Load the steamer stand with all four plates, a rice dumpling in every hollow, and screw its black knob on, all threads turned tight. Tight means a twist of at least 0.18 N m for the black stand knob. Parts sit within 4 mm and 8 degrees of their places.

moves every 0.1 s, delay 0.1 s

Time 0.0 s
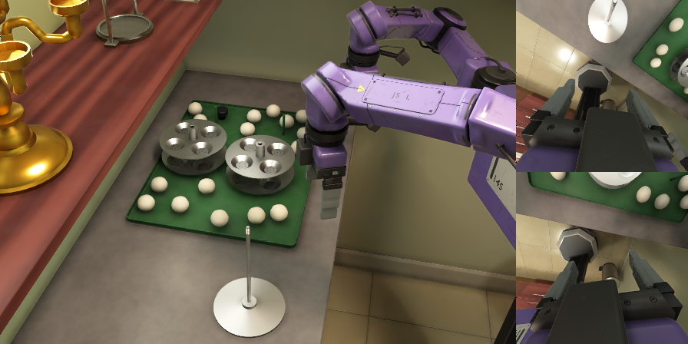C540 R558688526500600500483500599094e616661579 L528674437500600500484500599094e596610389

hold
R501500495 L505500496
R502500488 L512500490
R505500475 L523500479
R507500461 L534499469
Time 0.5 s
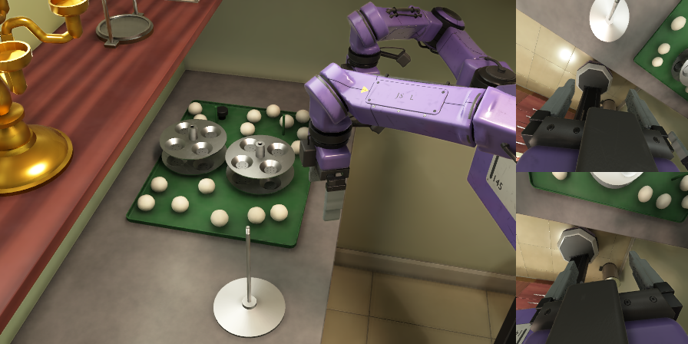C540 R558688524500600500484500599094e615661579 L530674436500600500484500599094e598609388

R509499452 L543499461
R509499449 L548499457e541480456
R508499456 L550500455e543484454
R506500466 L551500455e541493448
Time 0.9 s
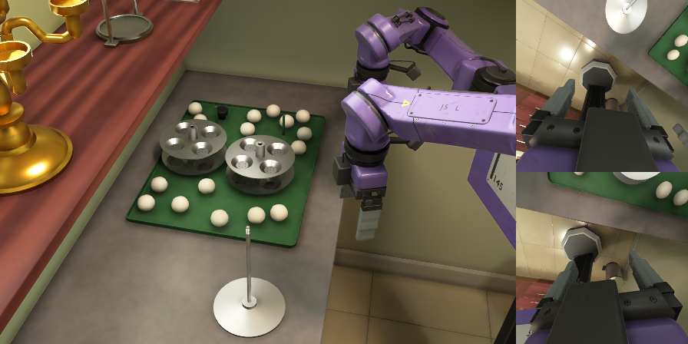C540 R560688508500600500484500599094e604660576 L544673423499600500484500599094e609601376

R504500479 L551500456e537504439
L551500457e532516431
L549500457e529527429
L547500457e528535432
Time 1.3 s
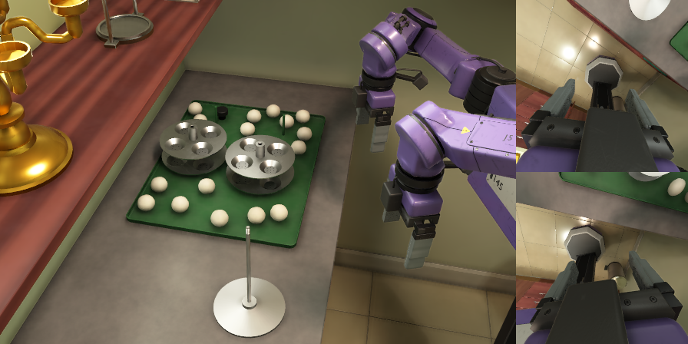C540 R562688501500600500483500599094e596659573 L561674408499600501484499599094e622601356

L541500463e524537442
L531500472e517533457
R500500500 L519499483e510523474
L509500491
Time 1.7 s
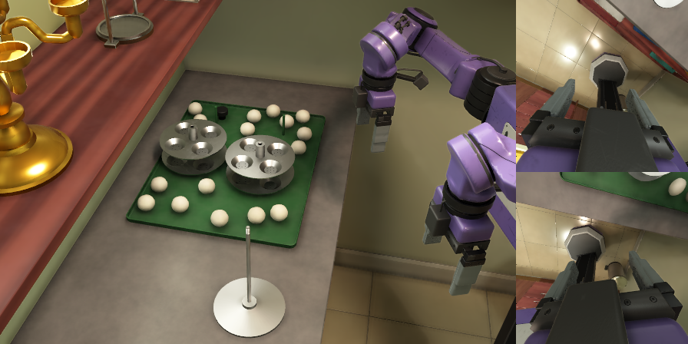C540 R562688501500600500483500599094e596659573 L574674396499600501484499599094e631613335

hold
hold
hold
hold
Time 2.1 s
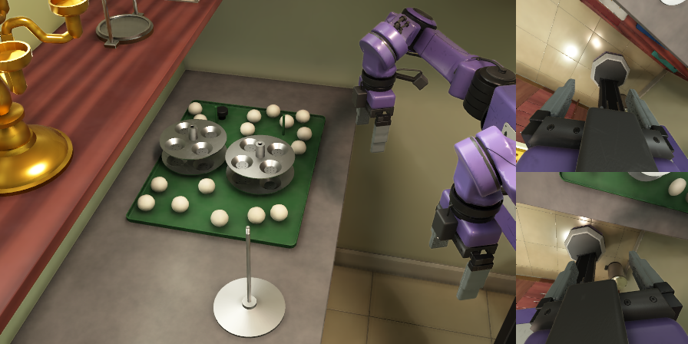C540 R562688501500600500483500599094e596659573 L576674395500600500484500599094e632616332

R500502500 L500502500
R500509500e500509500 L500508500e499508500
R500518500e500517500 L500518500e499517500
R500527500e501525500 L500527500e499525499
R500530500e501527501 L500530500e499527499
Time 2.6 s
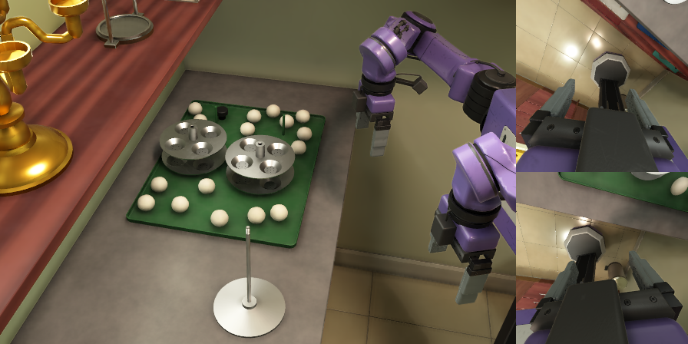C540 R562692501500600500483500599094e596661573 L576677395500600500484500599094e632618332

R500529500e501526501 L500529500e499526500
R500526500e501525500 L500526500e500525500
R500525500e500525500 L500525500e500525500
R500524500e500525500 L500524500e500525500
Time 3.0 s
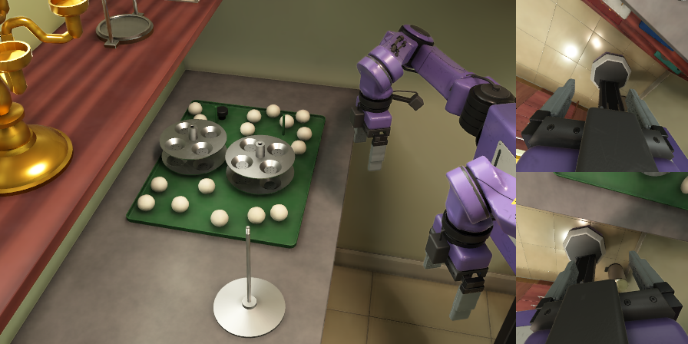C540 R562701501500600500483500599094e596670573 L576687395500600500484500599094e631627332

R500520500e499524499 L500520500e501524501
R500512500e498518499 L500512500e502518501
hold
hold
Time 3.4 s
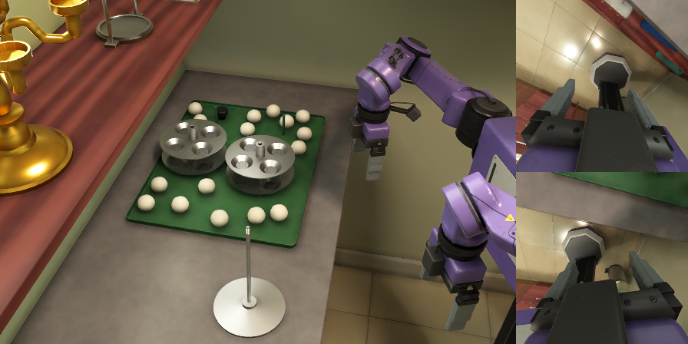C540 R562708501500600500483500599094e596678573 L576693395500600500484500599094e632635332

hold
hold
hold
B500500493
B500500481
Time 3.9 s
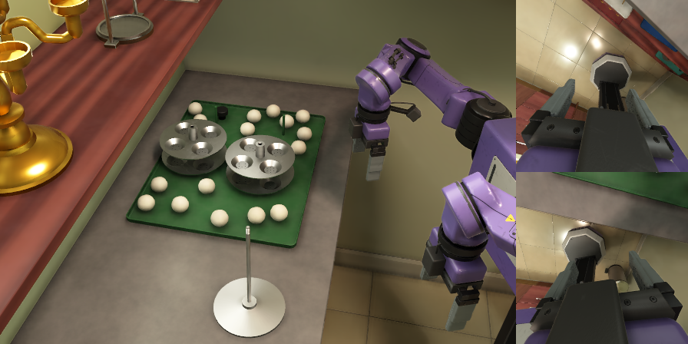C540 R562708501500600500483500599094e596679573 L576693395500600500484500599094e632636332

L500500501 B500500465
R501501502 B500500451
B500500439
B500500430
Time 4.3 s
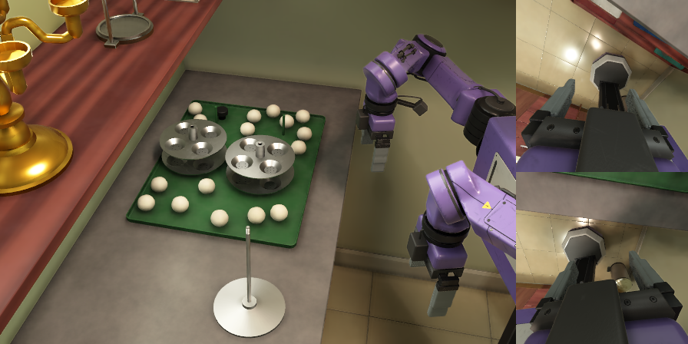C540 R568708511500600500494500600094e607679578 L570693403500600500494500600094e622636334

L500500501 B500500426
B500500424
B500500426
B500500430
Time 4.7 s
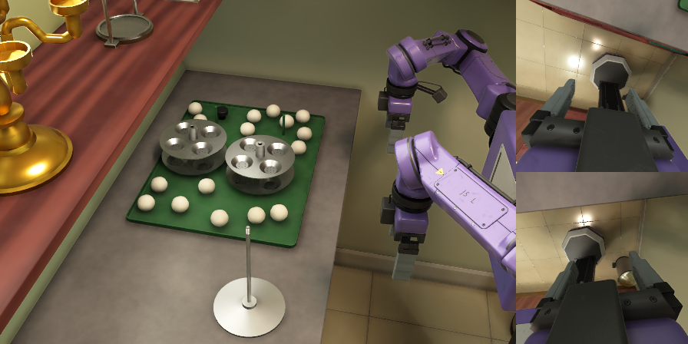C540 R583708528500600500516500599094e635679584 L562693422500600500516500599094e598636343

B500500438
B500500449
B500500462
L500500498 B500500477
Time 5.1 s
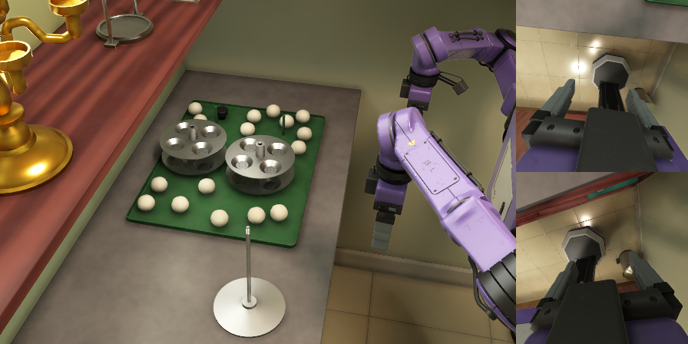C540 R598708538500600500532500595094e661679585 L559693438500600500532500595094e580636355

R499499499 B501500493
B504500510
B510500525
R498500499 L499501499 B518501540
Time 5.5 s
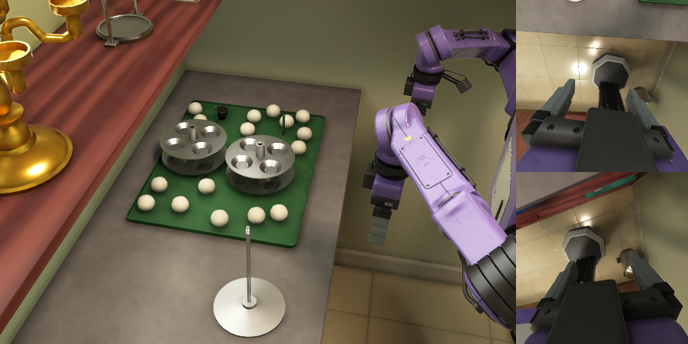C540 R598707539500600500533500594094e664679585 L559693439499600500533500594094e576636358

R496501499 B524501553
L497501499 B529502563
B532502570
L500500498 B534502575
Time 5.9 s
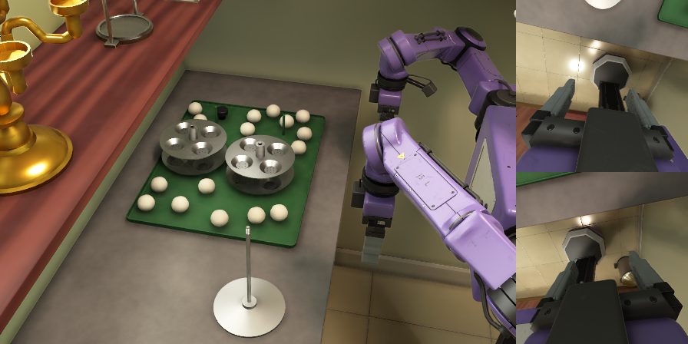C540 R574708532500600500518500598094e636679588 L551693427500600500518500598094e582636350

B534502576
B533502574
B531502569
B527502560
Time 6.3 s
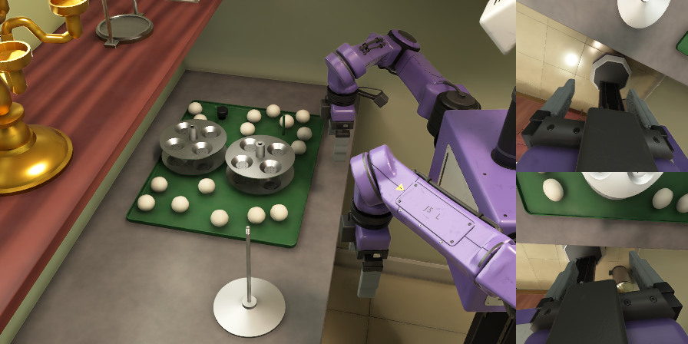C540 R544708516500600500496500600094e592679584 L544694409500600500496500600094e591636340

B522501548
B515501534
B509501519
R502499502 L501499502
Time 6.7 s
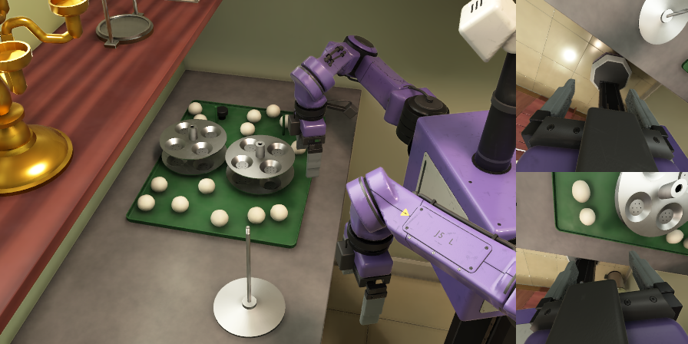C540 R528708504500600500483500599094e563679577 L542694397500600500483500599094e598636335

R502499502
hold
hold
hold
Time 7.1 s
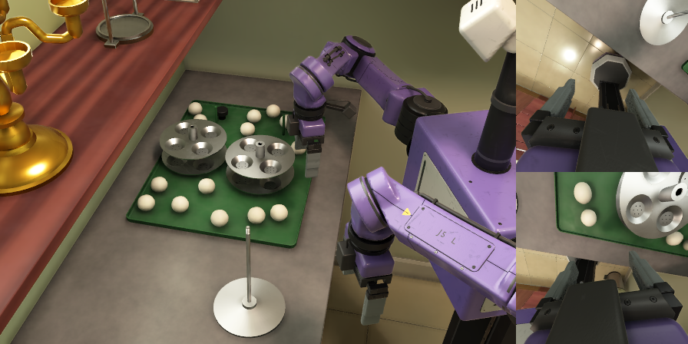C540 R528708504500600500483500599094e561679576 L542693398500600500483500599094e599636335

B500500500
R500500500499500500500
R499500501497500500500
R496501503494500501500
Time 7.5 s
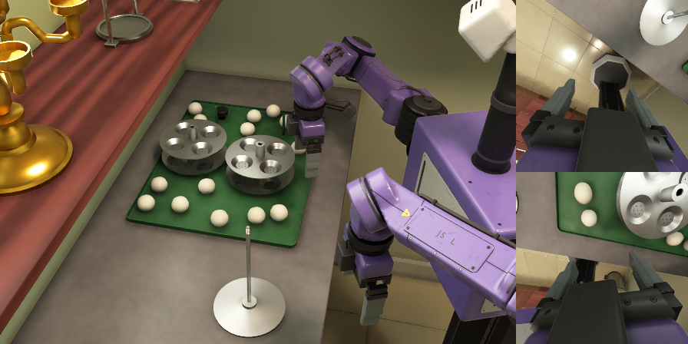C540 R528708504500600499483500599094e562679576 L542694397500600500483500599094e599636335

R492501505490500502500
R487501507486499505500
R481499510483498509500
R474496514482498514500
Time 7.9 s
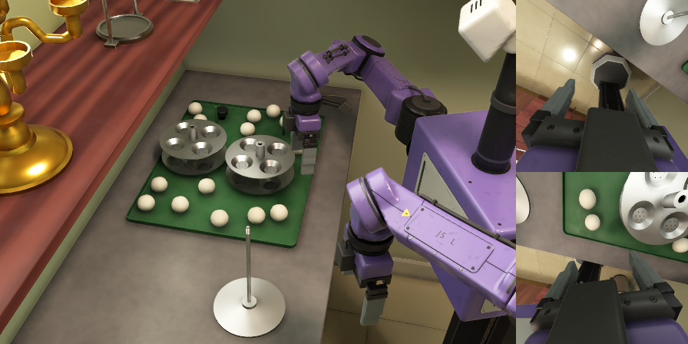C540 R525708506497599487482512598094e568680579 L542694397500600500483500599094e599636335

R467493521484497520500
R462488528487497526500e556501506
R459485536492496531500e558498503
R460481543497497533500e556495499
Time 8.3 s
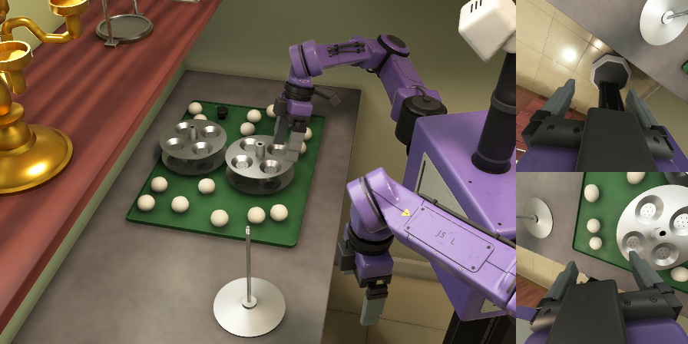C540 R514705513475592469474525593094e585681582 L542694397500600500483500599094e599636335

R465478546502497533500e553494496
R471477545506498530500e544494494
R478479540508498526500e537494493
R485483532508499519500e526495494
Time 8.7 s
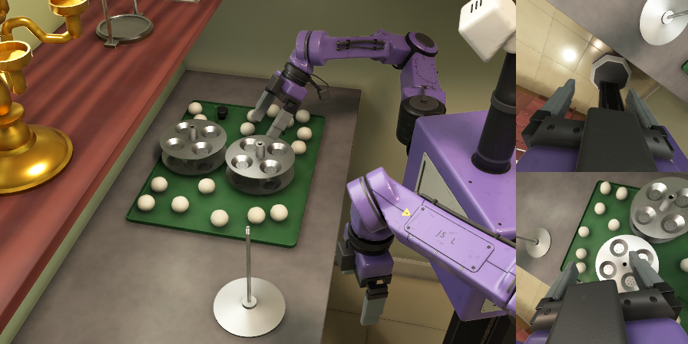C540 R502698528445577469464511593094e603680582 L542694397500600500483500599094e599636335

R492489521506499512500
hold
hold
R499500501
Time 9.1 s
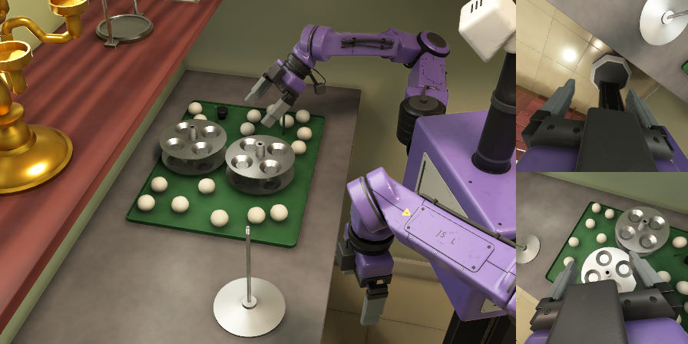C540 R499695535435571473462500593094e610679580 L542694397500600500483500599094e599636335

hold
R500500500
R500500499500500500484
R500506499
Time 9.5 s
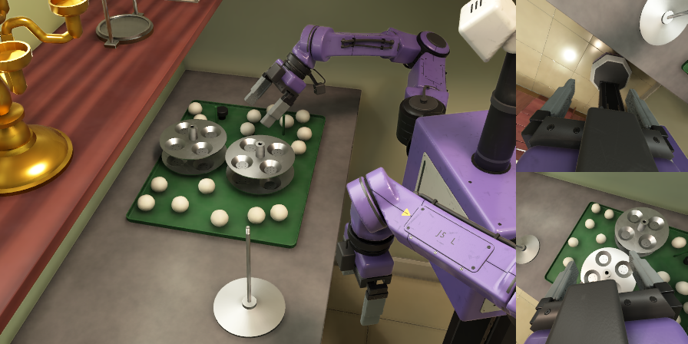C540 R499695535435571473462500593092e610679580 L542694397500600500483500599094e599636335

R500515499500500501467
R500530500
R500543500500501500485
R500545500
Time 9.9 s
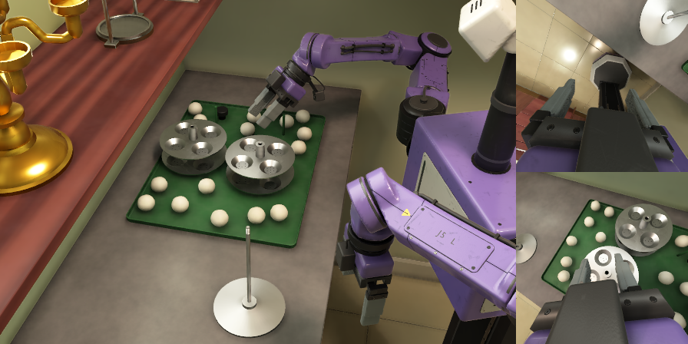C540 R499701535434570473462500593034e611679580 L542694397500600500483500599094e599636335

R501539500500500500500
R501525500
R501513500
hold
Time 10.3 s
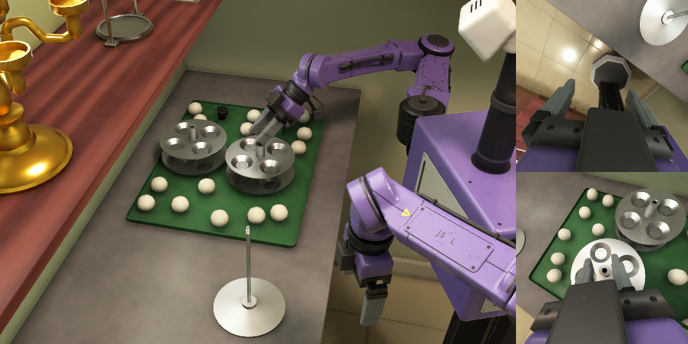C540 R499713535434570473462500593034e613680579 L542694397500600500483500599094e599636335

hold
hold
R500506500
R500513500
R500521500
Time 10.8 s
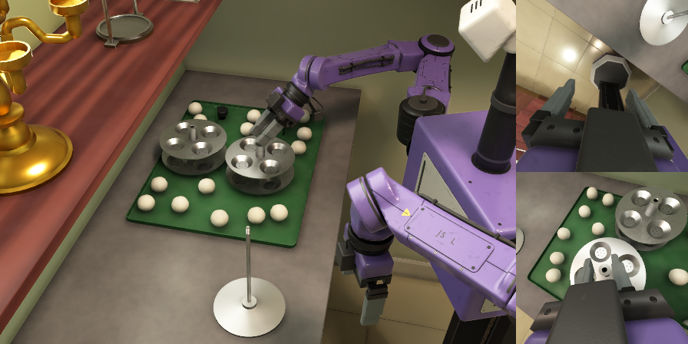C540 R499714535434570473462500593034e614680579 L542694397500600500483500599094e599636335

R500524500
R500523500
R500520500
hold
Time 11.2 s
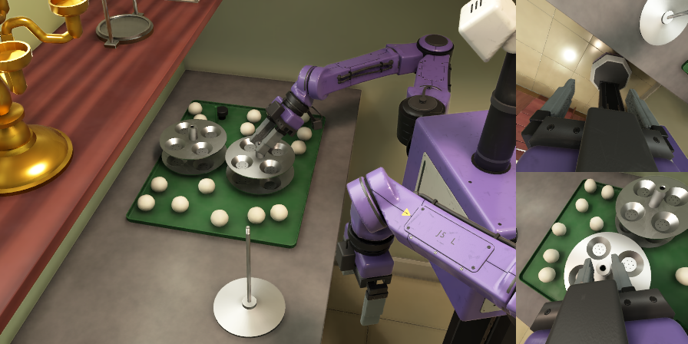C540 R499722535434570473462500593034e614680579 L542694397500600500483500599094e599636335

R500506500
hold
R501500500500500500466
hold
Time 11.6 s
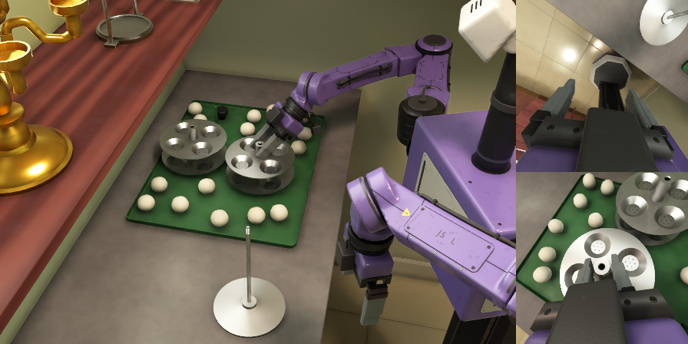C540 R499725535434570473462500593034e613680579 L542694397500600500483500599094e599636335

hold
hold
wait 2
R498491497
R494483492
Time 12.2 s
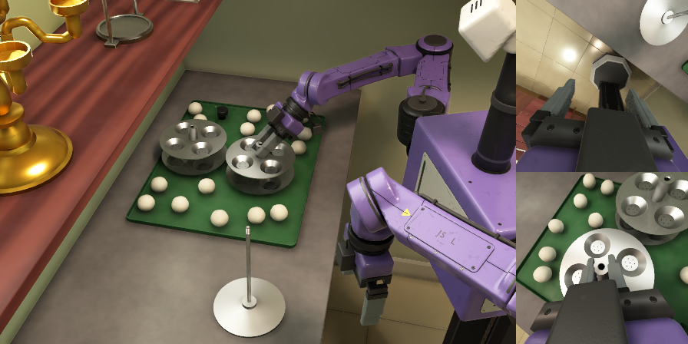C540 R499725535434570473462500593023e614680579 L542694397500600500483500599094e599636335

R484478478500498500500
R474480464500497500500
R466487451500495500500
R461493445500495500500
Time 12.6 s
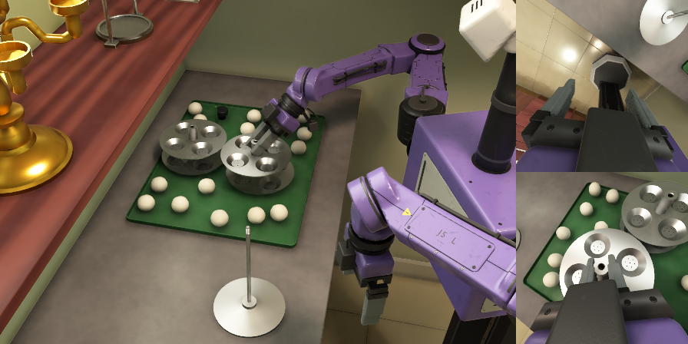C540 R495719529435571472461500592023e606680581 L543693397500600500483500599094e599636335

R459498442500495500500
R459499441500495501500
R460500441500495501500
R460499441500495501500
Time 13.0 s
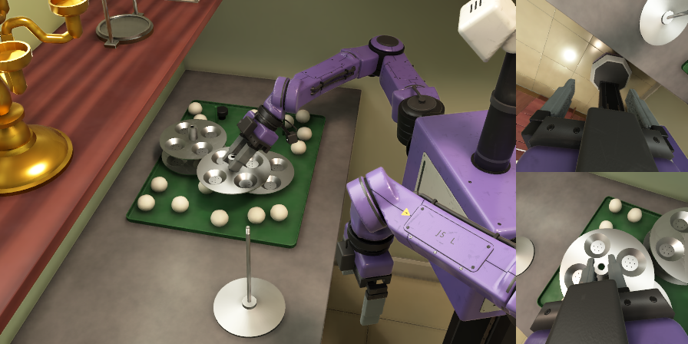C540 R481718510437571469455500590023e580682582 L542694397500600500483500599094e599636335

R460500441500495500500
R460500441500494500500e434511465
R460504441500494501500e439512461
R460508442500495501500
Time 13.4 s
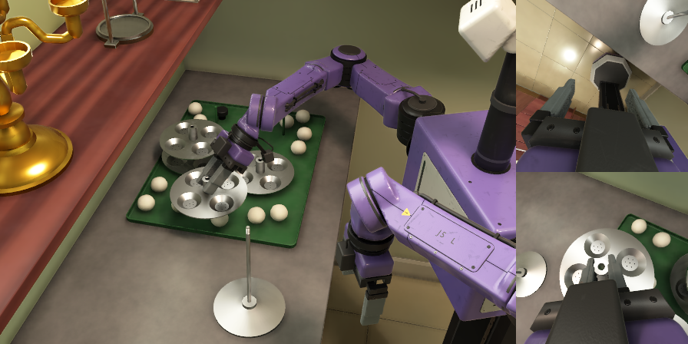C540 R467718490439571465450500587023e555685573 L542694397500600500483500599094e599636335

R461516444500495501500
R462522446500495501500
R465530449500495500500
R468534453500495501500
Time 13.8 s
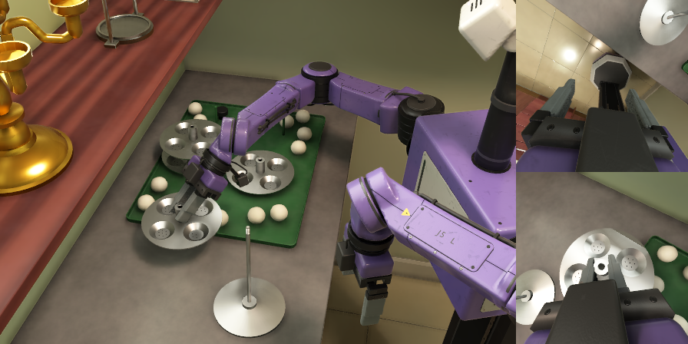C540 R453722471441571461445500583023e537689558 L542694397500600500483500599094e599636335

R475535463500496501500
R482532475500497501500e486516473
R490527487
R496521496500499500511
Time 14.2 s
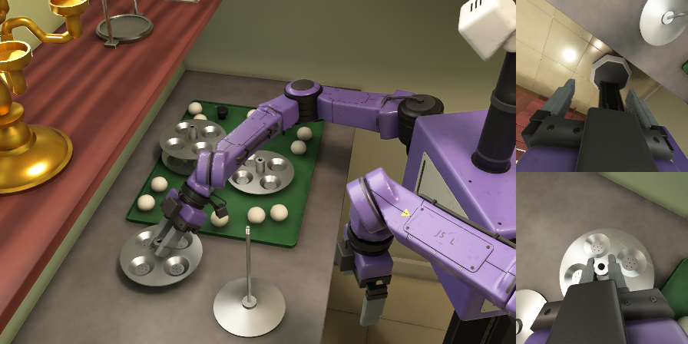C540 R444733457443571458441500580023e528694545 L542694397500600500483500599094e599636335

R499512500
hold
hold
hold
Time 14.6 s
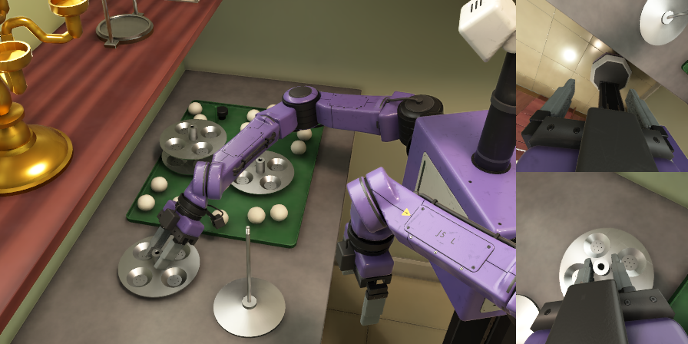C540 R443739455444571458440500580034e528696543 L542693397500600500483500599094e599636335

hold
R500490500
R501478500
R501466500
R501462503e501487505
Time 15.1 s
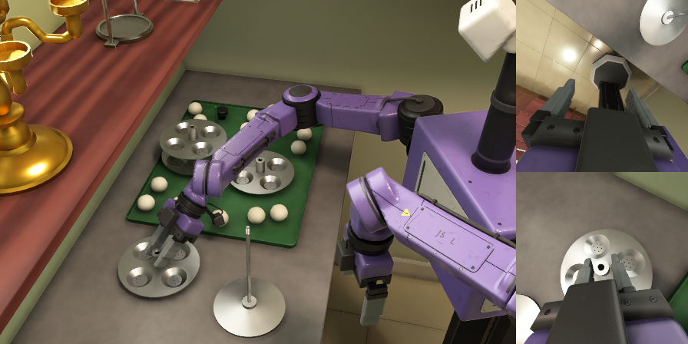C540 R443736455444571458440500580034e527695543 L542694397500600500483500599094e599636335

R501466516500503499500e504489510
R501474533500506497500e510491519
R502482552500509496500e516490528
R502486564501511495504e521489533
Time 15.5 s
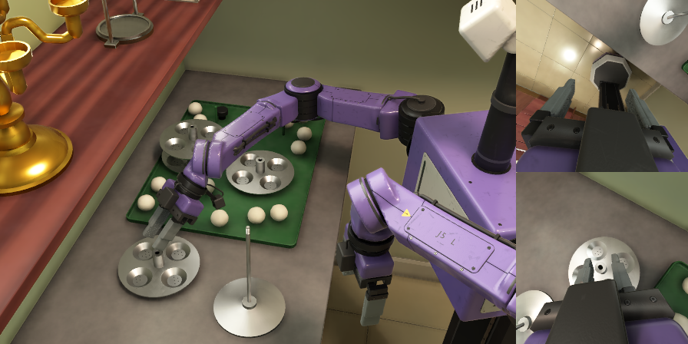C540 R443725460443572459442500582034e529691546 L542694397500600500483500599094e599636335

R503488570501512495500e524489534
R503490572501513494500e526492532
R502490573501514494500e527493530
R502491573501514494500e525493526
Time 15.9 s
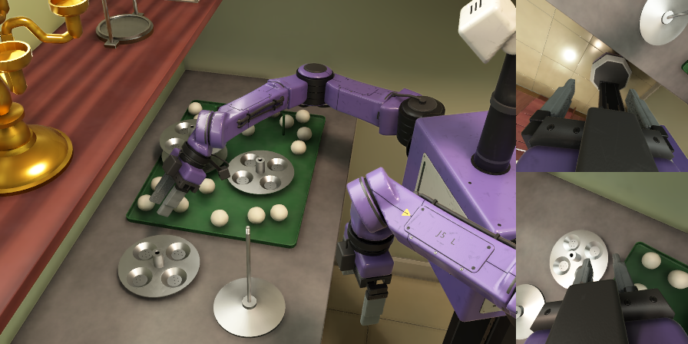C540 R444720482442575468454503589038e536687558 L542693397500600500483500599094e599636335

R502491574501514494500e525492524
R503491573501514493505e524494521
R504490573501513493500
R504490573501513494500
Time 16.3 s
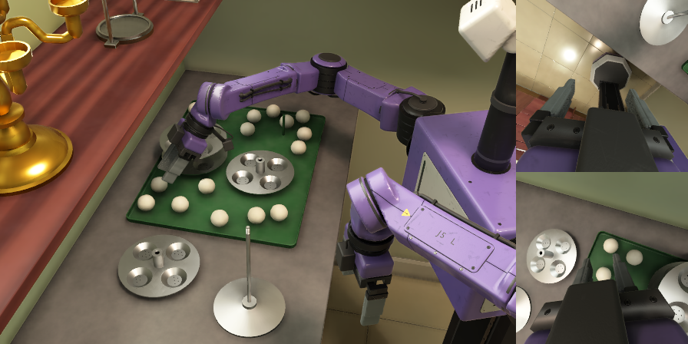C540 R445717507443579478469505595044e545685566 L542694397500600500483500599094e599636335

R503490573501513494500
R503490573501514494500
R503490572501514494500
R504490572501514494500
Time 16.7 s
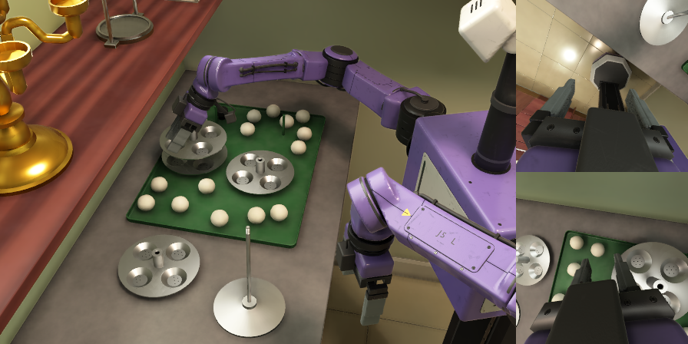C540 R446714532446583487485506599043e552683571 L542694397500600500483500599094e599636335

R504491572501514494500
R504490573501514494500e504499503
R504491572501513494500
R504493572501513494500
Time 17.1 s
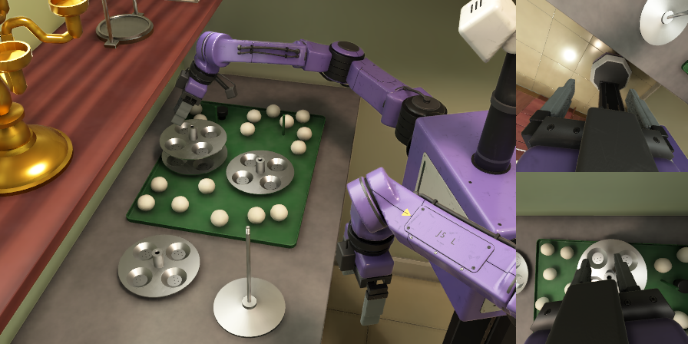C540 R448710557451587496501506600043e555681573 L542694397500600500483500599094e599636335

R504501572501514494500
R504510571502514494507
R504523567502514494500
R504534562502514494500
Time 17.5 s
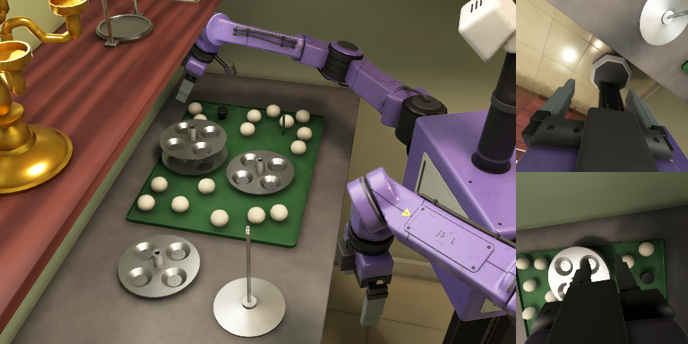C540 R449710581457590503517505598043e554680572 L542694397500600500483500599094e599636335

R503542557502514494500e483508489
R503545551502513495500e480509487
R502539539501510496500e480509486
R502529528501507497500e484506487
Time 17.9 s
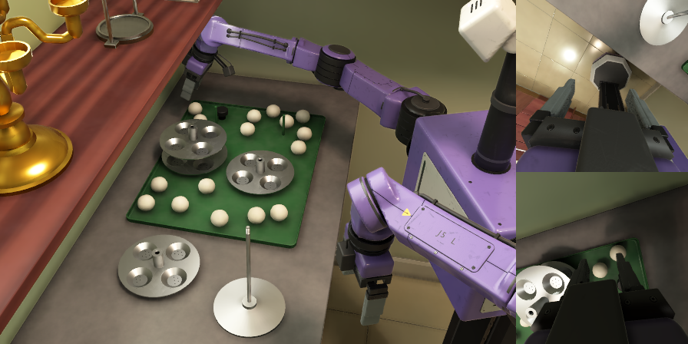C540 R450722602465593510533502594050e548682569 L542694397500600500483500599094e599636335

R501517515e489504492
R500508506501502499500e495502496
R500502501501501500500e499501500
Re500500500
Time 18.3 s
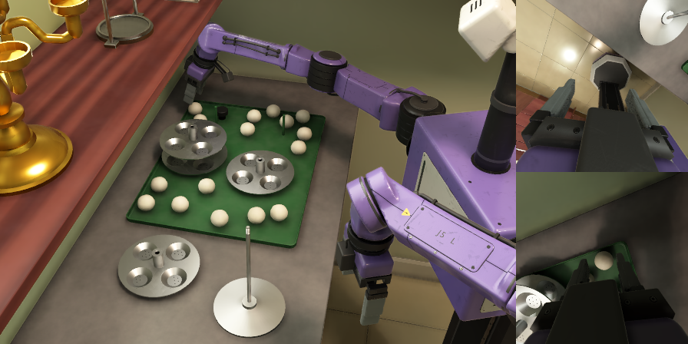C540 R451730609469594513539500592050e544684565 L542694397500600500483500599094e599636335

R500500500
hold
R500503500
R499509500
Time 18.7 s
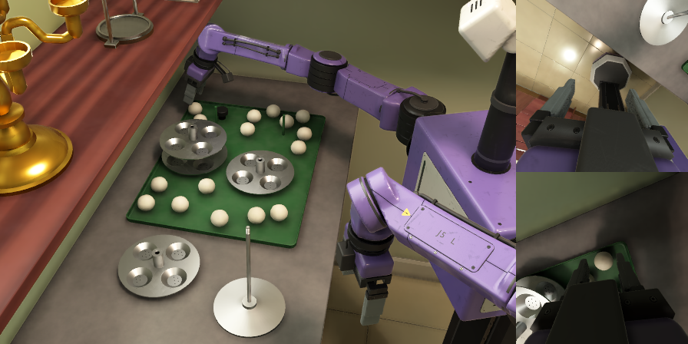C540 R451730609469594514539500592050e544684565 L542694397500600500483500599094e599636335

R499516500
R499523501
R500524501
R500522500
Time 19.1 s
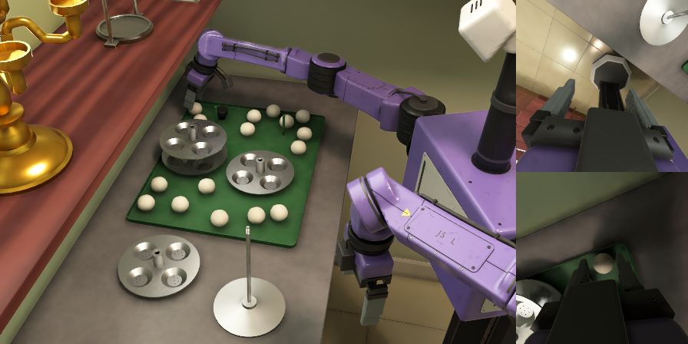C540 R451736609469594514539500592050e544685565 L542694397500600500483500599094e599636335

R500515499
hold
hold
hold
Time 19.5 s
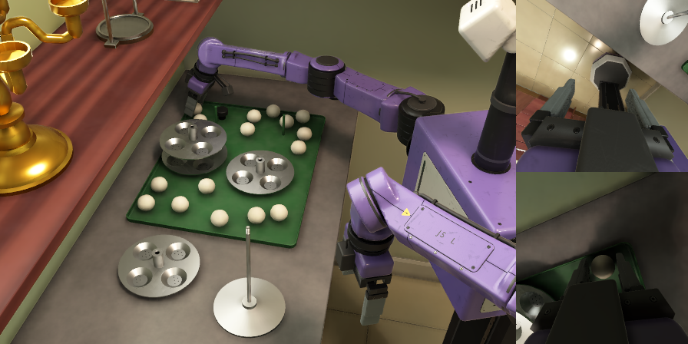C540 R451741609469594514539500592050e544687565 L542694397500600500483500599094e599636335

R501500500500500500489
hold
hold
hold
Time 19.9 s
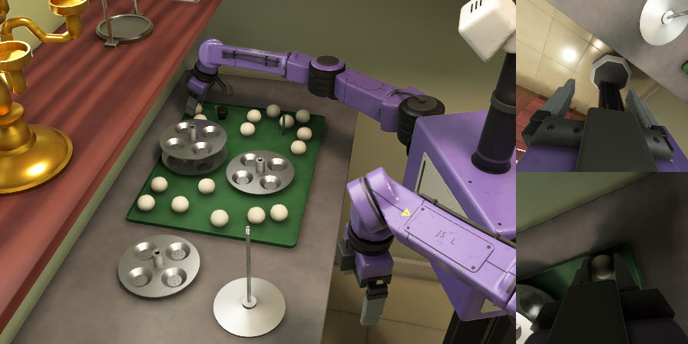C540 R451741609468594514539500592041e544687565 L542694397500600500483500599094e599636335

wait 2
R500491500
R502480498
R506465491
R513454482e525489520
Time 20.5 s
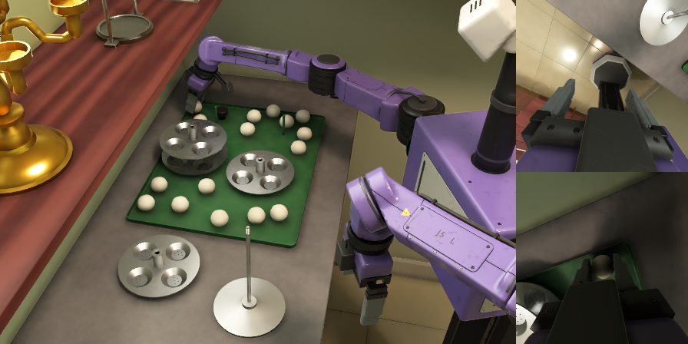C540 R451737609469594514539500592040e544686565 L542694398500600500483500599094e599636335

R520452471e534491525
R526456463e539494524
R532467455
R535477450
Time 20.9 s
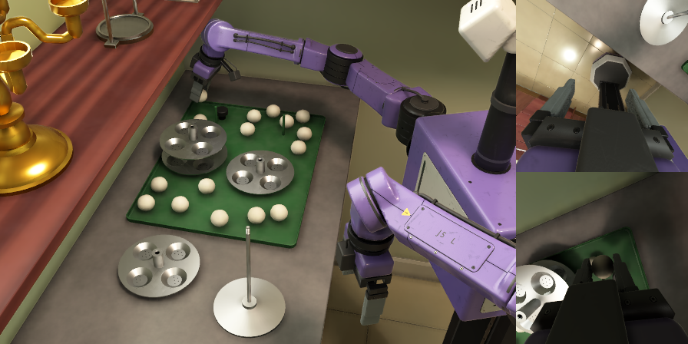C540 R458722599468594514539500592040e555683573 L542693397500600500483500599094e599636335

R537487447
R538493445
R539499445
R539504445
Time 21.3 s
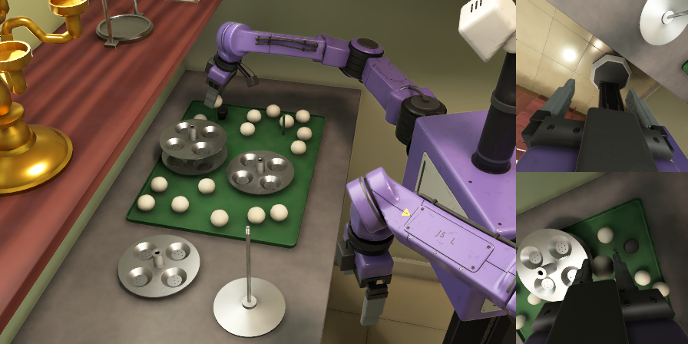C540 R470717581468594515539499592040e568682579 L542694397500600500483500599094e599636335

R539511446
R538518447
R536526449
R533531451
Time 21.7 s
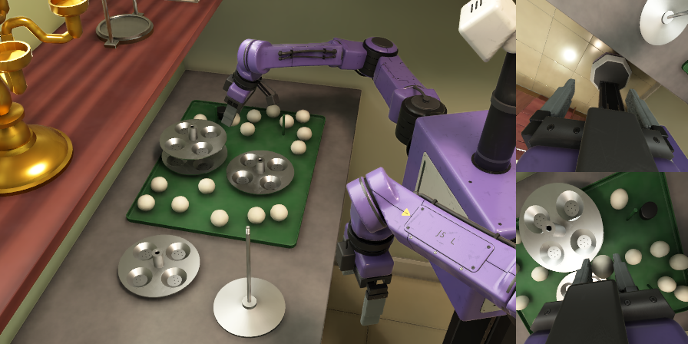C540 R483721563468594515539499592040e578683581 L542694397500600500483500599094e599636335

R529532458
R523530466
R515527479
R508523490
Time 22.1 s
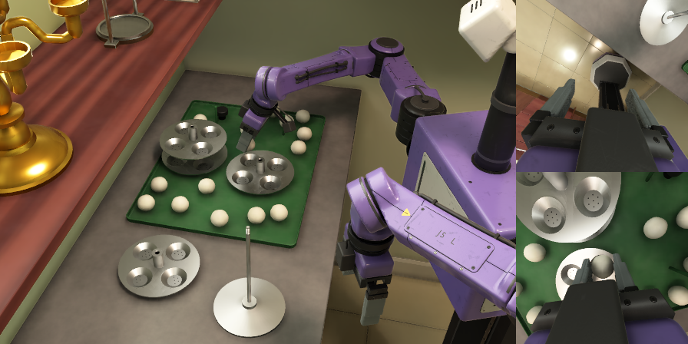C540 R492731550468594514539499592040e583683582 L542694397500600500483500599094e599636335

R503516497
hold
hold
hold
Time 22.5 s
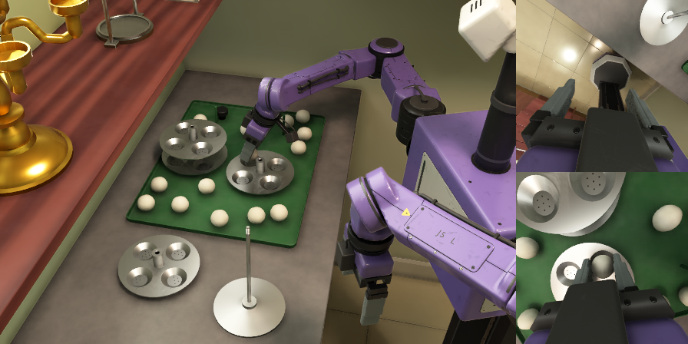C540 R493737548468594514539500592040e584683582 L542694397500600500483500599094e599636335

hold
R500503500
R500506500
R500509500
R500508500500500500511
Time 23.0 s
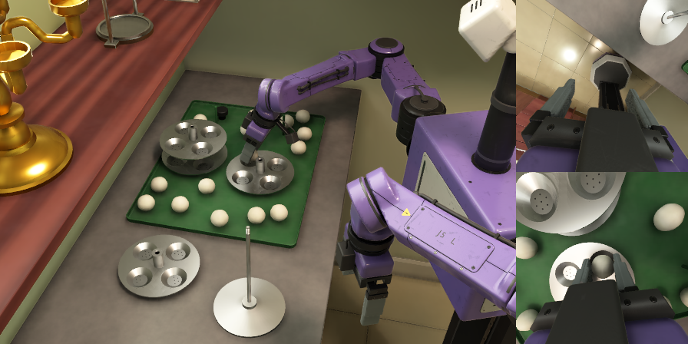C540 R493738548469594514539500592040e584683582 L542694397500600500483500599094e599636335

hold
R500503499
hold
hold
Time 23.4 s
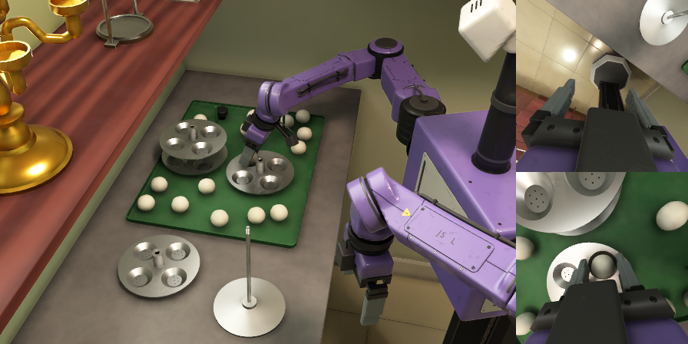C540 R493740548469594514539500592051e583684582 L542694397500600500483500599094e599636335

hold
R500489500
R501477501
R504461503499499499500e505495500 Le500500500
R510452507499499497500
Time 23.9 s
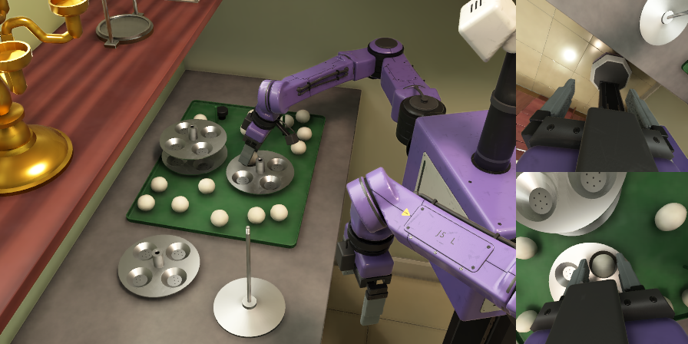C540 R493737548469594514539500592051e583683582 L542694397500600500483500599094e599636335

R523455516498497494500
R535466525497496491500
R548483534496494489500
R555496539496493487500
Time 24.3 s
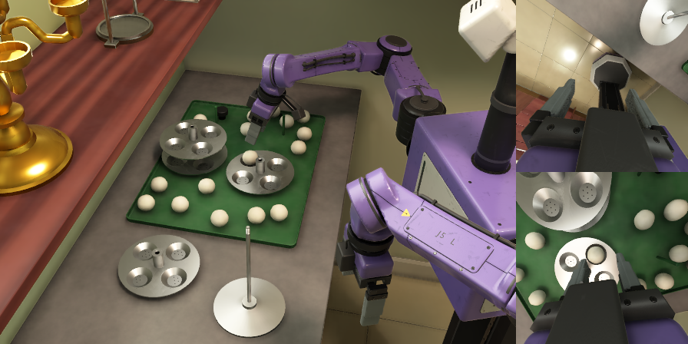C540 R499722553473596511537500593051e589682583 L542694397500600500483500599094e599636335

R559504541496493486500
R559509541496493485500
R556514539496493485500
R551519535496493487500
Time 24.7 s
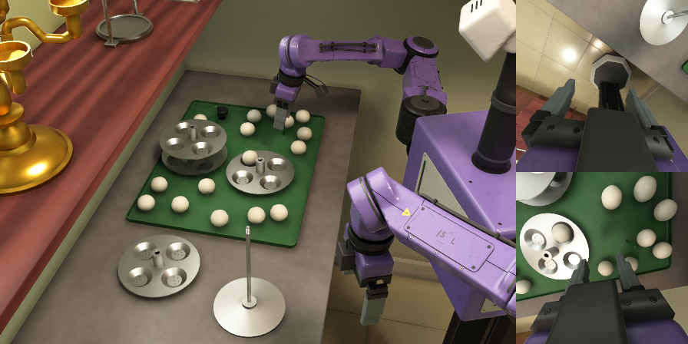C540 R518722566487599505529499596051e606682581 L542694397500600500483500599094e599636335

R537523526497495490500
R523524515
R510517507
hold
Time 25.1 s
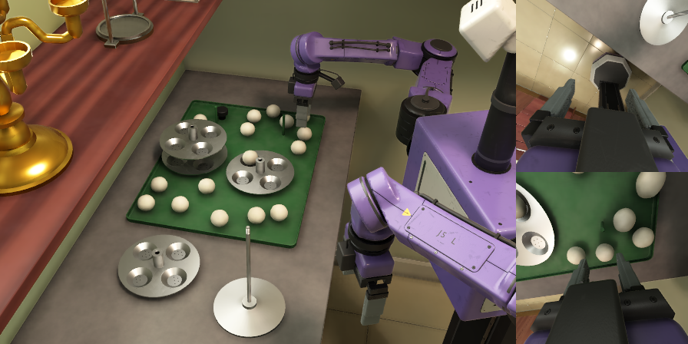C540 R532729576499600500523500597051e616683578 L542693397500600500483500599094e599636335

R501503500500500499500
hold
hold
R500500500
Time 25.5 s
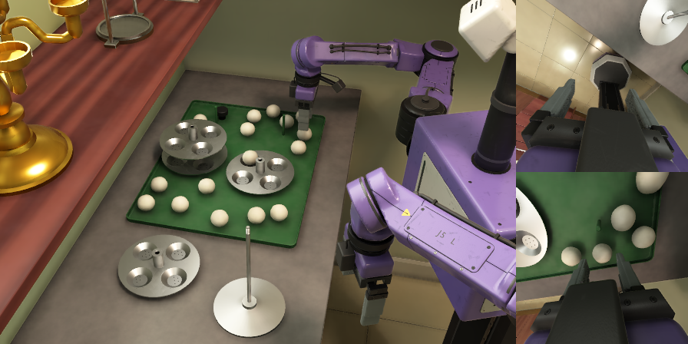C540 R533731576500600500523500597051e617683578 L542694397500600500483500599094e599636335

R500503500
R500509500
R500516500
R500522500
R500523500
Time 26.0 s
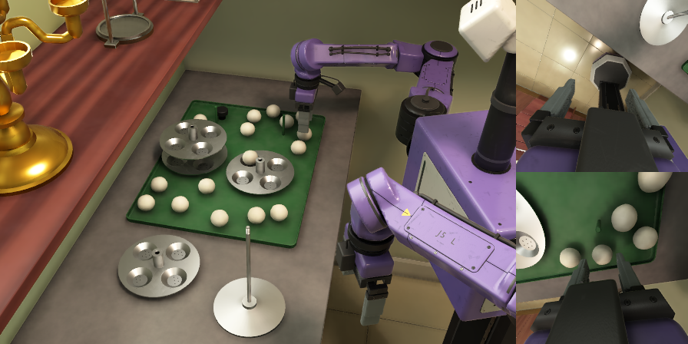C540 R533734576500600500523500597051e617684578 L542694397500600500483500599094e599636335

R500521500
R500515500
hold
hold
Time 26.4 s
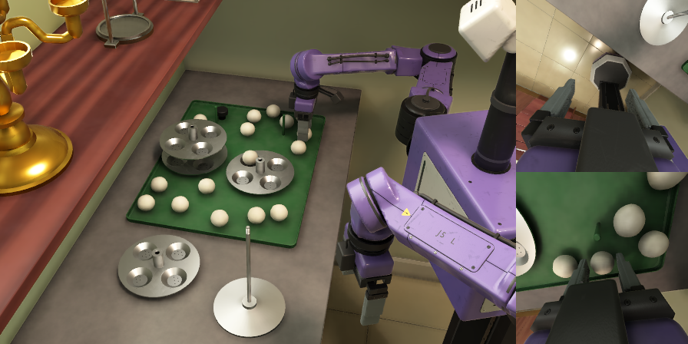C540 R533741576500600500523500597051e617685578 L542694397500600500483500599094e599636335

hold
R500500500500500500488
hold
hold
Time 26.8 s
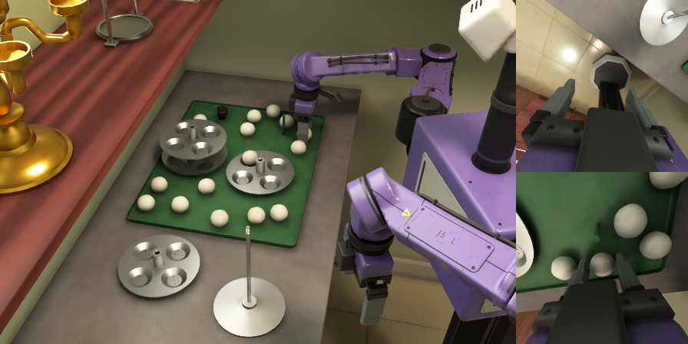C540 R533742576500600500523500597042e617686578 L542694397500600500483500599094e599636335

hold
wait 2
R500491500
R499480498
R494468490500498500500
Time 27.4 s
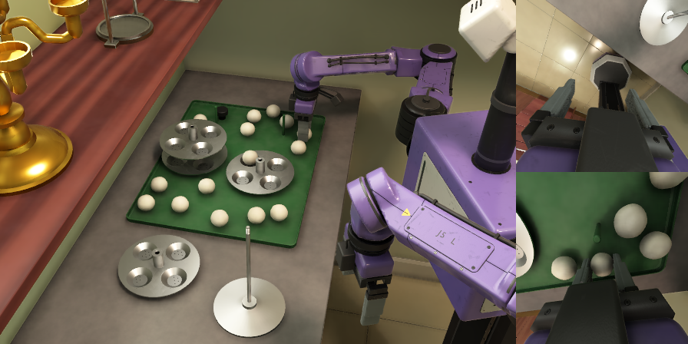C540 R533741576500600500523500597040e617685578 L542694397500600500483500599094e599636335

R488463479500497500500
R479468465500495500500
R473477454500493500500
R468487447500492500500
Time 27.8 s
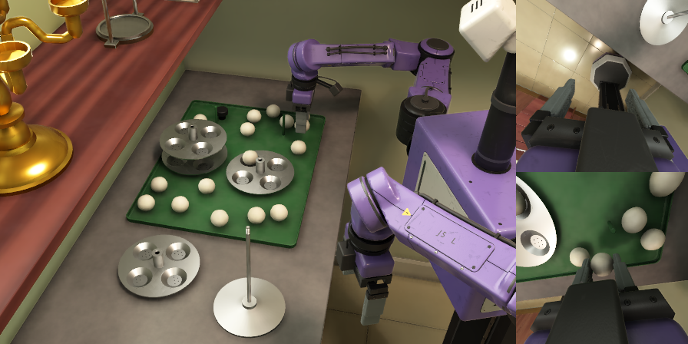C540 R530730570500600500520500598039e613682579 L542694397500600500483500599094e599636335

R467494445500492500500
R468500446500492500500
R471506451500493500500
R479514464499494500500
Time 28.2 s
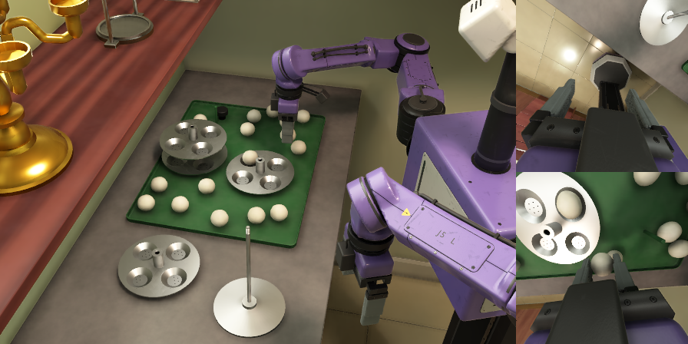C540 R519727552500600501511499599039e596681582 L542694397500600500483500599094e599636335

R488522478
R495525490
R498524497
R500516500500500501500
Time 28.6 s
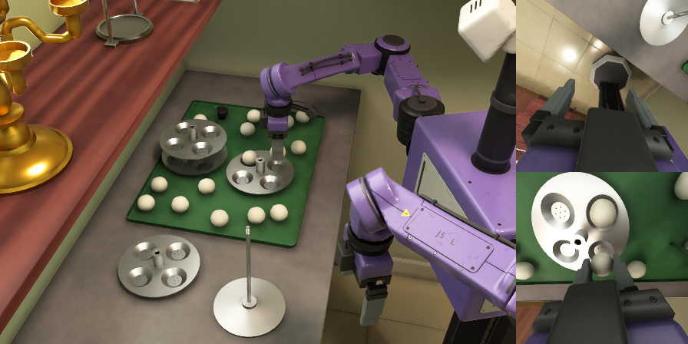C540 R513733543501600500505500600039e586682582 L542694397500600500483500599094e599636335

R500508500
hold
hold
hold
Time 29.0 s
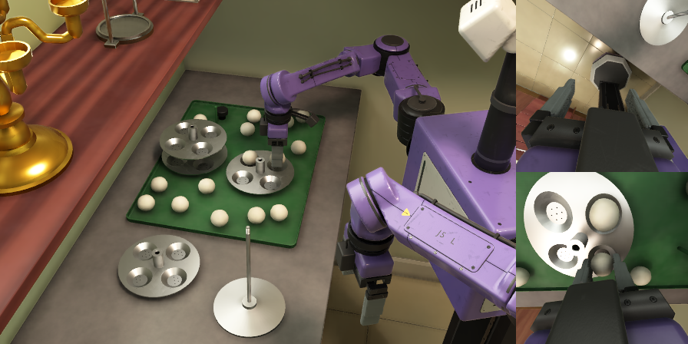C540 R513737542500600500505500600039e587682582 L542694397500600500483500599094e599636335

R500503500
R500507500
R500510500
R500509500500500500511
R500506500
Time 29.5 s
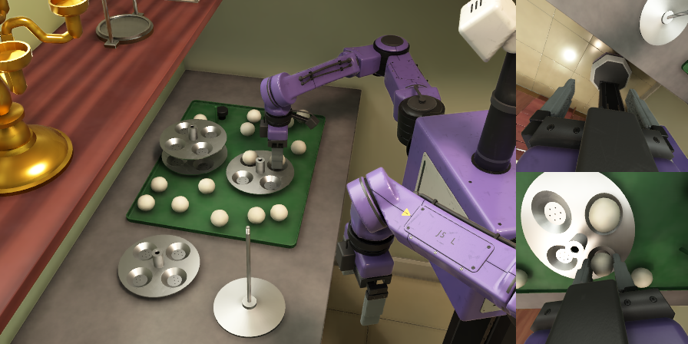C540 R513739542500600500505500600039e587682582 L542694397500600500483500599094e599636335

hold
hold
hold
hold
R501492501
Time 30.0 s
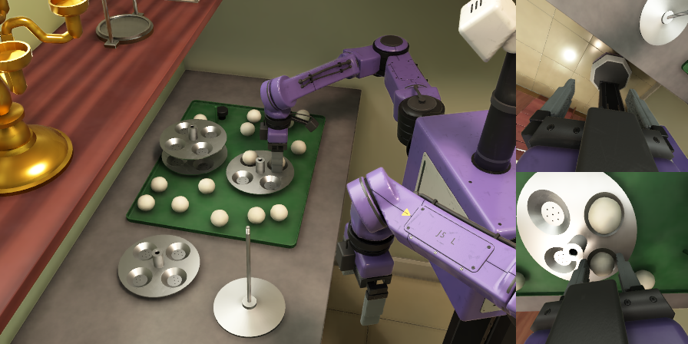C540 R513741542500600500505500600050e586682582 L542694397500600500483500599094e599636335

R501483501
R504471505
R509466510
R517471520
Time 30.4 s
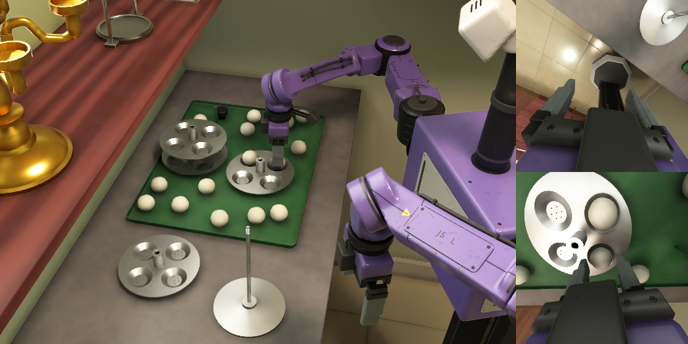C540 R514734543500600500505500600050e587682582 L542694397500600500483500599094e599636335

R525482528
R530494535
R531503536
R526508531
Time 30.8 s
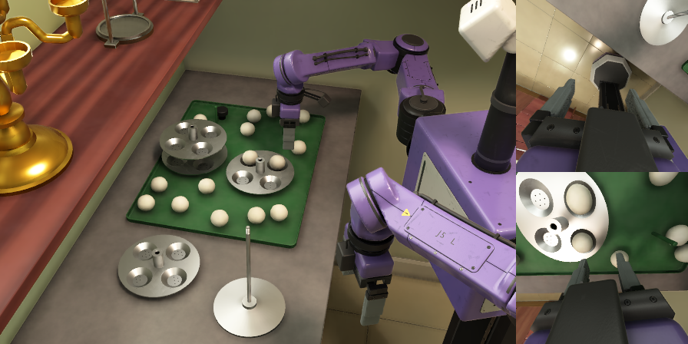C540 R522728553500600500505500600050e598681582 L542694397500600500483500599094e599636335

R519508522
R510506512
hold
hold
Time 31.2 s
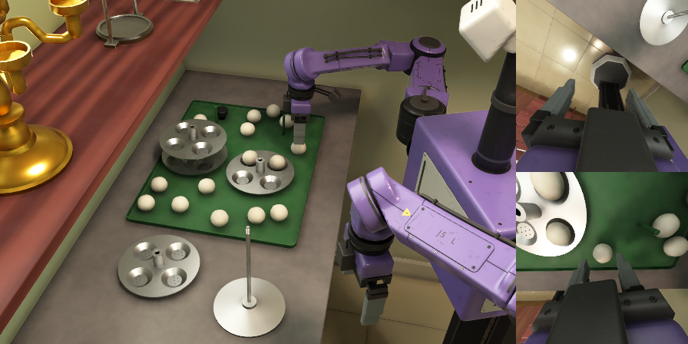C540 R528731560500600500505500600050e609682580 L542694397500600500483500599094e599636335

hold
R500506500
R500513500
R500520500
R500523500
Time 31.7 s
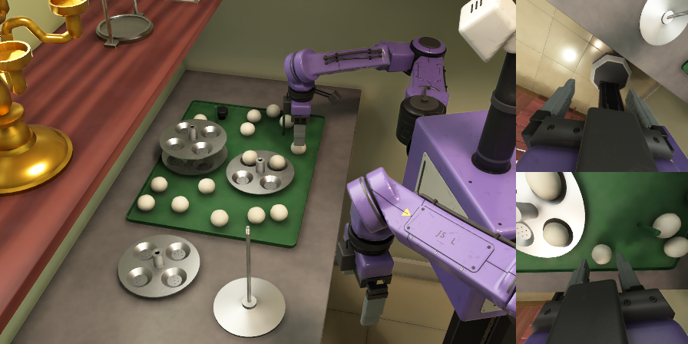C540 R528733560500600500505500600050e609682580 L542694397500600500483500599094e599636335

R501522500
R501518499
R500511499
R500505499
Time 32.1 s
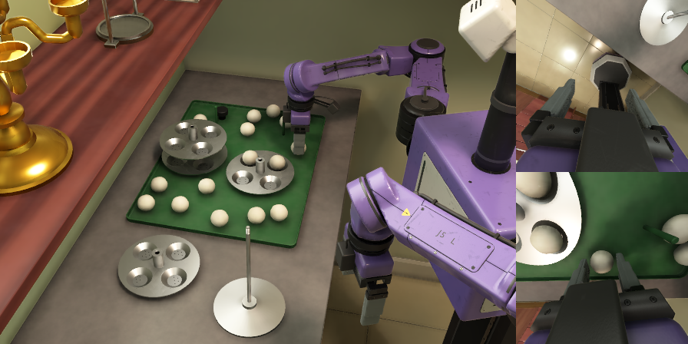C540 R528740560500600500505500600050e609683580 L542694397500600500483500599094e599636335

hold
R500500500500500500489
hold
hold
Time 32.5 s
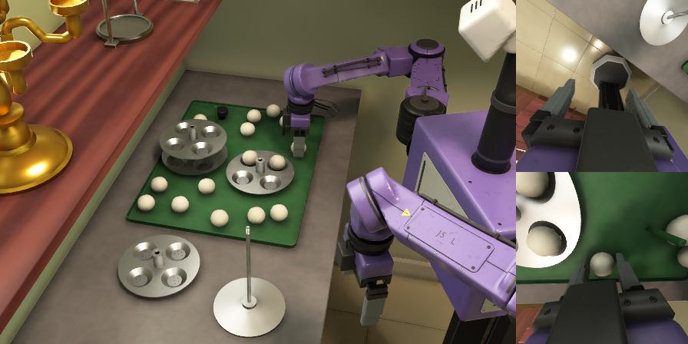C540 R528742560500600500505500600043e609683580 L542694397500600500483500599094e599636335

hold
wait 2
R500491500
R500481500
R498466497
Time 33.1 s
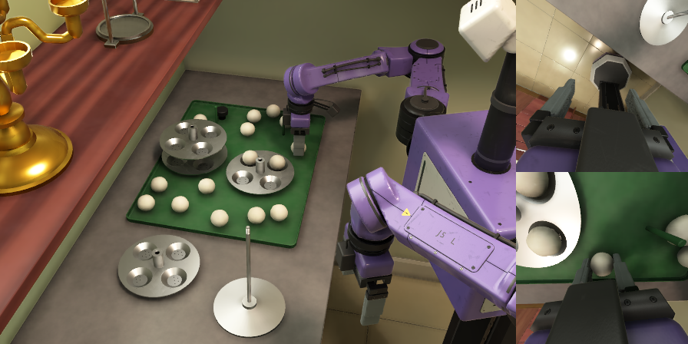C540 R528741560500600500505500600040e609683580 L542694397500600500483500599094e599636335

R496458492500501500500
R490458481500503500500
R484466470500504500500
R477480458500506500500
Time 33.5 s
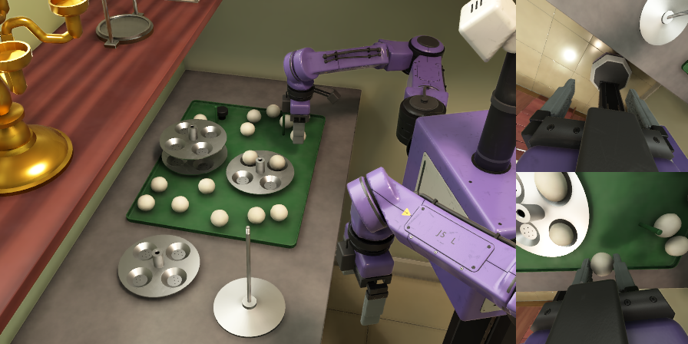C540 R527729558500600500507500600040e607681581 L542694397500600500483500599094e599636335

R472492451500507500500
R470501446500508500500
R470506446499507500500
R472511448499507500500
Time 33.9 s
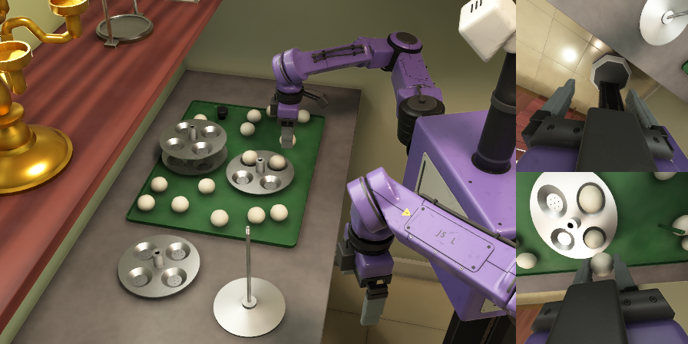C540 R518724542500600501514499599040e591680582 L542694397500600500483500599094e599636335

R475515454499506500500
R482521467500505500500
R489526480
R496527492
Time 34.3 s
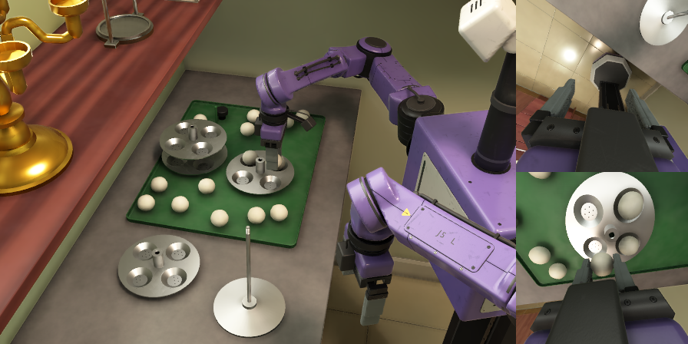C540 R509728527501600500522500598040e573682580 L542694397500600500483500599094e599636335

R499524497
R500515500
R500507500
R500502500
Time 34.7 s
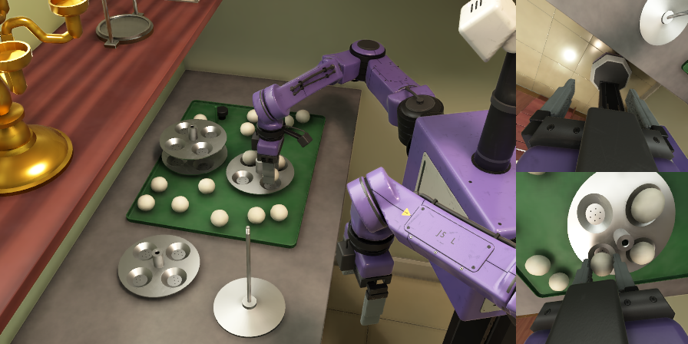C540 R508737524501600500523500597040e571684580 L542694397500600500483500599094e599636335

hold
hold
R500503500
R500507500
R500510500
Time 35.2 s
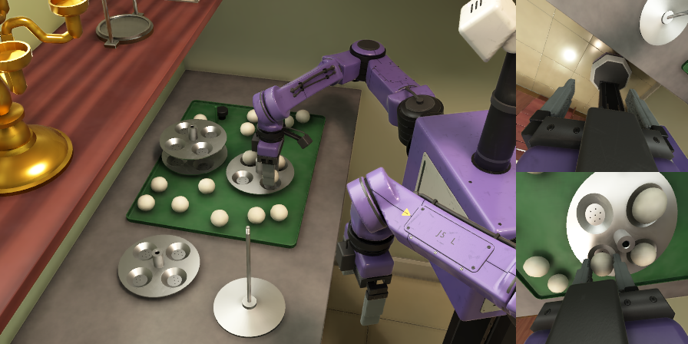C540 R508737524500600500523500597040e571684580 L542694397500600500483500599094e599636335

R500509500500500500511
R500506500
hold
hold
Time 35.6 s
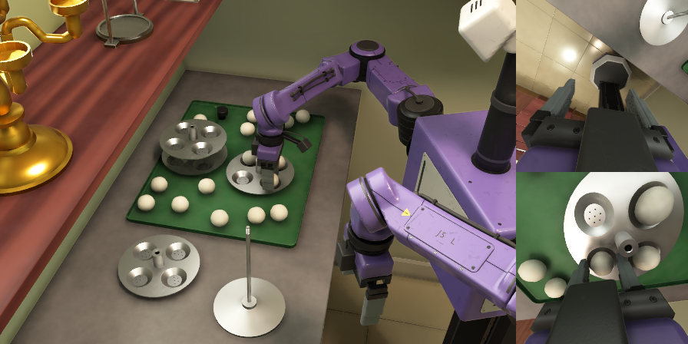C540 R508740524500600500523500597051e571684580 L542694397500600500483500599094e599636335

hold
hold
R500491500
R501481498500499501500
R502469490500497501500
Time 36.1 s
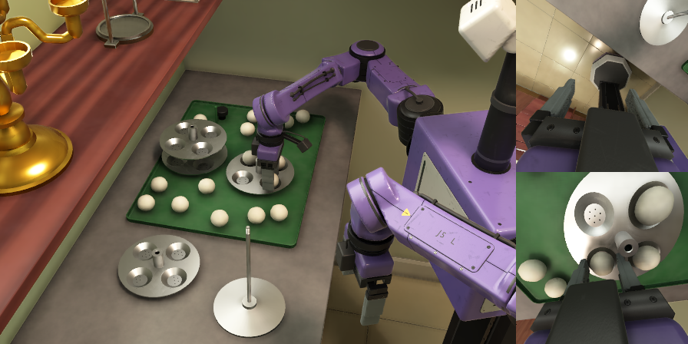C540 R508739524500600500522500597051e571684580 L542694397500600500483500599094e599636335

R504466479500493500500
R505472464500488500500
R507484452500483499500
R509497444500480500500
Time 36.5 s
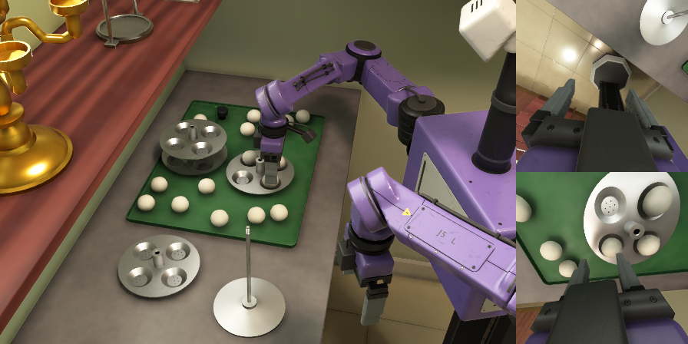C540 R509729517500600500513500599051e567683579 L542694397500600500483500599094e599636335

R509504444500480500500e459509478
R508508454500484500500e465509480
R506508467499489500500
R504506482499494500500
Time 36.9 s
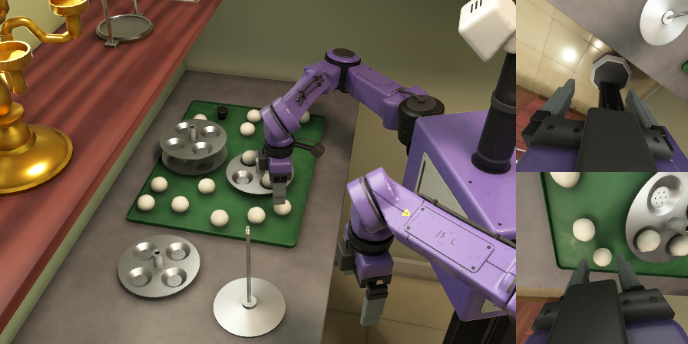C540 R512730499500600501492499600051e554686572 L542694397500600500483500599094e599636335

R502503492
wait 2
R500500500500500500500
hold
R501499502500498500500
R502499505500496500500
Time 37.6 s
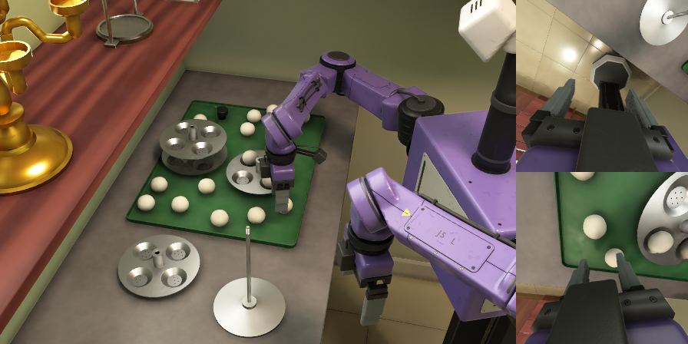C540 R513731496500600500488500599051e550687570 L542694397500600500483500599094e599636335

R505498510500493500500
R507498515500489500500
R508499516500488500500
R507501514500489500500
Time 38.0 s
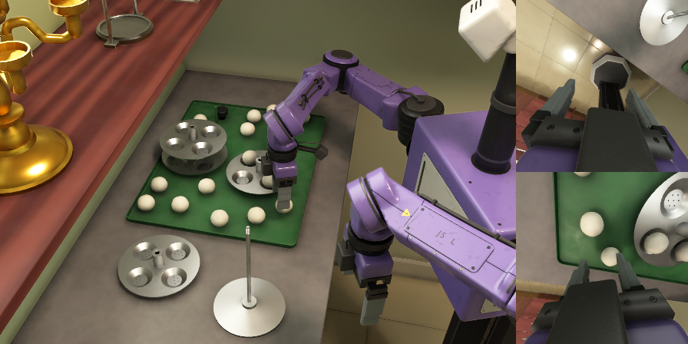C540 R514731498500600500481500598051e553686572 L542694397500600500483500599094e599636335

R505502509500493500500
hold
hold
R500500501
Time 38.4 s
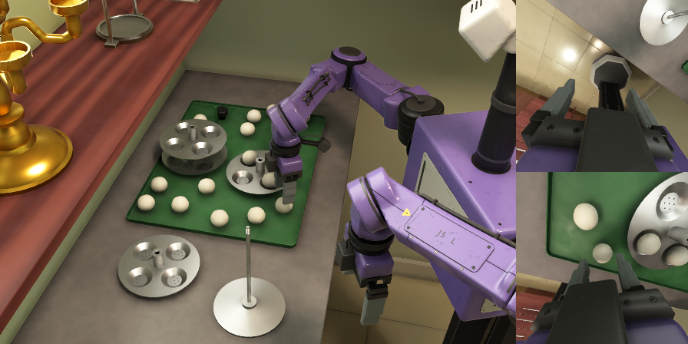C540 R516731502500600500471500596051e558686575 L542694397500600500483500599094e599636335

hold
hold
R500506500
R500513500
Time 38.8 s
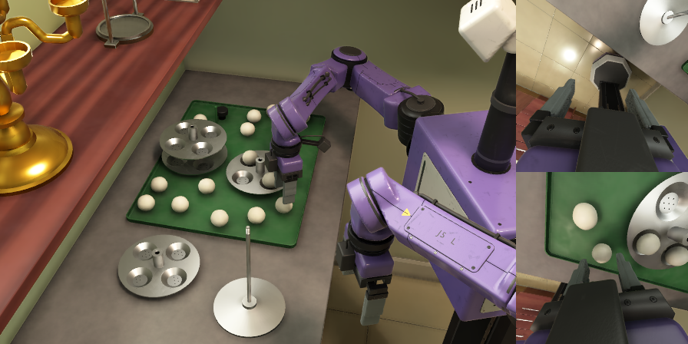C540 R516731502500600500471500596051e558685575 L542694397500600500483500599094e599636335

R500520500
R500524500
R500522500
R500518500
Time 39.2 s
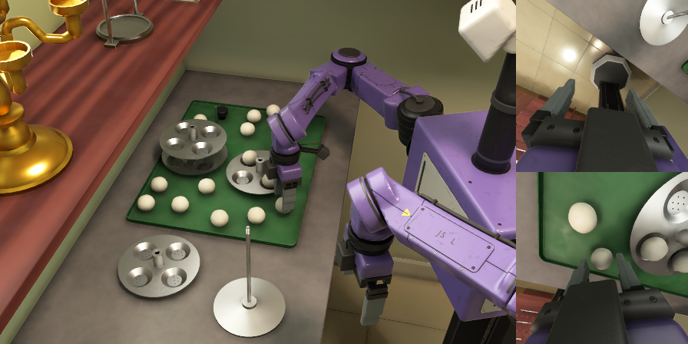C540 R516738502500600500471500596051e558687575 L542694397500600500483500599094e599636335

R500511500
hold
hold
R501500500500500500488
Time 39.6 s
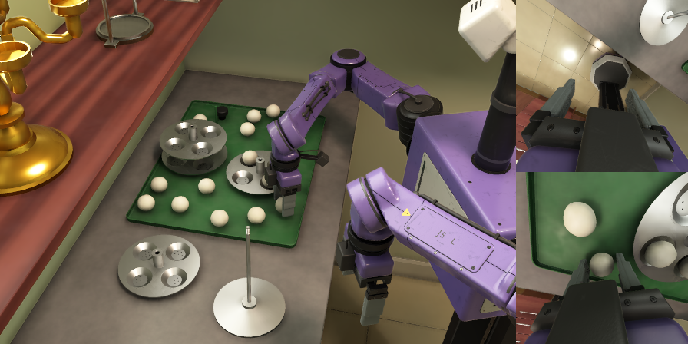C540 R516742502500600500471500596051e559688575 L542694397500600500483500599094e599636335

hold
hold
hold
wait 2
R499491500
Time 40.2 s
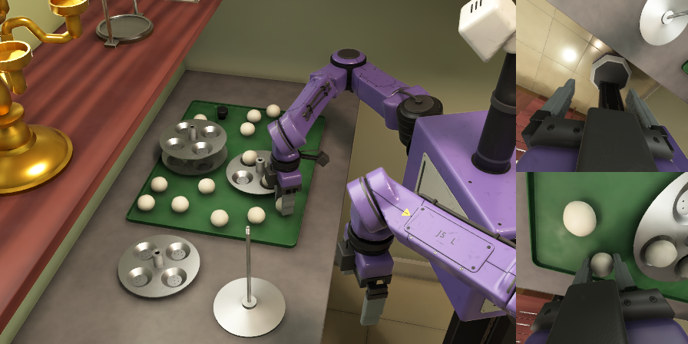C540 R516742502500600500471500596040e559687575 L542694397500600500483500599094e599636335

R498481502
R492469508
R485464515
R474468527
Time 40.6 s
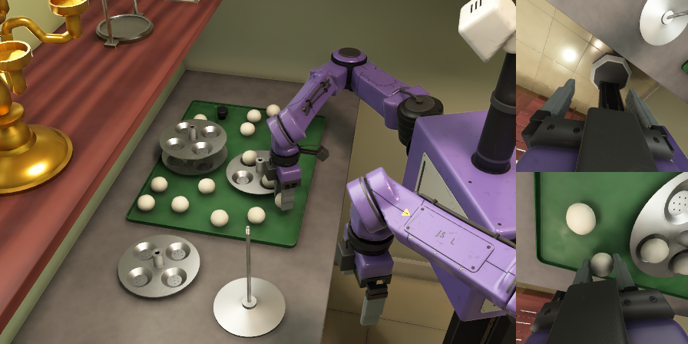C540 R515737503500600500471500596039e559686575 L542694397500600500483500599094e599636335

R465476536
R459486543
R457493545
R458500544e498504499 Le499500500
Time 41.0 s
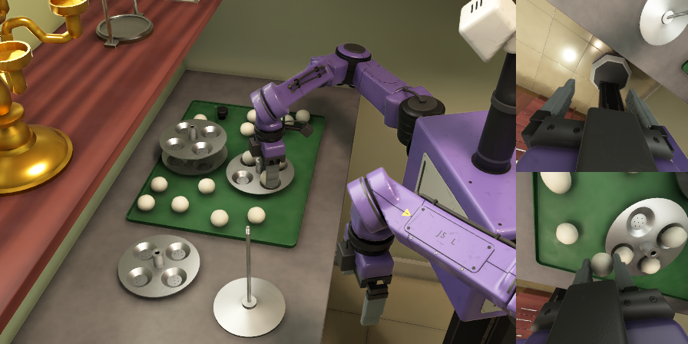C540 R505727514500600500471500596039e560684576 L542694397500600500483500599094e599636335

R462506539
R473515528
R484523517
R493526508
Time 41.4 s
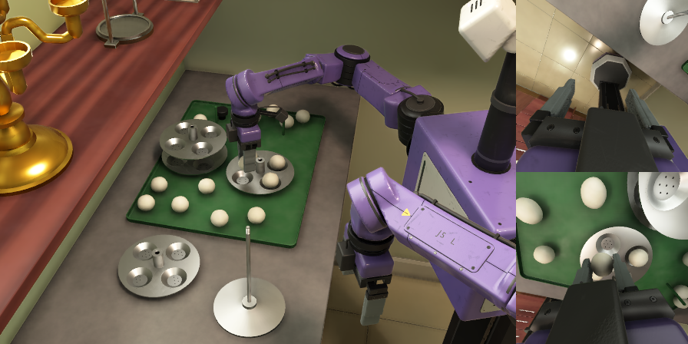C540 R492729527500600499471501596039e560685575 L542694397500600500483500599094e599636335

R498524503
R499516501
hold
hold
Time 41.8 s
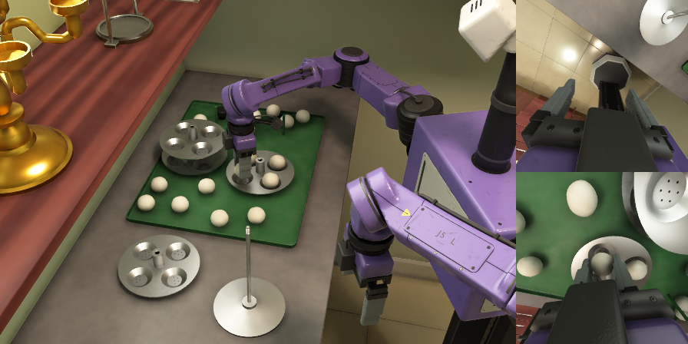C540 R490737529500600500471500596039e560686576 L542694397500600500483500599094e599636335

hold
hold
R501503499
R501507500
R501509500
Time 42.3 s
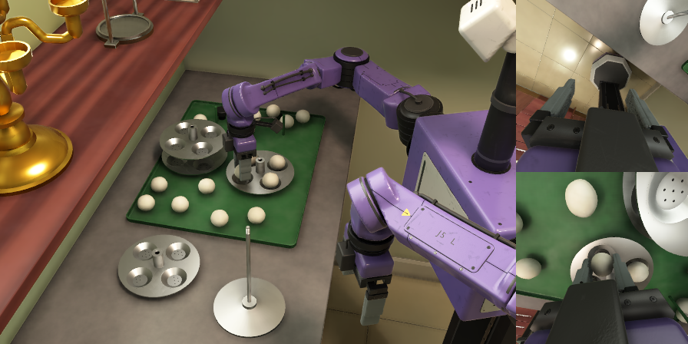C540 R490738529500600500471500596039e560687576 L542694397500600500483500599094e599636335

R500509500500500500511
hold
hold
hold
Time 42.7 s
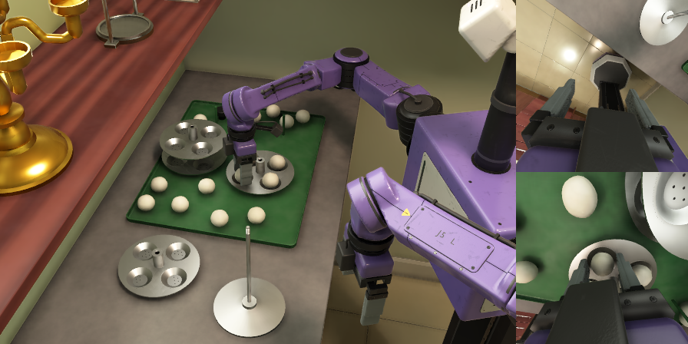C540 R490740529500600500471500596050e560687576 L542694397500600500483500599094e599636335

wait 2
R500490500
R500479500500500501500
R501467501499499504500
R503463502498499507496
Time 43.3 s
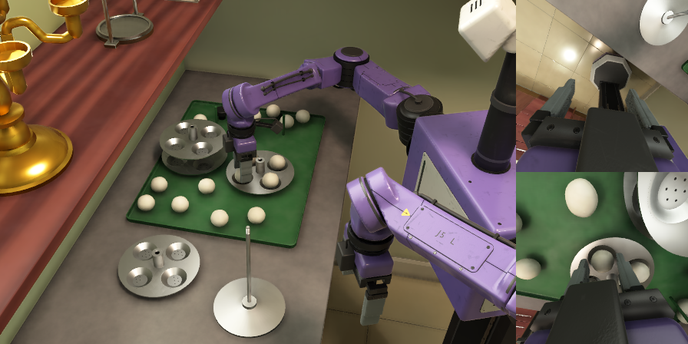C540 R490737529499600500471500596050e560686576 L542694397500600500483500599094e599636335

R506469503496498512500
R507479505494498516500
R508490505493498519500
R508496506492498521500
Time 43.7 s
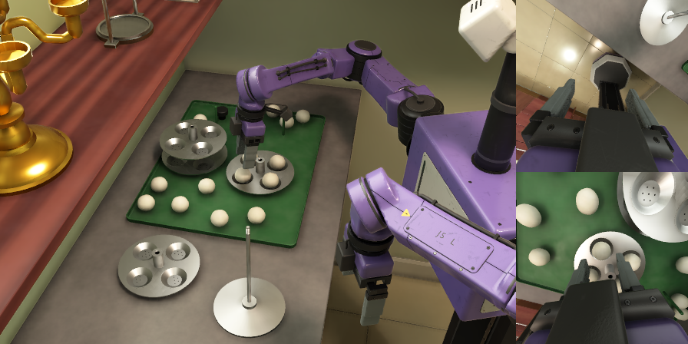C540 R492727531485599495469500595050e568683579 L542694397500600500483500599094e599636335

R509499505492497522500
R509500505492497522495e561485506
R509499505492497522500e558487501
R509499506492497522500
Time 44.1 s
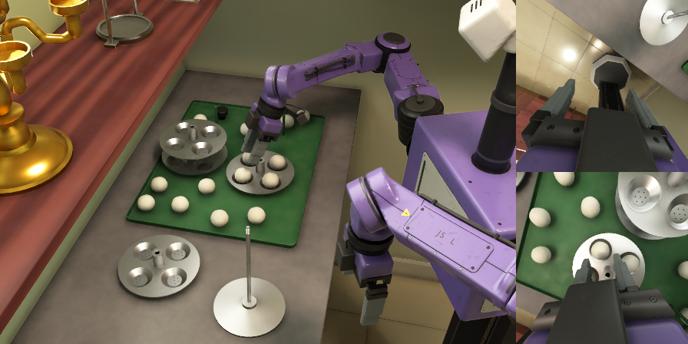C540 R495727532461591485466501594041e586680582 L542694397500600500483500599094e599636335

R509498505492497522500
R509499505492498520493
R507501504493498516500
R505502503495499512500
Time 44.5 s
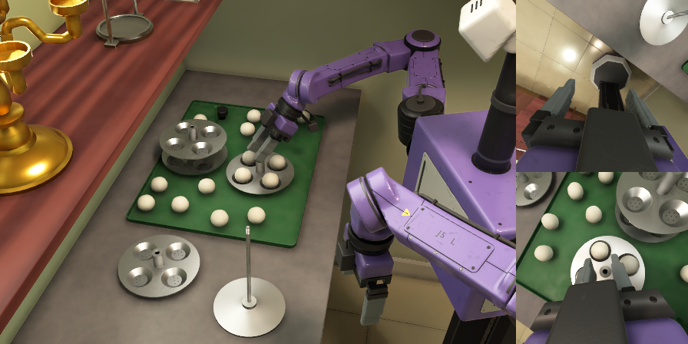C540 R498726534440577477463500593034e606677581 L542694397500600500483500599094e599636335

R502502501497499507500
R501501500
hold
hold
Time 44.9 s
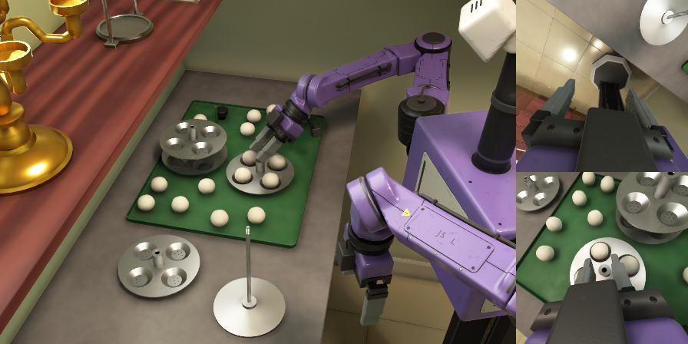C540 R499727535435571473462500593034e613678579 L542694397500600500483500599094e599636335

hold
R500507500
R500514500
R500521500
R500524500
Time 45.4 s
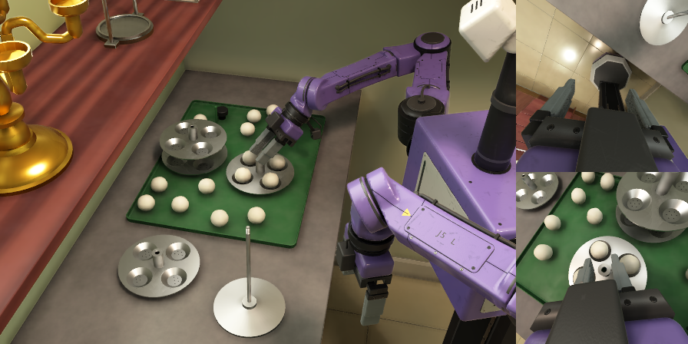C540 R499730535435571473462500593034e612678579 L542694397500600500483500599094e599636335

R501523500
R501519500
R501512500
hold
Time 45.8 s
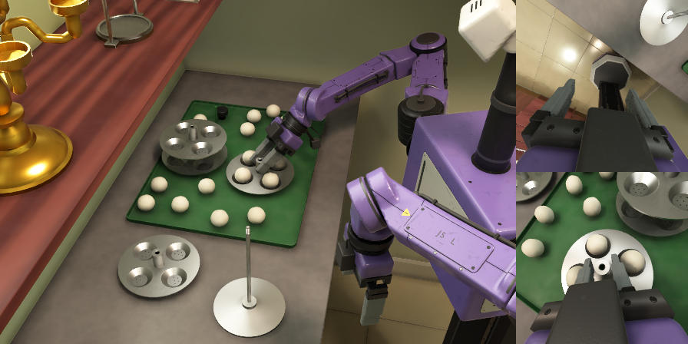C540 R499737535435571473462500593034e611679580 L542694397500600500483500599094e599636335

hold
R500500500500500500466
R500500500
hold
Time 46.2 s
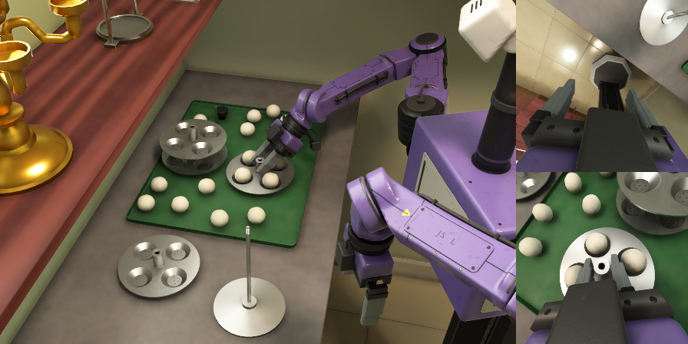C540 R499738535435571473462500593023e611679580 L542694397500600500483500599094e599636335

hold
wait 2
R500494499
R500486498
R499478494500499500500
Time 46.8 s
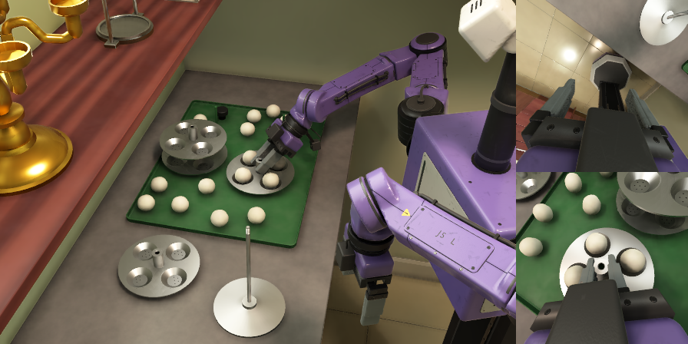C540 R499737535435571473462500593023e611679580 L542694397500600500483500599094e599636335

R499474489500497501500
R499473485500496501500
R500474483500496500500
R500474481500495500500
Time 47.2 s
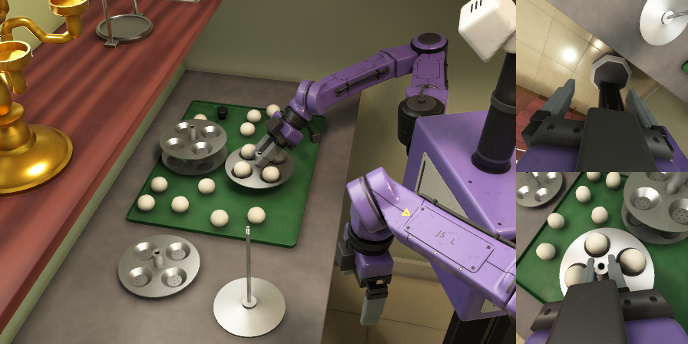C540 R499729531435571471459500591023e611679580 L542694397500600500483500599094e599636335

R499475478500494500500
R499474476500494501500
R499474474500494500500
R499474473500493500500
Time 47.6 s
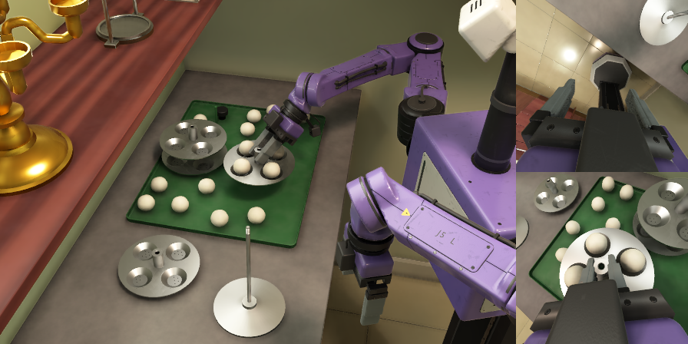C540 R498721524437571467454500589023e608679580 L542694397500600500483500599094e599636335

R499474472500493500500
R499474470500492501500
R499473469500492501500
R499473466500492500500
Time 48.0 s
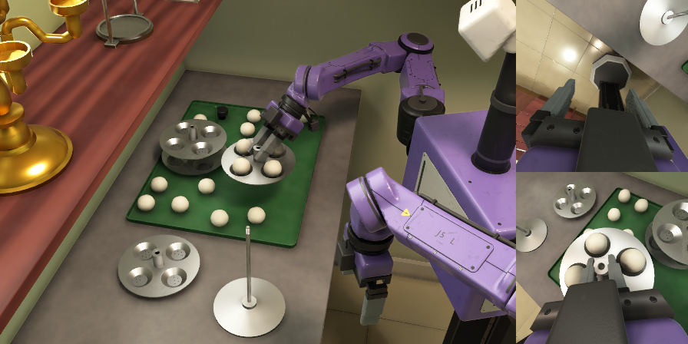C540 R498712514441571462446500584023e601680582 L542694397500600500483500599094e599636335

R499472464499492500500
R498472461499491500500
R498471459499491501500
R498471457500490501500
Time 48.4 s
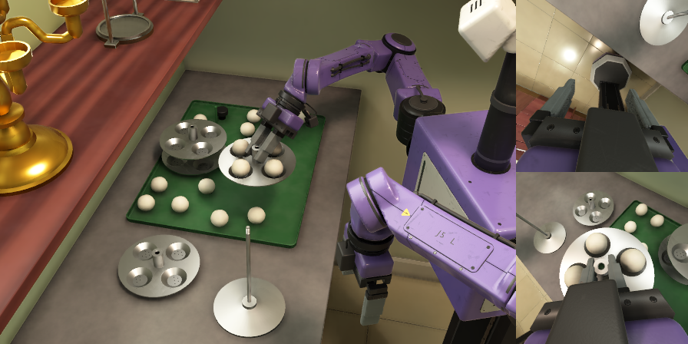C540 R497703502445571456438500579023e589681582 L542694397500600500483500599094e599636335

R499470456500490501500
R499470455500490500500
R499469454500490500500
R499469453500490500500
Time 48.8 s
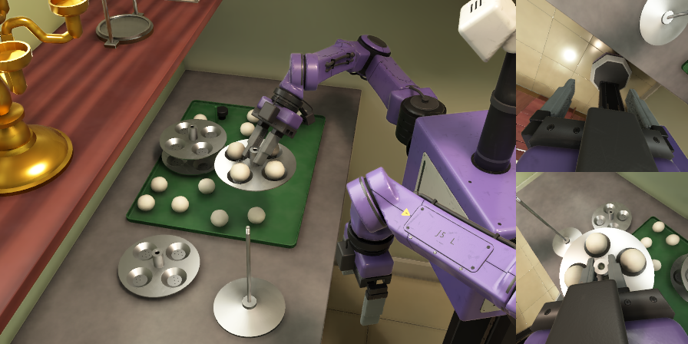C540 R497693487450571450429500571023e572681580 L542694397500600500483500599094e599636335

R499469453499489501500e447495474
R499470453499489500500e449495471
R499470453499489500500
R499471453500490500500
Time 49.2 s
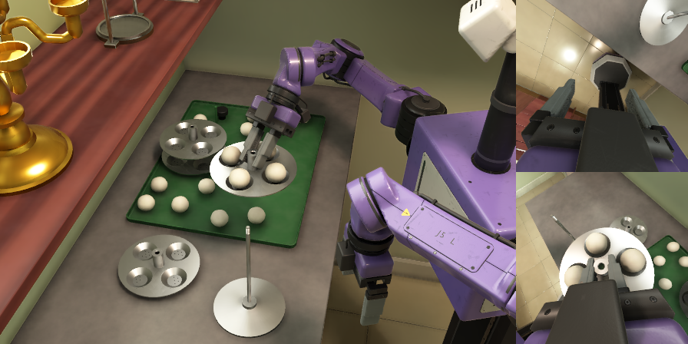C540 R496683471457571444421500561023e554679572 L542694397500600500483500599094e599636335

R499473452500490501500
R499478450500490501500e463489463
R499482448499489501500e465491459
R499488447499489500500e468493458
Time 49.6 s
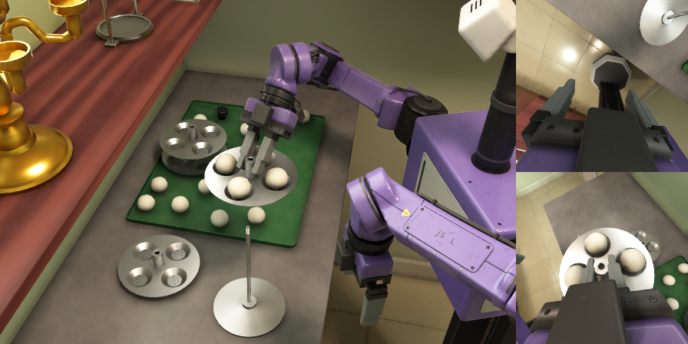C540 R495674454464571440414500551023e539675560 L542694397500600500483500599094e599636335

R499493447499489500500e472495459
R499498450499490500500e476497460
R499502455499492501500e481499465
R499505465499494501500e486503473
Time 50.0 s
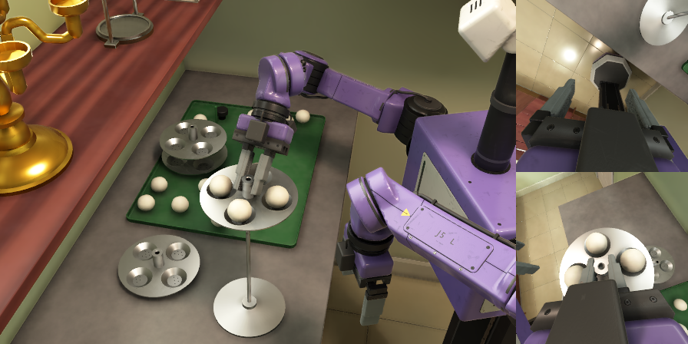C540 R495672436472571435408501540023e529673546 L542694397500600500483500599094e599636335

R499508476500496501500
R500511488
R500513496500499500500
R501510500
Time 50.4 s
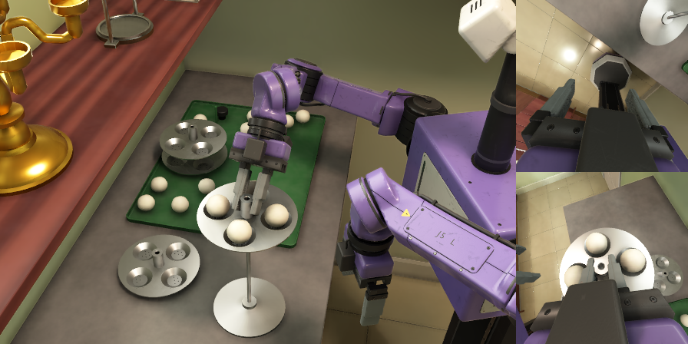C540 R494675428475571434407500536023e525674538 L542694397500600500483500599094e599636335

hold
hold
hold
hold
R500500500
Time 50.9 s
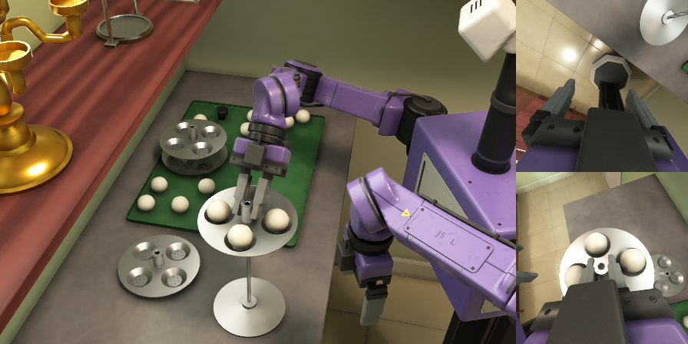C540 R494677428475571434406500535023e525675538 L542694397500600500483500599094e599636335

R500501500
R500503500
R500504500
R500505500
R501506500
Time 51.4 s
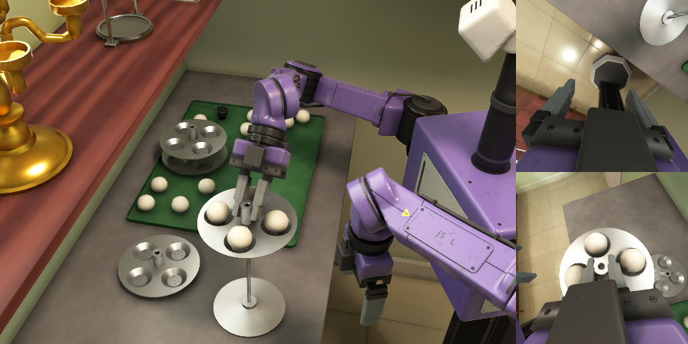C540 R494679428475571434406500535023e525675539 L542694397500600500483500599094e599636335

R501505500
hold
hold
hold
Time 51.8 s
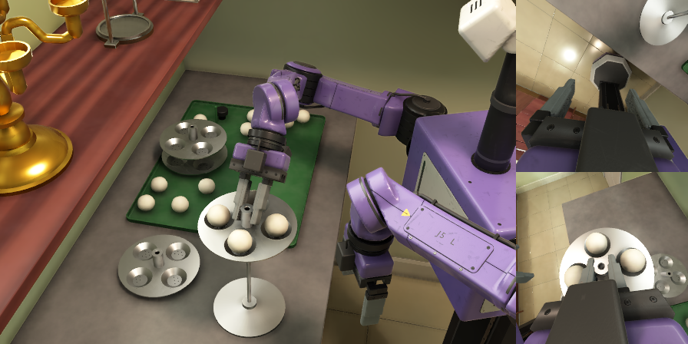C540 R494681428475571434406500535023e525676539 L542694397500600500483500599094e599636335

R500508501
R500517501
R501527501e501516505
R501531500e501519505
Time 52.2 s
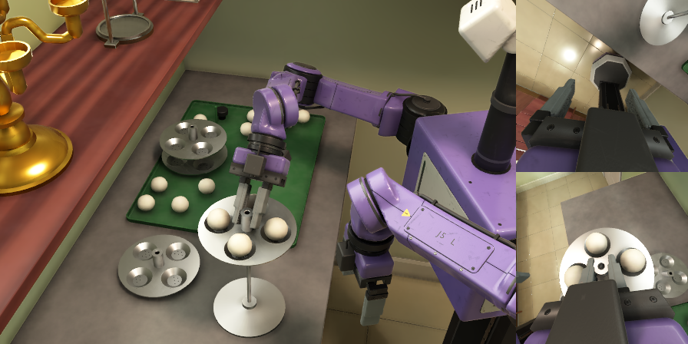C540 R494684428475571434406500535023e525677540 L542694397500600500483500599094e599636335

R501533500e501520505
R500533500
R501533501
R501533501
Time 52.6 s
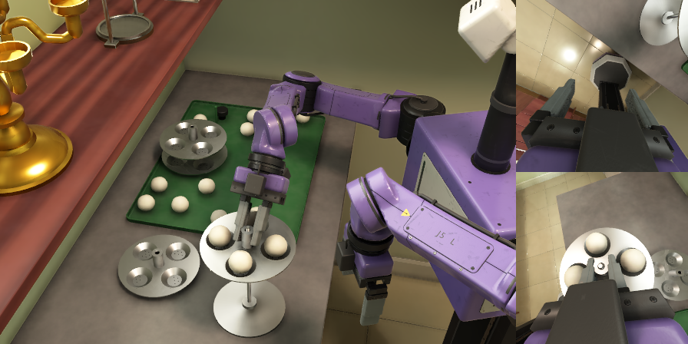C540 R494695428475571434406500535023e525684541 L542694397500600500483500599094e599636335

R501534500
R500533500e503518503
R500533500
R501533501
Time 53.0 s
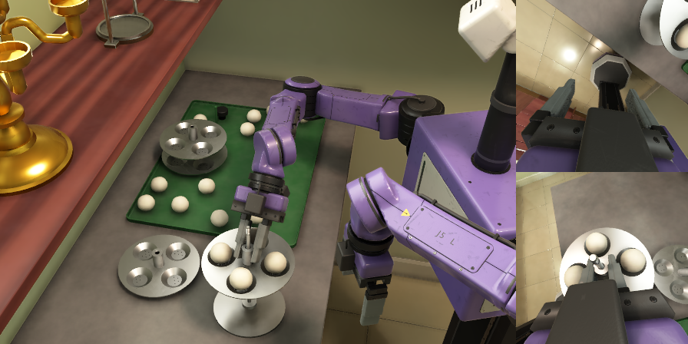C540 R494707428475571434406500535023e527689543 L542694397500600500483500599094e599636335

R500533501
R501533500
R501533500e504518501
R501534501
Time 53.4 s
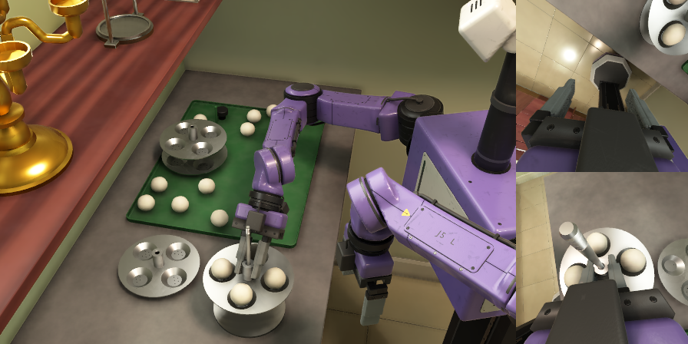C540 R494719428475571434406500535023e528694544 L542694397500600500483500599094e599636335

R500532501
R500530501
R500524500
R501519500500500500511
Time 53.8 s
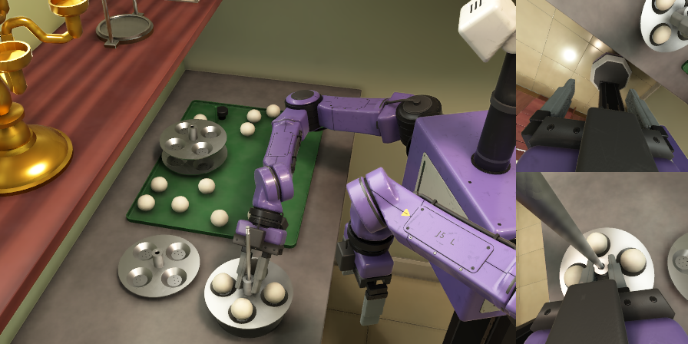C540 R494730428475571434406500535023e529700545 L542694397500600500483500599094e599636335

R500510500
hold
hold
hold
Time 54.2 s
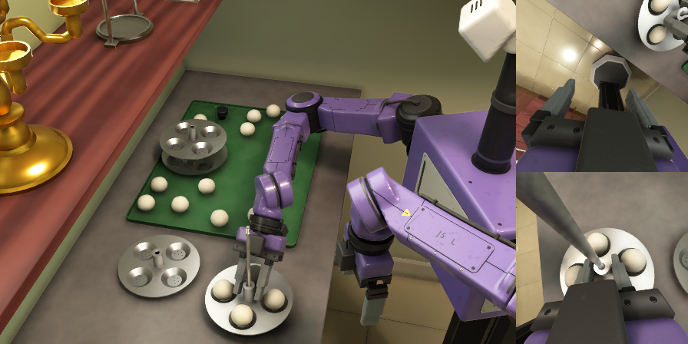C540 R494734428475571434406500535034e530701545 L542694397500600500483500599094e599636335

hold
R501491502
R502482505e501495504
R506474514
R509473523
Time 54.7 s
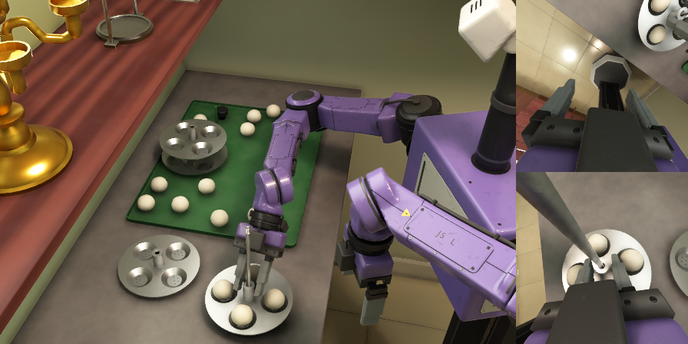C540 R495730429475571434407500535034e530700546 L542694397500600500483500599094e599636335

R511477531
R511484534502500499500
R508493536506501497500
R504500538511502495505e512489517
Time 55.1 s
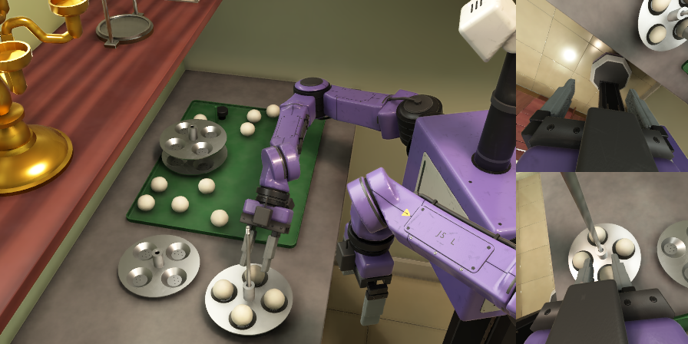C540 R498723439475572435407500536034e534696554 L542694397500600500483500599094e599636335

R501506543515503492500
R499508547518504491500
R499509551520505490500
R500509551520505490505
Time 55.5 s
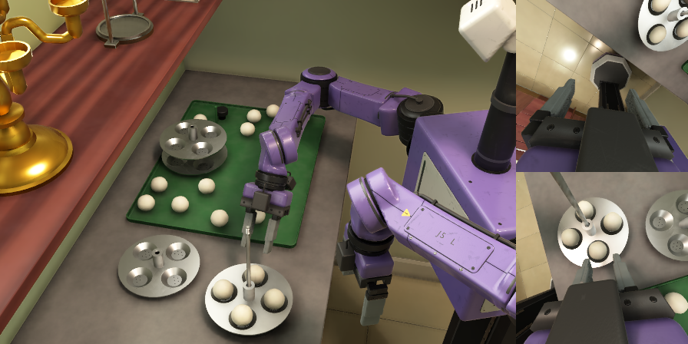C540 R499725454479583449408501539039e539692560 L542694397500600500483500599094e599636335

R500509551520504490500e506490507
R500508551520504491500
R500508552521504490500
R500507552521505490500
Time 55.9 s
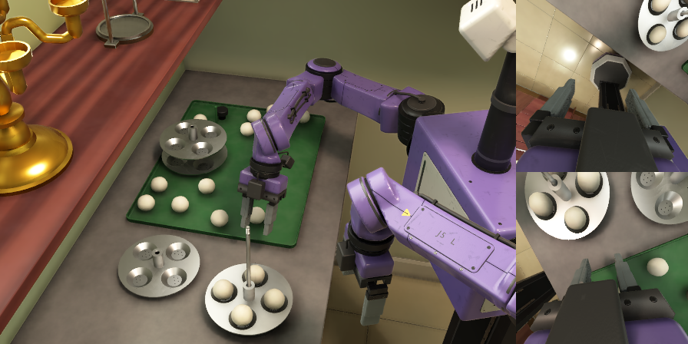C540 R499727471487594470410502544044e541687563 L542694397500600500483500599094e599636335

R500507551520505490500
R500507548519504491506e503494503
R500507539515503493500
R500507528511502495500
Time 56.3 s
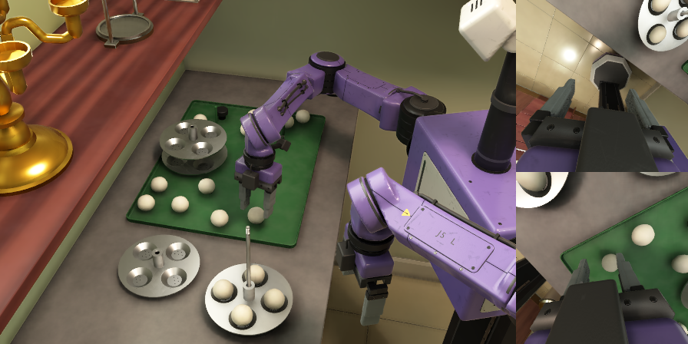C540 R499730488497600492413501549050e543684564 L542694397500600500483500599094e599636335

R500505516507501497500
hold
hold
hold
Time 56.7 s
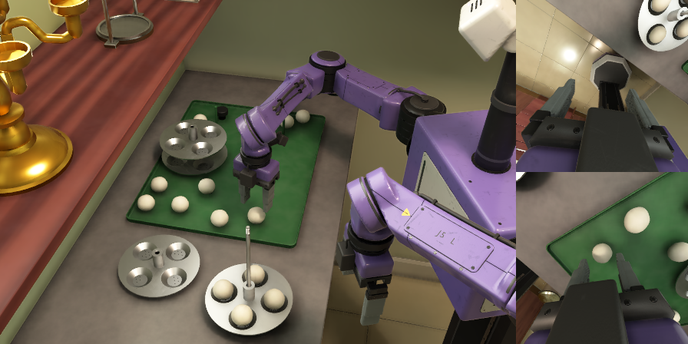C540 R499731493500600500414500551050e543683565 L542694397500600500483500599094e599636335

R500506500
R500513500
R500520500
R500524500
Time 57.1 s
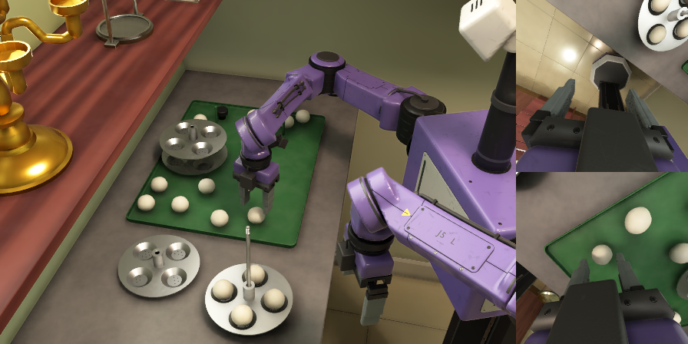C540 R499734493500600500414500551050e543684565 L542694397500600500483500599094e599636335

R500522500
R500519500
R500511500
hold
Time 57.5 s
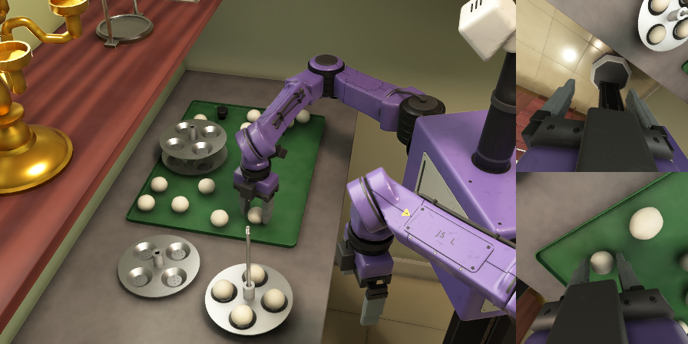C540 R499741493500600500414500550050e543686565 L542694397500600500483500599094e599636335

hold
R500500500500501500489
hold
hold
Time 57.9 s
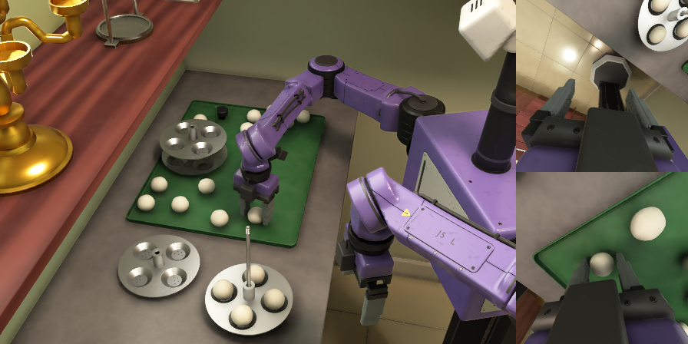C540 R499742493500600500414500551042e543687565 L542694397500600500483500599094e599636335

hold
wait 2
R498490499
R494481496e495496496
R482471488e484494485
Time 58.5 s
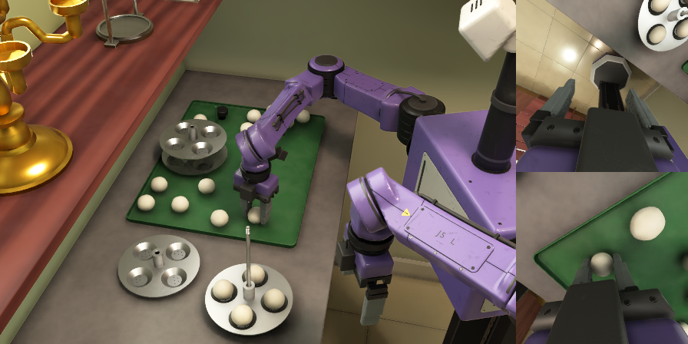C540 R499741493500600500414500551040e543686565 L542694397500600500483500599094e599636335

R468469480e475493476
R455473472e466493463
R447480467
R444489465
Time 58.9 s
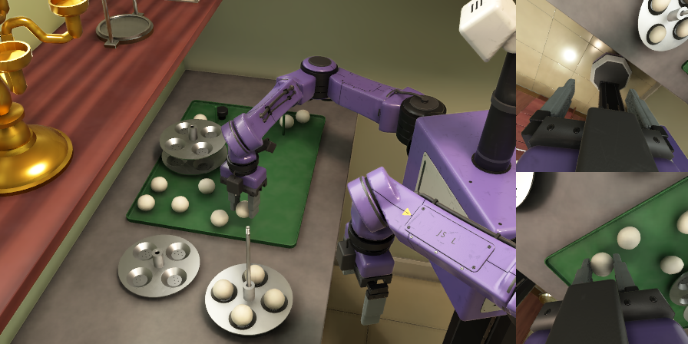C540 R490732488500600500414500551040e536684557 L542693397500600500483500599094e599636335

R443497464
R443505464e471504443
R444511465e477508440
R450515469e482510442
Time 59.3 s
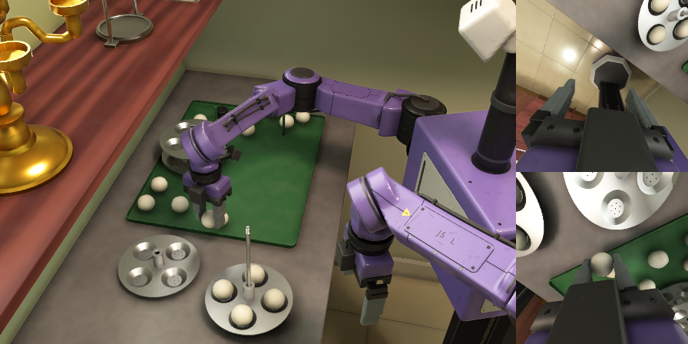C540 R471729476501600500414501551040e524682539 L542694397500600500483500599094e599636335

R459517475e488508450
R474519484e495510468
R487520492
R495515498
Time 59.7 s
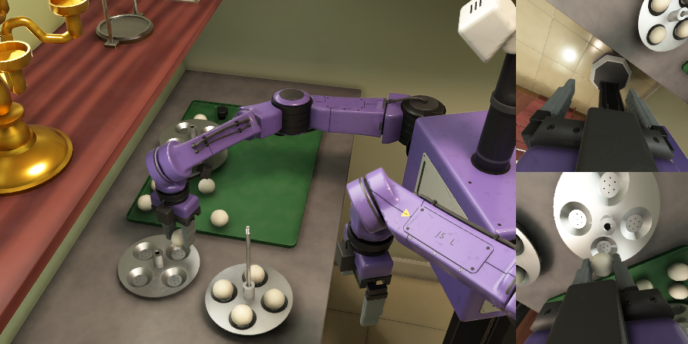C540 R456734467501600500414501551040e519685521 L542694397500600500483500599094e599636335

hold
hold
hold
hold
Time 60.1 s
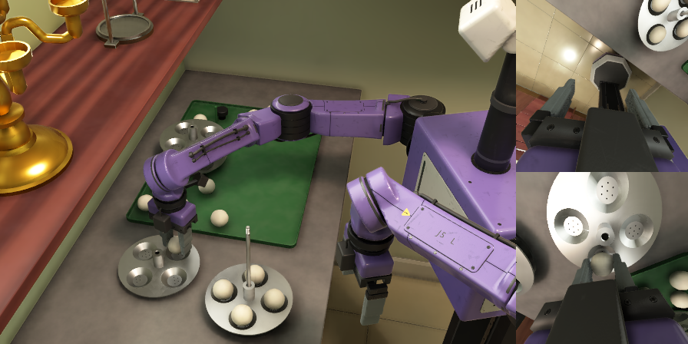C540 R455738466500600500414500551040e519687520 L542694397500600500483500599094e599636335

R500504500
R500507500
R500510500
R500509500500500500511
hold
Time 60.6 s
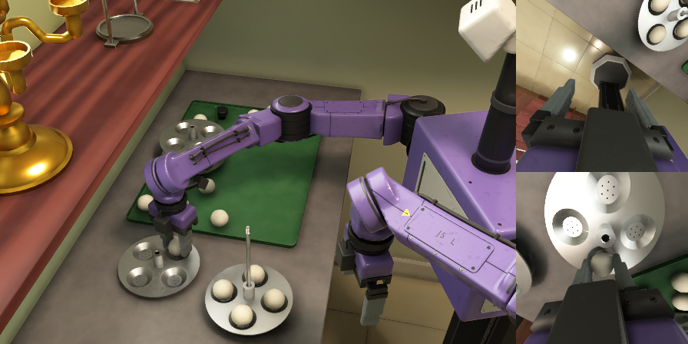C540 R455740466500600500414500551040e519688520 L542694397500600500483500599094e599636335

R501503500
hold
hold
hold
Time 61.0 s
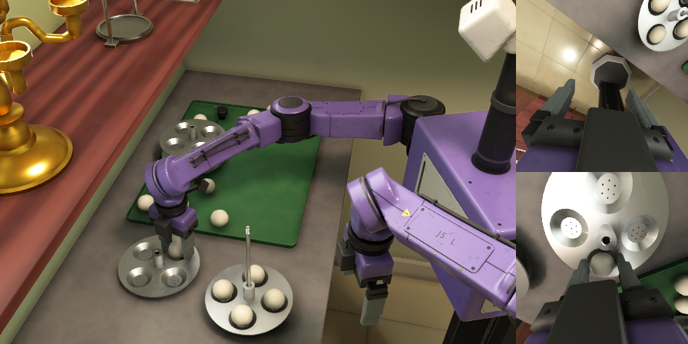C540 R455742466500600500414500551051e519689520 L542694397500600500483500599094e599636335

R501491501
R504483504
R512475514
R523474526e508493539
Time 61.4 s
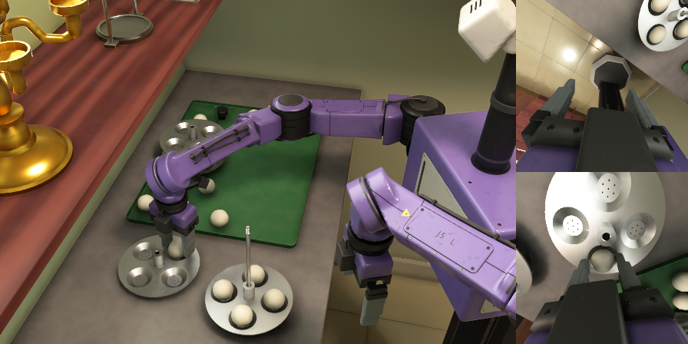C540 R455739467500600500414500551051e519688521 L542694397500600500483500599094e599636335

R532479537
R538485544
R540491546500500500500
R539494543
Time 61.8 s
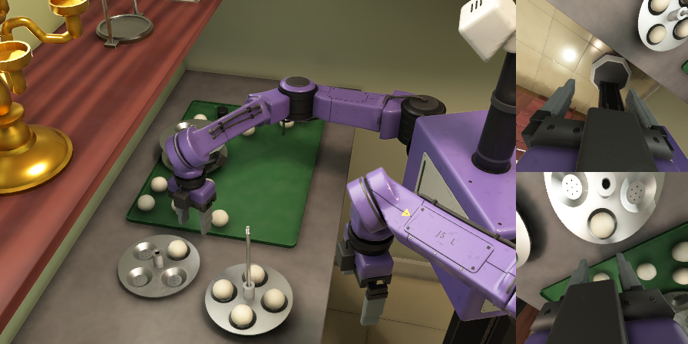C540 R466732479499600500414500551051e523685536 L542694397500600500483500599094e599636335

R532498535
R523501525e518502527
R513502514
hold
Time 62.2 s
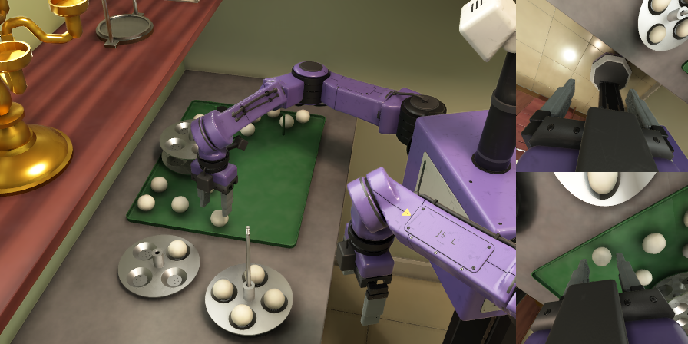C540 R476731490499600500414499551051e532684552 L542694397500600500483500599094e599636335

hold
hold
R501506500
R500512500
R500520500
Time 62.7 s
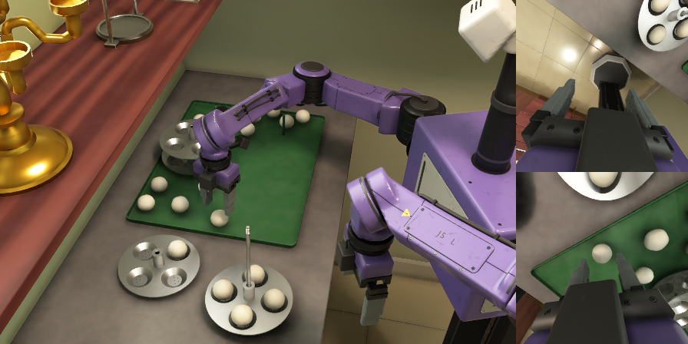C540 R477731491500600500414500551051e533685553 L542694397500600500483500599094e599636335

R500523500
R500523500
R501519500
R500511500
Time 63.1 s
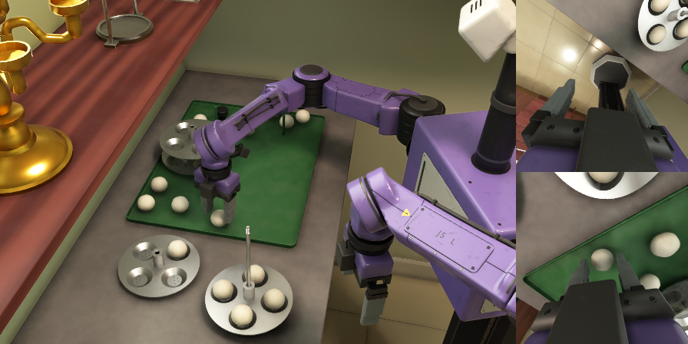C540 R477739491500600500414500551051e533687553 L542694397500600500483500599094e599636335

hold
R500501500
R500500500500500500488
hold
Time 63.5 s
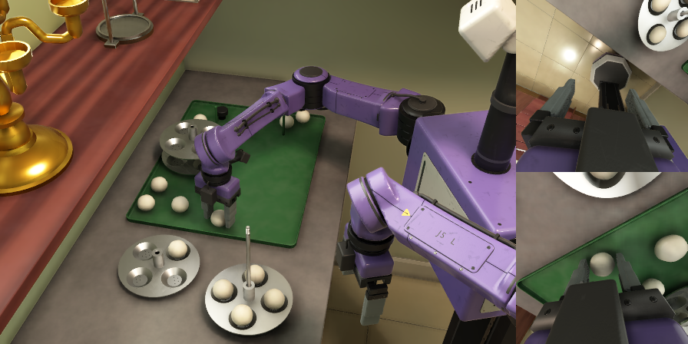C540 R477742491500600500414500551051e533688553 L542694397500600500483500599094e599636335

hold
hold
hold
hold
R499490497500499500500e497500496
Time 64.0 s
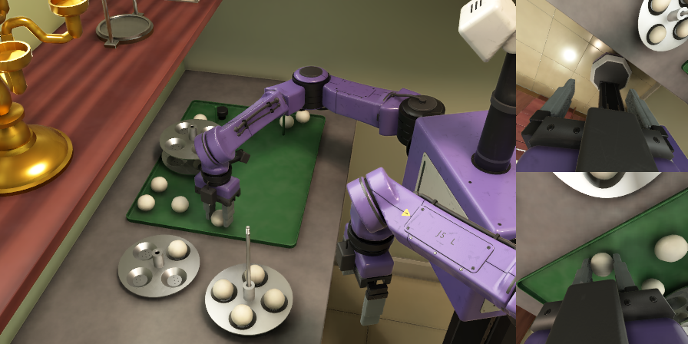C540 R477742491500600500414500551040e533688553 L542694397500600500483500599094e599636335

R496481491500497500500
R488474476500492500500
R481475461500486500500
R474479448500482500500e472493449
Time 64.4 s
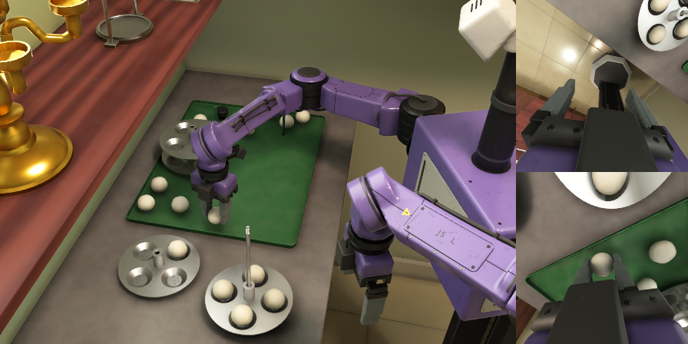C540 R475736487500600500411500546039e531687551 L542693398500600500483500599094e599636335

R470484441500480500500e472498438
R469488438500479500500
R469490438500478501500
R470493439500479501500
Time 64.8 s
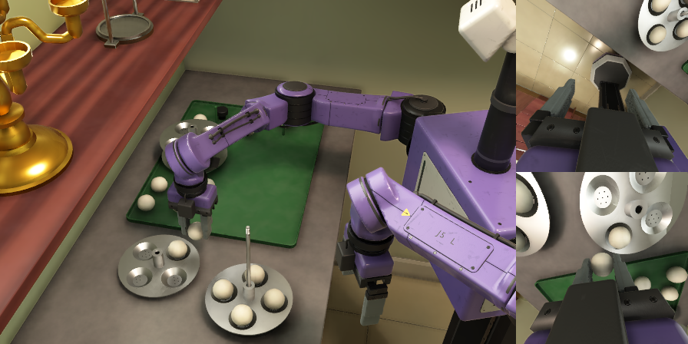C540 R464730467501600500403501525039e522685531 L542694397500600500483500599094e599636335

R471497443499481501500
R479508457499486501500e499503438
R486518472500491501500e503508460
R493526488500495501500e502514482 Le501500500
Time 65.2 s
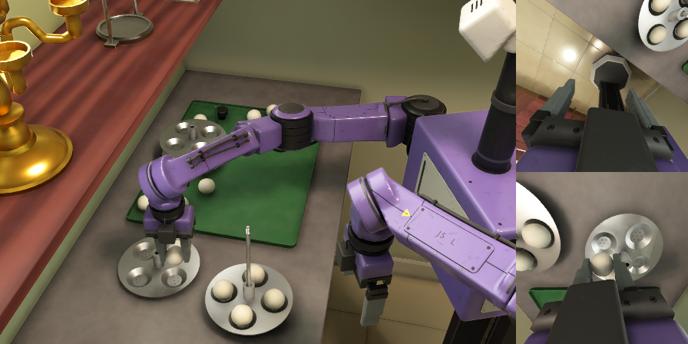C540 R456730449501600500400501504039e518684506 L542694397500600500483500599094e599636335

R497526496
R499518500
R500510500500500501500
hold
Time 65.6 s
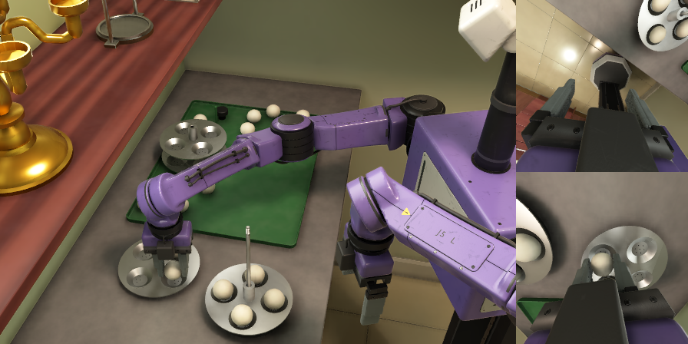C540 R455738448501600500400501501039e519688501 L542694398500600500483500599094e599636335

hold
hold
hold
R500503500
R500507500
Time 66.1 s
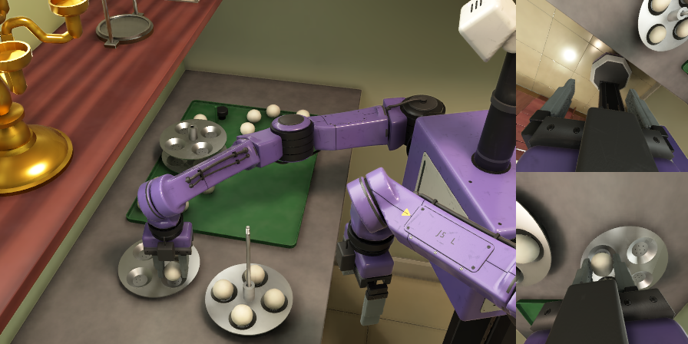C540 R454738447500600500400500501039e519688501 L542694397500600500483500599094e599636335

R500509500
R500509500500500500511
R500506501
hold
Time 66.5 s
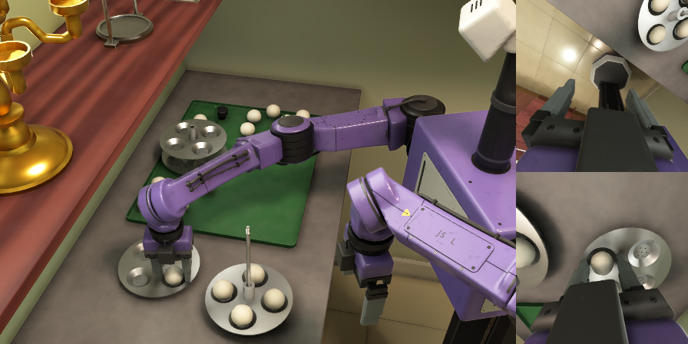C540 R454741447500600500400500501050e519689501 L542694397500600500483500599094e599636335

hold
R500500500
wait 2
R500491500
R500480501500501500500
R498468505499503500500
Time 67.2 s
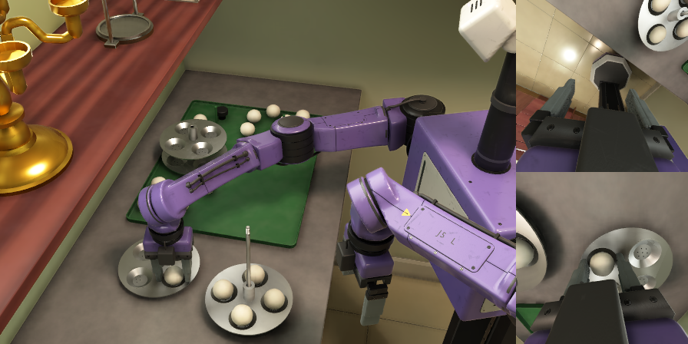C540 R454741448500600500400500501050e519689501 L542694397500600500483500599094e599636335

R496463510499507501500e499485508
R492468518499512501500e499488512
R490478524498516501500
R488489529498519501500
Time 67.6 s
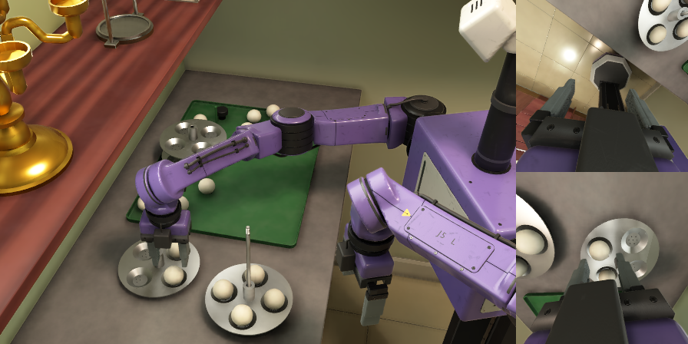C540 R453730450499600499400499508050e519684503 L542694397500600500483500599094e599636335

R487497530498521502500
R486500531498522502500
R486501531498522502500
R487501531498522502500e501502521
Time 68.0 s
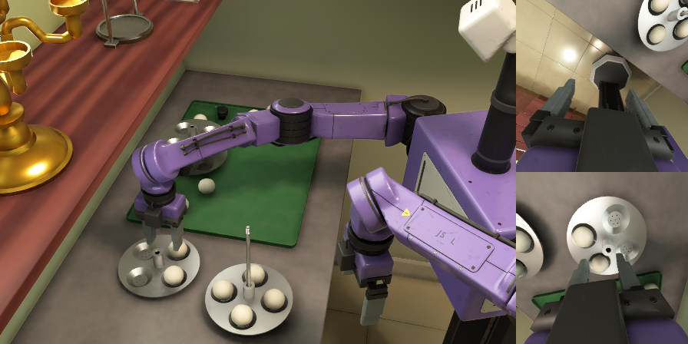C540 R449728460497600497405498531050e518683511 L542694397500600500483500599094e599636335

R487502531498522502500e501504520
R487502530497522502500
R487501530497522502500
R487501530498522502500
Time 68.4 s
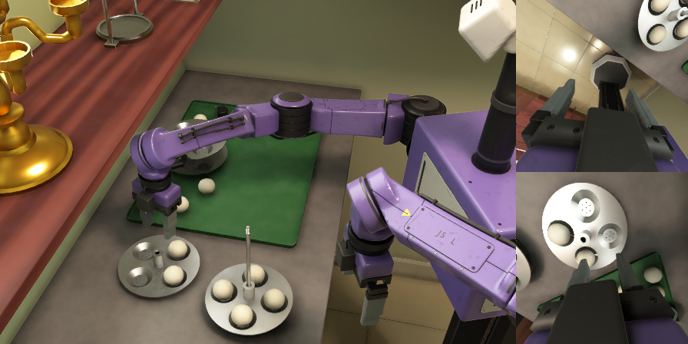C540 R444728471494600496416497555050e519683517 L542694397500600500483500599094e599636335

R487501530498522502500
R487501530498522502500
R487501531498522502500
R487501531498522502500
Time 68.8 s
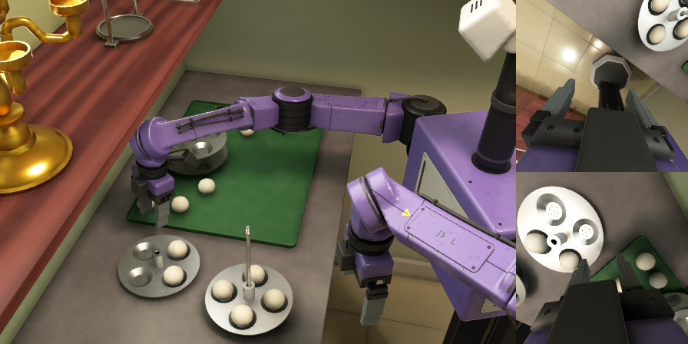C540 R440729481490599495434497575050e519683522 L542694397500600500483500599094e599636335

R487502532498522502500e501503510
R486502531498522502500
R486502531498522502500
R486502531498522502500
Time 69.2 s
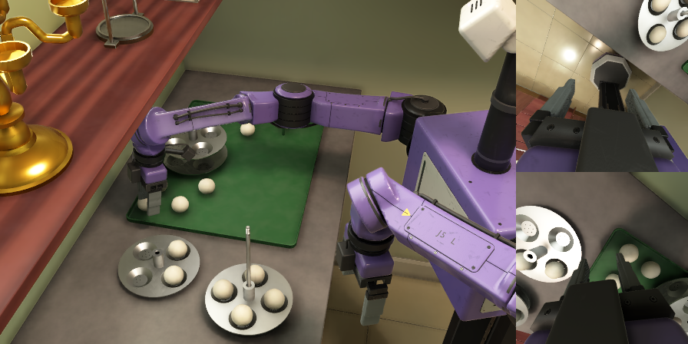C540 R435729492487599496455498589050e520683526 L542694397500600500483500599094e599636335

R488502530498520502500
R490503525498516502500
R493503518499512501500
R496503510
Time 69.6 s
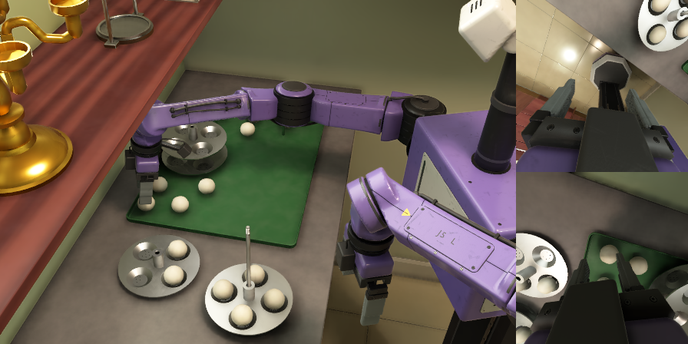C540 R431730502484599497478500598050e520683527 L542694397500600500483500599094e599636335

hold
hold
R500500500500500501500
hold
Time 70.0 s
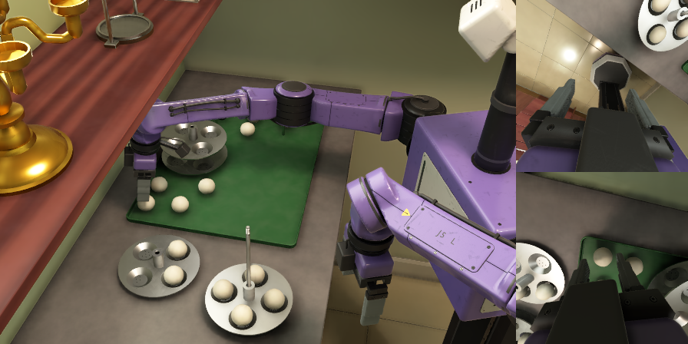C540 R430731504483599497484500599050e520683527 L542694397500600500483500599094e599636335

hold
hold
R500506500
R500513500
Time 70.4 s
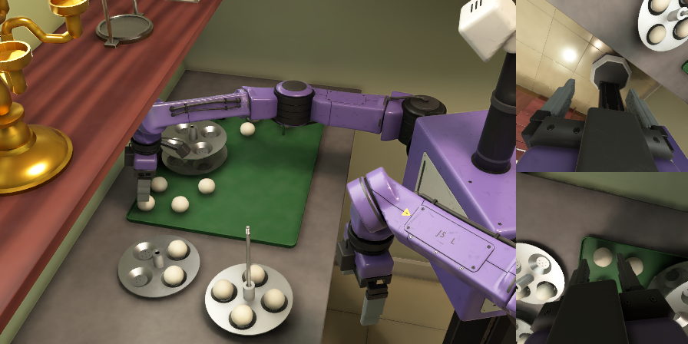C540 R430731504482598497484500599050e521683528 L542694397500600500483500599094e599636335

R500520500
R500523500
R500522500
R500519500
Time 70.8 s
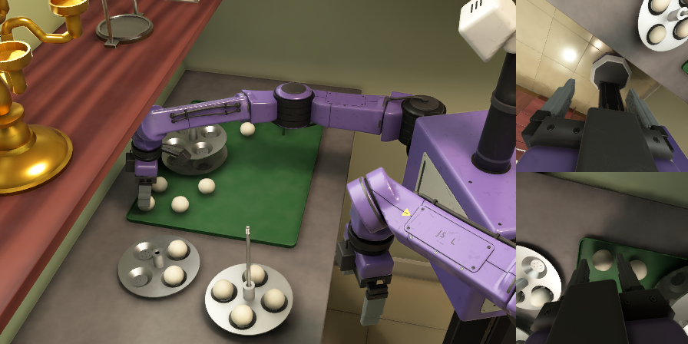C540 R430736504483598497484500599050e521685528 L542694397500600500483500599094e599636335

R500511500
hold
hold
R500500500500500500489
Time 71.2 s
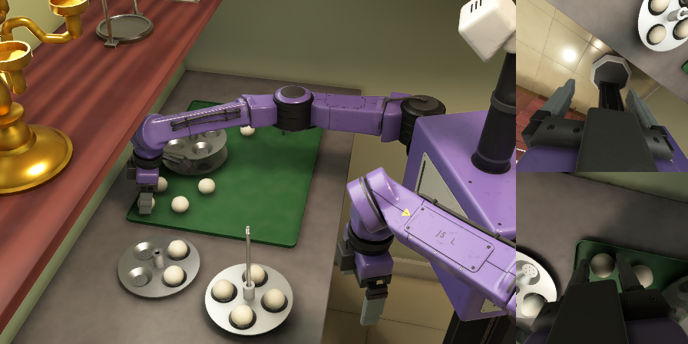C540 R430741504483598497484500599050e521687528 L542694397500600500483500599094e599636335

hold
hold
hold
hold
hold
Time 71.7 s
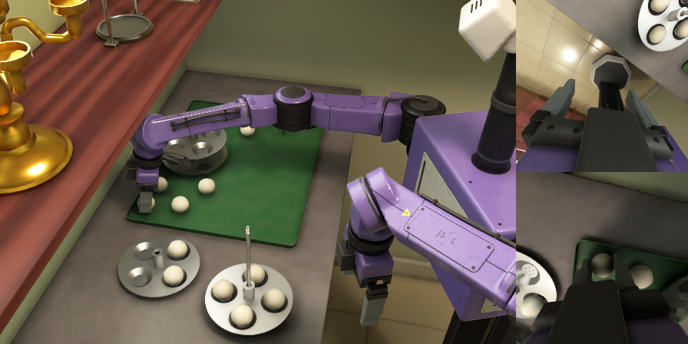C540 R430741504483598497484500599040e521687528 L542694397500600500483500599094e599636335

R501492497e499502499
R501484493500501500500e498496497
R503479479500503500500e498493493
R505479464500505500500e497492486
R507485449500507500500
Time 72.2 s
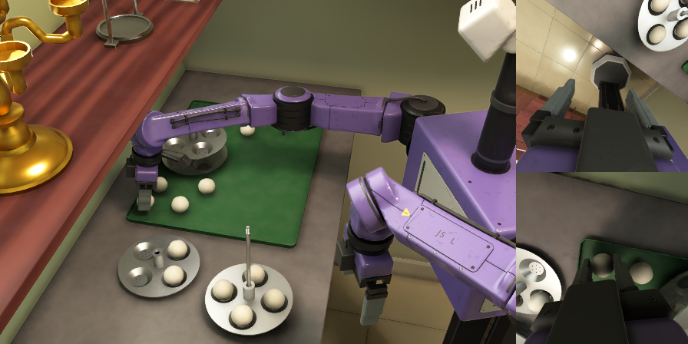C540 R430737502483598497485500599040e520686527 L542694397500600500483500599094e599636335

R508490441500507500500
R508496437500508500500
R508498438500508500500
R507501445500507500500
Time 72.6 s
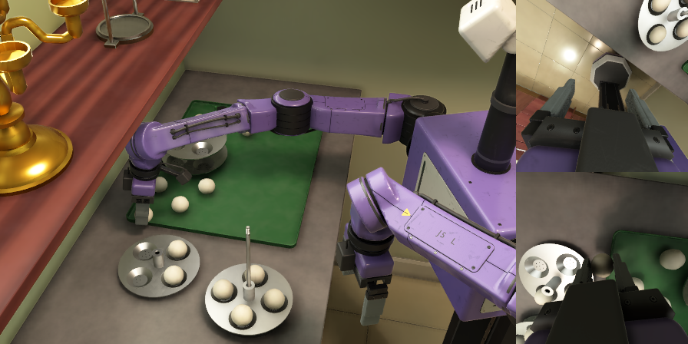C540 R433733484483598499493500600040e519684518 L542694397500600500483500599094e599636335

R506504456500506500500
R504510472
R502514487
R501513497
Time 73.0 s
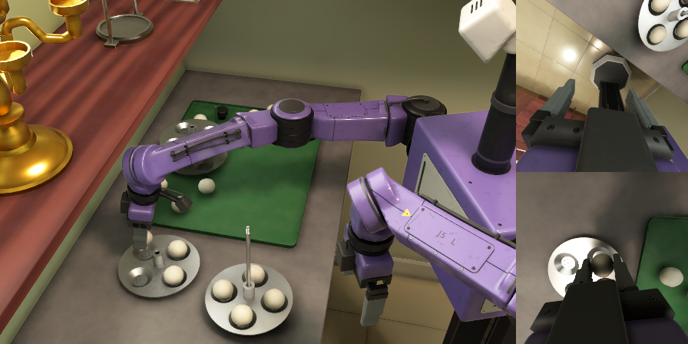C540 R435734467483598500501500600040e518683506 L542694397500600500483500599094e599636335

hold
hold
hold
hold
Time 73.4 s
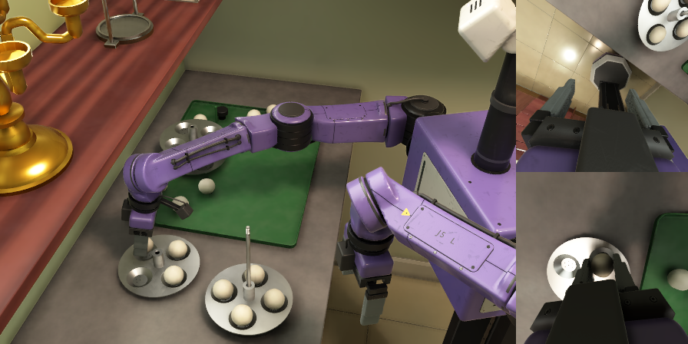C540 R435738466483598500501500600040e518684506 L542694397500600500483500599094e599636335

R500503500e501505499
R500507500
R500510500
R500508500500500500511
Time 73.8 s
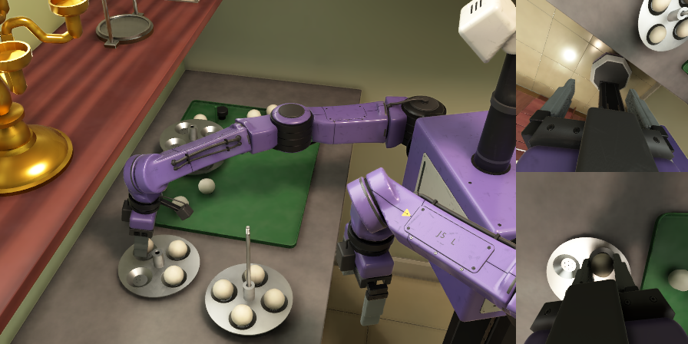C540 R435739466483598500501500600040e518685506 L542694397500600500483500599094e599636335

R500506500
hold
hold
hold
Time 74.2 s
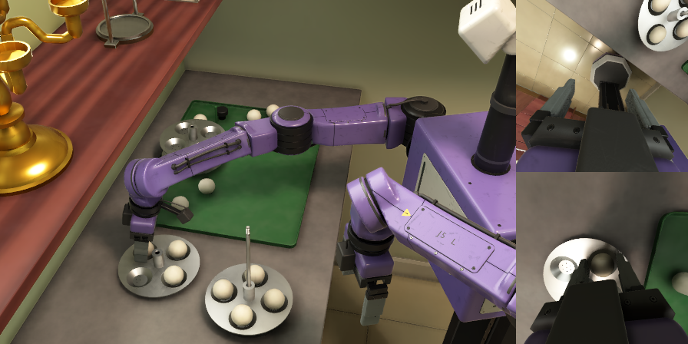C540 R435741466483598500501500600051e518686506 L542694397500600500483500599094e599636335

hold
R501490501
R501480502
R504469509499498501500
R508464518499495503500e500488540
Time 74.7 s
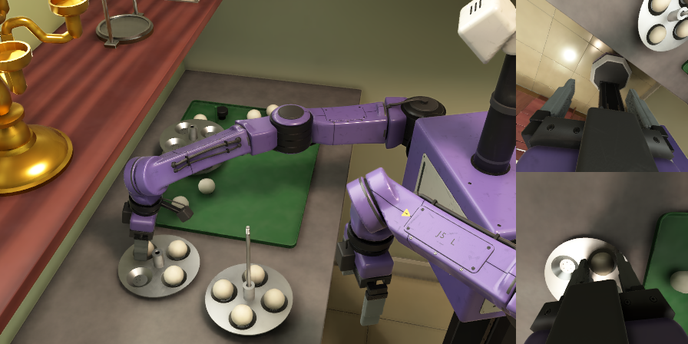C540 R435739467483598500501500600051e518685506 L542694397500600500483500599094e599636335

R514470534499491505500e504493564
R519479546499488506500e512498576
R523492555499485507500e520504582
R525499558499484507500e527508579
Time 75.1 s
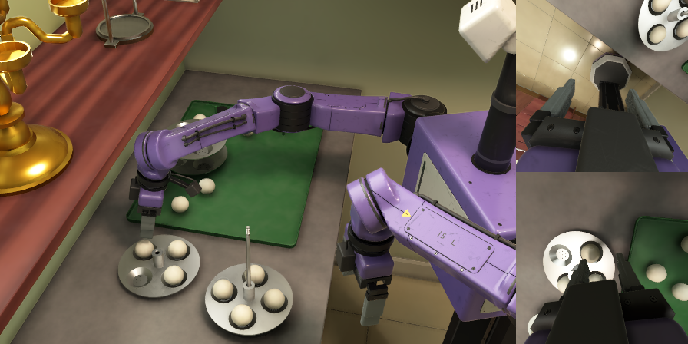C540 R439728475478597498492501600051e520682524 L542694397500600500483500599094e599636335

R525503557499484507500e533510571
R523505553499485507500e535510561
R519506543499488505500
R513506531499492503500
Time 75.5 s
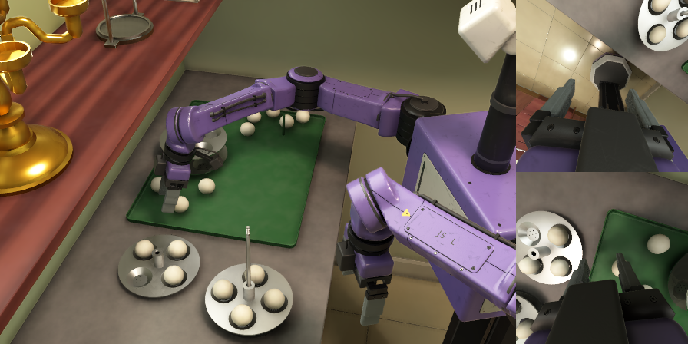C540 R447729494470595492474500597051e530685549 L542694397500600500483500599094e599636335

R508505517499495502500
R503503507
R501501501500499500500
hold
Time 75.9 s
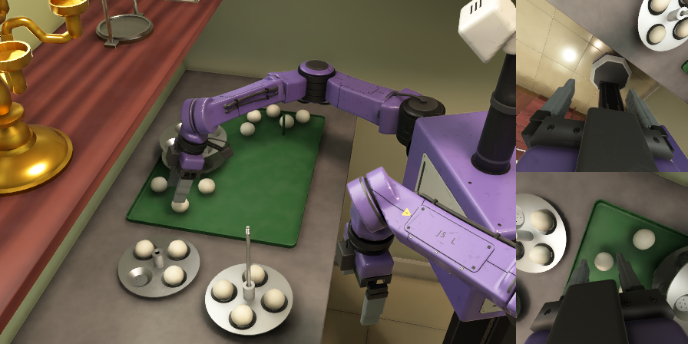C540 R450730502467594488467500594051e536686558 L542694397500600500483500599094e599636335

hold
hold
R500506500
R500513500
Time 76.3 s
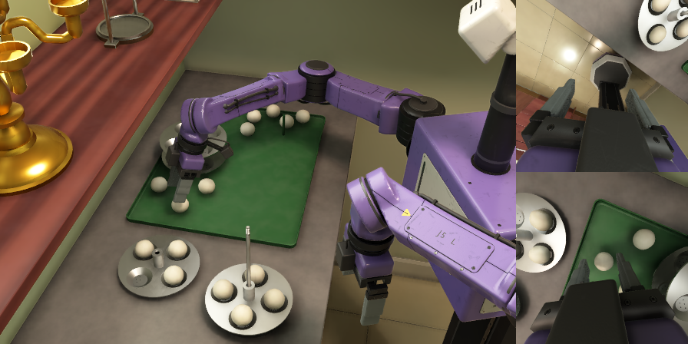C540 R450730502468594488467500594051e536686557 L542694397500600500483500599094e599636335

R500521500
R500524500
R500523500
R500519500
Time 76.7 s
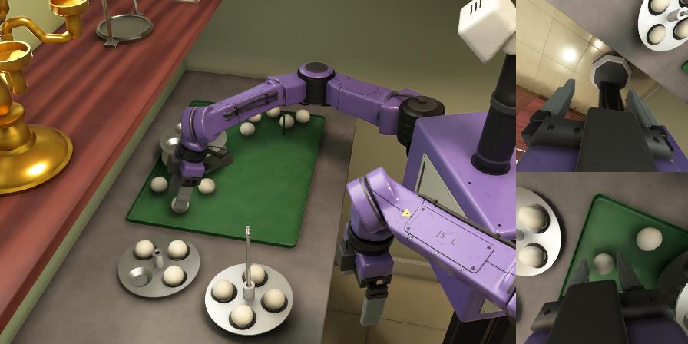C540 R450737502468594488467500594051e536688558 L542694397500600500483500599094e599636335

R500511500
hold
hold
R501500500500500500488
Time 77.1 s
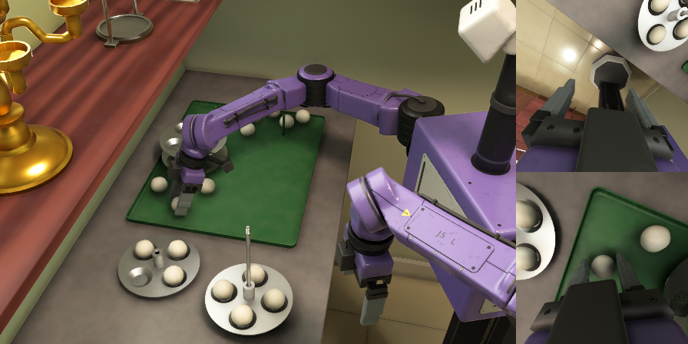C540 R450741502468594488467500594051e536689558 L542694397500600500483500599094e599636335

hold
hold
hold
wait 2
R499491498e500501499
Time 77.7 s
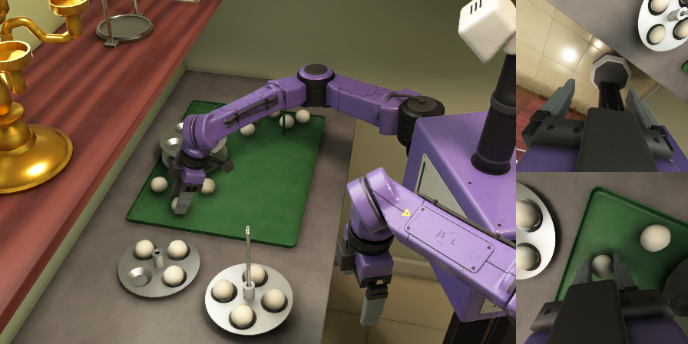C540 R450741502468594488467500594040e536689558 L542694397500600500483500599094e599636335

R497481493500499500500e496498495
R493471479500497500500e487493485
R489467463500494500500e481492475
R486468448500492500500
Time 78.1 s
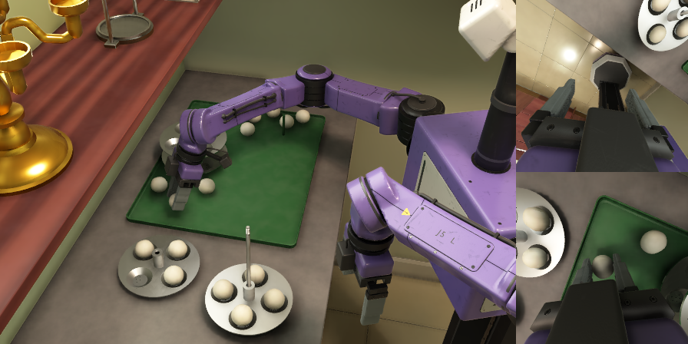C540 R449735499468594488465500594039e535688556 L542694398500600500483500599094e599636335

R484471441500490500500
R483476438500490500500
R483477437500490500500e475492446
R482482436500490501500
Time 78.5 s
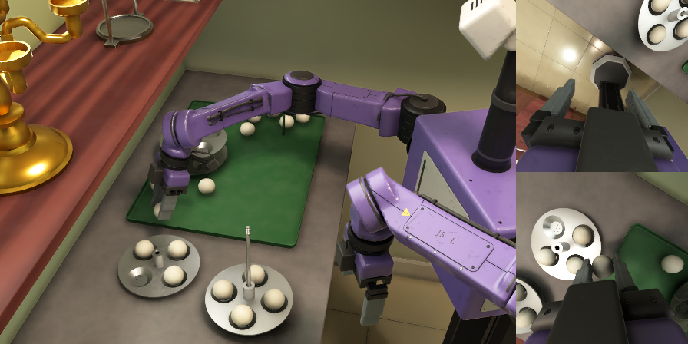C540 R443725479470594484455500589039e526684542 L542694397500600500483500599094e599635335

R482489435500489501500
R483505439500489501500
R485520445500489501500
R488533456500490501500
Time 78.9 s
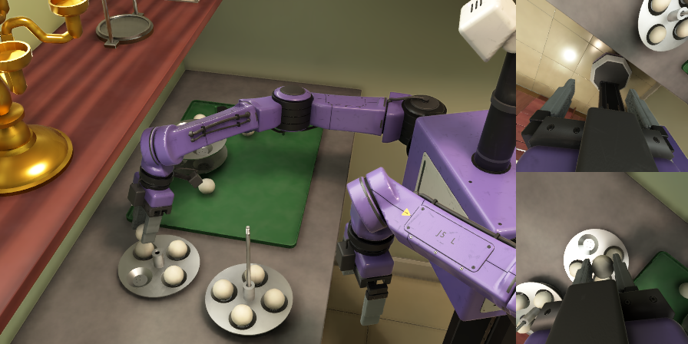C540 R437723458472594481444500583039e519682521 L542694397500600500483500599094e599636335

R491537467500492501500e499517459
R494534480
R497528491
R499517498
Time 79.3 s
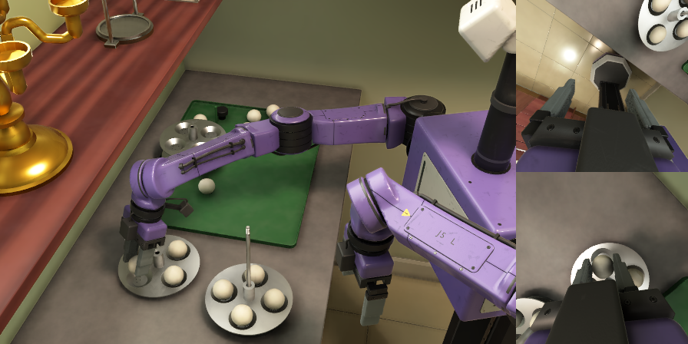C540 R434734447474594479437500577039e518686506 L542694397500600500483500599094e599636335

hold
R500502501
hold
hold
R500504500
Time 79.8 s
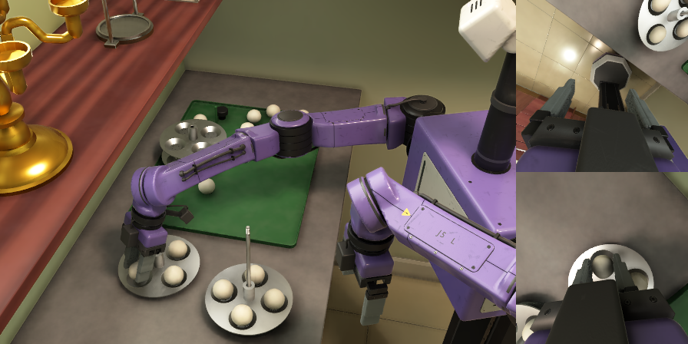C540 R434737447473594479437500577039e519688505 L542694397500600500483500599094e599636335

R500507500
R500509500
R500508500500500500511
R500506500
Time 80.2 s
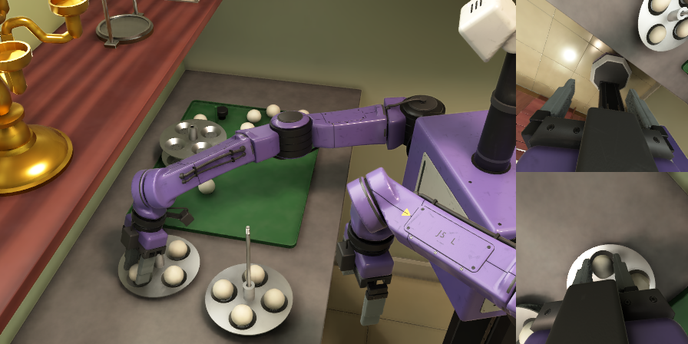C540 R434739447473594479437500577039e519689505 L542694397500600500483500599094e599636335

hold
hold
hold
hold
R501490501499499500500
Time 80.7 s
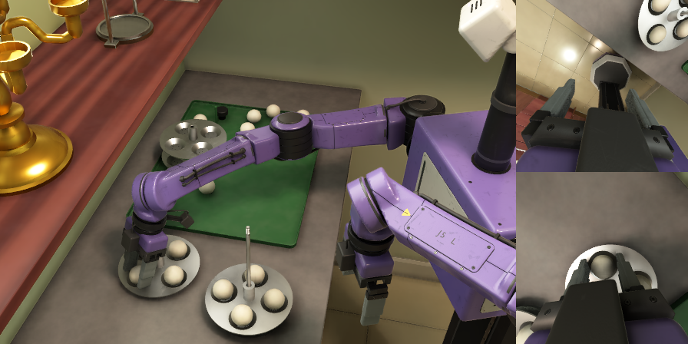C540 R434741447473594479437500577050e519690505 L542694397500600500483500599094e599636335

R502480502498499502495
R504472505495498506500
R508473509491498509496e502501550
R512478513488497513500e507510563
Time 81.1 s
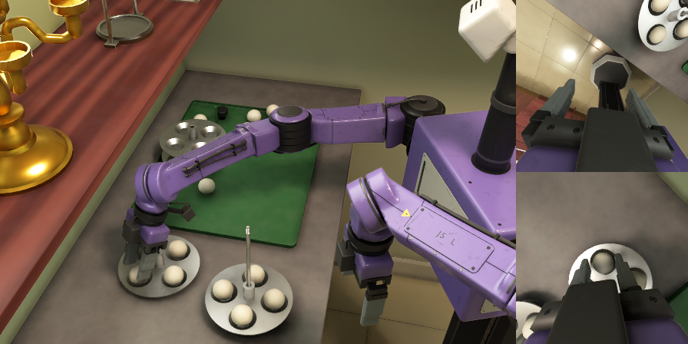C540 R435735447470592475436500577041e518688510 L542694397500600500483500599094e599636335

R515484515485496515500e513513568
R516489515485495516500e518516564
R516491514485495515493
R514494511488496513500
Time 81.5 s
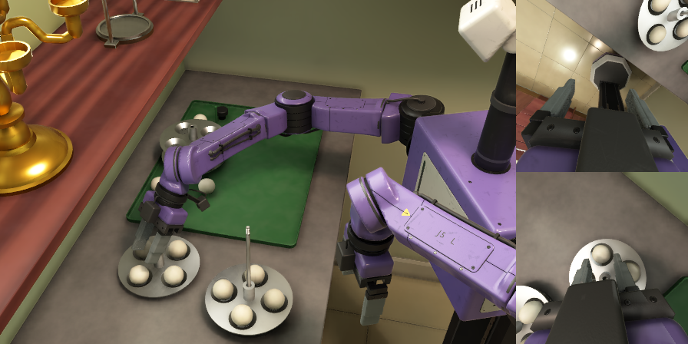C540 R440729452456580460432500574034e522691531 L542694397500600500483500599094e599636335

R510497508491497509500
R506500504495498505500
hold
R500500500
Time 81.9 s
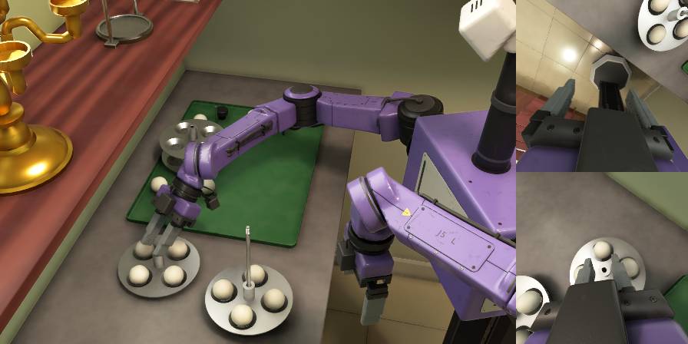C540 R443728455450571450430500571034e527695543 L542694397500600500483500599094e599636335

hold
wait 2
R500506500
R500513500
R501521500
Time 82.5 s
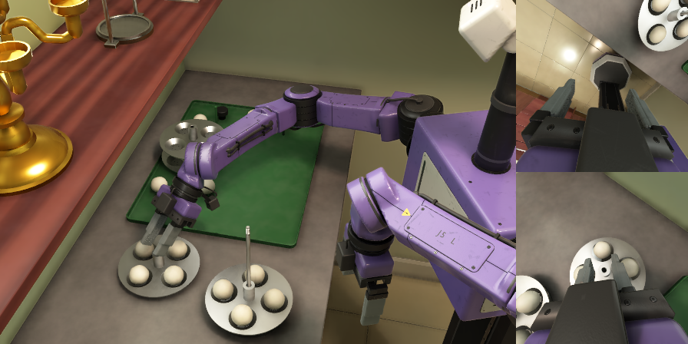C540 R443728455450571450430500571034e528695544 L542694397500600500483500599094e599636335

R501525500
R501524500
R500519500
R500512500
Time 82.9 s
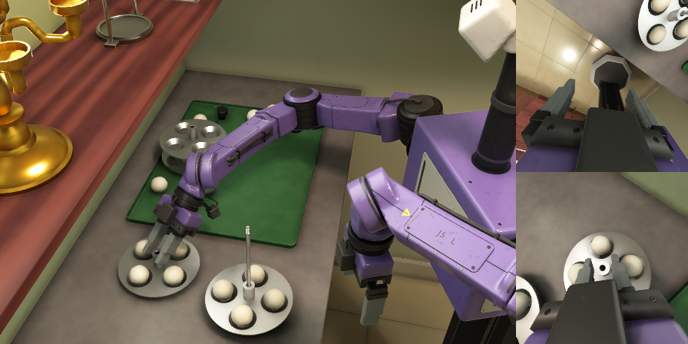C540 R443736455450571450430500571034e528698544 L542694397500600500483500599094e599636335

hold
hold
R500500500500500500466
hold
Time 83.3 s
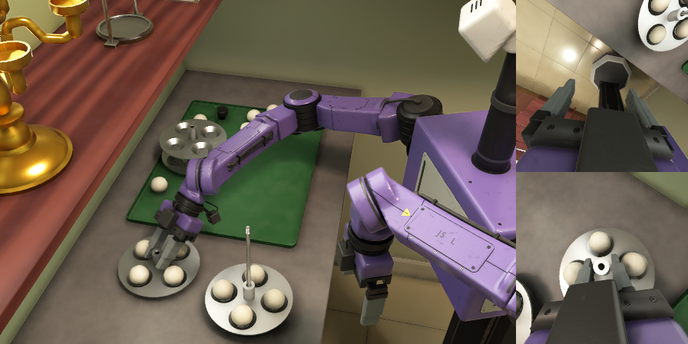C540 R443739455450571450430500571034e528698544 L542694397500600500483500599094e599636335

hold
hold
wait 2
R501494499e500501500
R502486499e499497500
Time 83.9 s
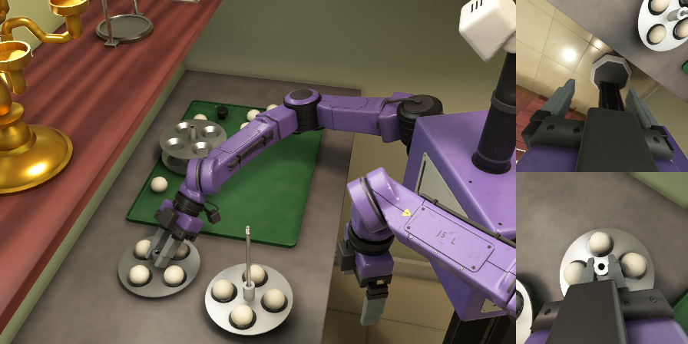C540 R443739455450571450430500571024e528698544 L542694397500600500483500599094e599636335

R504479497500499500500e500494502
R506474496500498501500e500491503
R508474496500497501500e500492503
R508474496500497500500e500491503
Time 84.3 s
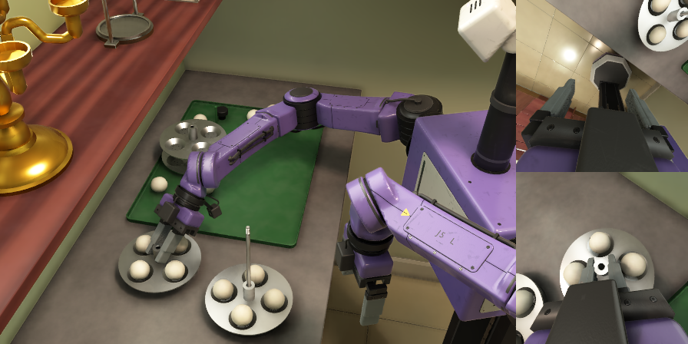C540 R445733454450571450429500570024e528697544 L542694397500600500483500599094e599636335

R509475496500497500500e500491503
R510476495500497500500e500493502
R511476495500497500500
R511477494500497500500
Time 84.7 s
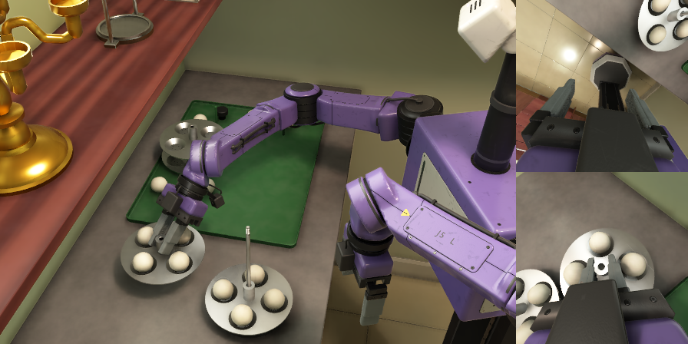C540 R447725453452571448426500568024e528694545 L542694397500600500483500599094e599636335

R511478494500497500500
R511478494500496500500
R511477494499496500500
R512477495500496500500
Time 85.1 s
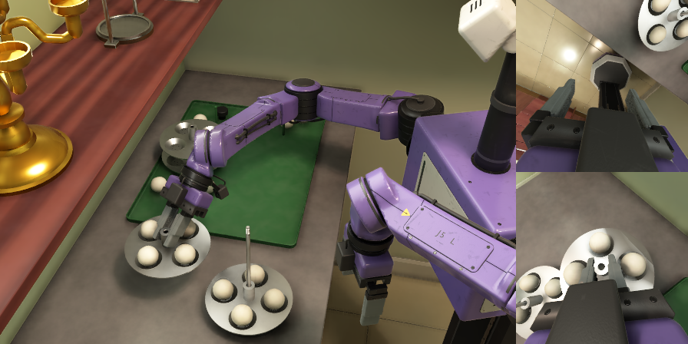C540 R451717451454571446424500565024e528691545 L542694397500600500483500599094e599636335

R512477495500496500500
R512478494500496500500
R512478493500496500500e499494499
R512478493500496500500e500496500
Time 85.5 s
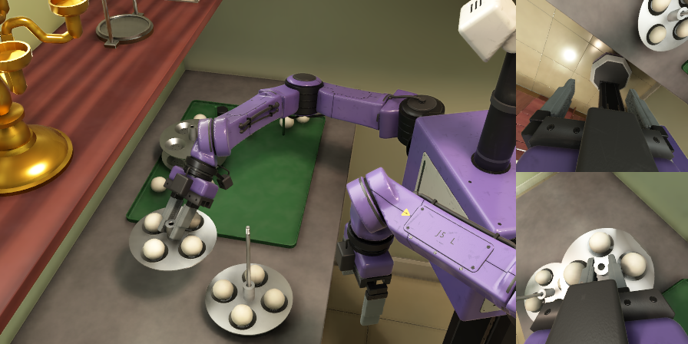C540 R455710449457571444421500561024e528688545 L542694397500600500483500599094e599636335

R512477494500496501500
R512476494499496500500
R512477494500496500500
R512477494500496500500
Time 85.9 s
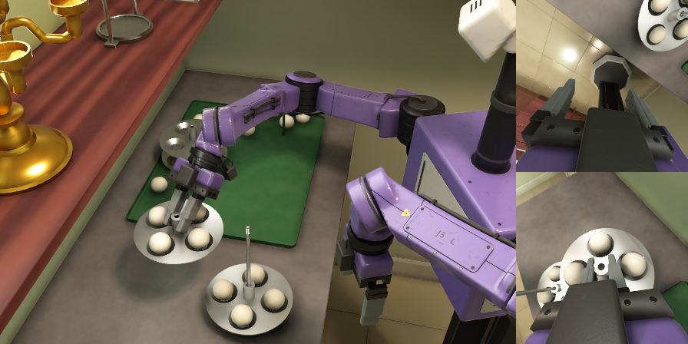C540 R459702446460571442418500557024e527686545 L542694397500600500483500599094e599636335

R511477494500496500500
R511477495500496500500
R510476496500496500500e498492496
R509476496500496500500e498495496
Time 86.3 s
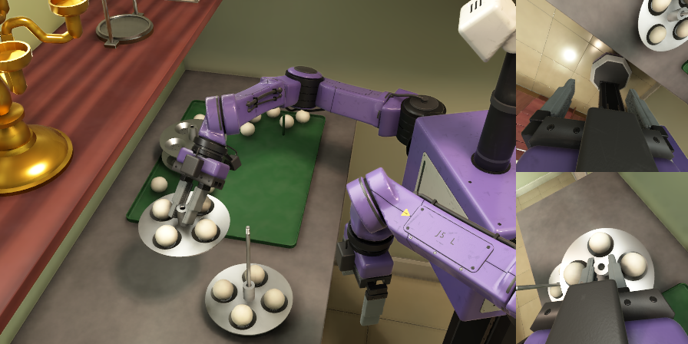C540 R463695445462571440415500553024e527682544 L542694397500600500483500599094e599636335

R508475496499496501500e497494494
R507476496499496500500
R506476497500496500500
R504475498500496500500
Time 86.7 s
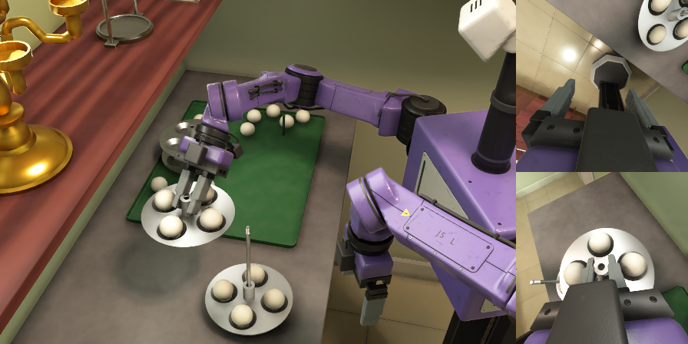C540 R465687443465571438413500549024e526680543 L542694397500600500483500599094e599636335

R502475500500496501500
R500476501500496500500
R501477500500495500500
R504479498500495500500
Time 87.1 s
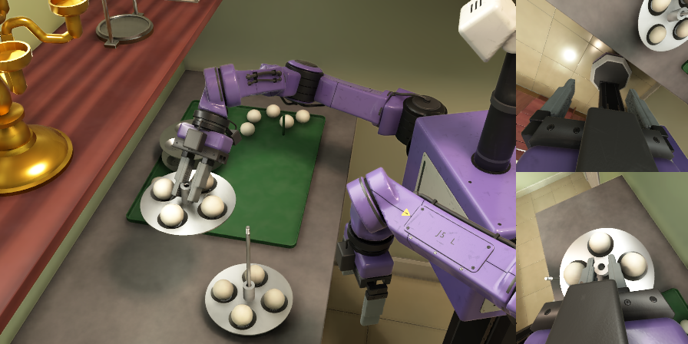C540 R466679443468571437411500545024e526676541 L542694397500600500483500599094e599636335

R511482494499494501500
R517485492499494501500e499497497
R524488489500494500500e499499497
R527491487500494500500
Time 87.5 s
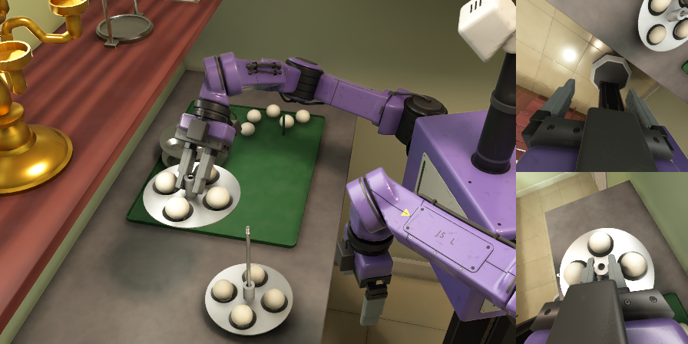C540 R469673441472570435408500539024e525674539 L542694397500600500483500599094e599636335

R530495485500494500500
R532498484500494500500
R533500484500494500500
R533501484500494500500
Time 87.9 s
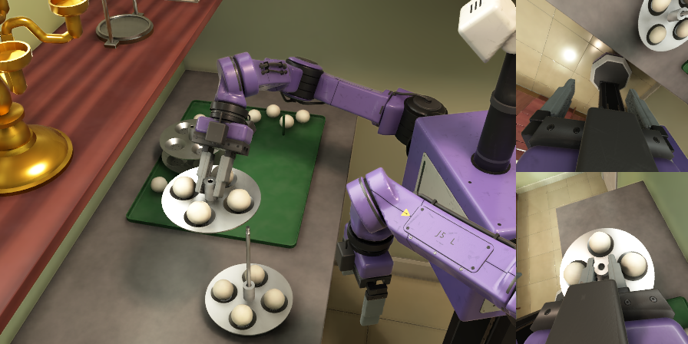C540 R479672436477571433405500532024e525673539 L542694397500600500483500599094e599636335

R532501484500494500500e498501496
R532502484500494500500
R528504486
R522507489500496500500
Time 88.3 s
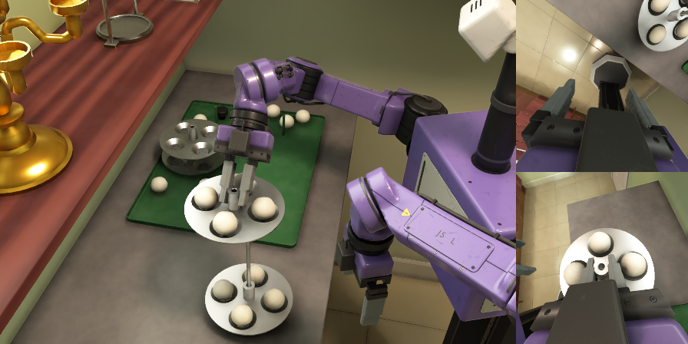C540 R490673430481571432403500526024e525673538 L542694397500600500483500599094e599636335

R513510494
R506512498
R502510500
hold
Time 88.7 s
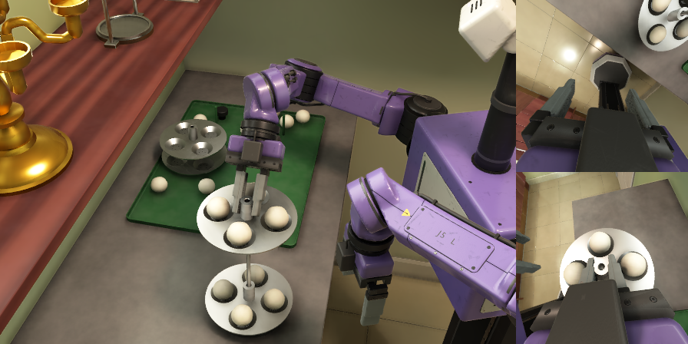C540 R495676428483571431403500523024e525674538 L542694397500600500483500599094e599636335

hold
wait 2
R500500500
R500501500
R501503500
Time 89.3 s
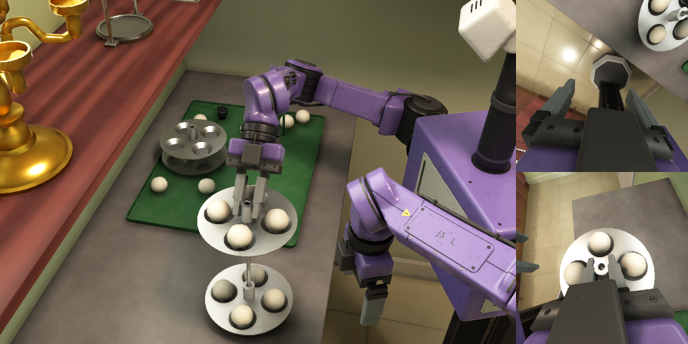C540 R495677428483571431403500523024e525674539 L542694397500600500483500599094e599636335

R501505500
R501506500
R500506500
R500505500
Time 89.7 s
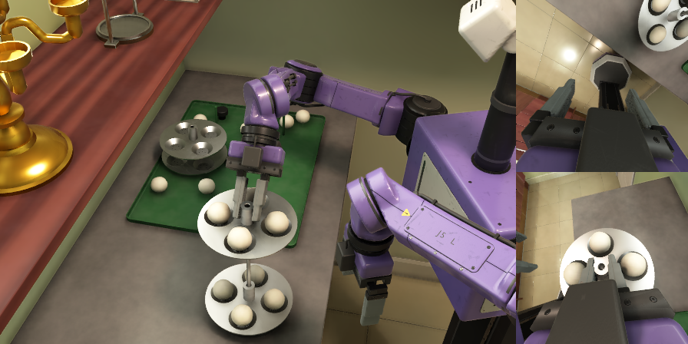C540 R495679428483571431403500523024e525675539 L542694397500600500483500599094e599636335

hold
hold
hold
R501507501e500508502
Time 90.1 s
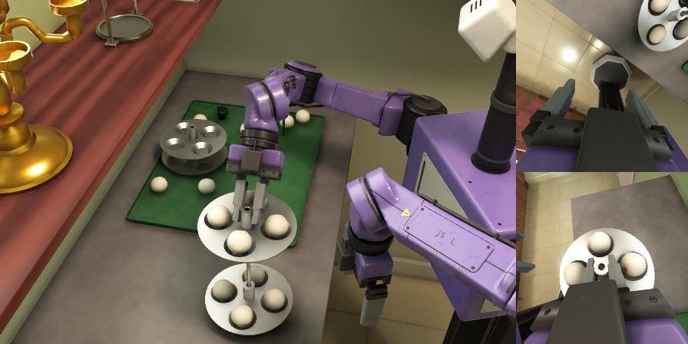C540 R495681428483571431403500523024e525676539 L542694397500600500483500599094e599636335

R501516501
R501526501
R501530500
R500532500
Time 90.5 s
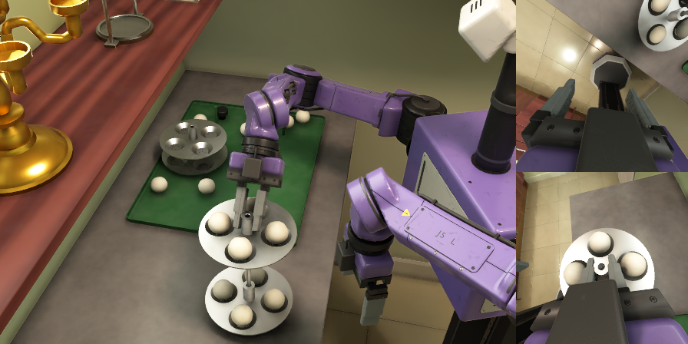C540 R495686428483571431403500523024e525679540 L542694397500600500483500599094e599636335

R500532500e502517506
R501533500e502519505 Le501501501
R501532500
R501532501
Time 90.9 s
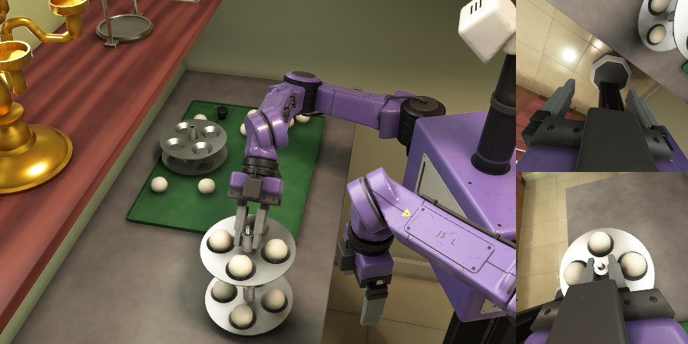C540 R495698428483571431403500523024e526684542 L542694397500600500483500599094e599636335

R500532501
R501532501
R500532500e503517502
R501531500
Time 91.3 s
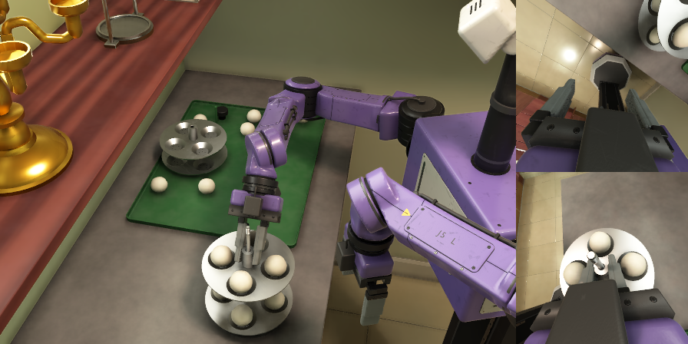C540 R495709428483571431403500523024e527689544 L542694397500600500483500599094e599636335

R501529500
R501524501
R501518500500500500510
hold
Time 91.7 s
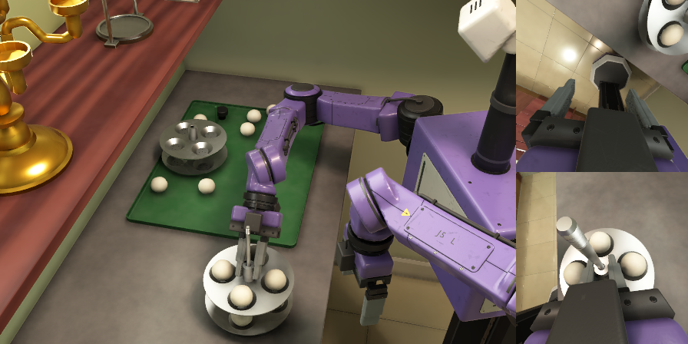C540 R495719428483571431403500523024e528694545 L542694397500600500483500599094e599636335

R500503500
R500500501
hold
hold
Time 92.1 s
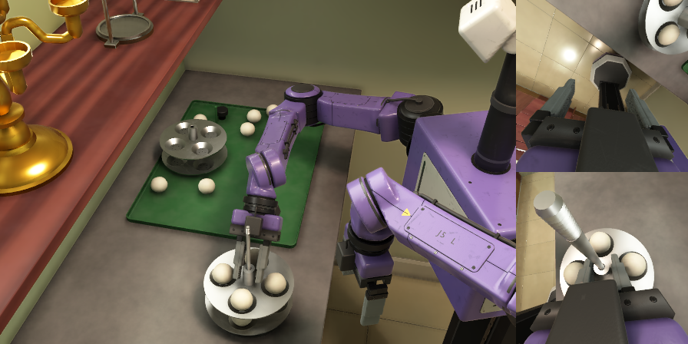C540 R495720428483571431403500523034e528695545 L542694397500600500483500599094e599636335

hold
hold
R500490502
R501481506e501494503
R504473516e506491513
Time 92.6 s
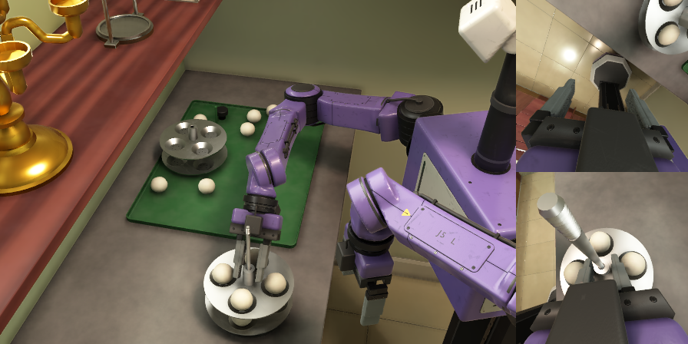C540 R495719428483571431403500523034e528695545 L542694397500600500483500599094e599636335

R507473527e512489522
R506478534500501500500e517489529
R503483538500502500500e520493529
R495491544500506499500
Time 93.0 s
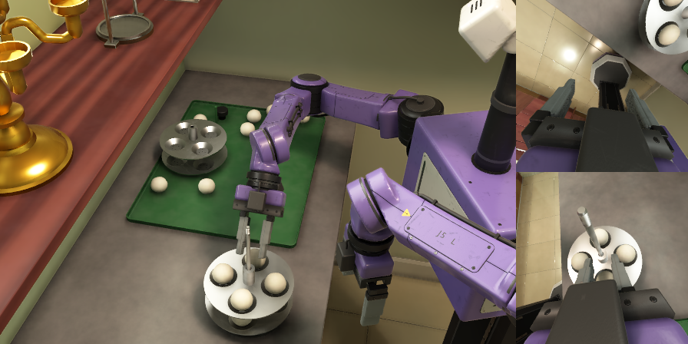C540 R496711437483571431403499524034e532691551 L542694397500600500483500599094e599636335

R486495550500510499500
R478498558500514500500
R475498563500517500500
R474499566500518500500e540494533
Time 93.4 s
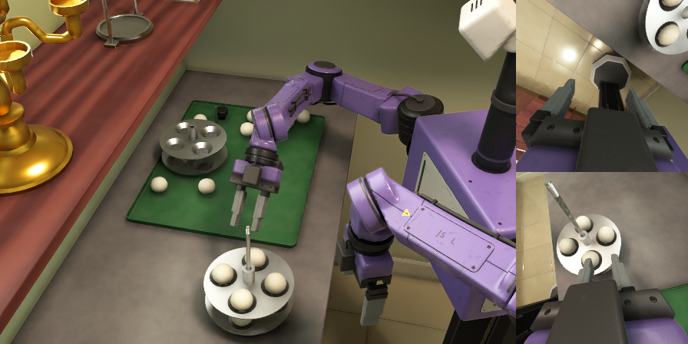C540 R492709454475570434407500536034e541689562 L542694397500600500483500599094e599635335

R474499566500518500500
R473499566500518500500
R473499567500518500500
R473499567501518500500
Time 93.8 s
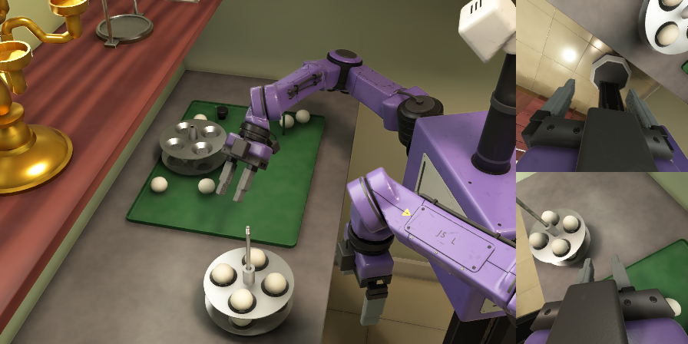C540 R483708477461570440416500555034e555687573 L542694397500600500483500599094e599636335

R474499567501518500500
R474498567501519500500
R474498568500519500500
R474499568500519500500
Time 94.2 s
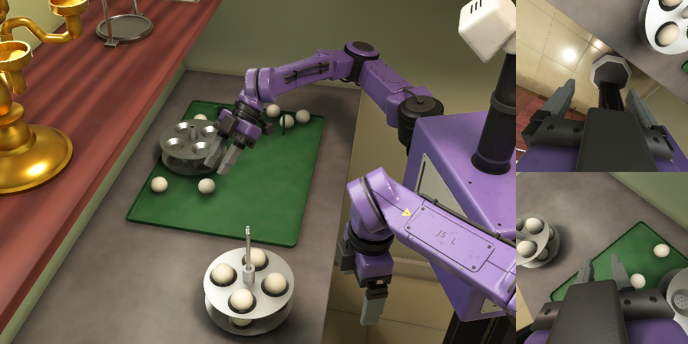C540 R474708500449570450430500571034e566684578 L542694397500600500483500599094e599636335

R474499568500518500500
R474498567500518500500
R474498568500518500500
R475499568500518500500
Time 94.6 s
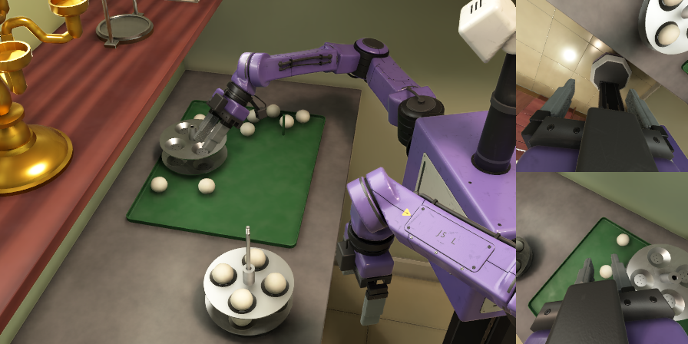C540 R465707523440570462447500585034e572683580 L542694397500600500483500599094e599636335

R475500568501518500500
R477505564501517500500
R479511556500515500500
R485518540500511500500
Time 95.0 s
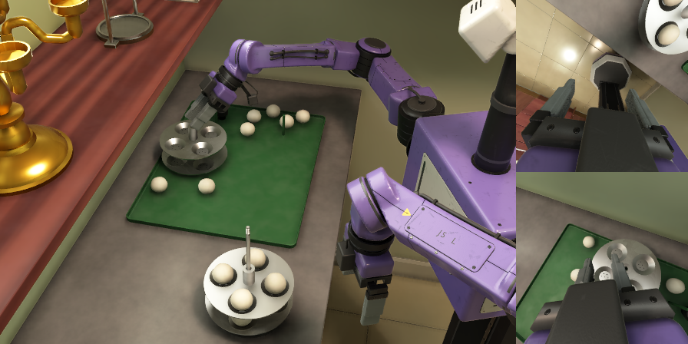C540 R457708546434571475465500594034e574683580 L542694397500600500483500599094e599636335

R492520523500507500500
R497515510
hold
R500502500
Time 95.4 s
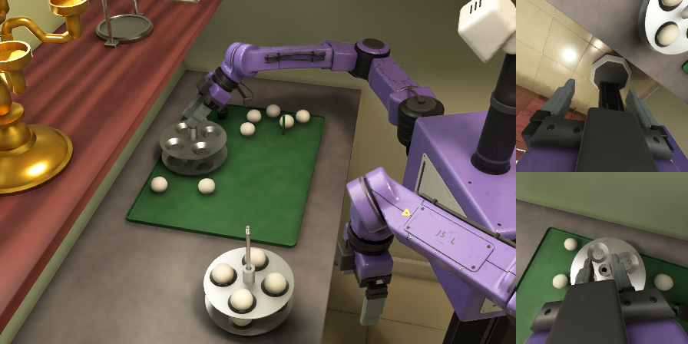C540 R454714554432571480473501596034e573683580 L542694397500600500483500599094e599636335

hold
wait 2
R500506499
R500513499
R500521499
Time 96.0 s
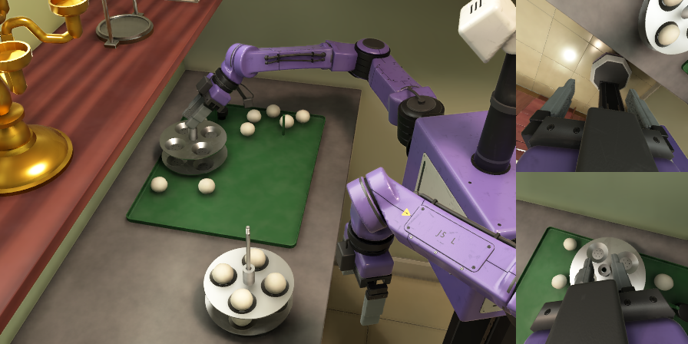C540 R454714554432571481473500596034e573683580 L542694397500600500483500599094e599636335

R500524500
R500524500
R500519500
R500512500
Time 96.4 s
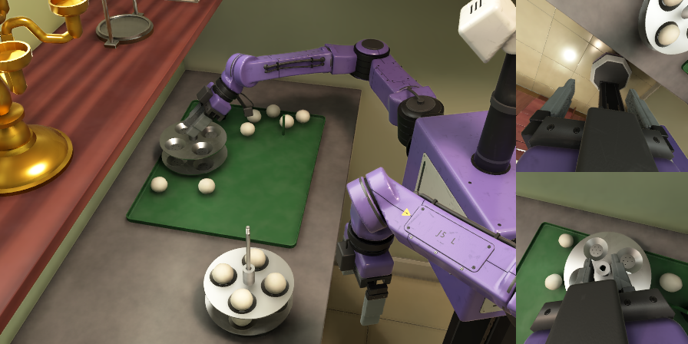C540 R454722554432571481473500596034e574684580 L542694397500600500483500599094e599636335

hold
hold
R501500500500500500466
hold
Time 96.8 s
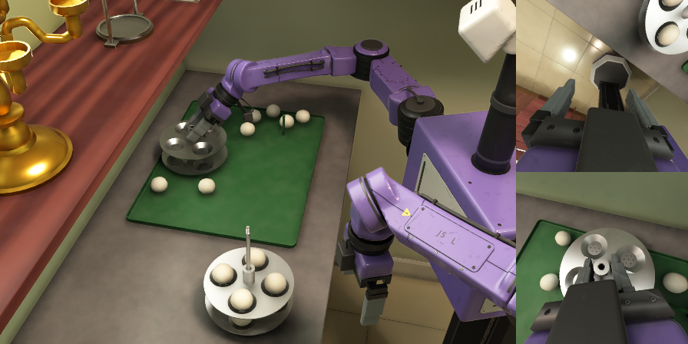C540 R454725554432571480473500596034e574684580 L542694397500600500483500599094e599636335

hold
R500501500
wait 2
R502493500
R507485500
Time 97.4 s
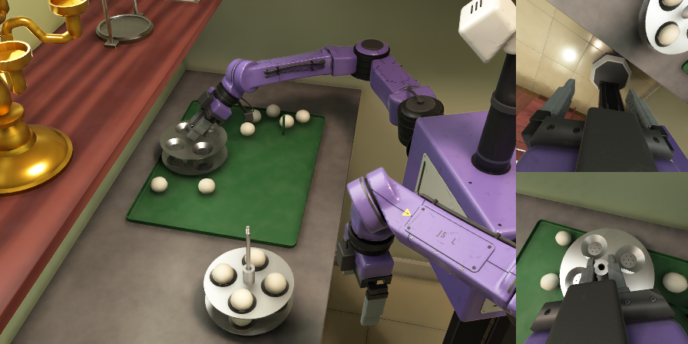C540 R454725554432570481473500596023e574684580 L542694397500600500483500599094e599636335

R522478499
R539477499
R554483498
R562492499
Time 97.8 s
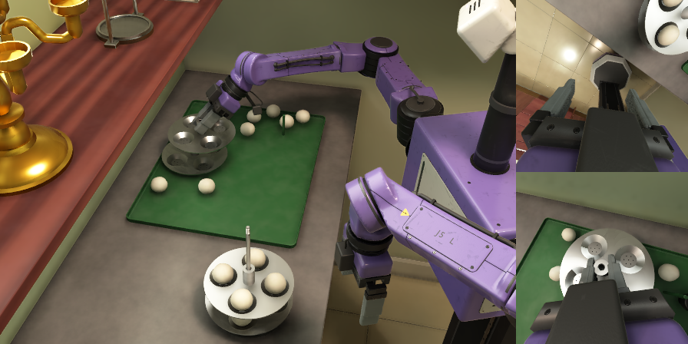C540 R462719554432571481473500596023e580683582 L542694397500600500483500599094e599636335

R564502498e564490499
R564509498e565489494
R563518498
R561524498
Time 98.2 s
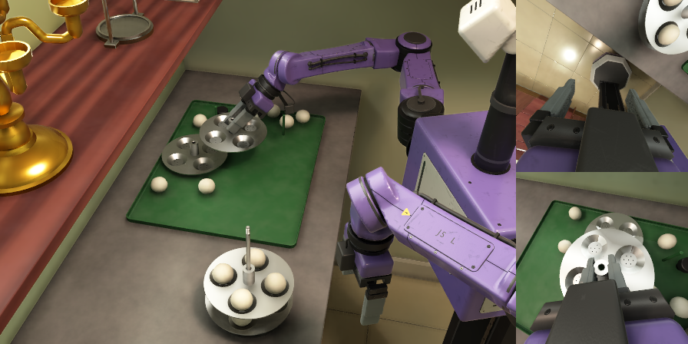C540 R483719554432570481473500596023e600680582 L542694397500600500483500599094e599636335

R558530498
R552533499
R540532499
R526529499
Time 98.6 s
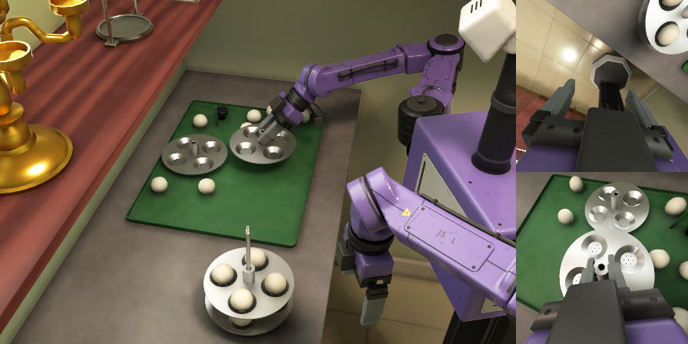C540 R502729553432570481473500596023e620678576 L542694397500600500483500599094e599636335

R514523499
R506519500500500500511
R502511500
hold
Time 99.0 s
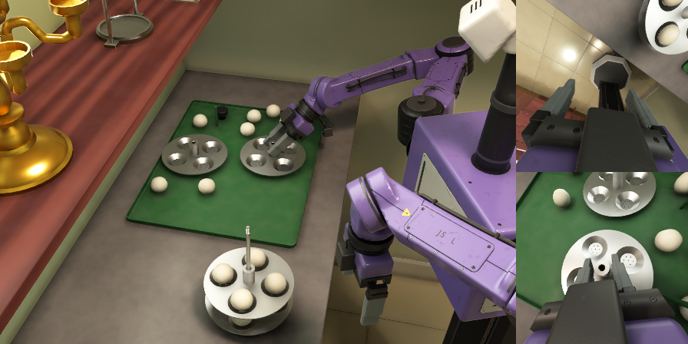C540 R507737553432570480473500596034e626678573 L542694397500600500483500599094e599636335

hold
R500501500
hold
hold
hold
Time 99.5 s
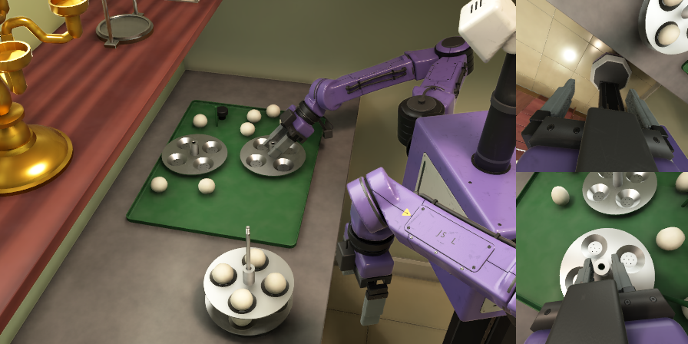C540 R507738553432570480473500596034e626679574 L542694397500600500483500599094e599636335

R500490500
R500480500
R500468500
R500464501501500499500
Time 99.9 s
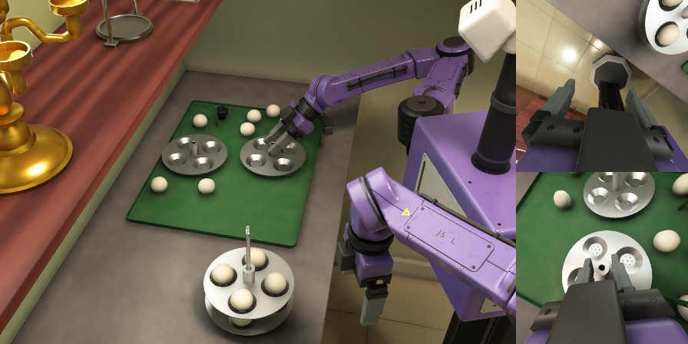C540 R507734553432570481473500596034e626678573 L542694397500600500483500599094e599636335

R497468508501501496500
R495477518501503493504
R491487531501506488500
R488494541501509485500
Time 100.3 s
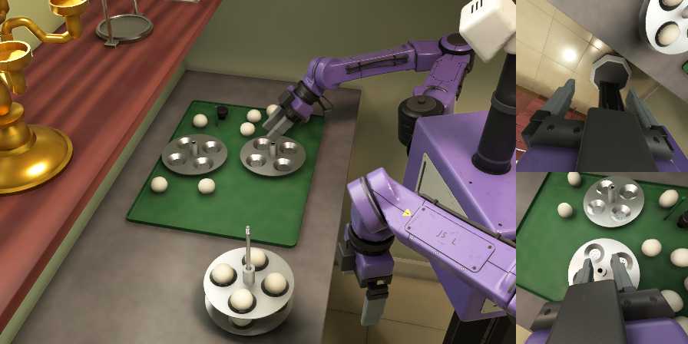C540 R506724556435574483475501597038e626676573 L542694397500600500483500599094e599636335

R487498547502510482500
R487501549502511481506
R487501549502511481500
R488501549502511481500
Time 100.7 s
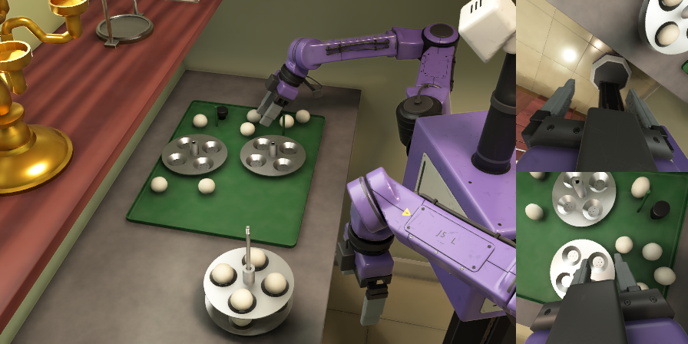C540 R502723572451586491487503599044e615672577 L542694397500600500483500599094e599636335

R488501549503511481500
R488502549503511481500
R489508545503510482500
R490514539502509485506
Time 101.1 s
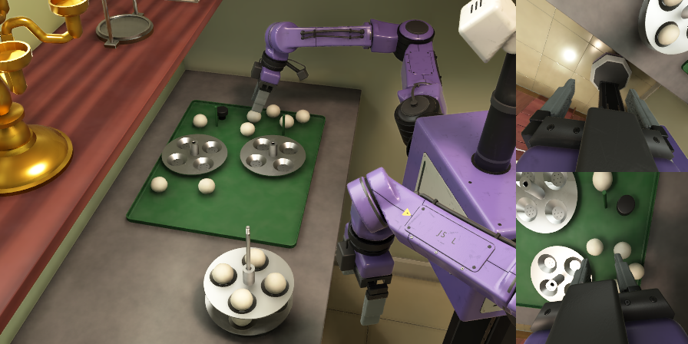C540 R498724589470596498500502600044e600671581 L542694397500600500483500599094e599636335

R494519528502506489500
R497520517502504494500
R499514507
R500507502
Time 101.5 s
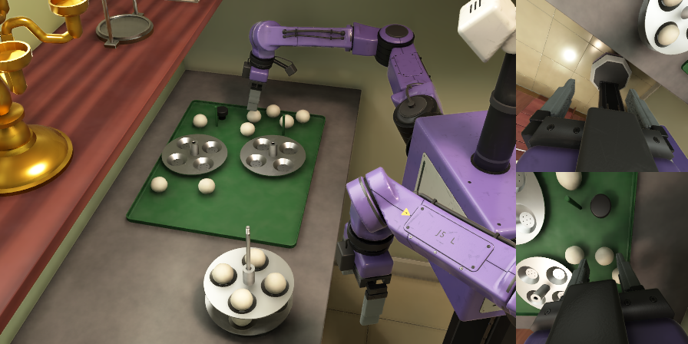C540 R496730598483598501507501600050e588674582 L542694398500600500483500599094e599636335

hold
hold
hold
R500506500
R500512500
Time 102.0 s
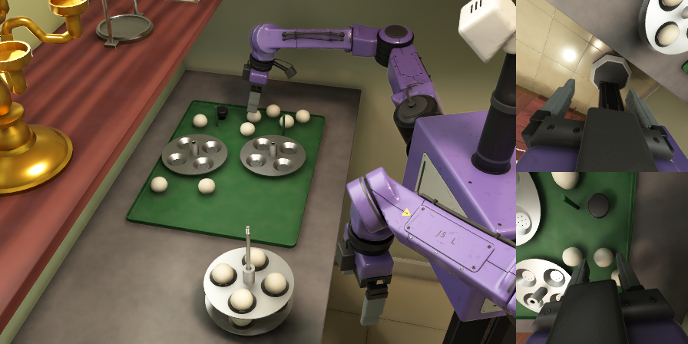C540 R496731598483598501507500600050e588675582 L542694397500600500483500599094e599636335

R500520500
R500523500
R500523500
R500519500
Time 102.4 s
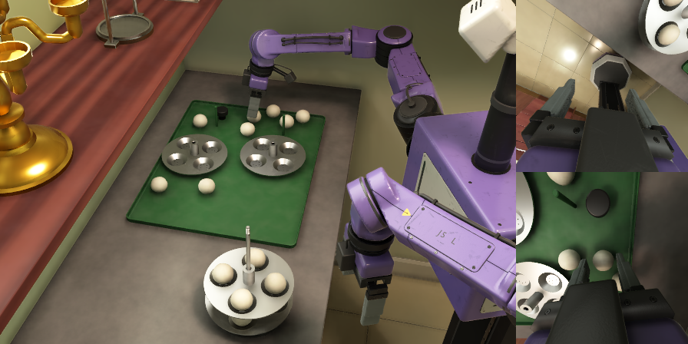C540 R496736598483598501507500600050e588675582 L542694397500600500483500599094e599636335

hold
R501505500
hold
R500500500500500500489
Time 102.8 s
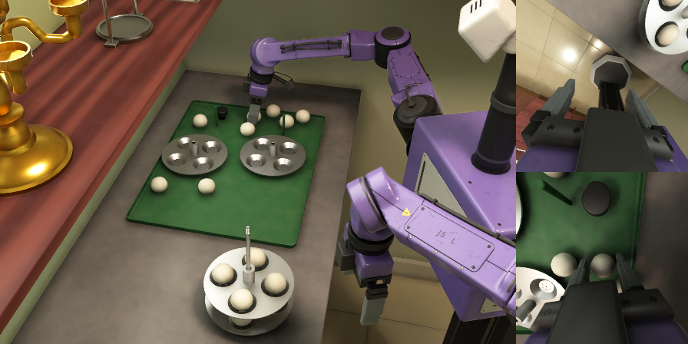C540 R496741598483598501507500600050e587676582 L542694397500600500483500599094e599636335

hold
hold
hold
hold
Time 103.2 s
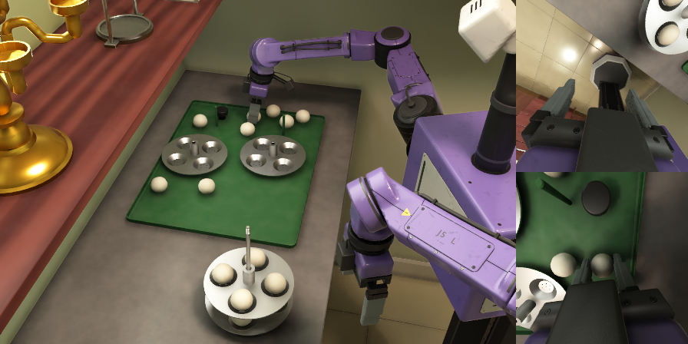C540 R496741598483598501507500600040e587676582 L542694397500600500483500599094e599636335

hold
R500492499
R501482497
R502470491500501500500
R504464481500503500500
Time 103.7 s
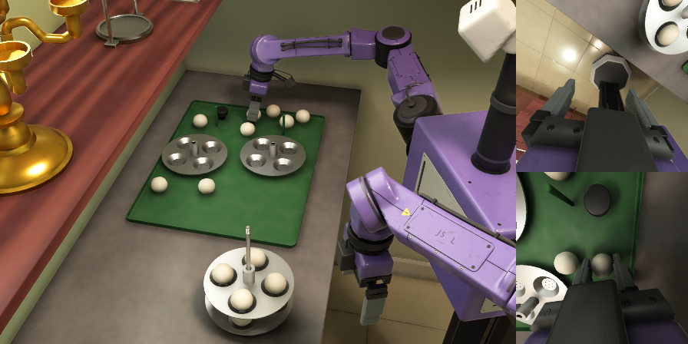C540 R496738598483598501507500600040e588676582 L542694397500600500483500599094e599636335

R507467467500505500500
R509474454500507500500
R510485446500508500500e511488498
R511493442500509500500
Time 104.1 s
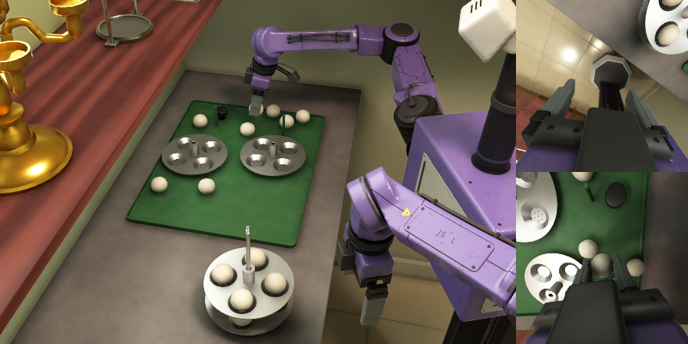C540 R498728586482598503513500599040e591673582 L542694397500600500483500599094e599636335

R511501445499508499500
R510507451499507499500
R507516466499505500500
R504523480
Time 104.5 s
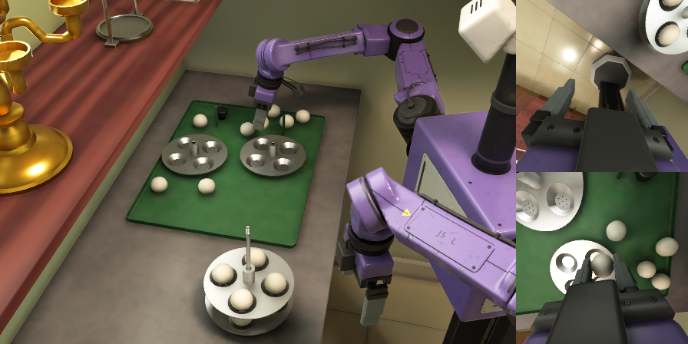C540 R502728569483598504523500597040e593670581 L542694397500600500483500599094e599636335

R502526491
R501523497
R500515499
hold
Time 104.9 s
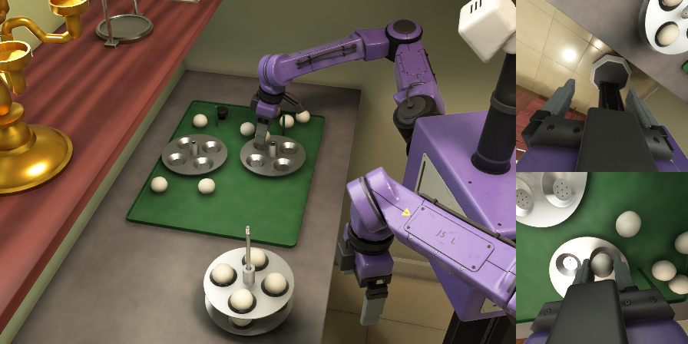C540 R502736565483598504524500597040e593671581 L542694397500600500483500599094e599636335

hold
hold
R500503500
R500507500
R500510500
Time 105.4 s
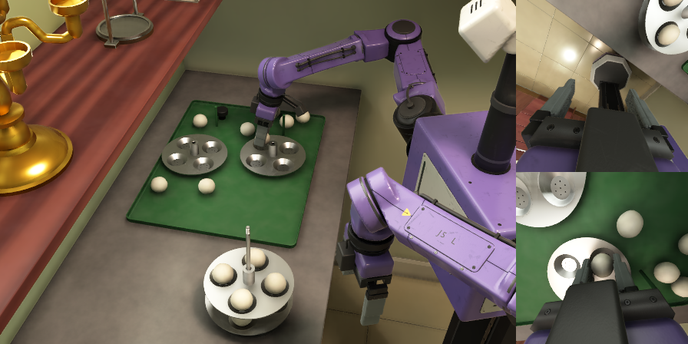C540 R502737565483598504524500597040e593671581 L542694397500600500483500599094e599636335

R500509500500500499511
R500506500
hold
hold
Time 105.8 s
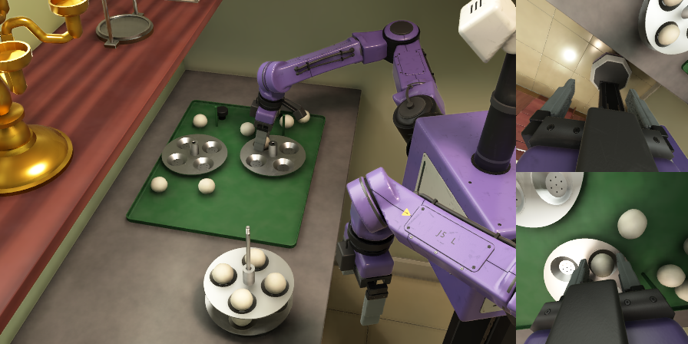C540 R502740565484599504524500597051e592672581 L542694397500600500483500599094e599636335

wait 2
R501491501
R502481503500498500500
R506469509500494499500
R511464515500488497500
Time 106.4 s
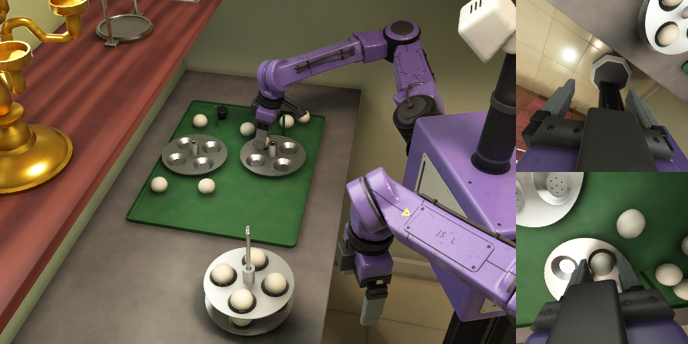C540 R502738565484599504524500597051e593671581 L542694397500600500483500599094e599636335

R516465522501484496500e515490497
R518470525501480495500
R520475527501479494500
R520477527500479494500
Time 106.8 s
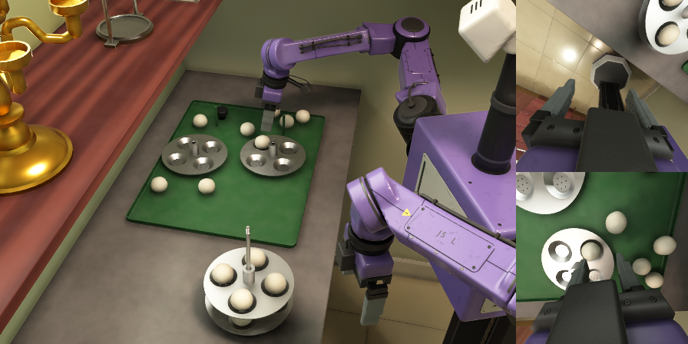C540 R507726572487599502507499600051e598669581 L542694397500600500483500599094e599636335

R520477527500479494500
R519478527500479495500
R519480527501479495500
R519485526501480495500
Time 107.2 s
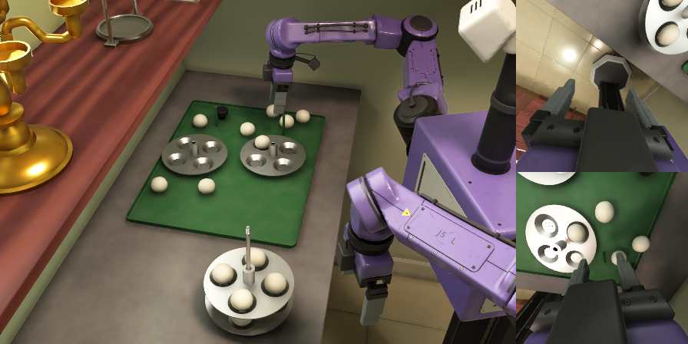C540 R514719581493600500482499598051e601667580 L542694397500600500483500599094e599636335

R517496524501483495500
R514511520501486496500
R509529513501490497500
R506541508500494498500
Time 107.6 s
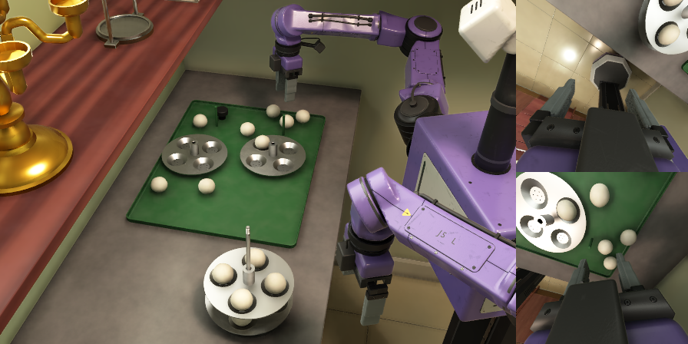C540 R520716589498600500461500592051e604668580 L542694397500600500483500599094e599636335

R503541503
R501532501
R500518500
R500508500
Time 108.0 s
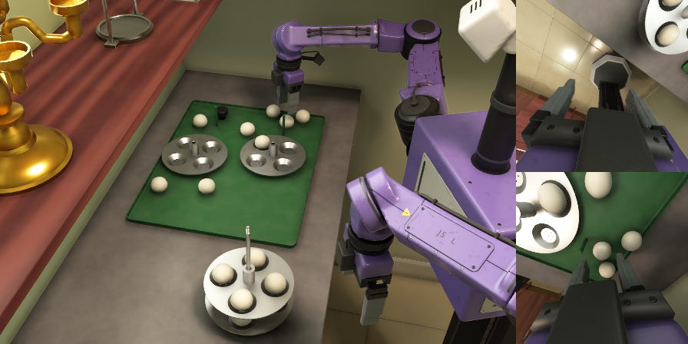C540 R521729591500600499456501590051e604670580 L542694397500600500483500599094e599636335

hold
hold
hold
R500506500
R500512500
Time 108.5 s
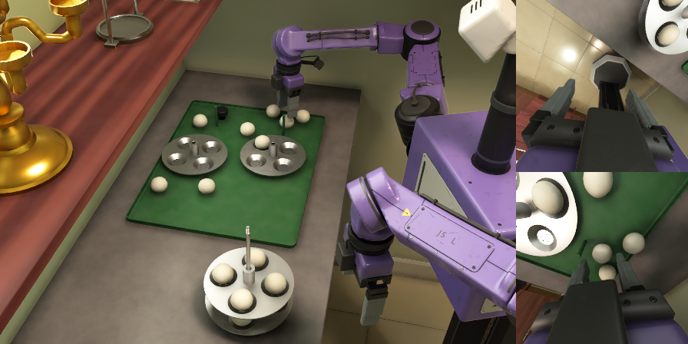C540 R521731591500600500457500590051e604671580 L542694397500600500483500599094e599636335

R500520499
R500523499
R500522500
R500518500
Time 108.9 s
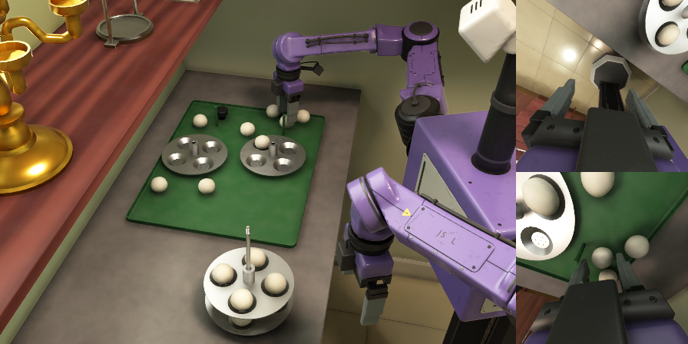C540 R521737591500600500457500590051e604672580 L542694397500600500483500599094e599636335

R500512500
hold
hold
R500500500501500500488
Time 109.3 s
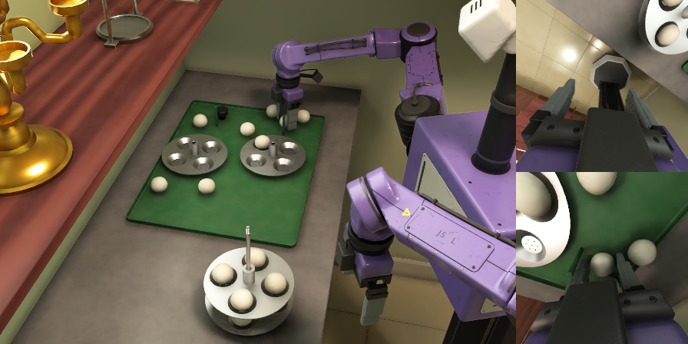C540 R521742591500600500457500590051e603673581 L542694397500600500483500599094e599636335

hold
hold
hold
hold
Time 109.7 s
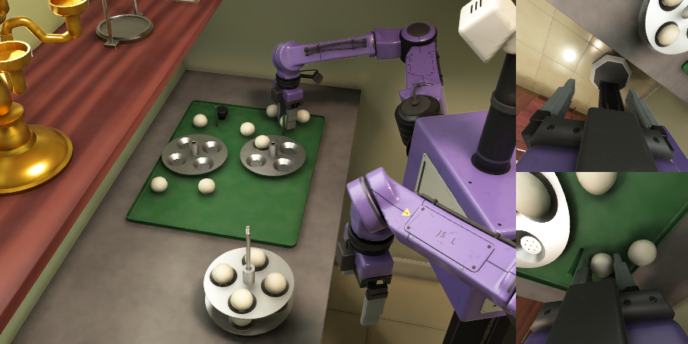C540 R521742591500600500457500590040e603673581 L542694397500600500483500599094e599636335

hold
R500489500
R500476499
R500458499
R501446496
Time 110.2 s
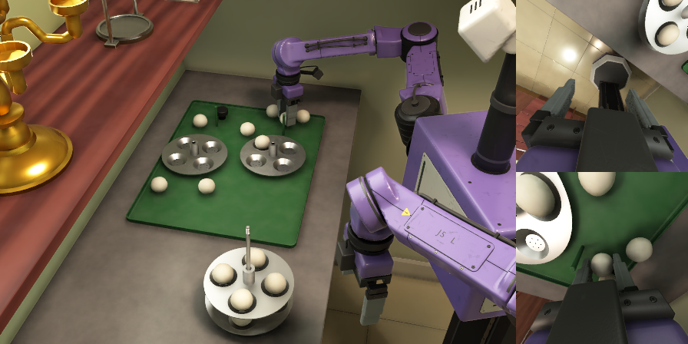C540 R521737591500600500457500590039e603672580 L542694398500600500483500599094e599636335

R501446488500502500500
R501455476499504500500
R500477460499506500500
R500497447500508500500
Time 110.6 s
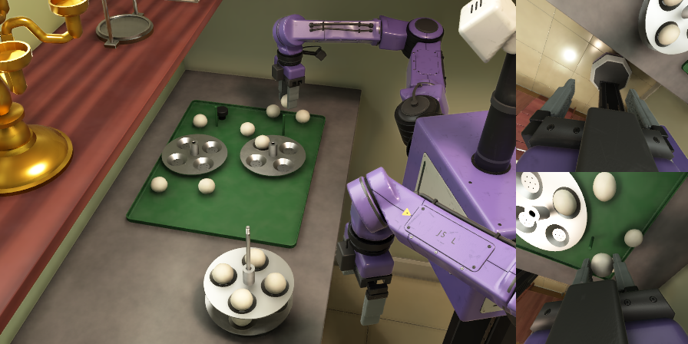C540 R521720586500600500459500591039e605669580 L542694397500600500483500599094e599636335

R501515439500510499500
R502525439500510499500
R502532451499508500500
R501535467499505500500
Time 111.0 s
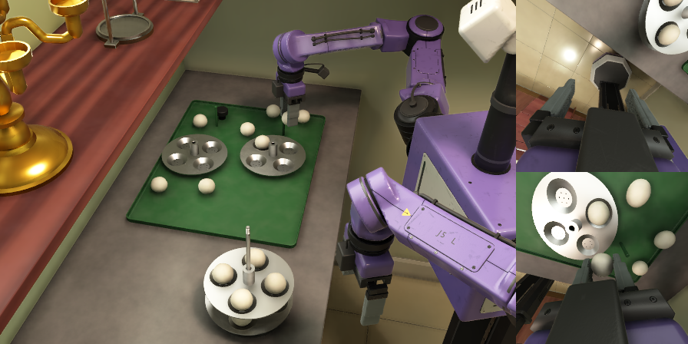C540 R521725567500600501469499595039e604667579 L542694397500600500483500599094e599636335

R500534483
R500530493
R500519498
R501509499
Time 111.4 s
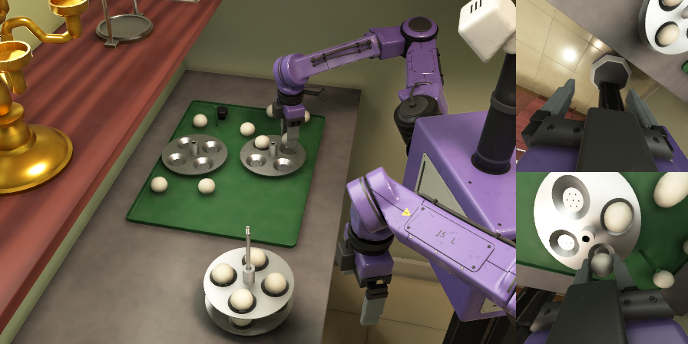C540 R521736560500600500472500596039e602669580 L542694397500600500483500599094e599636335

hold
hold
R500500500
hold
R499502500
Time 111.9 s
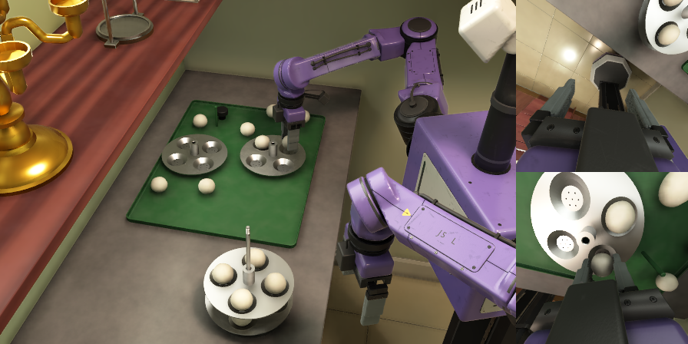C540 R522737560500600500472500596039e602669580 L542694397500600500483500599094e599636335

R500505500
R500508500
R500509500
R500508500500500500511
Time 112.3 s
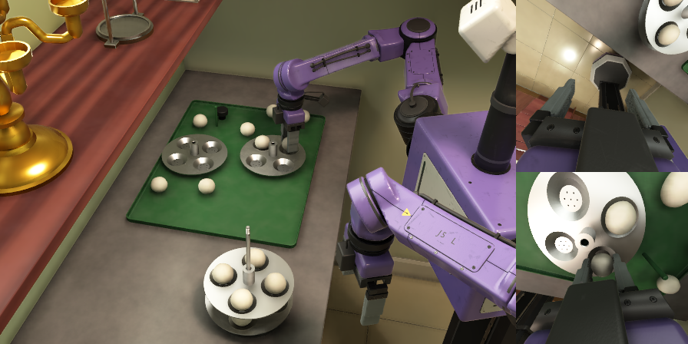C540 R522739560500600500472500596039e602669580 L542694397500600500483500599094e599636335

hold
hold
hold
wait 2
R499491500
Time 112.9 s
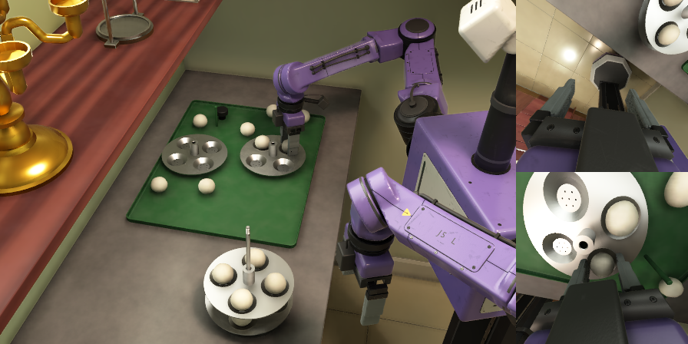C540 R521741560500600500472500596050e601670580 L542694397500600500483500599094e599636335

R498481501500501500500
R492468506500503500500e498494499
R484461512500506500500
R471465522500510500500
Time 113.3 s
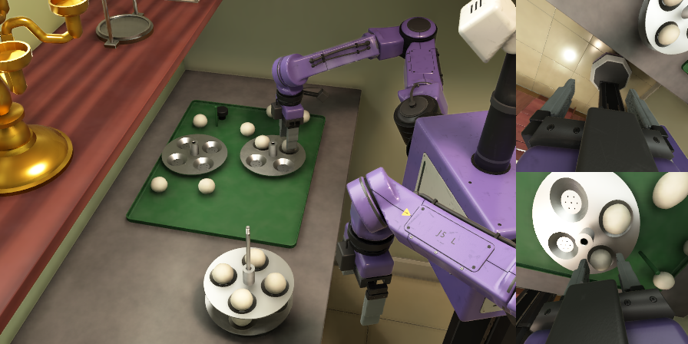C540 R520734561500600500474500597050e601669580 L542694397500600500483500599094e599636335

R459474529500514500500
R452485535500517500500
R449494537500518500500
R452504535501517500500e455530501
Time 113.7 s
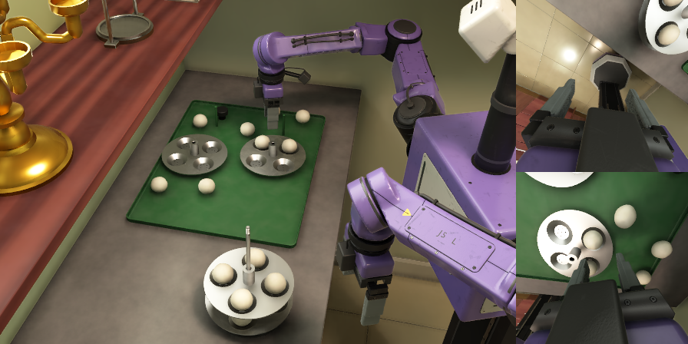C540 R507725571500600499490501599050e592671581 L542694397500600500483500599094e599636335

R458511531501515500500e459530499
R470516522501510501500
R482518513501506501500
R492514506
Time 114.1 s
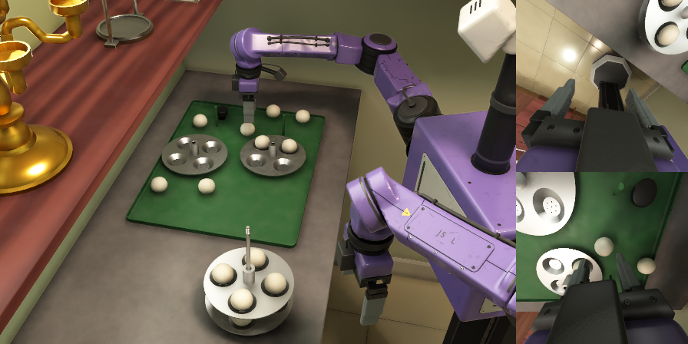C540 R494728581501600499506501600050e578680581 L542694397500600500483500599094e599636335

hold
hold
hold
R500506499
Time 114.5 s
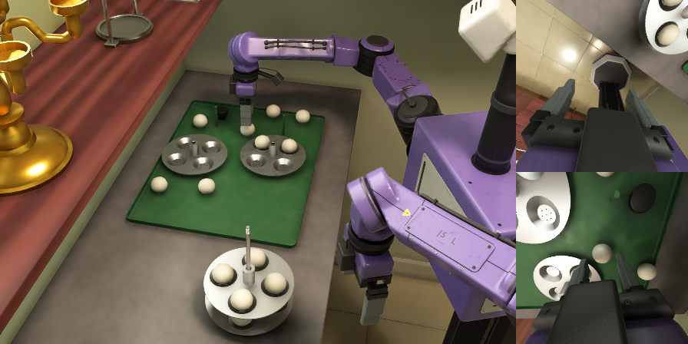C540 R492731582500600500507500600050e576681581 L542694397500600500483500599094e599636335

R500513499
R501520499
R501524500
R501523500
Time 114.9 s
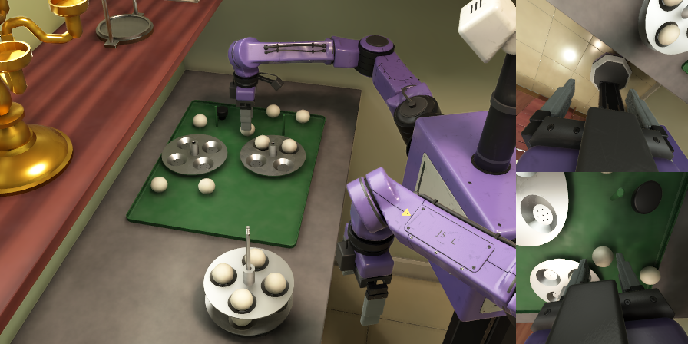C540 R492736582500600500507500600050e576681581 L542694397500600500483500599094e599636335

R500519500
R500511500
hold
hold
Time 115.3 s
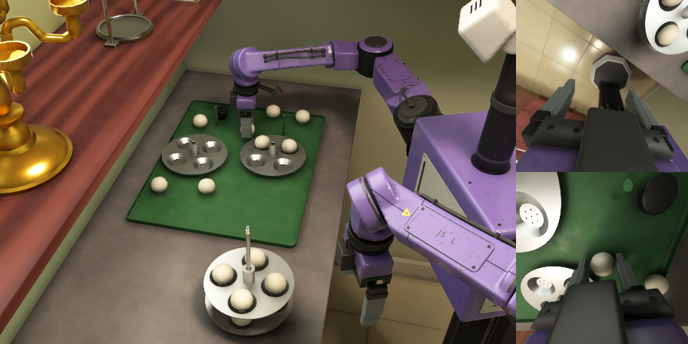C540 R492742582500600500507500600050e576682581 L542694397500600500483500599094e599636335

R500500500500500500489
hold
hold
hold
R500491500
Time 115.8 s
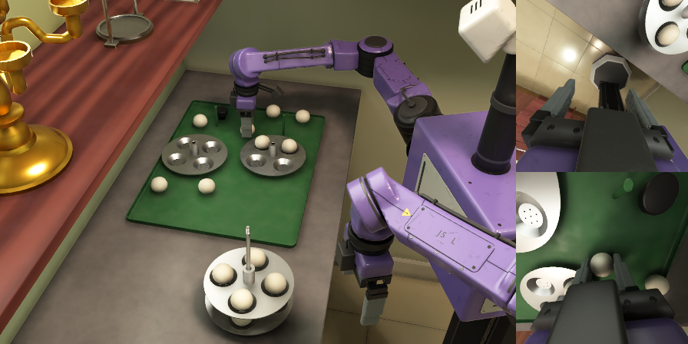C540 R492742582500600500507500600041e576682581 L542694397500600500483500599094e599636335

R500482498
R502469490
R504464479500500500503
R507467465
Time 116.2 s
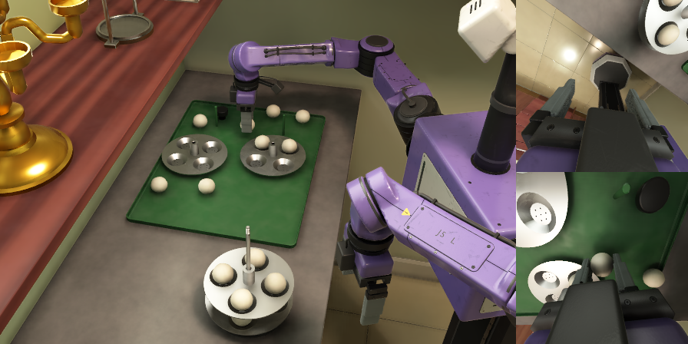C540 R493735580500600500507500600040e577681581 L542694398500600500483500599094e599636335

R509475452
R510485443
R511493440
R511501442
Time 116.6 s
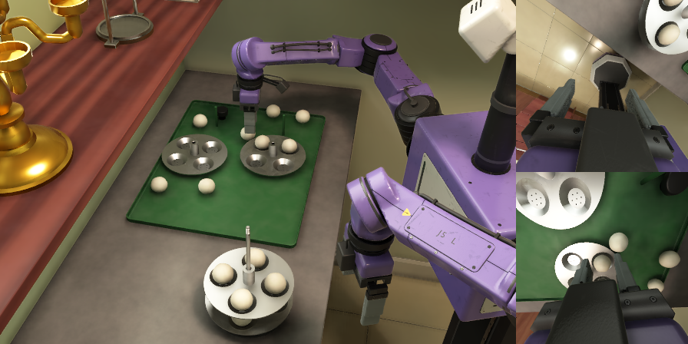C540 R496727564500600500507500600043e578680581 L542694397500600500483500599094e599636335

R510508448
R507516463
R504523478
R502525491
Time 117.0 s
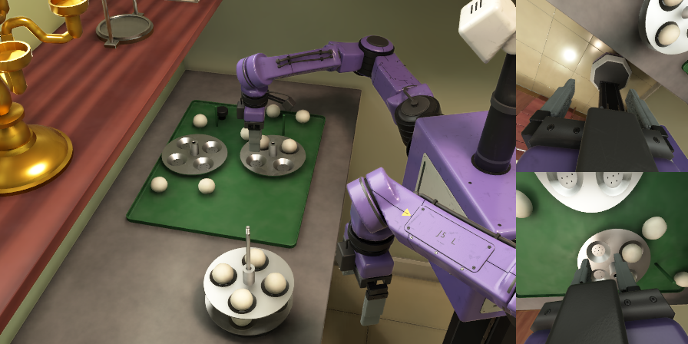C540 R498730548500600501507499600043e576681581 L542694397500600500483500599094e599636335

R501523497
R500515499
R500508500
hold
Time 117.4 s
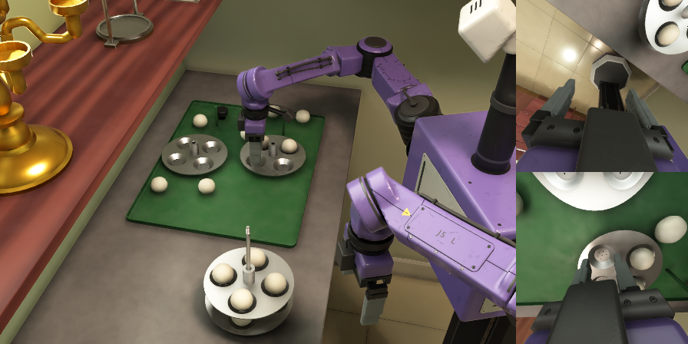C540 R499737547500600500507500600043e575682581 L542694397500600500483500599094e599636335

hold
hold
R500491502500501500500
R499482505500502501500
R497476513501507502500
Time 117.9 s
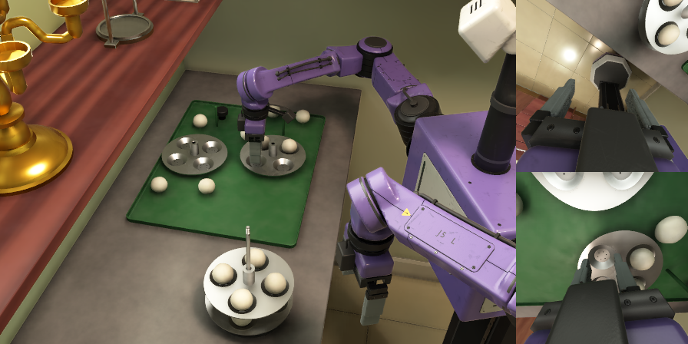C540 R499736547500600500508500600043e575682581 L542694397500600500483500599094e599636335

R495478522501511504500
R493486532502516505500
R491493539502519506500e514490501
R491499542503521506500
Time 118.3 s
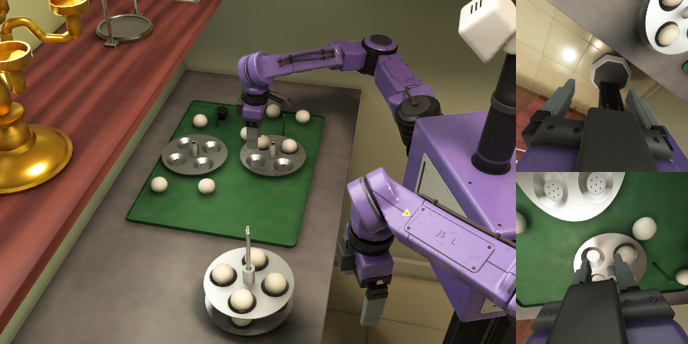C540 R497729555496600502521499598043e578681581 L542694397500600500483500599094e599636335

R490500543503521507500
R491501542503521507500
R491502540502520507507
R493503533502516505500
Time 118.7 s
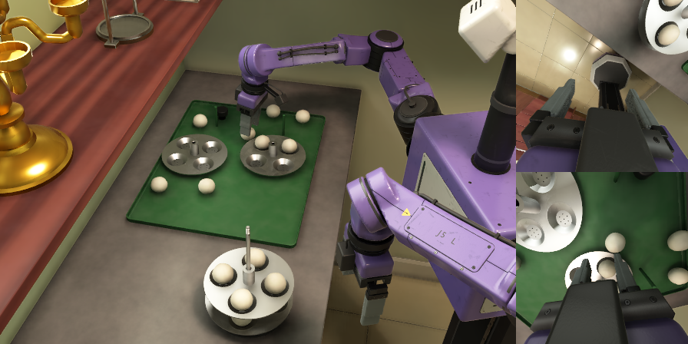C540 R494730569489599507545499589043e582678582 L542694397500600500483500599094e599636335

R495504524502511504500
R497503513501506502500
R499501506
hold
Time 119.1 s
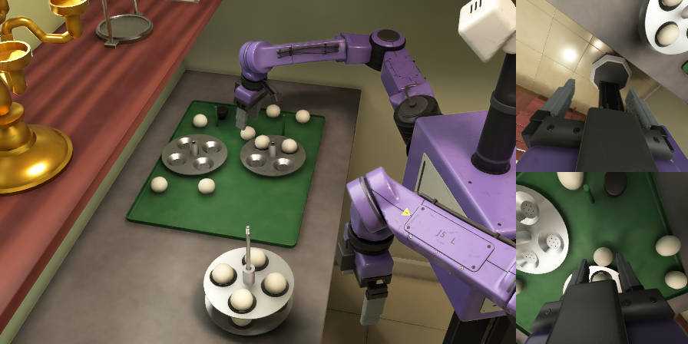C540 R492731577486599510556500583050e583678582 L542694397500600500483500599094e599636335

hold
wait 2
R500506499
R500513499
R500520499
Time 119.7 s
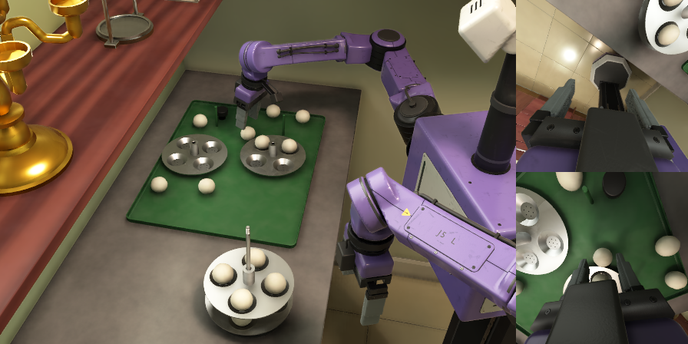C540 R492731577486599510556500583050e583678582 L542694397500600500483500599094e599636335

R500524500
R500522500
R501519500
R500511500
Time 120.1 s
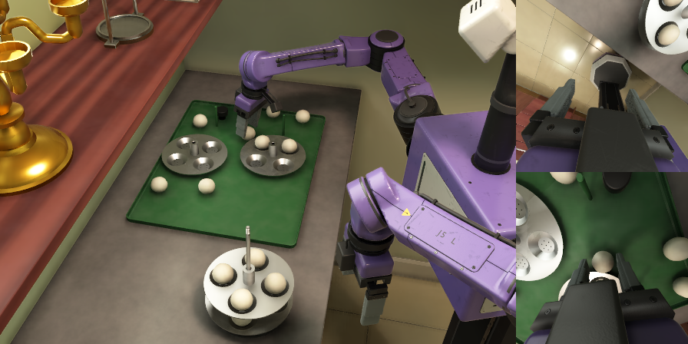C540 R492738577486599510556500583050e583678582 L542694397500600500483500599094e599636335

hold
R500501500
R500500500500500500489
hold
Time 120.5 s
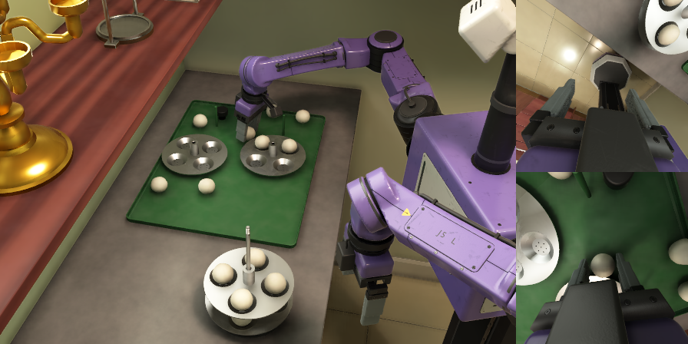C540 R492741577486599510556500583050e583678582 L542694397500600500483500599094e599636335

hold
hold
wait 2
R500490499
R501479496500499500500
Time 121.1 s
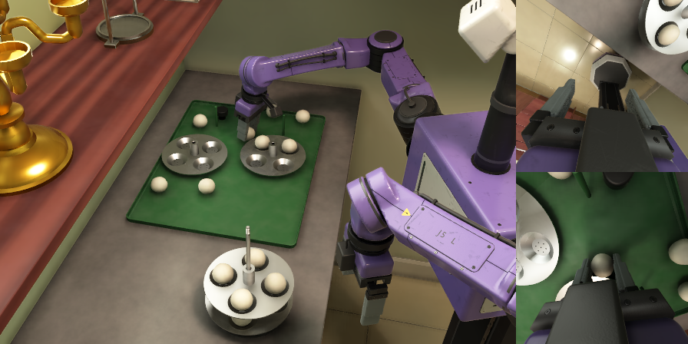C540 R492741577486599510556500583040e583678582 L542694397500600500483500599094e599636335

R503467487500496501500
R506462474500492500500
R509467457500486500500
R511477445500482500500
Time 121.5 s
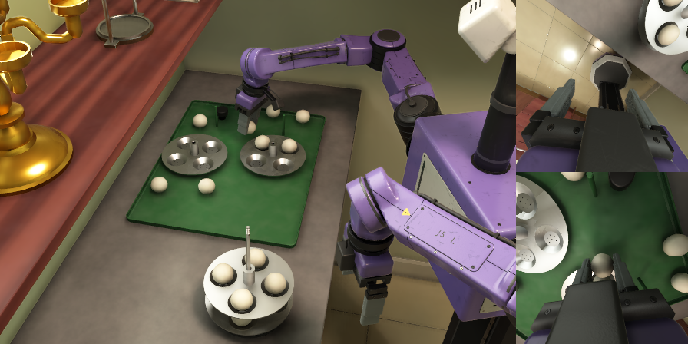C540 R493732574485598509553500585040e584678582 L542694397500600500483500599094e599636335

R512490439500479500500
R512501441500480500500
R509512454500485499500
R506521470500490499500
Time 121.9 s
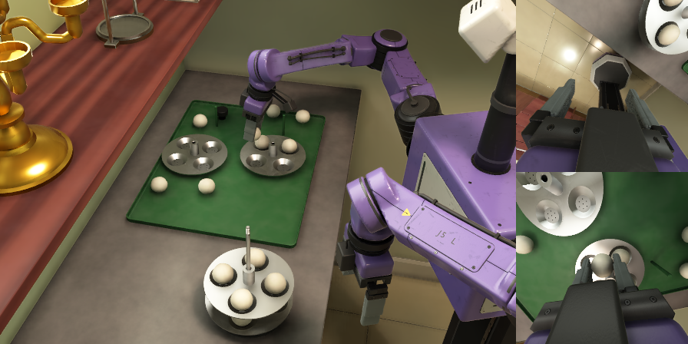C540 R496727555483598506533500594040e584678582 L542694397500600500483500599094e599636335

R503526486
R501526495
R500518499
hold
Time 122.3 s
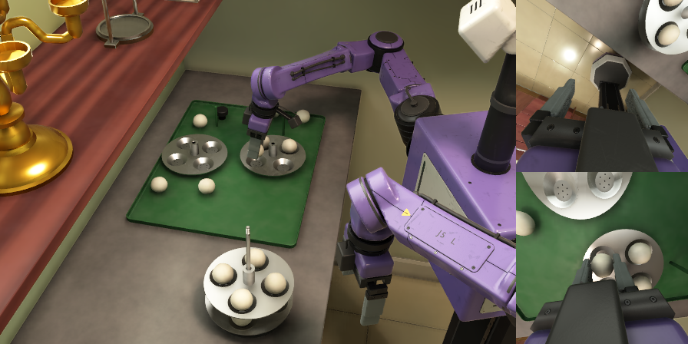C540 R498735547484599505525499597040e582679582 L542694397500600500483500599094e599636335

hold
hold
R501503500
R501507500
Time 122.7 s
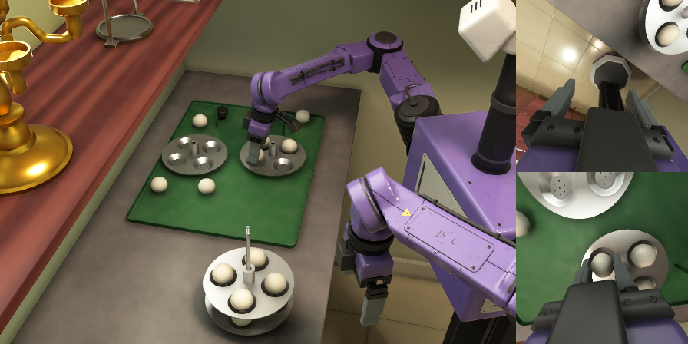C540 R498737547483599505525500597040e582679582 L542694397500600500483500599094e599636335

R501509500
R500509500500500500511
hold
R500503500
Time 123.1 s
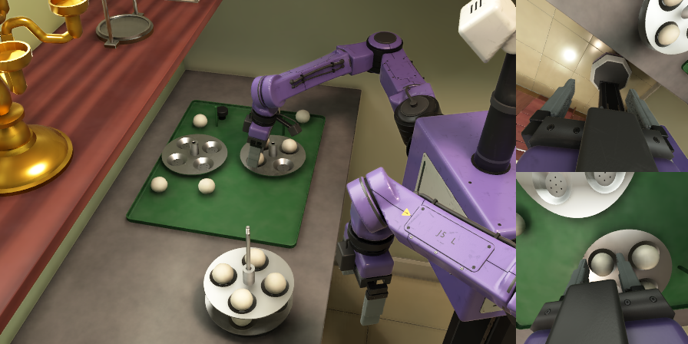C540 R498740547484599505524500597051e582679582 L542694397500600500483500599094e599636335

hold
hold
hold
R501490501e501495499
R502479503499502500500
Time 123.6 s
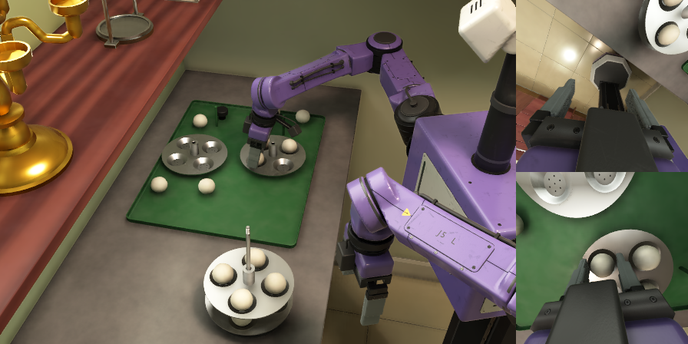C540 R498740547484599505524500597051e582679582 L542694397500600500483500599094e599636335

R508469510498508499500
R513464518497513498500
R518465525496518496500
R520470529495520496500
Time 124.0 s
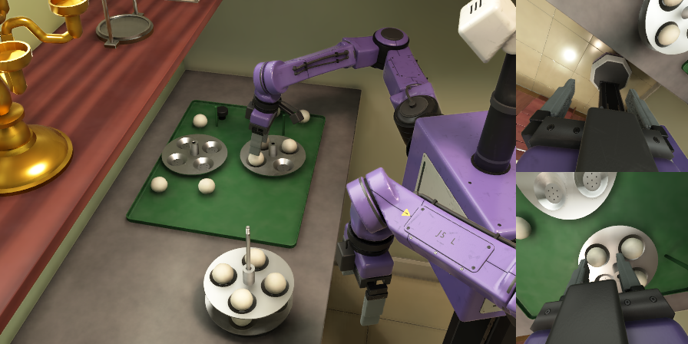C540 R501730551485599504534502594051e585677582 L542694397500600500483500599094e599636335

R521475530495522495500
R521478530495522495500
R522482531495522495500
R523486531495522495500
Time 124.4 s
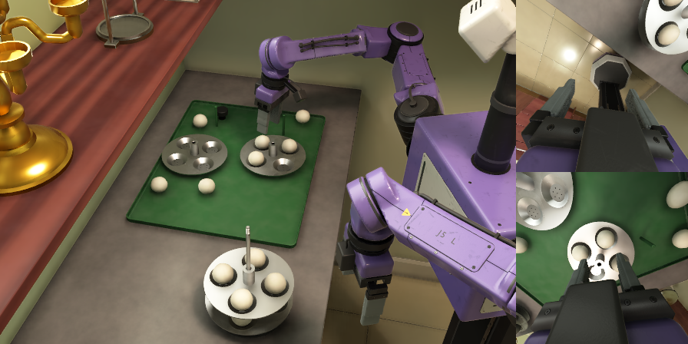C540 R508721561491600501556505582051e593673582 L542694397500600500483500599094e599636335

R523492532495522495500
R524497533495522495500
R524503534495522495500
R524506534495522496500
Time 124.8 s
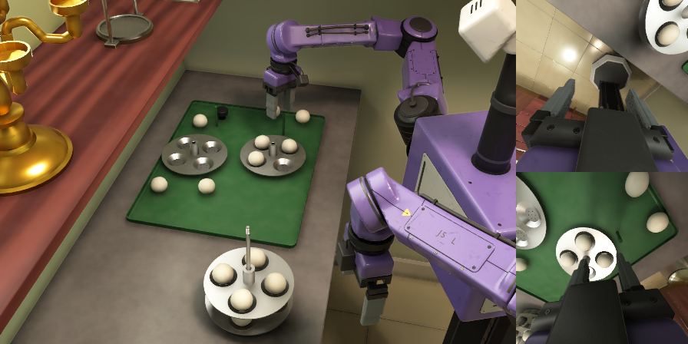C540 R516719572496600496576506565051e601669580 L542694397500600500483500599094e599636335

R524509534495522496500
R524510534495522495500
R523513533495522495500
R522515532495522495500
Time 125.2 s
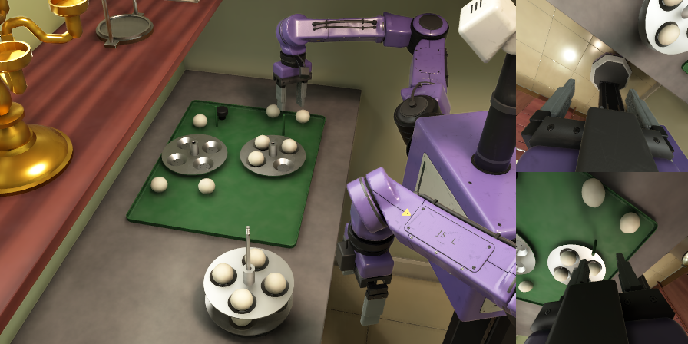C540 R524722583499600490591505542051e607666578 L542694397500600500483500599094e599636335

R521517530496521496500
R520518528496520496500
R516517523497516497500
R512515516497512497500
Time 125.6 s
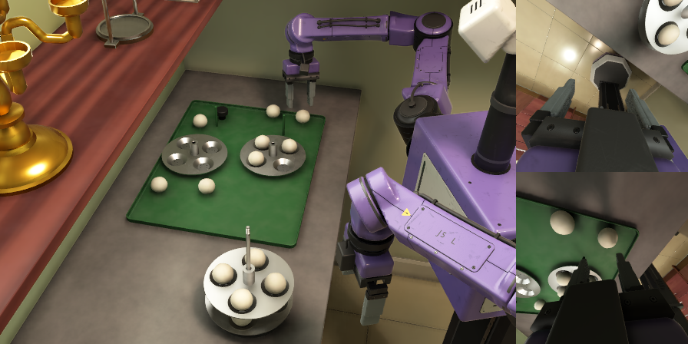C540 R531728594501599485598502519051e610664577 L542694397500600500483500599094e599636335

R506510509499507498500
hold
R501501501
hold
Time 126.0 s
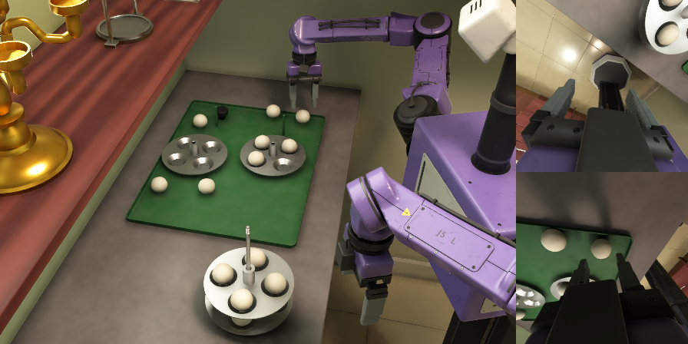C540 R533731597502598483599500510051e610664577 L542694397500600500483500599094e599636335

hold
hold
R500506500
R499513500
R499520499
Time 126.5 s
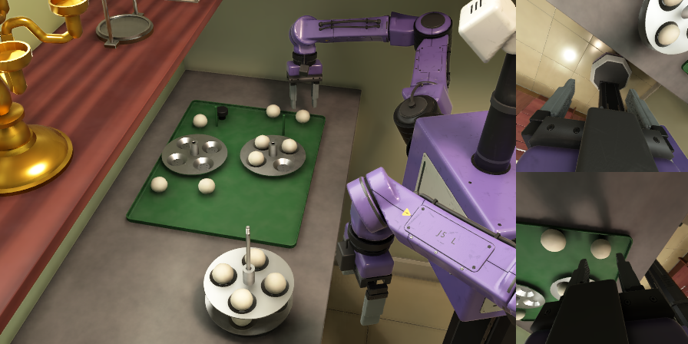C540 R533731597502599483599500510051e610664577 L542694397500600500483500599094e599636335

R500523500
R500522500
R500519500
hold
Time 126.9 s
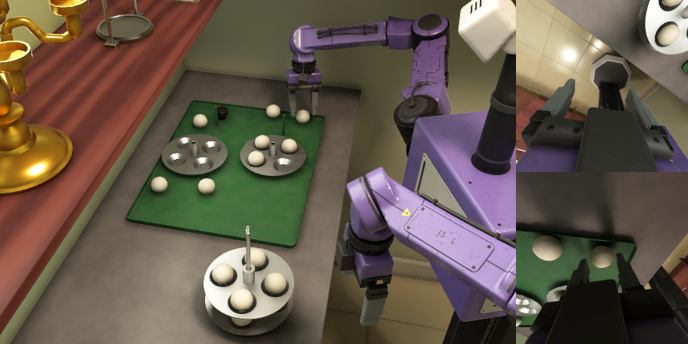C540 R533738597502599483599500510051e609666578 L542694397500600500483500599094e599636335

hold
R500501500
R501500500500500500489
hold
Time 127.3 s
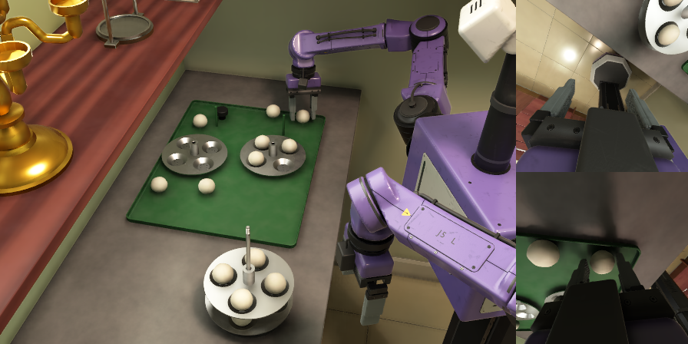C540 R533741597502599483599500510051e609667578 L542694397500600500483500599094e599636335

hold
R500500500
hold
hold
R499490498
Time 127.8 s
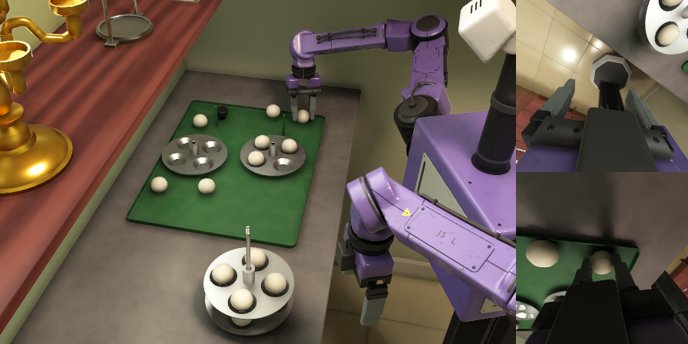C540 R533741597502599483599500510040e609667578 L542694397500600500483500599094e599636335

R499478496500498500500
R497462487500494500500
R494453476500489500500
R490454462500484500500
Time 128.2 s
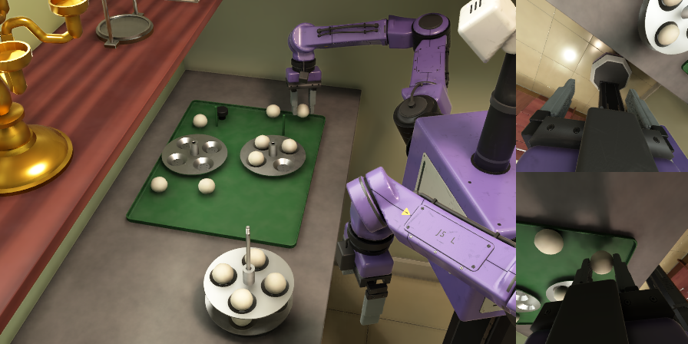C540 R533733595503599483599500514040e609665578 L542694398500600500483500599094e599636335

R487462451500480500500
R484478442499478500500
R482491437499477500500
R482503435499478500500
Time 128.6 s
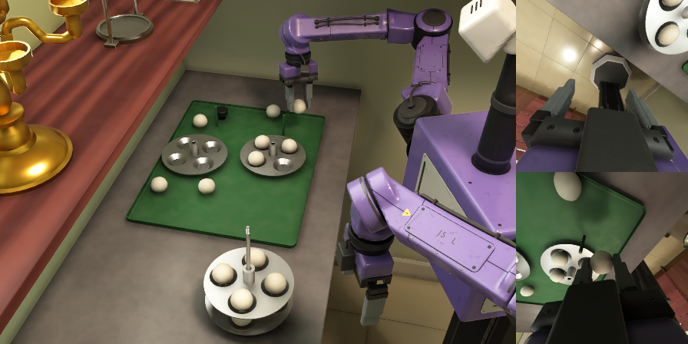C540 R528721578506599484593500536040e609662577 L542694397500600500483500599094e599636335

R481510434500478500500
R482516435500479500500
R482521437499479500500
R485525445499482500500
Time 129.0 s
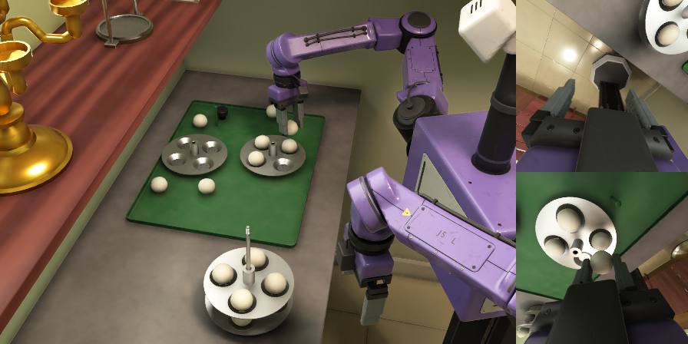C540 R522725556510599487581499559040e600665579 L542694397500600500483500599094e599636335

R488527456499485500500
R493526473500491500500
R497523487
R499515496
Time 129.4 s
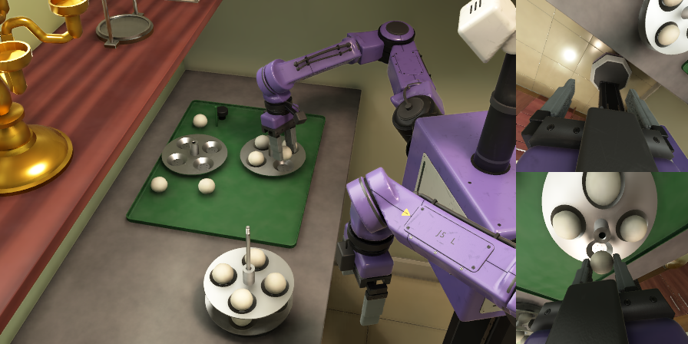C540 R518734542513598488570499571040e588672581 L542694397500600500483500599094e599636335

R500508499
hold
hold
hold
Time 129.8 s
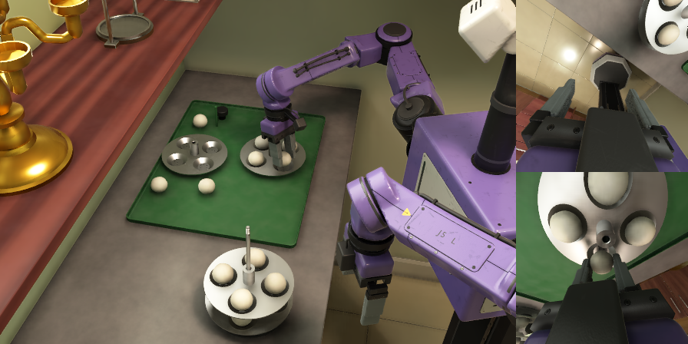C540 R518737541513599488570500571040e587673582 L542694397500600500483500599094e599636335

R500503500
R500506500
R500509500
R500509500499499500510
R500506500
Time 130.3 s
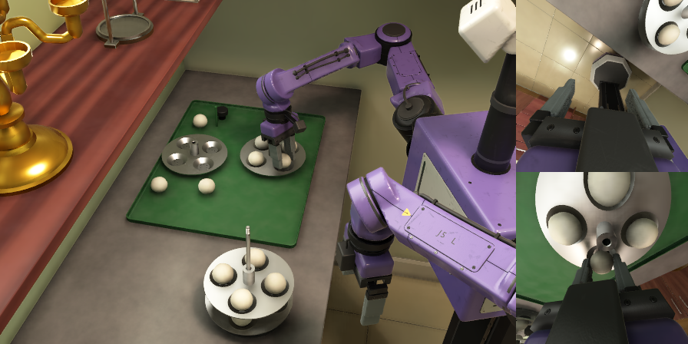C540 R518739542513599488570500572041e587673582 L542694397500600500483500599094e599636335

hold
hold
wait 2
R500490501501500501500
R500481501501499502500
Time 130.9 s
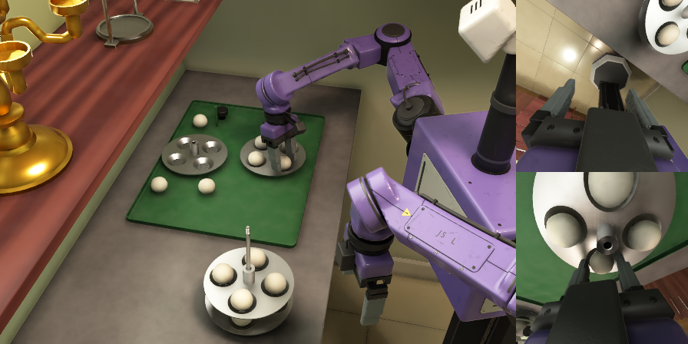C540 R518740542513598488569500572050e587673582 L542694397500600500483500599094e599636335

R498474503501495505500
R497475504501491508500
R496481505502487512500
R495488507503485514496
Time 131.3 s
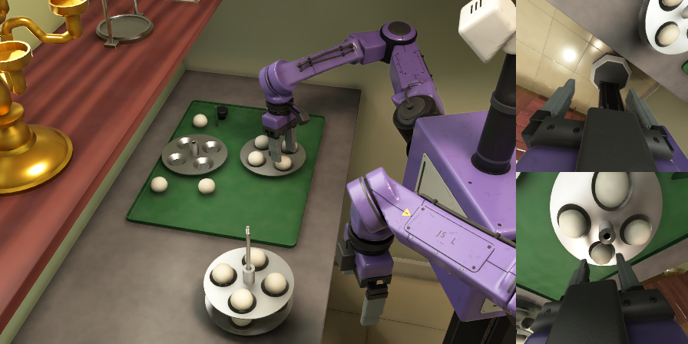C540 R517732543507599490564504576050e589672582 L542694397500600500483500599094e599636335

R494492507503483515500
R494494507503483515500
R494494507503483516500
R494494507503483516500
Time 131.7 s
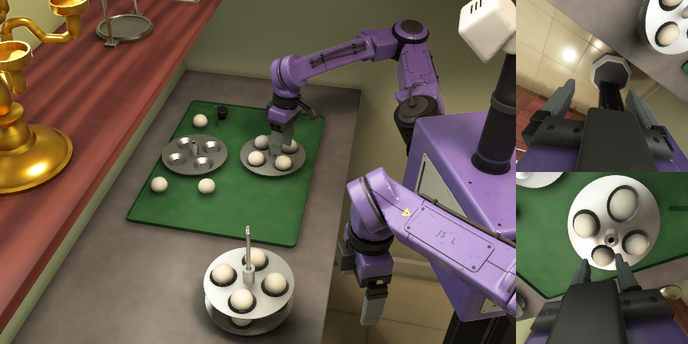C540 R515729545491599493547511588046e596671581 L542694397500600500483500599094e599636335

R494494507503483516500
R494494506503483516495
R494494506503483516500
R494493505503483516500
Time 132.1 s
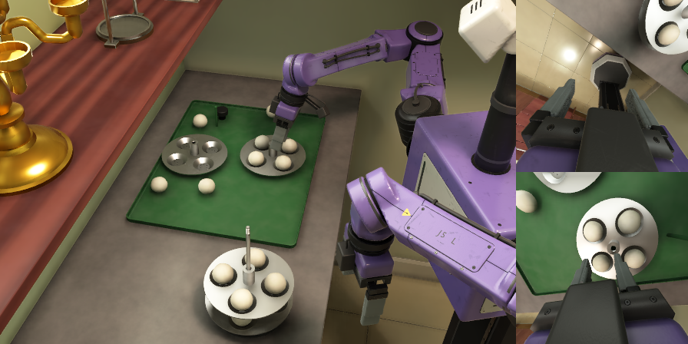C540 R513727547474596493526514595041e605671580 L542694397500600500483500599094e599636335

R495493505503483516500
R495493505503483516500
R495493506503483516500
R495493505502483515500
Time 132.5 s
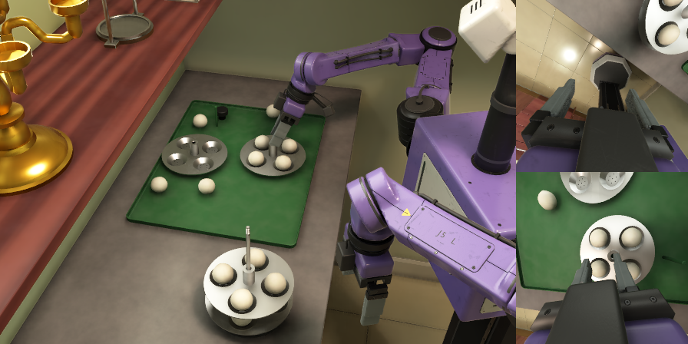C540 R511725549458590489504514599041e614674578 L542694397500600500483500599094e599636335

R495492505503483515500
R495492505503483516500
R495493505503483516500
R495494505503483516500
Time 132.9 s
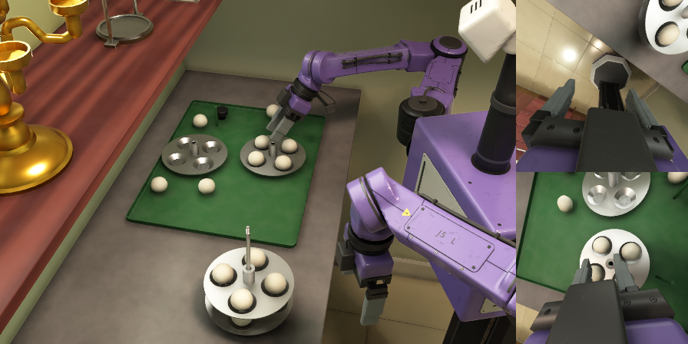C540 R509722551445582482481509598041e621680576 L542694397500600500483500599094e599636335

R496499504502484514500
R496505504502487512493
R498513502502491508500
R499518502501495505500
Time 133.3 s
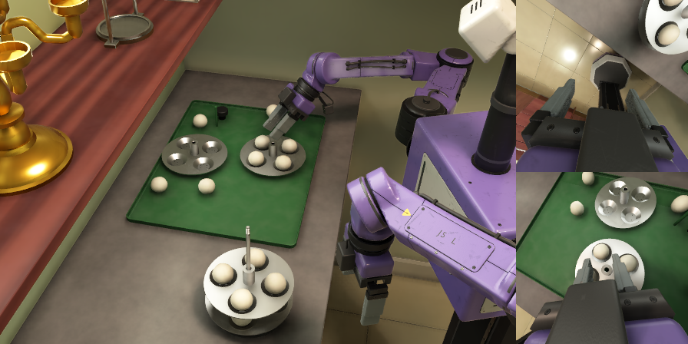C540 R508722552436572474463502593034e626687574 L542694397500600500483500599094e599636335

R500515501
R500508500500499501500
R500502500
hold
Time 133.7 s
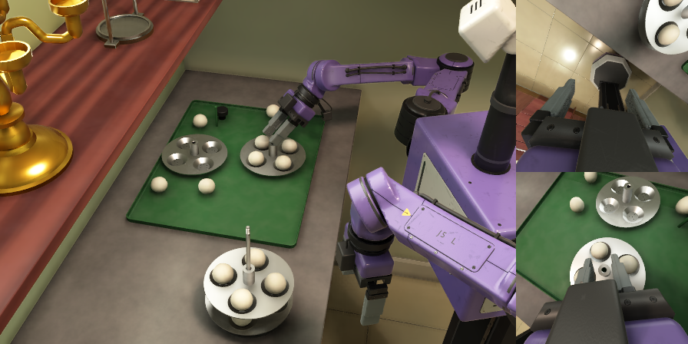C540 R508727553435571472460500592034e627689573 L542694397500600500483500599094e599636335

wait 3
R500507500
R500514500
R500521500
R500524500
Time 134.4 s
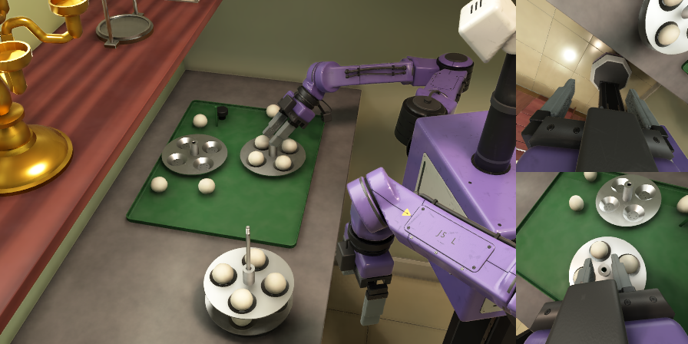C540 R507729553435571472460500592034e627690573 L542694397500600500483500599094e599636335

R500523500
R501519499
R501512500
hold
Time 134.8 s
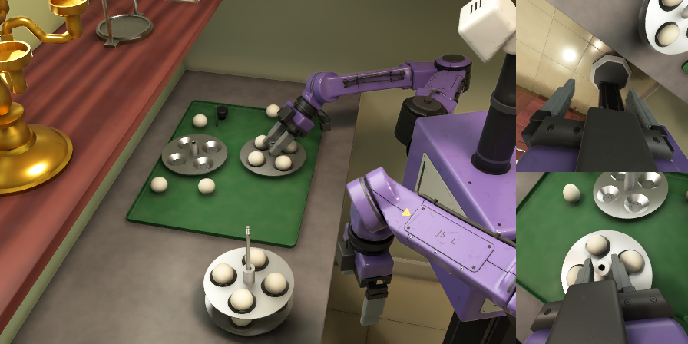C540 R507736553435571472460500592034e627690573 L542694397500600500483500599094e599636335

hold
R500500500500500500466
hold
hold
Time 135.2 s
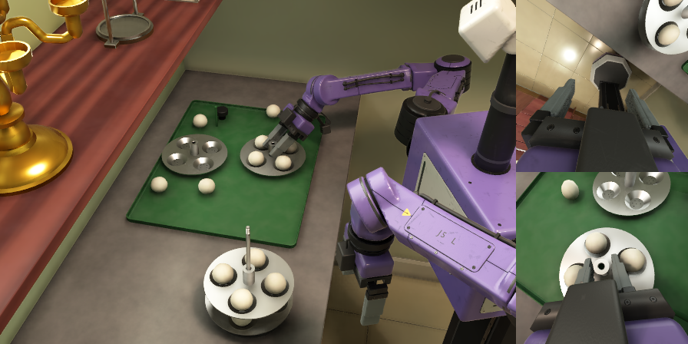C540 R508738553435571472460500592025e627691573 L542694397500600500483500599094e599636335

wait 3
R500493498
R499484496500499500500
R498472487500497500500
R497465476500495500500
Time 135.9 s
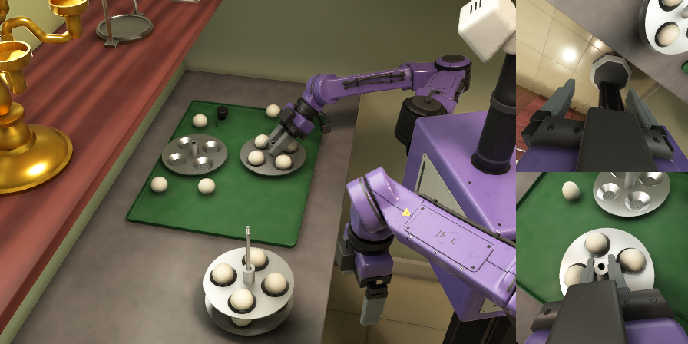C540 R507736552435571472460500592023e627690573 L542694398500600500483500599094e599636335

R497462464500493500500
R496463457500492500500
R495465452500491501500
R495467450500491501500
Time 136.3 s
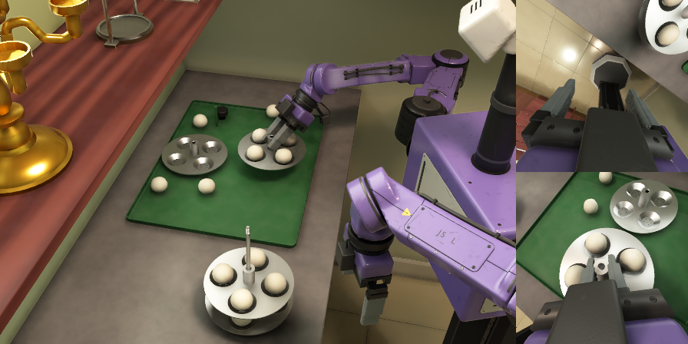C540 R506724542438571468454500589023e623688575 L542694397500600500483500599094e599636335

R495468449499490501500
R495469449500490500500
R495469448500490500500
R495469448500490500500
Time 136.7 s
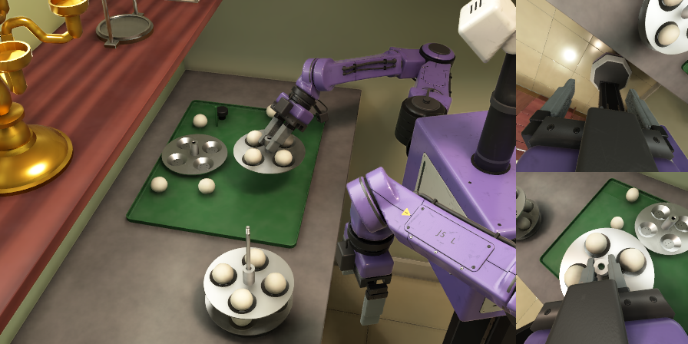C540 R505714525441571461444500583023e613685579 L542694397500600500483500599094e599636335

R495469449499490501500
R495469449499490501500
R495469449499491501500
R495469449500491500500
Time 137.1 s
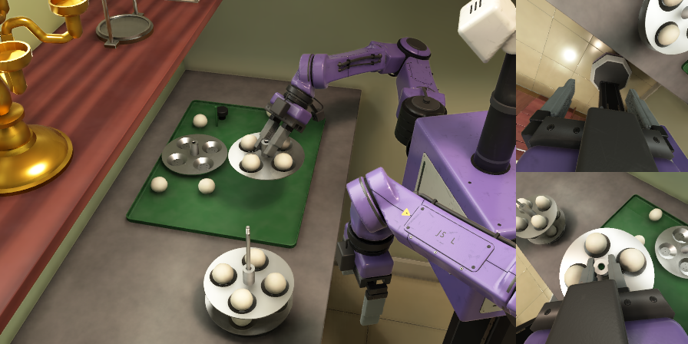C540 R503703508446571454435500576023e597683582 L542694397500600500483500599094e599636335

R495469448500490500500
R495469448500490500500
R495469449499490501500
R496469449499490501500
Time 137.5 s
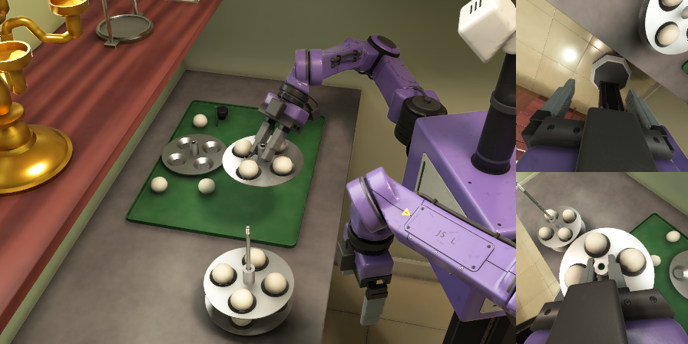C540 R501693490452571449427500568023e576681581 L542694397500600500483500599094e599636335

R496469449499490501500
R496469449500490500500
R495470449500491500500
R495471448500491500500e452484464
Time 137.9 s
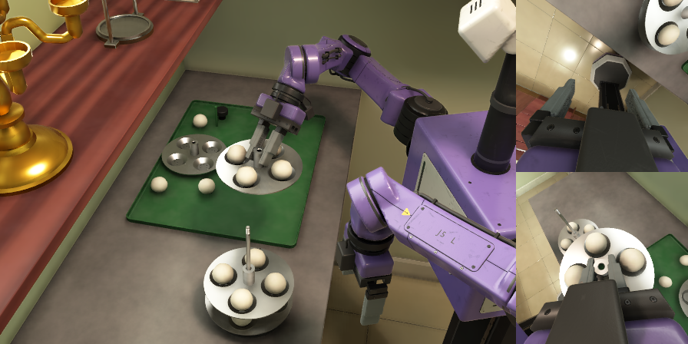C540 R499683473458571443419500559023e556677573 L542694397500600500483500599094e599636335

R496474447499491501500e456486461
R496478445499490501500
R495485444499490501500
R495491443499490500500
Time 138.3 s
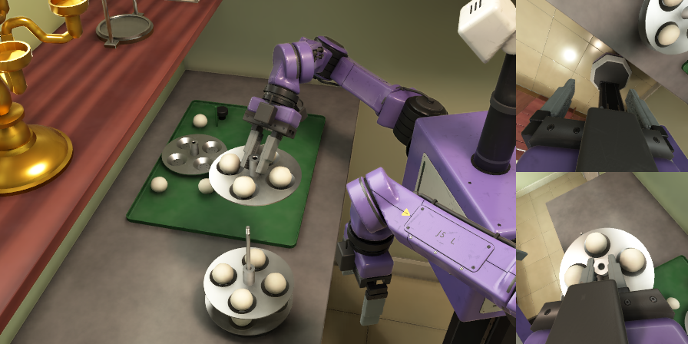C540 R497674455465571439413500550023e540672560 L542694397500600500483500599094e599636335

R495496445499491500500e471494457
R495500449499492500500e475498459
R496505460500493501500e481502467
R497508472500495501500
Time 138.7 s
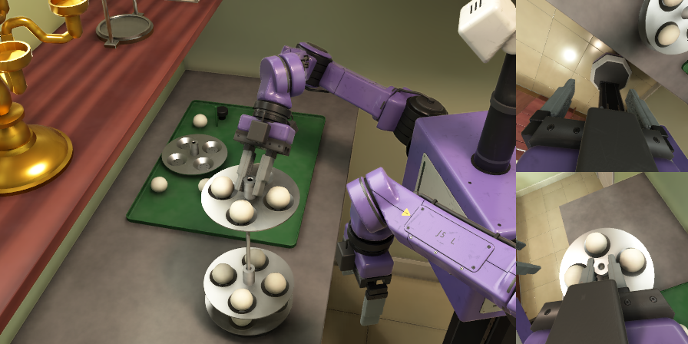C540 R495672436472571435408501540023e529668545 L542694397500600500483500599094e599636335

R499512485
R500514494
R500510499
R500505501
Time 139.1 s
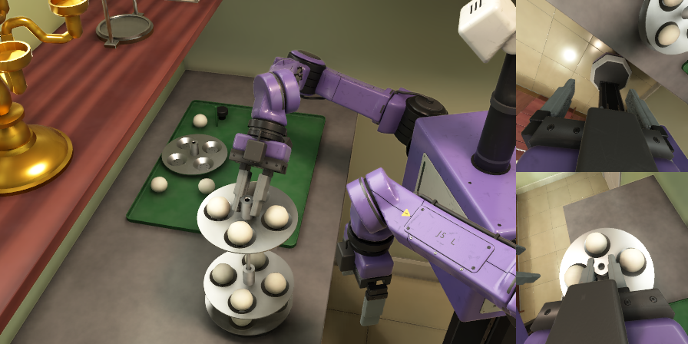C540 R494676428475571434407500536023e526670539 L542694397500600500483500599094e599636335

hold
hold
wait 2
R501501501
R501502501
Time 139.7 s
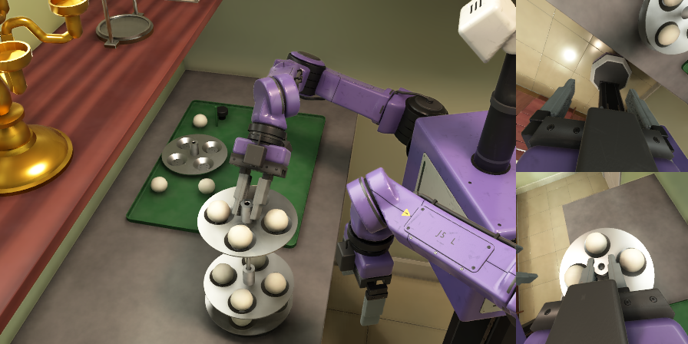C540 R494677428475571434407500536023e526670540 L542694397500600500483500599094e599636335

R501504501
R500505500
R500506500
R500506500
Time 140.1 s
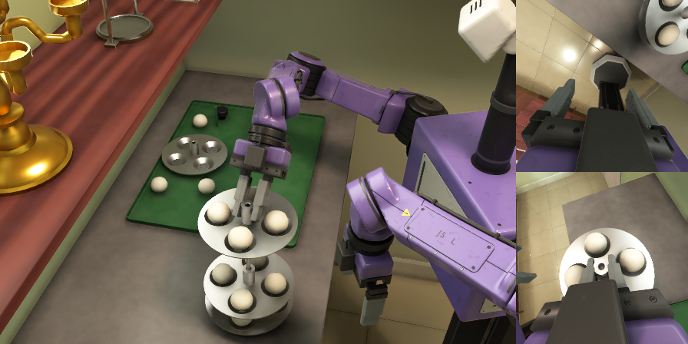C540 R494679428475571434407500536023e526671540 L542694397500600500483500599094e599636335

R501504501
hold
hold
R500499500
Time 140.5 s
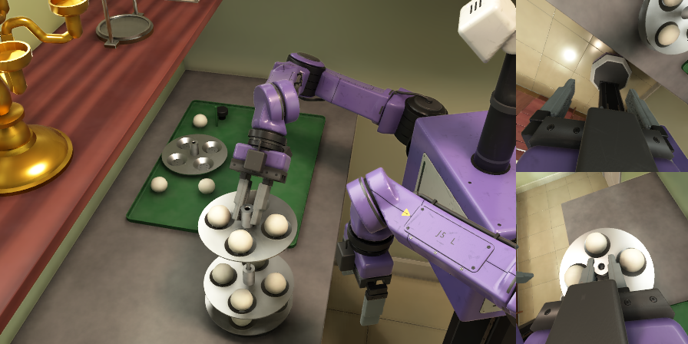C540 R494681428475571434407500536023e526672541 L542694397500600500483500599094e599636335

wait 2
R501507500
R501515500e500510504
R501524501e500515505
R500528501
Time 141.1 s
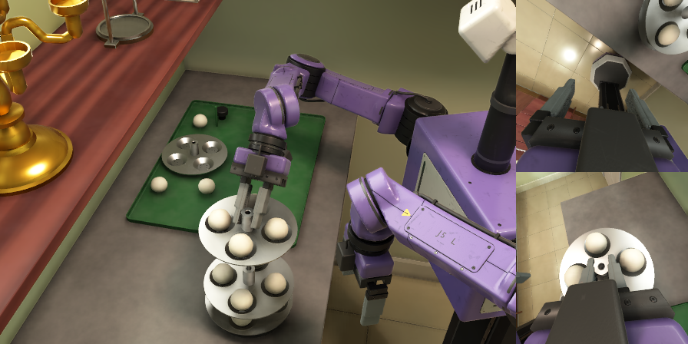C540 R494684428474571434407500536023e526673541 L542694397500600500483500599094e599636335

R500530501
R500531500
R501531500
R501530500e501517505
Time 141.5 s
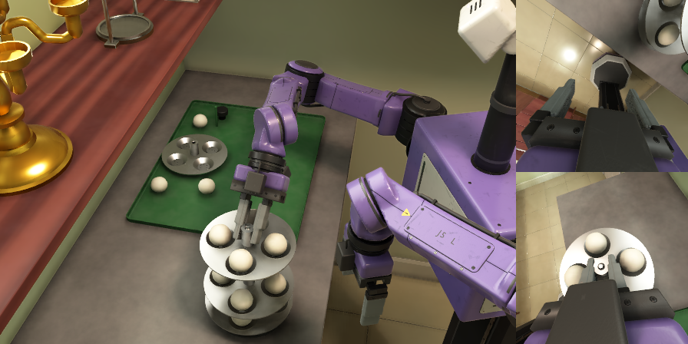C540 R494694428475571434407500536023e526678543 L542694397500600500483500599094e599636335

R501529501
R501527501
R500522501
R501517500500500500511
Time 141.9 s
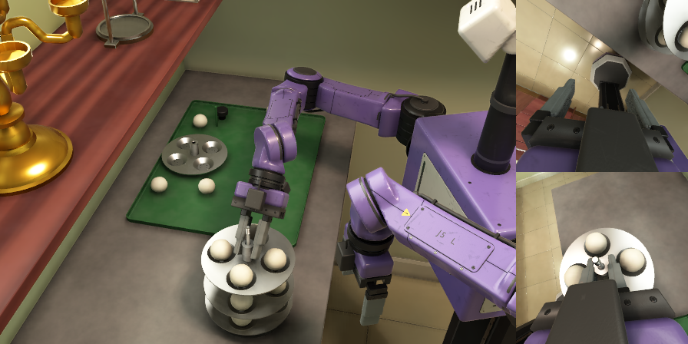C540 R494704428475571434407500536023e527683544 L542694397500600500483500599094e599636335

hold
hold
R500501500
hold
hold
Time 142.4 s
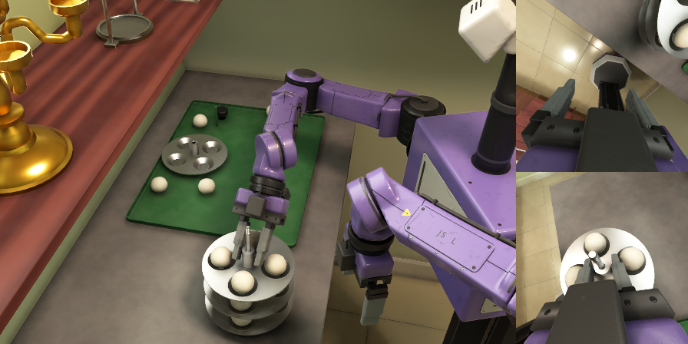C540 R494708428475571434407500536034e527685545 L542694397500600500483500599094e599636335

hold
R501490502
R502480506
R506472517e508489514
R510473528e514492523
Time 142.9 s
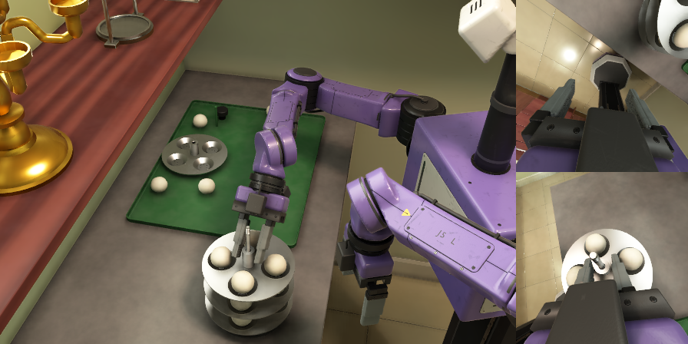C540 R495705429475571434407500536034e527683545 L542694397500600500483500599094e599636335

R510480535501501499500e518494528
R506489538502502498500e519496527
R496503543506505495500e519498526
R485516550509509492504e518500522
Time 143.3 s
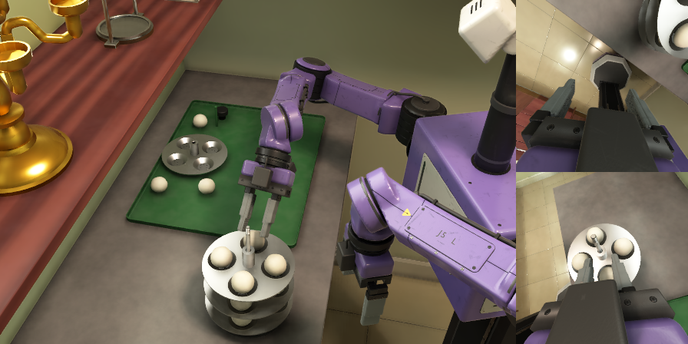C540 R498698439474571435407500537034e533681553 L542693397500600500483500599094e599636335

R477524557512513490500e518500521
R474528562514515488500e516498517
R474528564514515488500e515498515
R474528564515515488505e513499513
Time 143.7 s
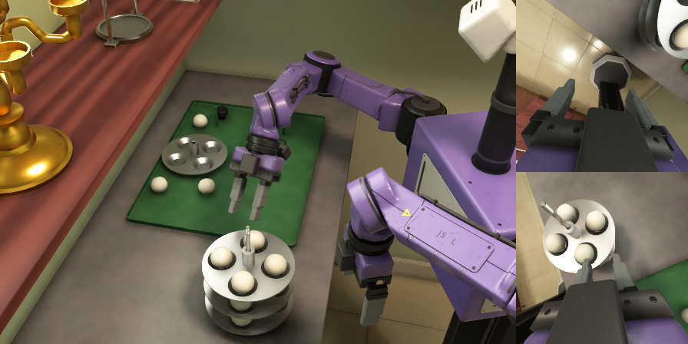C540 R491704457475581447413505549038e539680560 L542694397500600500483500599094e599636335

R474527564515515488500e509499508
R475527563515516488500e506499505
R475527563515516488500e504502504
R475527564514516488500
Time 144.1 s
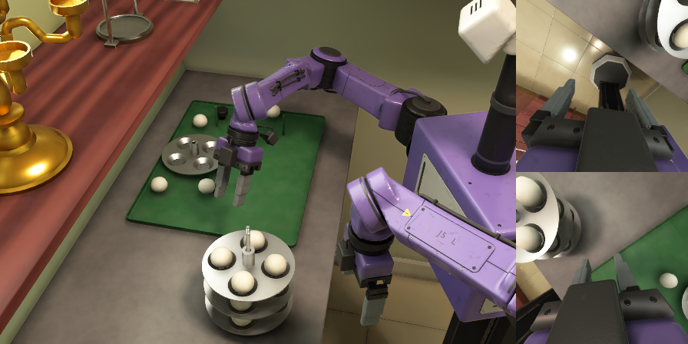C540 R483713479479592465424507564043e543680564 L542694397500600500483500599094e599636335

R475527564514515488500
R475527564515515488500
R476526562515515488500
R477525559514514489507e491502492
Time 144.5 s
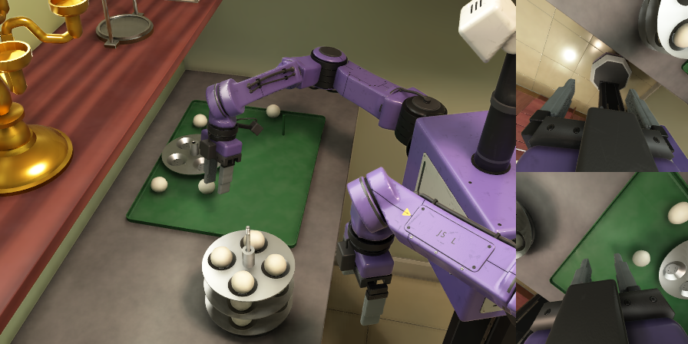C540 R474722501489598484437506578043e543680564 L542694397500600500483500599094e599636335

R482521548511511491500
R487518535508508494500
R493511519505505497500
R497505508
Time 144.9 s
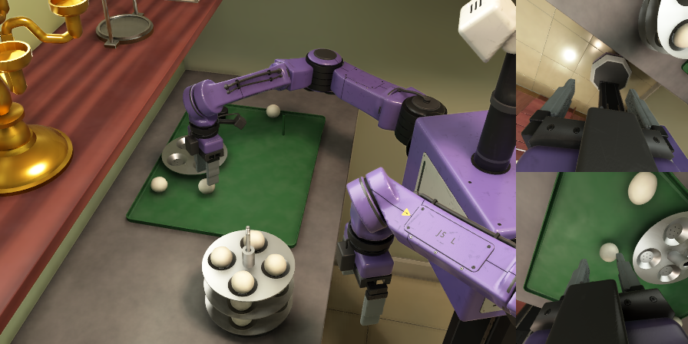C540 R468730518499600498449502586050e541681562 L542694397500600500483500599094e599636335

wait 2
R500500500
hold
R500503500
R500509500
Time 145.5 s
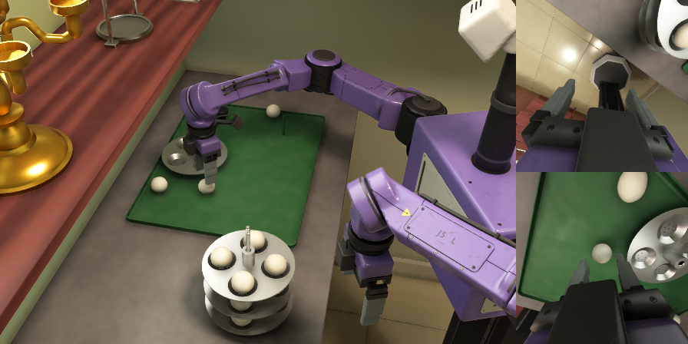C540 R467731520500600500451500587050e540681562 L542694397500600500483500599094e599636335

R500516500
R500522500
R500523500
R500521500
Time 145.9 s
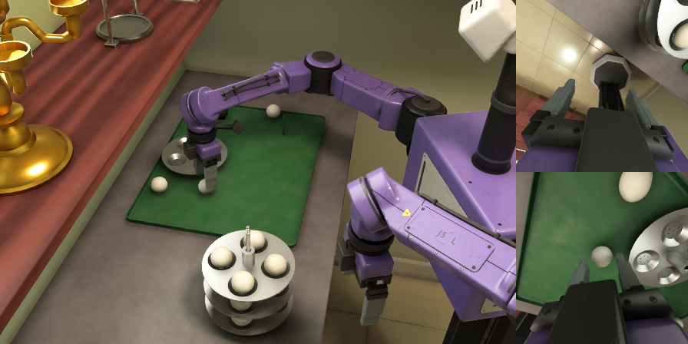C540 R467736520500600500451500587050e540682562 L542694397500600500483500599094e599636335

R500515500
R500508500
hold
hold
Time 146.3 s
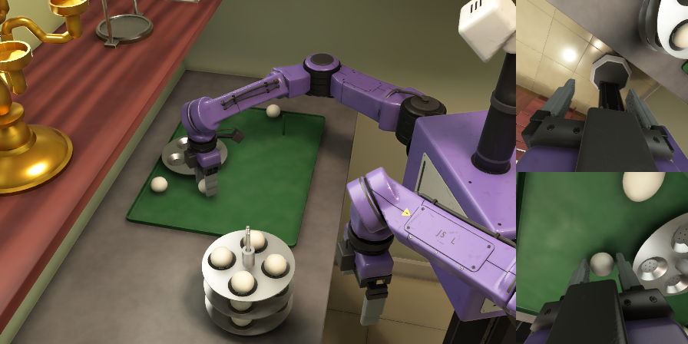C540 R467741520500600500451500587050e540684562 L542694397500600500483500599094e599636335

R500500500500500500489
hold
hold
hold
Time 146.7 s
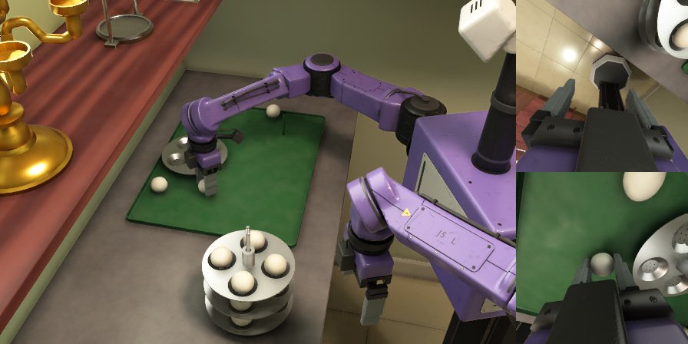C540 R467742520500600500451500587041e540684562 L542694397500600500483500599094e599636335

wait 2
R500491500
R498481502e500497500
R493470509e498494498
R485467519
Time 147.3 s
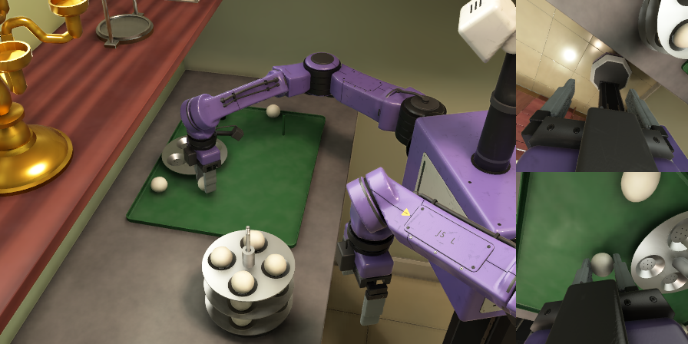C540 R467738520500600500451500587040e540683562 L542694397500600500483500599094e599636335

R475474532
R467486542
R461498549
R460505551e481505477
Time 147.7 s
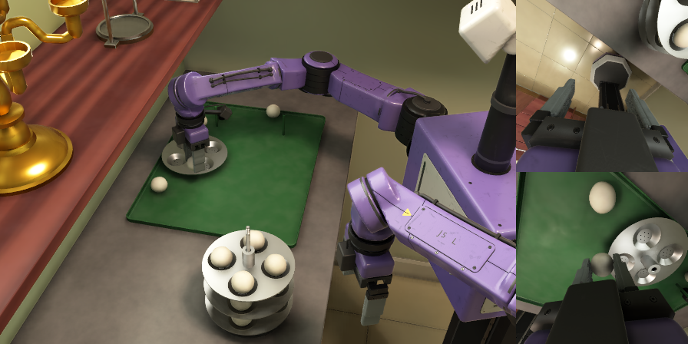C540 R458730531500600500451500587040e538681559 L542694397500600500483500599094e599636335

R464509546
R470512539
R481516525
R491518513
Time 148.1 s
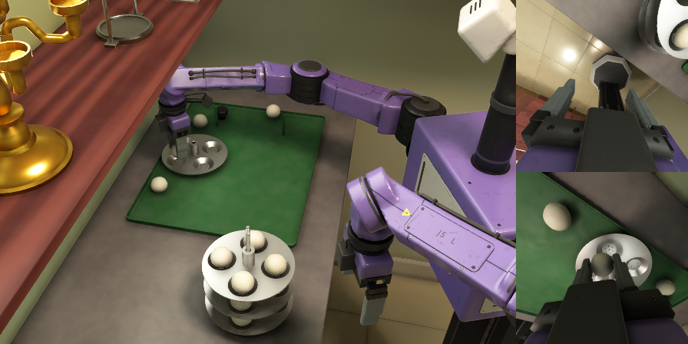C540 R446733546501600499451501587040e531682551 L542694397500600500483500599094e599636335

R497514504
hold
hold
hold
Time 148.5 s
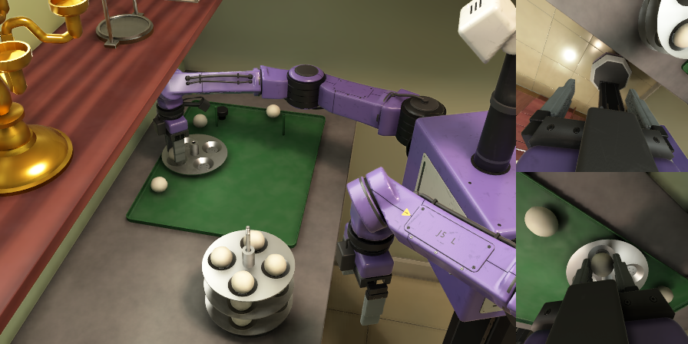C540 R445737548500600500451500587040e529684548 L542694397500600500483500599094e599636335

hold
R500504500
R501507500
R501509500
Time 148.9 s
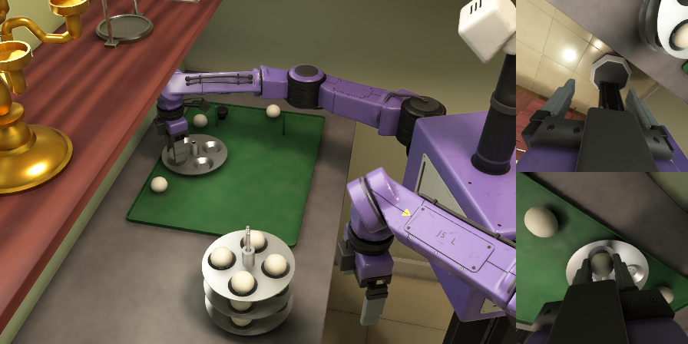C540 R445738548500600500451500587040e529684548 L542694397500600500483500599094e599636335

R500508500500500500511
R500506500
hold
hold
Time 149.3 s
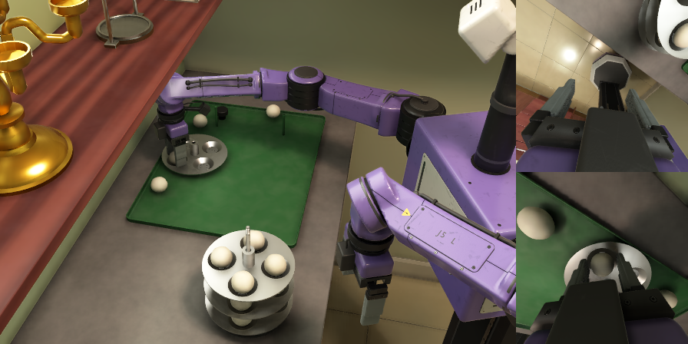C540 R445741548500600500451500587051e529685548 L542694397500600500483500599094e599636335

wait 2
R500491500
R499481498
R497469491499502502500
R494465481498503503500
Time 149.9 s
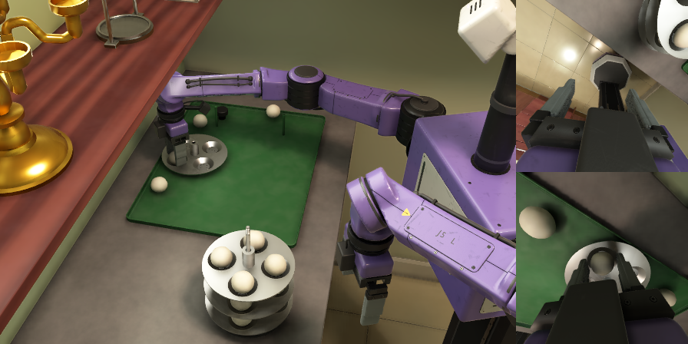C540 R445739548500600500451500587051e529684548 L542694397500600500483500599094e599636335

R489471467497506506500e497492496
R485482454497508507500e496497492
R482495446496510509500
R482503446496510509500
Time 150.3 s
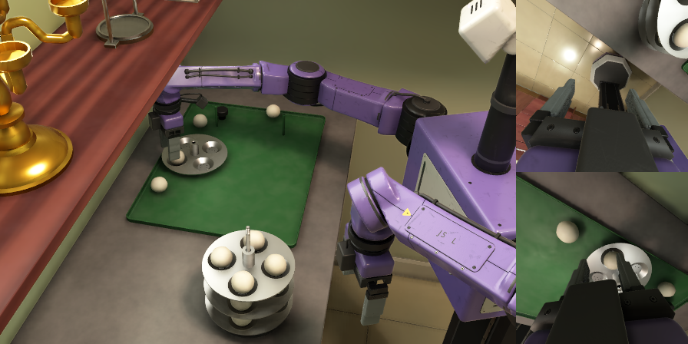C540 R442729539494600498457500590051e528681547 L542694397500600500483500599094e599636335

R485507456496508508500
R489507468497506505500
R494505483498503503500
hold
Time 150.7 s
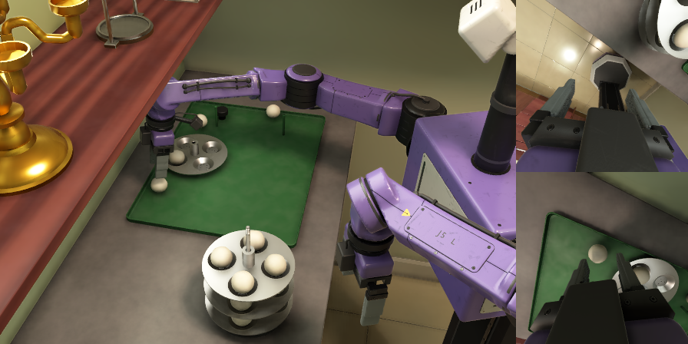C540 R436730523485599495466500594051e527681544 L542694397500600500483500599094e599636335

hold
hold
hold
R500506500
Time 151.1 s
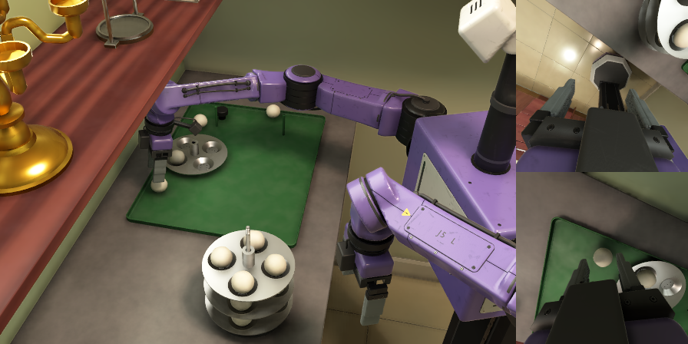C540 R436731521484598494467500594051e526682543 L542694397500600500483500599094e599636335

R500512500
R500520500
R500523500
R500523500e501512501 Le500500500
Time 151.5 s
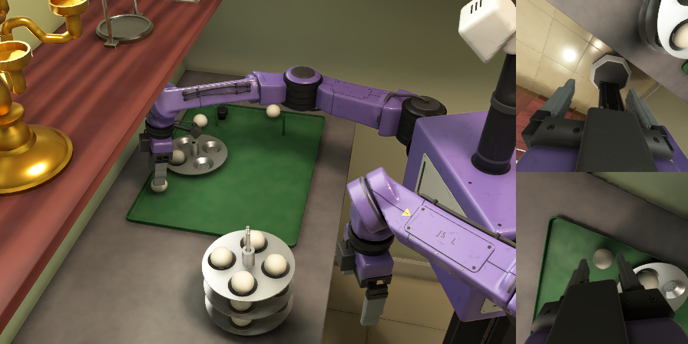C540 R436734521484598494467500594051e526683543 L542694397500600500483500599094e599636335

R500518500
R501511500
R500505500
hold
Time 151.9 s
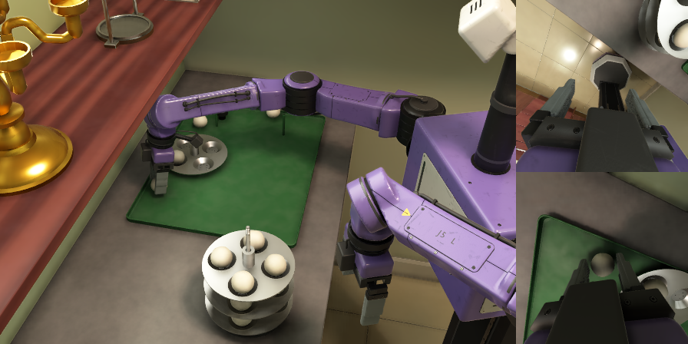C540 R436741521484599494467500594051e527686543 L542694397500600500483500599094e599636335

R500500500500500500488
hold
hold
hold
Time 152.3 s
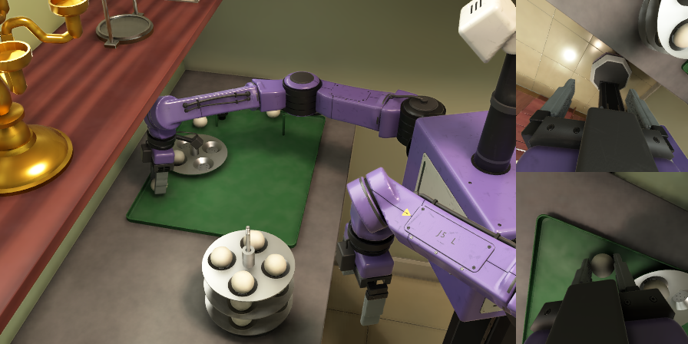C540 R436741521484598494467500594041e527686543 L542694397500600500483500599094e599636335

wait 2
R501491501
R504482504
R511471514
R520466526
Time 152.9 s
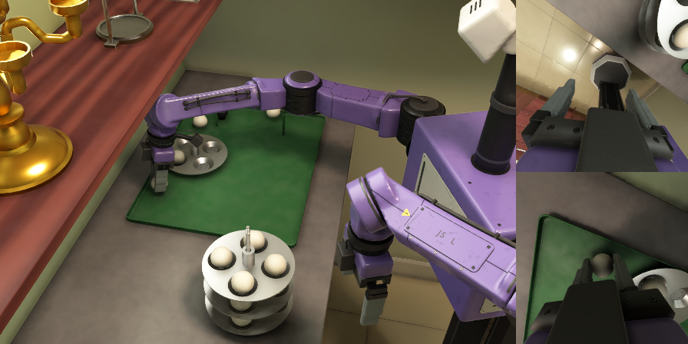C540 R436739522484598494467500594040e527685544 L542694397500600500483500599094e599636335

R528466537
R533469543
R536473546e534497540
R537475547
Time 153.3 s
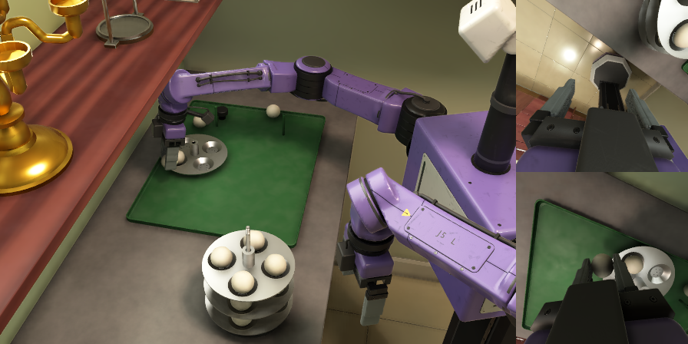C540 R444728532483598494467500594039e534681555 L542694397500600500483500599094e599636335

R538482548
R538492549
R535508546
R531523540
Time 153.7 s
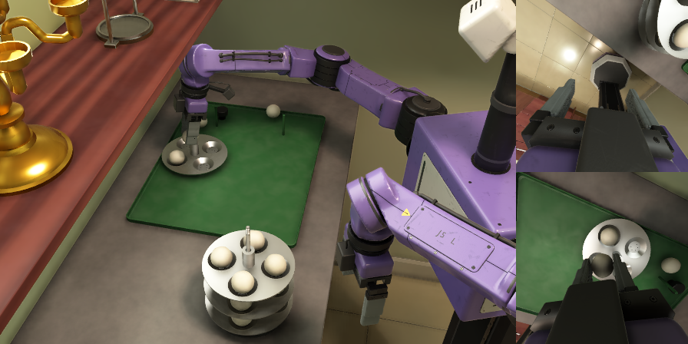C540 R457721548483598494467500594039e547680568 L542694397500600500483500599094e599636335

R524533532
R518535523
R511531514
R506525506
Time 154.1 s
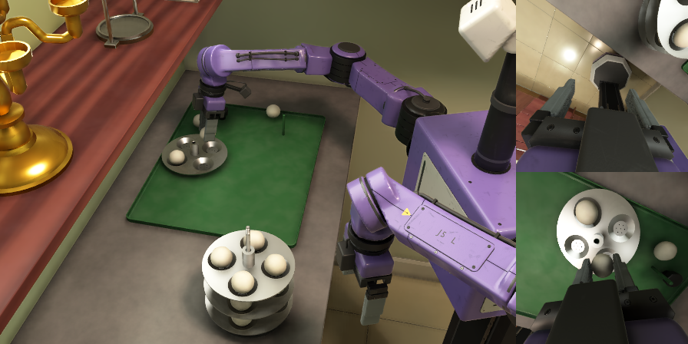C540 R466730560484598494467500594039e558683574 L542694397500600500483500599094e599636335

R502515502
hold
R500502500
hold
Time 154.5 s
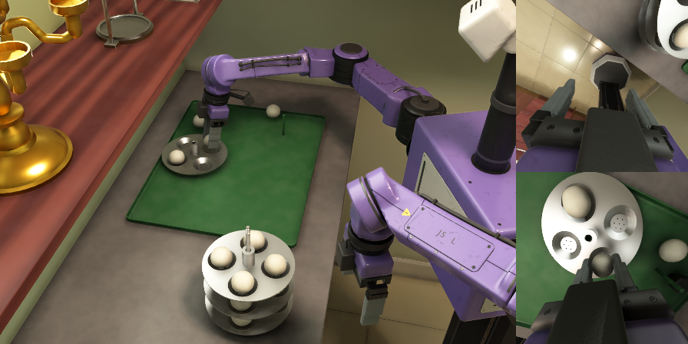C540 R467737562484598494467500594039e559684575 L542694397500600500483500599094e599636335

hold
hold
R500503500
R500506500
R500509500
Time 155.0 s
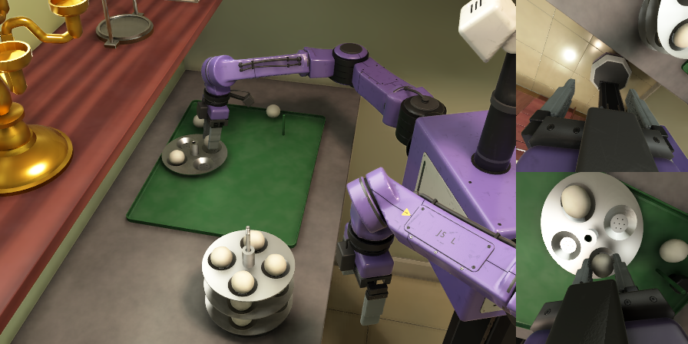C540 R467738562484598494467500594039e559684575 L542694397500600500483500599094e599636335

R500509500500500500511
hold
hold
hold
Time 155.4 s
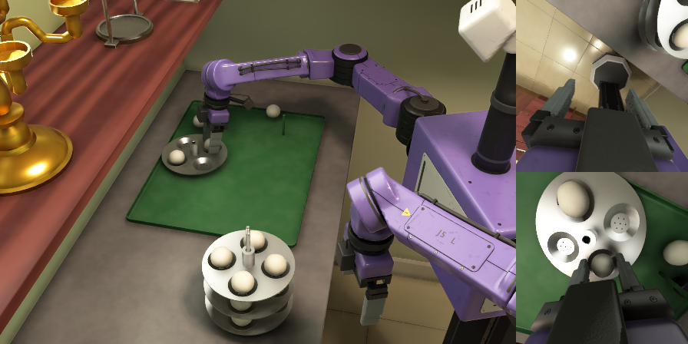C540 R467740562484599494467500594050e559684575 L542694397500600500483500599094e599636335

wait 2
R500490500
R499480502500501500500
R496468511500504500500
R493465522500508500500
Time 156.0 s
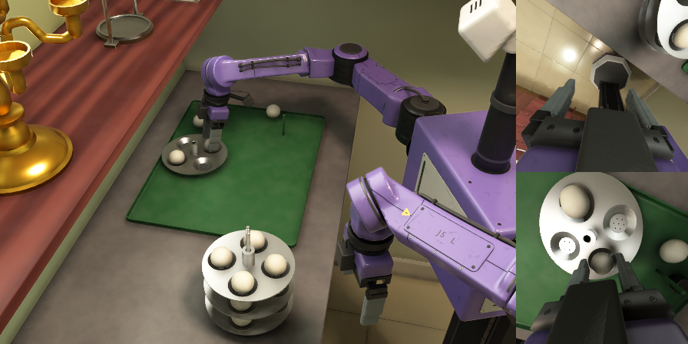C540 R467736562484598494468500595050e559684575 L542694397500600500483500599094e599636335

R487472539500513500500
R482485552500517500500e483499491
R479498560500519500500e477502487
R479506559501519500500
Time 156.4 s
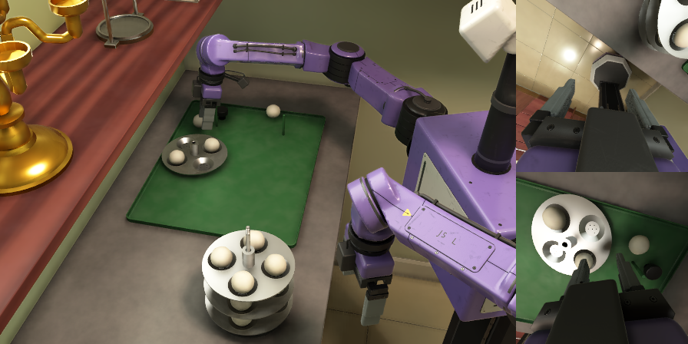C540 R462728575483598496482501598050e556682574 L542694397500600500483500599094e599636335

R483509548501516500500
R488509535501512501500
R494506520
hold
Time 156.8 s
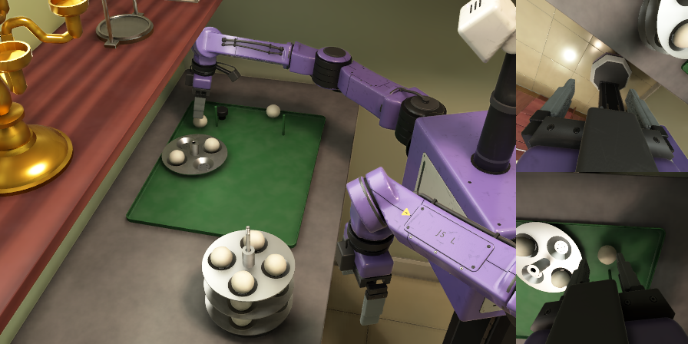C540 R457730591483599499500501600050e547682568 L542694397500600500483500599094e599636335

hold
hold
hold
R500506500
R499512500
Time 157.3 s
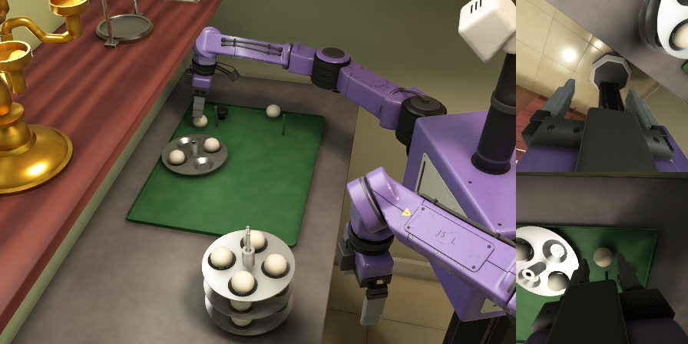C540 R457731592482598500501500600050e546683567 L542694397500600500483500599094e599636335

R500520500
R500523500
R500523500
R500518500
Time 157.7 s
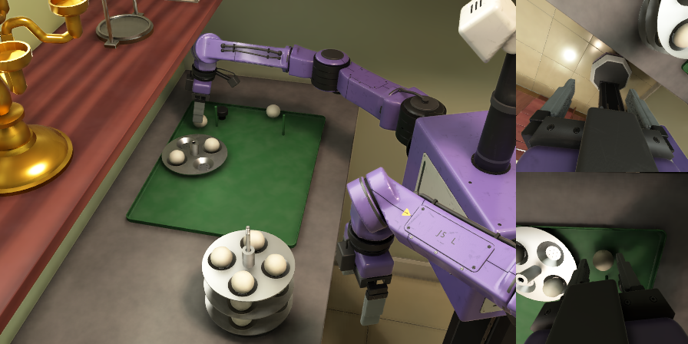C540 R456736592482598500501500600050e546684567 L542694397500600500483500599094e599636335

R500511500
hold
hold
R500500500500500500489
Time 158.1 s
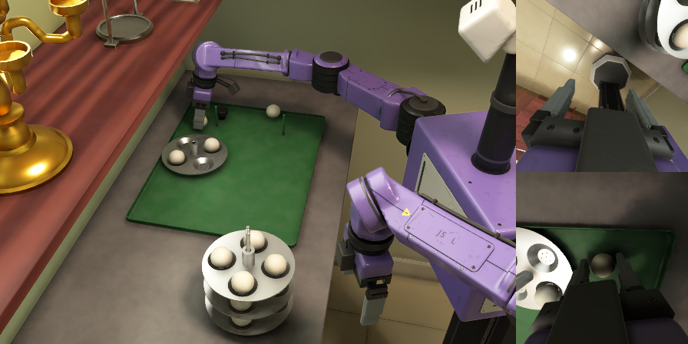C540 R456741592482598500501500600050e546685567 L542694397500600500483500599094e599636335

hold
hold
hold
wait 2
R499492498500501500500
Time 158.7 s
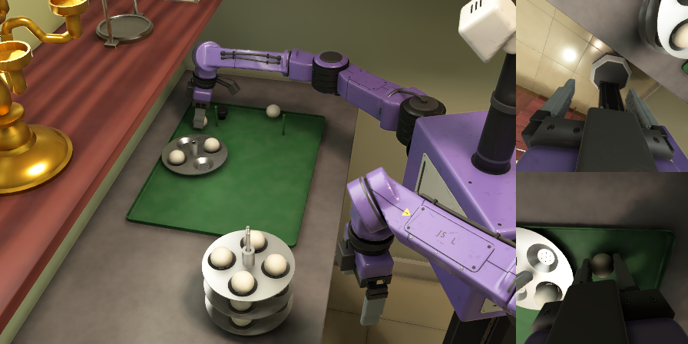C540 R456741592482598500501500600040e546685567 L542694397500600500483500599094e599636335

R498484493
R494477480500504500500
R491477466500507500500
R487482452500509500500
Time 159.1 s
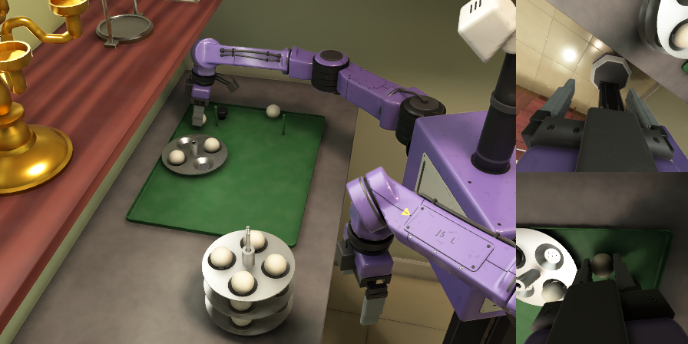C540 R456737590482598500503500600040e546684567 L542694398500600500483500599094e599636335

R484489445500510500500e490498493
R485497448500510499500
R487502457500509500500
R492509473
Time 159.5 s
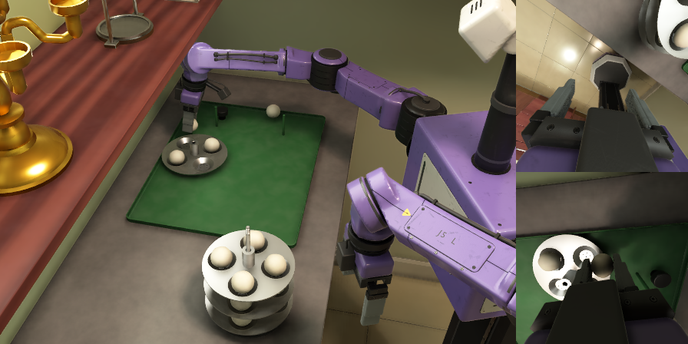C540 R451733573483598503514500599040e544683565 L542694397500600500483500599094e599636335

R497514487
R500512496
hold
R500502500
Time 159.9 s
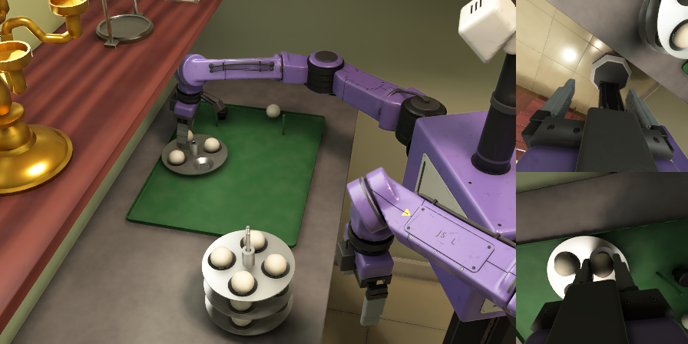C540 R449736566483598504519500598040e542683564 L542694397500600500483500599094e599636335

hold
hold
hold
R500503501
R500506500
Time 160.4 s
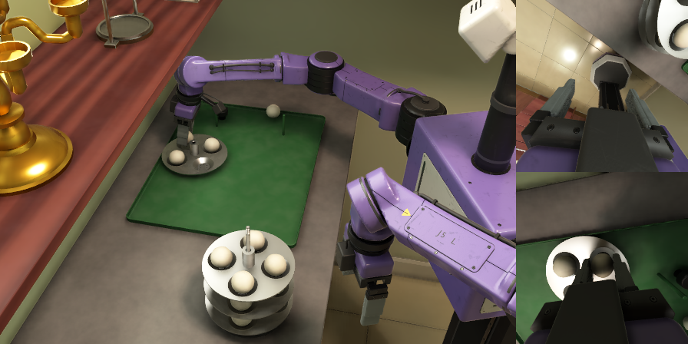C540 R449737566483598503519500598040e542683564 L542694397500600500483500599094e599636335

R500509500
R500509500500500500511
R500506500
hold
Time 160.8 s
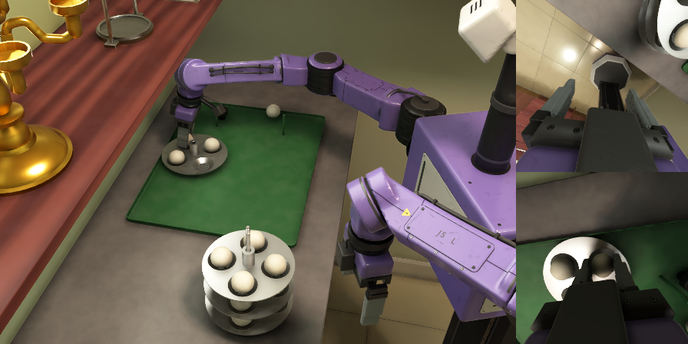C540 R449739567483598503519500598051e542684564 L542694397500600500483500599094e599636335

hold
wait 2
R501490501500499500500
R504479502500497500500
R510468506500492500500
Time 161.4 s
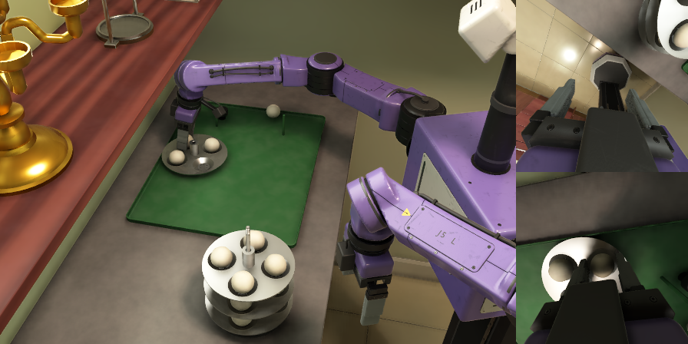C540 R449740567483598503519500598051e542684564 L542694397500600500483500599094e599636335

R518464510500486500500
R524467514500481500500
R528472517500478500500
R529476518500477499500
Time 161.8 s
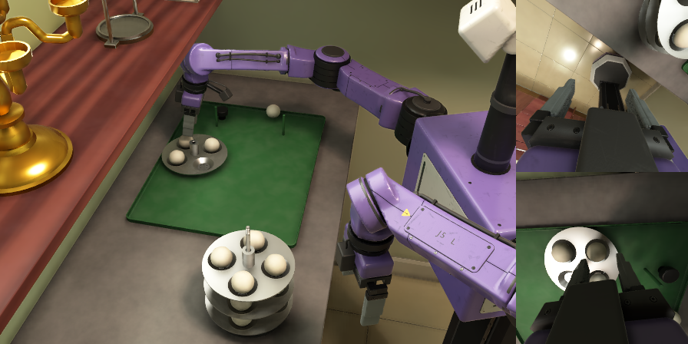C540 R454729569482598501505500600051e547681568 L542694397500600500483500599094e599636335

R529478518500477499500
R530481517500477499500
R531485518500477500500
R532490519500476500500
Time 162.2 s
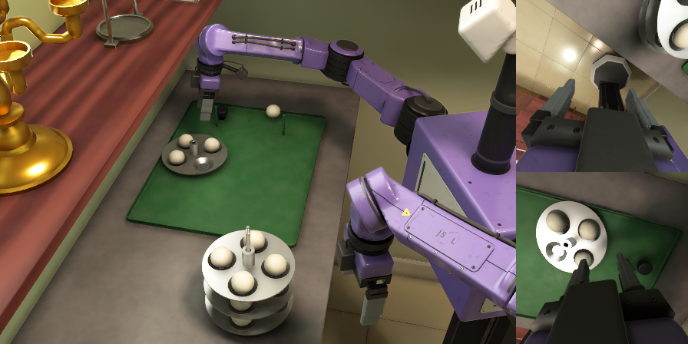C540 R464721575483598497478500598051e556680573 L542694397500600500483500599094e599636335

R532496520499476500500
R533502520500476499500
R533507520500477499500
R534509520500477499500
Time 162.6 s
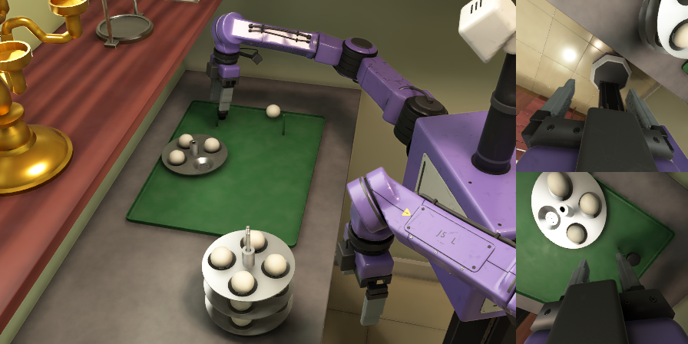C540 R475719582484598492452500587051e565681578 L542694397500600500483500599094e599636335

R534510520500477500500
R534510520500477500500
R534511520500477500500
R534511520500476499500
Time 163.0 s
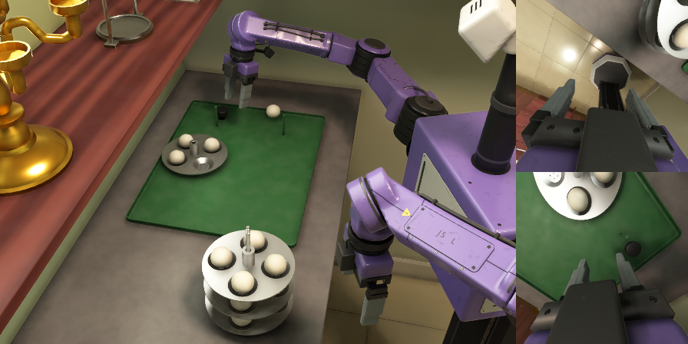C540 R486722589487598488430499571051e574683581 L542694397500600500483500599094e599636335

R534511520500476499500e523501504
R534510520500476499500e523500504
R534510520500477500500e522501503
R534510520500477500500e521503503
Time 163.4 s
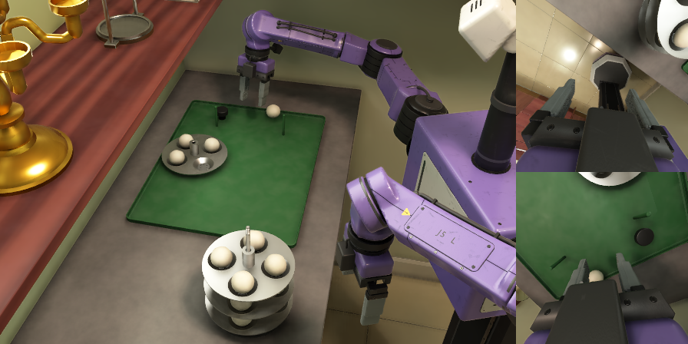C540 R498726596491598485413500549051e582684582 L542693397500600500483500599094e599635335

R532510520500478500500e519503501
R526509516500482500500
R519509512500488500500
R511506506500493499500
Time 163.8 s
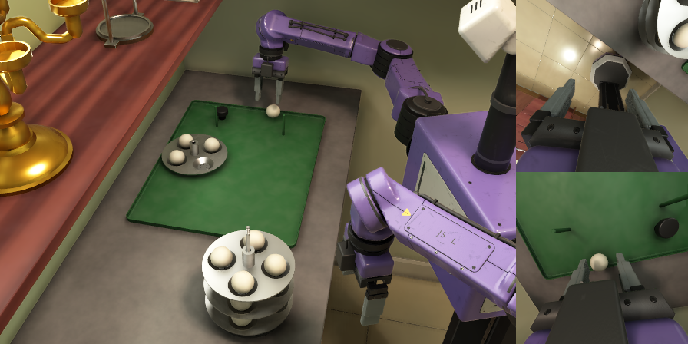C540 R509729602495598483403500525051e589685583 L542694397500600500483500599094e599636335

hold
hold
R500500500500500500500
hold
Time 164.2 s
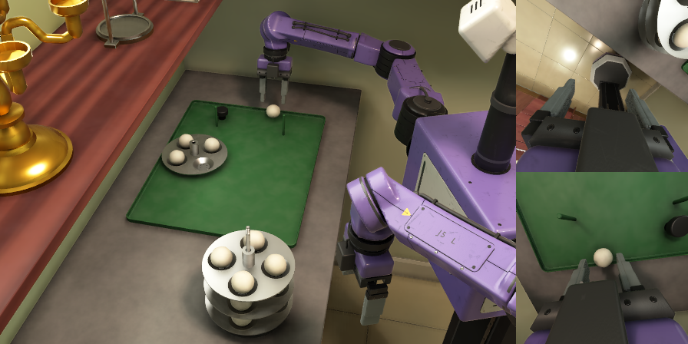C540 R511731604497598483402500519051e591685583 L542694397500600500483500599094e599636335

hold
R500506500
R500513500
R500520500
R500524500
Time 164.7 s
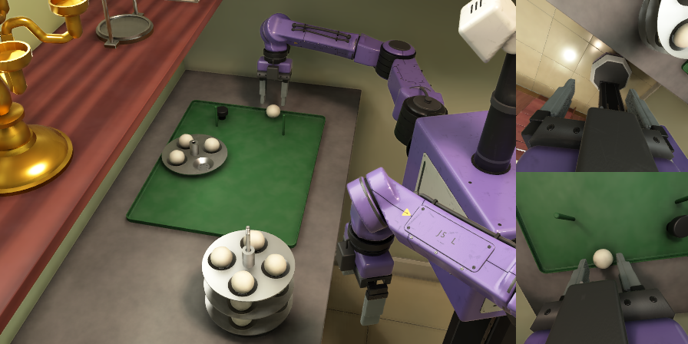C540 R511733604497598483402500519051e591685583 L542694397500600500483500599094e599636335

R500523500
R500519500
R500511500
R500505500
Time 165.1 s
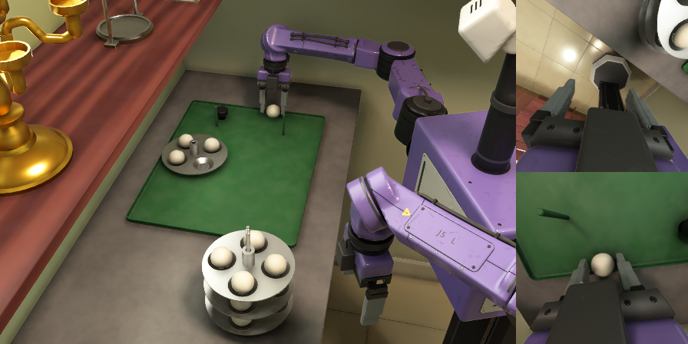C540 R511741604497598483402500519051e591686583 L542694397500600500483500599094e599636335

hold
R500500500500500500488
hold
hold
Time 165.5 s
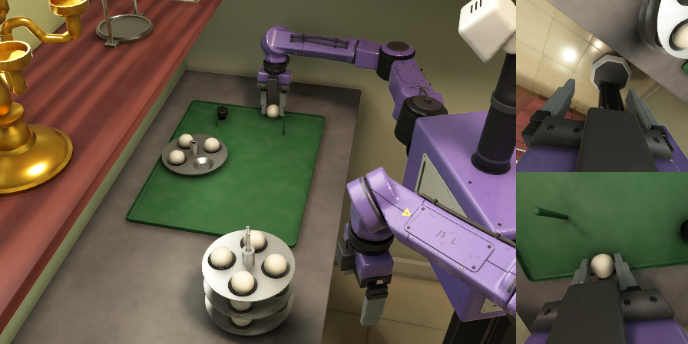C540 R511741604497598483402500519042e591686583 L542694397500600500483500599094e599636335

hold
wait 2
R498490497
R494481492
R484474479
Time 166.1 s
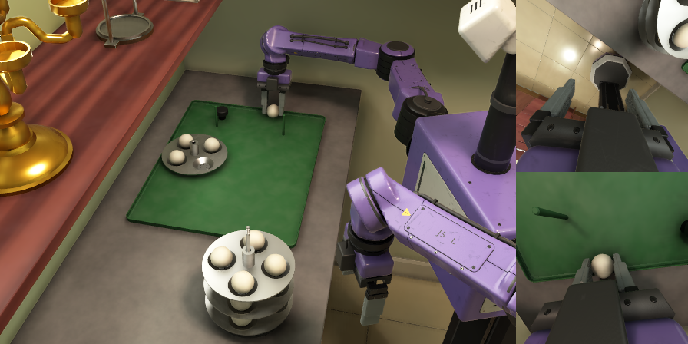C540 R511741604497598483402500519040e591686583 L542694397500600500483500599094e599636335

R474474466
R465479454
R459484448
R457488445
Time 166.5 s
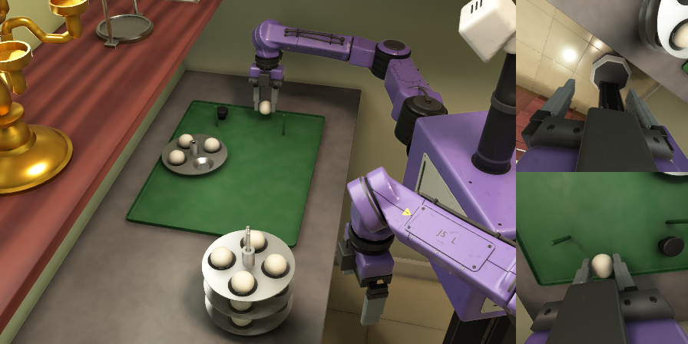C540 R504733594497598483402500519039e586685582 L542694397500600500483500599094e599636335

R457490444
R458490445
R458490445
R458491445
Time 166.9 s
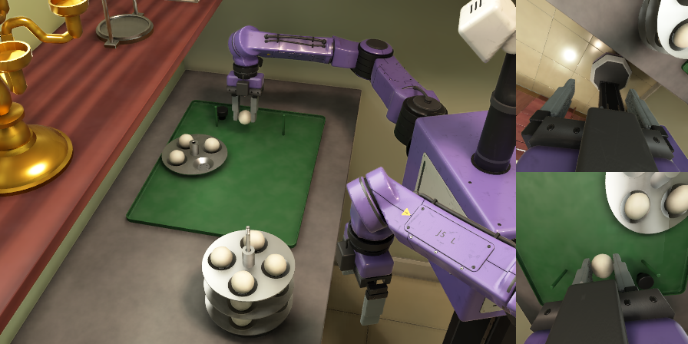C540 R489729576497598483402501519039e574684581 L542694397500600500483500599094e599636335

R457493444
R457499445
R459506447
R465516454e464502479
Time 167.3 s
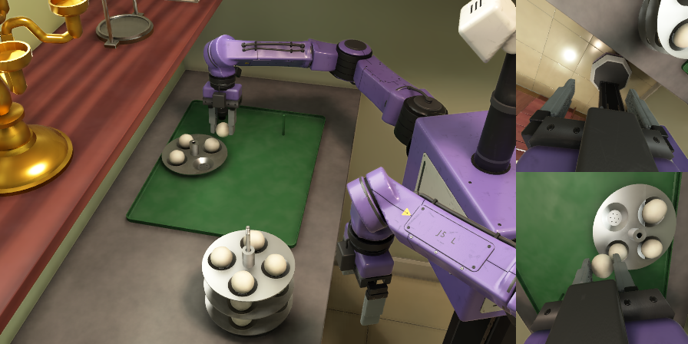C540 R474726557497598483402501519039e559681575 L542694397500600500483500599094e599636335

R472523463e472507482
R483526477
R492524489
R498516498
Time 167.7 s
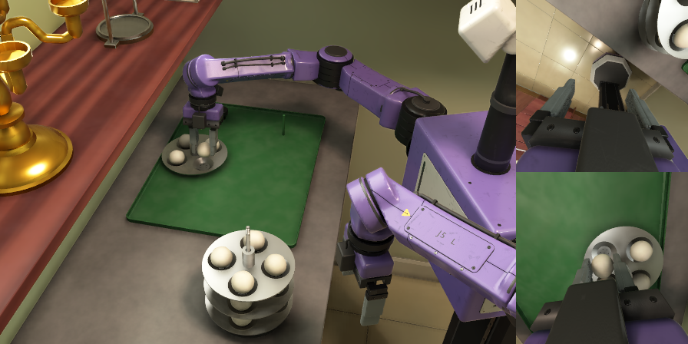C540 R464733543498598483402501519039e548682568 L542694397500600500483500599094e599636335

hold
R500502501
hold
hold
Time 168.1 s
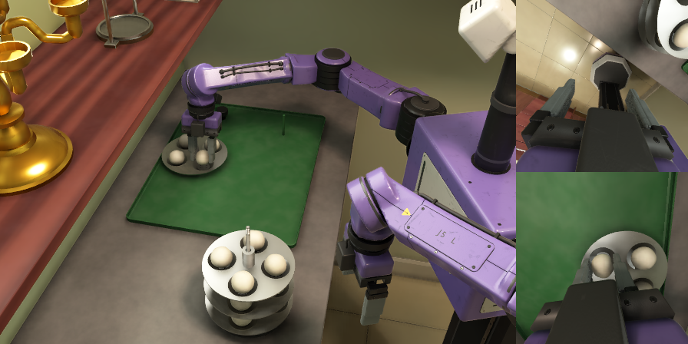C540 R463737543497598483402500519039e547684568 L542694397500600500483500599094e599636335

R500503500
R500507500
R500509500
R500509500500500500511
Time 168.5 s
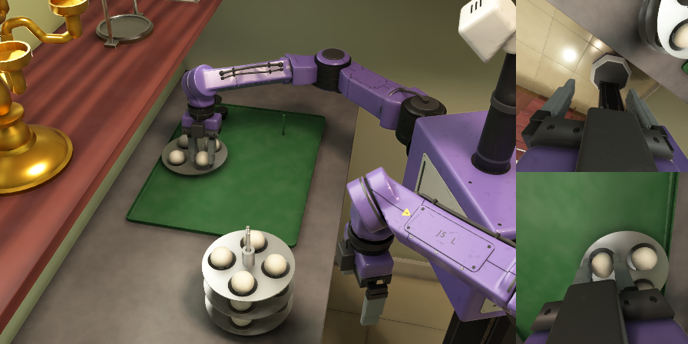C540 R463738543497598483402500519039e547684568 L542694397500600500483500599094e599636335

R500506500
hold
hold
hold
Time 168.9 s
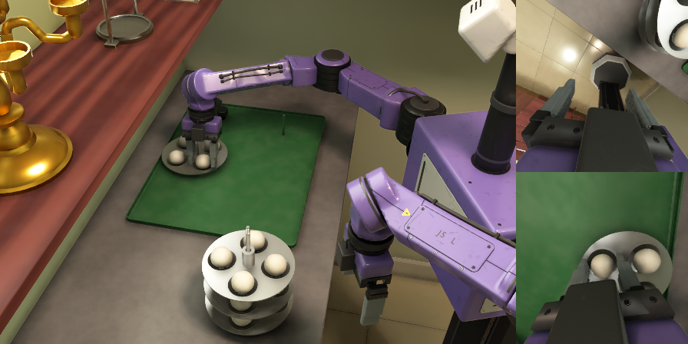C540 R463740543497598483402500519050e547684568 L542694397500600500483500599094e599636335

hold
R500490500500501501500
R500481500499502501500
R499474502497505502500
R498474503495509504500
R496479505493514506500
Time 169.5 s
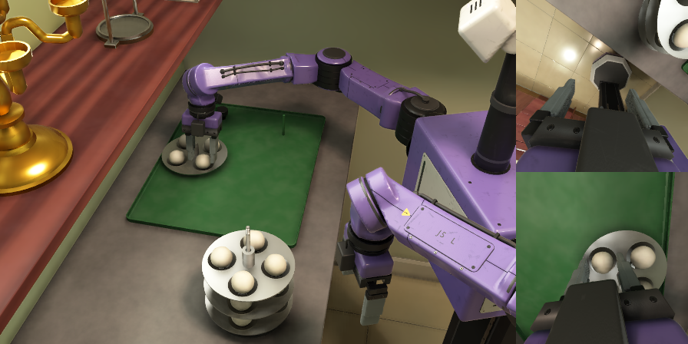C540 R463736543495598482402499521050e548683568 L542694397500600500483500599094e599636335

R494485505492517507495
R494489507491518507500
R493491507490518508500
R494492507490518508500
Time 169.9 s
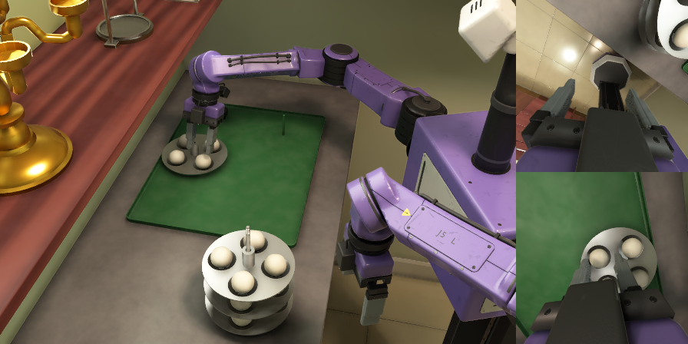C540 R461729545484596475408495538045e553682572 L542694397500600500483500599094e599636335

R494492507490518508500
R494492507490518508500
R494492507490518508494
R494492507490519508500
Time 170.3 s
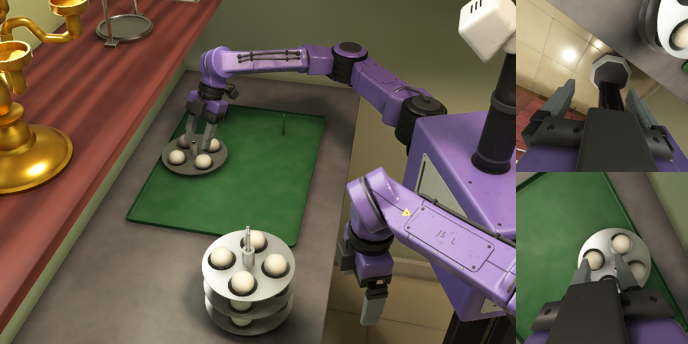C540 R459727547469590469419492558045e559683575 L542694397500600500483500599094e599636335

R494491507490519508500
R494491508490519508500
R494491508490518508500
R494492508490518508500
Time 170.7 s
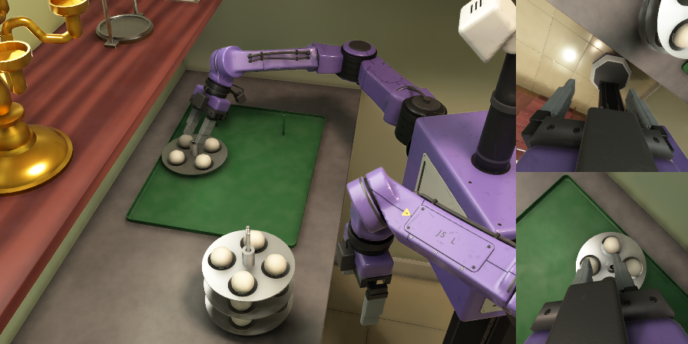C540 R457724550454583468434493575039e565683578 L542694397500600500483500599094e599636335

R494493508490518508500
R494499508491516507500
R495505507493514506495
R497513505495509504500
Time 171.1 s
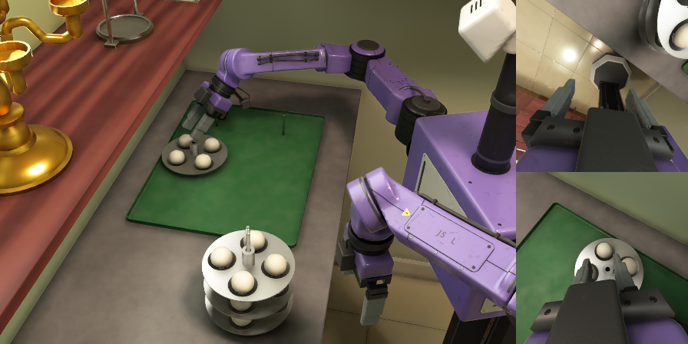C540 R455722552440574470452497588039e571684580 L542694397500600500483500599094e599636335

R498517503497506502500
R499513501
R500507500
hold
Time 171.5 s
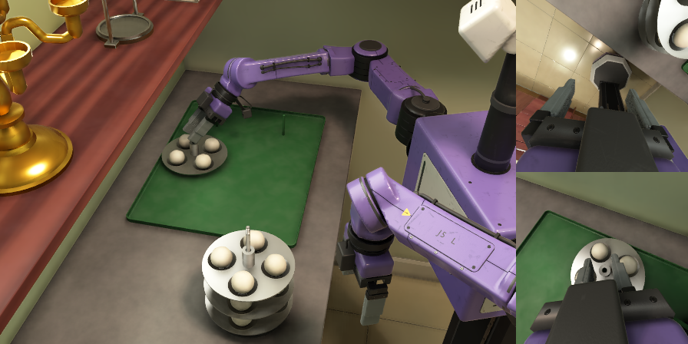C540 R454726554435571472460500592034e573684580 L542694397500600500483500599094e599636335

hold
hold
hold
R500507500
R500514500
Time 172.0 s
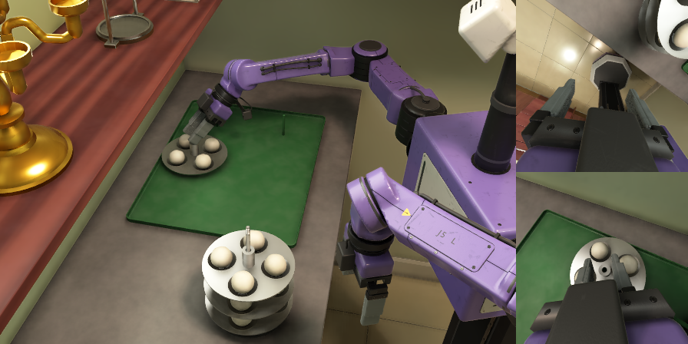C540 R454727554435571472461500592034e573684580 L542694397500600500483500599094e599636335

R500522500
R500524500
R500523500
R500519500
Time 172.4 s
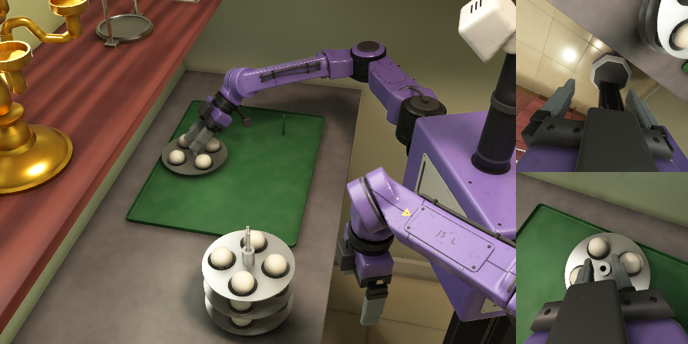C540 R454734554435571472460500592034e572685580 L542694397500600500483500599094e599636335

R501512500
hold
R500501500
R500500500500500500466
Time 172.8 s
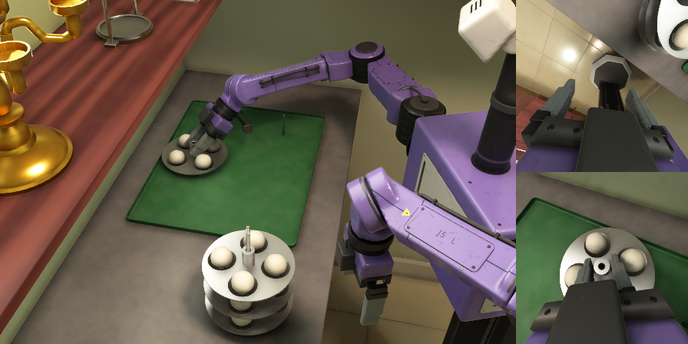C540 R454738554435571472461500592034e572685580 L542694397500600500483500599094e599636335

hold
hold
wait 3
R500494499
R501487497500499500500
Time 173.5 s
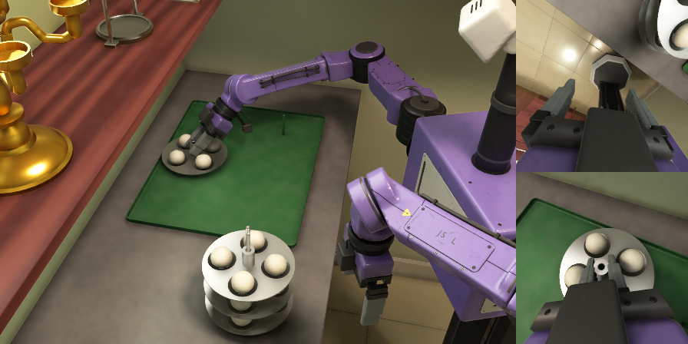C540 R454738554435571472461500592023e572685580 L542694397500600500483500599094e599636335

R502481493500498500500
R504478489
R505478486500498500500
R506478484500497500500
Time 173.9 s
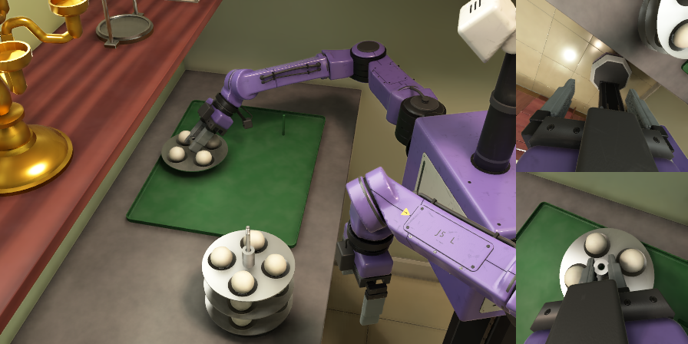C540 R455732551436571471459500591023e573685580 L542694397500600500483500599094e599636335

R506479481500496501500
R507480477500495501500
R508481474500495500500
R509480472500495500500
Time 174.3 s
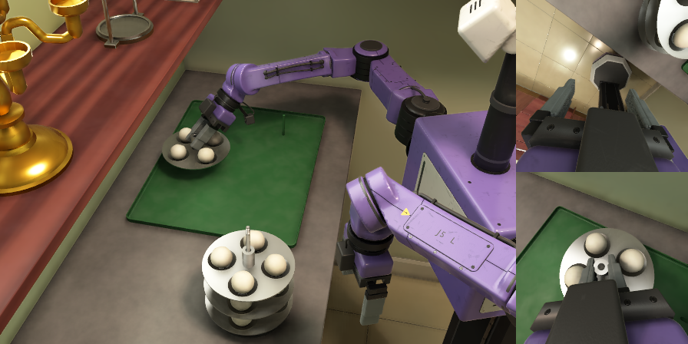C540 R457726545437571468455500589023e574684580 L542694398500600500483500599094e599636335

R510481471500495500500
R510481470500494500500
R510481469499494500500
R510481469500494500500
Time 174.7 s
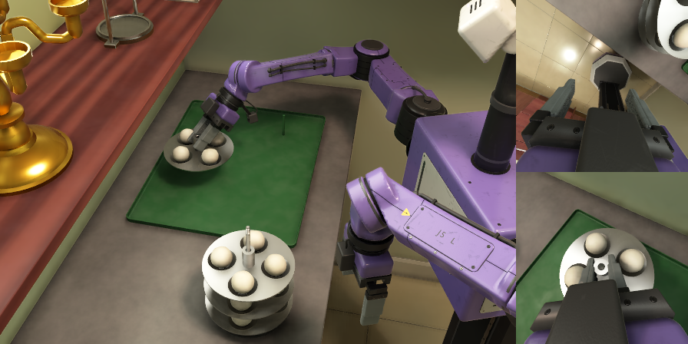C540 R460720535439571465450500586023e573684580 L542694397500600500483500599094e599636335

R510481468500494500500
R510481468500494500500
R511481468500494500500
R511480468500494501500
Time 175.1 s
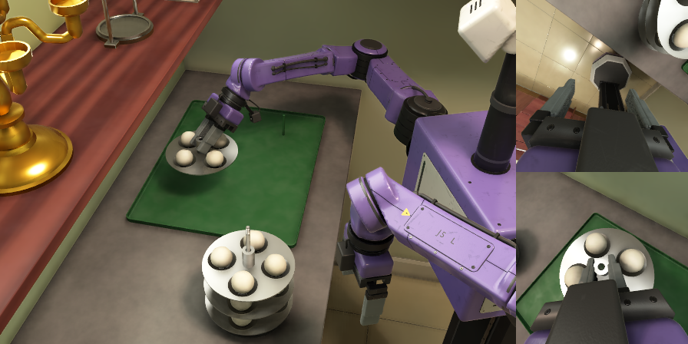C540 R463713524442571460444500583023e572683580 L542694397500600500483500599094e599636335

R511480467500494500500
R511479467499494500500
R511479466499493500500
R512479466500493500500
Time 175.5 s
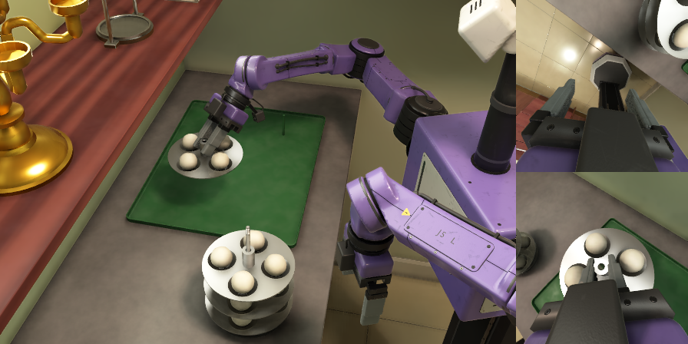C540 R467707513445571456438500579023e569682579 L542694397500600500483500599094e599636335

R512479465500493500500e486497496
R512478464500493500500e484498495
R512478463500493500500
R512477463500493501500
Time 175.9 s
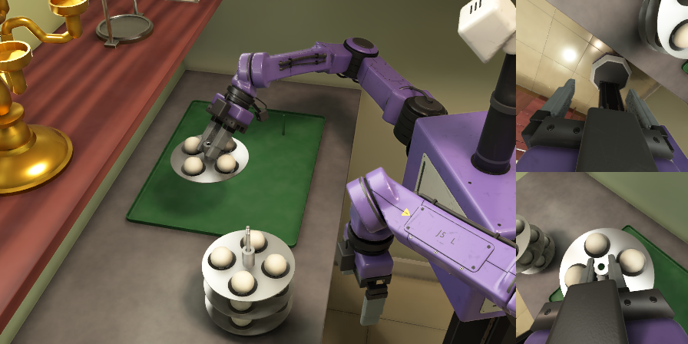C540 R471700501449571452432500573023e564681577 L542694397500600500483500599094e599636335

R513477461500493501500
R514476461499493501500
R514475459500492500500
R514474458500492500500
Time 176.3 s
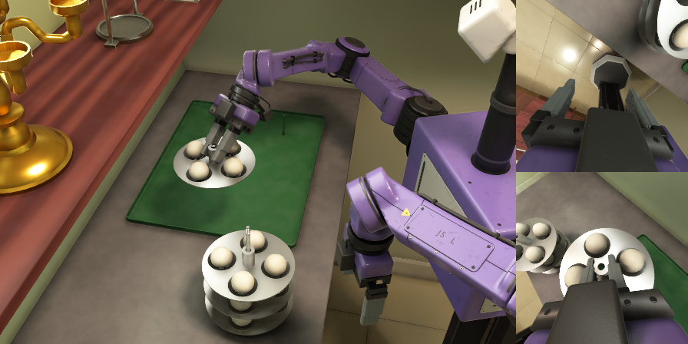C540 R475692488452571448426500567023e558679574 L542694397500600500483500599094e599636335

R515473456500491500500
R515473455499492500500e474490481
R516473454499491500500
R516473454499491500500
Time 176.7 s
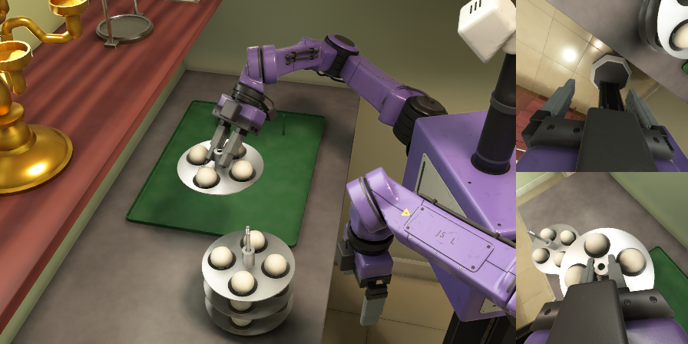C540 R479683473458571443420500560023e550675569 L542694397500600500483500599094e599636335

R516474453500491500500
R517476452500491500500
R517480451500492500500e476486471
R517484450500491501500
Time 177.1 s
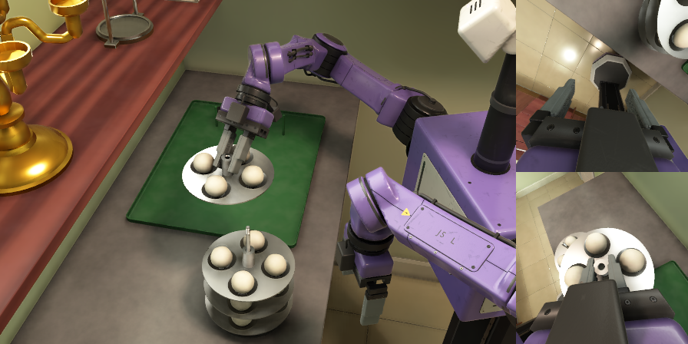C540 R485675457464571439414500551023e541669560 L542694397500600500483500599094e599636335

R517490450499492501500
R517494451499492500500
R516498454499492500500
R515501458500492500500e484496472
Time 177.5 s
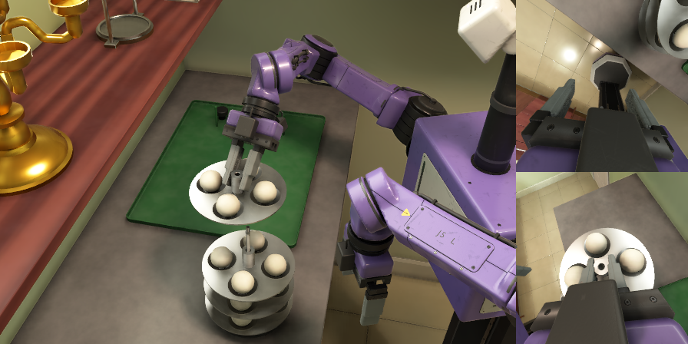C540 R490672440470571436409500542023e533665550 L542694397500600500483500599094e599636335

R512505467
R509508477500496500500
R505511488
R503513495
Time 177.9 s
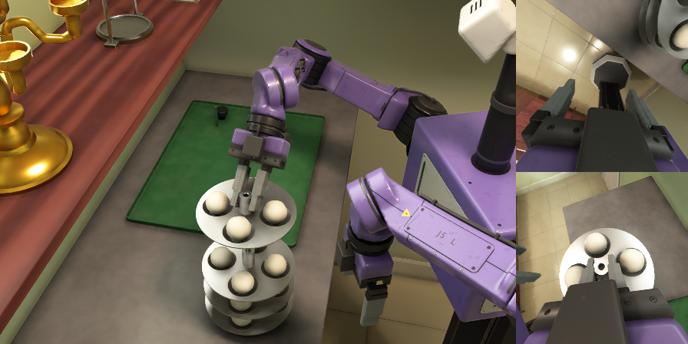C540 R494674429475571434407500536023e529664542 L542694397500600500483500599094e599636335

R501509499
hold
hold
hold
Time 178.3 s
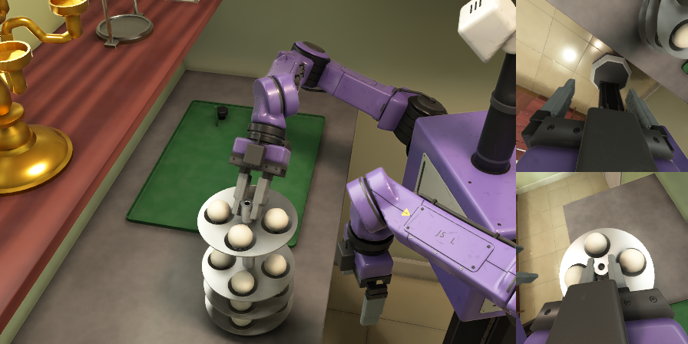C540 R494677428475571434407500536023e528665541 L542694397500600500483500599094e599636335

hold
R500501501
R500503501
R500505501
R501505500
R501506500
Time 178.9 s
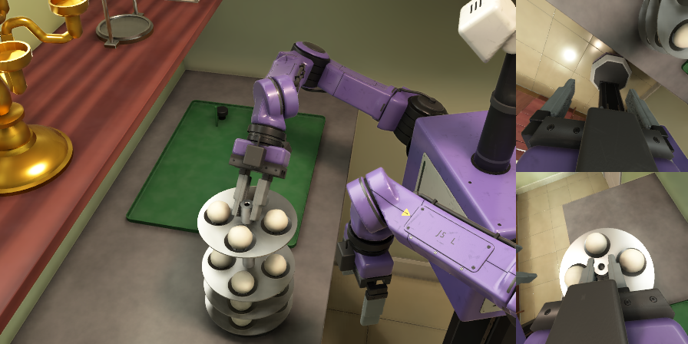C540 R494678428475571434407500536023e528665542 L542694397500600500483500599094e599636335

R501506500
hold
hold
R501500500
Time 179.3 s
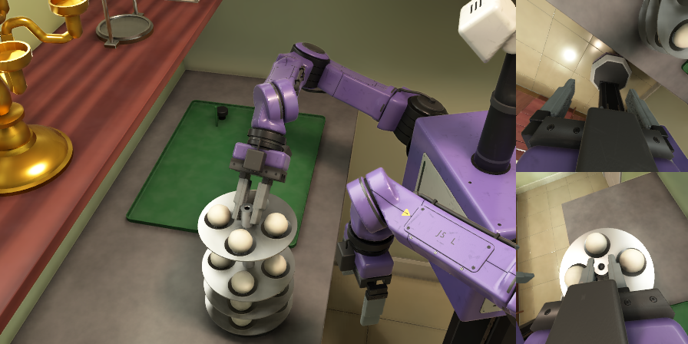C540 R494680428475571434407500536023e528666542 L542694397500600500483500599094e599636335

hold
hold
hold
R500506500
R500513500e499509503
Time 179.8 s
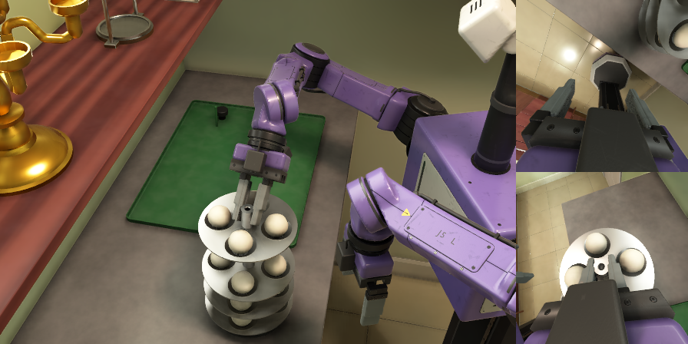C540 R494681428475571434407500536023e528666542 L542694397500600500483500599094e599636335

R500521501e499513504
R500524501
R500525501
R501522500
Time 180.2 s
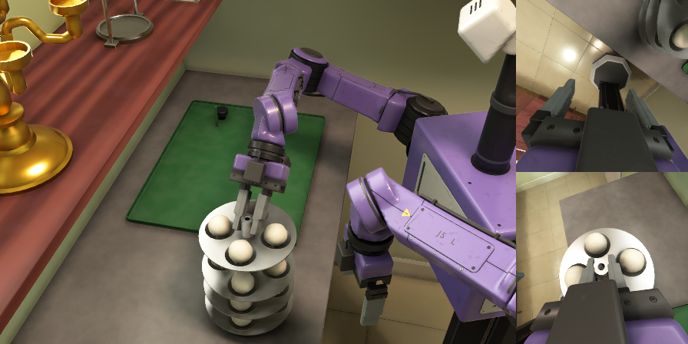C540 R494688428475571434407500536023e528670543 L542694397500600500483500599094e599636335

R501518500
R501514500500500500511
hold
hold
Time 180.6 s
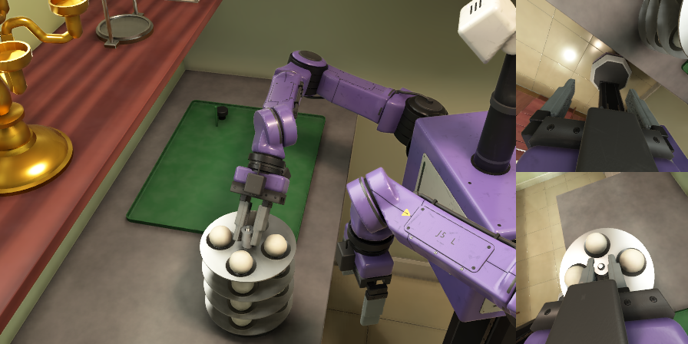C540 R494694428475571434407500536034e528672544 L542694397500600500483500599094e599636335

hold
R500501500
hold
hold
hold
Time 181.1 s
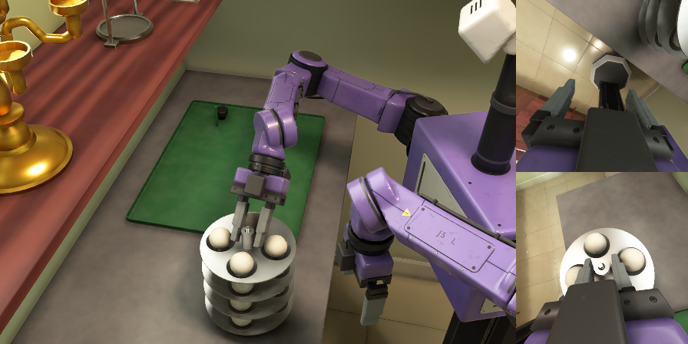C540 R494695428475571434407500536034e528672544 L542694397500600500483500599094e599636335

R500489500
R500478500e500493498
R500462500e500487495
R501456502
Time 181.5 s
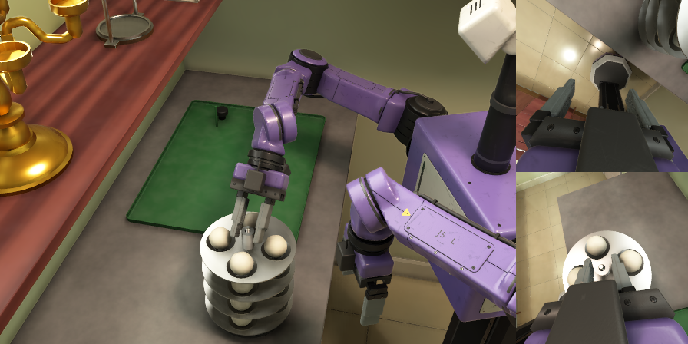C540 R494690428475571434407500536034e528671544 L542694397500600500483500599094e599636335

R500463509501499500500
R498478521503498500500
R495498538505497500500
R493512553507496500504e517512533
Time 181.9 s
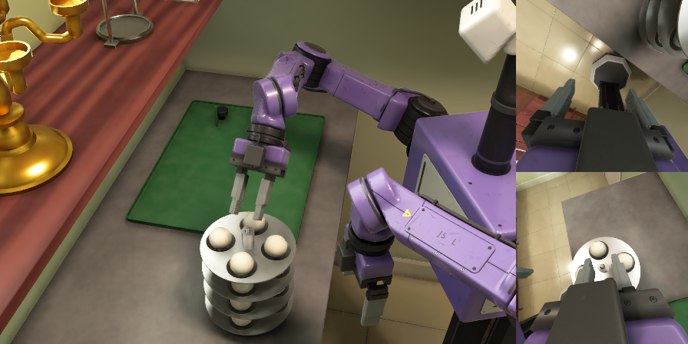C540 R494679432476572435406500535034e529667543 L542694397500600500483500599094e599636335

R492522562508495499500e520519537
R492526566509494499500
R492528567509494499500
R492529567510494499500
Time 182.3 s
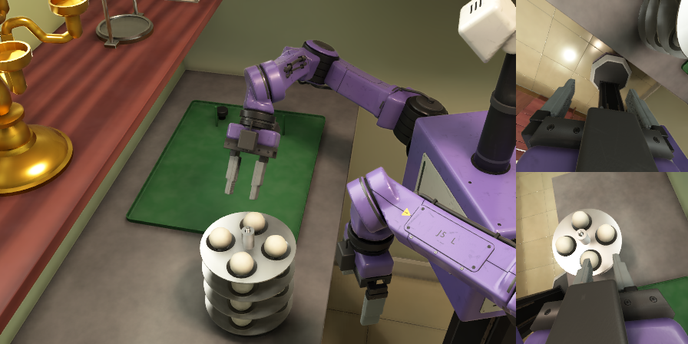C540 R491686453480578440404497529038e535671555 L542694397500600500483500599094e599636335

R492530567510494498500
R492529567510494498505e526513525
R492529567510494499500e526514523
R492529567510494499500
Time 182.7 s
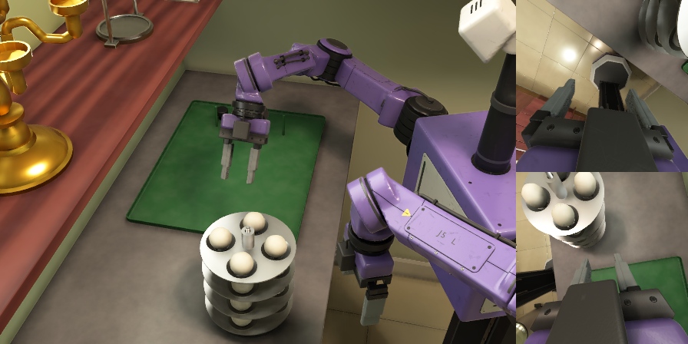C540 R489696475485584448402496522043e545675566 L542694397500600500483500599094e599636335

R492528568510494499500
R491527569510494499500
R491524569510495499500
R491522570510495499500
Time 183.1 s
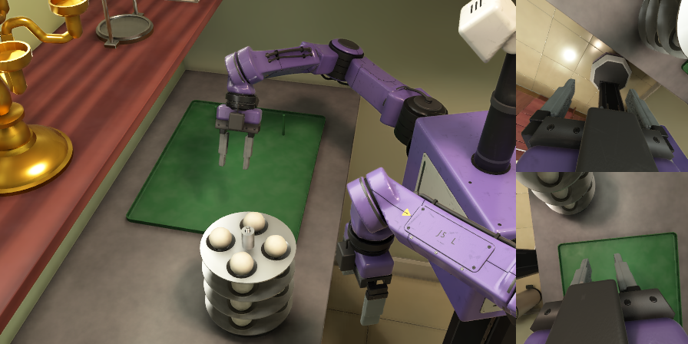C540 R486705498489589456401495514043e554679572 L542694397500600500483500599094e599636335

R492518570510495499500
R492514571510494499500
R491510572510494499500
R491507572510494499505
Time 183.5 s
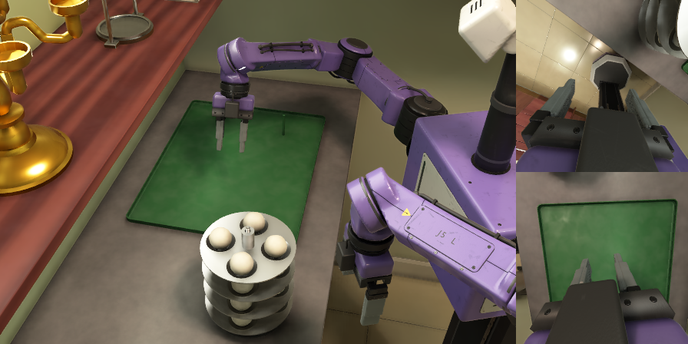C540 R483711522492594466400494507043e560680576 L542694397500600500483500599094e599636335

R490504572510494499500
R490502572510495499500
R490500573510495499500e496501499
R491499573510495499500e492500497
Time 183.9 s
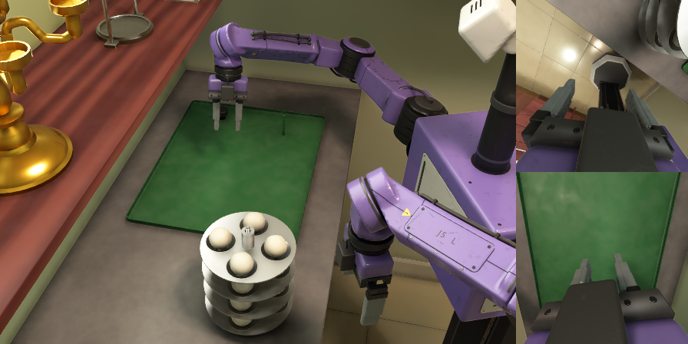C540 R480712547496597476400495500043e562680576 L542694397500600500483500599094e599636335

R491499573510494499500e490501496
R490499572510494499500
R490501572510494500500
R490504572510495500500
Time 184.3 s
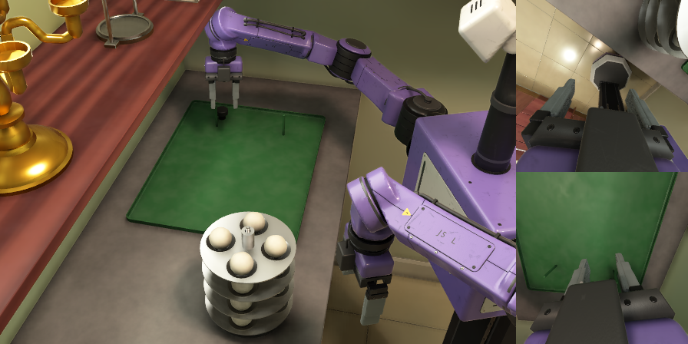C540 R477712572498599486400497492048e559680575 L542694397500600500483500599094e599636335

R490512570510495500500
R491522565509495499500
R492537553508496499500
R494547539506497500500
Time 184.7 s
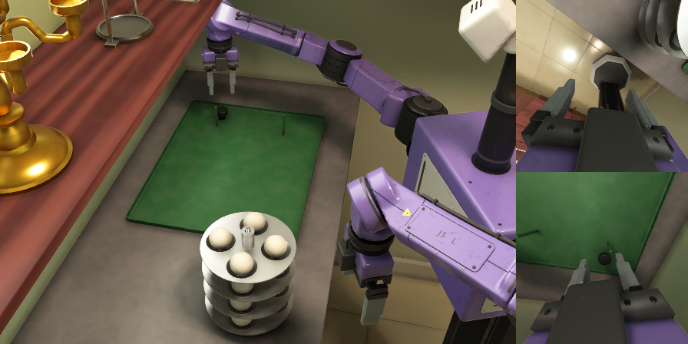C540 R474717595500600495401499486048e553680572 L542694397500600500483500599094e599636335

R496546523
R498536511
R499521503502500501500
hold
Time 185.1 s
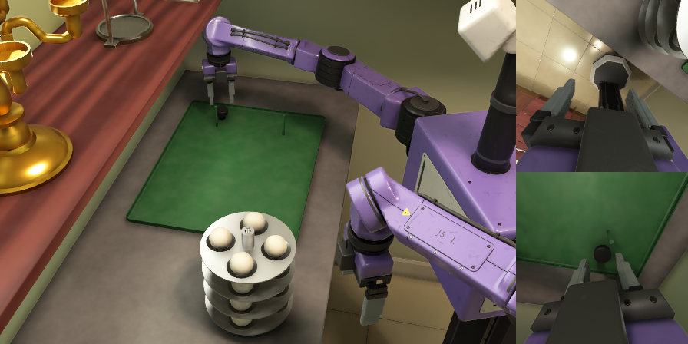C540 R473731603500600499401500484048e550683570 L542694398500600500483500599094e599636335

hold
hold
hold
R499507500
R499514500
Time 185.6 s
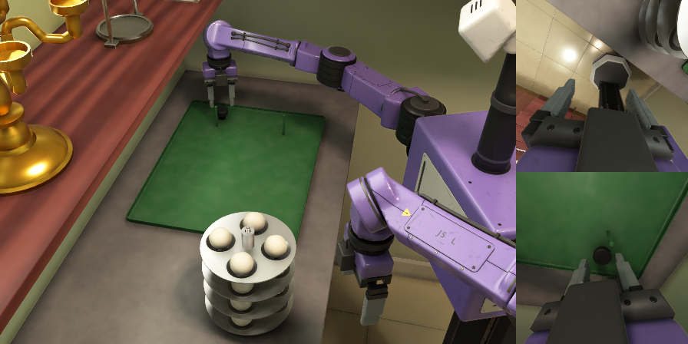C540 R473732603500600500401500484048e550683570 L542694397500600500483500599094e599636335

R500521500
R500523500
R500522500e501510499
R500518500
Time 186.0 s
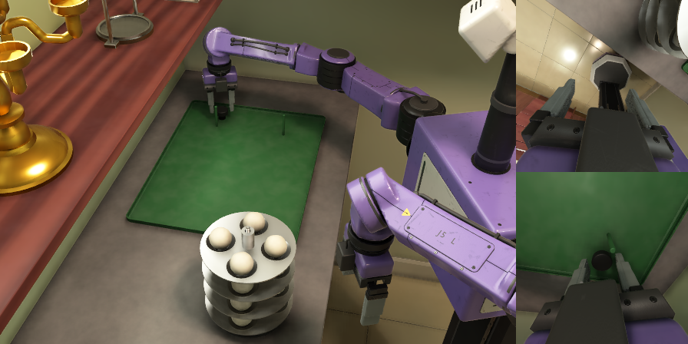C540 R473738603500600500401500484048e550685570 L542694397500600500483500599094e599636335

R500511499
R500505500
R500501500
R500500500500500500460
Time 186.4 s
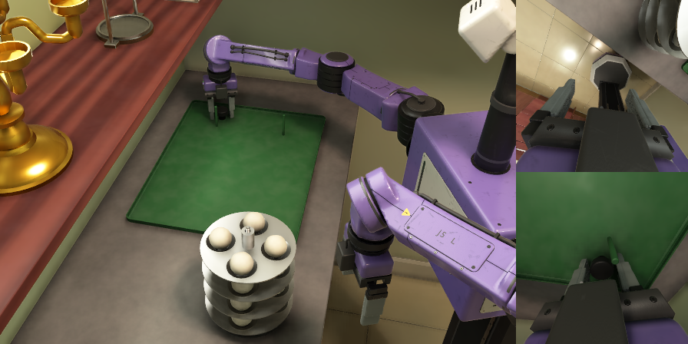C540 R473743603500600500401500484048e550687570 L542694397500600500483500599094e599636335

R500500500500500500460
R500500500500500500460
hold
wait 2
R500500500500500500464
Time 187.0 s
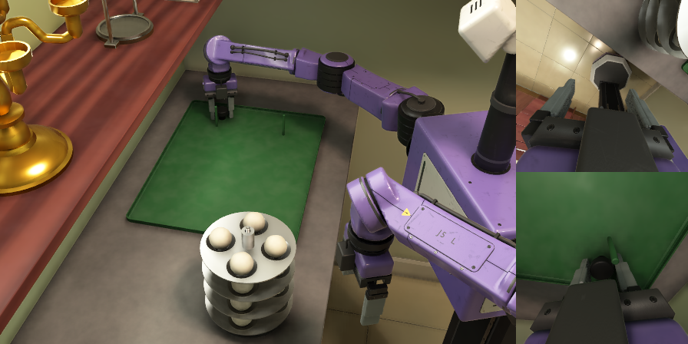C540 R473743603500600500401500484036e550687570 L542694397500600500483500599094e599636335

hold
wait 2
R500489499
R501476498
R502458494500498500500
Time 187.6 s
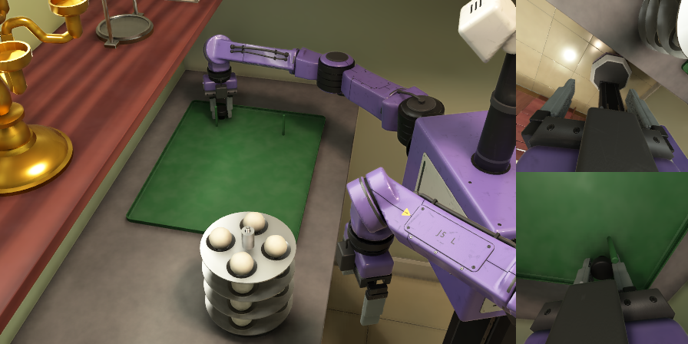C540 R473742603500600500401500484036e550687570 L542694397500600500483500599094e599636335

R504446488500496500500
R507441476500492500500
R510444465500488499500
R514455452500483499500
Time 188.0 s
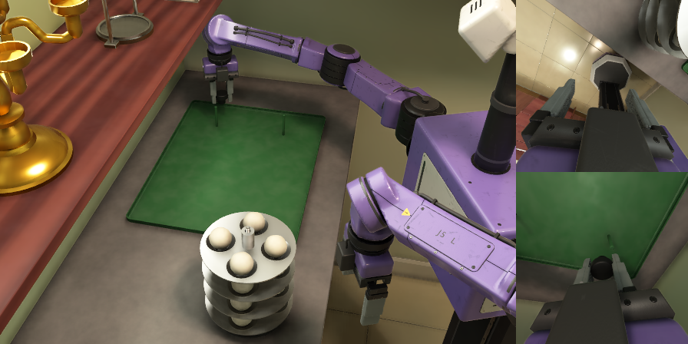C540 R474724598499600500402499479036e553682572 L542694397500600500483500599094e599636335

R516466442500480499500
R518478436499478499500
R519485432499477499500
R520490431499476499500
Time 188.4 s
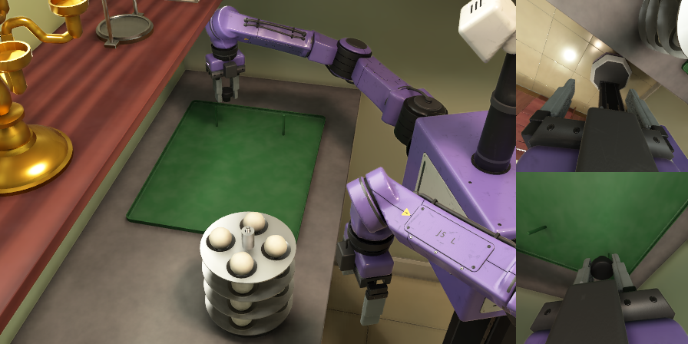C540 R479713579499600501410500457036e560680575 L542694397500600500483500599094e599636335

R520492430499475499500
R520493431499475499500
R519493431499475499500e495501499
R519492430499476499500
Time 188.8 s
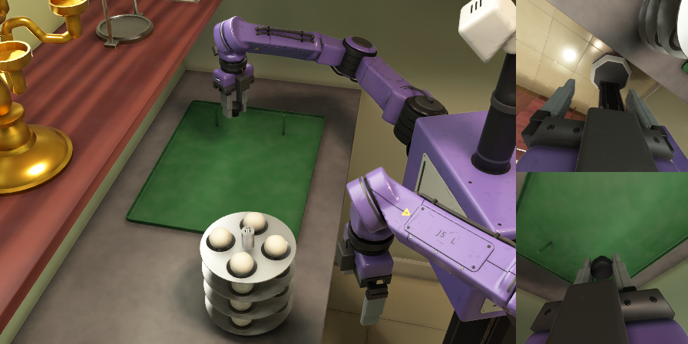C540 R486710556499600501426500433036e563680577 L542694397500600500483500599094e599636335

R518492430499476499500
R517490429499476499500
R515488429499475499500
R513487429499475499500
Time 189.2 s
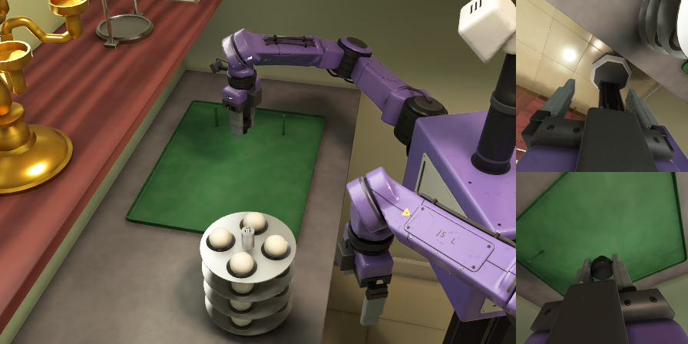C540 R491707532500600500447500415036e559679575 L542694397500600500483500599094e599636335

R511485429499476500500e466492478
R508482430500476500500
R505480430500476500500
R502478431500476500500
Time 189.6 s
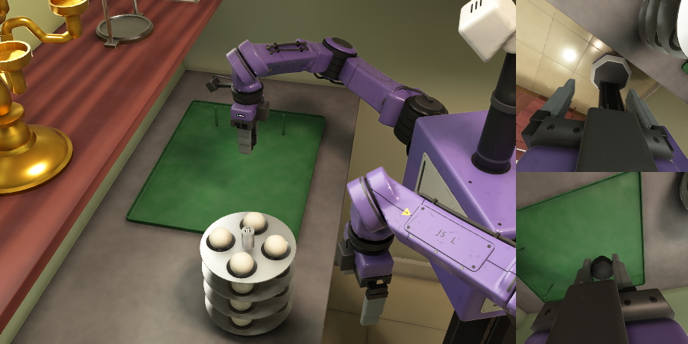C540 R495701508500600500473500404036e549676568 L542694397500600500483500599094e599636335

R500477432499476500500
R499476432499476500500
R499476433499476500500
R499476432499476500500
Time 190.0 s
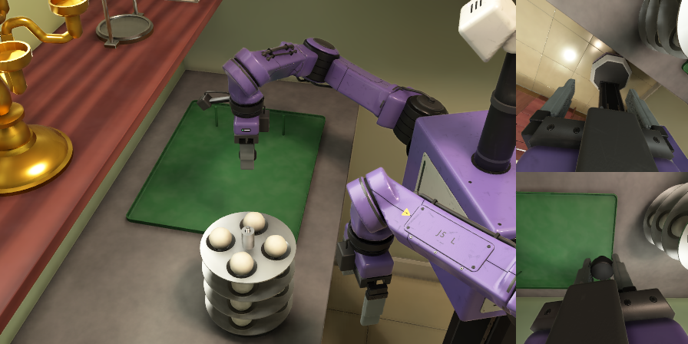C540 R494693485500600500502500400036e535670555 L542694397500600500483500599094e599636335

R499475432499476500500e478476445
R499476432499476500500e482475441
R499477432500476500500
R500479431499476500500e491479437
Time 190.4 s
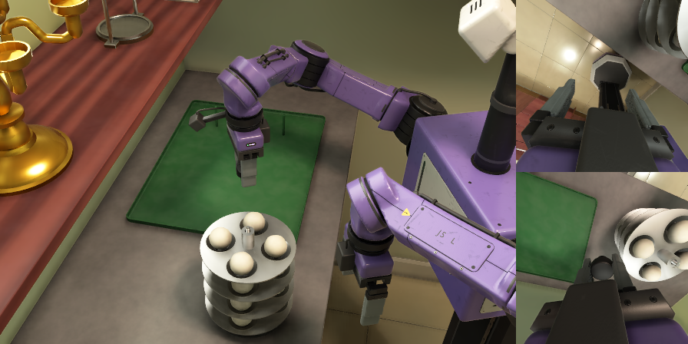C540 R494685462500600500530500404036e527662536 L542694397500600500483500599094e599636335

R501482431499476501500
R502489434499477501500
R504496441499480501500e500495445
R504505457499486500500e501499463
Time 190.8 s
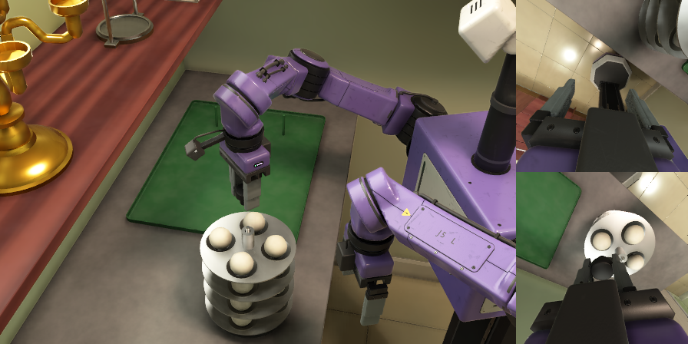C540 R494680439500600501555500416036e524655514 L542694397500600500483500599094e599636335

R502511475499492500500
R500510490
hold
hold
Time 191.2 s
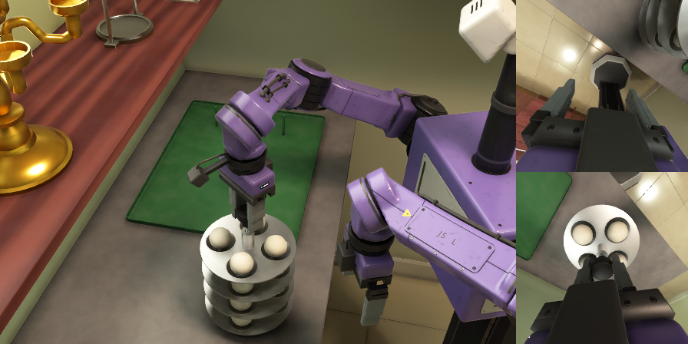C540 R495682430500600500563500422036e524656504 L542694397500600500483500599094e599636335

hold
hold
R500501500
R501503501
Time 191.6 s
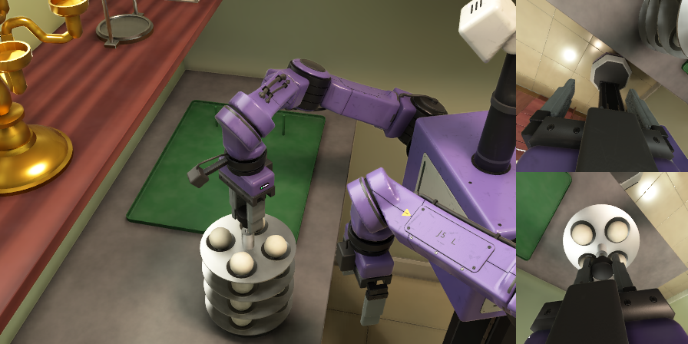C540 R495683430500600500563500422036e524656504 L542694397500600500483500599094e599636335

R501505501
R501506501
R500506500
R500506500
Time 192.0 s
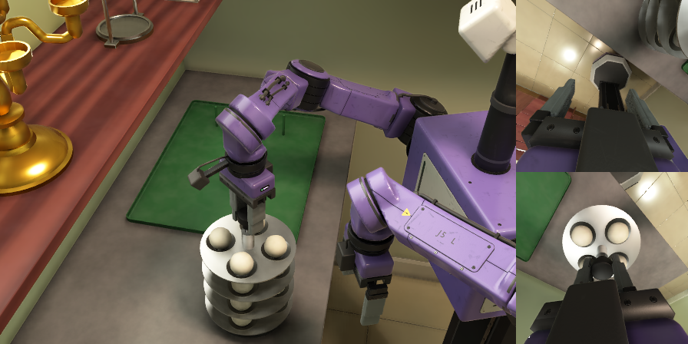C540 R495684431500600500563500422036e524657505 L542694397500600500483500599094e599636335

R500505500
hold
hold
hold
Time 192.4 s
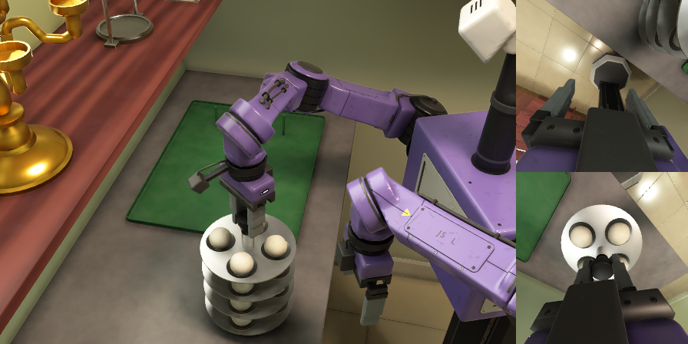C540 R495686431500600500563500422036e523658505 L542694397500600500483500599094e599636335

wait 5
R501500500500508500500
R501500500500524500500
R501501500500541500500
R501502500500554500500
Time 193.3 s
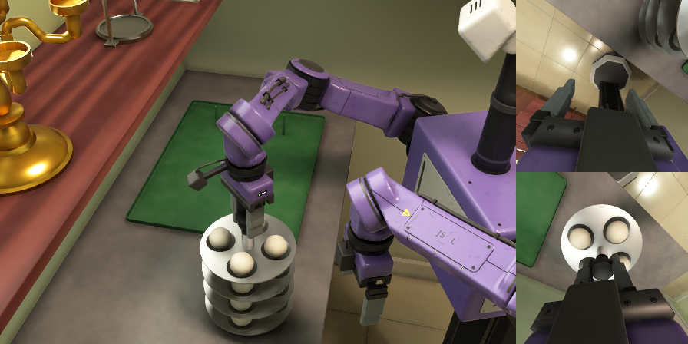C540 R495686431500600500550500414036e524657505 L542694397500600500483500599094e599636335

R501503500500561500500
R501503500500565500500
R501502500500566500500
R501502500500566500500
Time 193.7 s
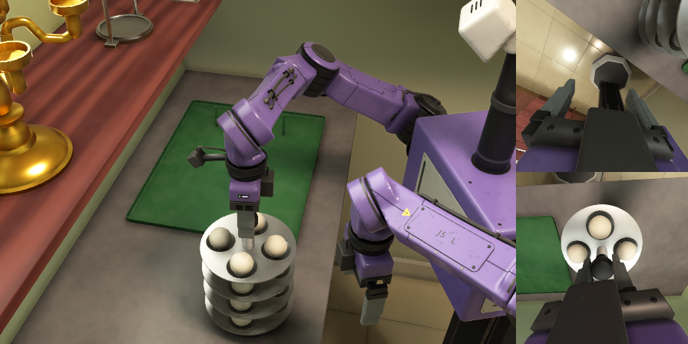C540 R495686431500600500482500402036e528648506 L542694397500600500483500599094e599636335

R501502500500566500500
R501502500500566500500
R501502500500567500500
R501502500500567500500
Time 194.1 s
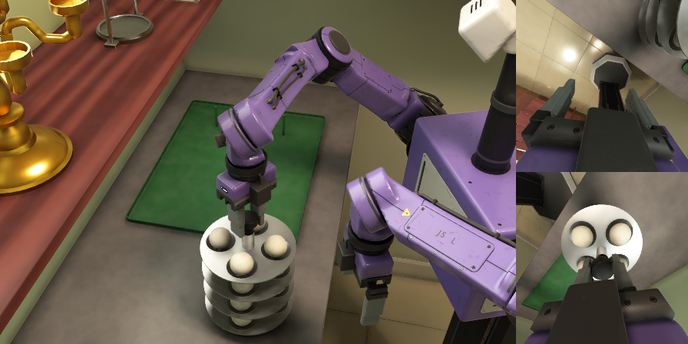C540 R495686431500600500419500442036e534640505 L542694397500600500483500599094e599636335

R501502500500566500500
R501501500500566500500
R501502500501566500500
R501502500501566499500
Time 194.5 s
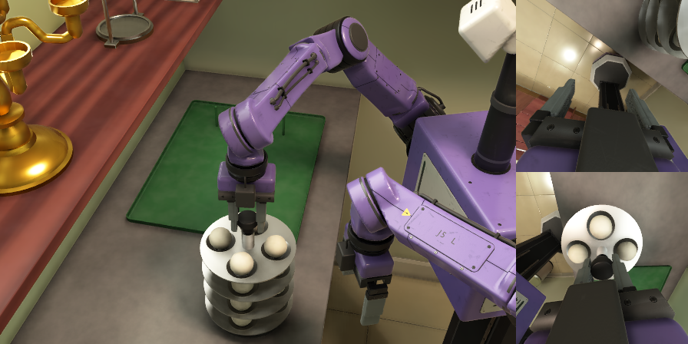C540 R495686431500600499401500516036e541632502 L542694397500600500483500599094e599636335

R501502500500566499500
R501502500500566500500
R501502500500566500500
R500502500500566500500
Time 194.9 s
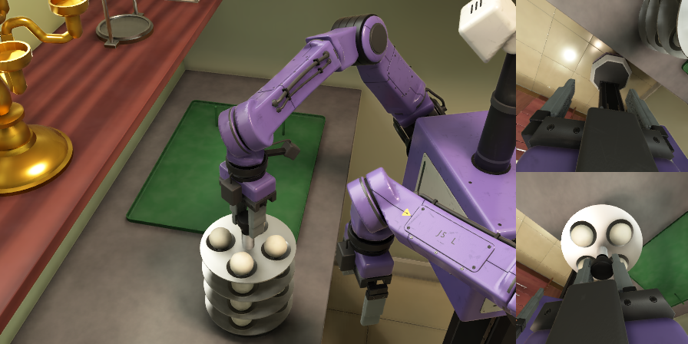C540 R495686431500600500441500581036e548627496 L542694397500600500483500599094e599636335

R500502500500566500500
R500501500500566500500
R500502500500566500500
R500502500500566500500
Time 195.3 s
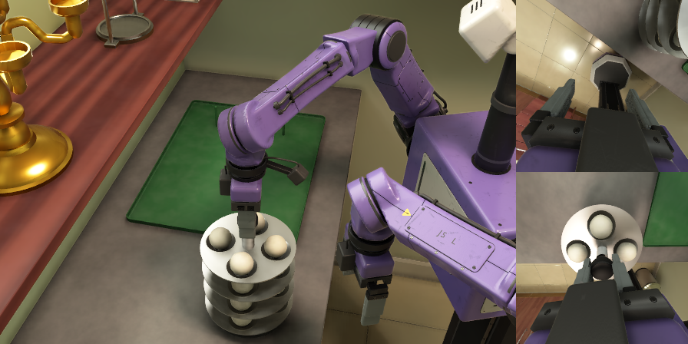C540 R495686431500600500514500599036e555624489 L542694397500600500483500599094e599636335

R500502500500566500500
R500501500500566500500
R500501500500563500500
R500502500500558500500e509501489
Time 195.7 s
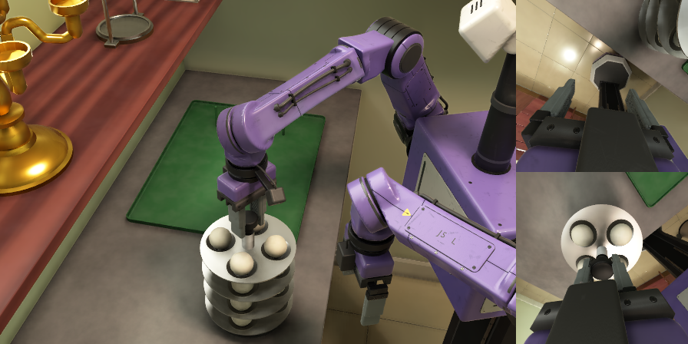C540 R495686430500600500579500561036e561624483 L542694397500600500483500599094e599636335

R500502501500544500500
R500502501500526500500
hold
hold
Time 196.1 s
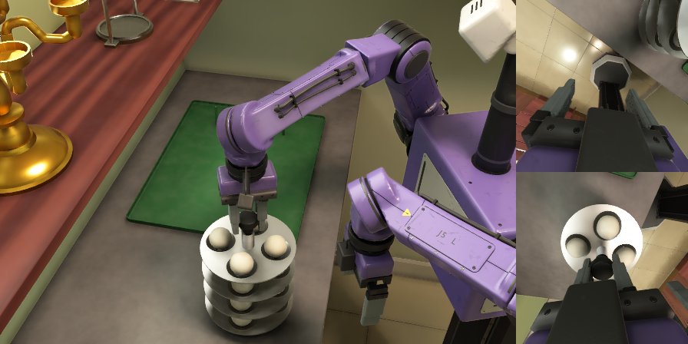C540 R495686430500600500599500517036e563624479 L542694397500600500483500599094e599636335

hold
hold
R501500501500500500512e497500504
R501498501500497500500e495499507
R501498501500483500500e492499510
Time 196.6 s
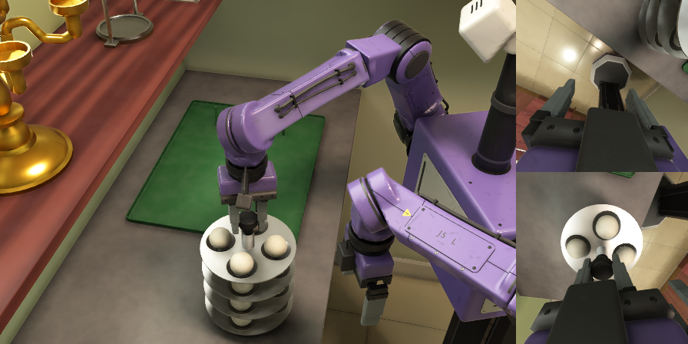C540 R495686430500600500599500516037e563624479 L542694397500600500483500599094e599636335

R500498500500466500500
R500499500500450500500
R500500499500441500500
R500500500500436500500
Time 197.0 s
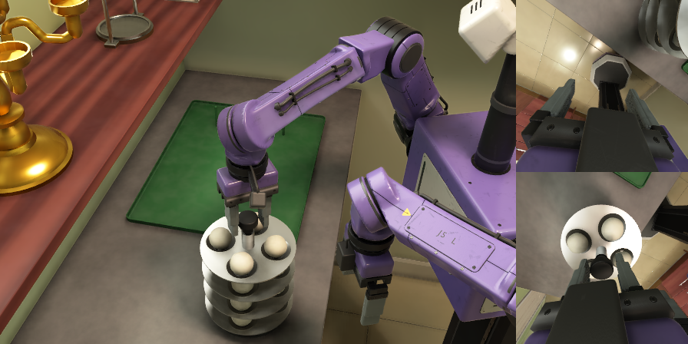C540 R496686431500600500589500545048e560624483 L542694397500600500483500599094e599636335

R500500500500434500500
R500500501500433500500
R500500500500433500500e480505520
R500500500500433500500
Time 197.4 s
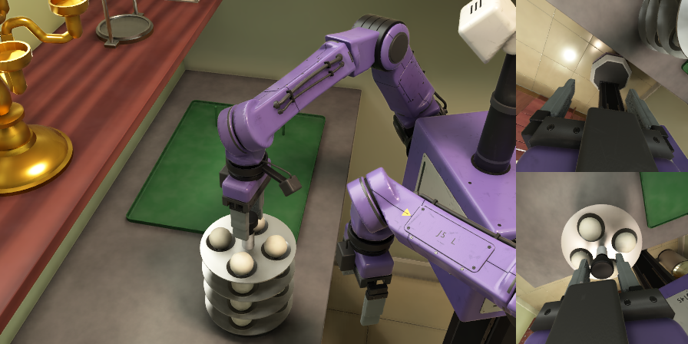C540 R496686431500600500533500594048e555624489 L542694397500600500483500599094e599636335

R500500500500434500500
R500500500500434500500
R500500500500434500500e480512517
R500500500500433500500
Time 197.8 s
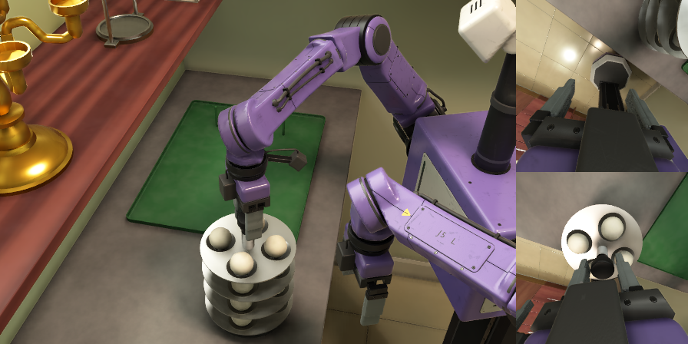C540 R495686431500600500456500590048e549627495 L542694397500600500483500599094e599636335

R500500500500434500500
R500500500500434500500e480516514
R500500500500434500500
R500500500500433500500
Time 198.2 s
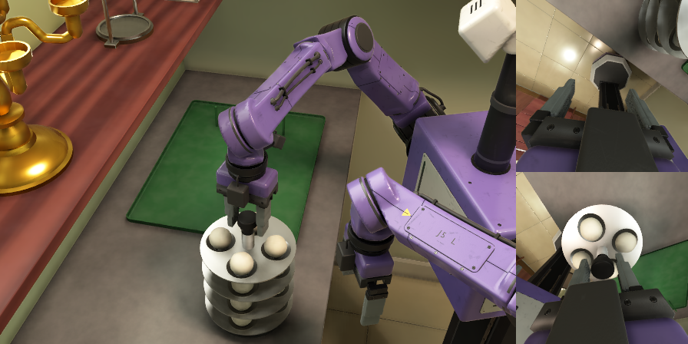C540 R496686430500600500406500533048e542631501 L542694397500600500483500599094e599636335

R500500501500433500500
R500500501500434500500e482520509
R500500500500434500500
R500500500500434500500
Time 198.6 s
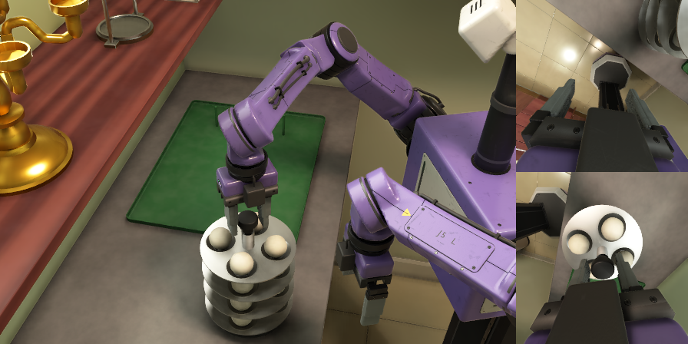C540 R496686431500600500410500456048e536637504 L542694397500600500483500599094e599636335

R500500500500433500500e484522505
R500500500500433500500
R500500500500434500500
R500500500500434500500e486524501
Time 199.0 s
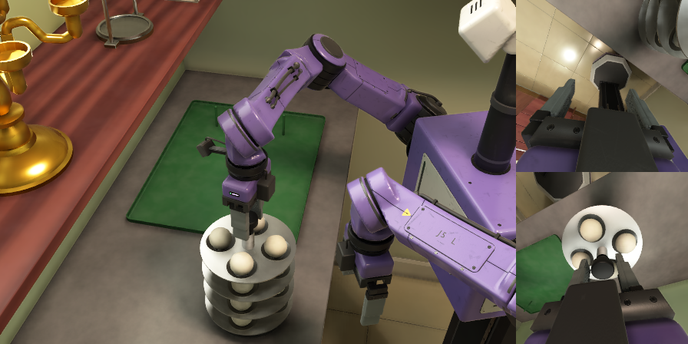C540 R496686431500600500468500405048e530645506 L542694397500600500483500599094e599636335

R500500500500435500500
R500500500500439500500
R500500500500447500500e491521498
R500500500500465500500
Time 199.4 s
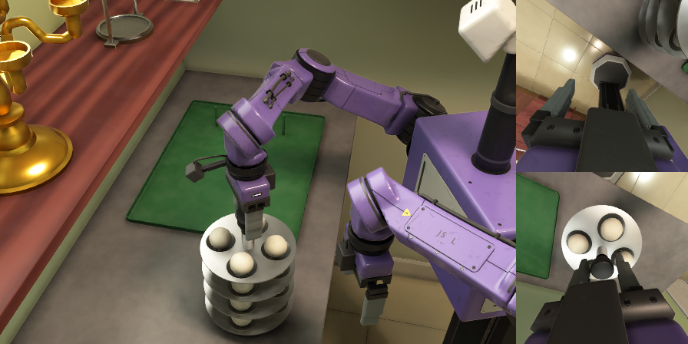C540 R495686431500600500542500409048e526652506 L542694397500600500483500599094e599636335

R500500500500482500500
hold
hold
hold
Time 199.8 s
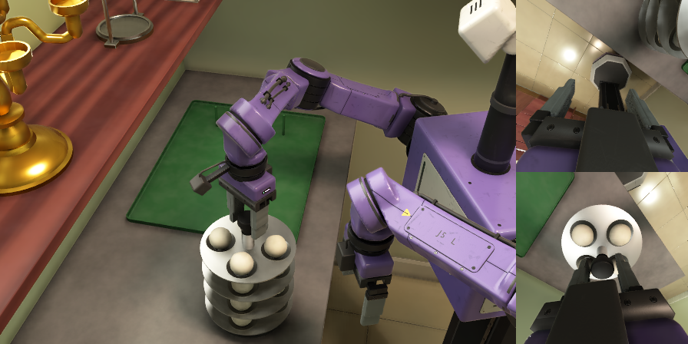C540 R495686431500600500568500427048e524656505 L542694397500600500483500599094e599636335

R501500500500500500460
R500500500500500500460
R500500500500500500463
hold
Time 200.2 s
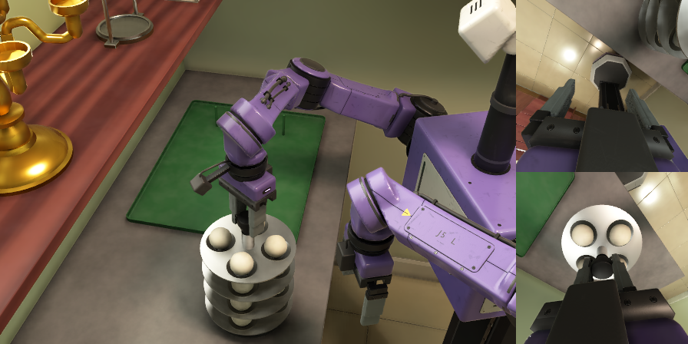C540 R495686431500600500568500427036e524656505 L542694397500600500483500599094e599636335

R500500500500503500500
R500500500500517500500
R500500500500534500500
R501500500500551500500e508482503
R501500500500560500500
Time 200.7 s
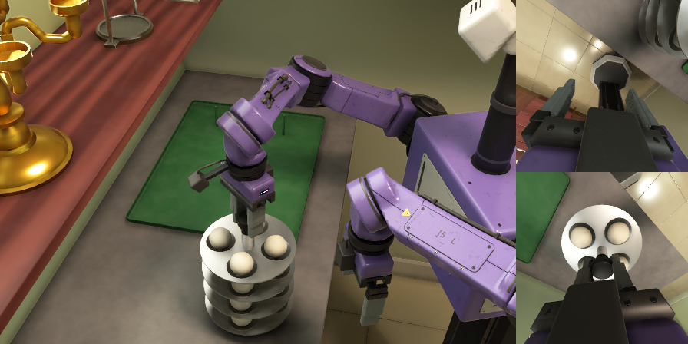C540 R495686431500600500556500417036e525654505 L542694397500600500483500599094e599636335

R500500500500565500500
R500500500500567500500e514477500
R500500500500568500500
R500500500500568500500
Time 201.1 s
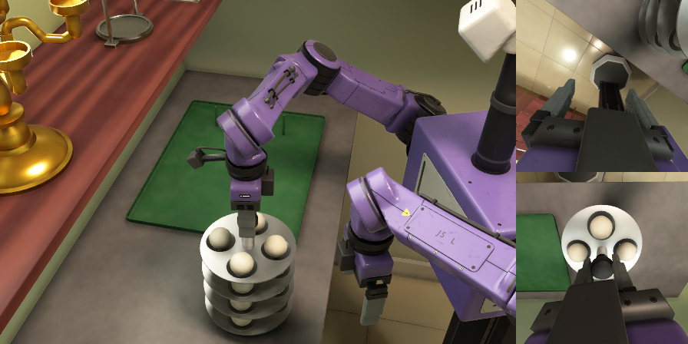C540 R495686431500600500486500401036e529646506 L542694397500600500483500599094e599636335

R500500500500568500500e516479496
R500500500500568500500
R500500500500568500500
R501500500500568500500e517480492
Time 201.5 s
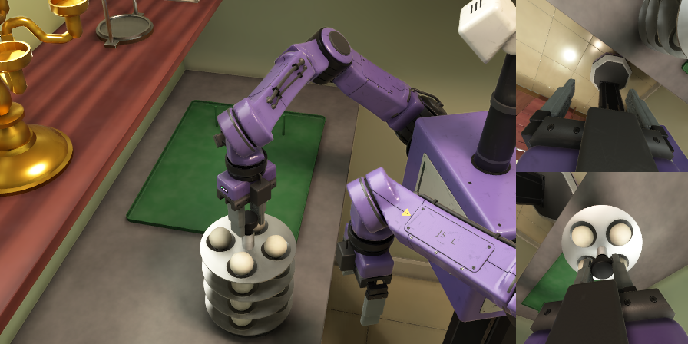C540 R495686431500600500419500442036e534639505 L542694397500600500483500599094e599636335

R501500500501568500500
R501500500501568500500
R501500500501568500500e519484487
R501500500500565500500
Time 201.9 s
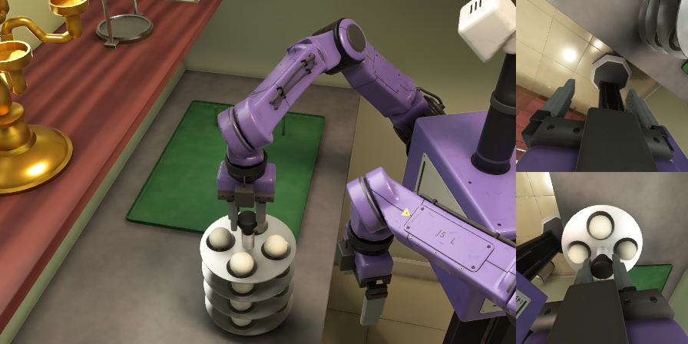C540 R495686431500600500402500518036e541632501 L542694397500600500483500599094e599636335

R500500500500553500500
R501500500500539500500
R501500500500528500500
R501500500500523500500
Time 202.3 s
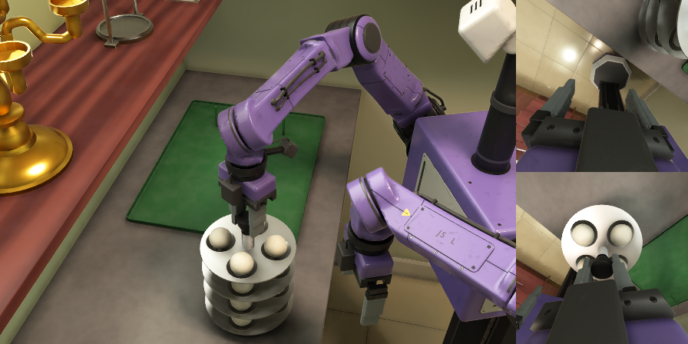C540 R495686431500600500434500575036e546628497 L542694397500600500483500599094e599636335

R501500500500522500500
R501500500500525500500
R501500500500537500500
R501500500500551500500e513495487
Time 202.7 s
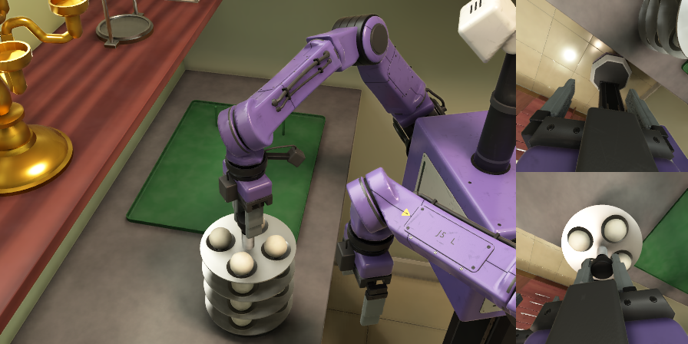C540 R495686431500600500457500590036e549626495 L542694397500600500483500599094e599636335

R501500500500562500500
R501500500500567500500
R501500500500568500500e516496483
R501500500500568500500e511497488
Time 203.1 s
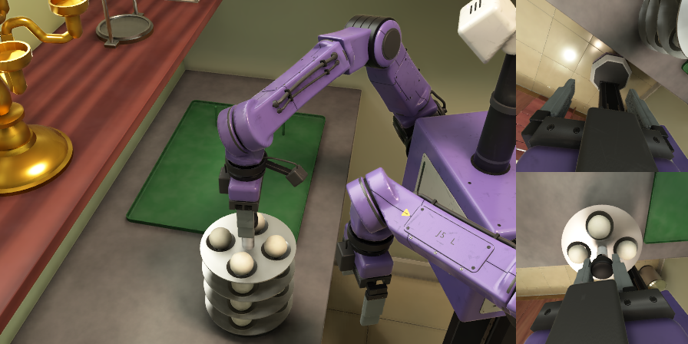C540 R495686431500600500521500598036e554625490 L542694397500600500483500599094e599636335

R501500500500568500500e505499494
R501500500500567500500
R501500500500562500500e508499490
R501500500500554500500
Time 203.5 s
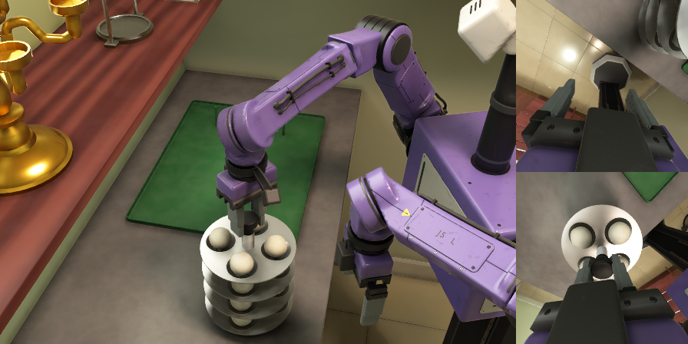C540 R495686431500600500585500553036e557624487 L542694397500600500483500599094e599636335

R501500500500536500500
R501500500500519500500
hold
hold
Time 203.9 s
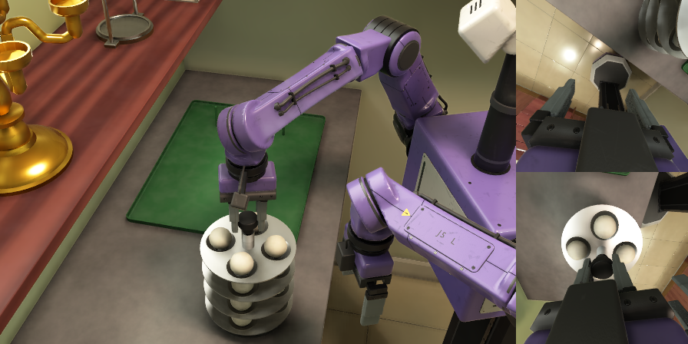C540 R495686431500600500600500506036e560624484 L542694397500600500483500599094e599636335

hold
R500500500500499500512
R500501500
hold
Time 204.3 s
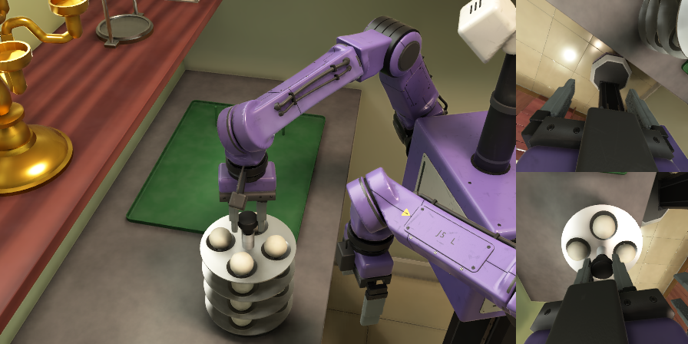C540 R495686431500600500600500505037e560624484 L542694397500600500483500599094e599636335

R500501500
R500500500500497500500
R500500500500484500500
R500500500500468500500
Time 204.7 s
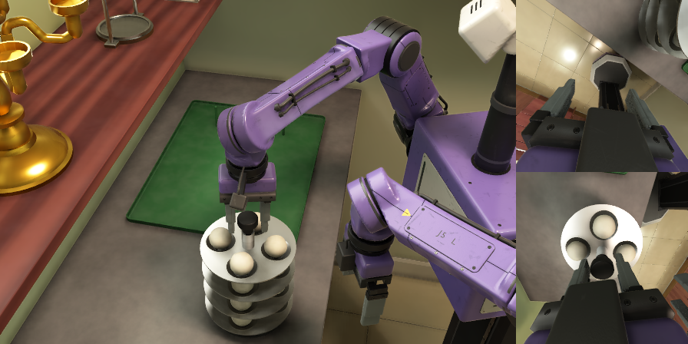C540 R495686430500600500600500506048e560624484 L542694397500600500483500599094e599636335

R500500500500451500500
R500500500500441500500
R500500501500436500500e481504520
R500500500500435500500
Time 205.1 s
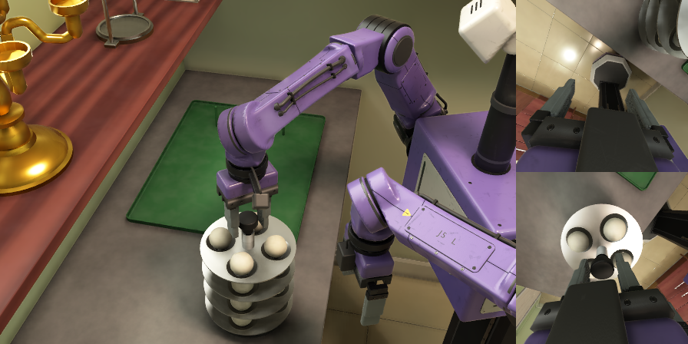C540 R495686430500600500586500551048e557624487 L542694397500600500483500599094e599636335

R500500500500435500500
R500500500500435500500
R501500500500434500500e480509517
R500500500500434500500
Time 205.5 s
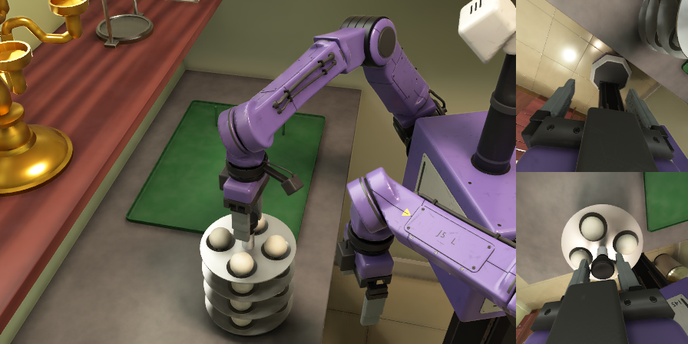C540 R495686430500600500526500596048e551626494 L542694397500600500483500599094e599636335

R500500501500434500500
R500500501500435500500e479514515
R500500500500435500500
R500500500500434500500
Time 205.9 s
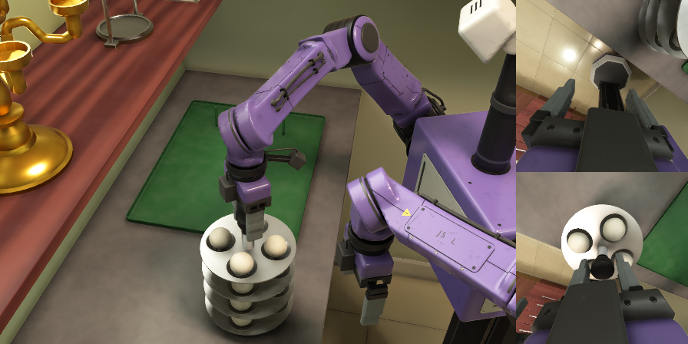C540 R495686431500600500451500587048e544630499 L542694397500600500483500599094e599636335

R500500500500434500500e481518511
R500500500500434500500
R500500500500435500500
R500500500500435500500e482520507
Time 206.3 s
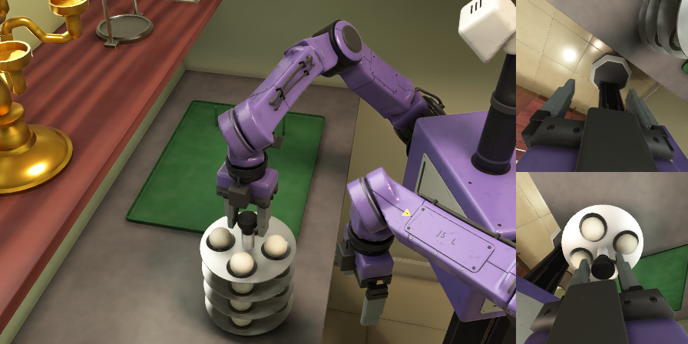C540 R496686430500600500404500527048e537636503 L542694397500600500483500599094e599636335

R500500500500435500500
R500500500500434500500
R500500500500434500500e485522504
R500500500500434500500
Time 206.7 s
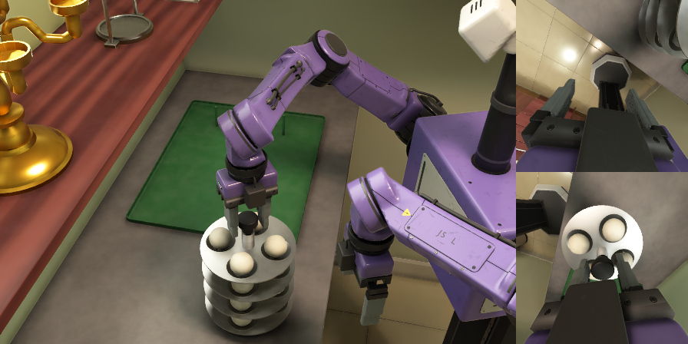C540 R495686430500600500412500453048e532642505 L542694397500600500483500599094e599636335

R500500500500435500500e486525502
R500500500500435500500
R500500500500435500500
R500500500500435500500e489524498
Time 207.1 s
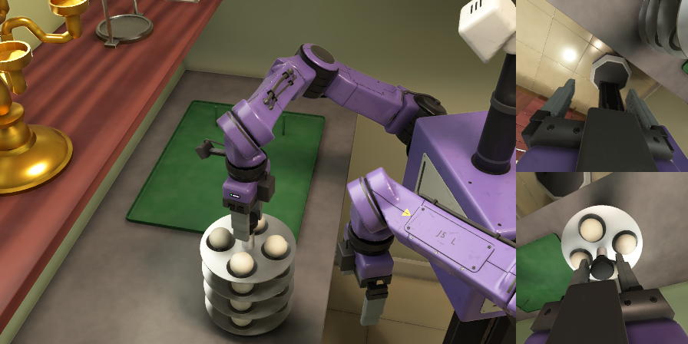C540 R495686430500600500470500404048e527650506 L542694397500600500483500599094e599636335

R500500500500440500500
R500500500500448500500
R500500500500465500500
hold
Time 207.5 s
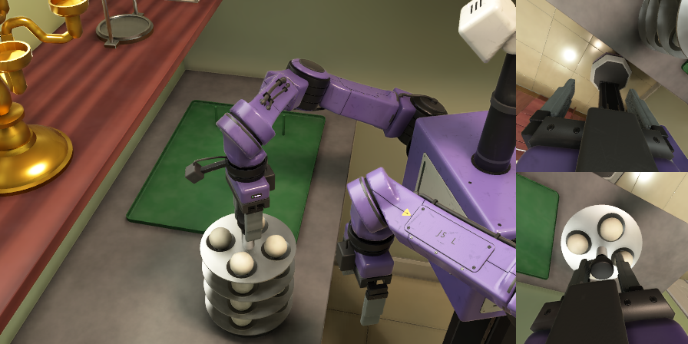C540 R495686430500600500541500409048e524657505 L542694397500600500483500599094e599636335

hold
hold
hold
R500500500500500500460
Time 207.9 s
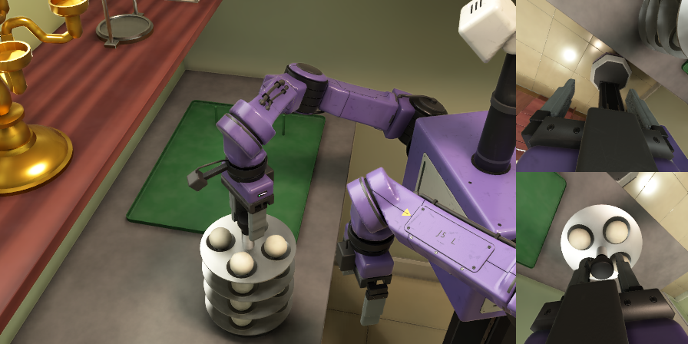C540 R495686430500600500554500416048e523659505 L542694397500600500483500599094e599636335

R500500500500500500460
R500500500499500500463
hold
R500500500500509500500
R500500500500524500500e502495501
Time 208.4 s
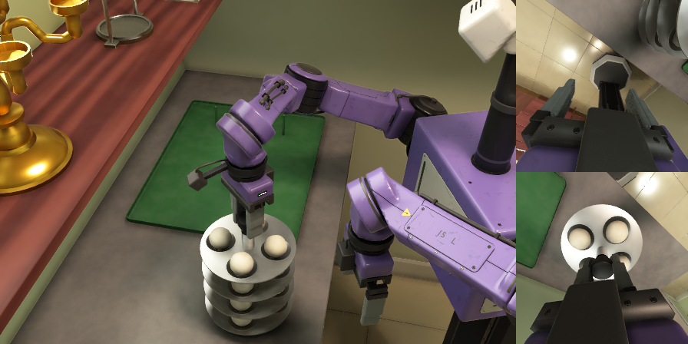C540 R495686431500600500554500416036e523659505 L542694397500600500483500599094e599636335

R501500500500541500500
R501500500500554500500
R501500500500562500500e510477503
R501500500500565500500
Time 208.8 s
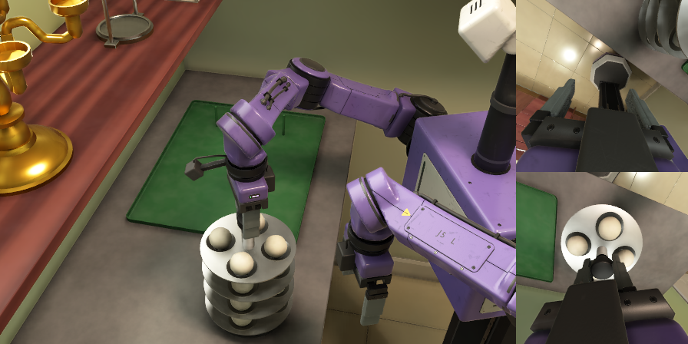C540 R495686431500600500518500402036e524655506 L542694397500600500483500599094e599636335

R501500500500566500500
R501500500500566500500e513478500
R501500500500566500500
R500500500500565500500
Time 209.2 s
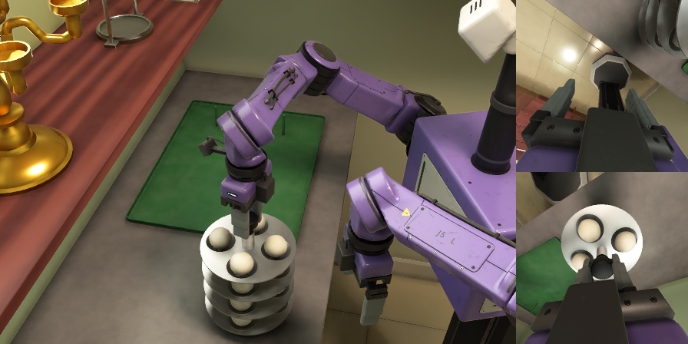C540 R495686431500600500445500417036e529647506 L542694397500600500483500599094e599636335

R500500500500565500500e515479496
R500500500500565500500
R500500500500566500500
R500500500500566500500e517481492
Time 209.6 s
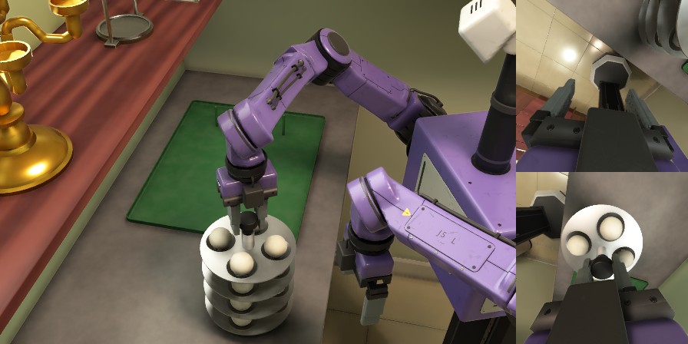C540 R495686431500600500402500479036e534640505 L542694397500600500483500599094e599636335

R500500500500566500500
R500500500500566500500
R500500500500566500500e518484488
R500500500500566500500
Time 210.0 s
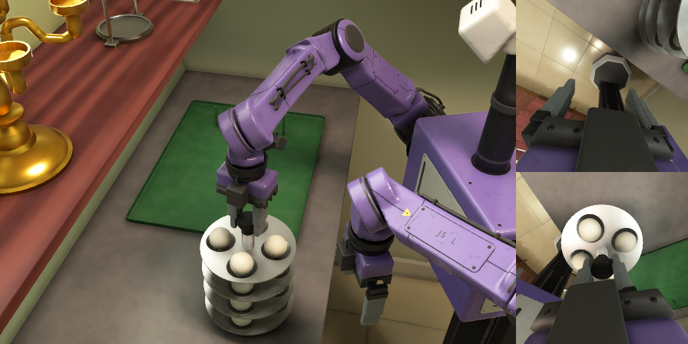C540 R495686431500600500416500554036e540633502 L542694397500600500483500599094e599636335

R500500500500565500500
R500500500500565500500e518487485
R500500500500566500500
R500500500500566500500
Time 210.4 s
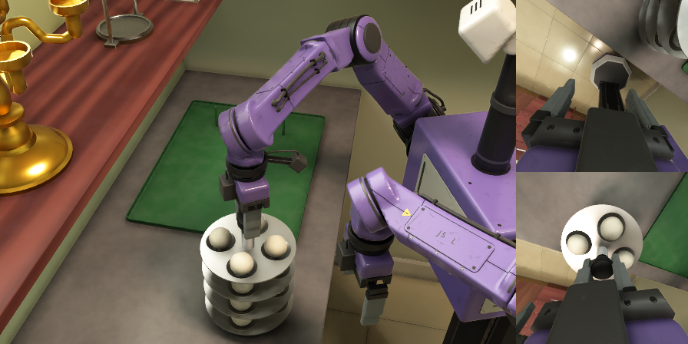C540 R495686431500600500477500597036e547628497 L542694397500600500483500599094e599636335

R500500500500566500500
R500500500500565500500e518493482
R500500500500565500500
R500500500501566500500
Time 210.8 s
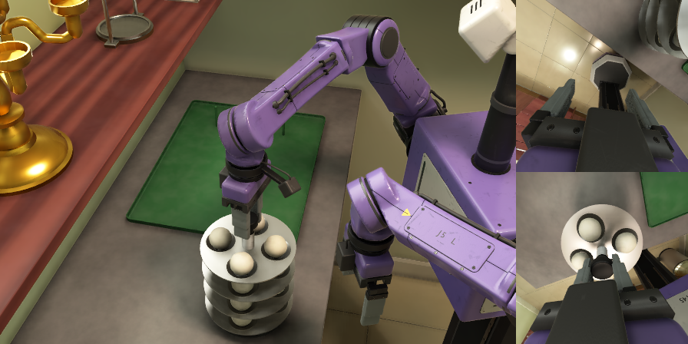C540 R495686431500600500552500585036e553625491 L542694397500600500483500599094e599636335

R500500500501563500500
R500500500501558500500
R500500500500544500500
R500500500500526500500
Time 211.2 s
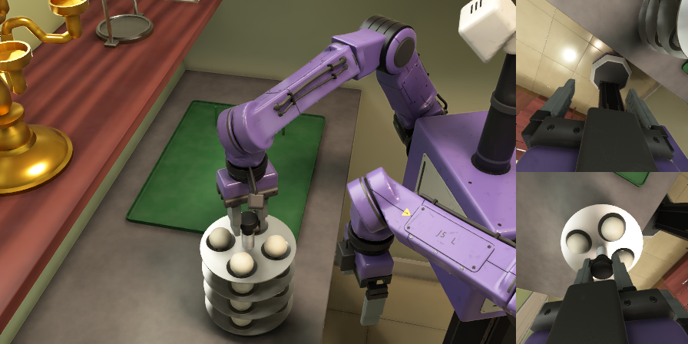C540 R495686430500600500596500528036e559624485 L542694397500600500483500599094e599636335

hold
hold
hold
hold
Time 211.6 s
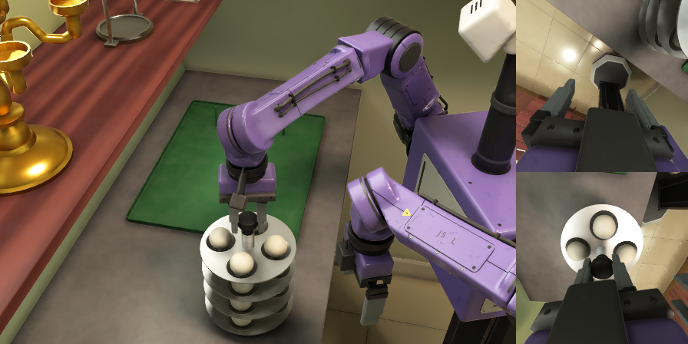C540 R495686430500600500600500505036e561624483 L542694397500600500483500599094e599636335

hold
hold
hold
R500501500
hold
hold
R500501500500500500512
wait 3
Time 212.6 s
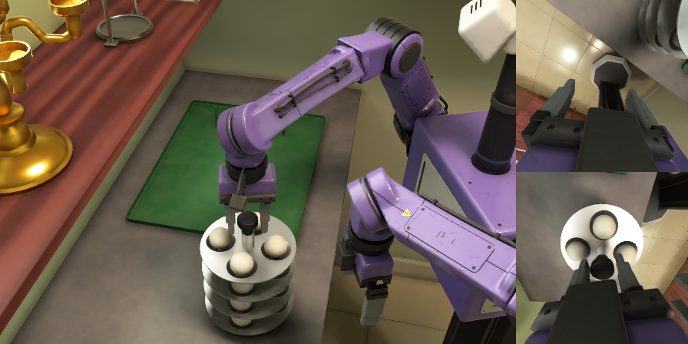C540 R495687430500600500600500505048e561624483 L542694397500600500483500599094e599636335

R500499500500497500500
R500499500500484500500e493501507
R500500500500468500500
R500500500500452500500
R500500501500442500500
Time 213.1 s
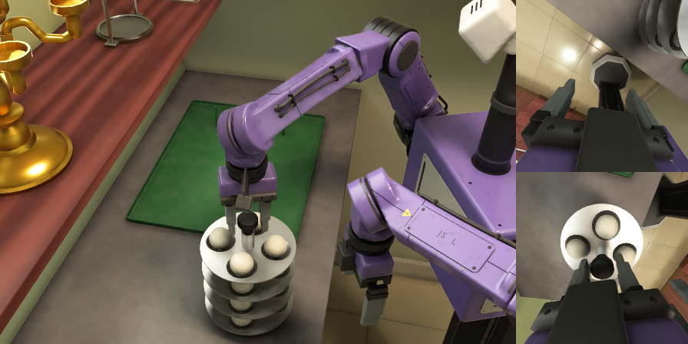C540 R495687430500600500598500520048e559624485 L542694397500600500483500599094e599636335

R500500500500437500500
R500500500500435500500e481505519
R500500500500435500500
R500500500500435500500
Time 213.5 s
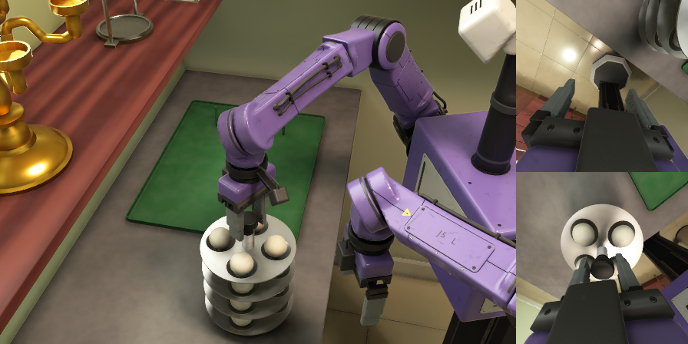C540 R495687430500600500561500579048e554625490 L542694397500600500483500599094e599636335

R500500501500435500500
R500500500500435500500e479511517
R500500500500435500500
R500500500500435500500
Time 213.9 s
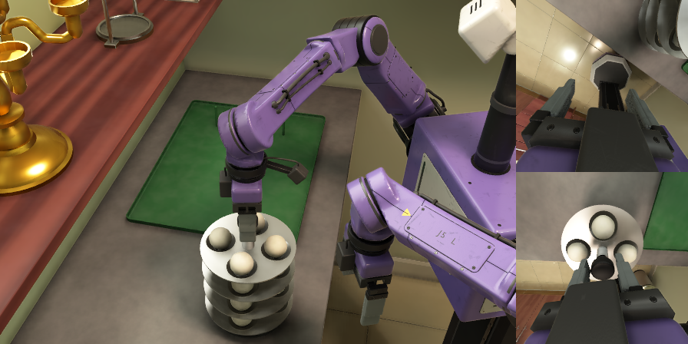C540 R495687430500600500489500599048e548627496 L542694397500600500483500599094e599636335

R499500501500435500500
R500500500500435500500e480516512
R500500500500435500500
R500500500500435500500
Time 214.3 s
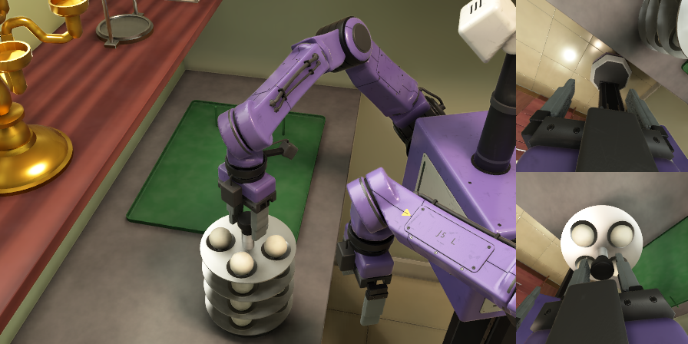C540 R495687430500600500423500564048e541632501 L542694397500600500483500599094e599636335

R500500500500435500500e482520509
R500500500500435500500
R500500500500435500500
R500500500500435500500e484521505
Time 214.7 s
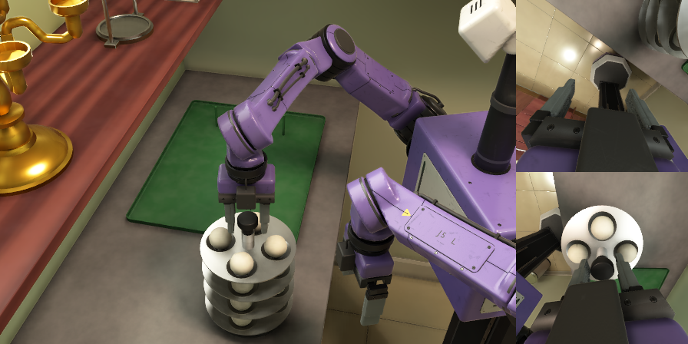C540 R495687430500600500400500492048e535639504 L542694397500600500483500599094e599636335

R501500500500435500500
R500500500500435500500e485523503
R500500500500435500500
R500500500500435500500e487524501
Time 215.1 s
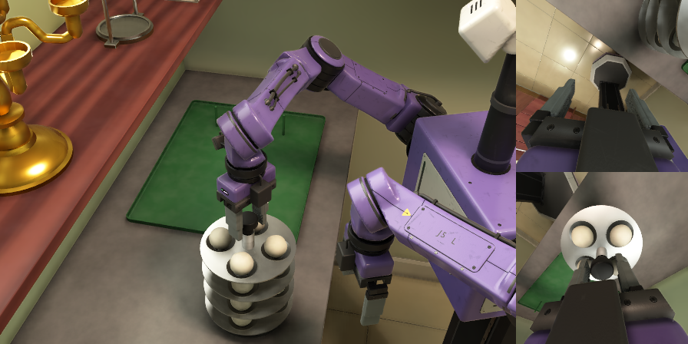C540 R495687430500600500434500425048e529646506 L542694397500600500483500599094e599636335

R500500500500435500500
R500500500500436500500
R500500501500441500500e490523498
R500500500500448500500
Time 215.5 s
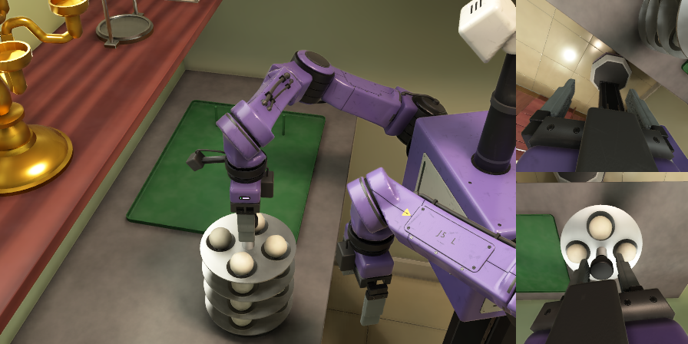C540 R495687430500600500505500400048e525653506 L542694397500600500483500599094e599636335

R500500500500465500500
hold
hold
hold
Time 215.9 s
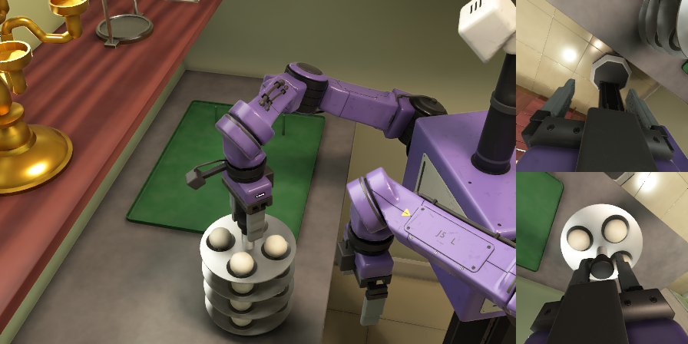C540 R495687430500600500550500414048e523658505 L542694397500600500483500599094e599636335

hold
R500500500500500500460
R500500501500500500460
R501500500499500500464
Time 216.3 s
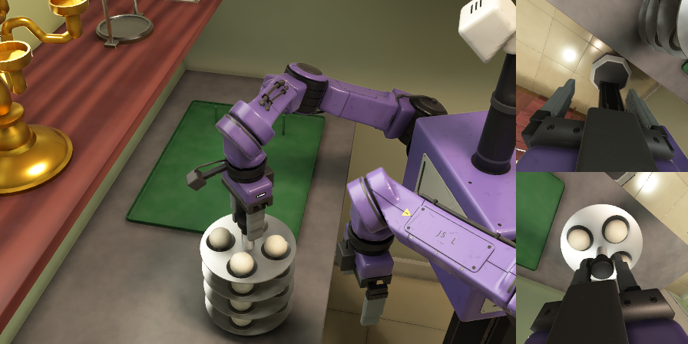C540 R495687430500600500551500414036e523659505 L542694397500600500483500599094e599636335

hold
R501500500500509500500
R501500500500525500500
R501500500500544500500e506485503
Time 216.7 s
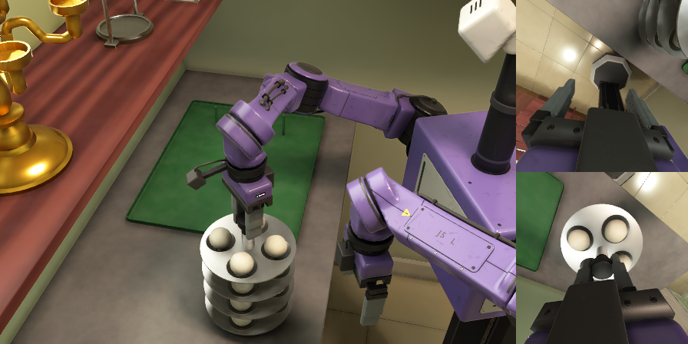C540 R495687430500600500547500411036e523658505 L542694397500600500483500599094e599636335

R501500500500557500500
R501500500500565500500
R501500500500568500500e512476502
R501500500500569500500
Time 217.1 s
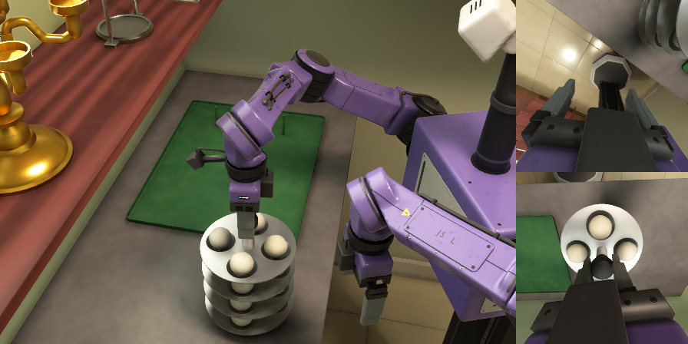C540 R495687431500600500483500401036e526652506 L542694397500600500483500599094e599636335

R501500500500569500500
R501501500500569500500e515478498
R501501499500569500500
R501501499500569500500
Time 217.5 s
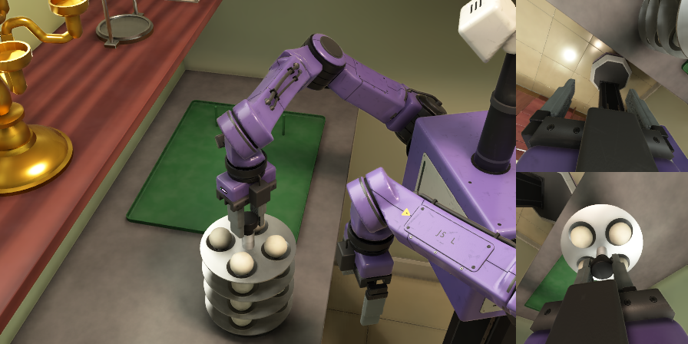C540 R495687431500600500417500444036e531644506 L542694397500600500483500599094e599636335

R500501499500569500500e517479493
R500501499500569500500
R500500499501568500500e517482491
R500500499501568500500
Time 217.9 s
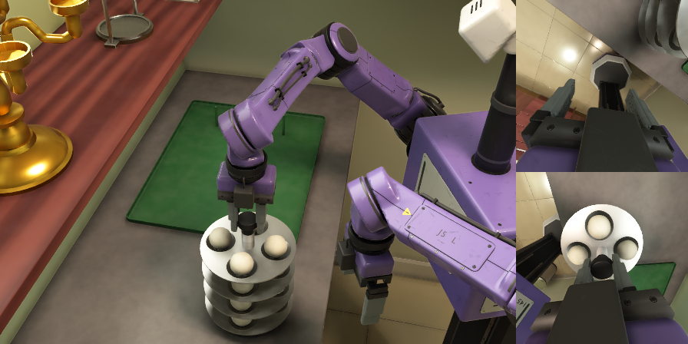C540 R495687431500600500402500522036e536637504 L542693398500600500483500599094e599636335

R500500499500569500500
R500500499500569500500e520484487
R500500499500569500500
R499500499500568500500
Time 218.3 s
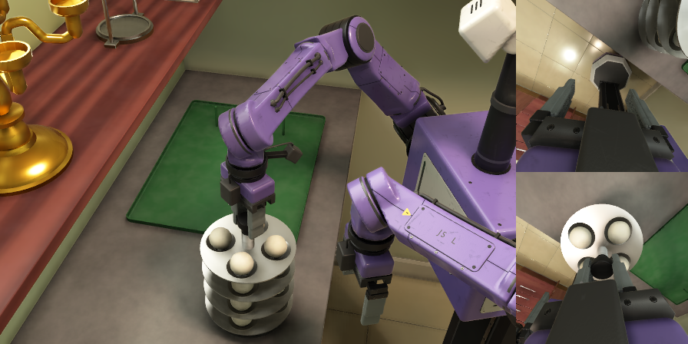C540 R496687431500600500449500586036e543630500 L542694397500600500483500599094e599636335

R499501500500569500500e520488484
R499501500500569500500
R499501500500569500500
R499501500501568500500
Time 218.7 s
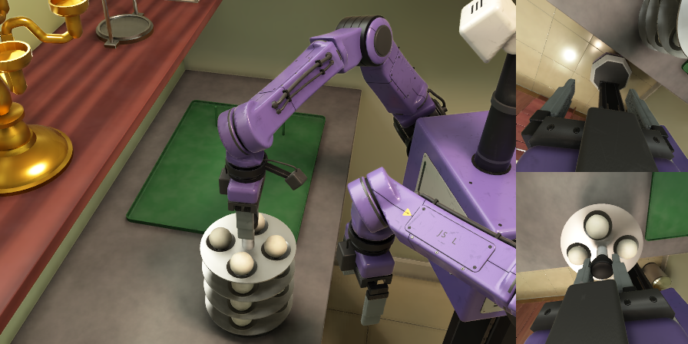C540 R496687430500600500527500596036e550626494 L542693397500600500483500599094e599636335

R499500500501568500500e519495481
R499500500501565500500
R499500501501560500500
R500500501501546500500
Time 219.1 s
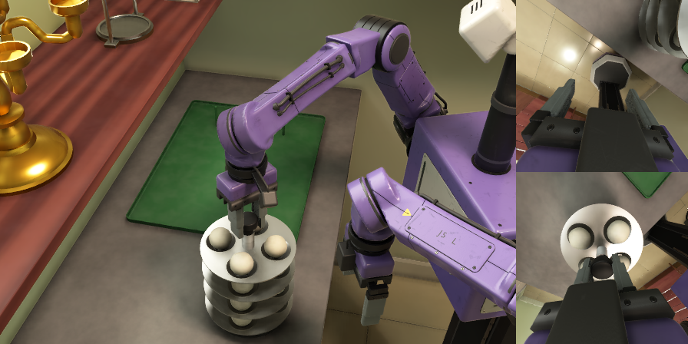C540 R495687430500600499587500549036e556624488 L542694397500600500483500599094e599636335

R500500501501528500500
hold
hold
hold
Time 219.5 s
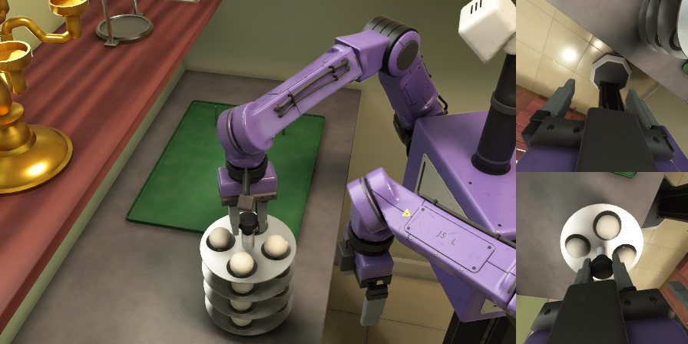C540 R495687430500600500598500518036e560624484 L542694397500600500483500599094e599636335

hold
R500500501500499500512
hold
hold
hold
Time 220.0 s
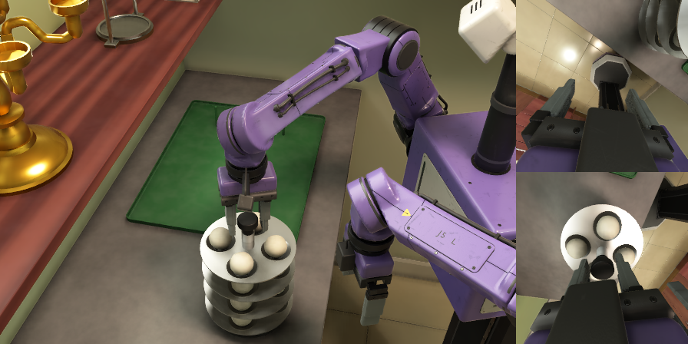C540 R495687431500600500598500518048e560624484 L542694397500600500483500599094e599636335

R500500500501492500500
R500500500501476500500
R500500500500459500500
R500500500500446500500e484502518
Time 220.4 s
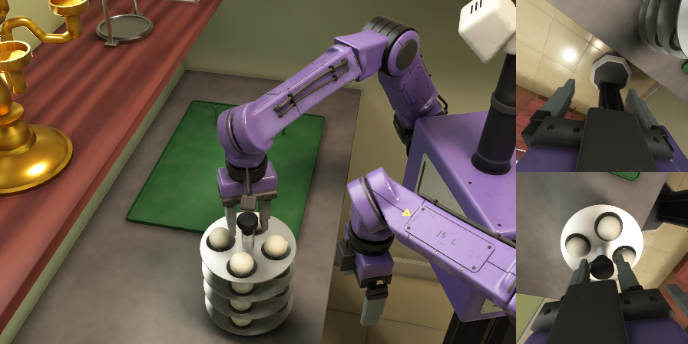C540 R495687431500600500596500527048e559624485 L542694397500600500483500599094e599636335

R500500500500439500500
R500500500500435500500
R500500500500434500500
R500500500500434500500
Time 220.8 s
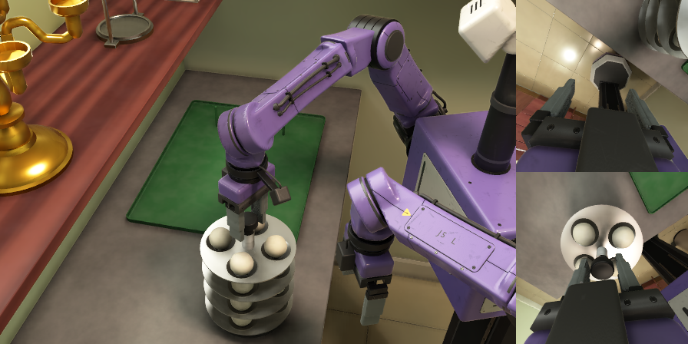C540 R495687431500600500558500581048e554625491 L542694397500600500483500599094e599636335

R500500500500434500500e479510518
R500500500500435500500
R500500500500435500500
R500500501500435500500e480514515
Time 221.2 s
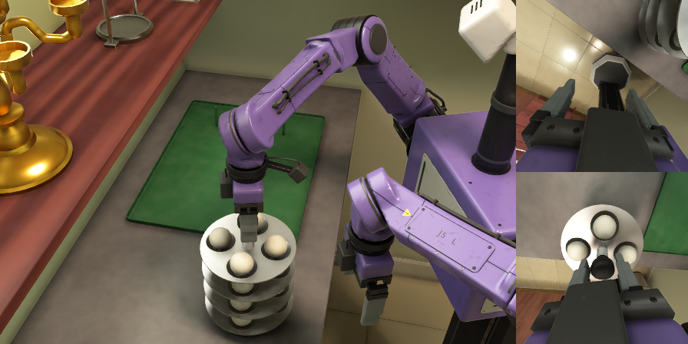C540 R495687430500600500484500599048e547628497 L542694397500600500483500599094e599636335

R500500500500434500500
R500500500500434500500
R500500500500434500500e480518511
R500500500500435500500
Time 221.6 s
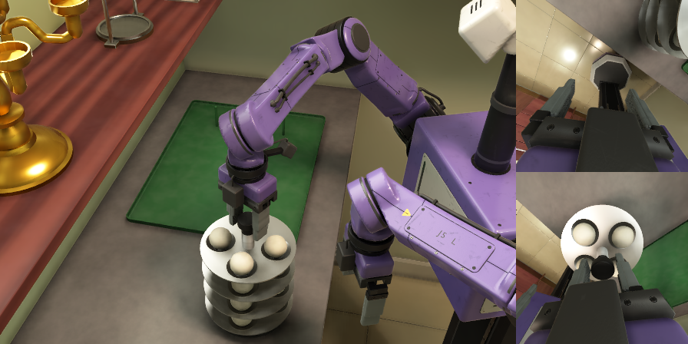C540 R495687430500600500419500559048e541632502 L542694397500600500483500599094e599636335

R500500500500435500500
R500500500500435500500e482521507
R500500500500434500500
R500500500500434500500
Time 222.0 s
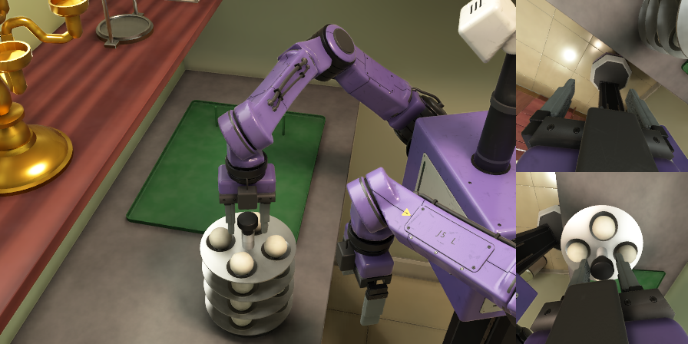C540 R495687430500600500401500486048e534639505 L542694397500600500483500599094e599636335

R500500501500434500500e485522503
R500500501500435500500
R500500500500435500500e486524501
R500500500500435501500
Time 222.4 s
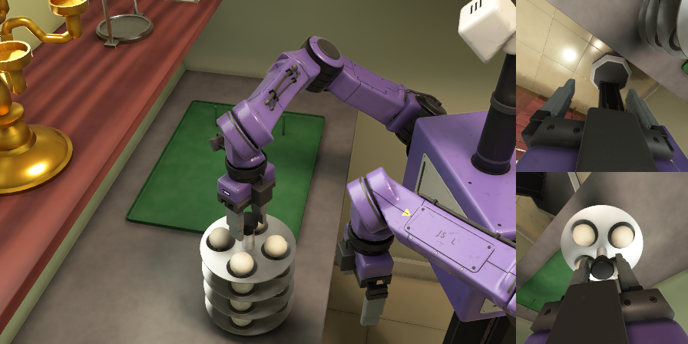C540 R495687431500600500439500421048e529646506 L542694397500600500483500599094e599636335

R500500500500434501500e487525499
R500500500500434500500
R500500500500437500500
R500500500500443500500e492522497
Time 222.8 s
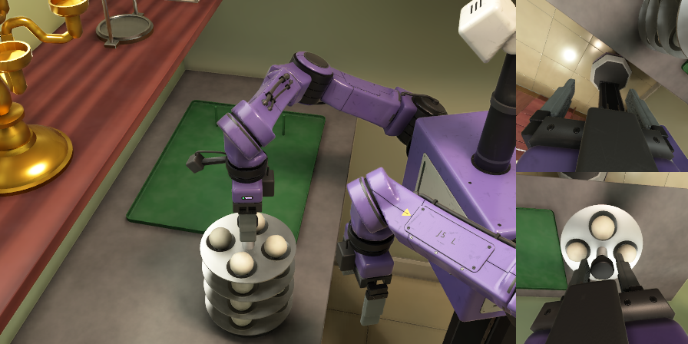C540 R495687431500600500512500401048e525654506 L542694397500600500483500599094e599636335

R500500500500456500500
R500500500500474500500
hold
hold
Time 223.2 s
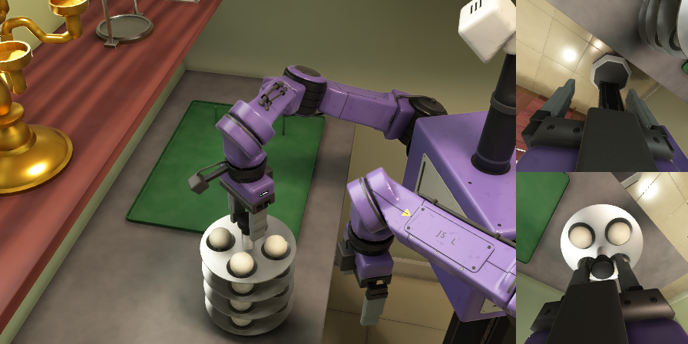C540 R495687431500600500563500423048e522660505 L542694397500600500483500599094e599636335

R501500500
hold
R500500500500500500460
R500500500500500500460
R501500500500500500460
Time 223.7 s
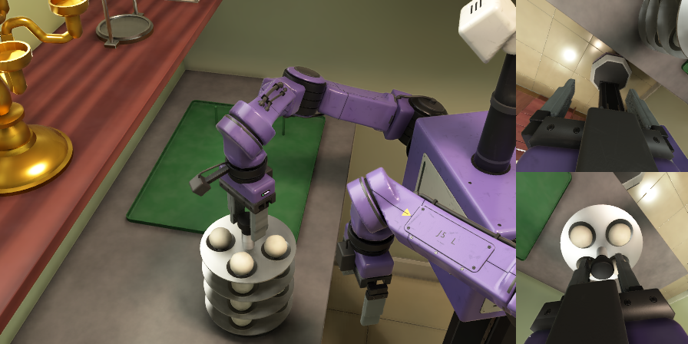C540 R495687430500600500565500424048e522660505 L542694397500600500483500599094e599636335

R501500500500500500490
R501501500500500500490
R501503500500500500490
R501504500
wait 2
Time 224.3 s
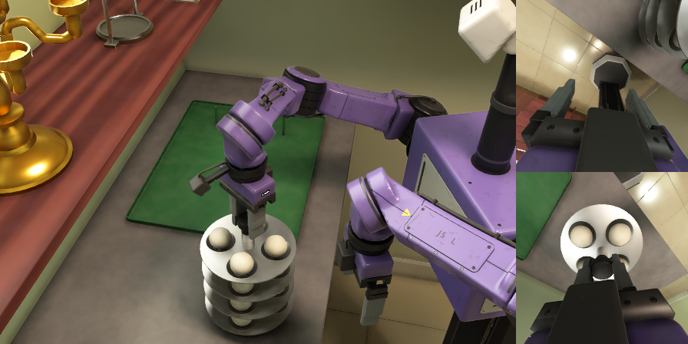C540 R495687430500600500565500424036e522660505 L542694397500600500483500599094e599636335

hold
R501503500500503500500
R501503500500516500500
R501503500500532500500
R501503500500547499500
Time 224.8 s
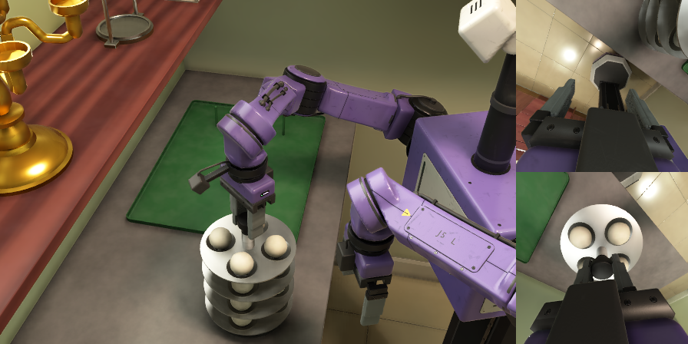C540 R495687430499600500558500418036e523660505 L542694397500600500483500599094e599636335

R501503500500557499500
R501503500500562499500
R501504500500564499500
R501504500500564499500
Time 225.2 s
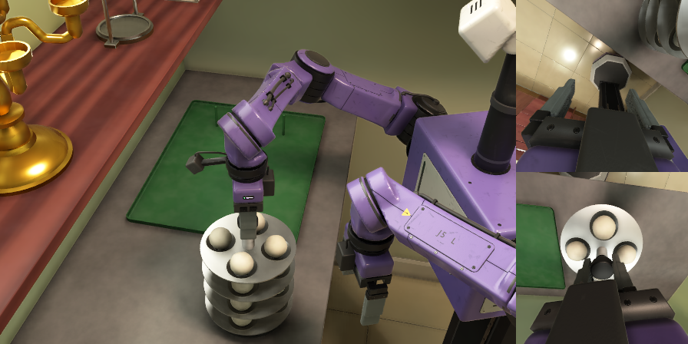C540 R495687431500600500497500400036e526652506 L542694397500600500483500599094e599636335

R501504500500564499500
R501503500501564499500
R501504500501565499500
R501504500501565500500
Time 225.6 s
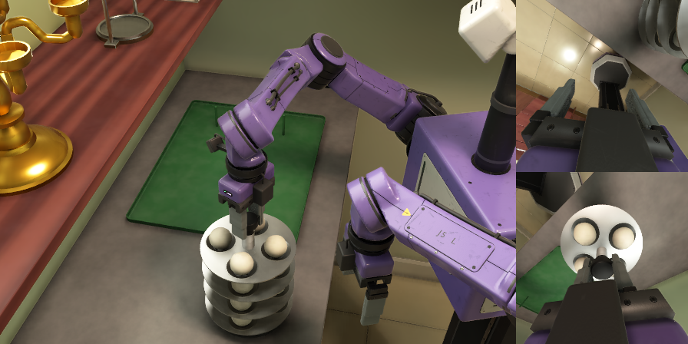C540 R495687431500600499430499429036e531644506 L542694397500600500483500599094e599636335

R501504500501564500500
R501504500501564499500
R501504500500564499500
R501504500500565499500
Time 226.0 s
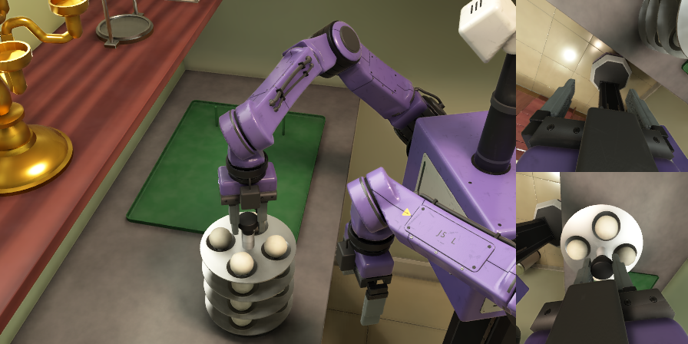C540 R495687431499600500400499495036e537636503 L542694397500600500483500599094e599636335

R501504500500565499500
R501504500500564499500
R501504500500564499500
R500504500500564499500
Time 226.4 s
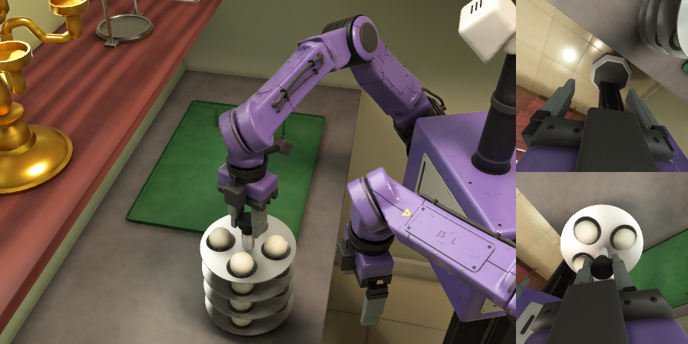C540 R495687431500600500424500565036e544629499 L542694397500600500483500599094e599636335

R500504500500564499500
R500504500500559500500
R500504500500553500500
R500503500500542500500
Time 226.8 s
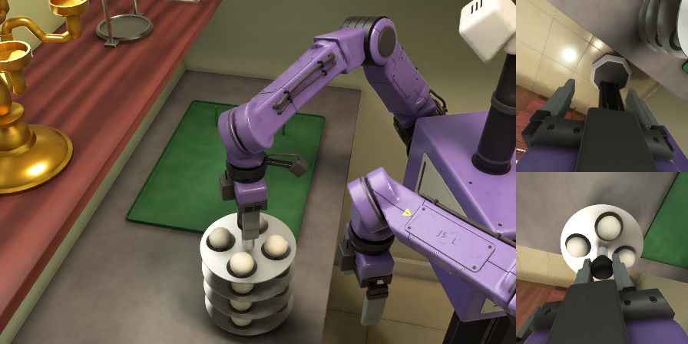C540 R495687431500600500485500599036e551626493 L542694397500600500483500599094e599636335

R500503500500532499500
R500504500500525500500
R500504500500522500500
R500503500500521500500
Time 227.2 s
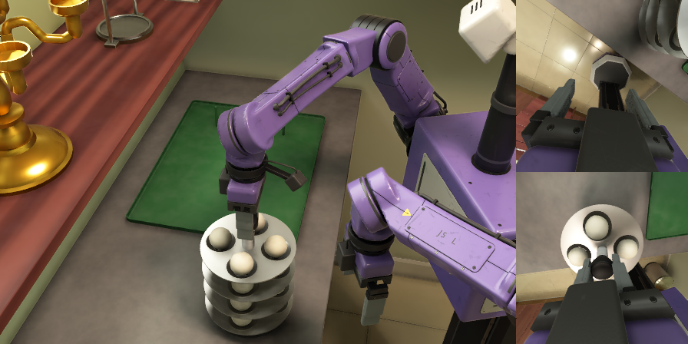C540 R495687431500600500522500597036e555624489 L542694397500600500483500599094e599636335

R500503500500521499500
R500504500500522499500
R500504500500521500500
R500503500501517500500
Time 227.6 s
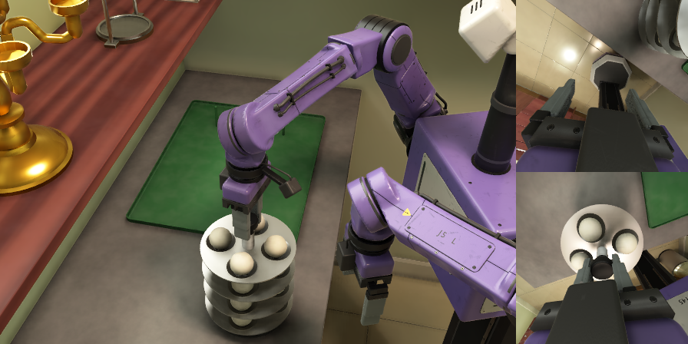C540 R495687431500600499545501589036e557624487 L542693397500600500483500599094e599636335

R500503500501513500500
R500504500500510500500
R500504500500509499500
R500503500500509499500
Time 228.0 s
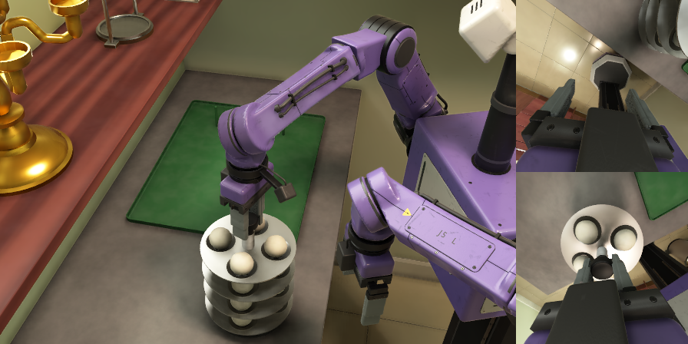C540 R495687431499600500557501582036e558624486 L542693397500600500483500599094e599636335

R499500500500500500500
hold
hold
hold
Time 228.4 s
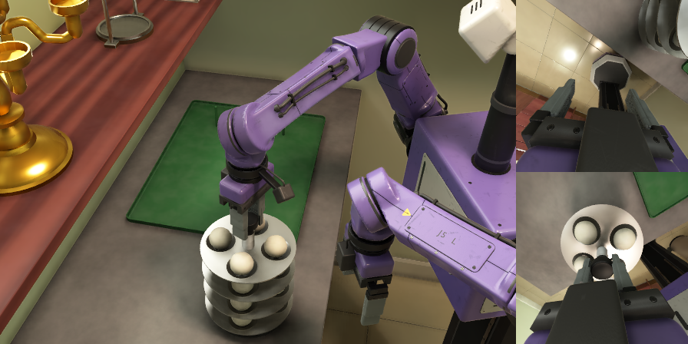C540 R495687430500600500559500581036e559624485 L542694397500600500483500599094e599636335

hold
R500500500500499500520
hold
hold
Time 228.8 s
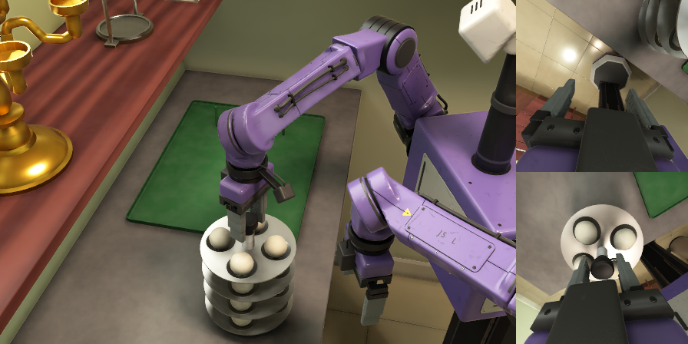C540 R495687430500600500558500581056e559624485 L542693397500600500483500599094e599636335

R500500500
hold
R500494500e498500503
R500486500e495500508
R501475501e496499509
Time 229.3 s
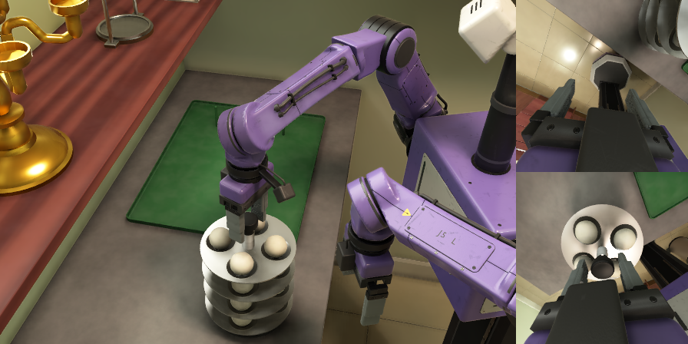C540 R495686430500600500558500582056e558624486 L542694397500600500483500599094e599636335

R503466503500500500509e499497508
R510466509
R518472516500500500521
R530483525
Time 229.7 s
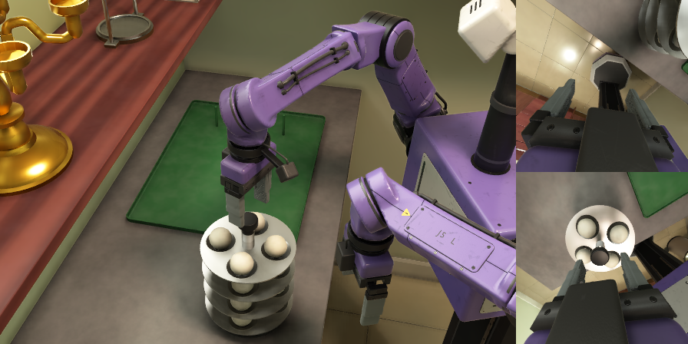C540 R497676432499600500558501582077e558623489 L542694397500600500483500599094e599636335

R538489532500500500511e529479539
R542494536e525482551
R542495536500500500505e518488557
R535497531e510495551
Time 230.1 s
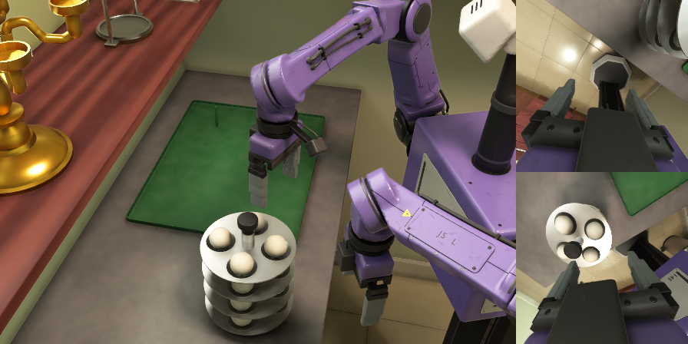C540 R509672442499600499558501581094e567616500 L542694397500600500483500599094e599636335

R526497523e503500540
R516499513e499502525
hold
hold
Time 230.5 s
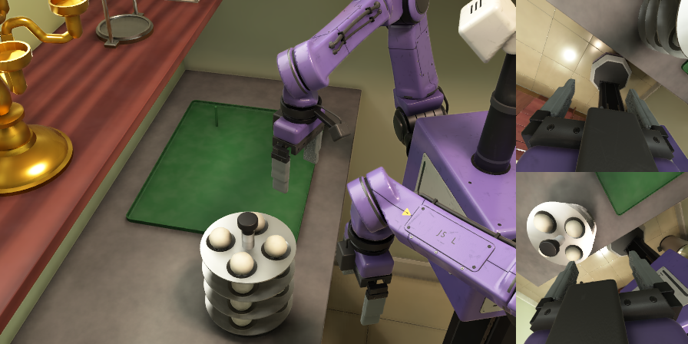C540 R518671450499600499558501582094e570615516 L542693397500600500483500599094e599636335

hold
hold
hold
hold
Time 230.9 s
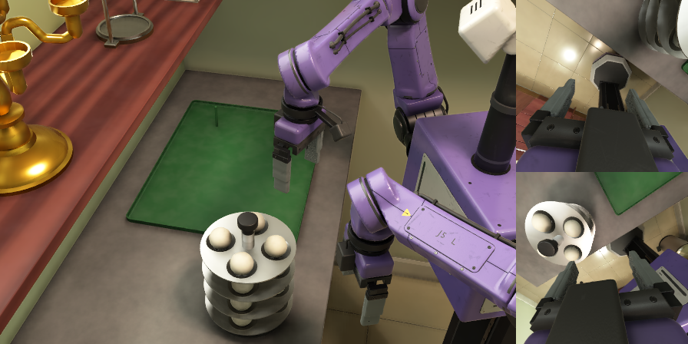C540 R518671450499600500558501582094e570615517 L542694397500600500483500599094e599636335

hold
hold
hold
hold
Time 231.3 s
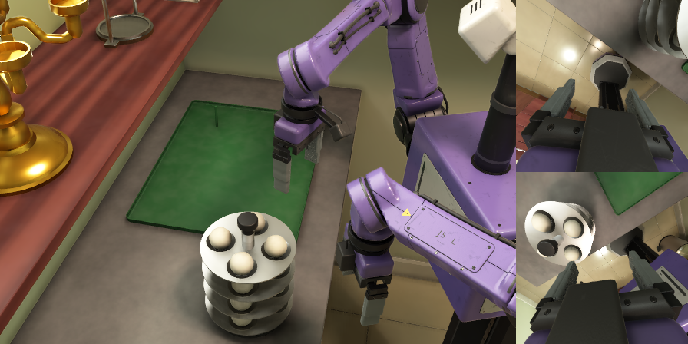C540 R518671450499600500558501582094e570615516 L542694397500600500483500599094e599636335

hold
hold
hold
hold
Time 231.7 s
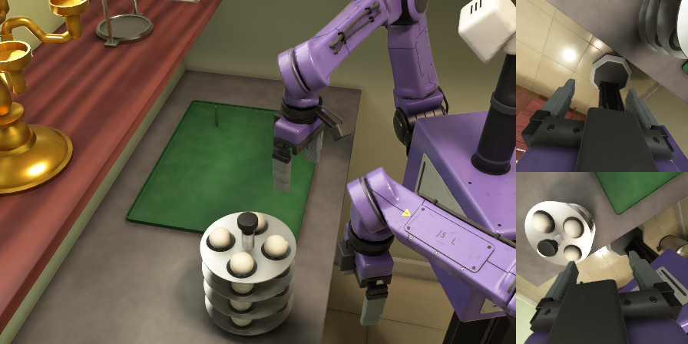C540 R518671450499600500558501582094e570615516 L542694397500600500483500599094e599636335

done
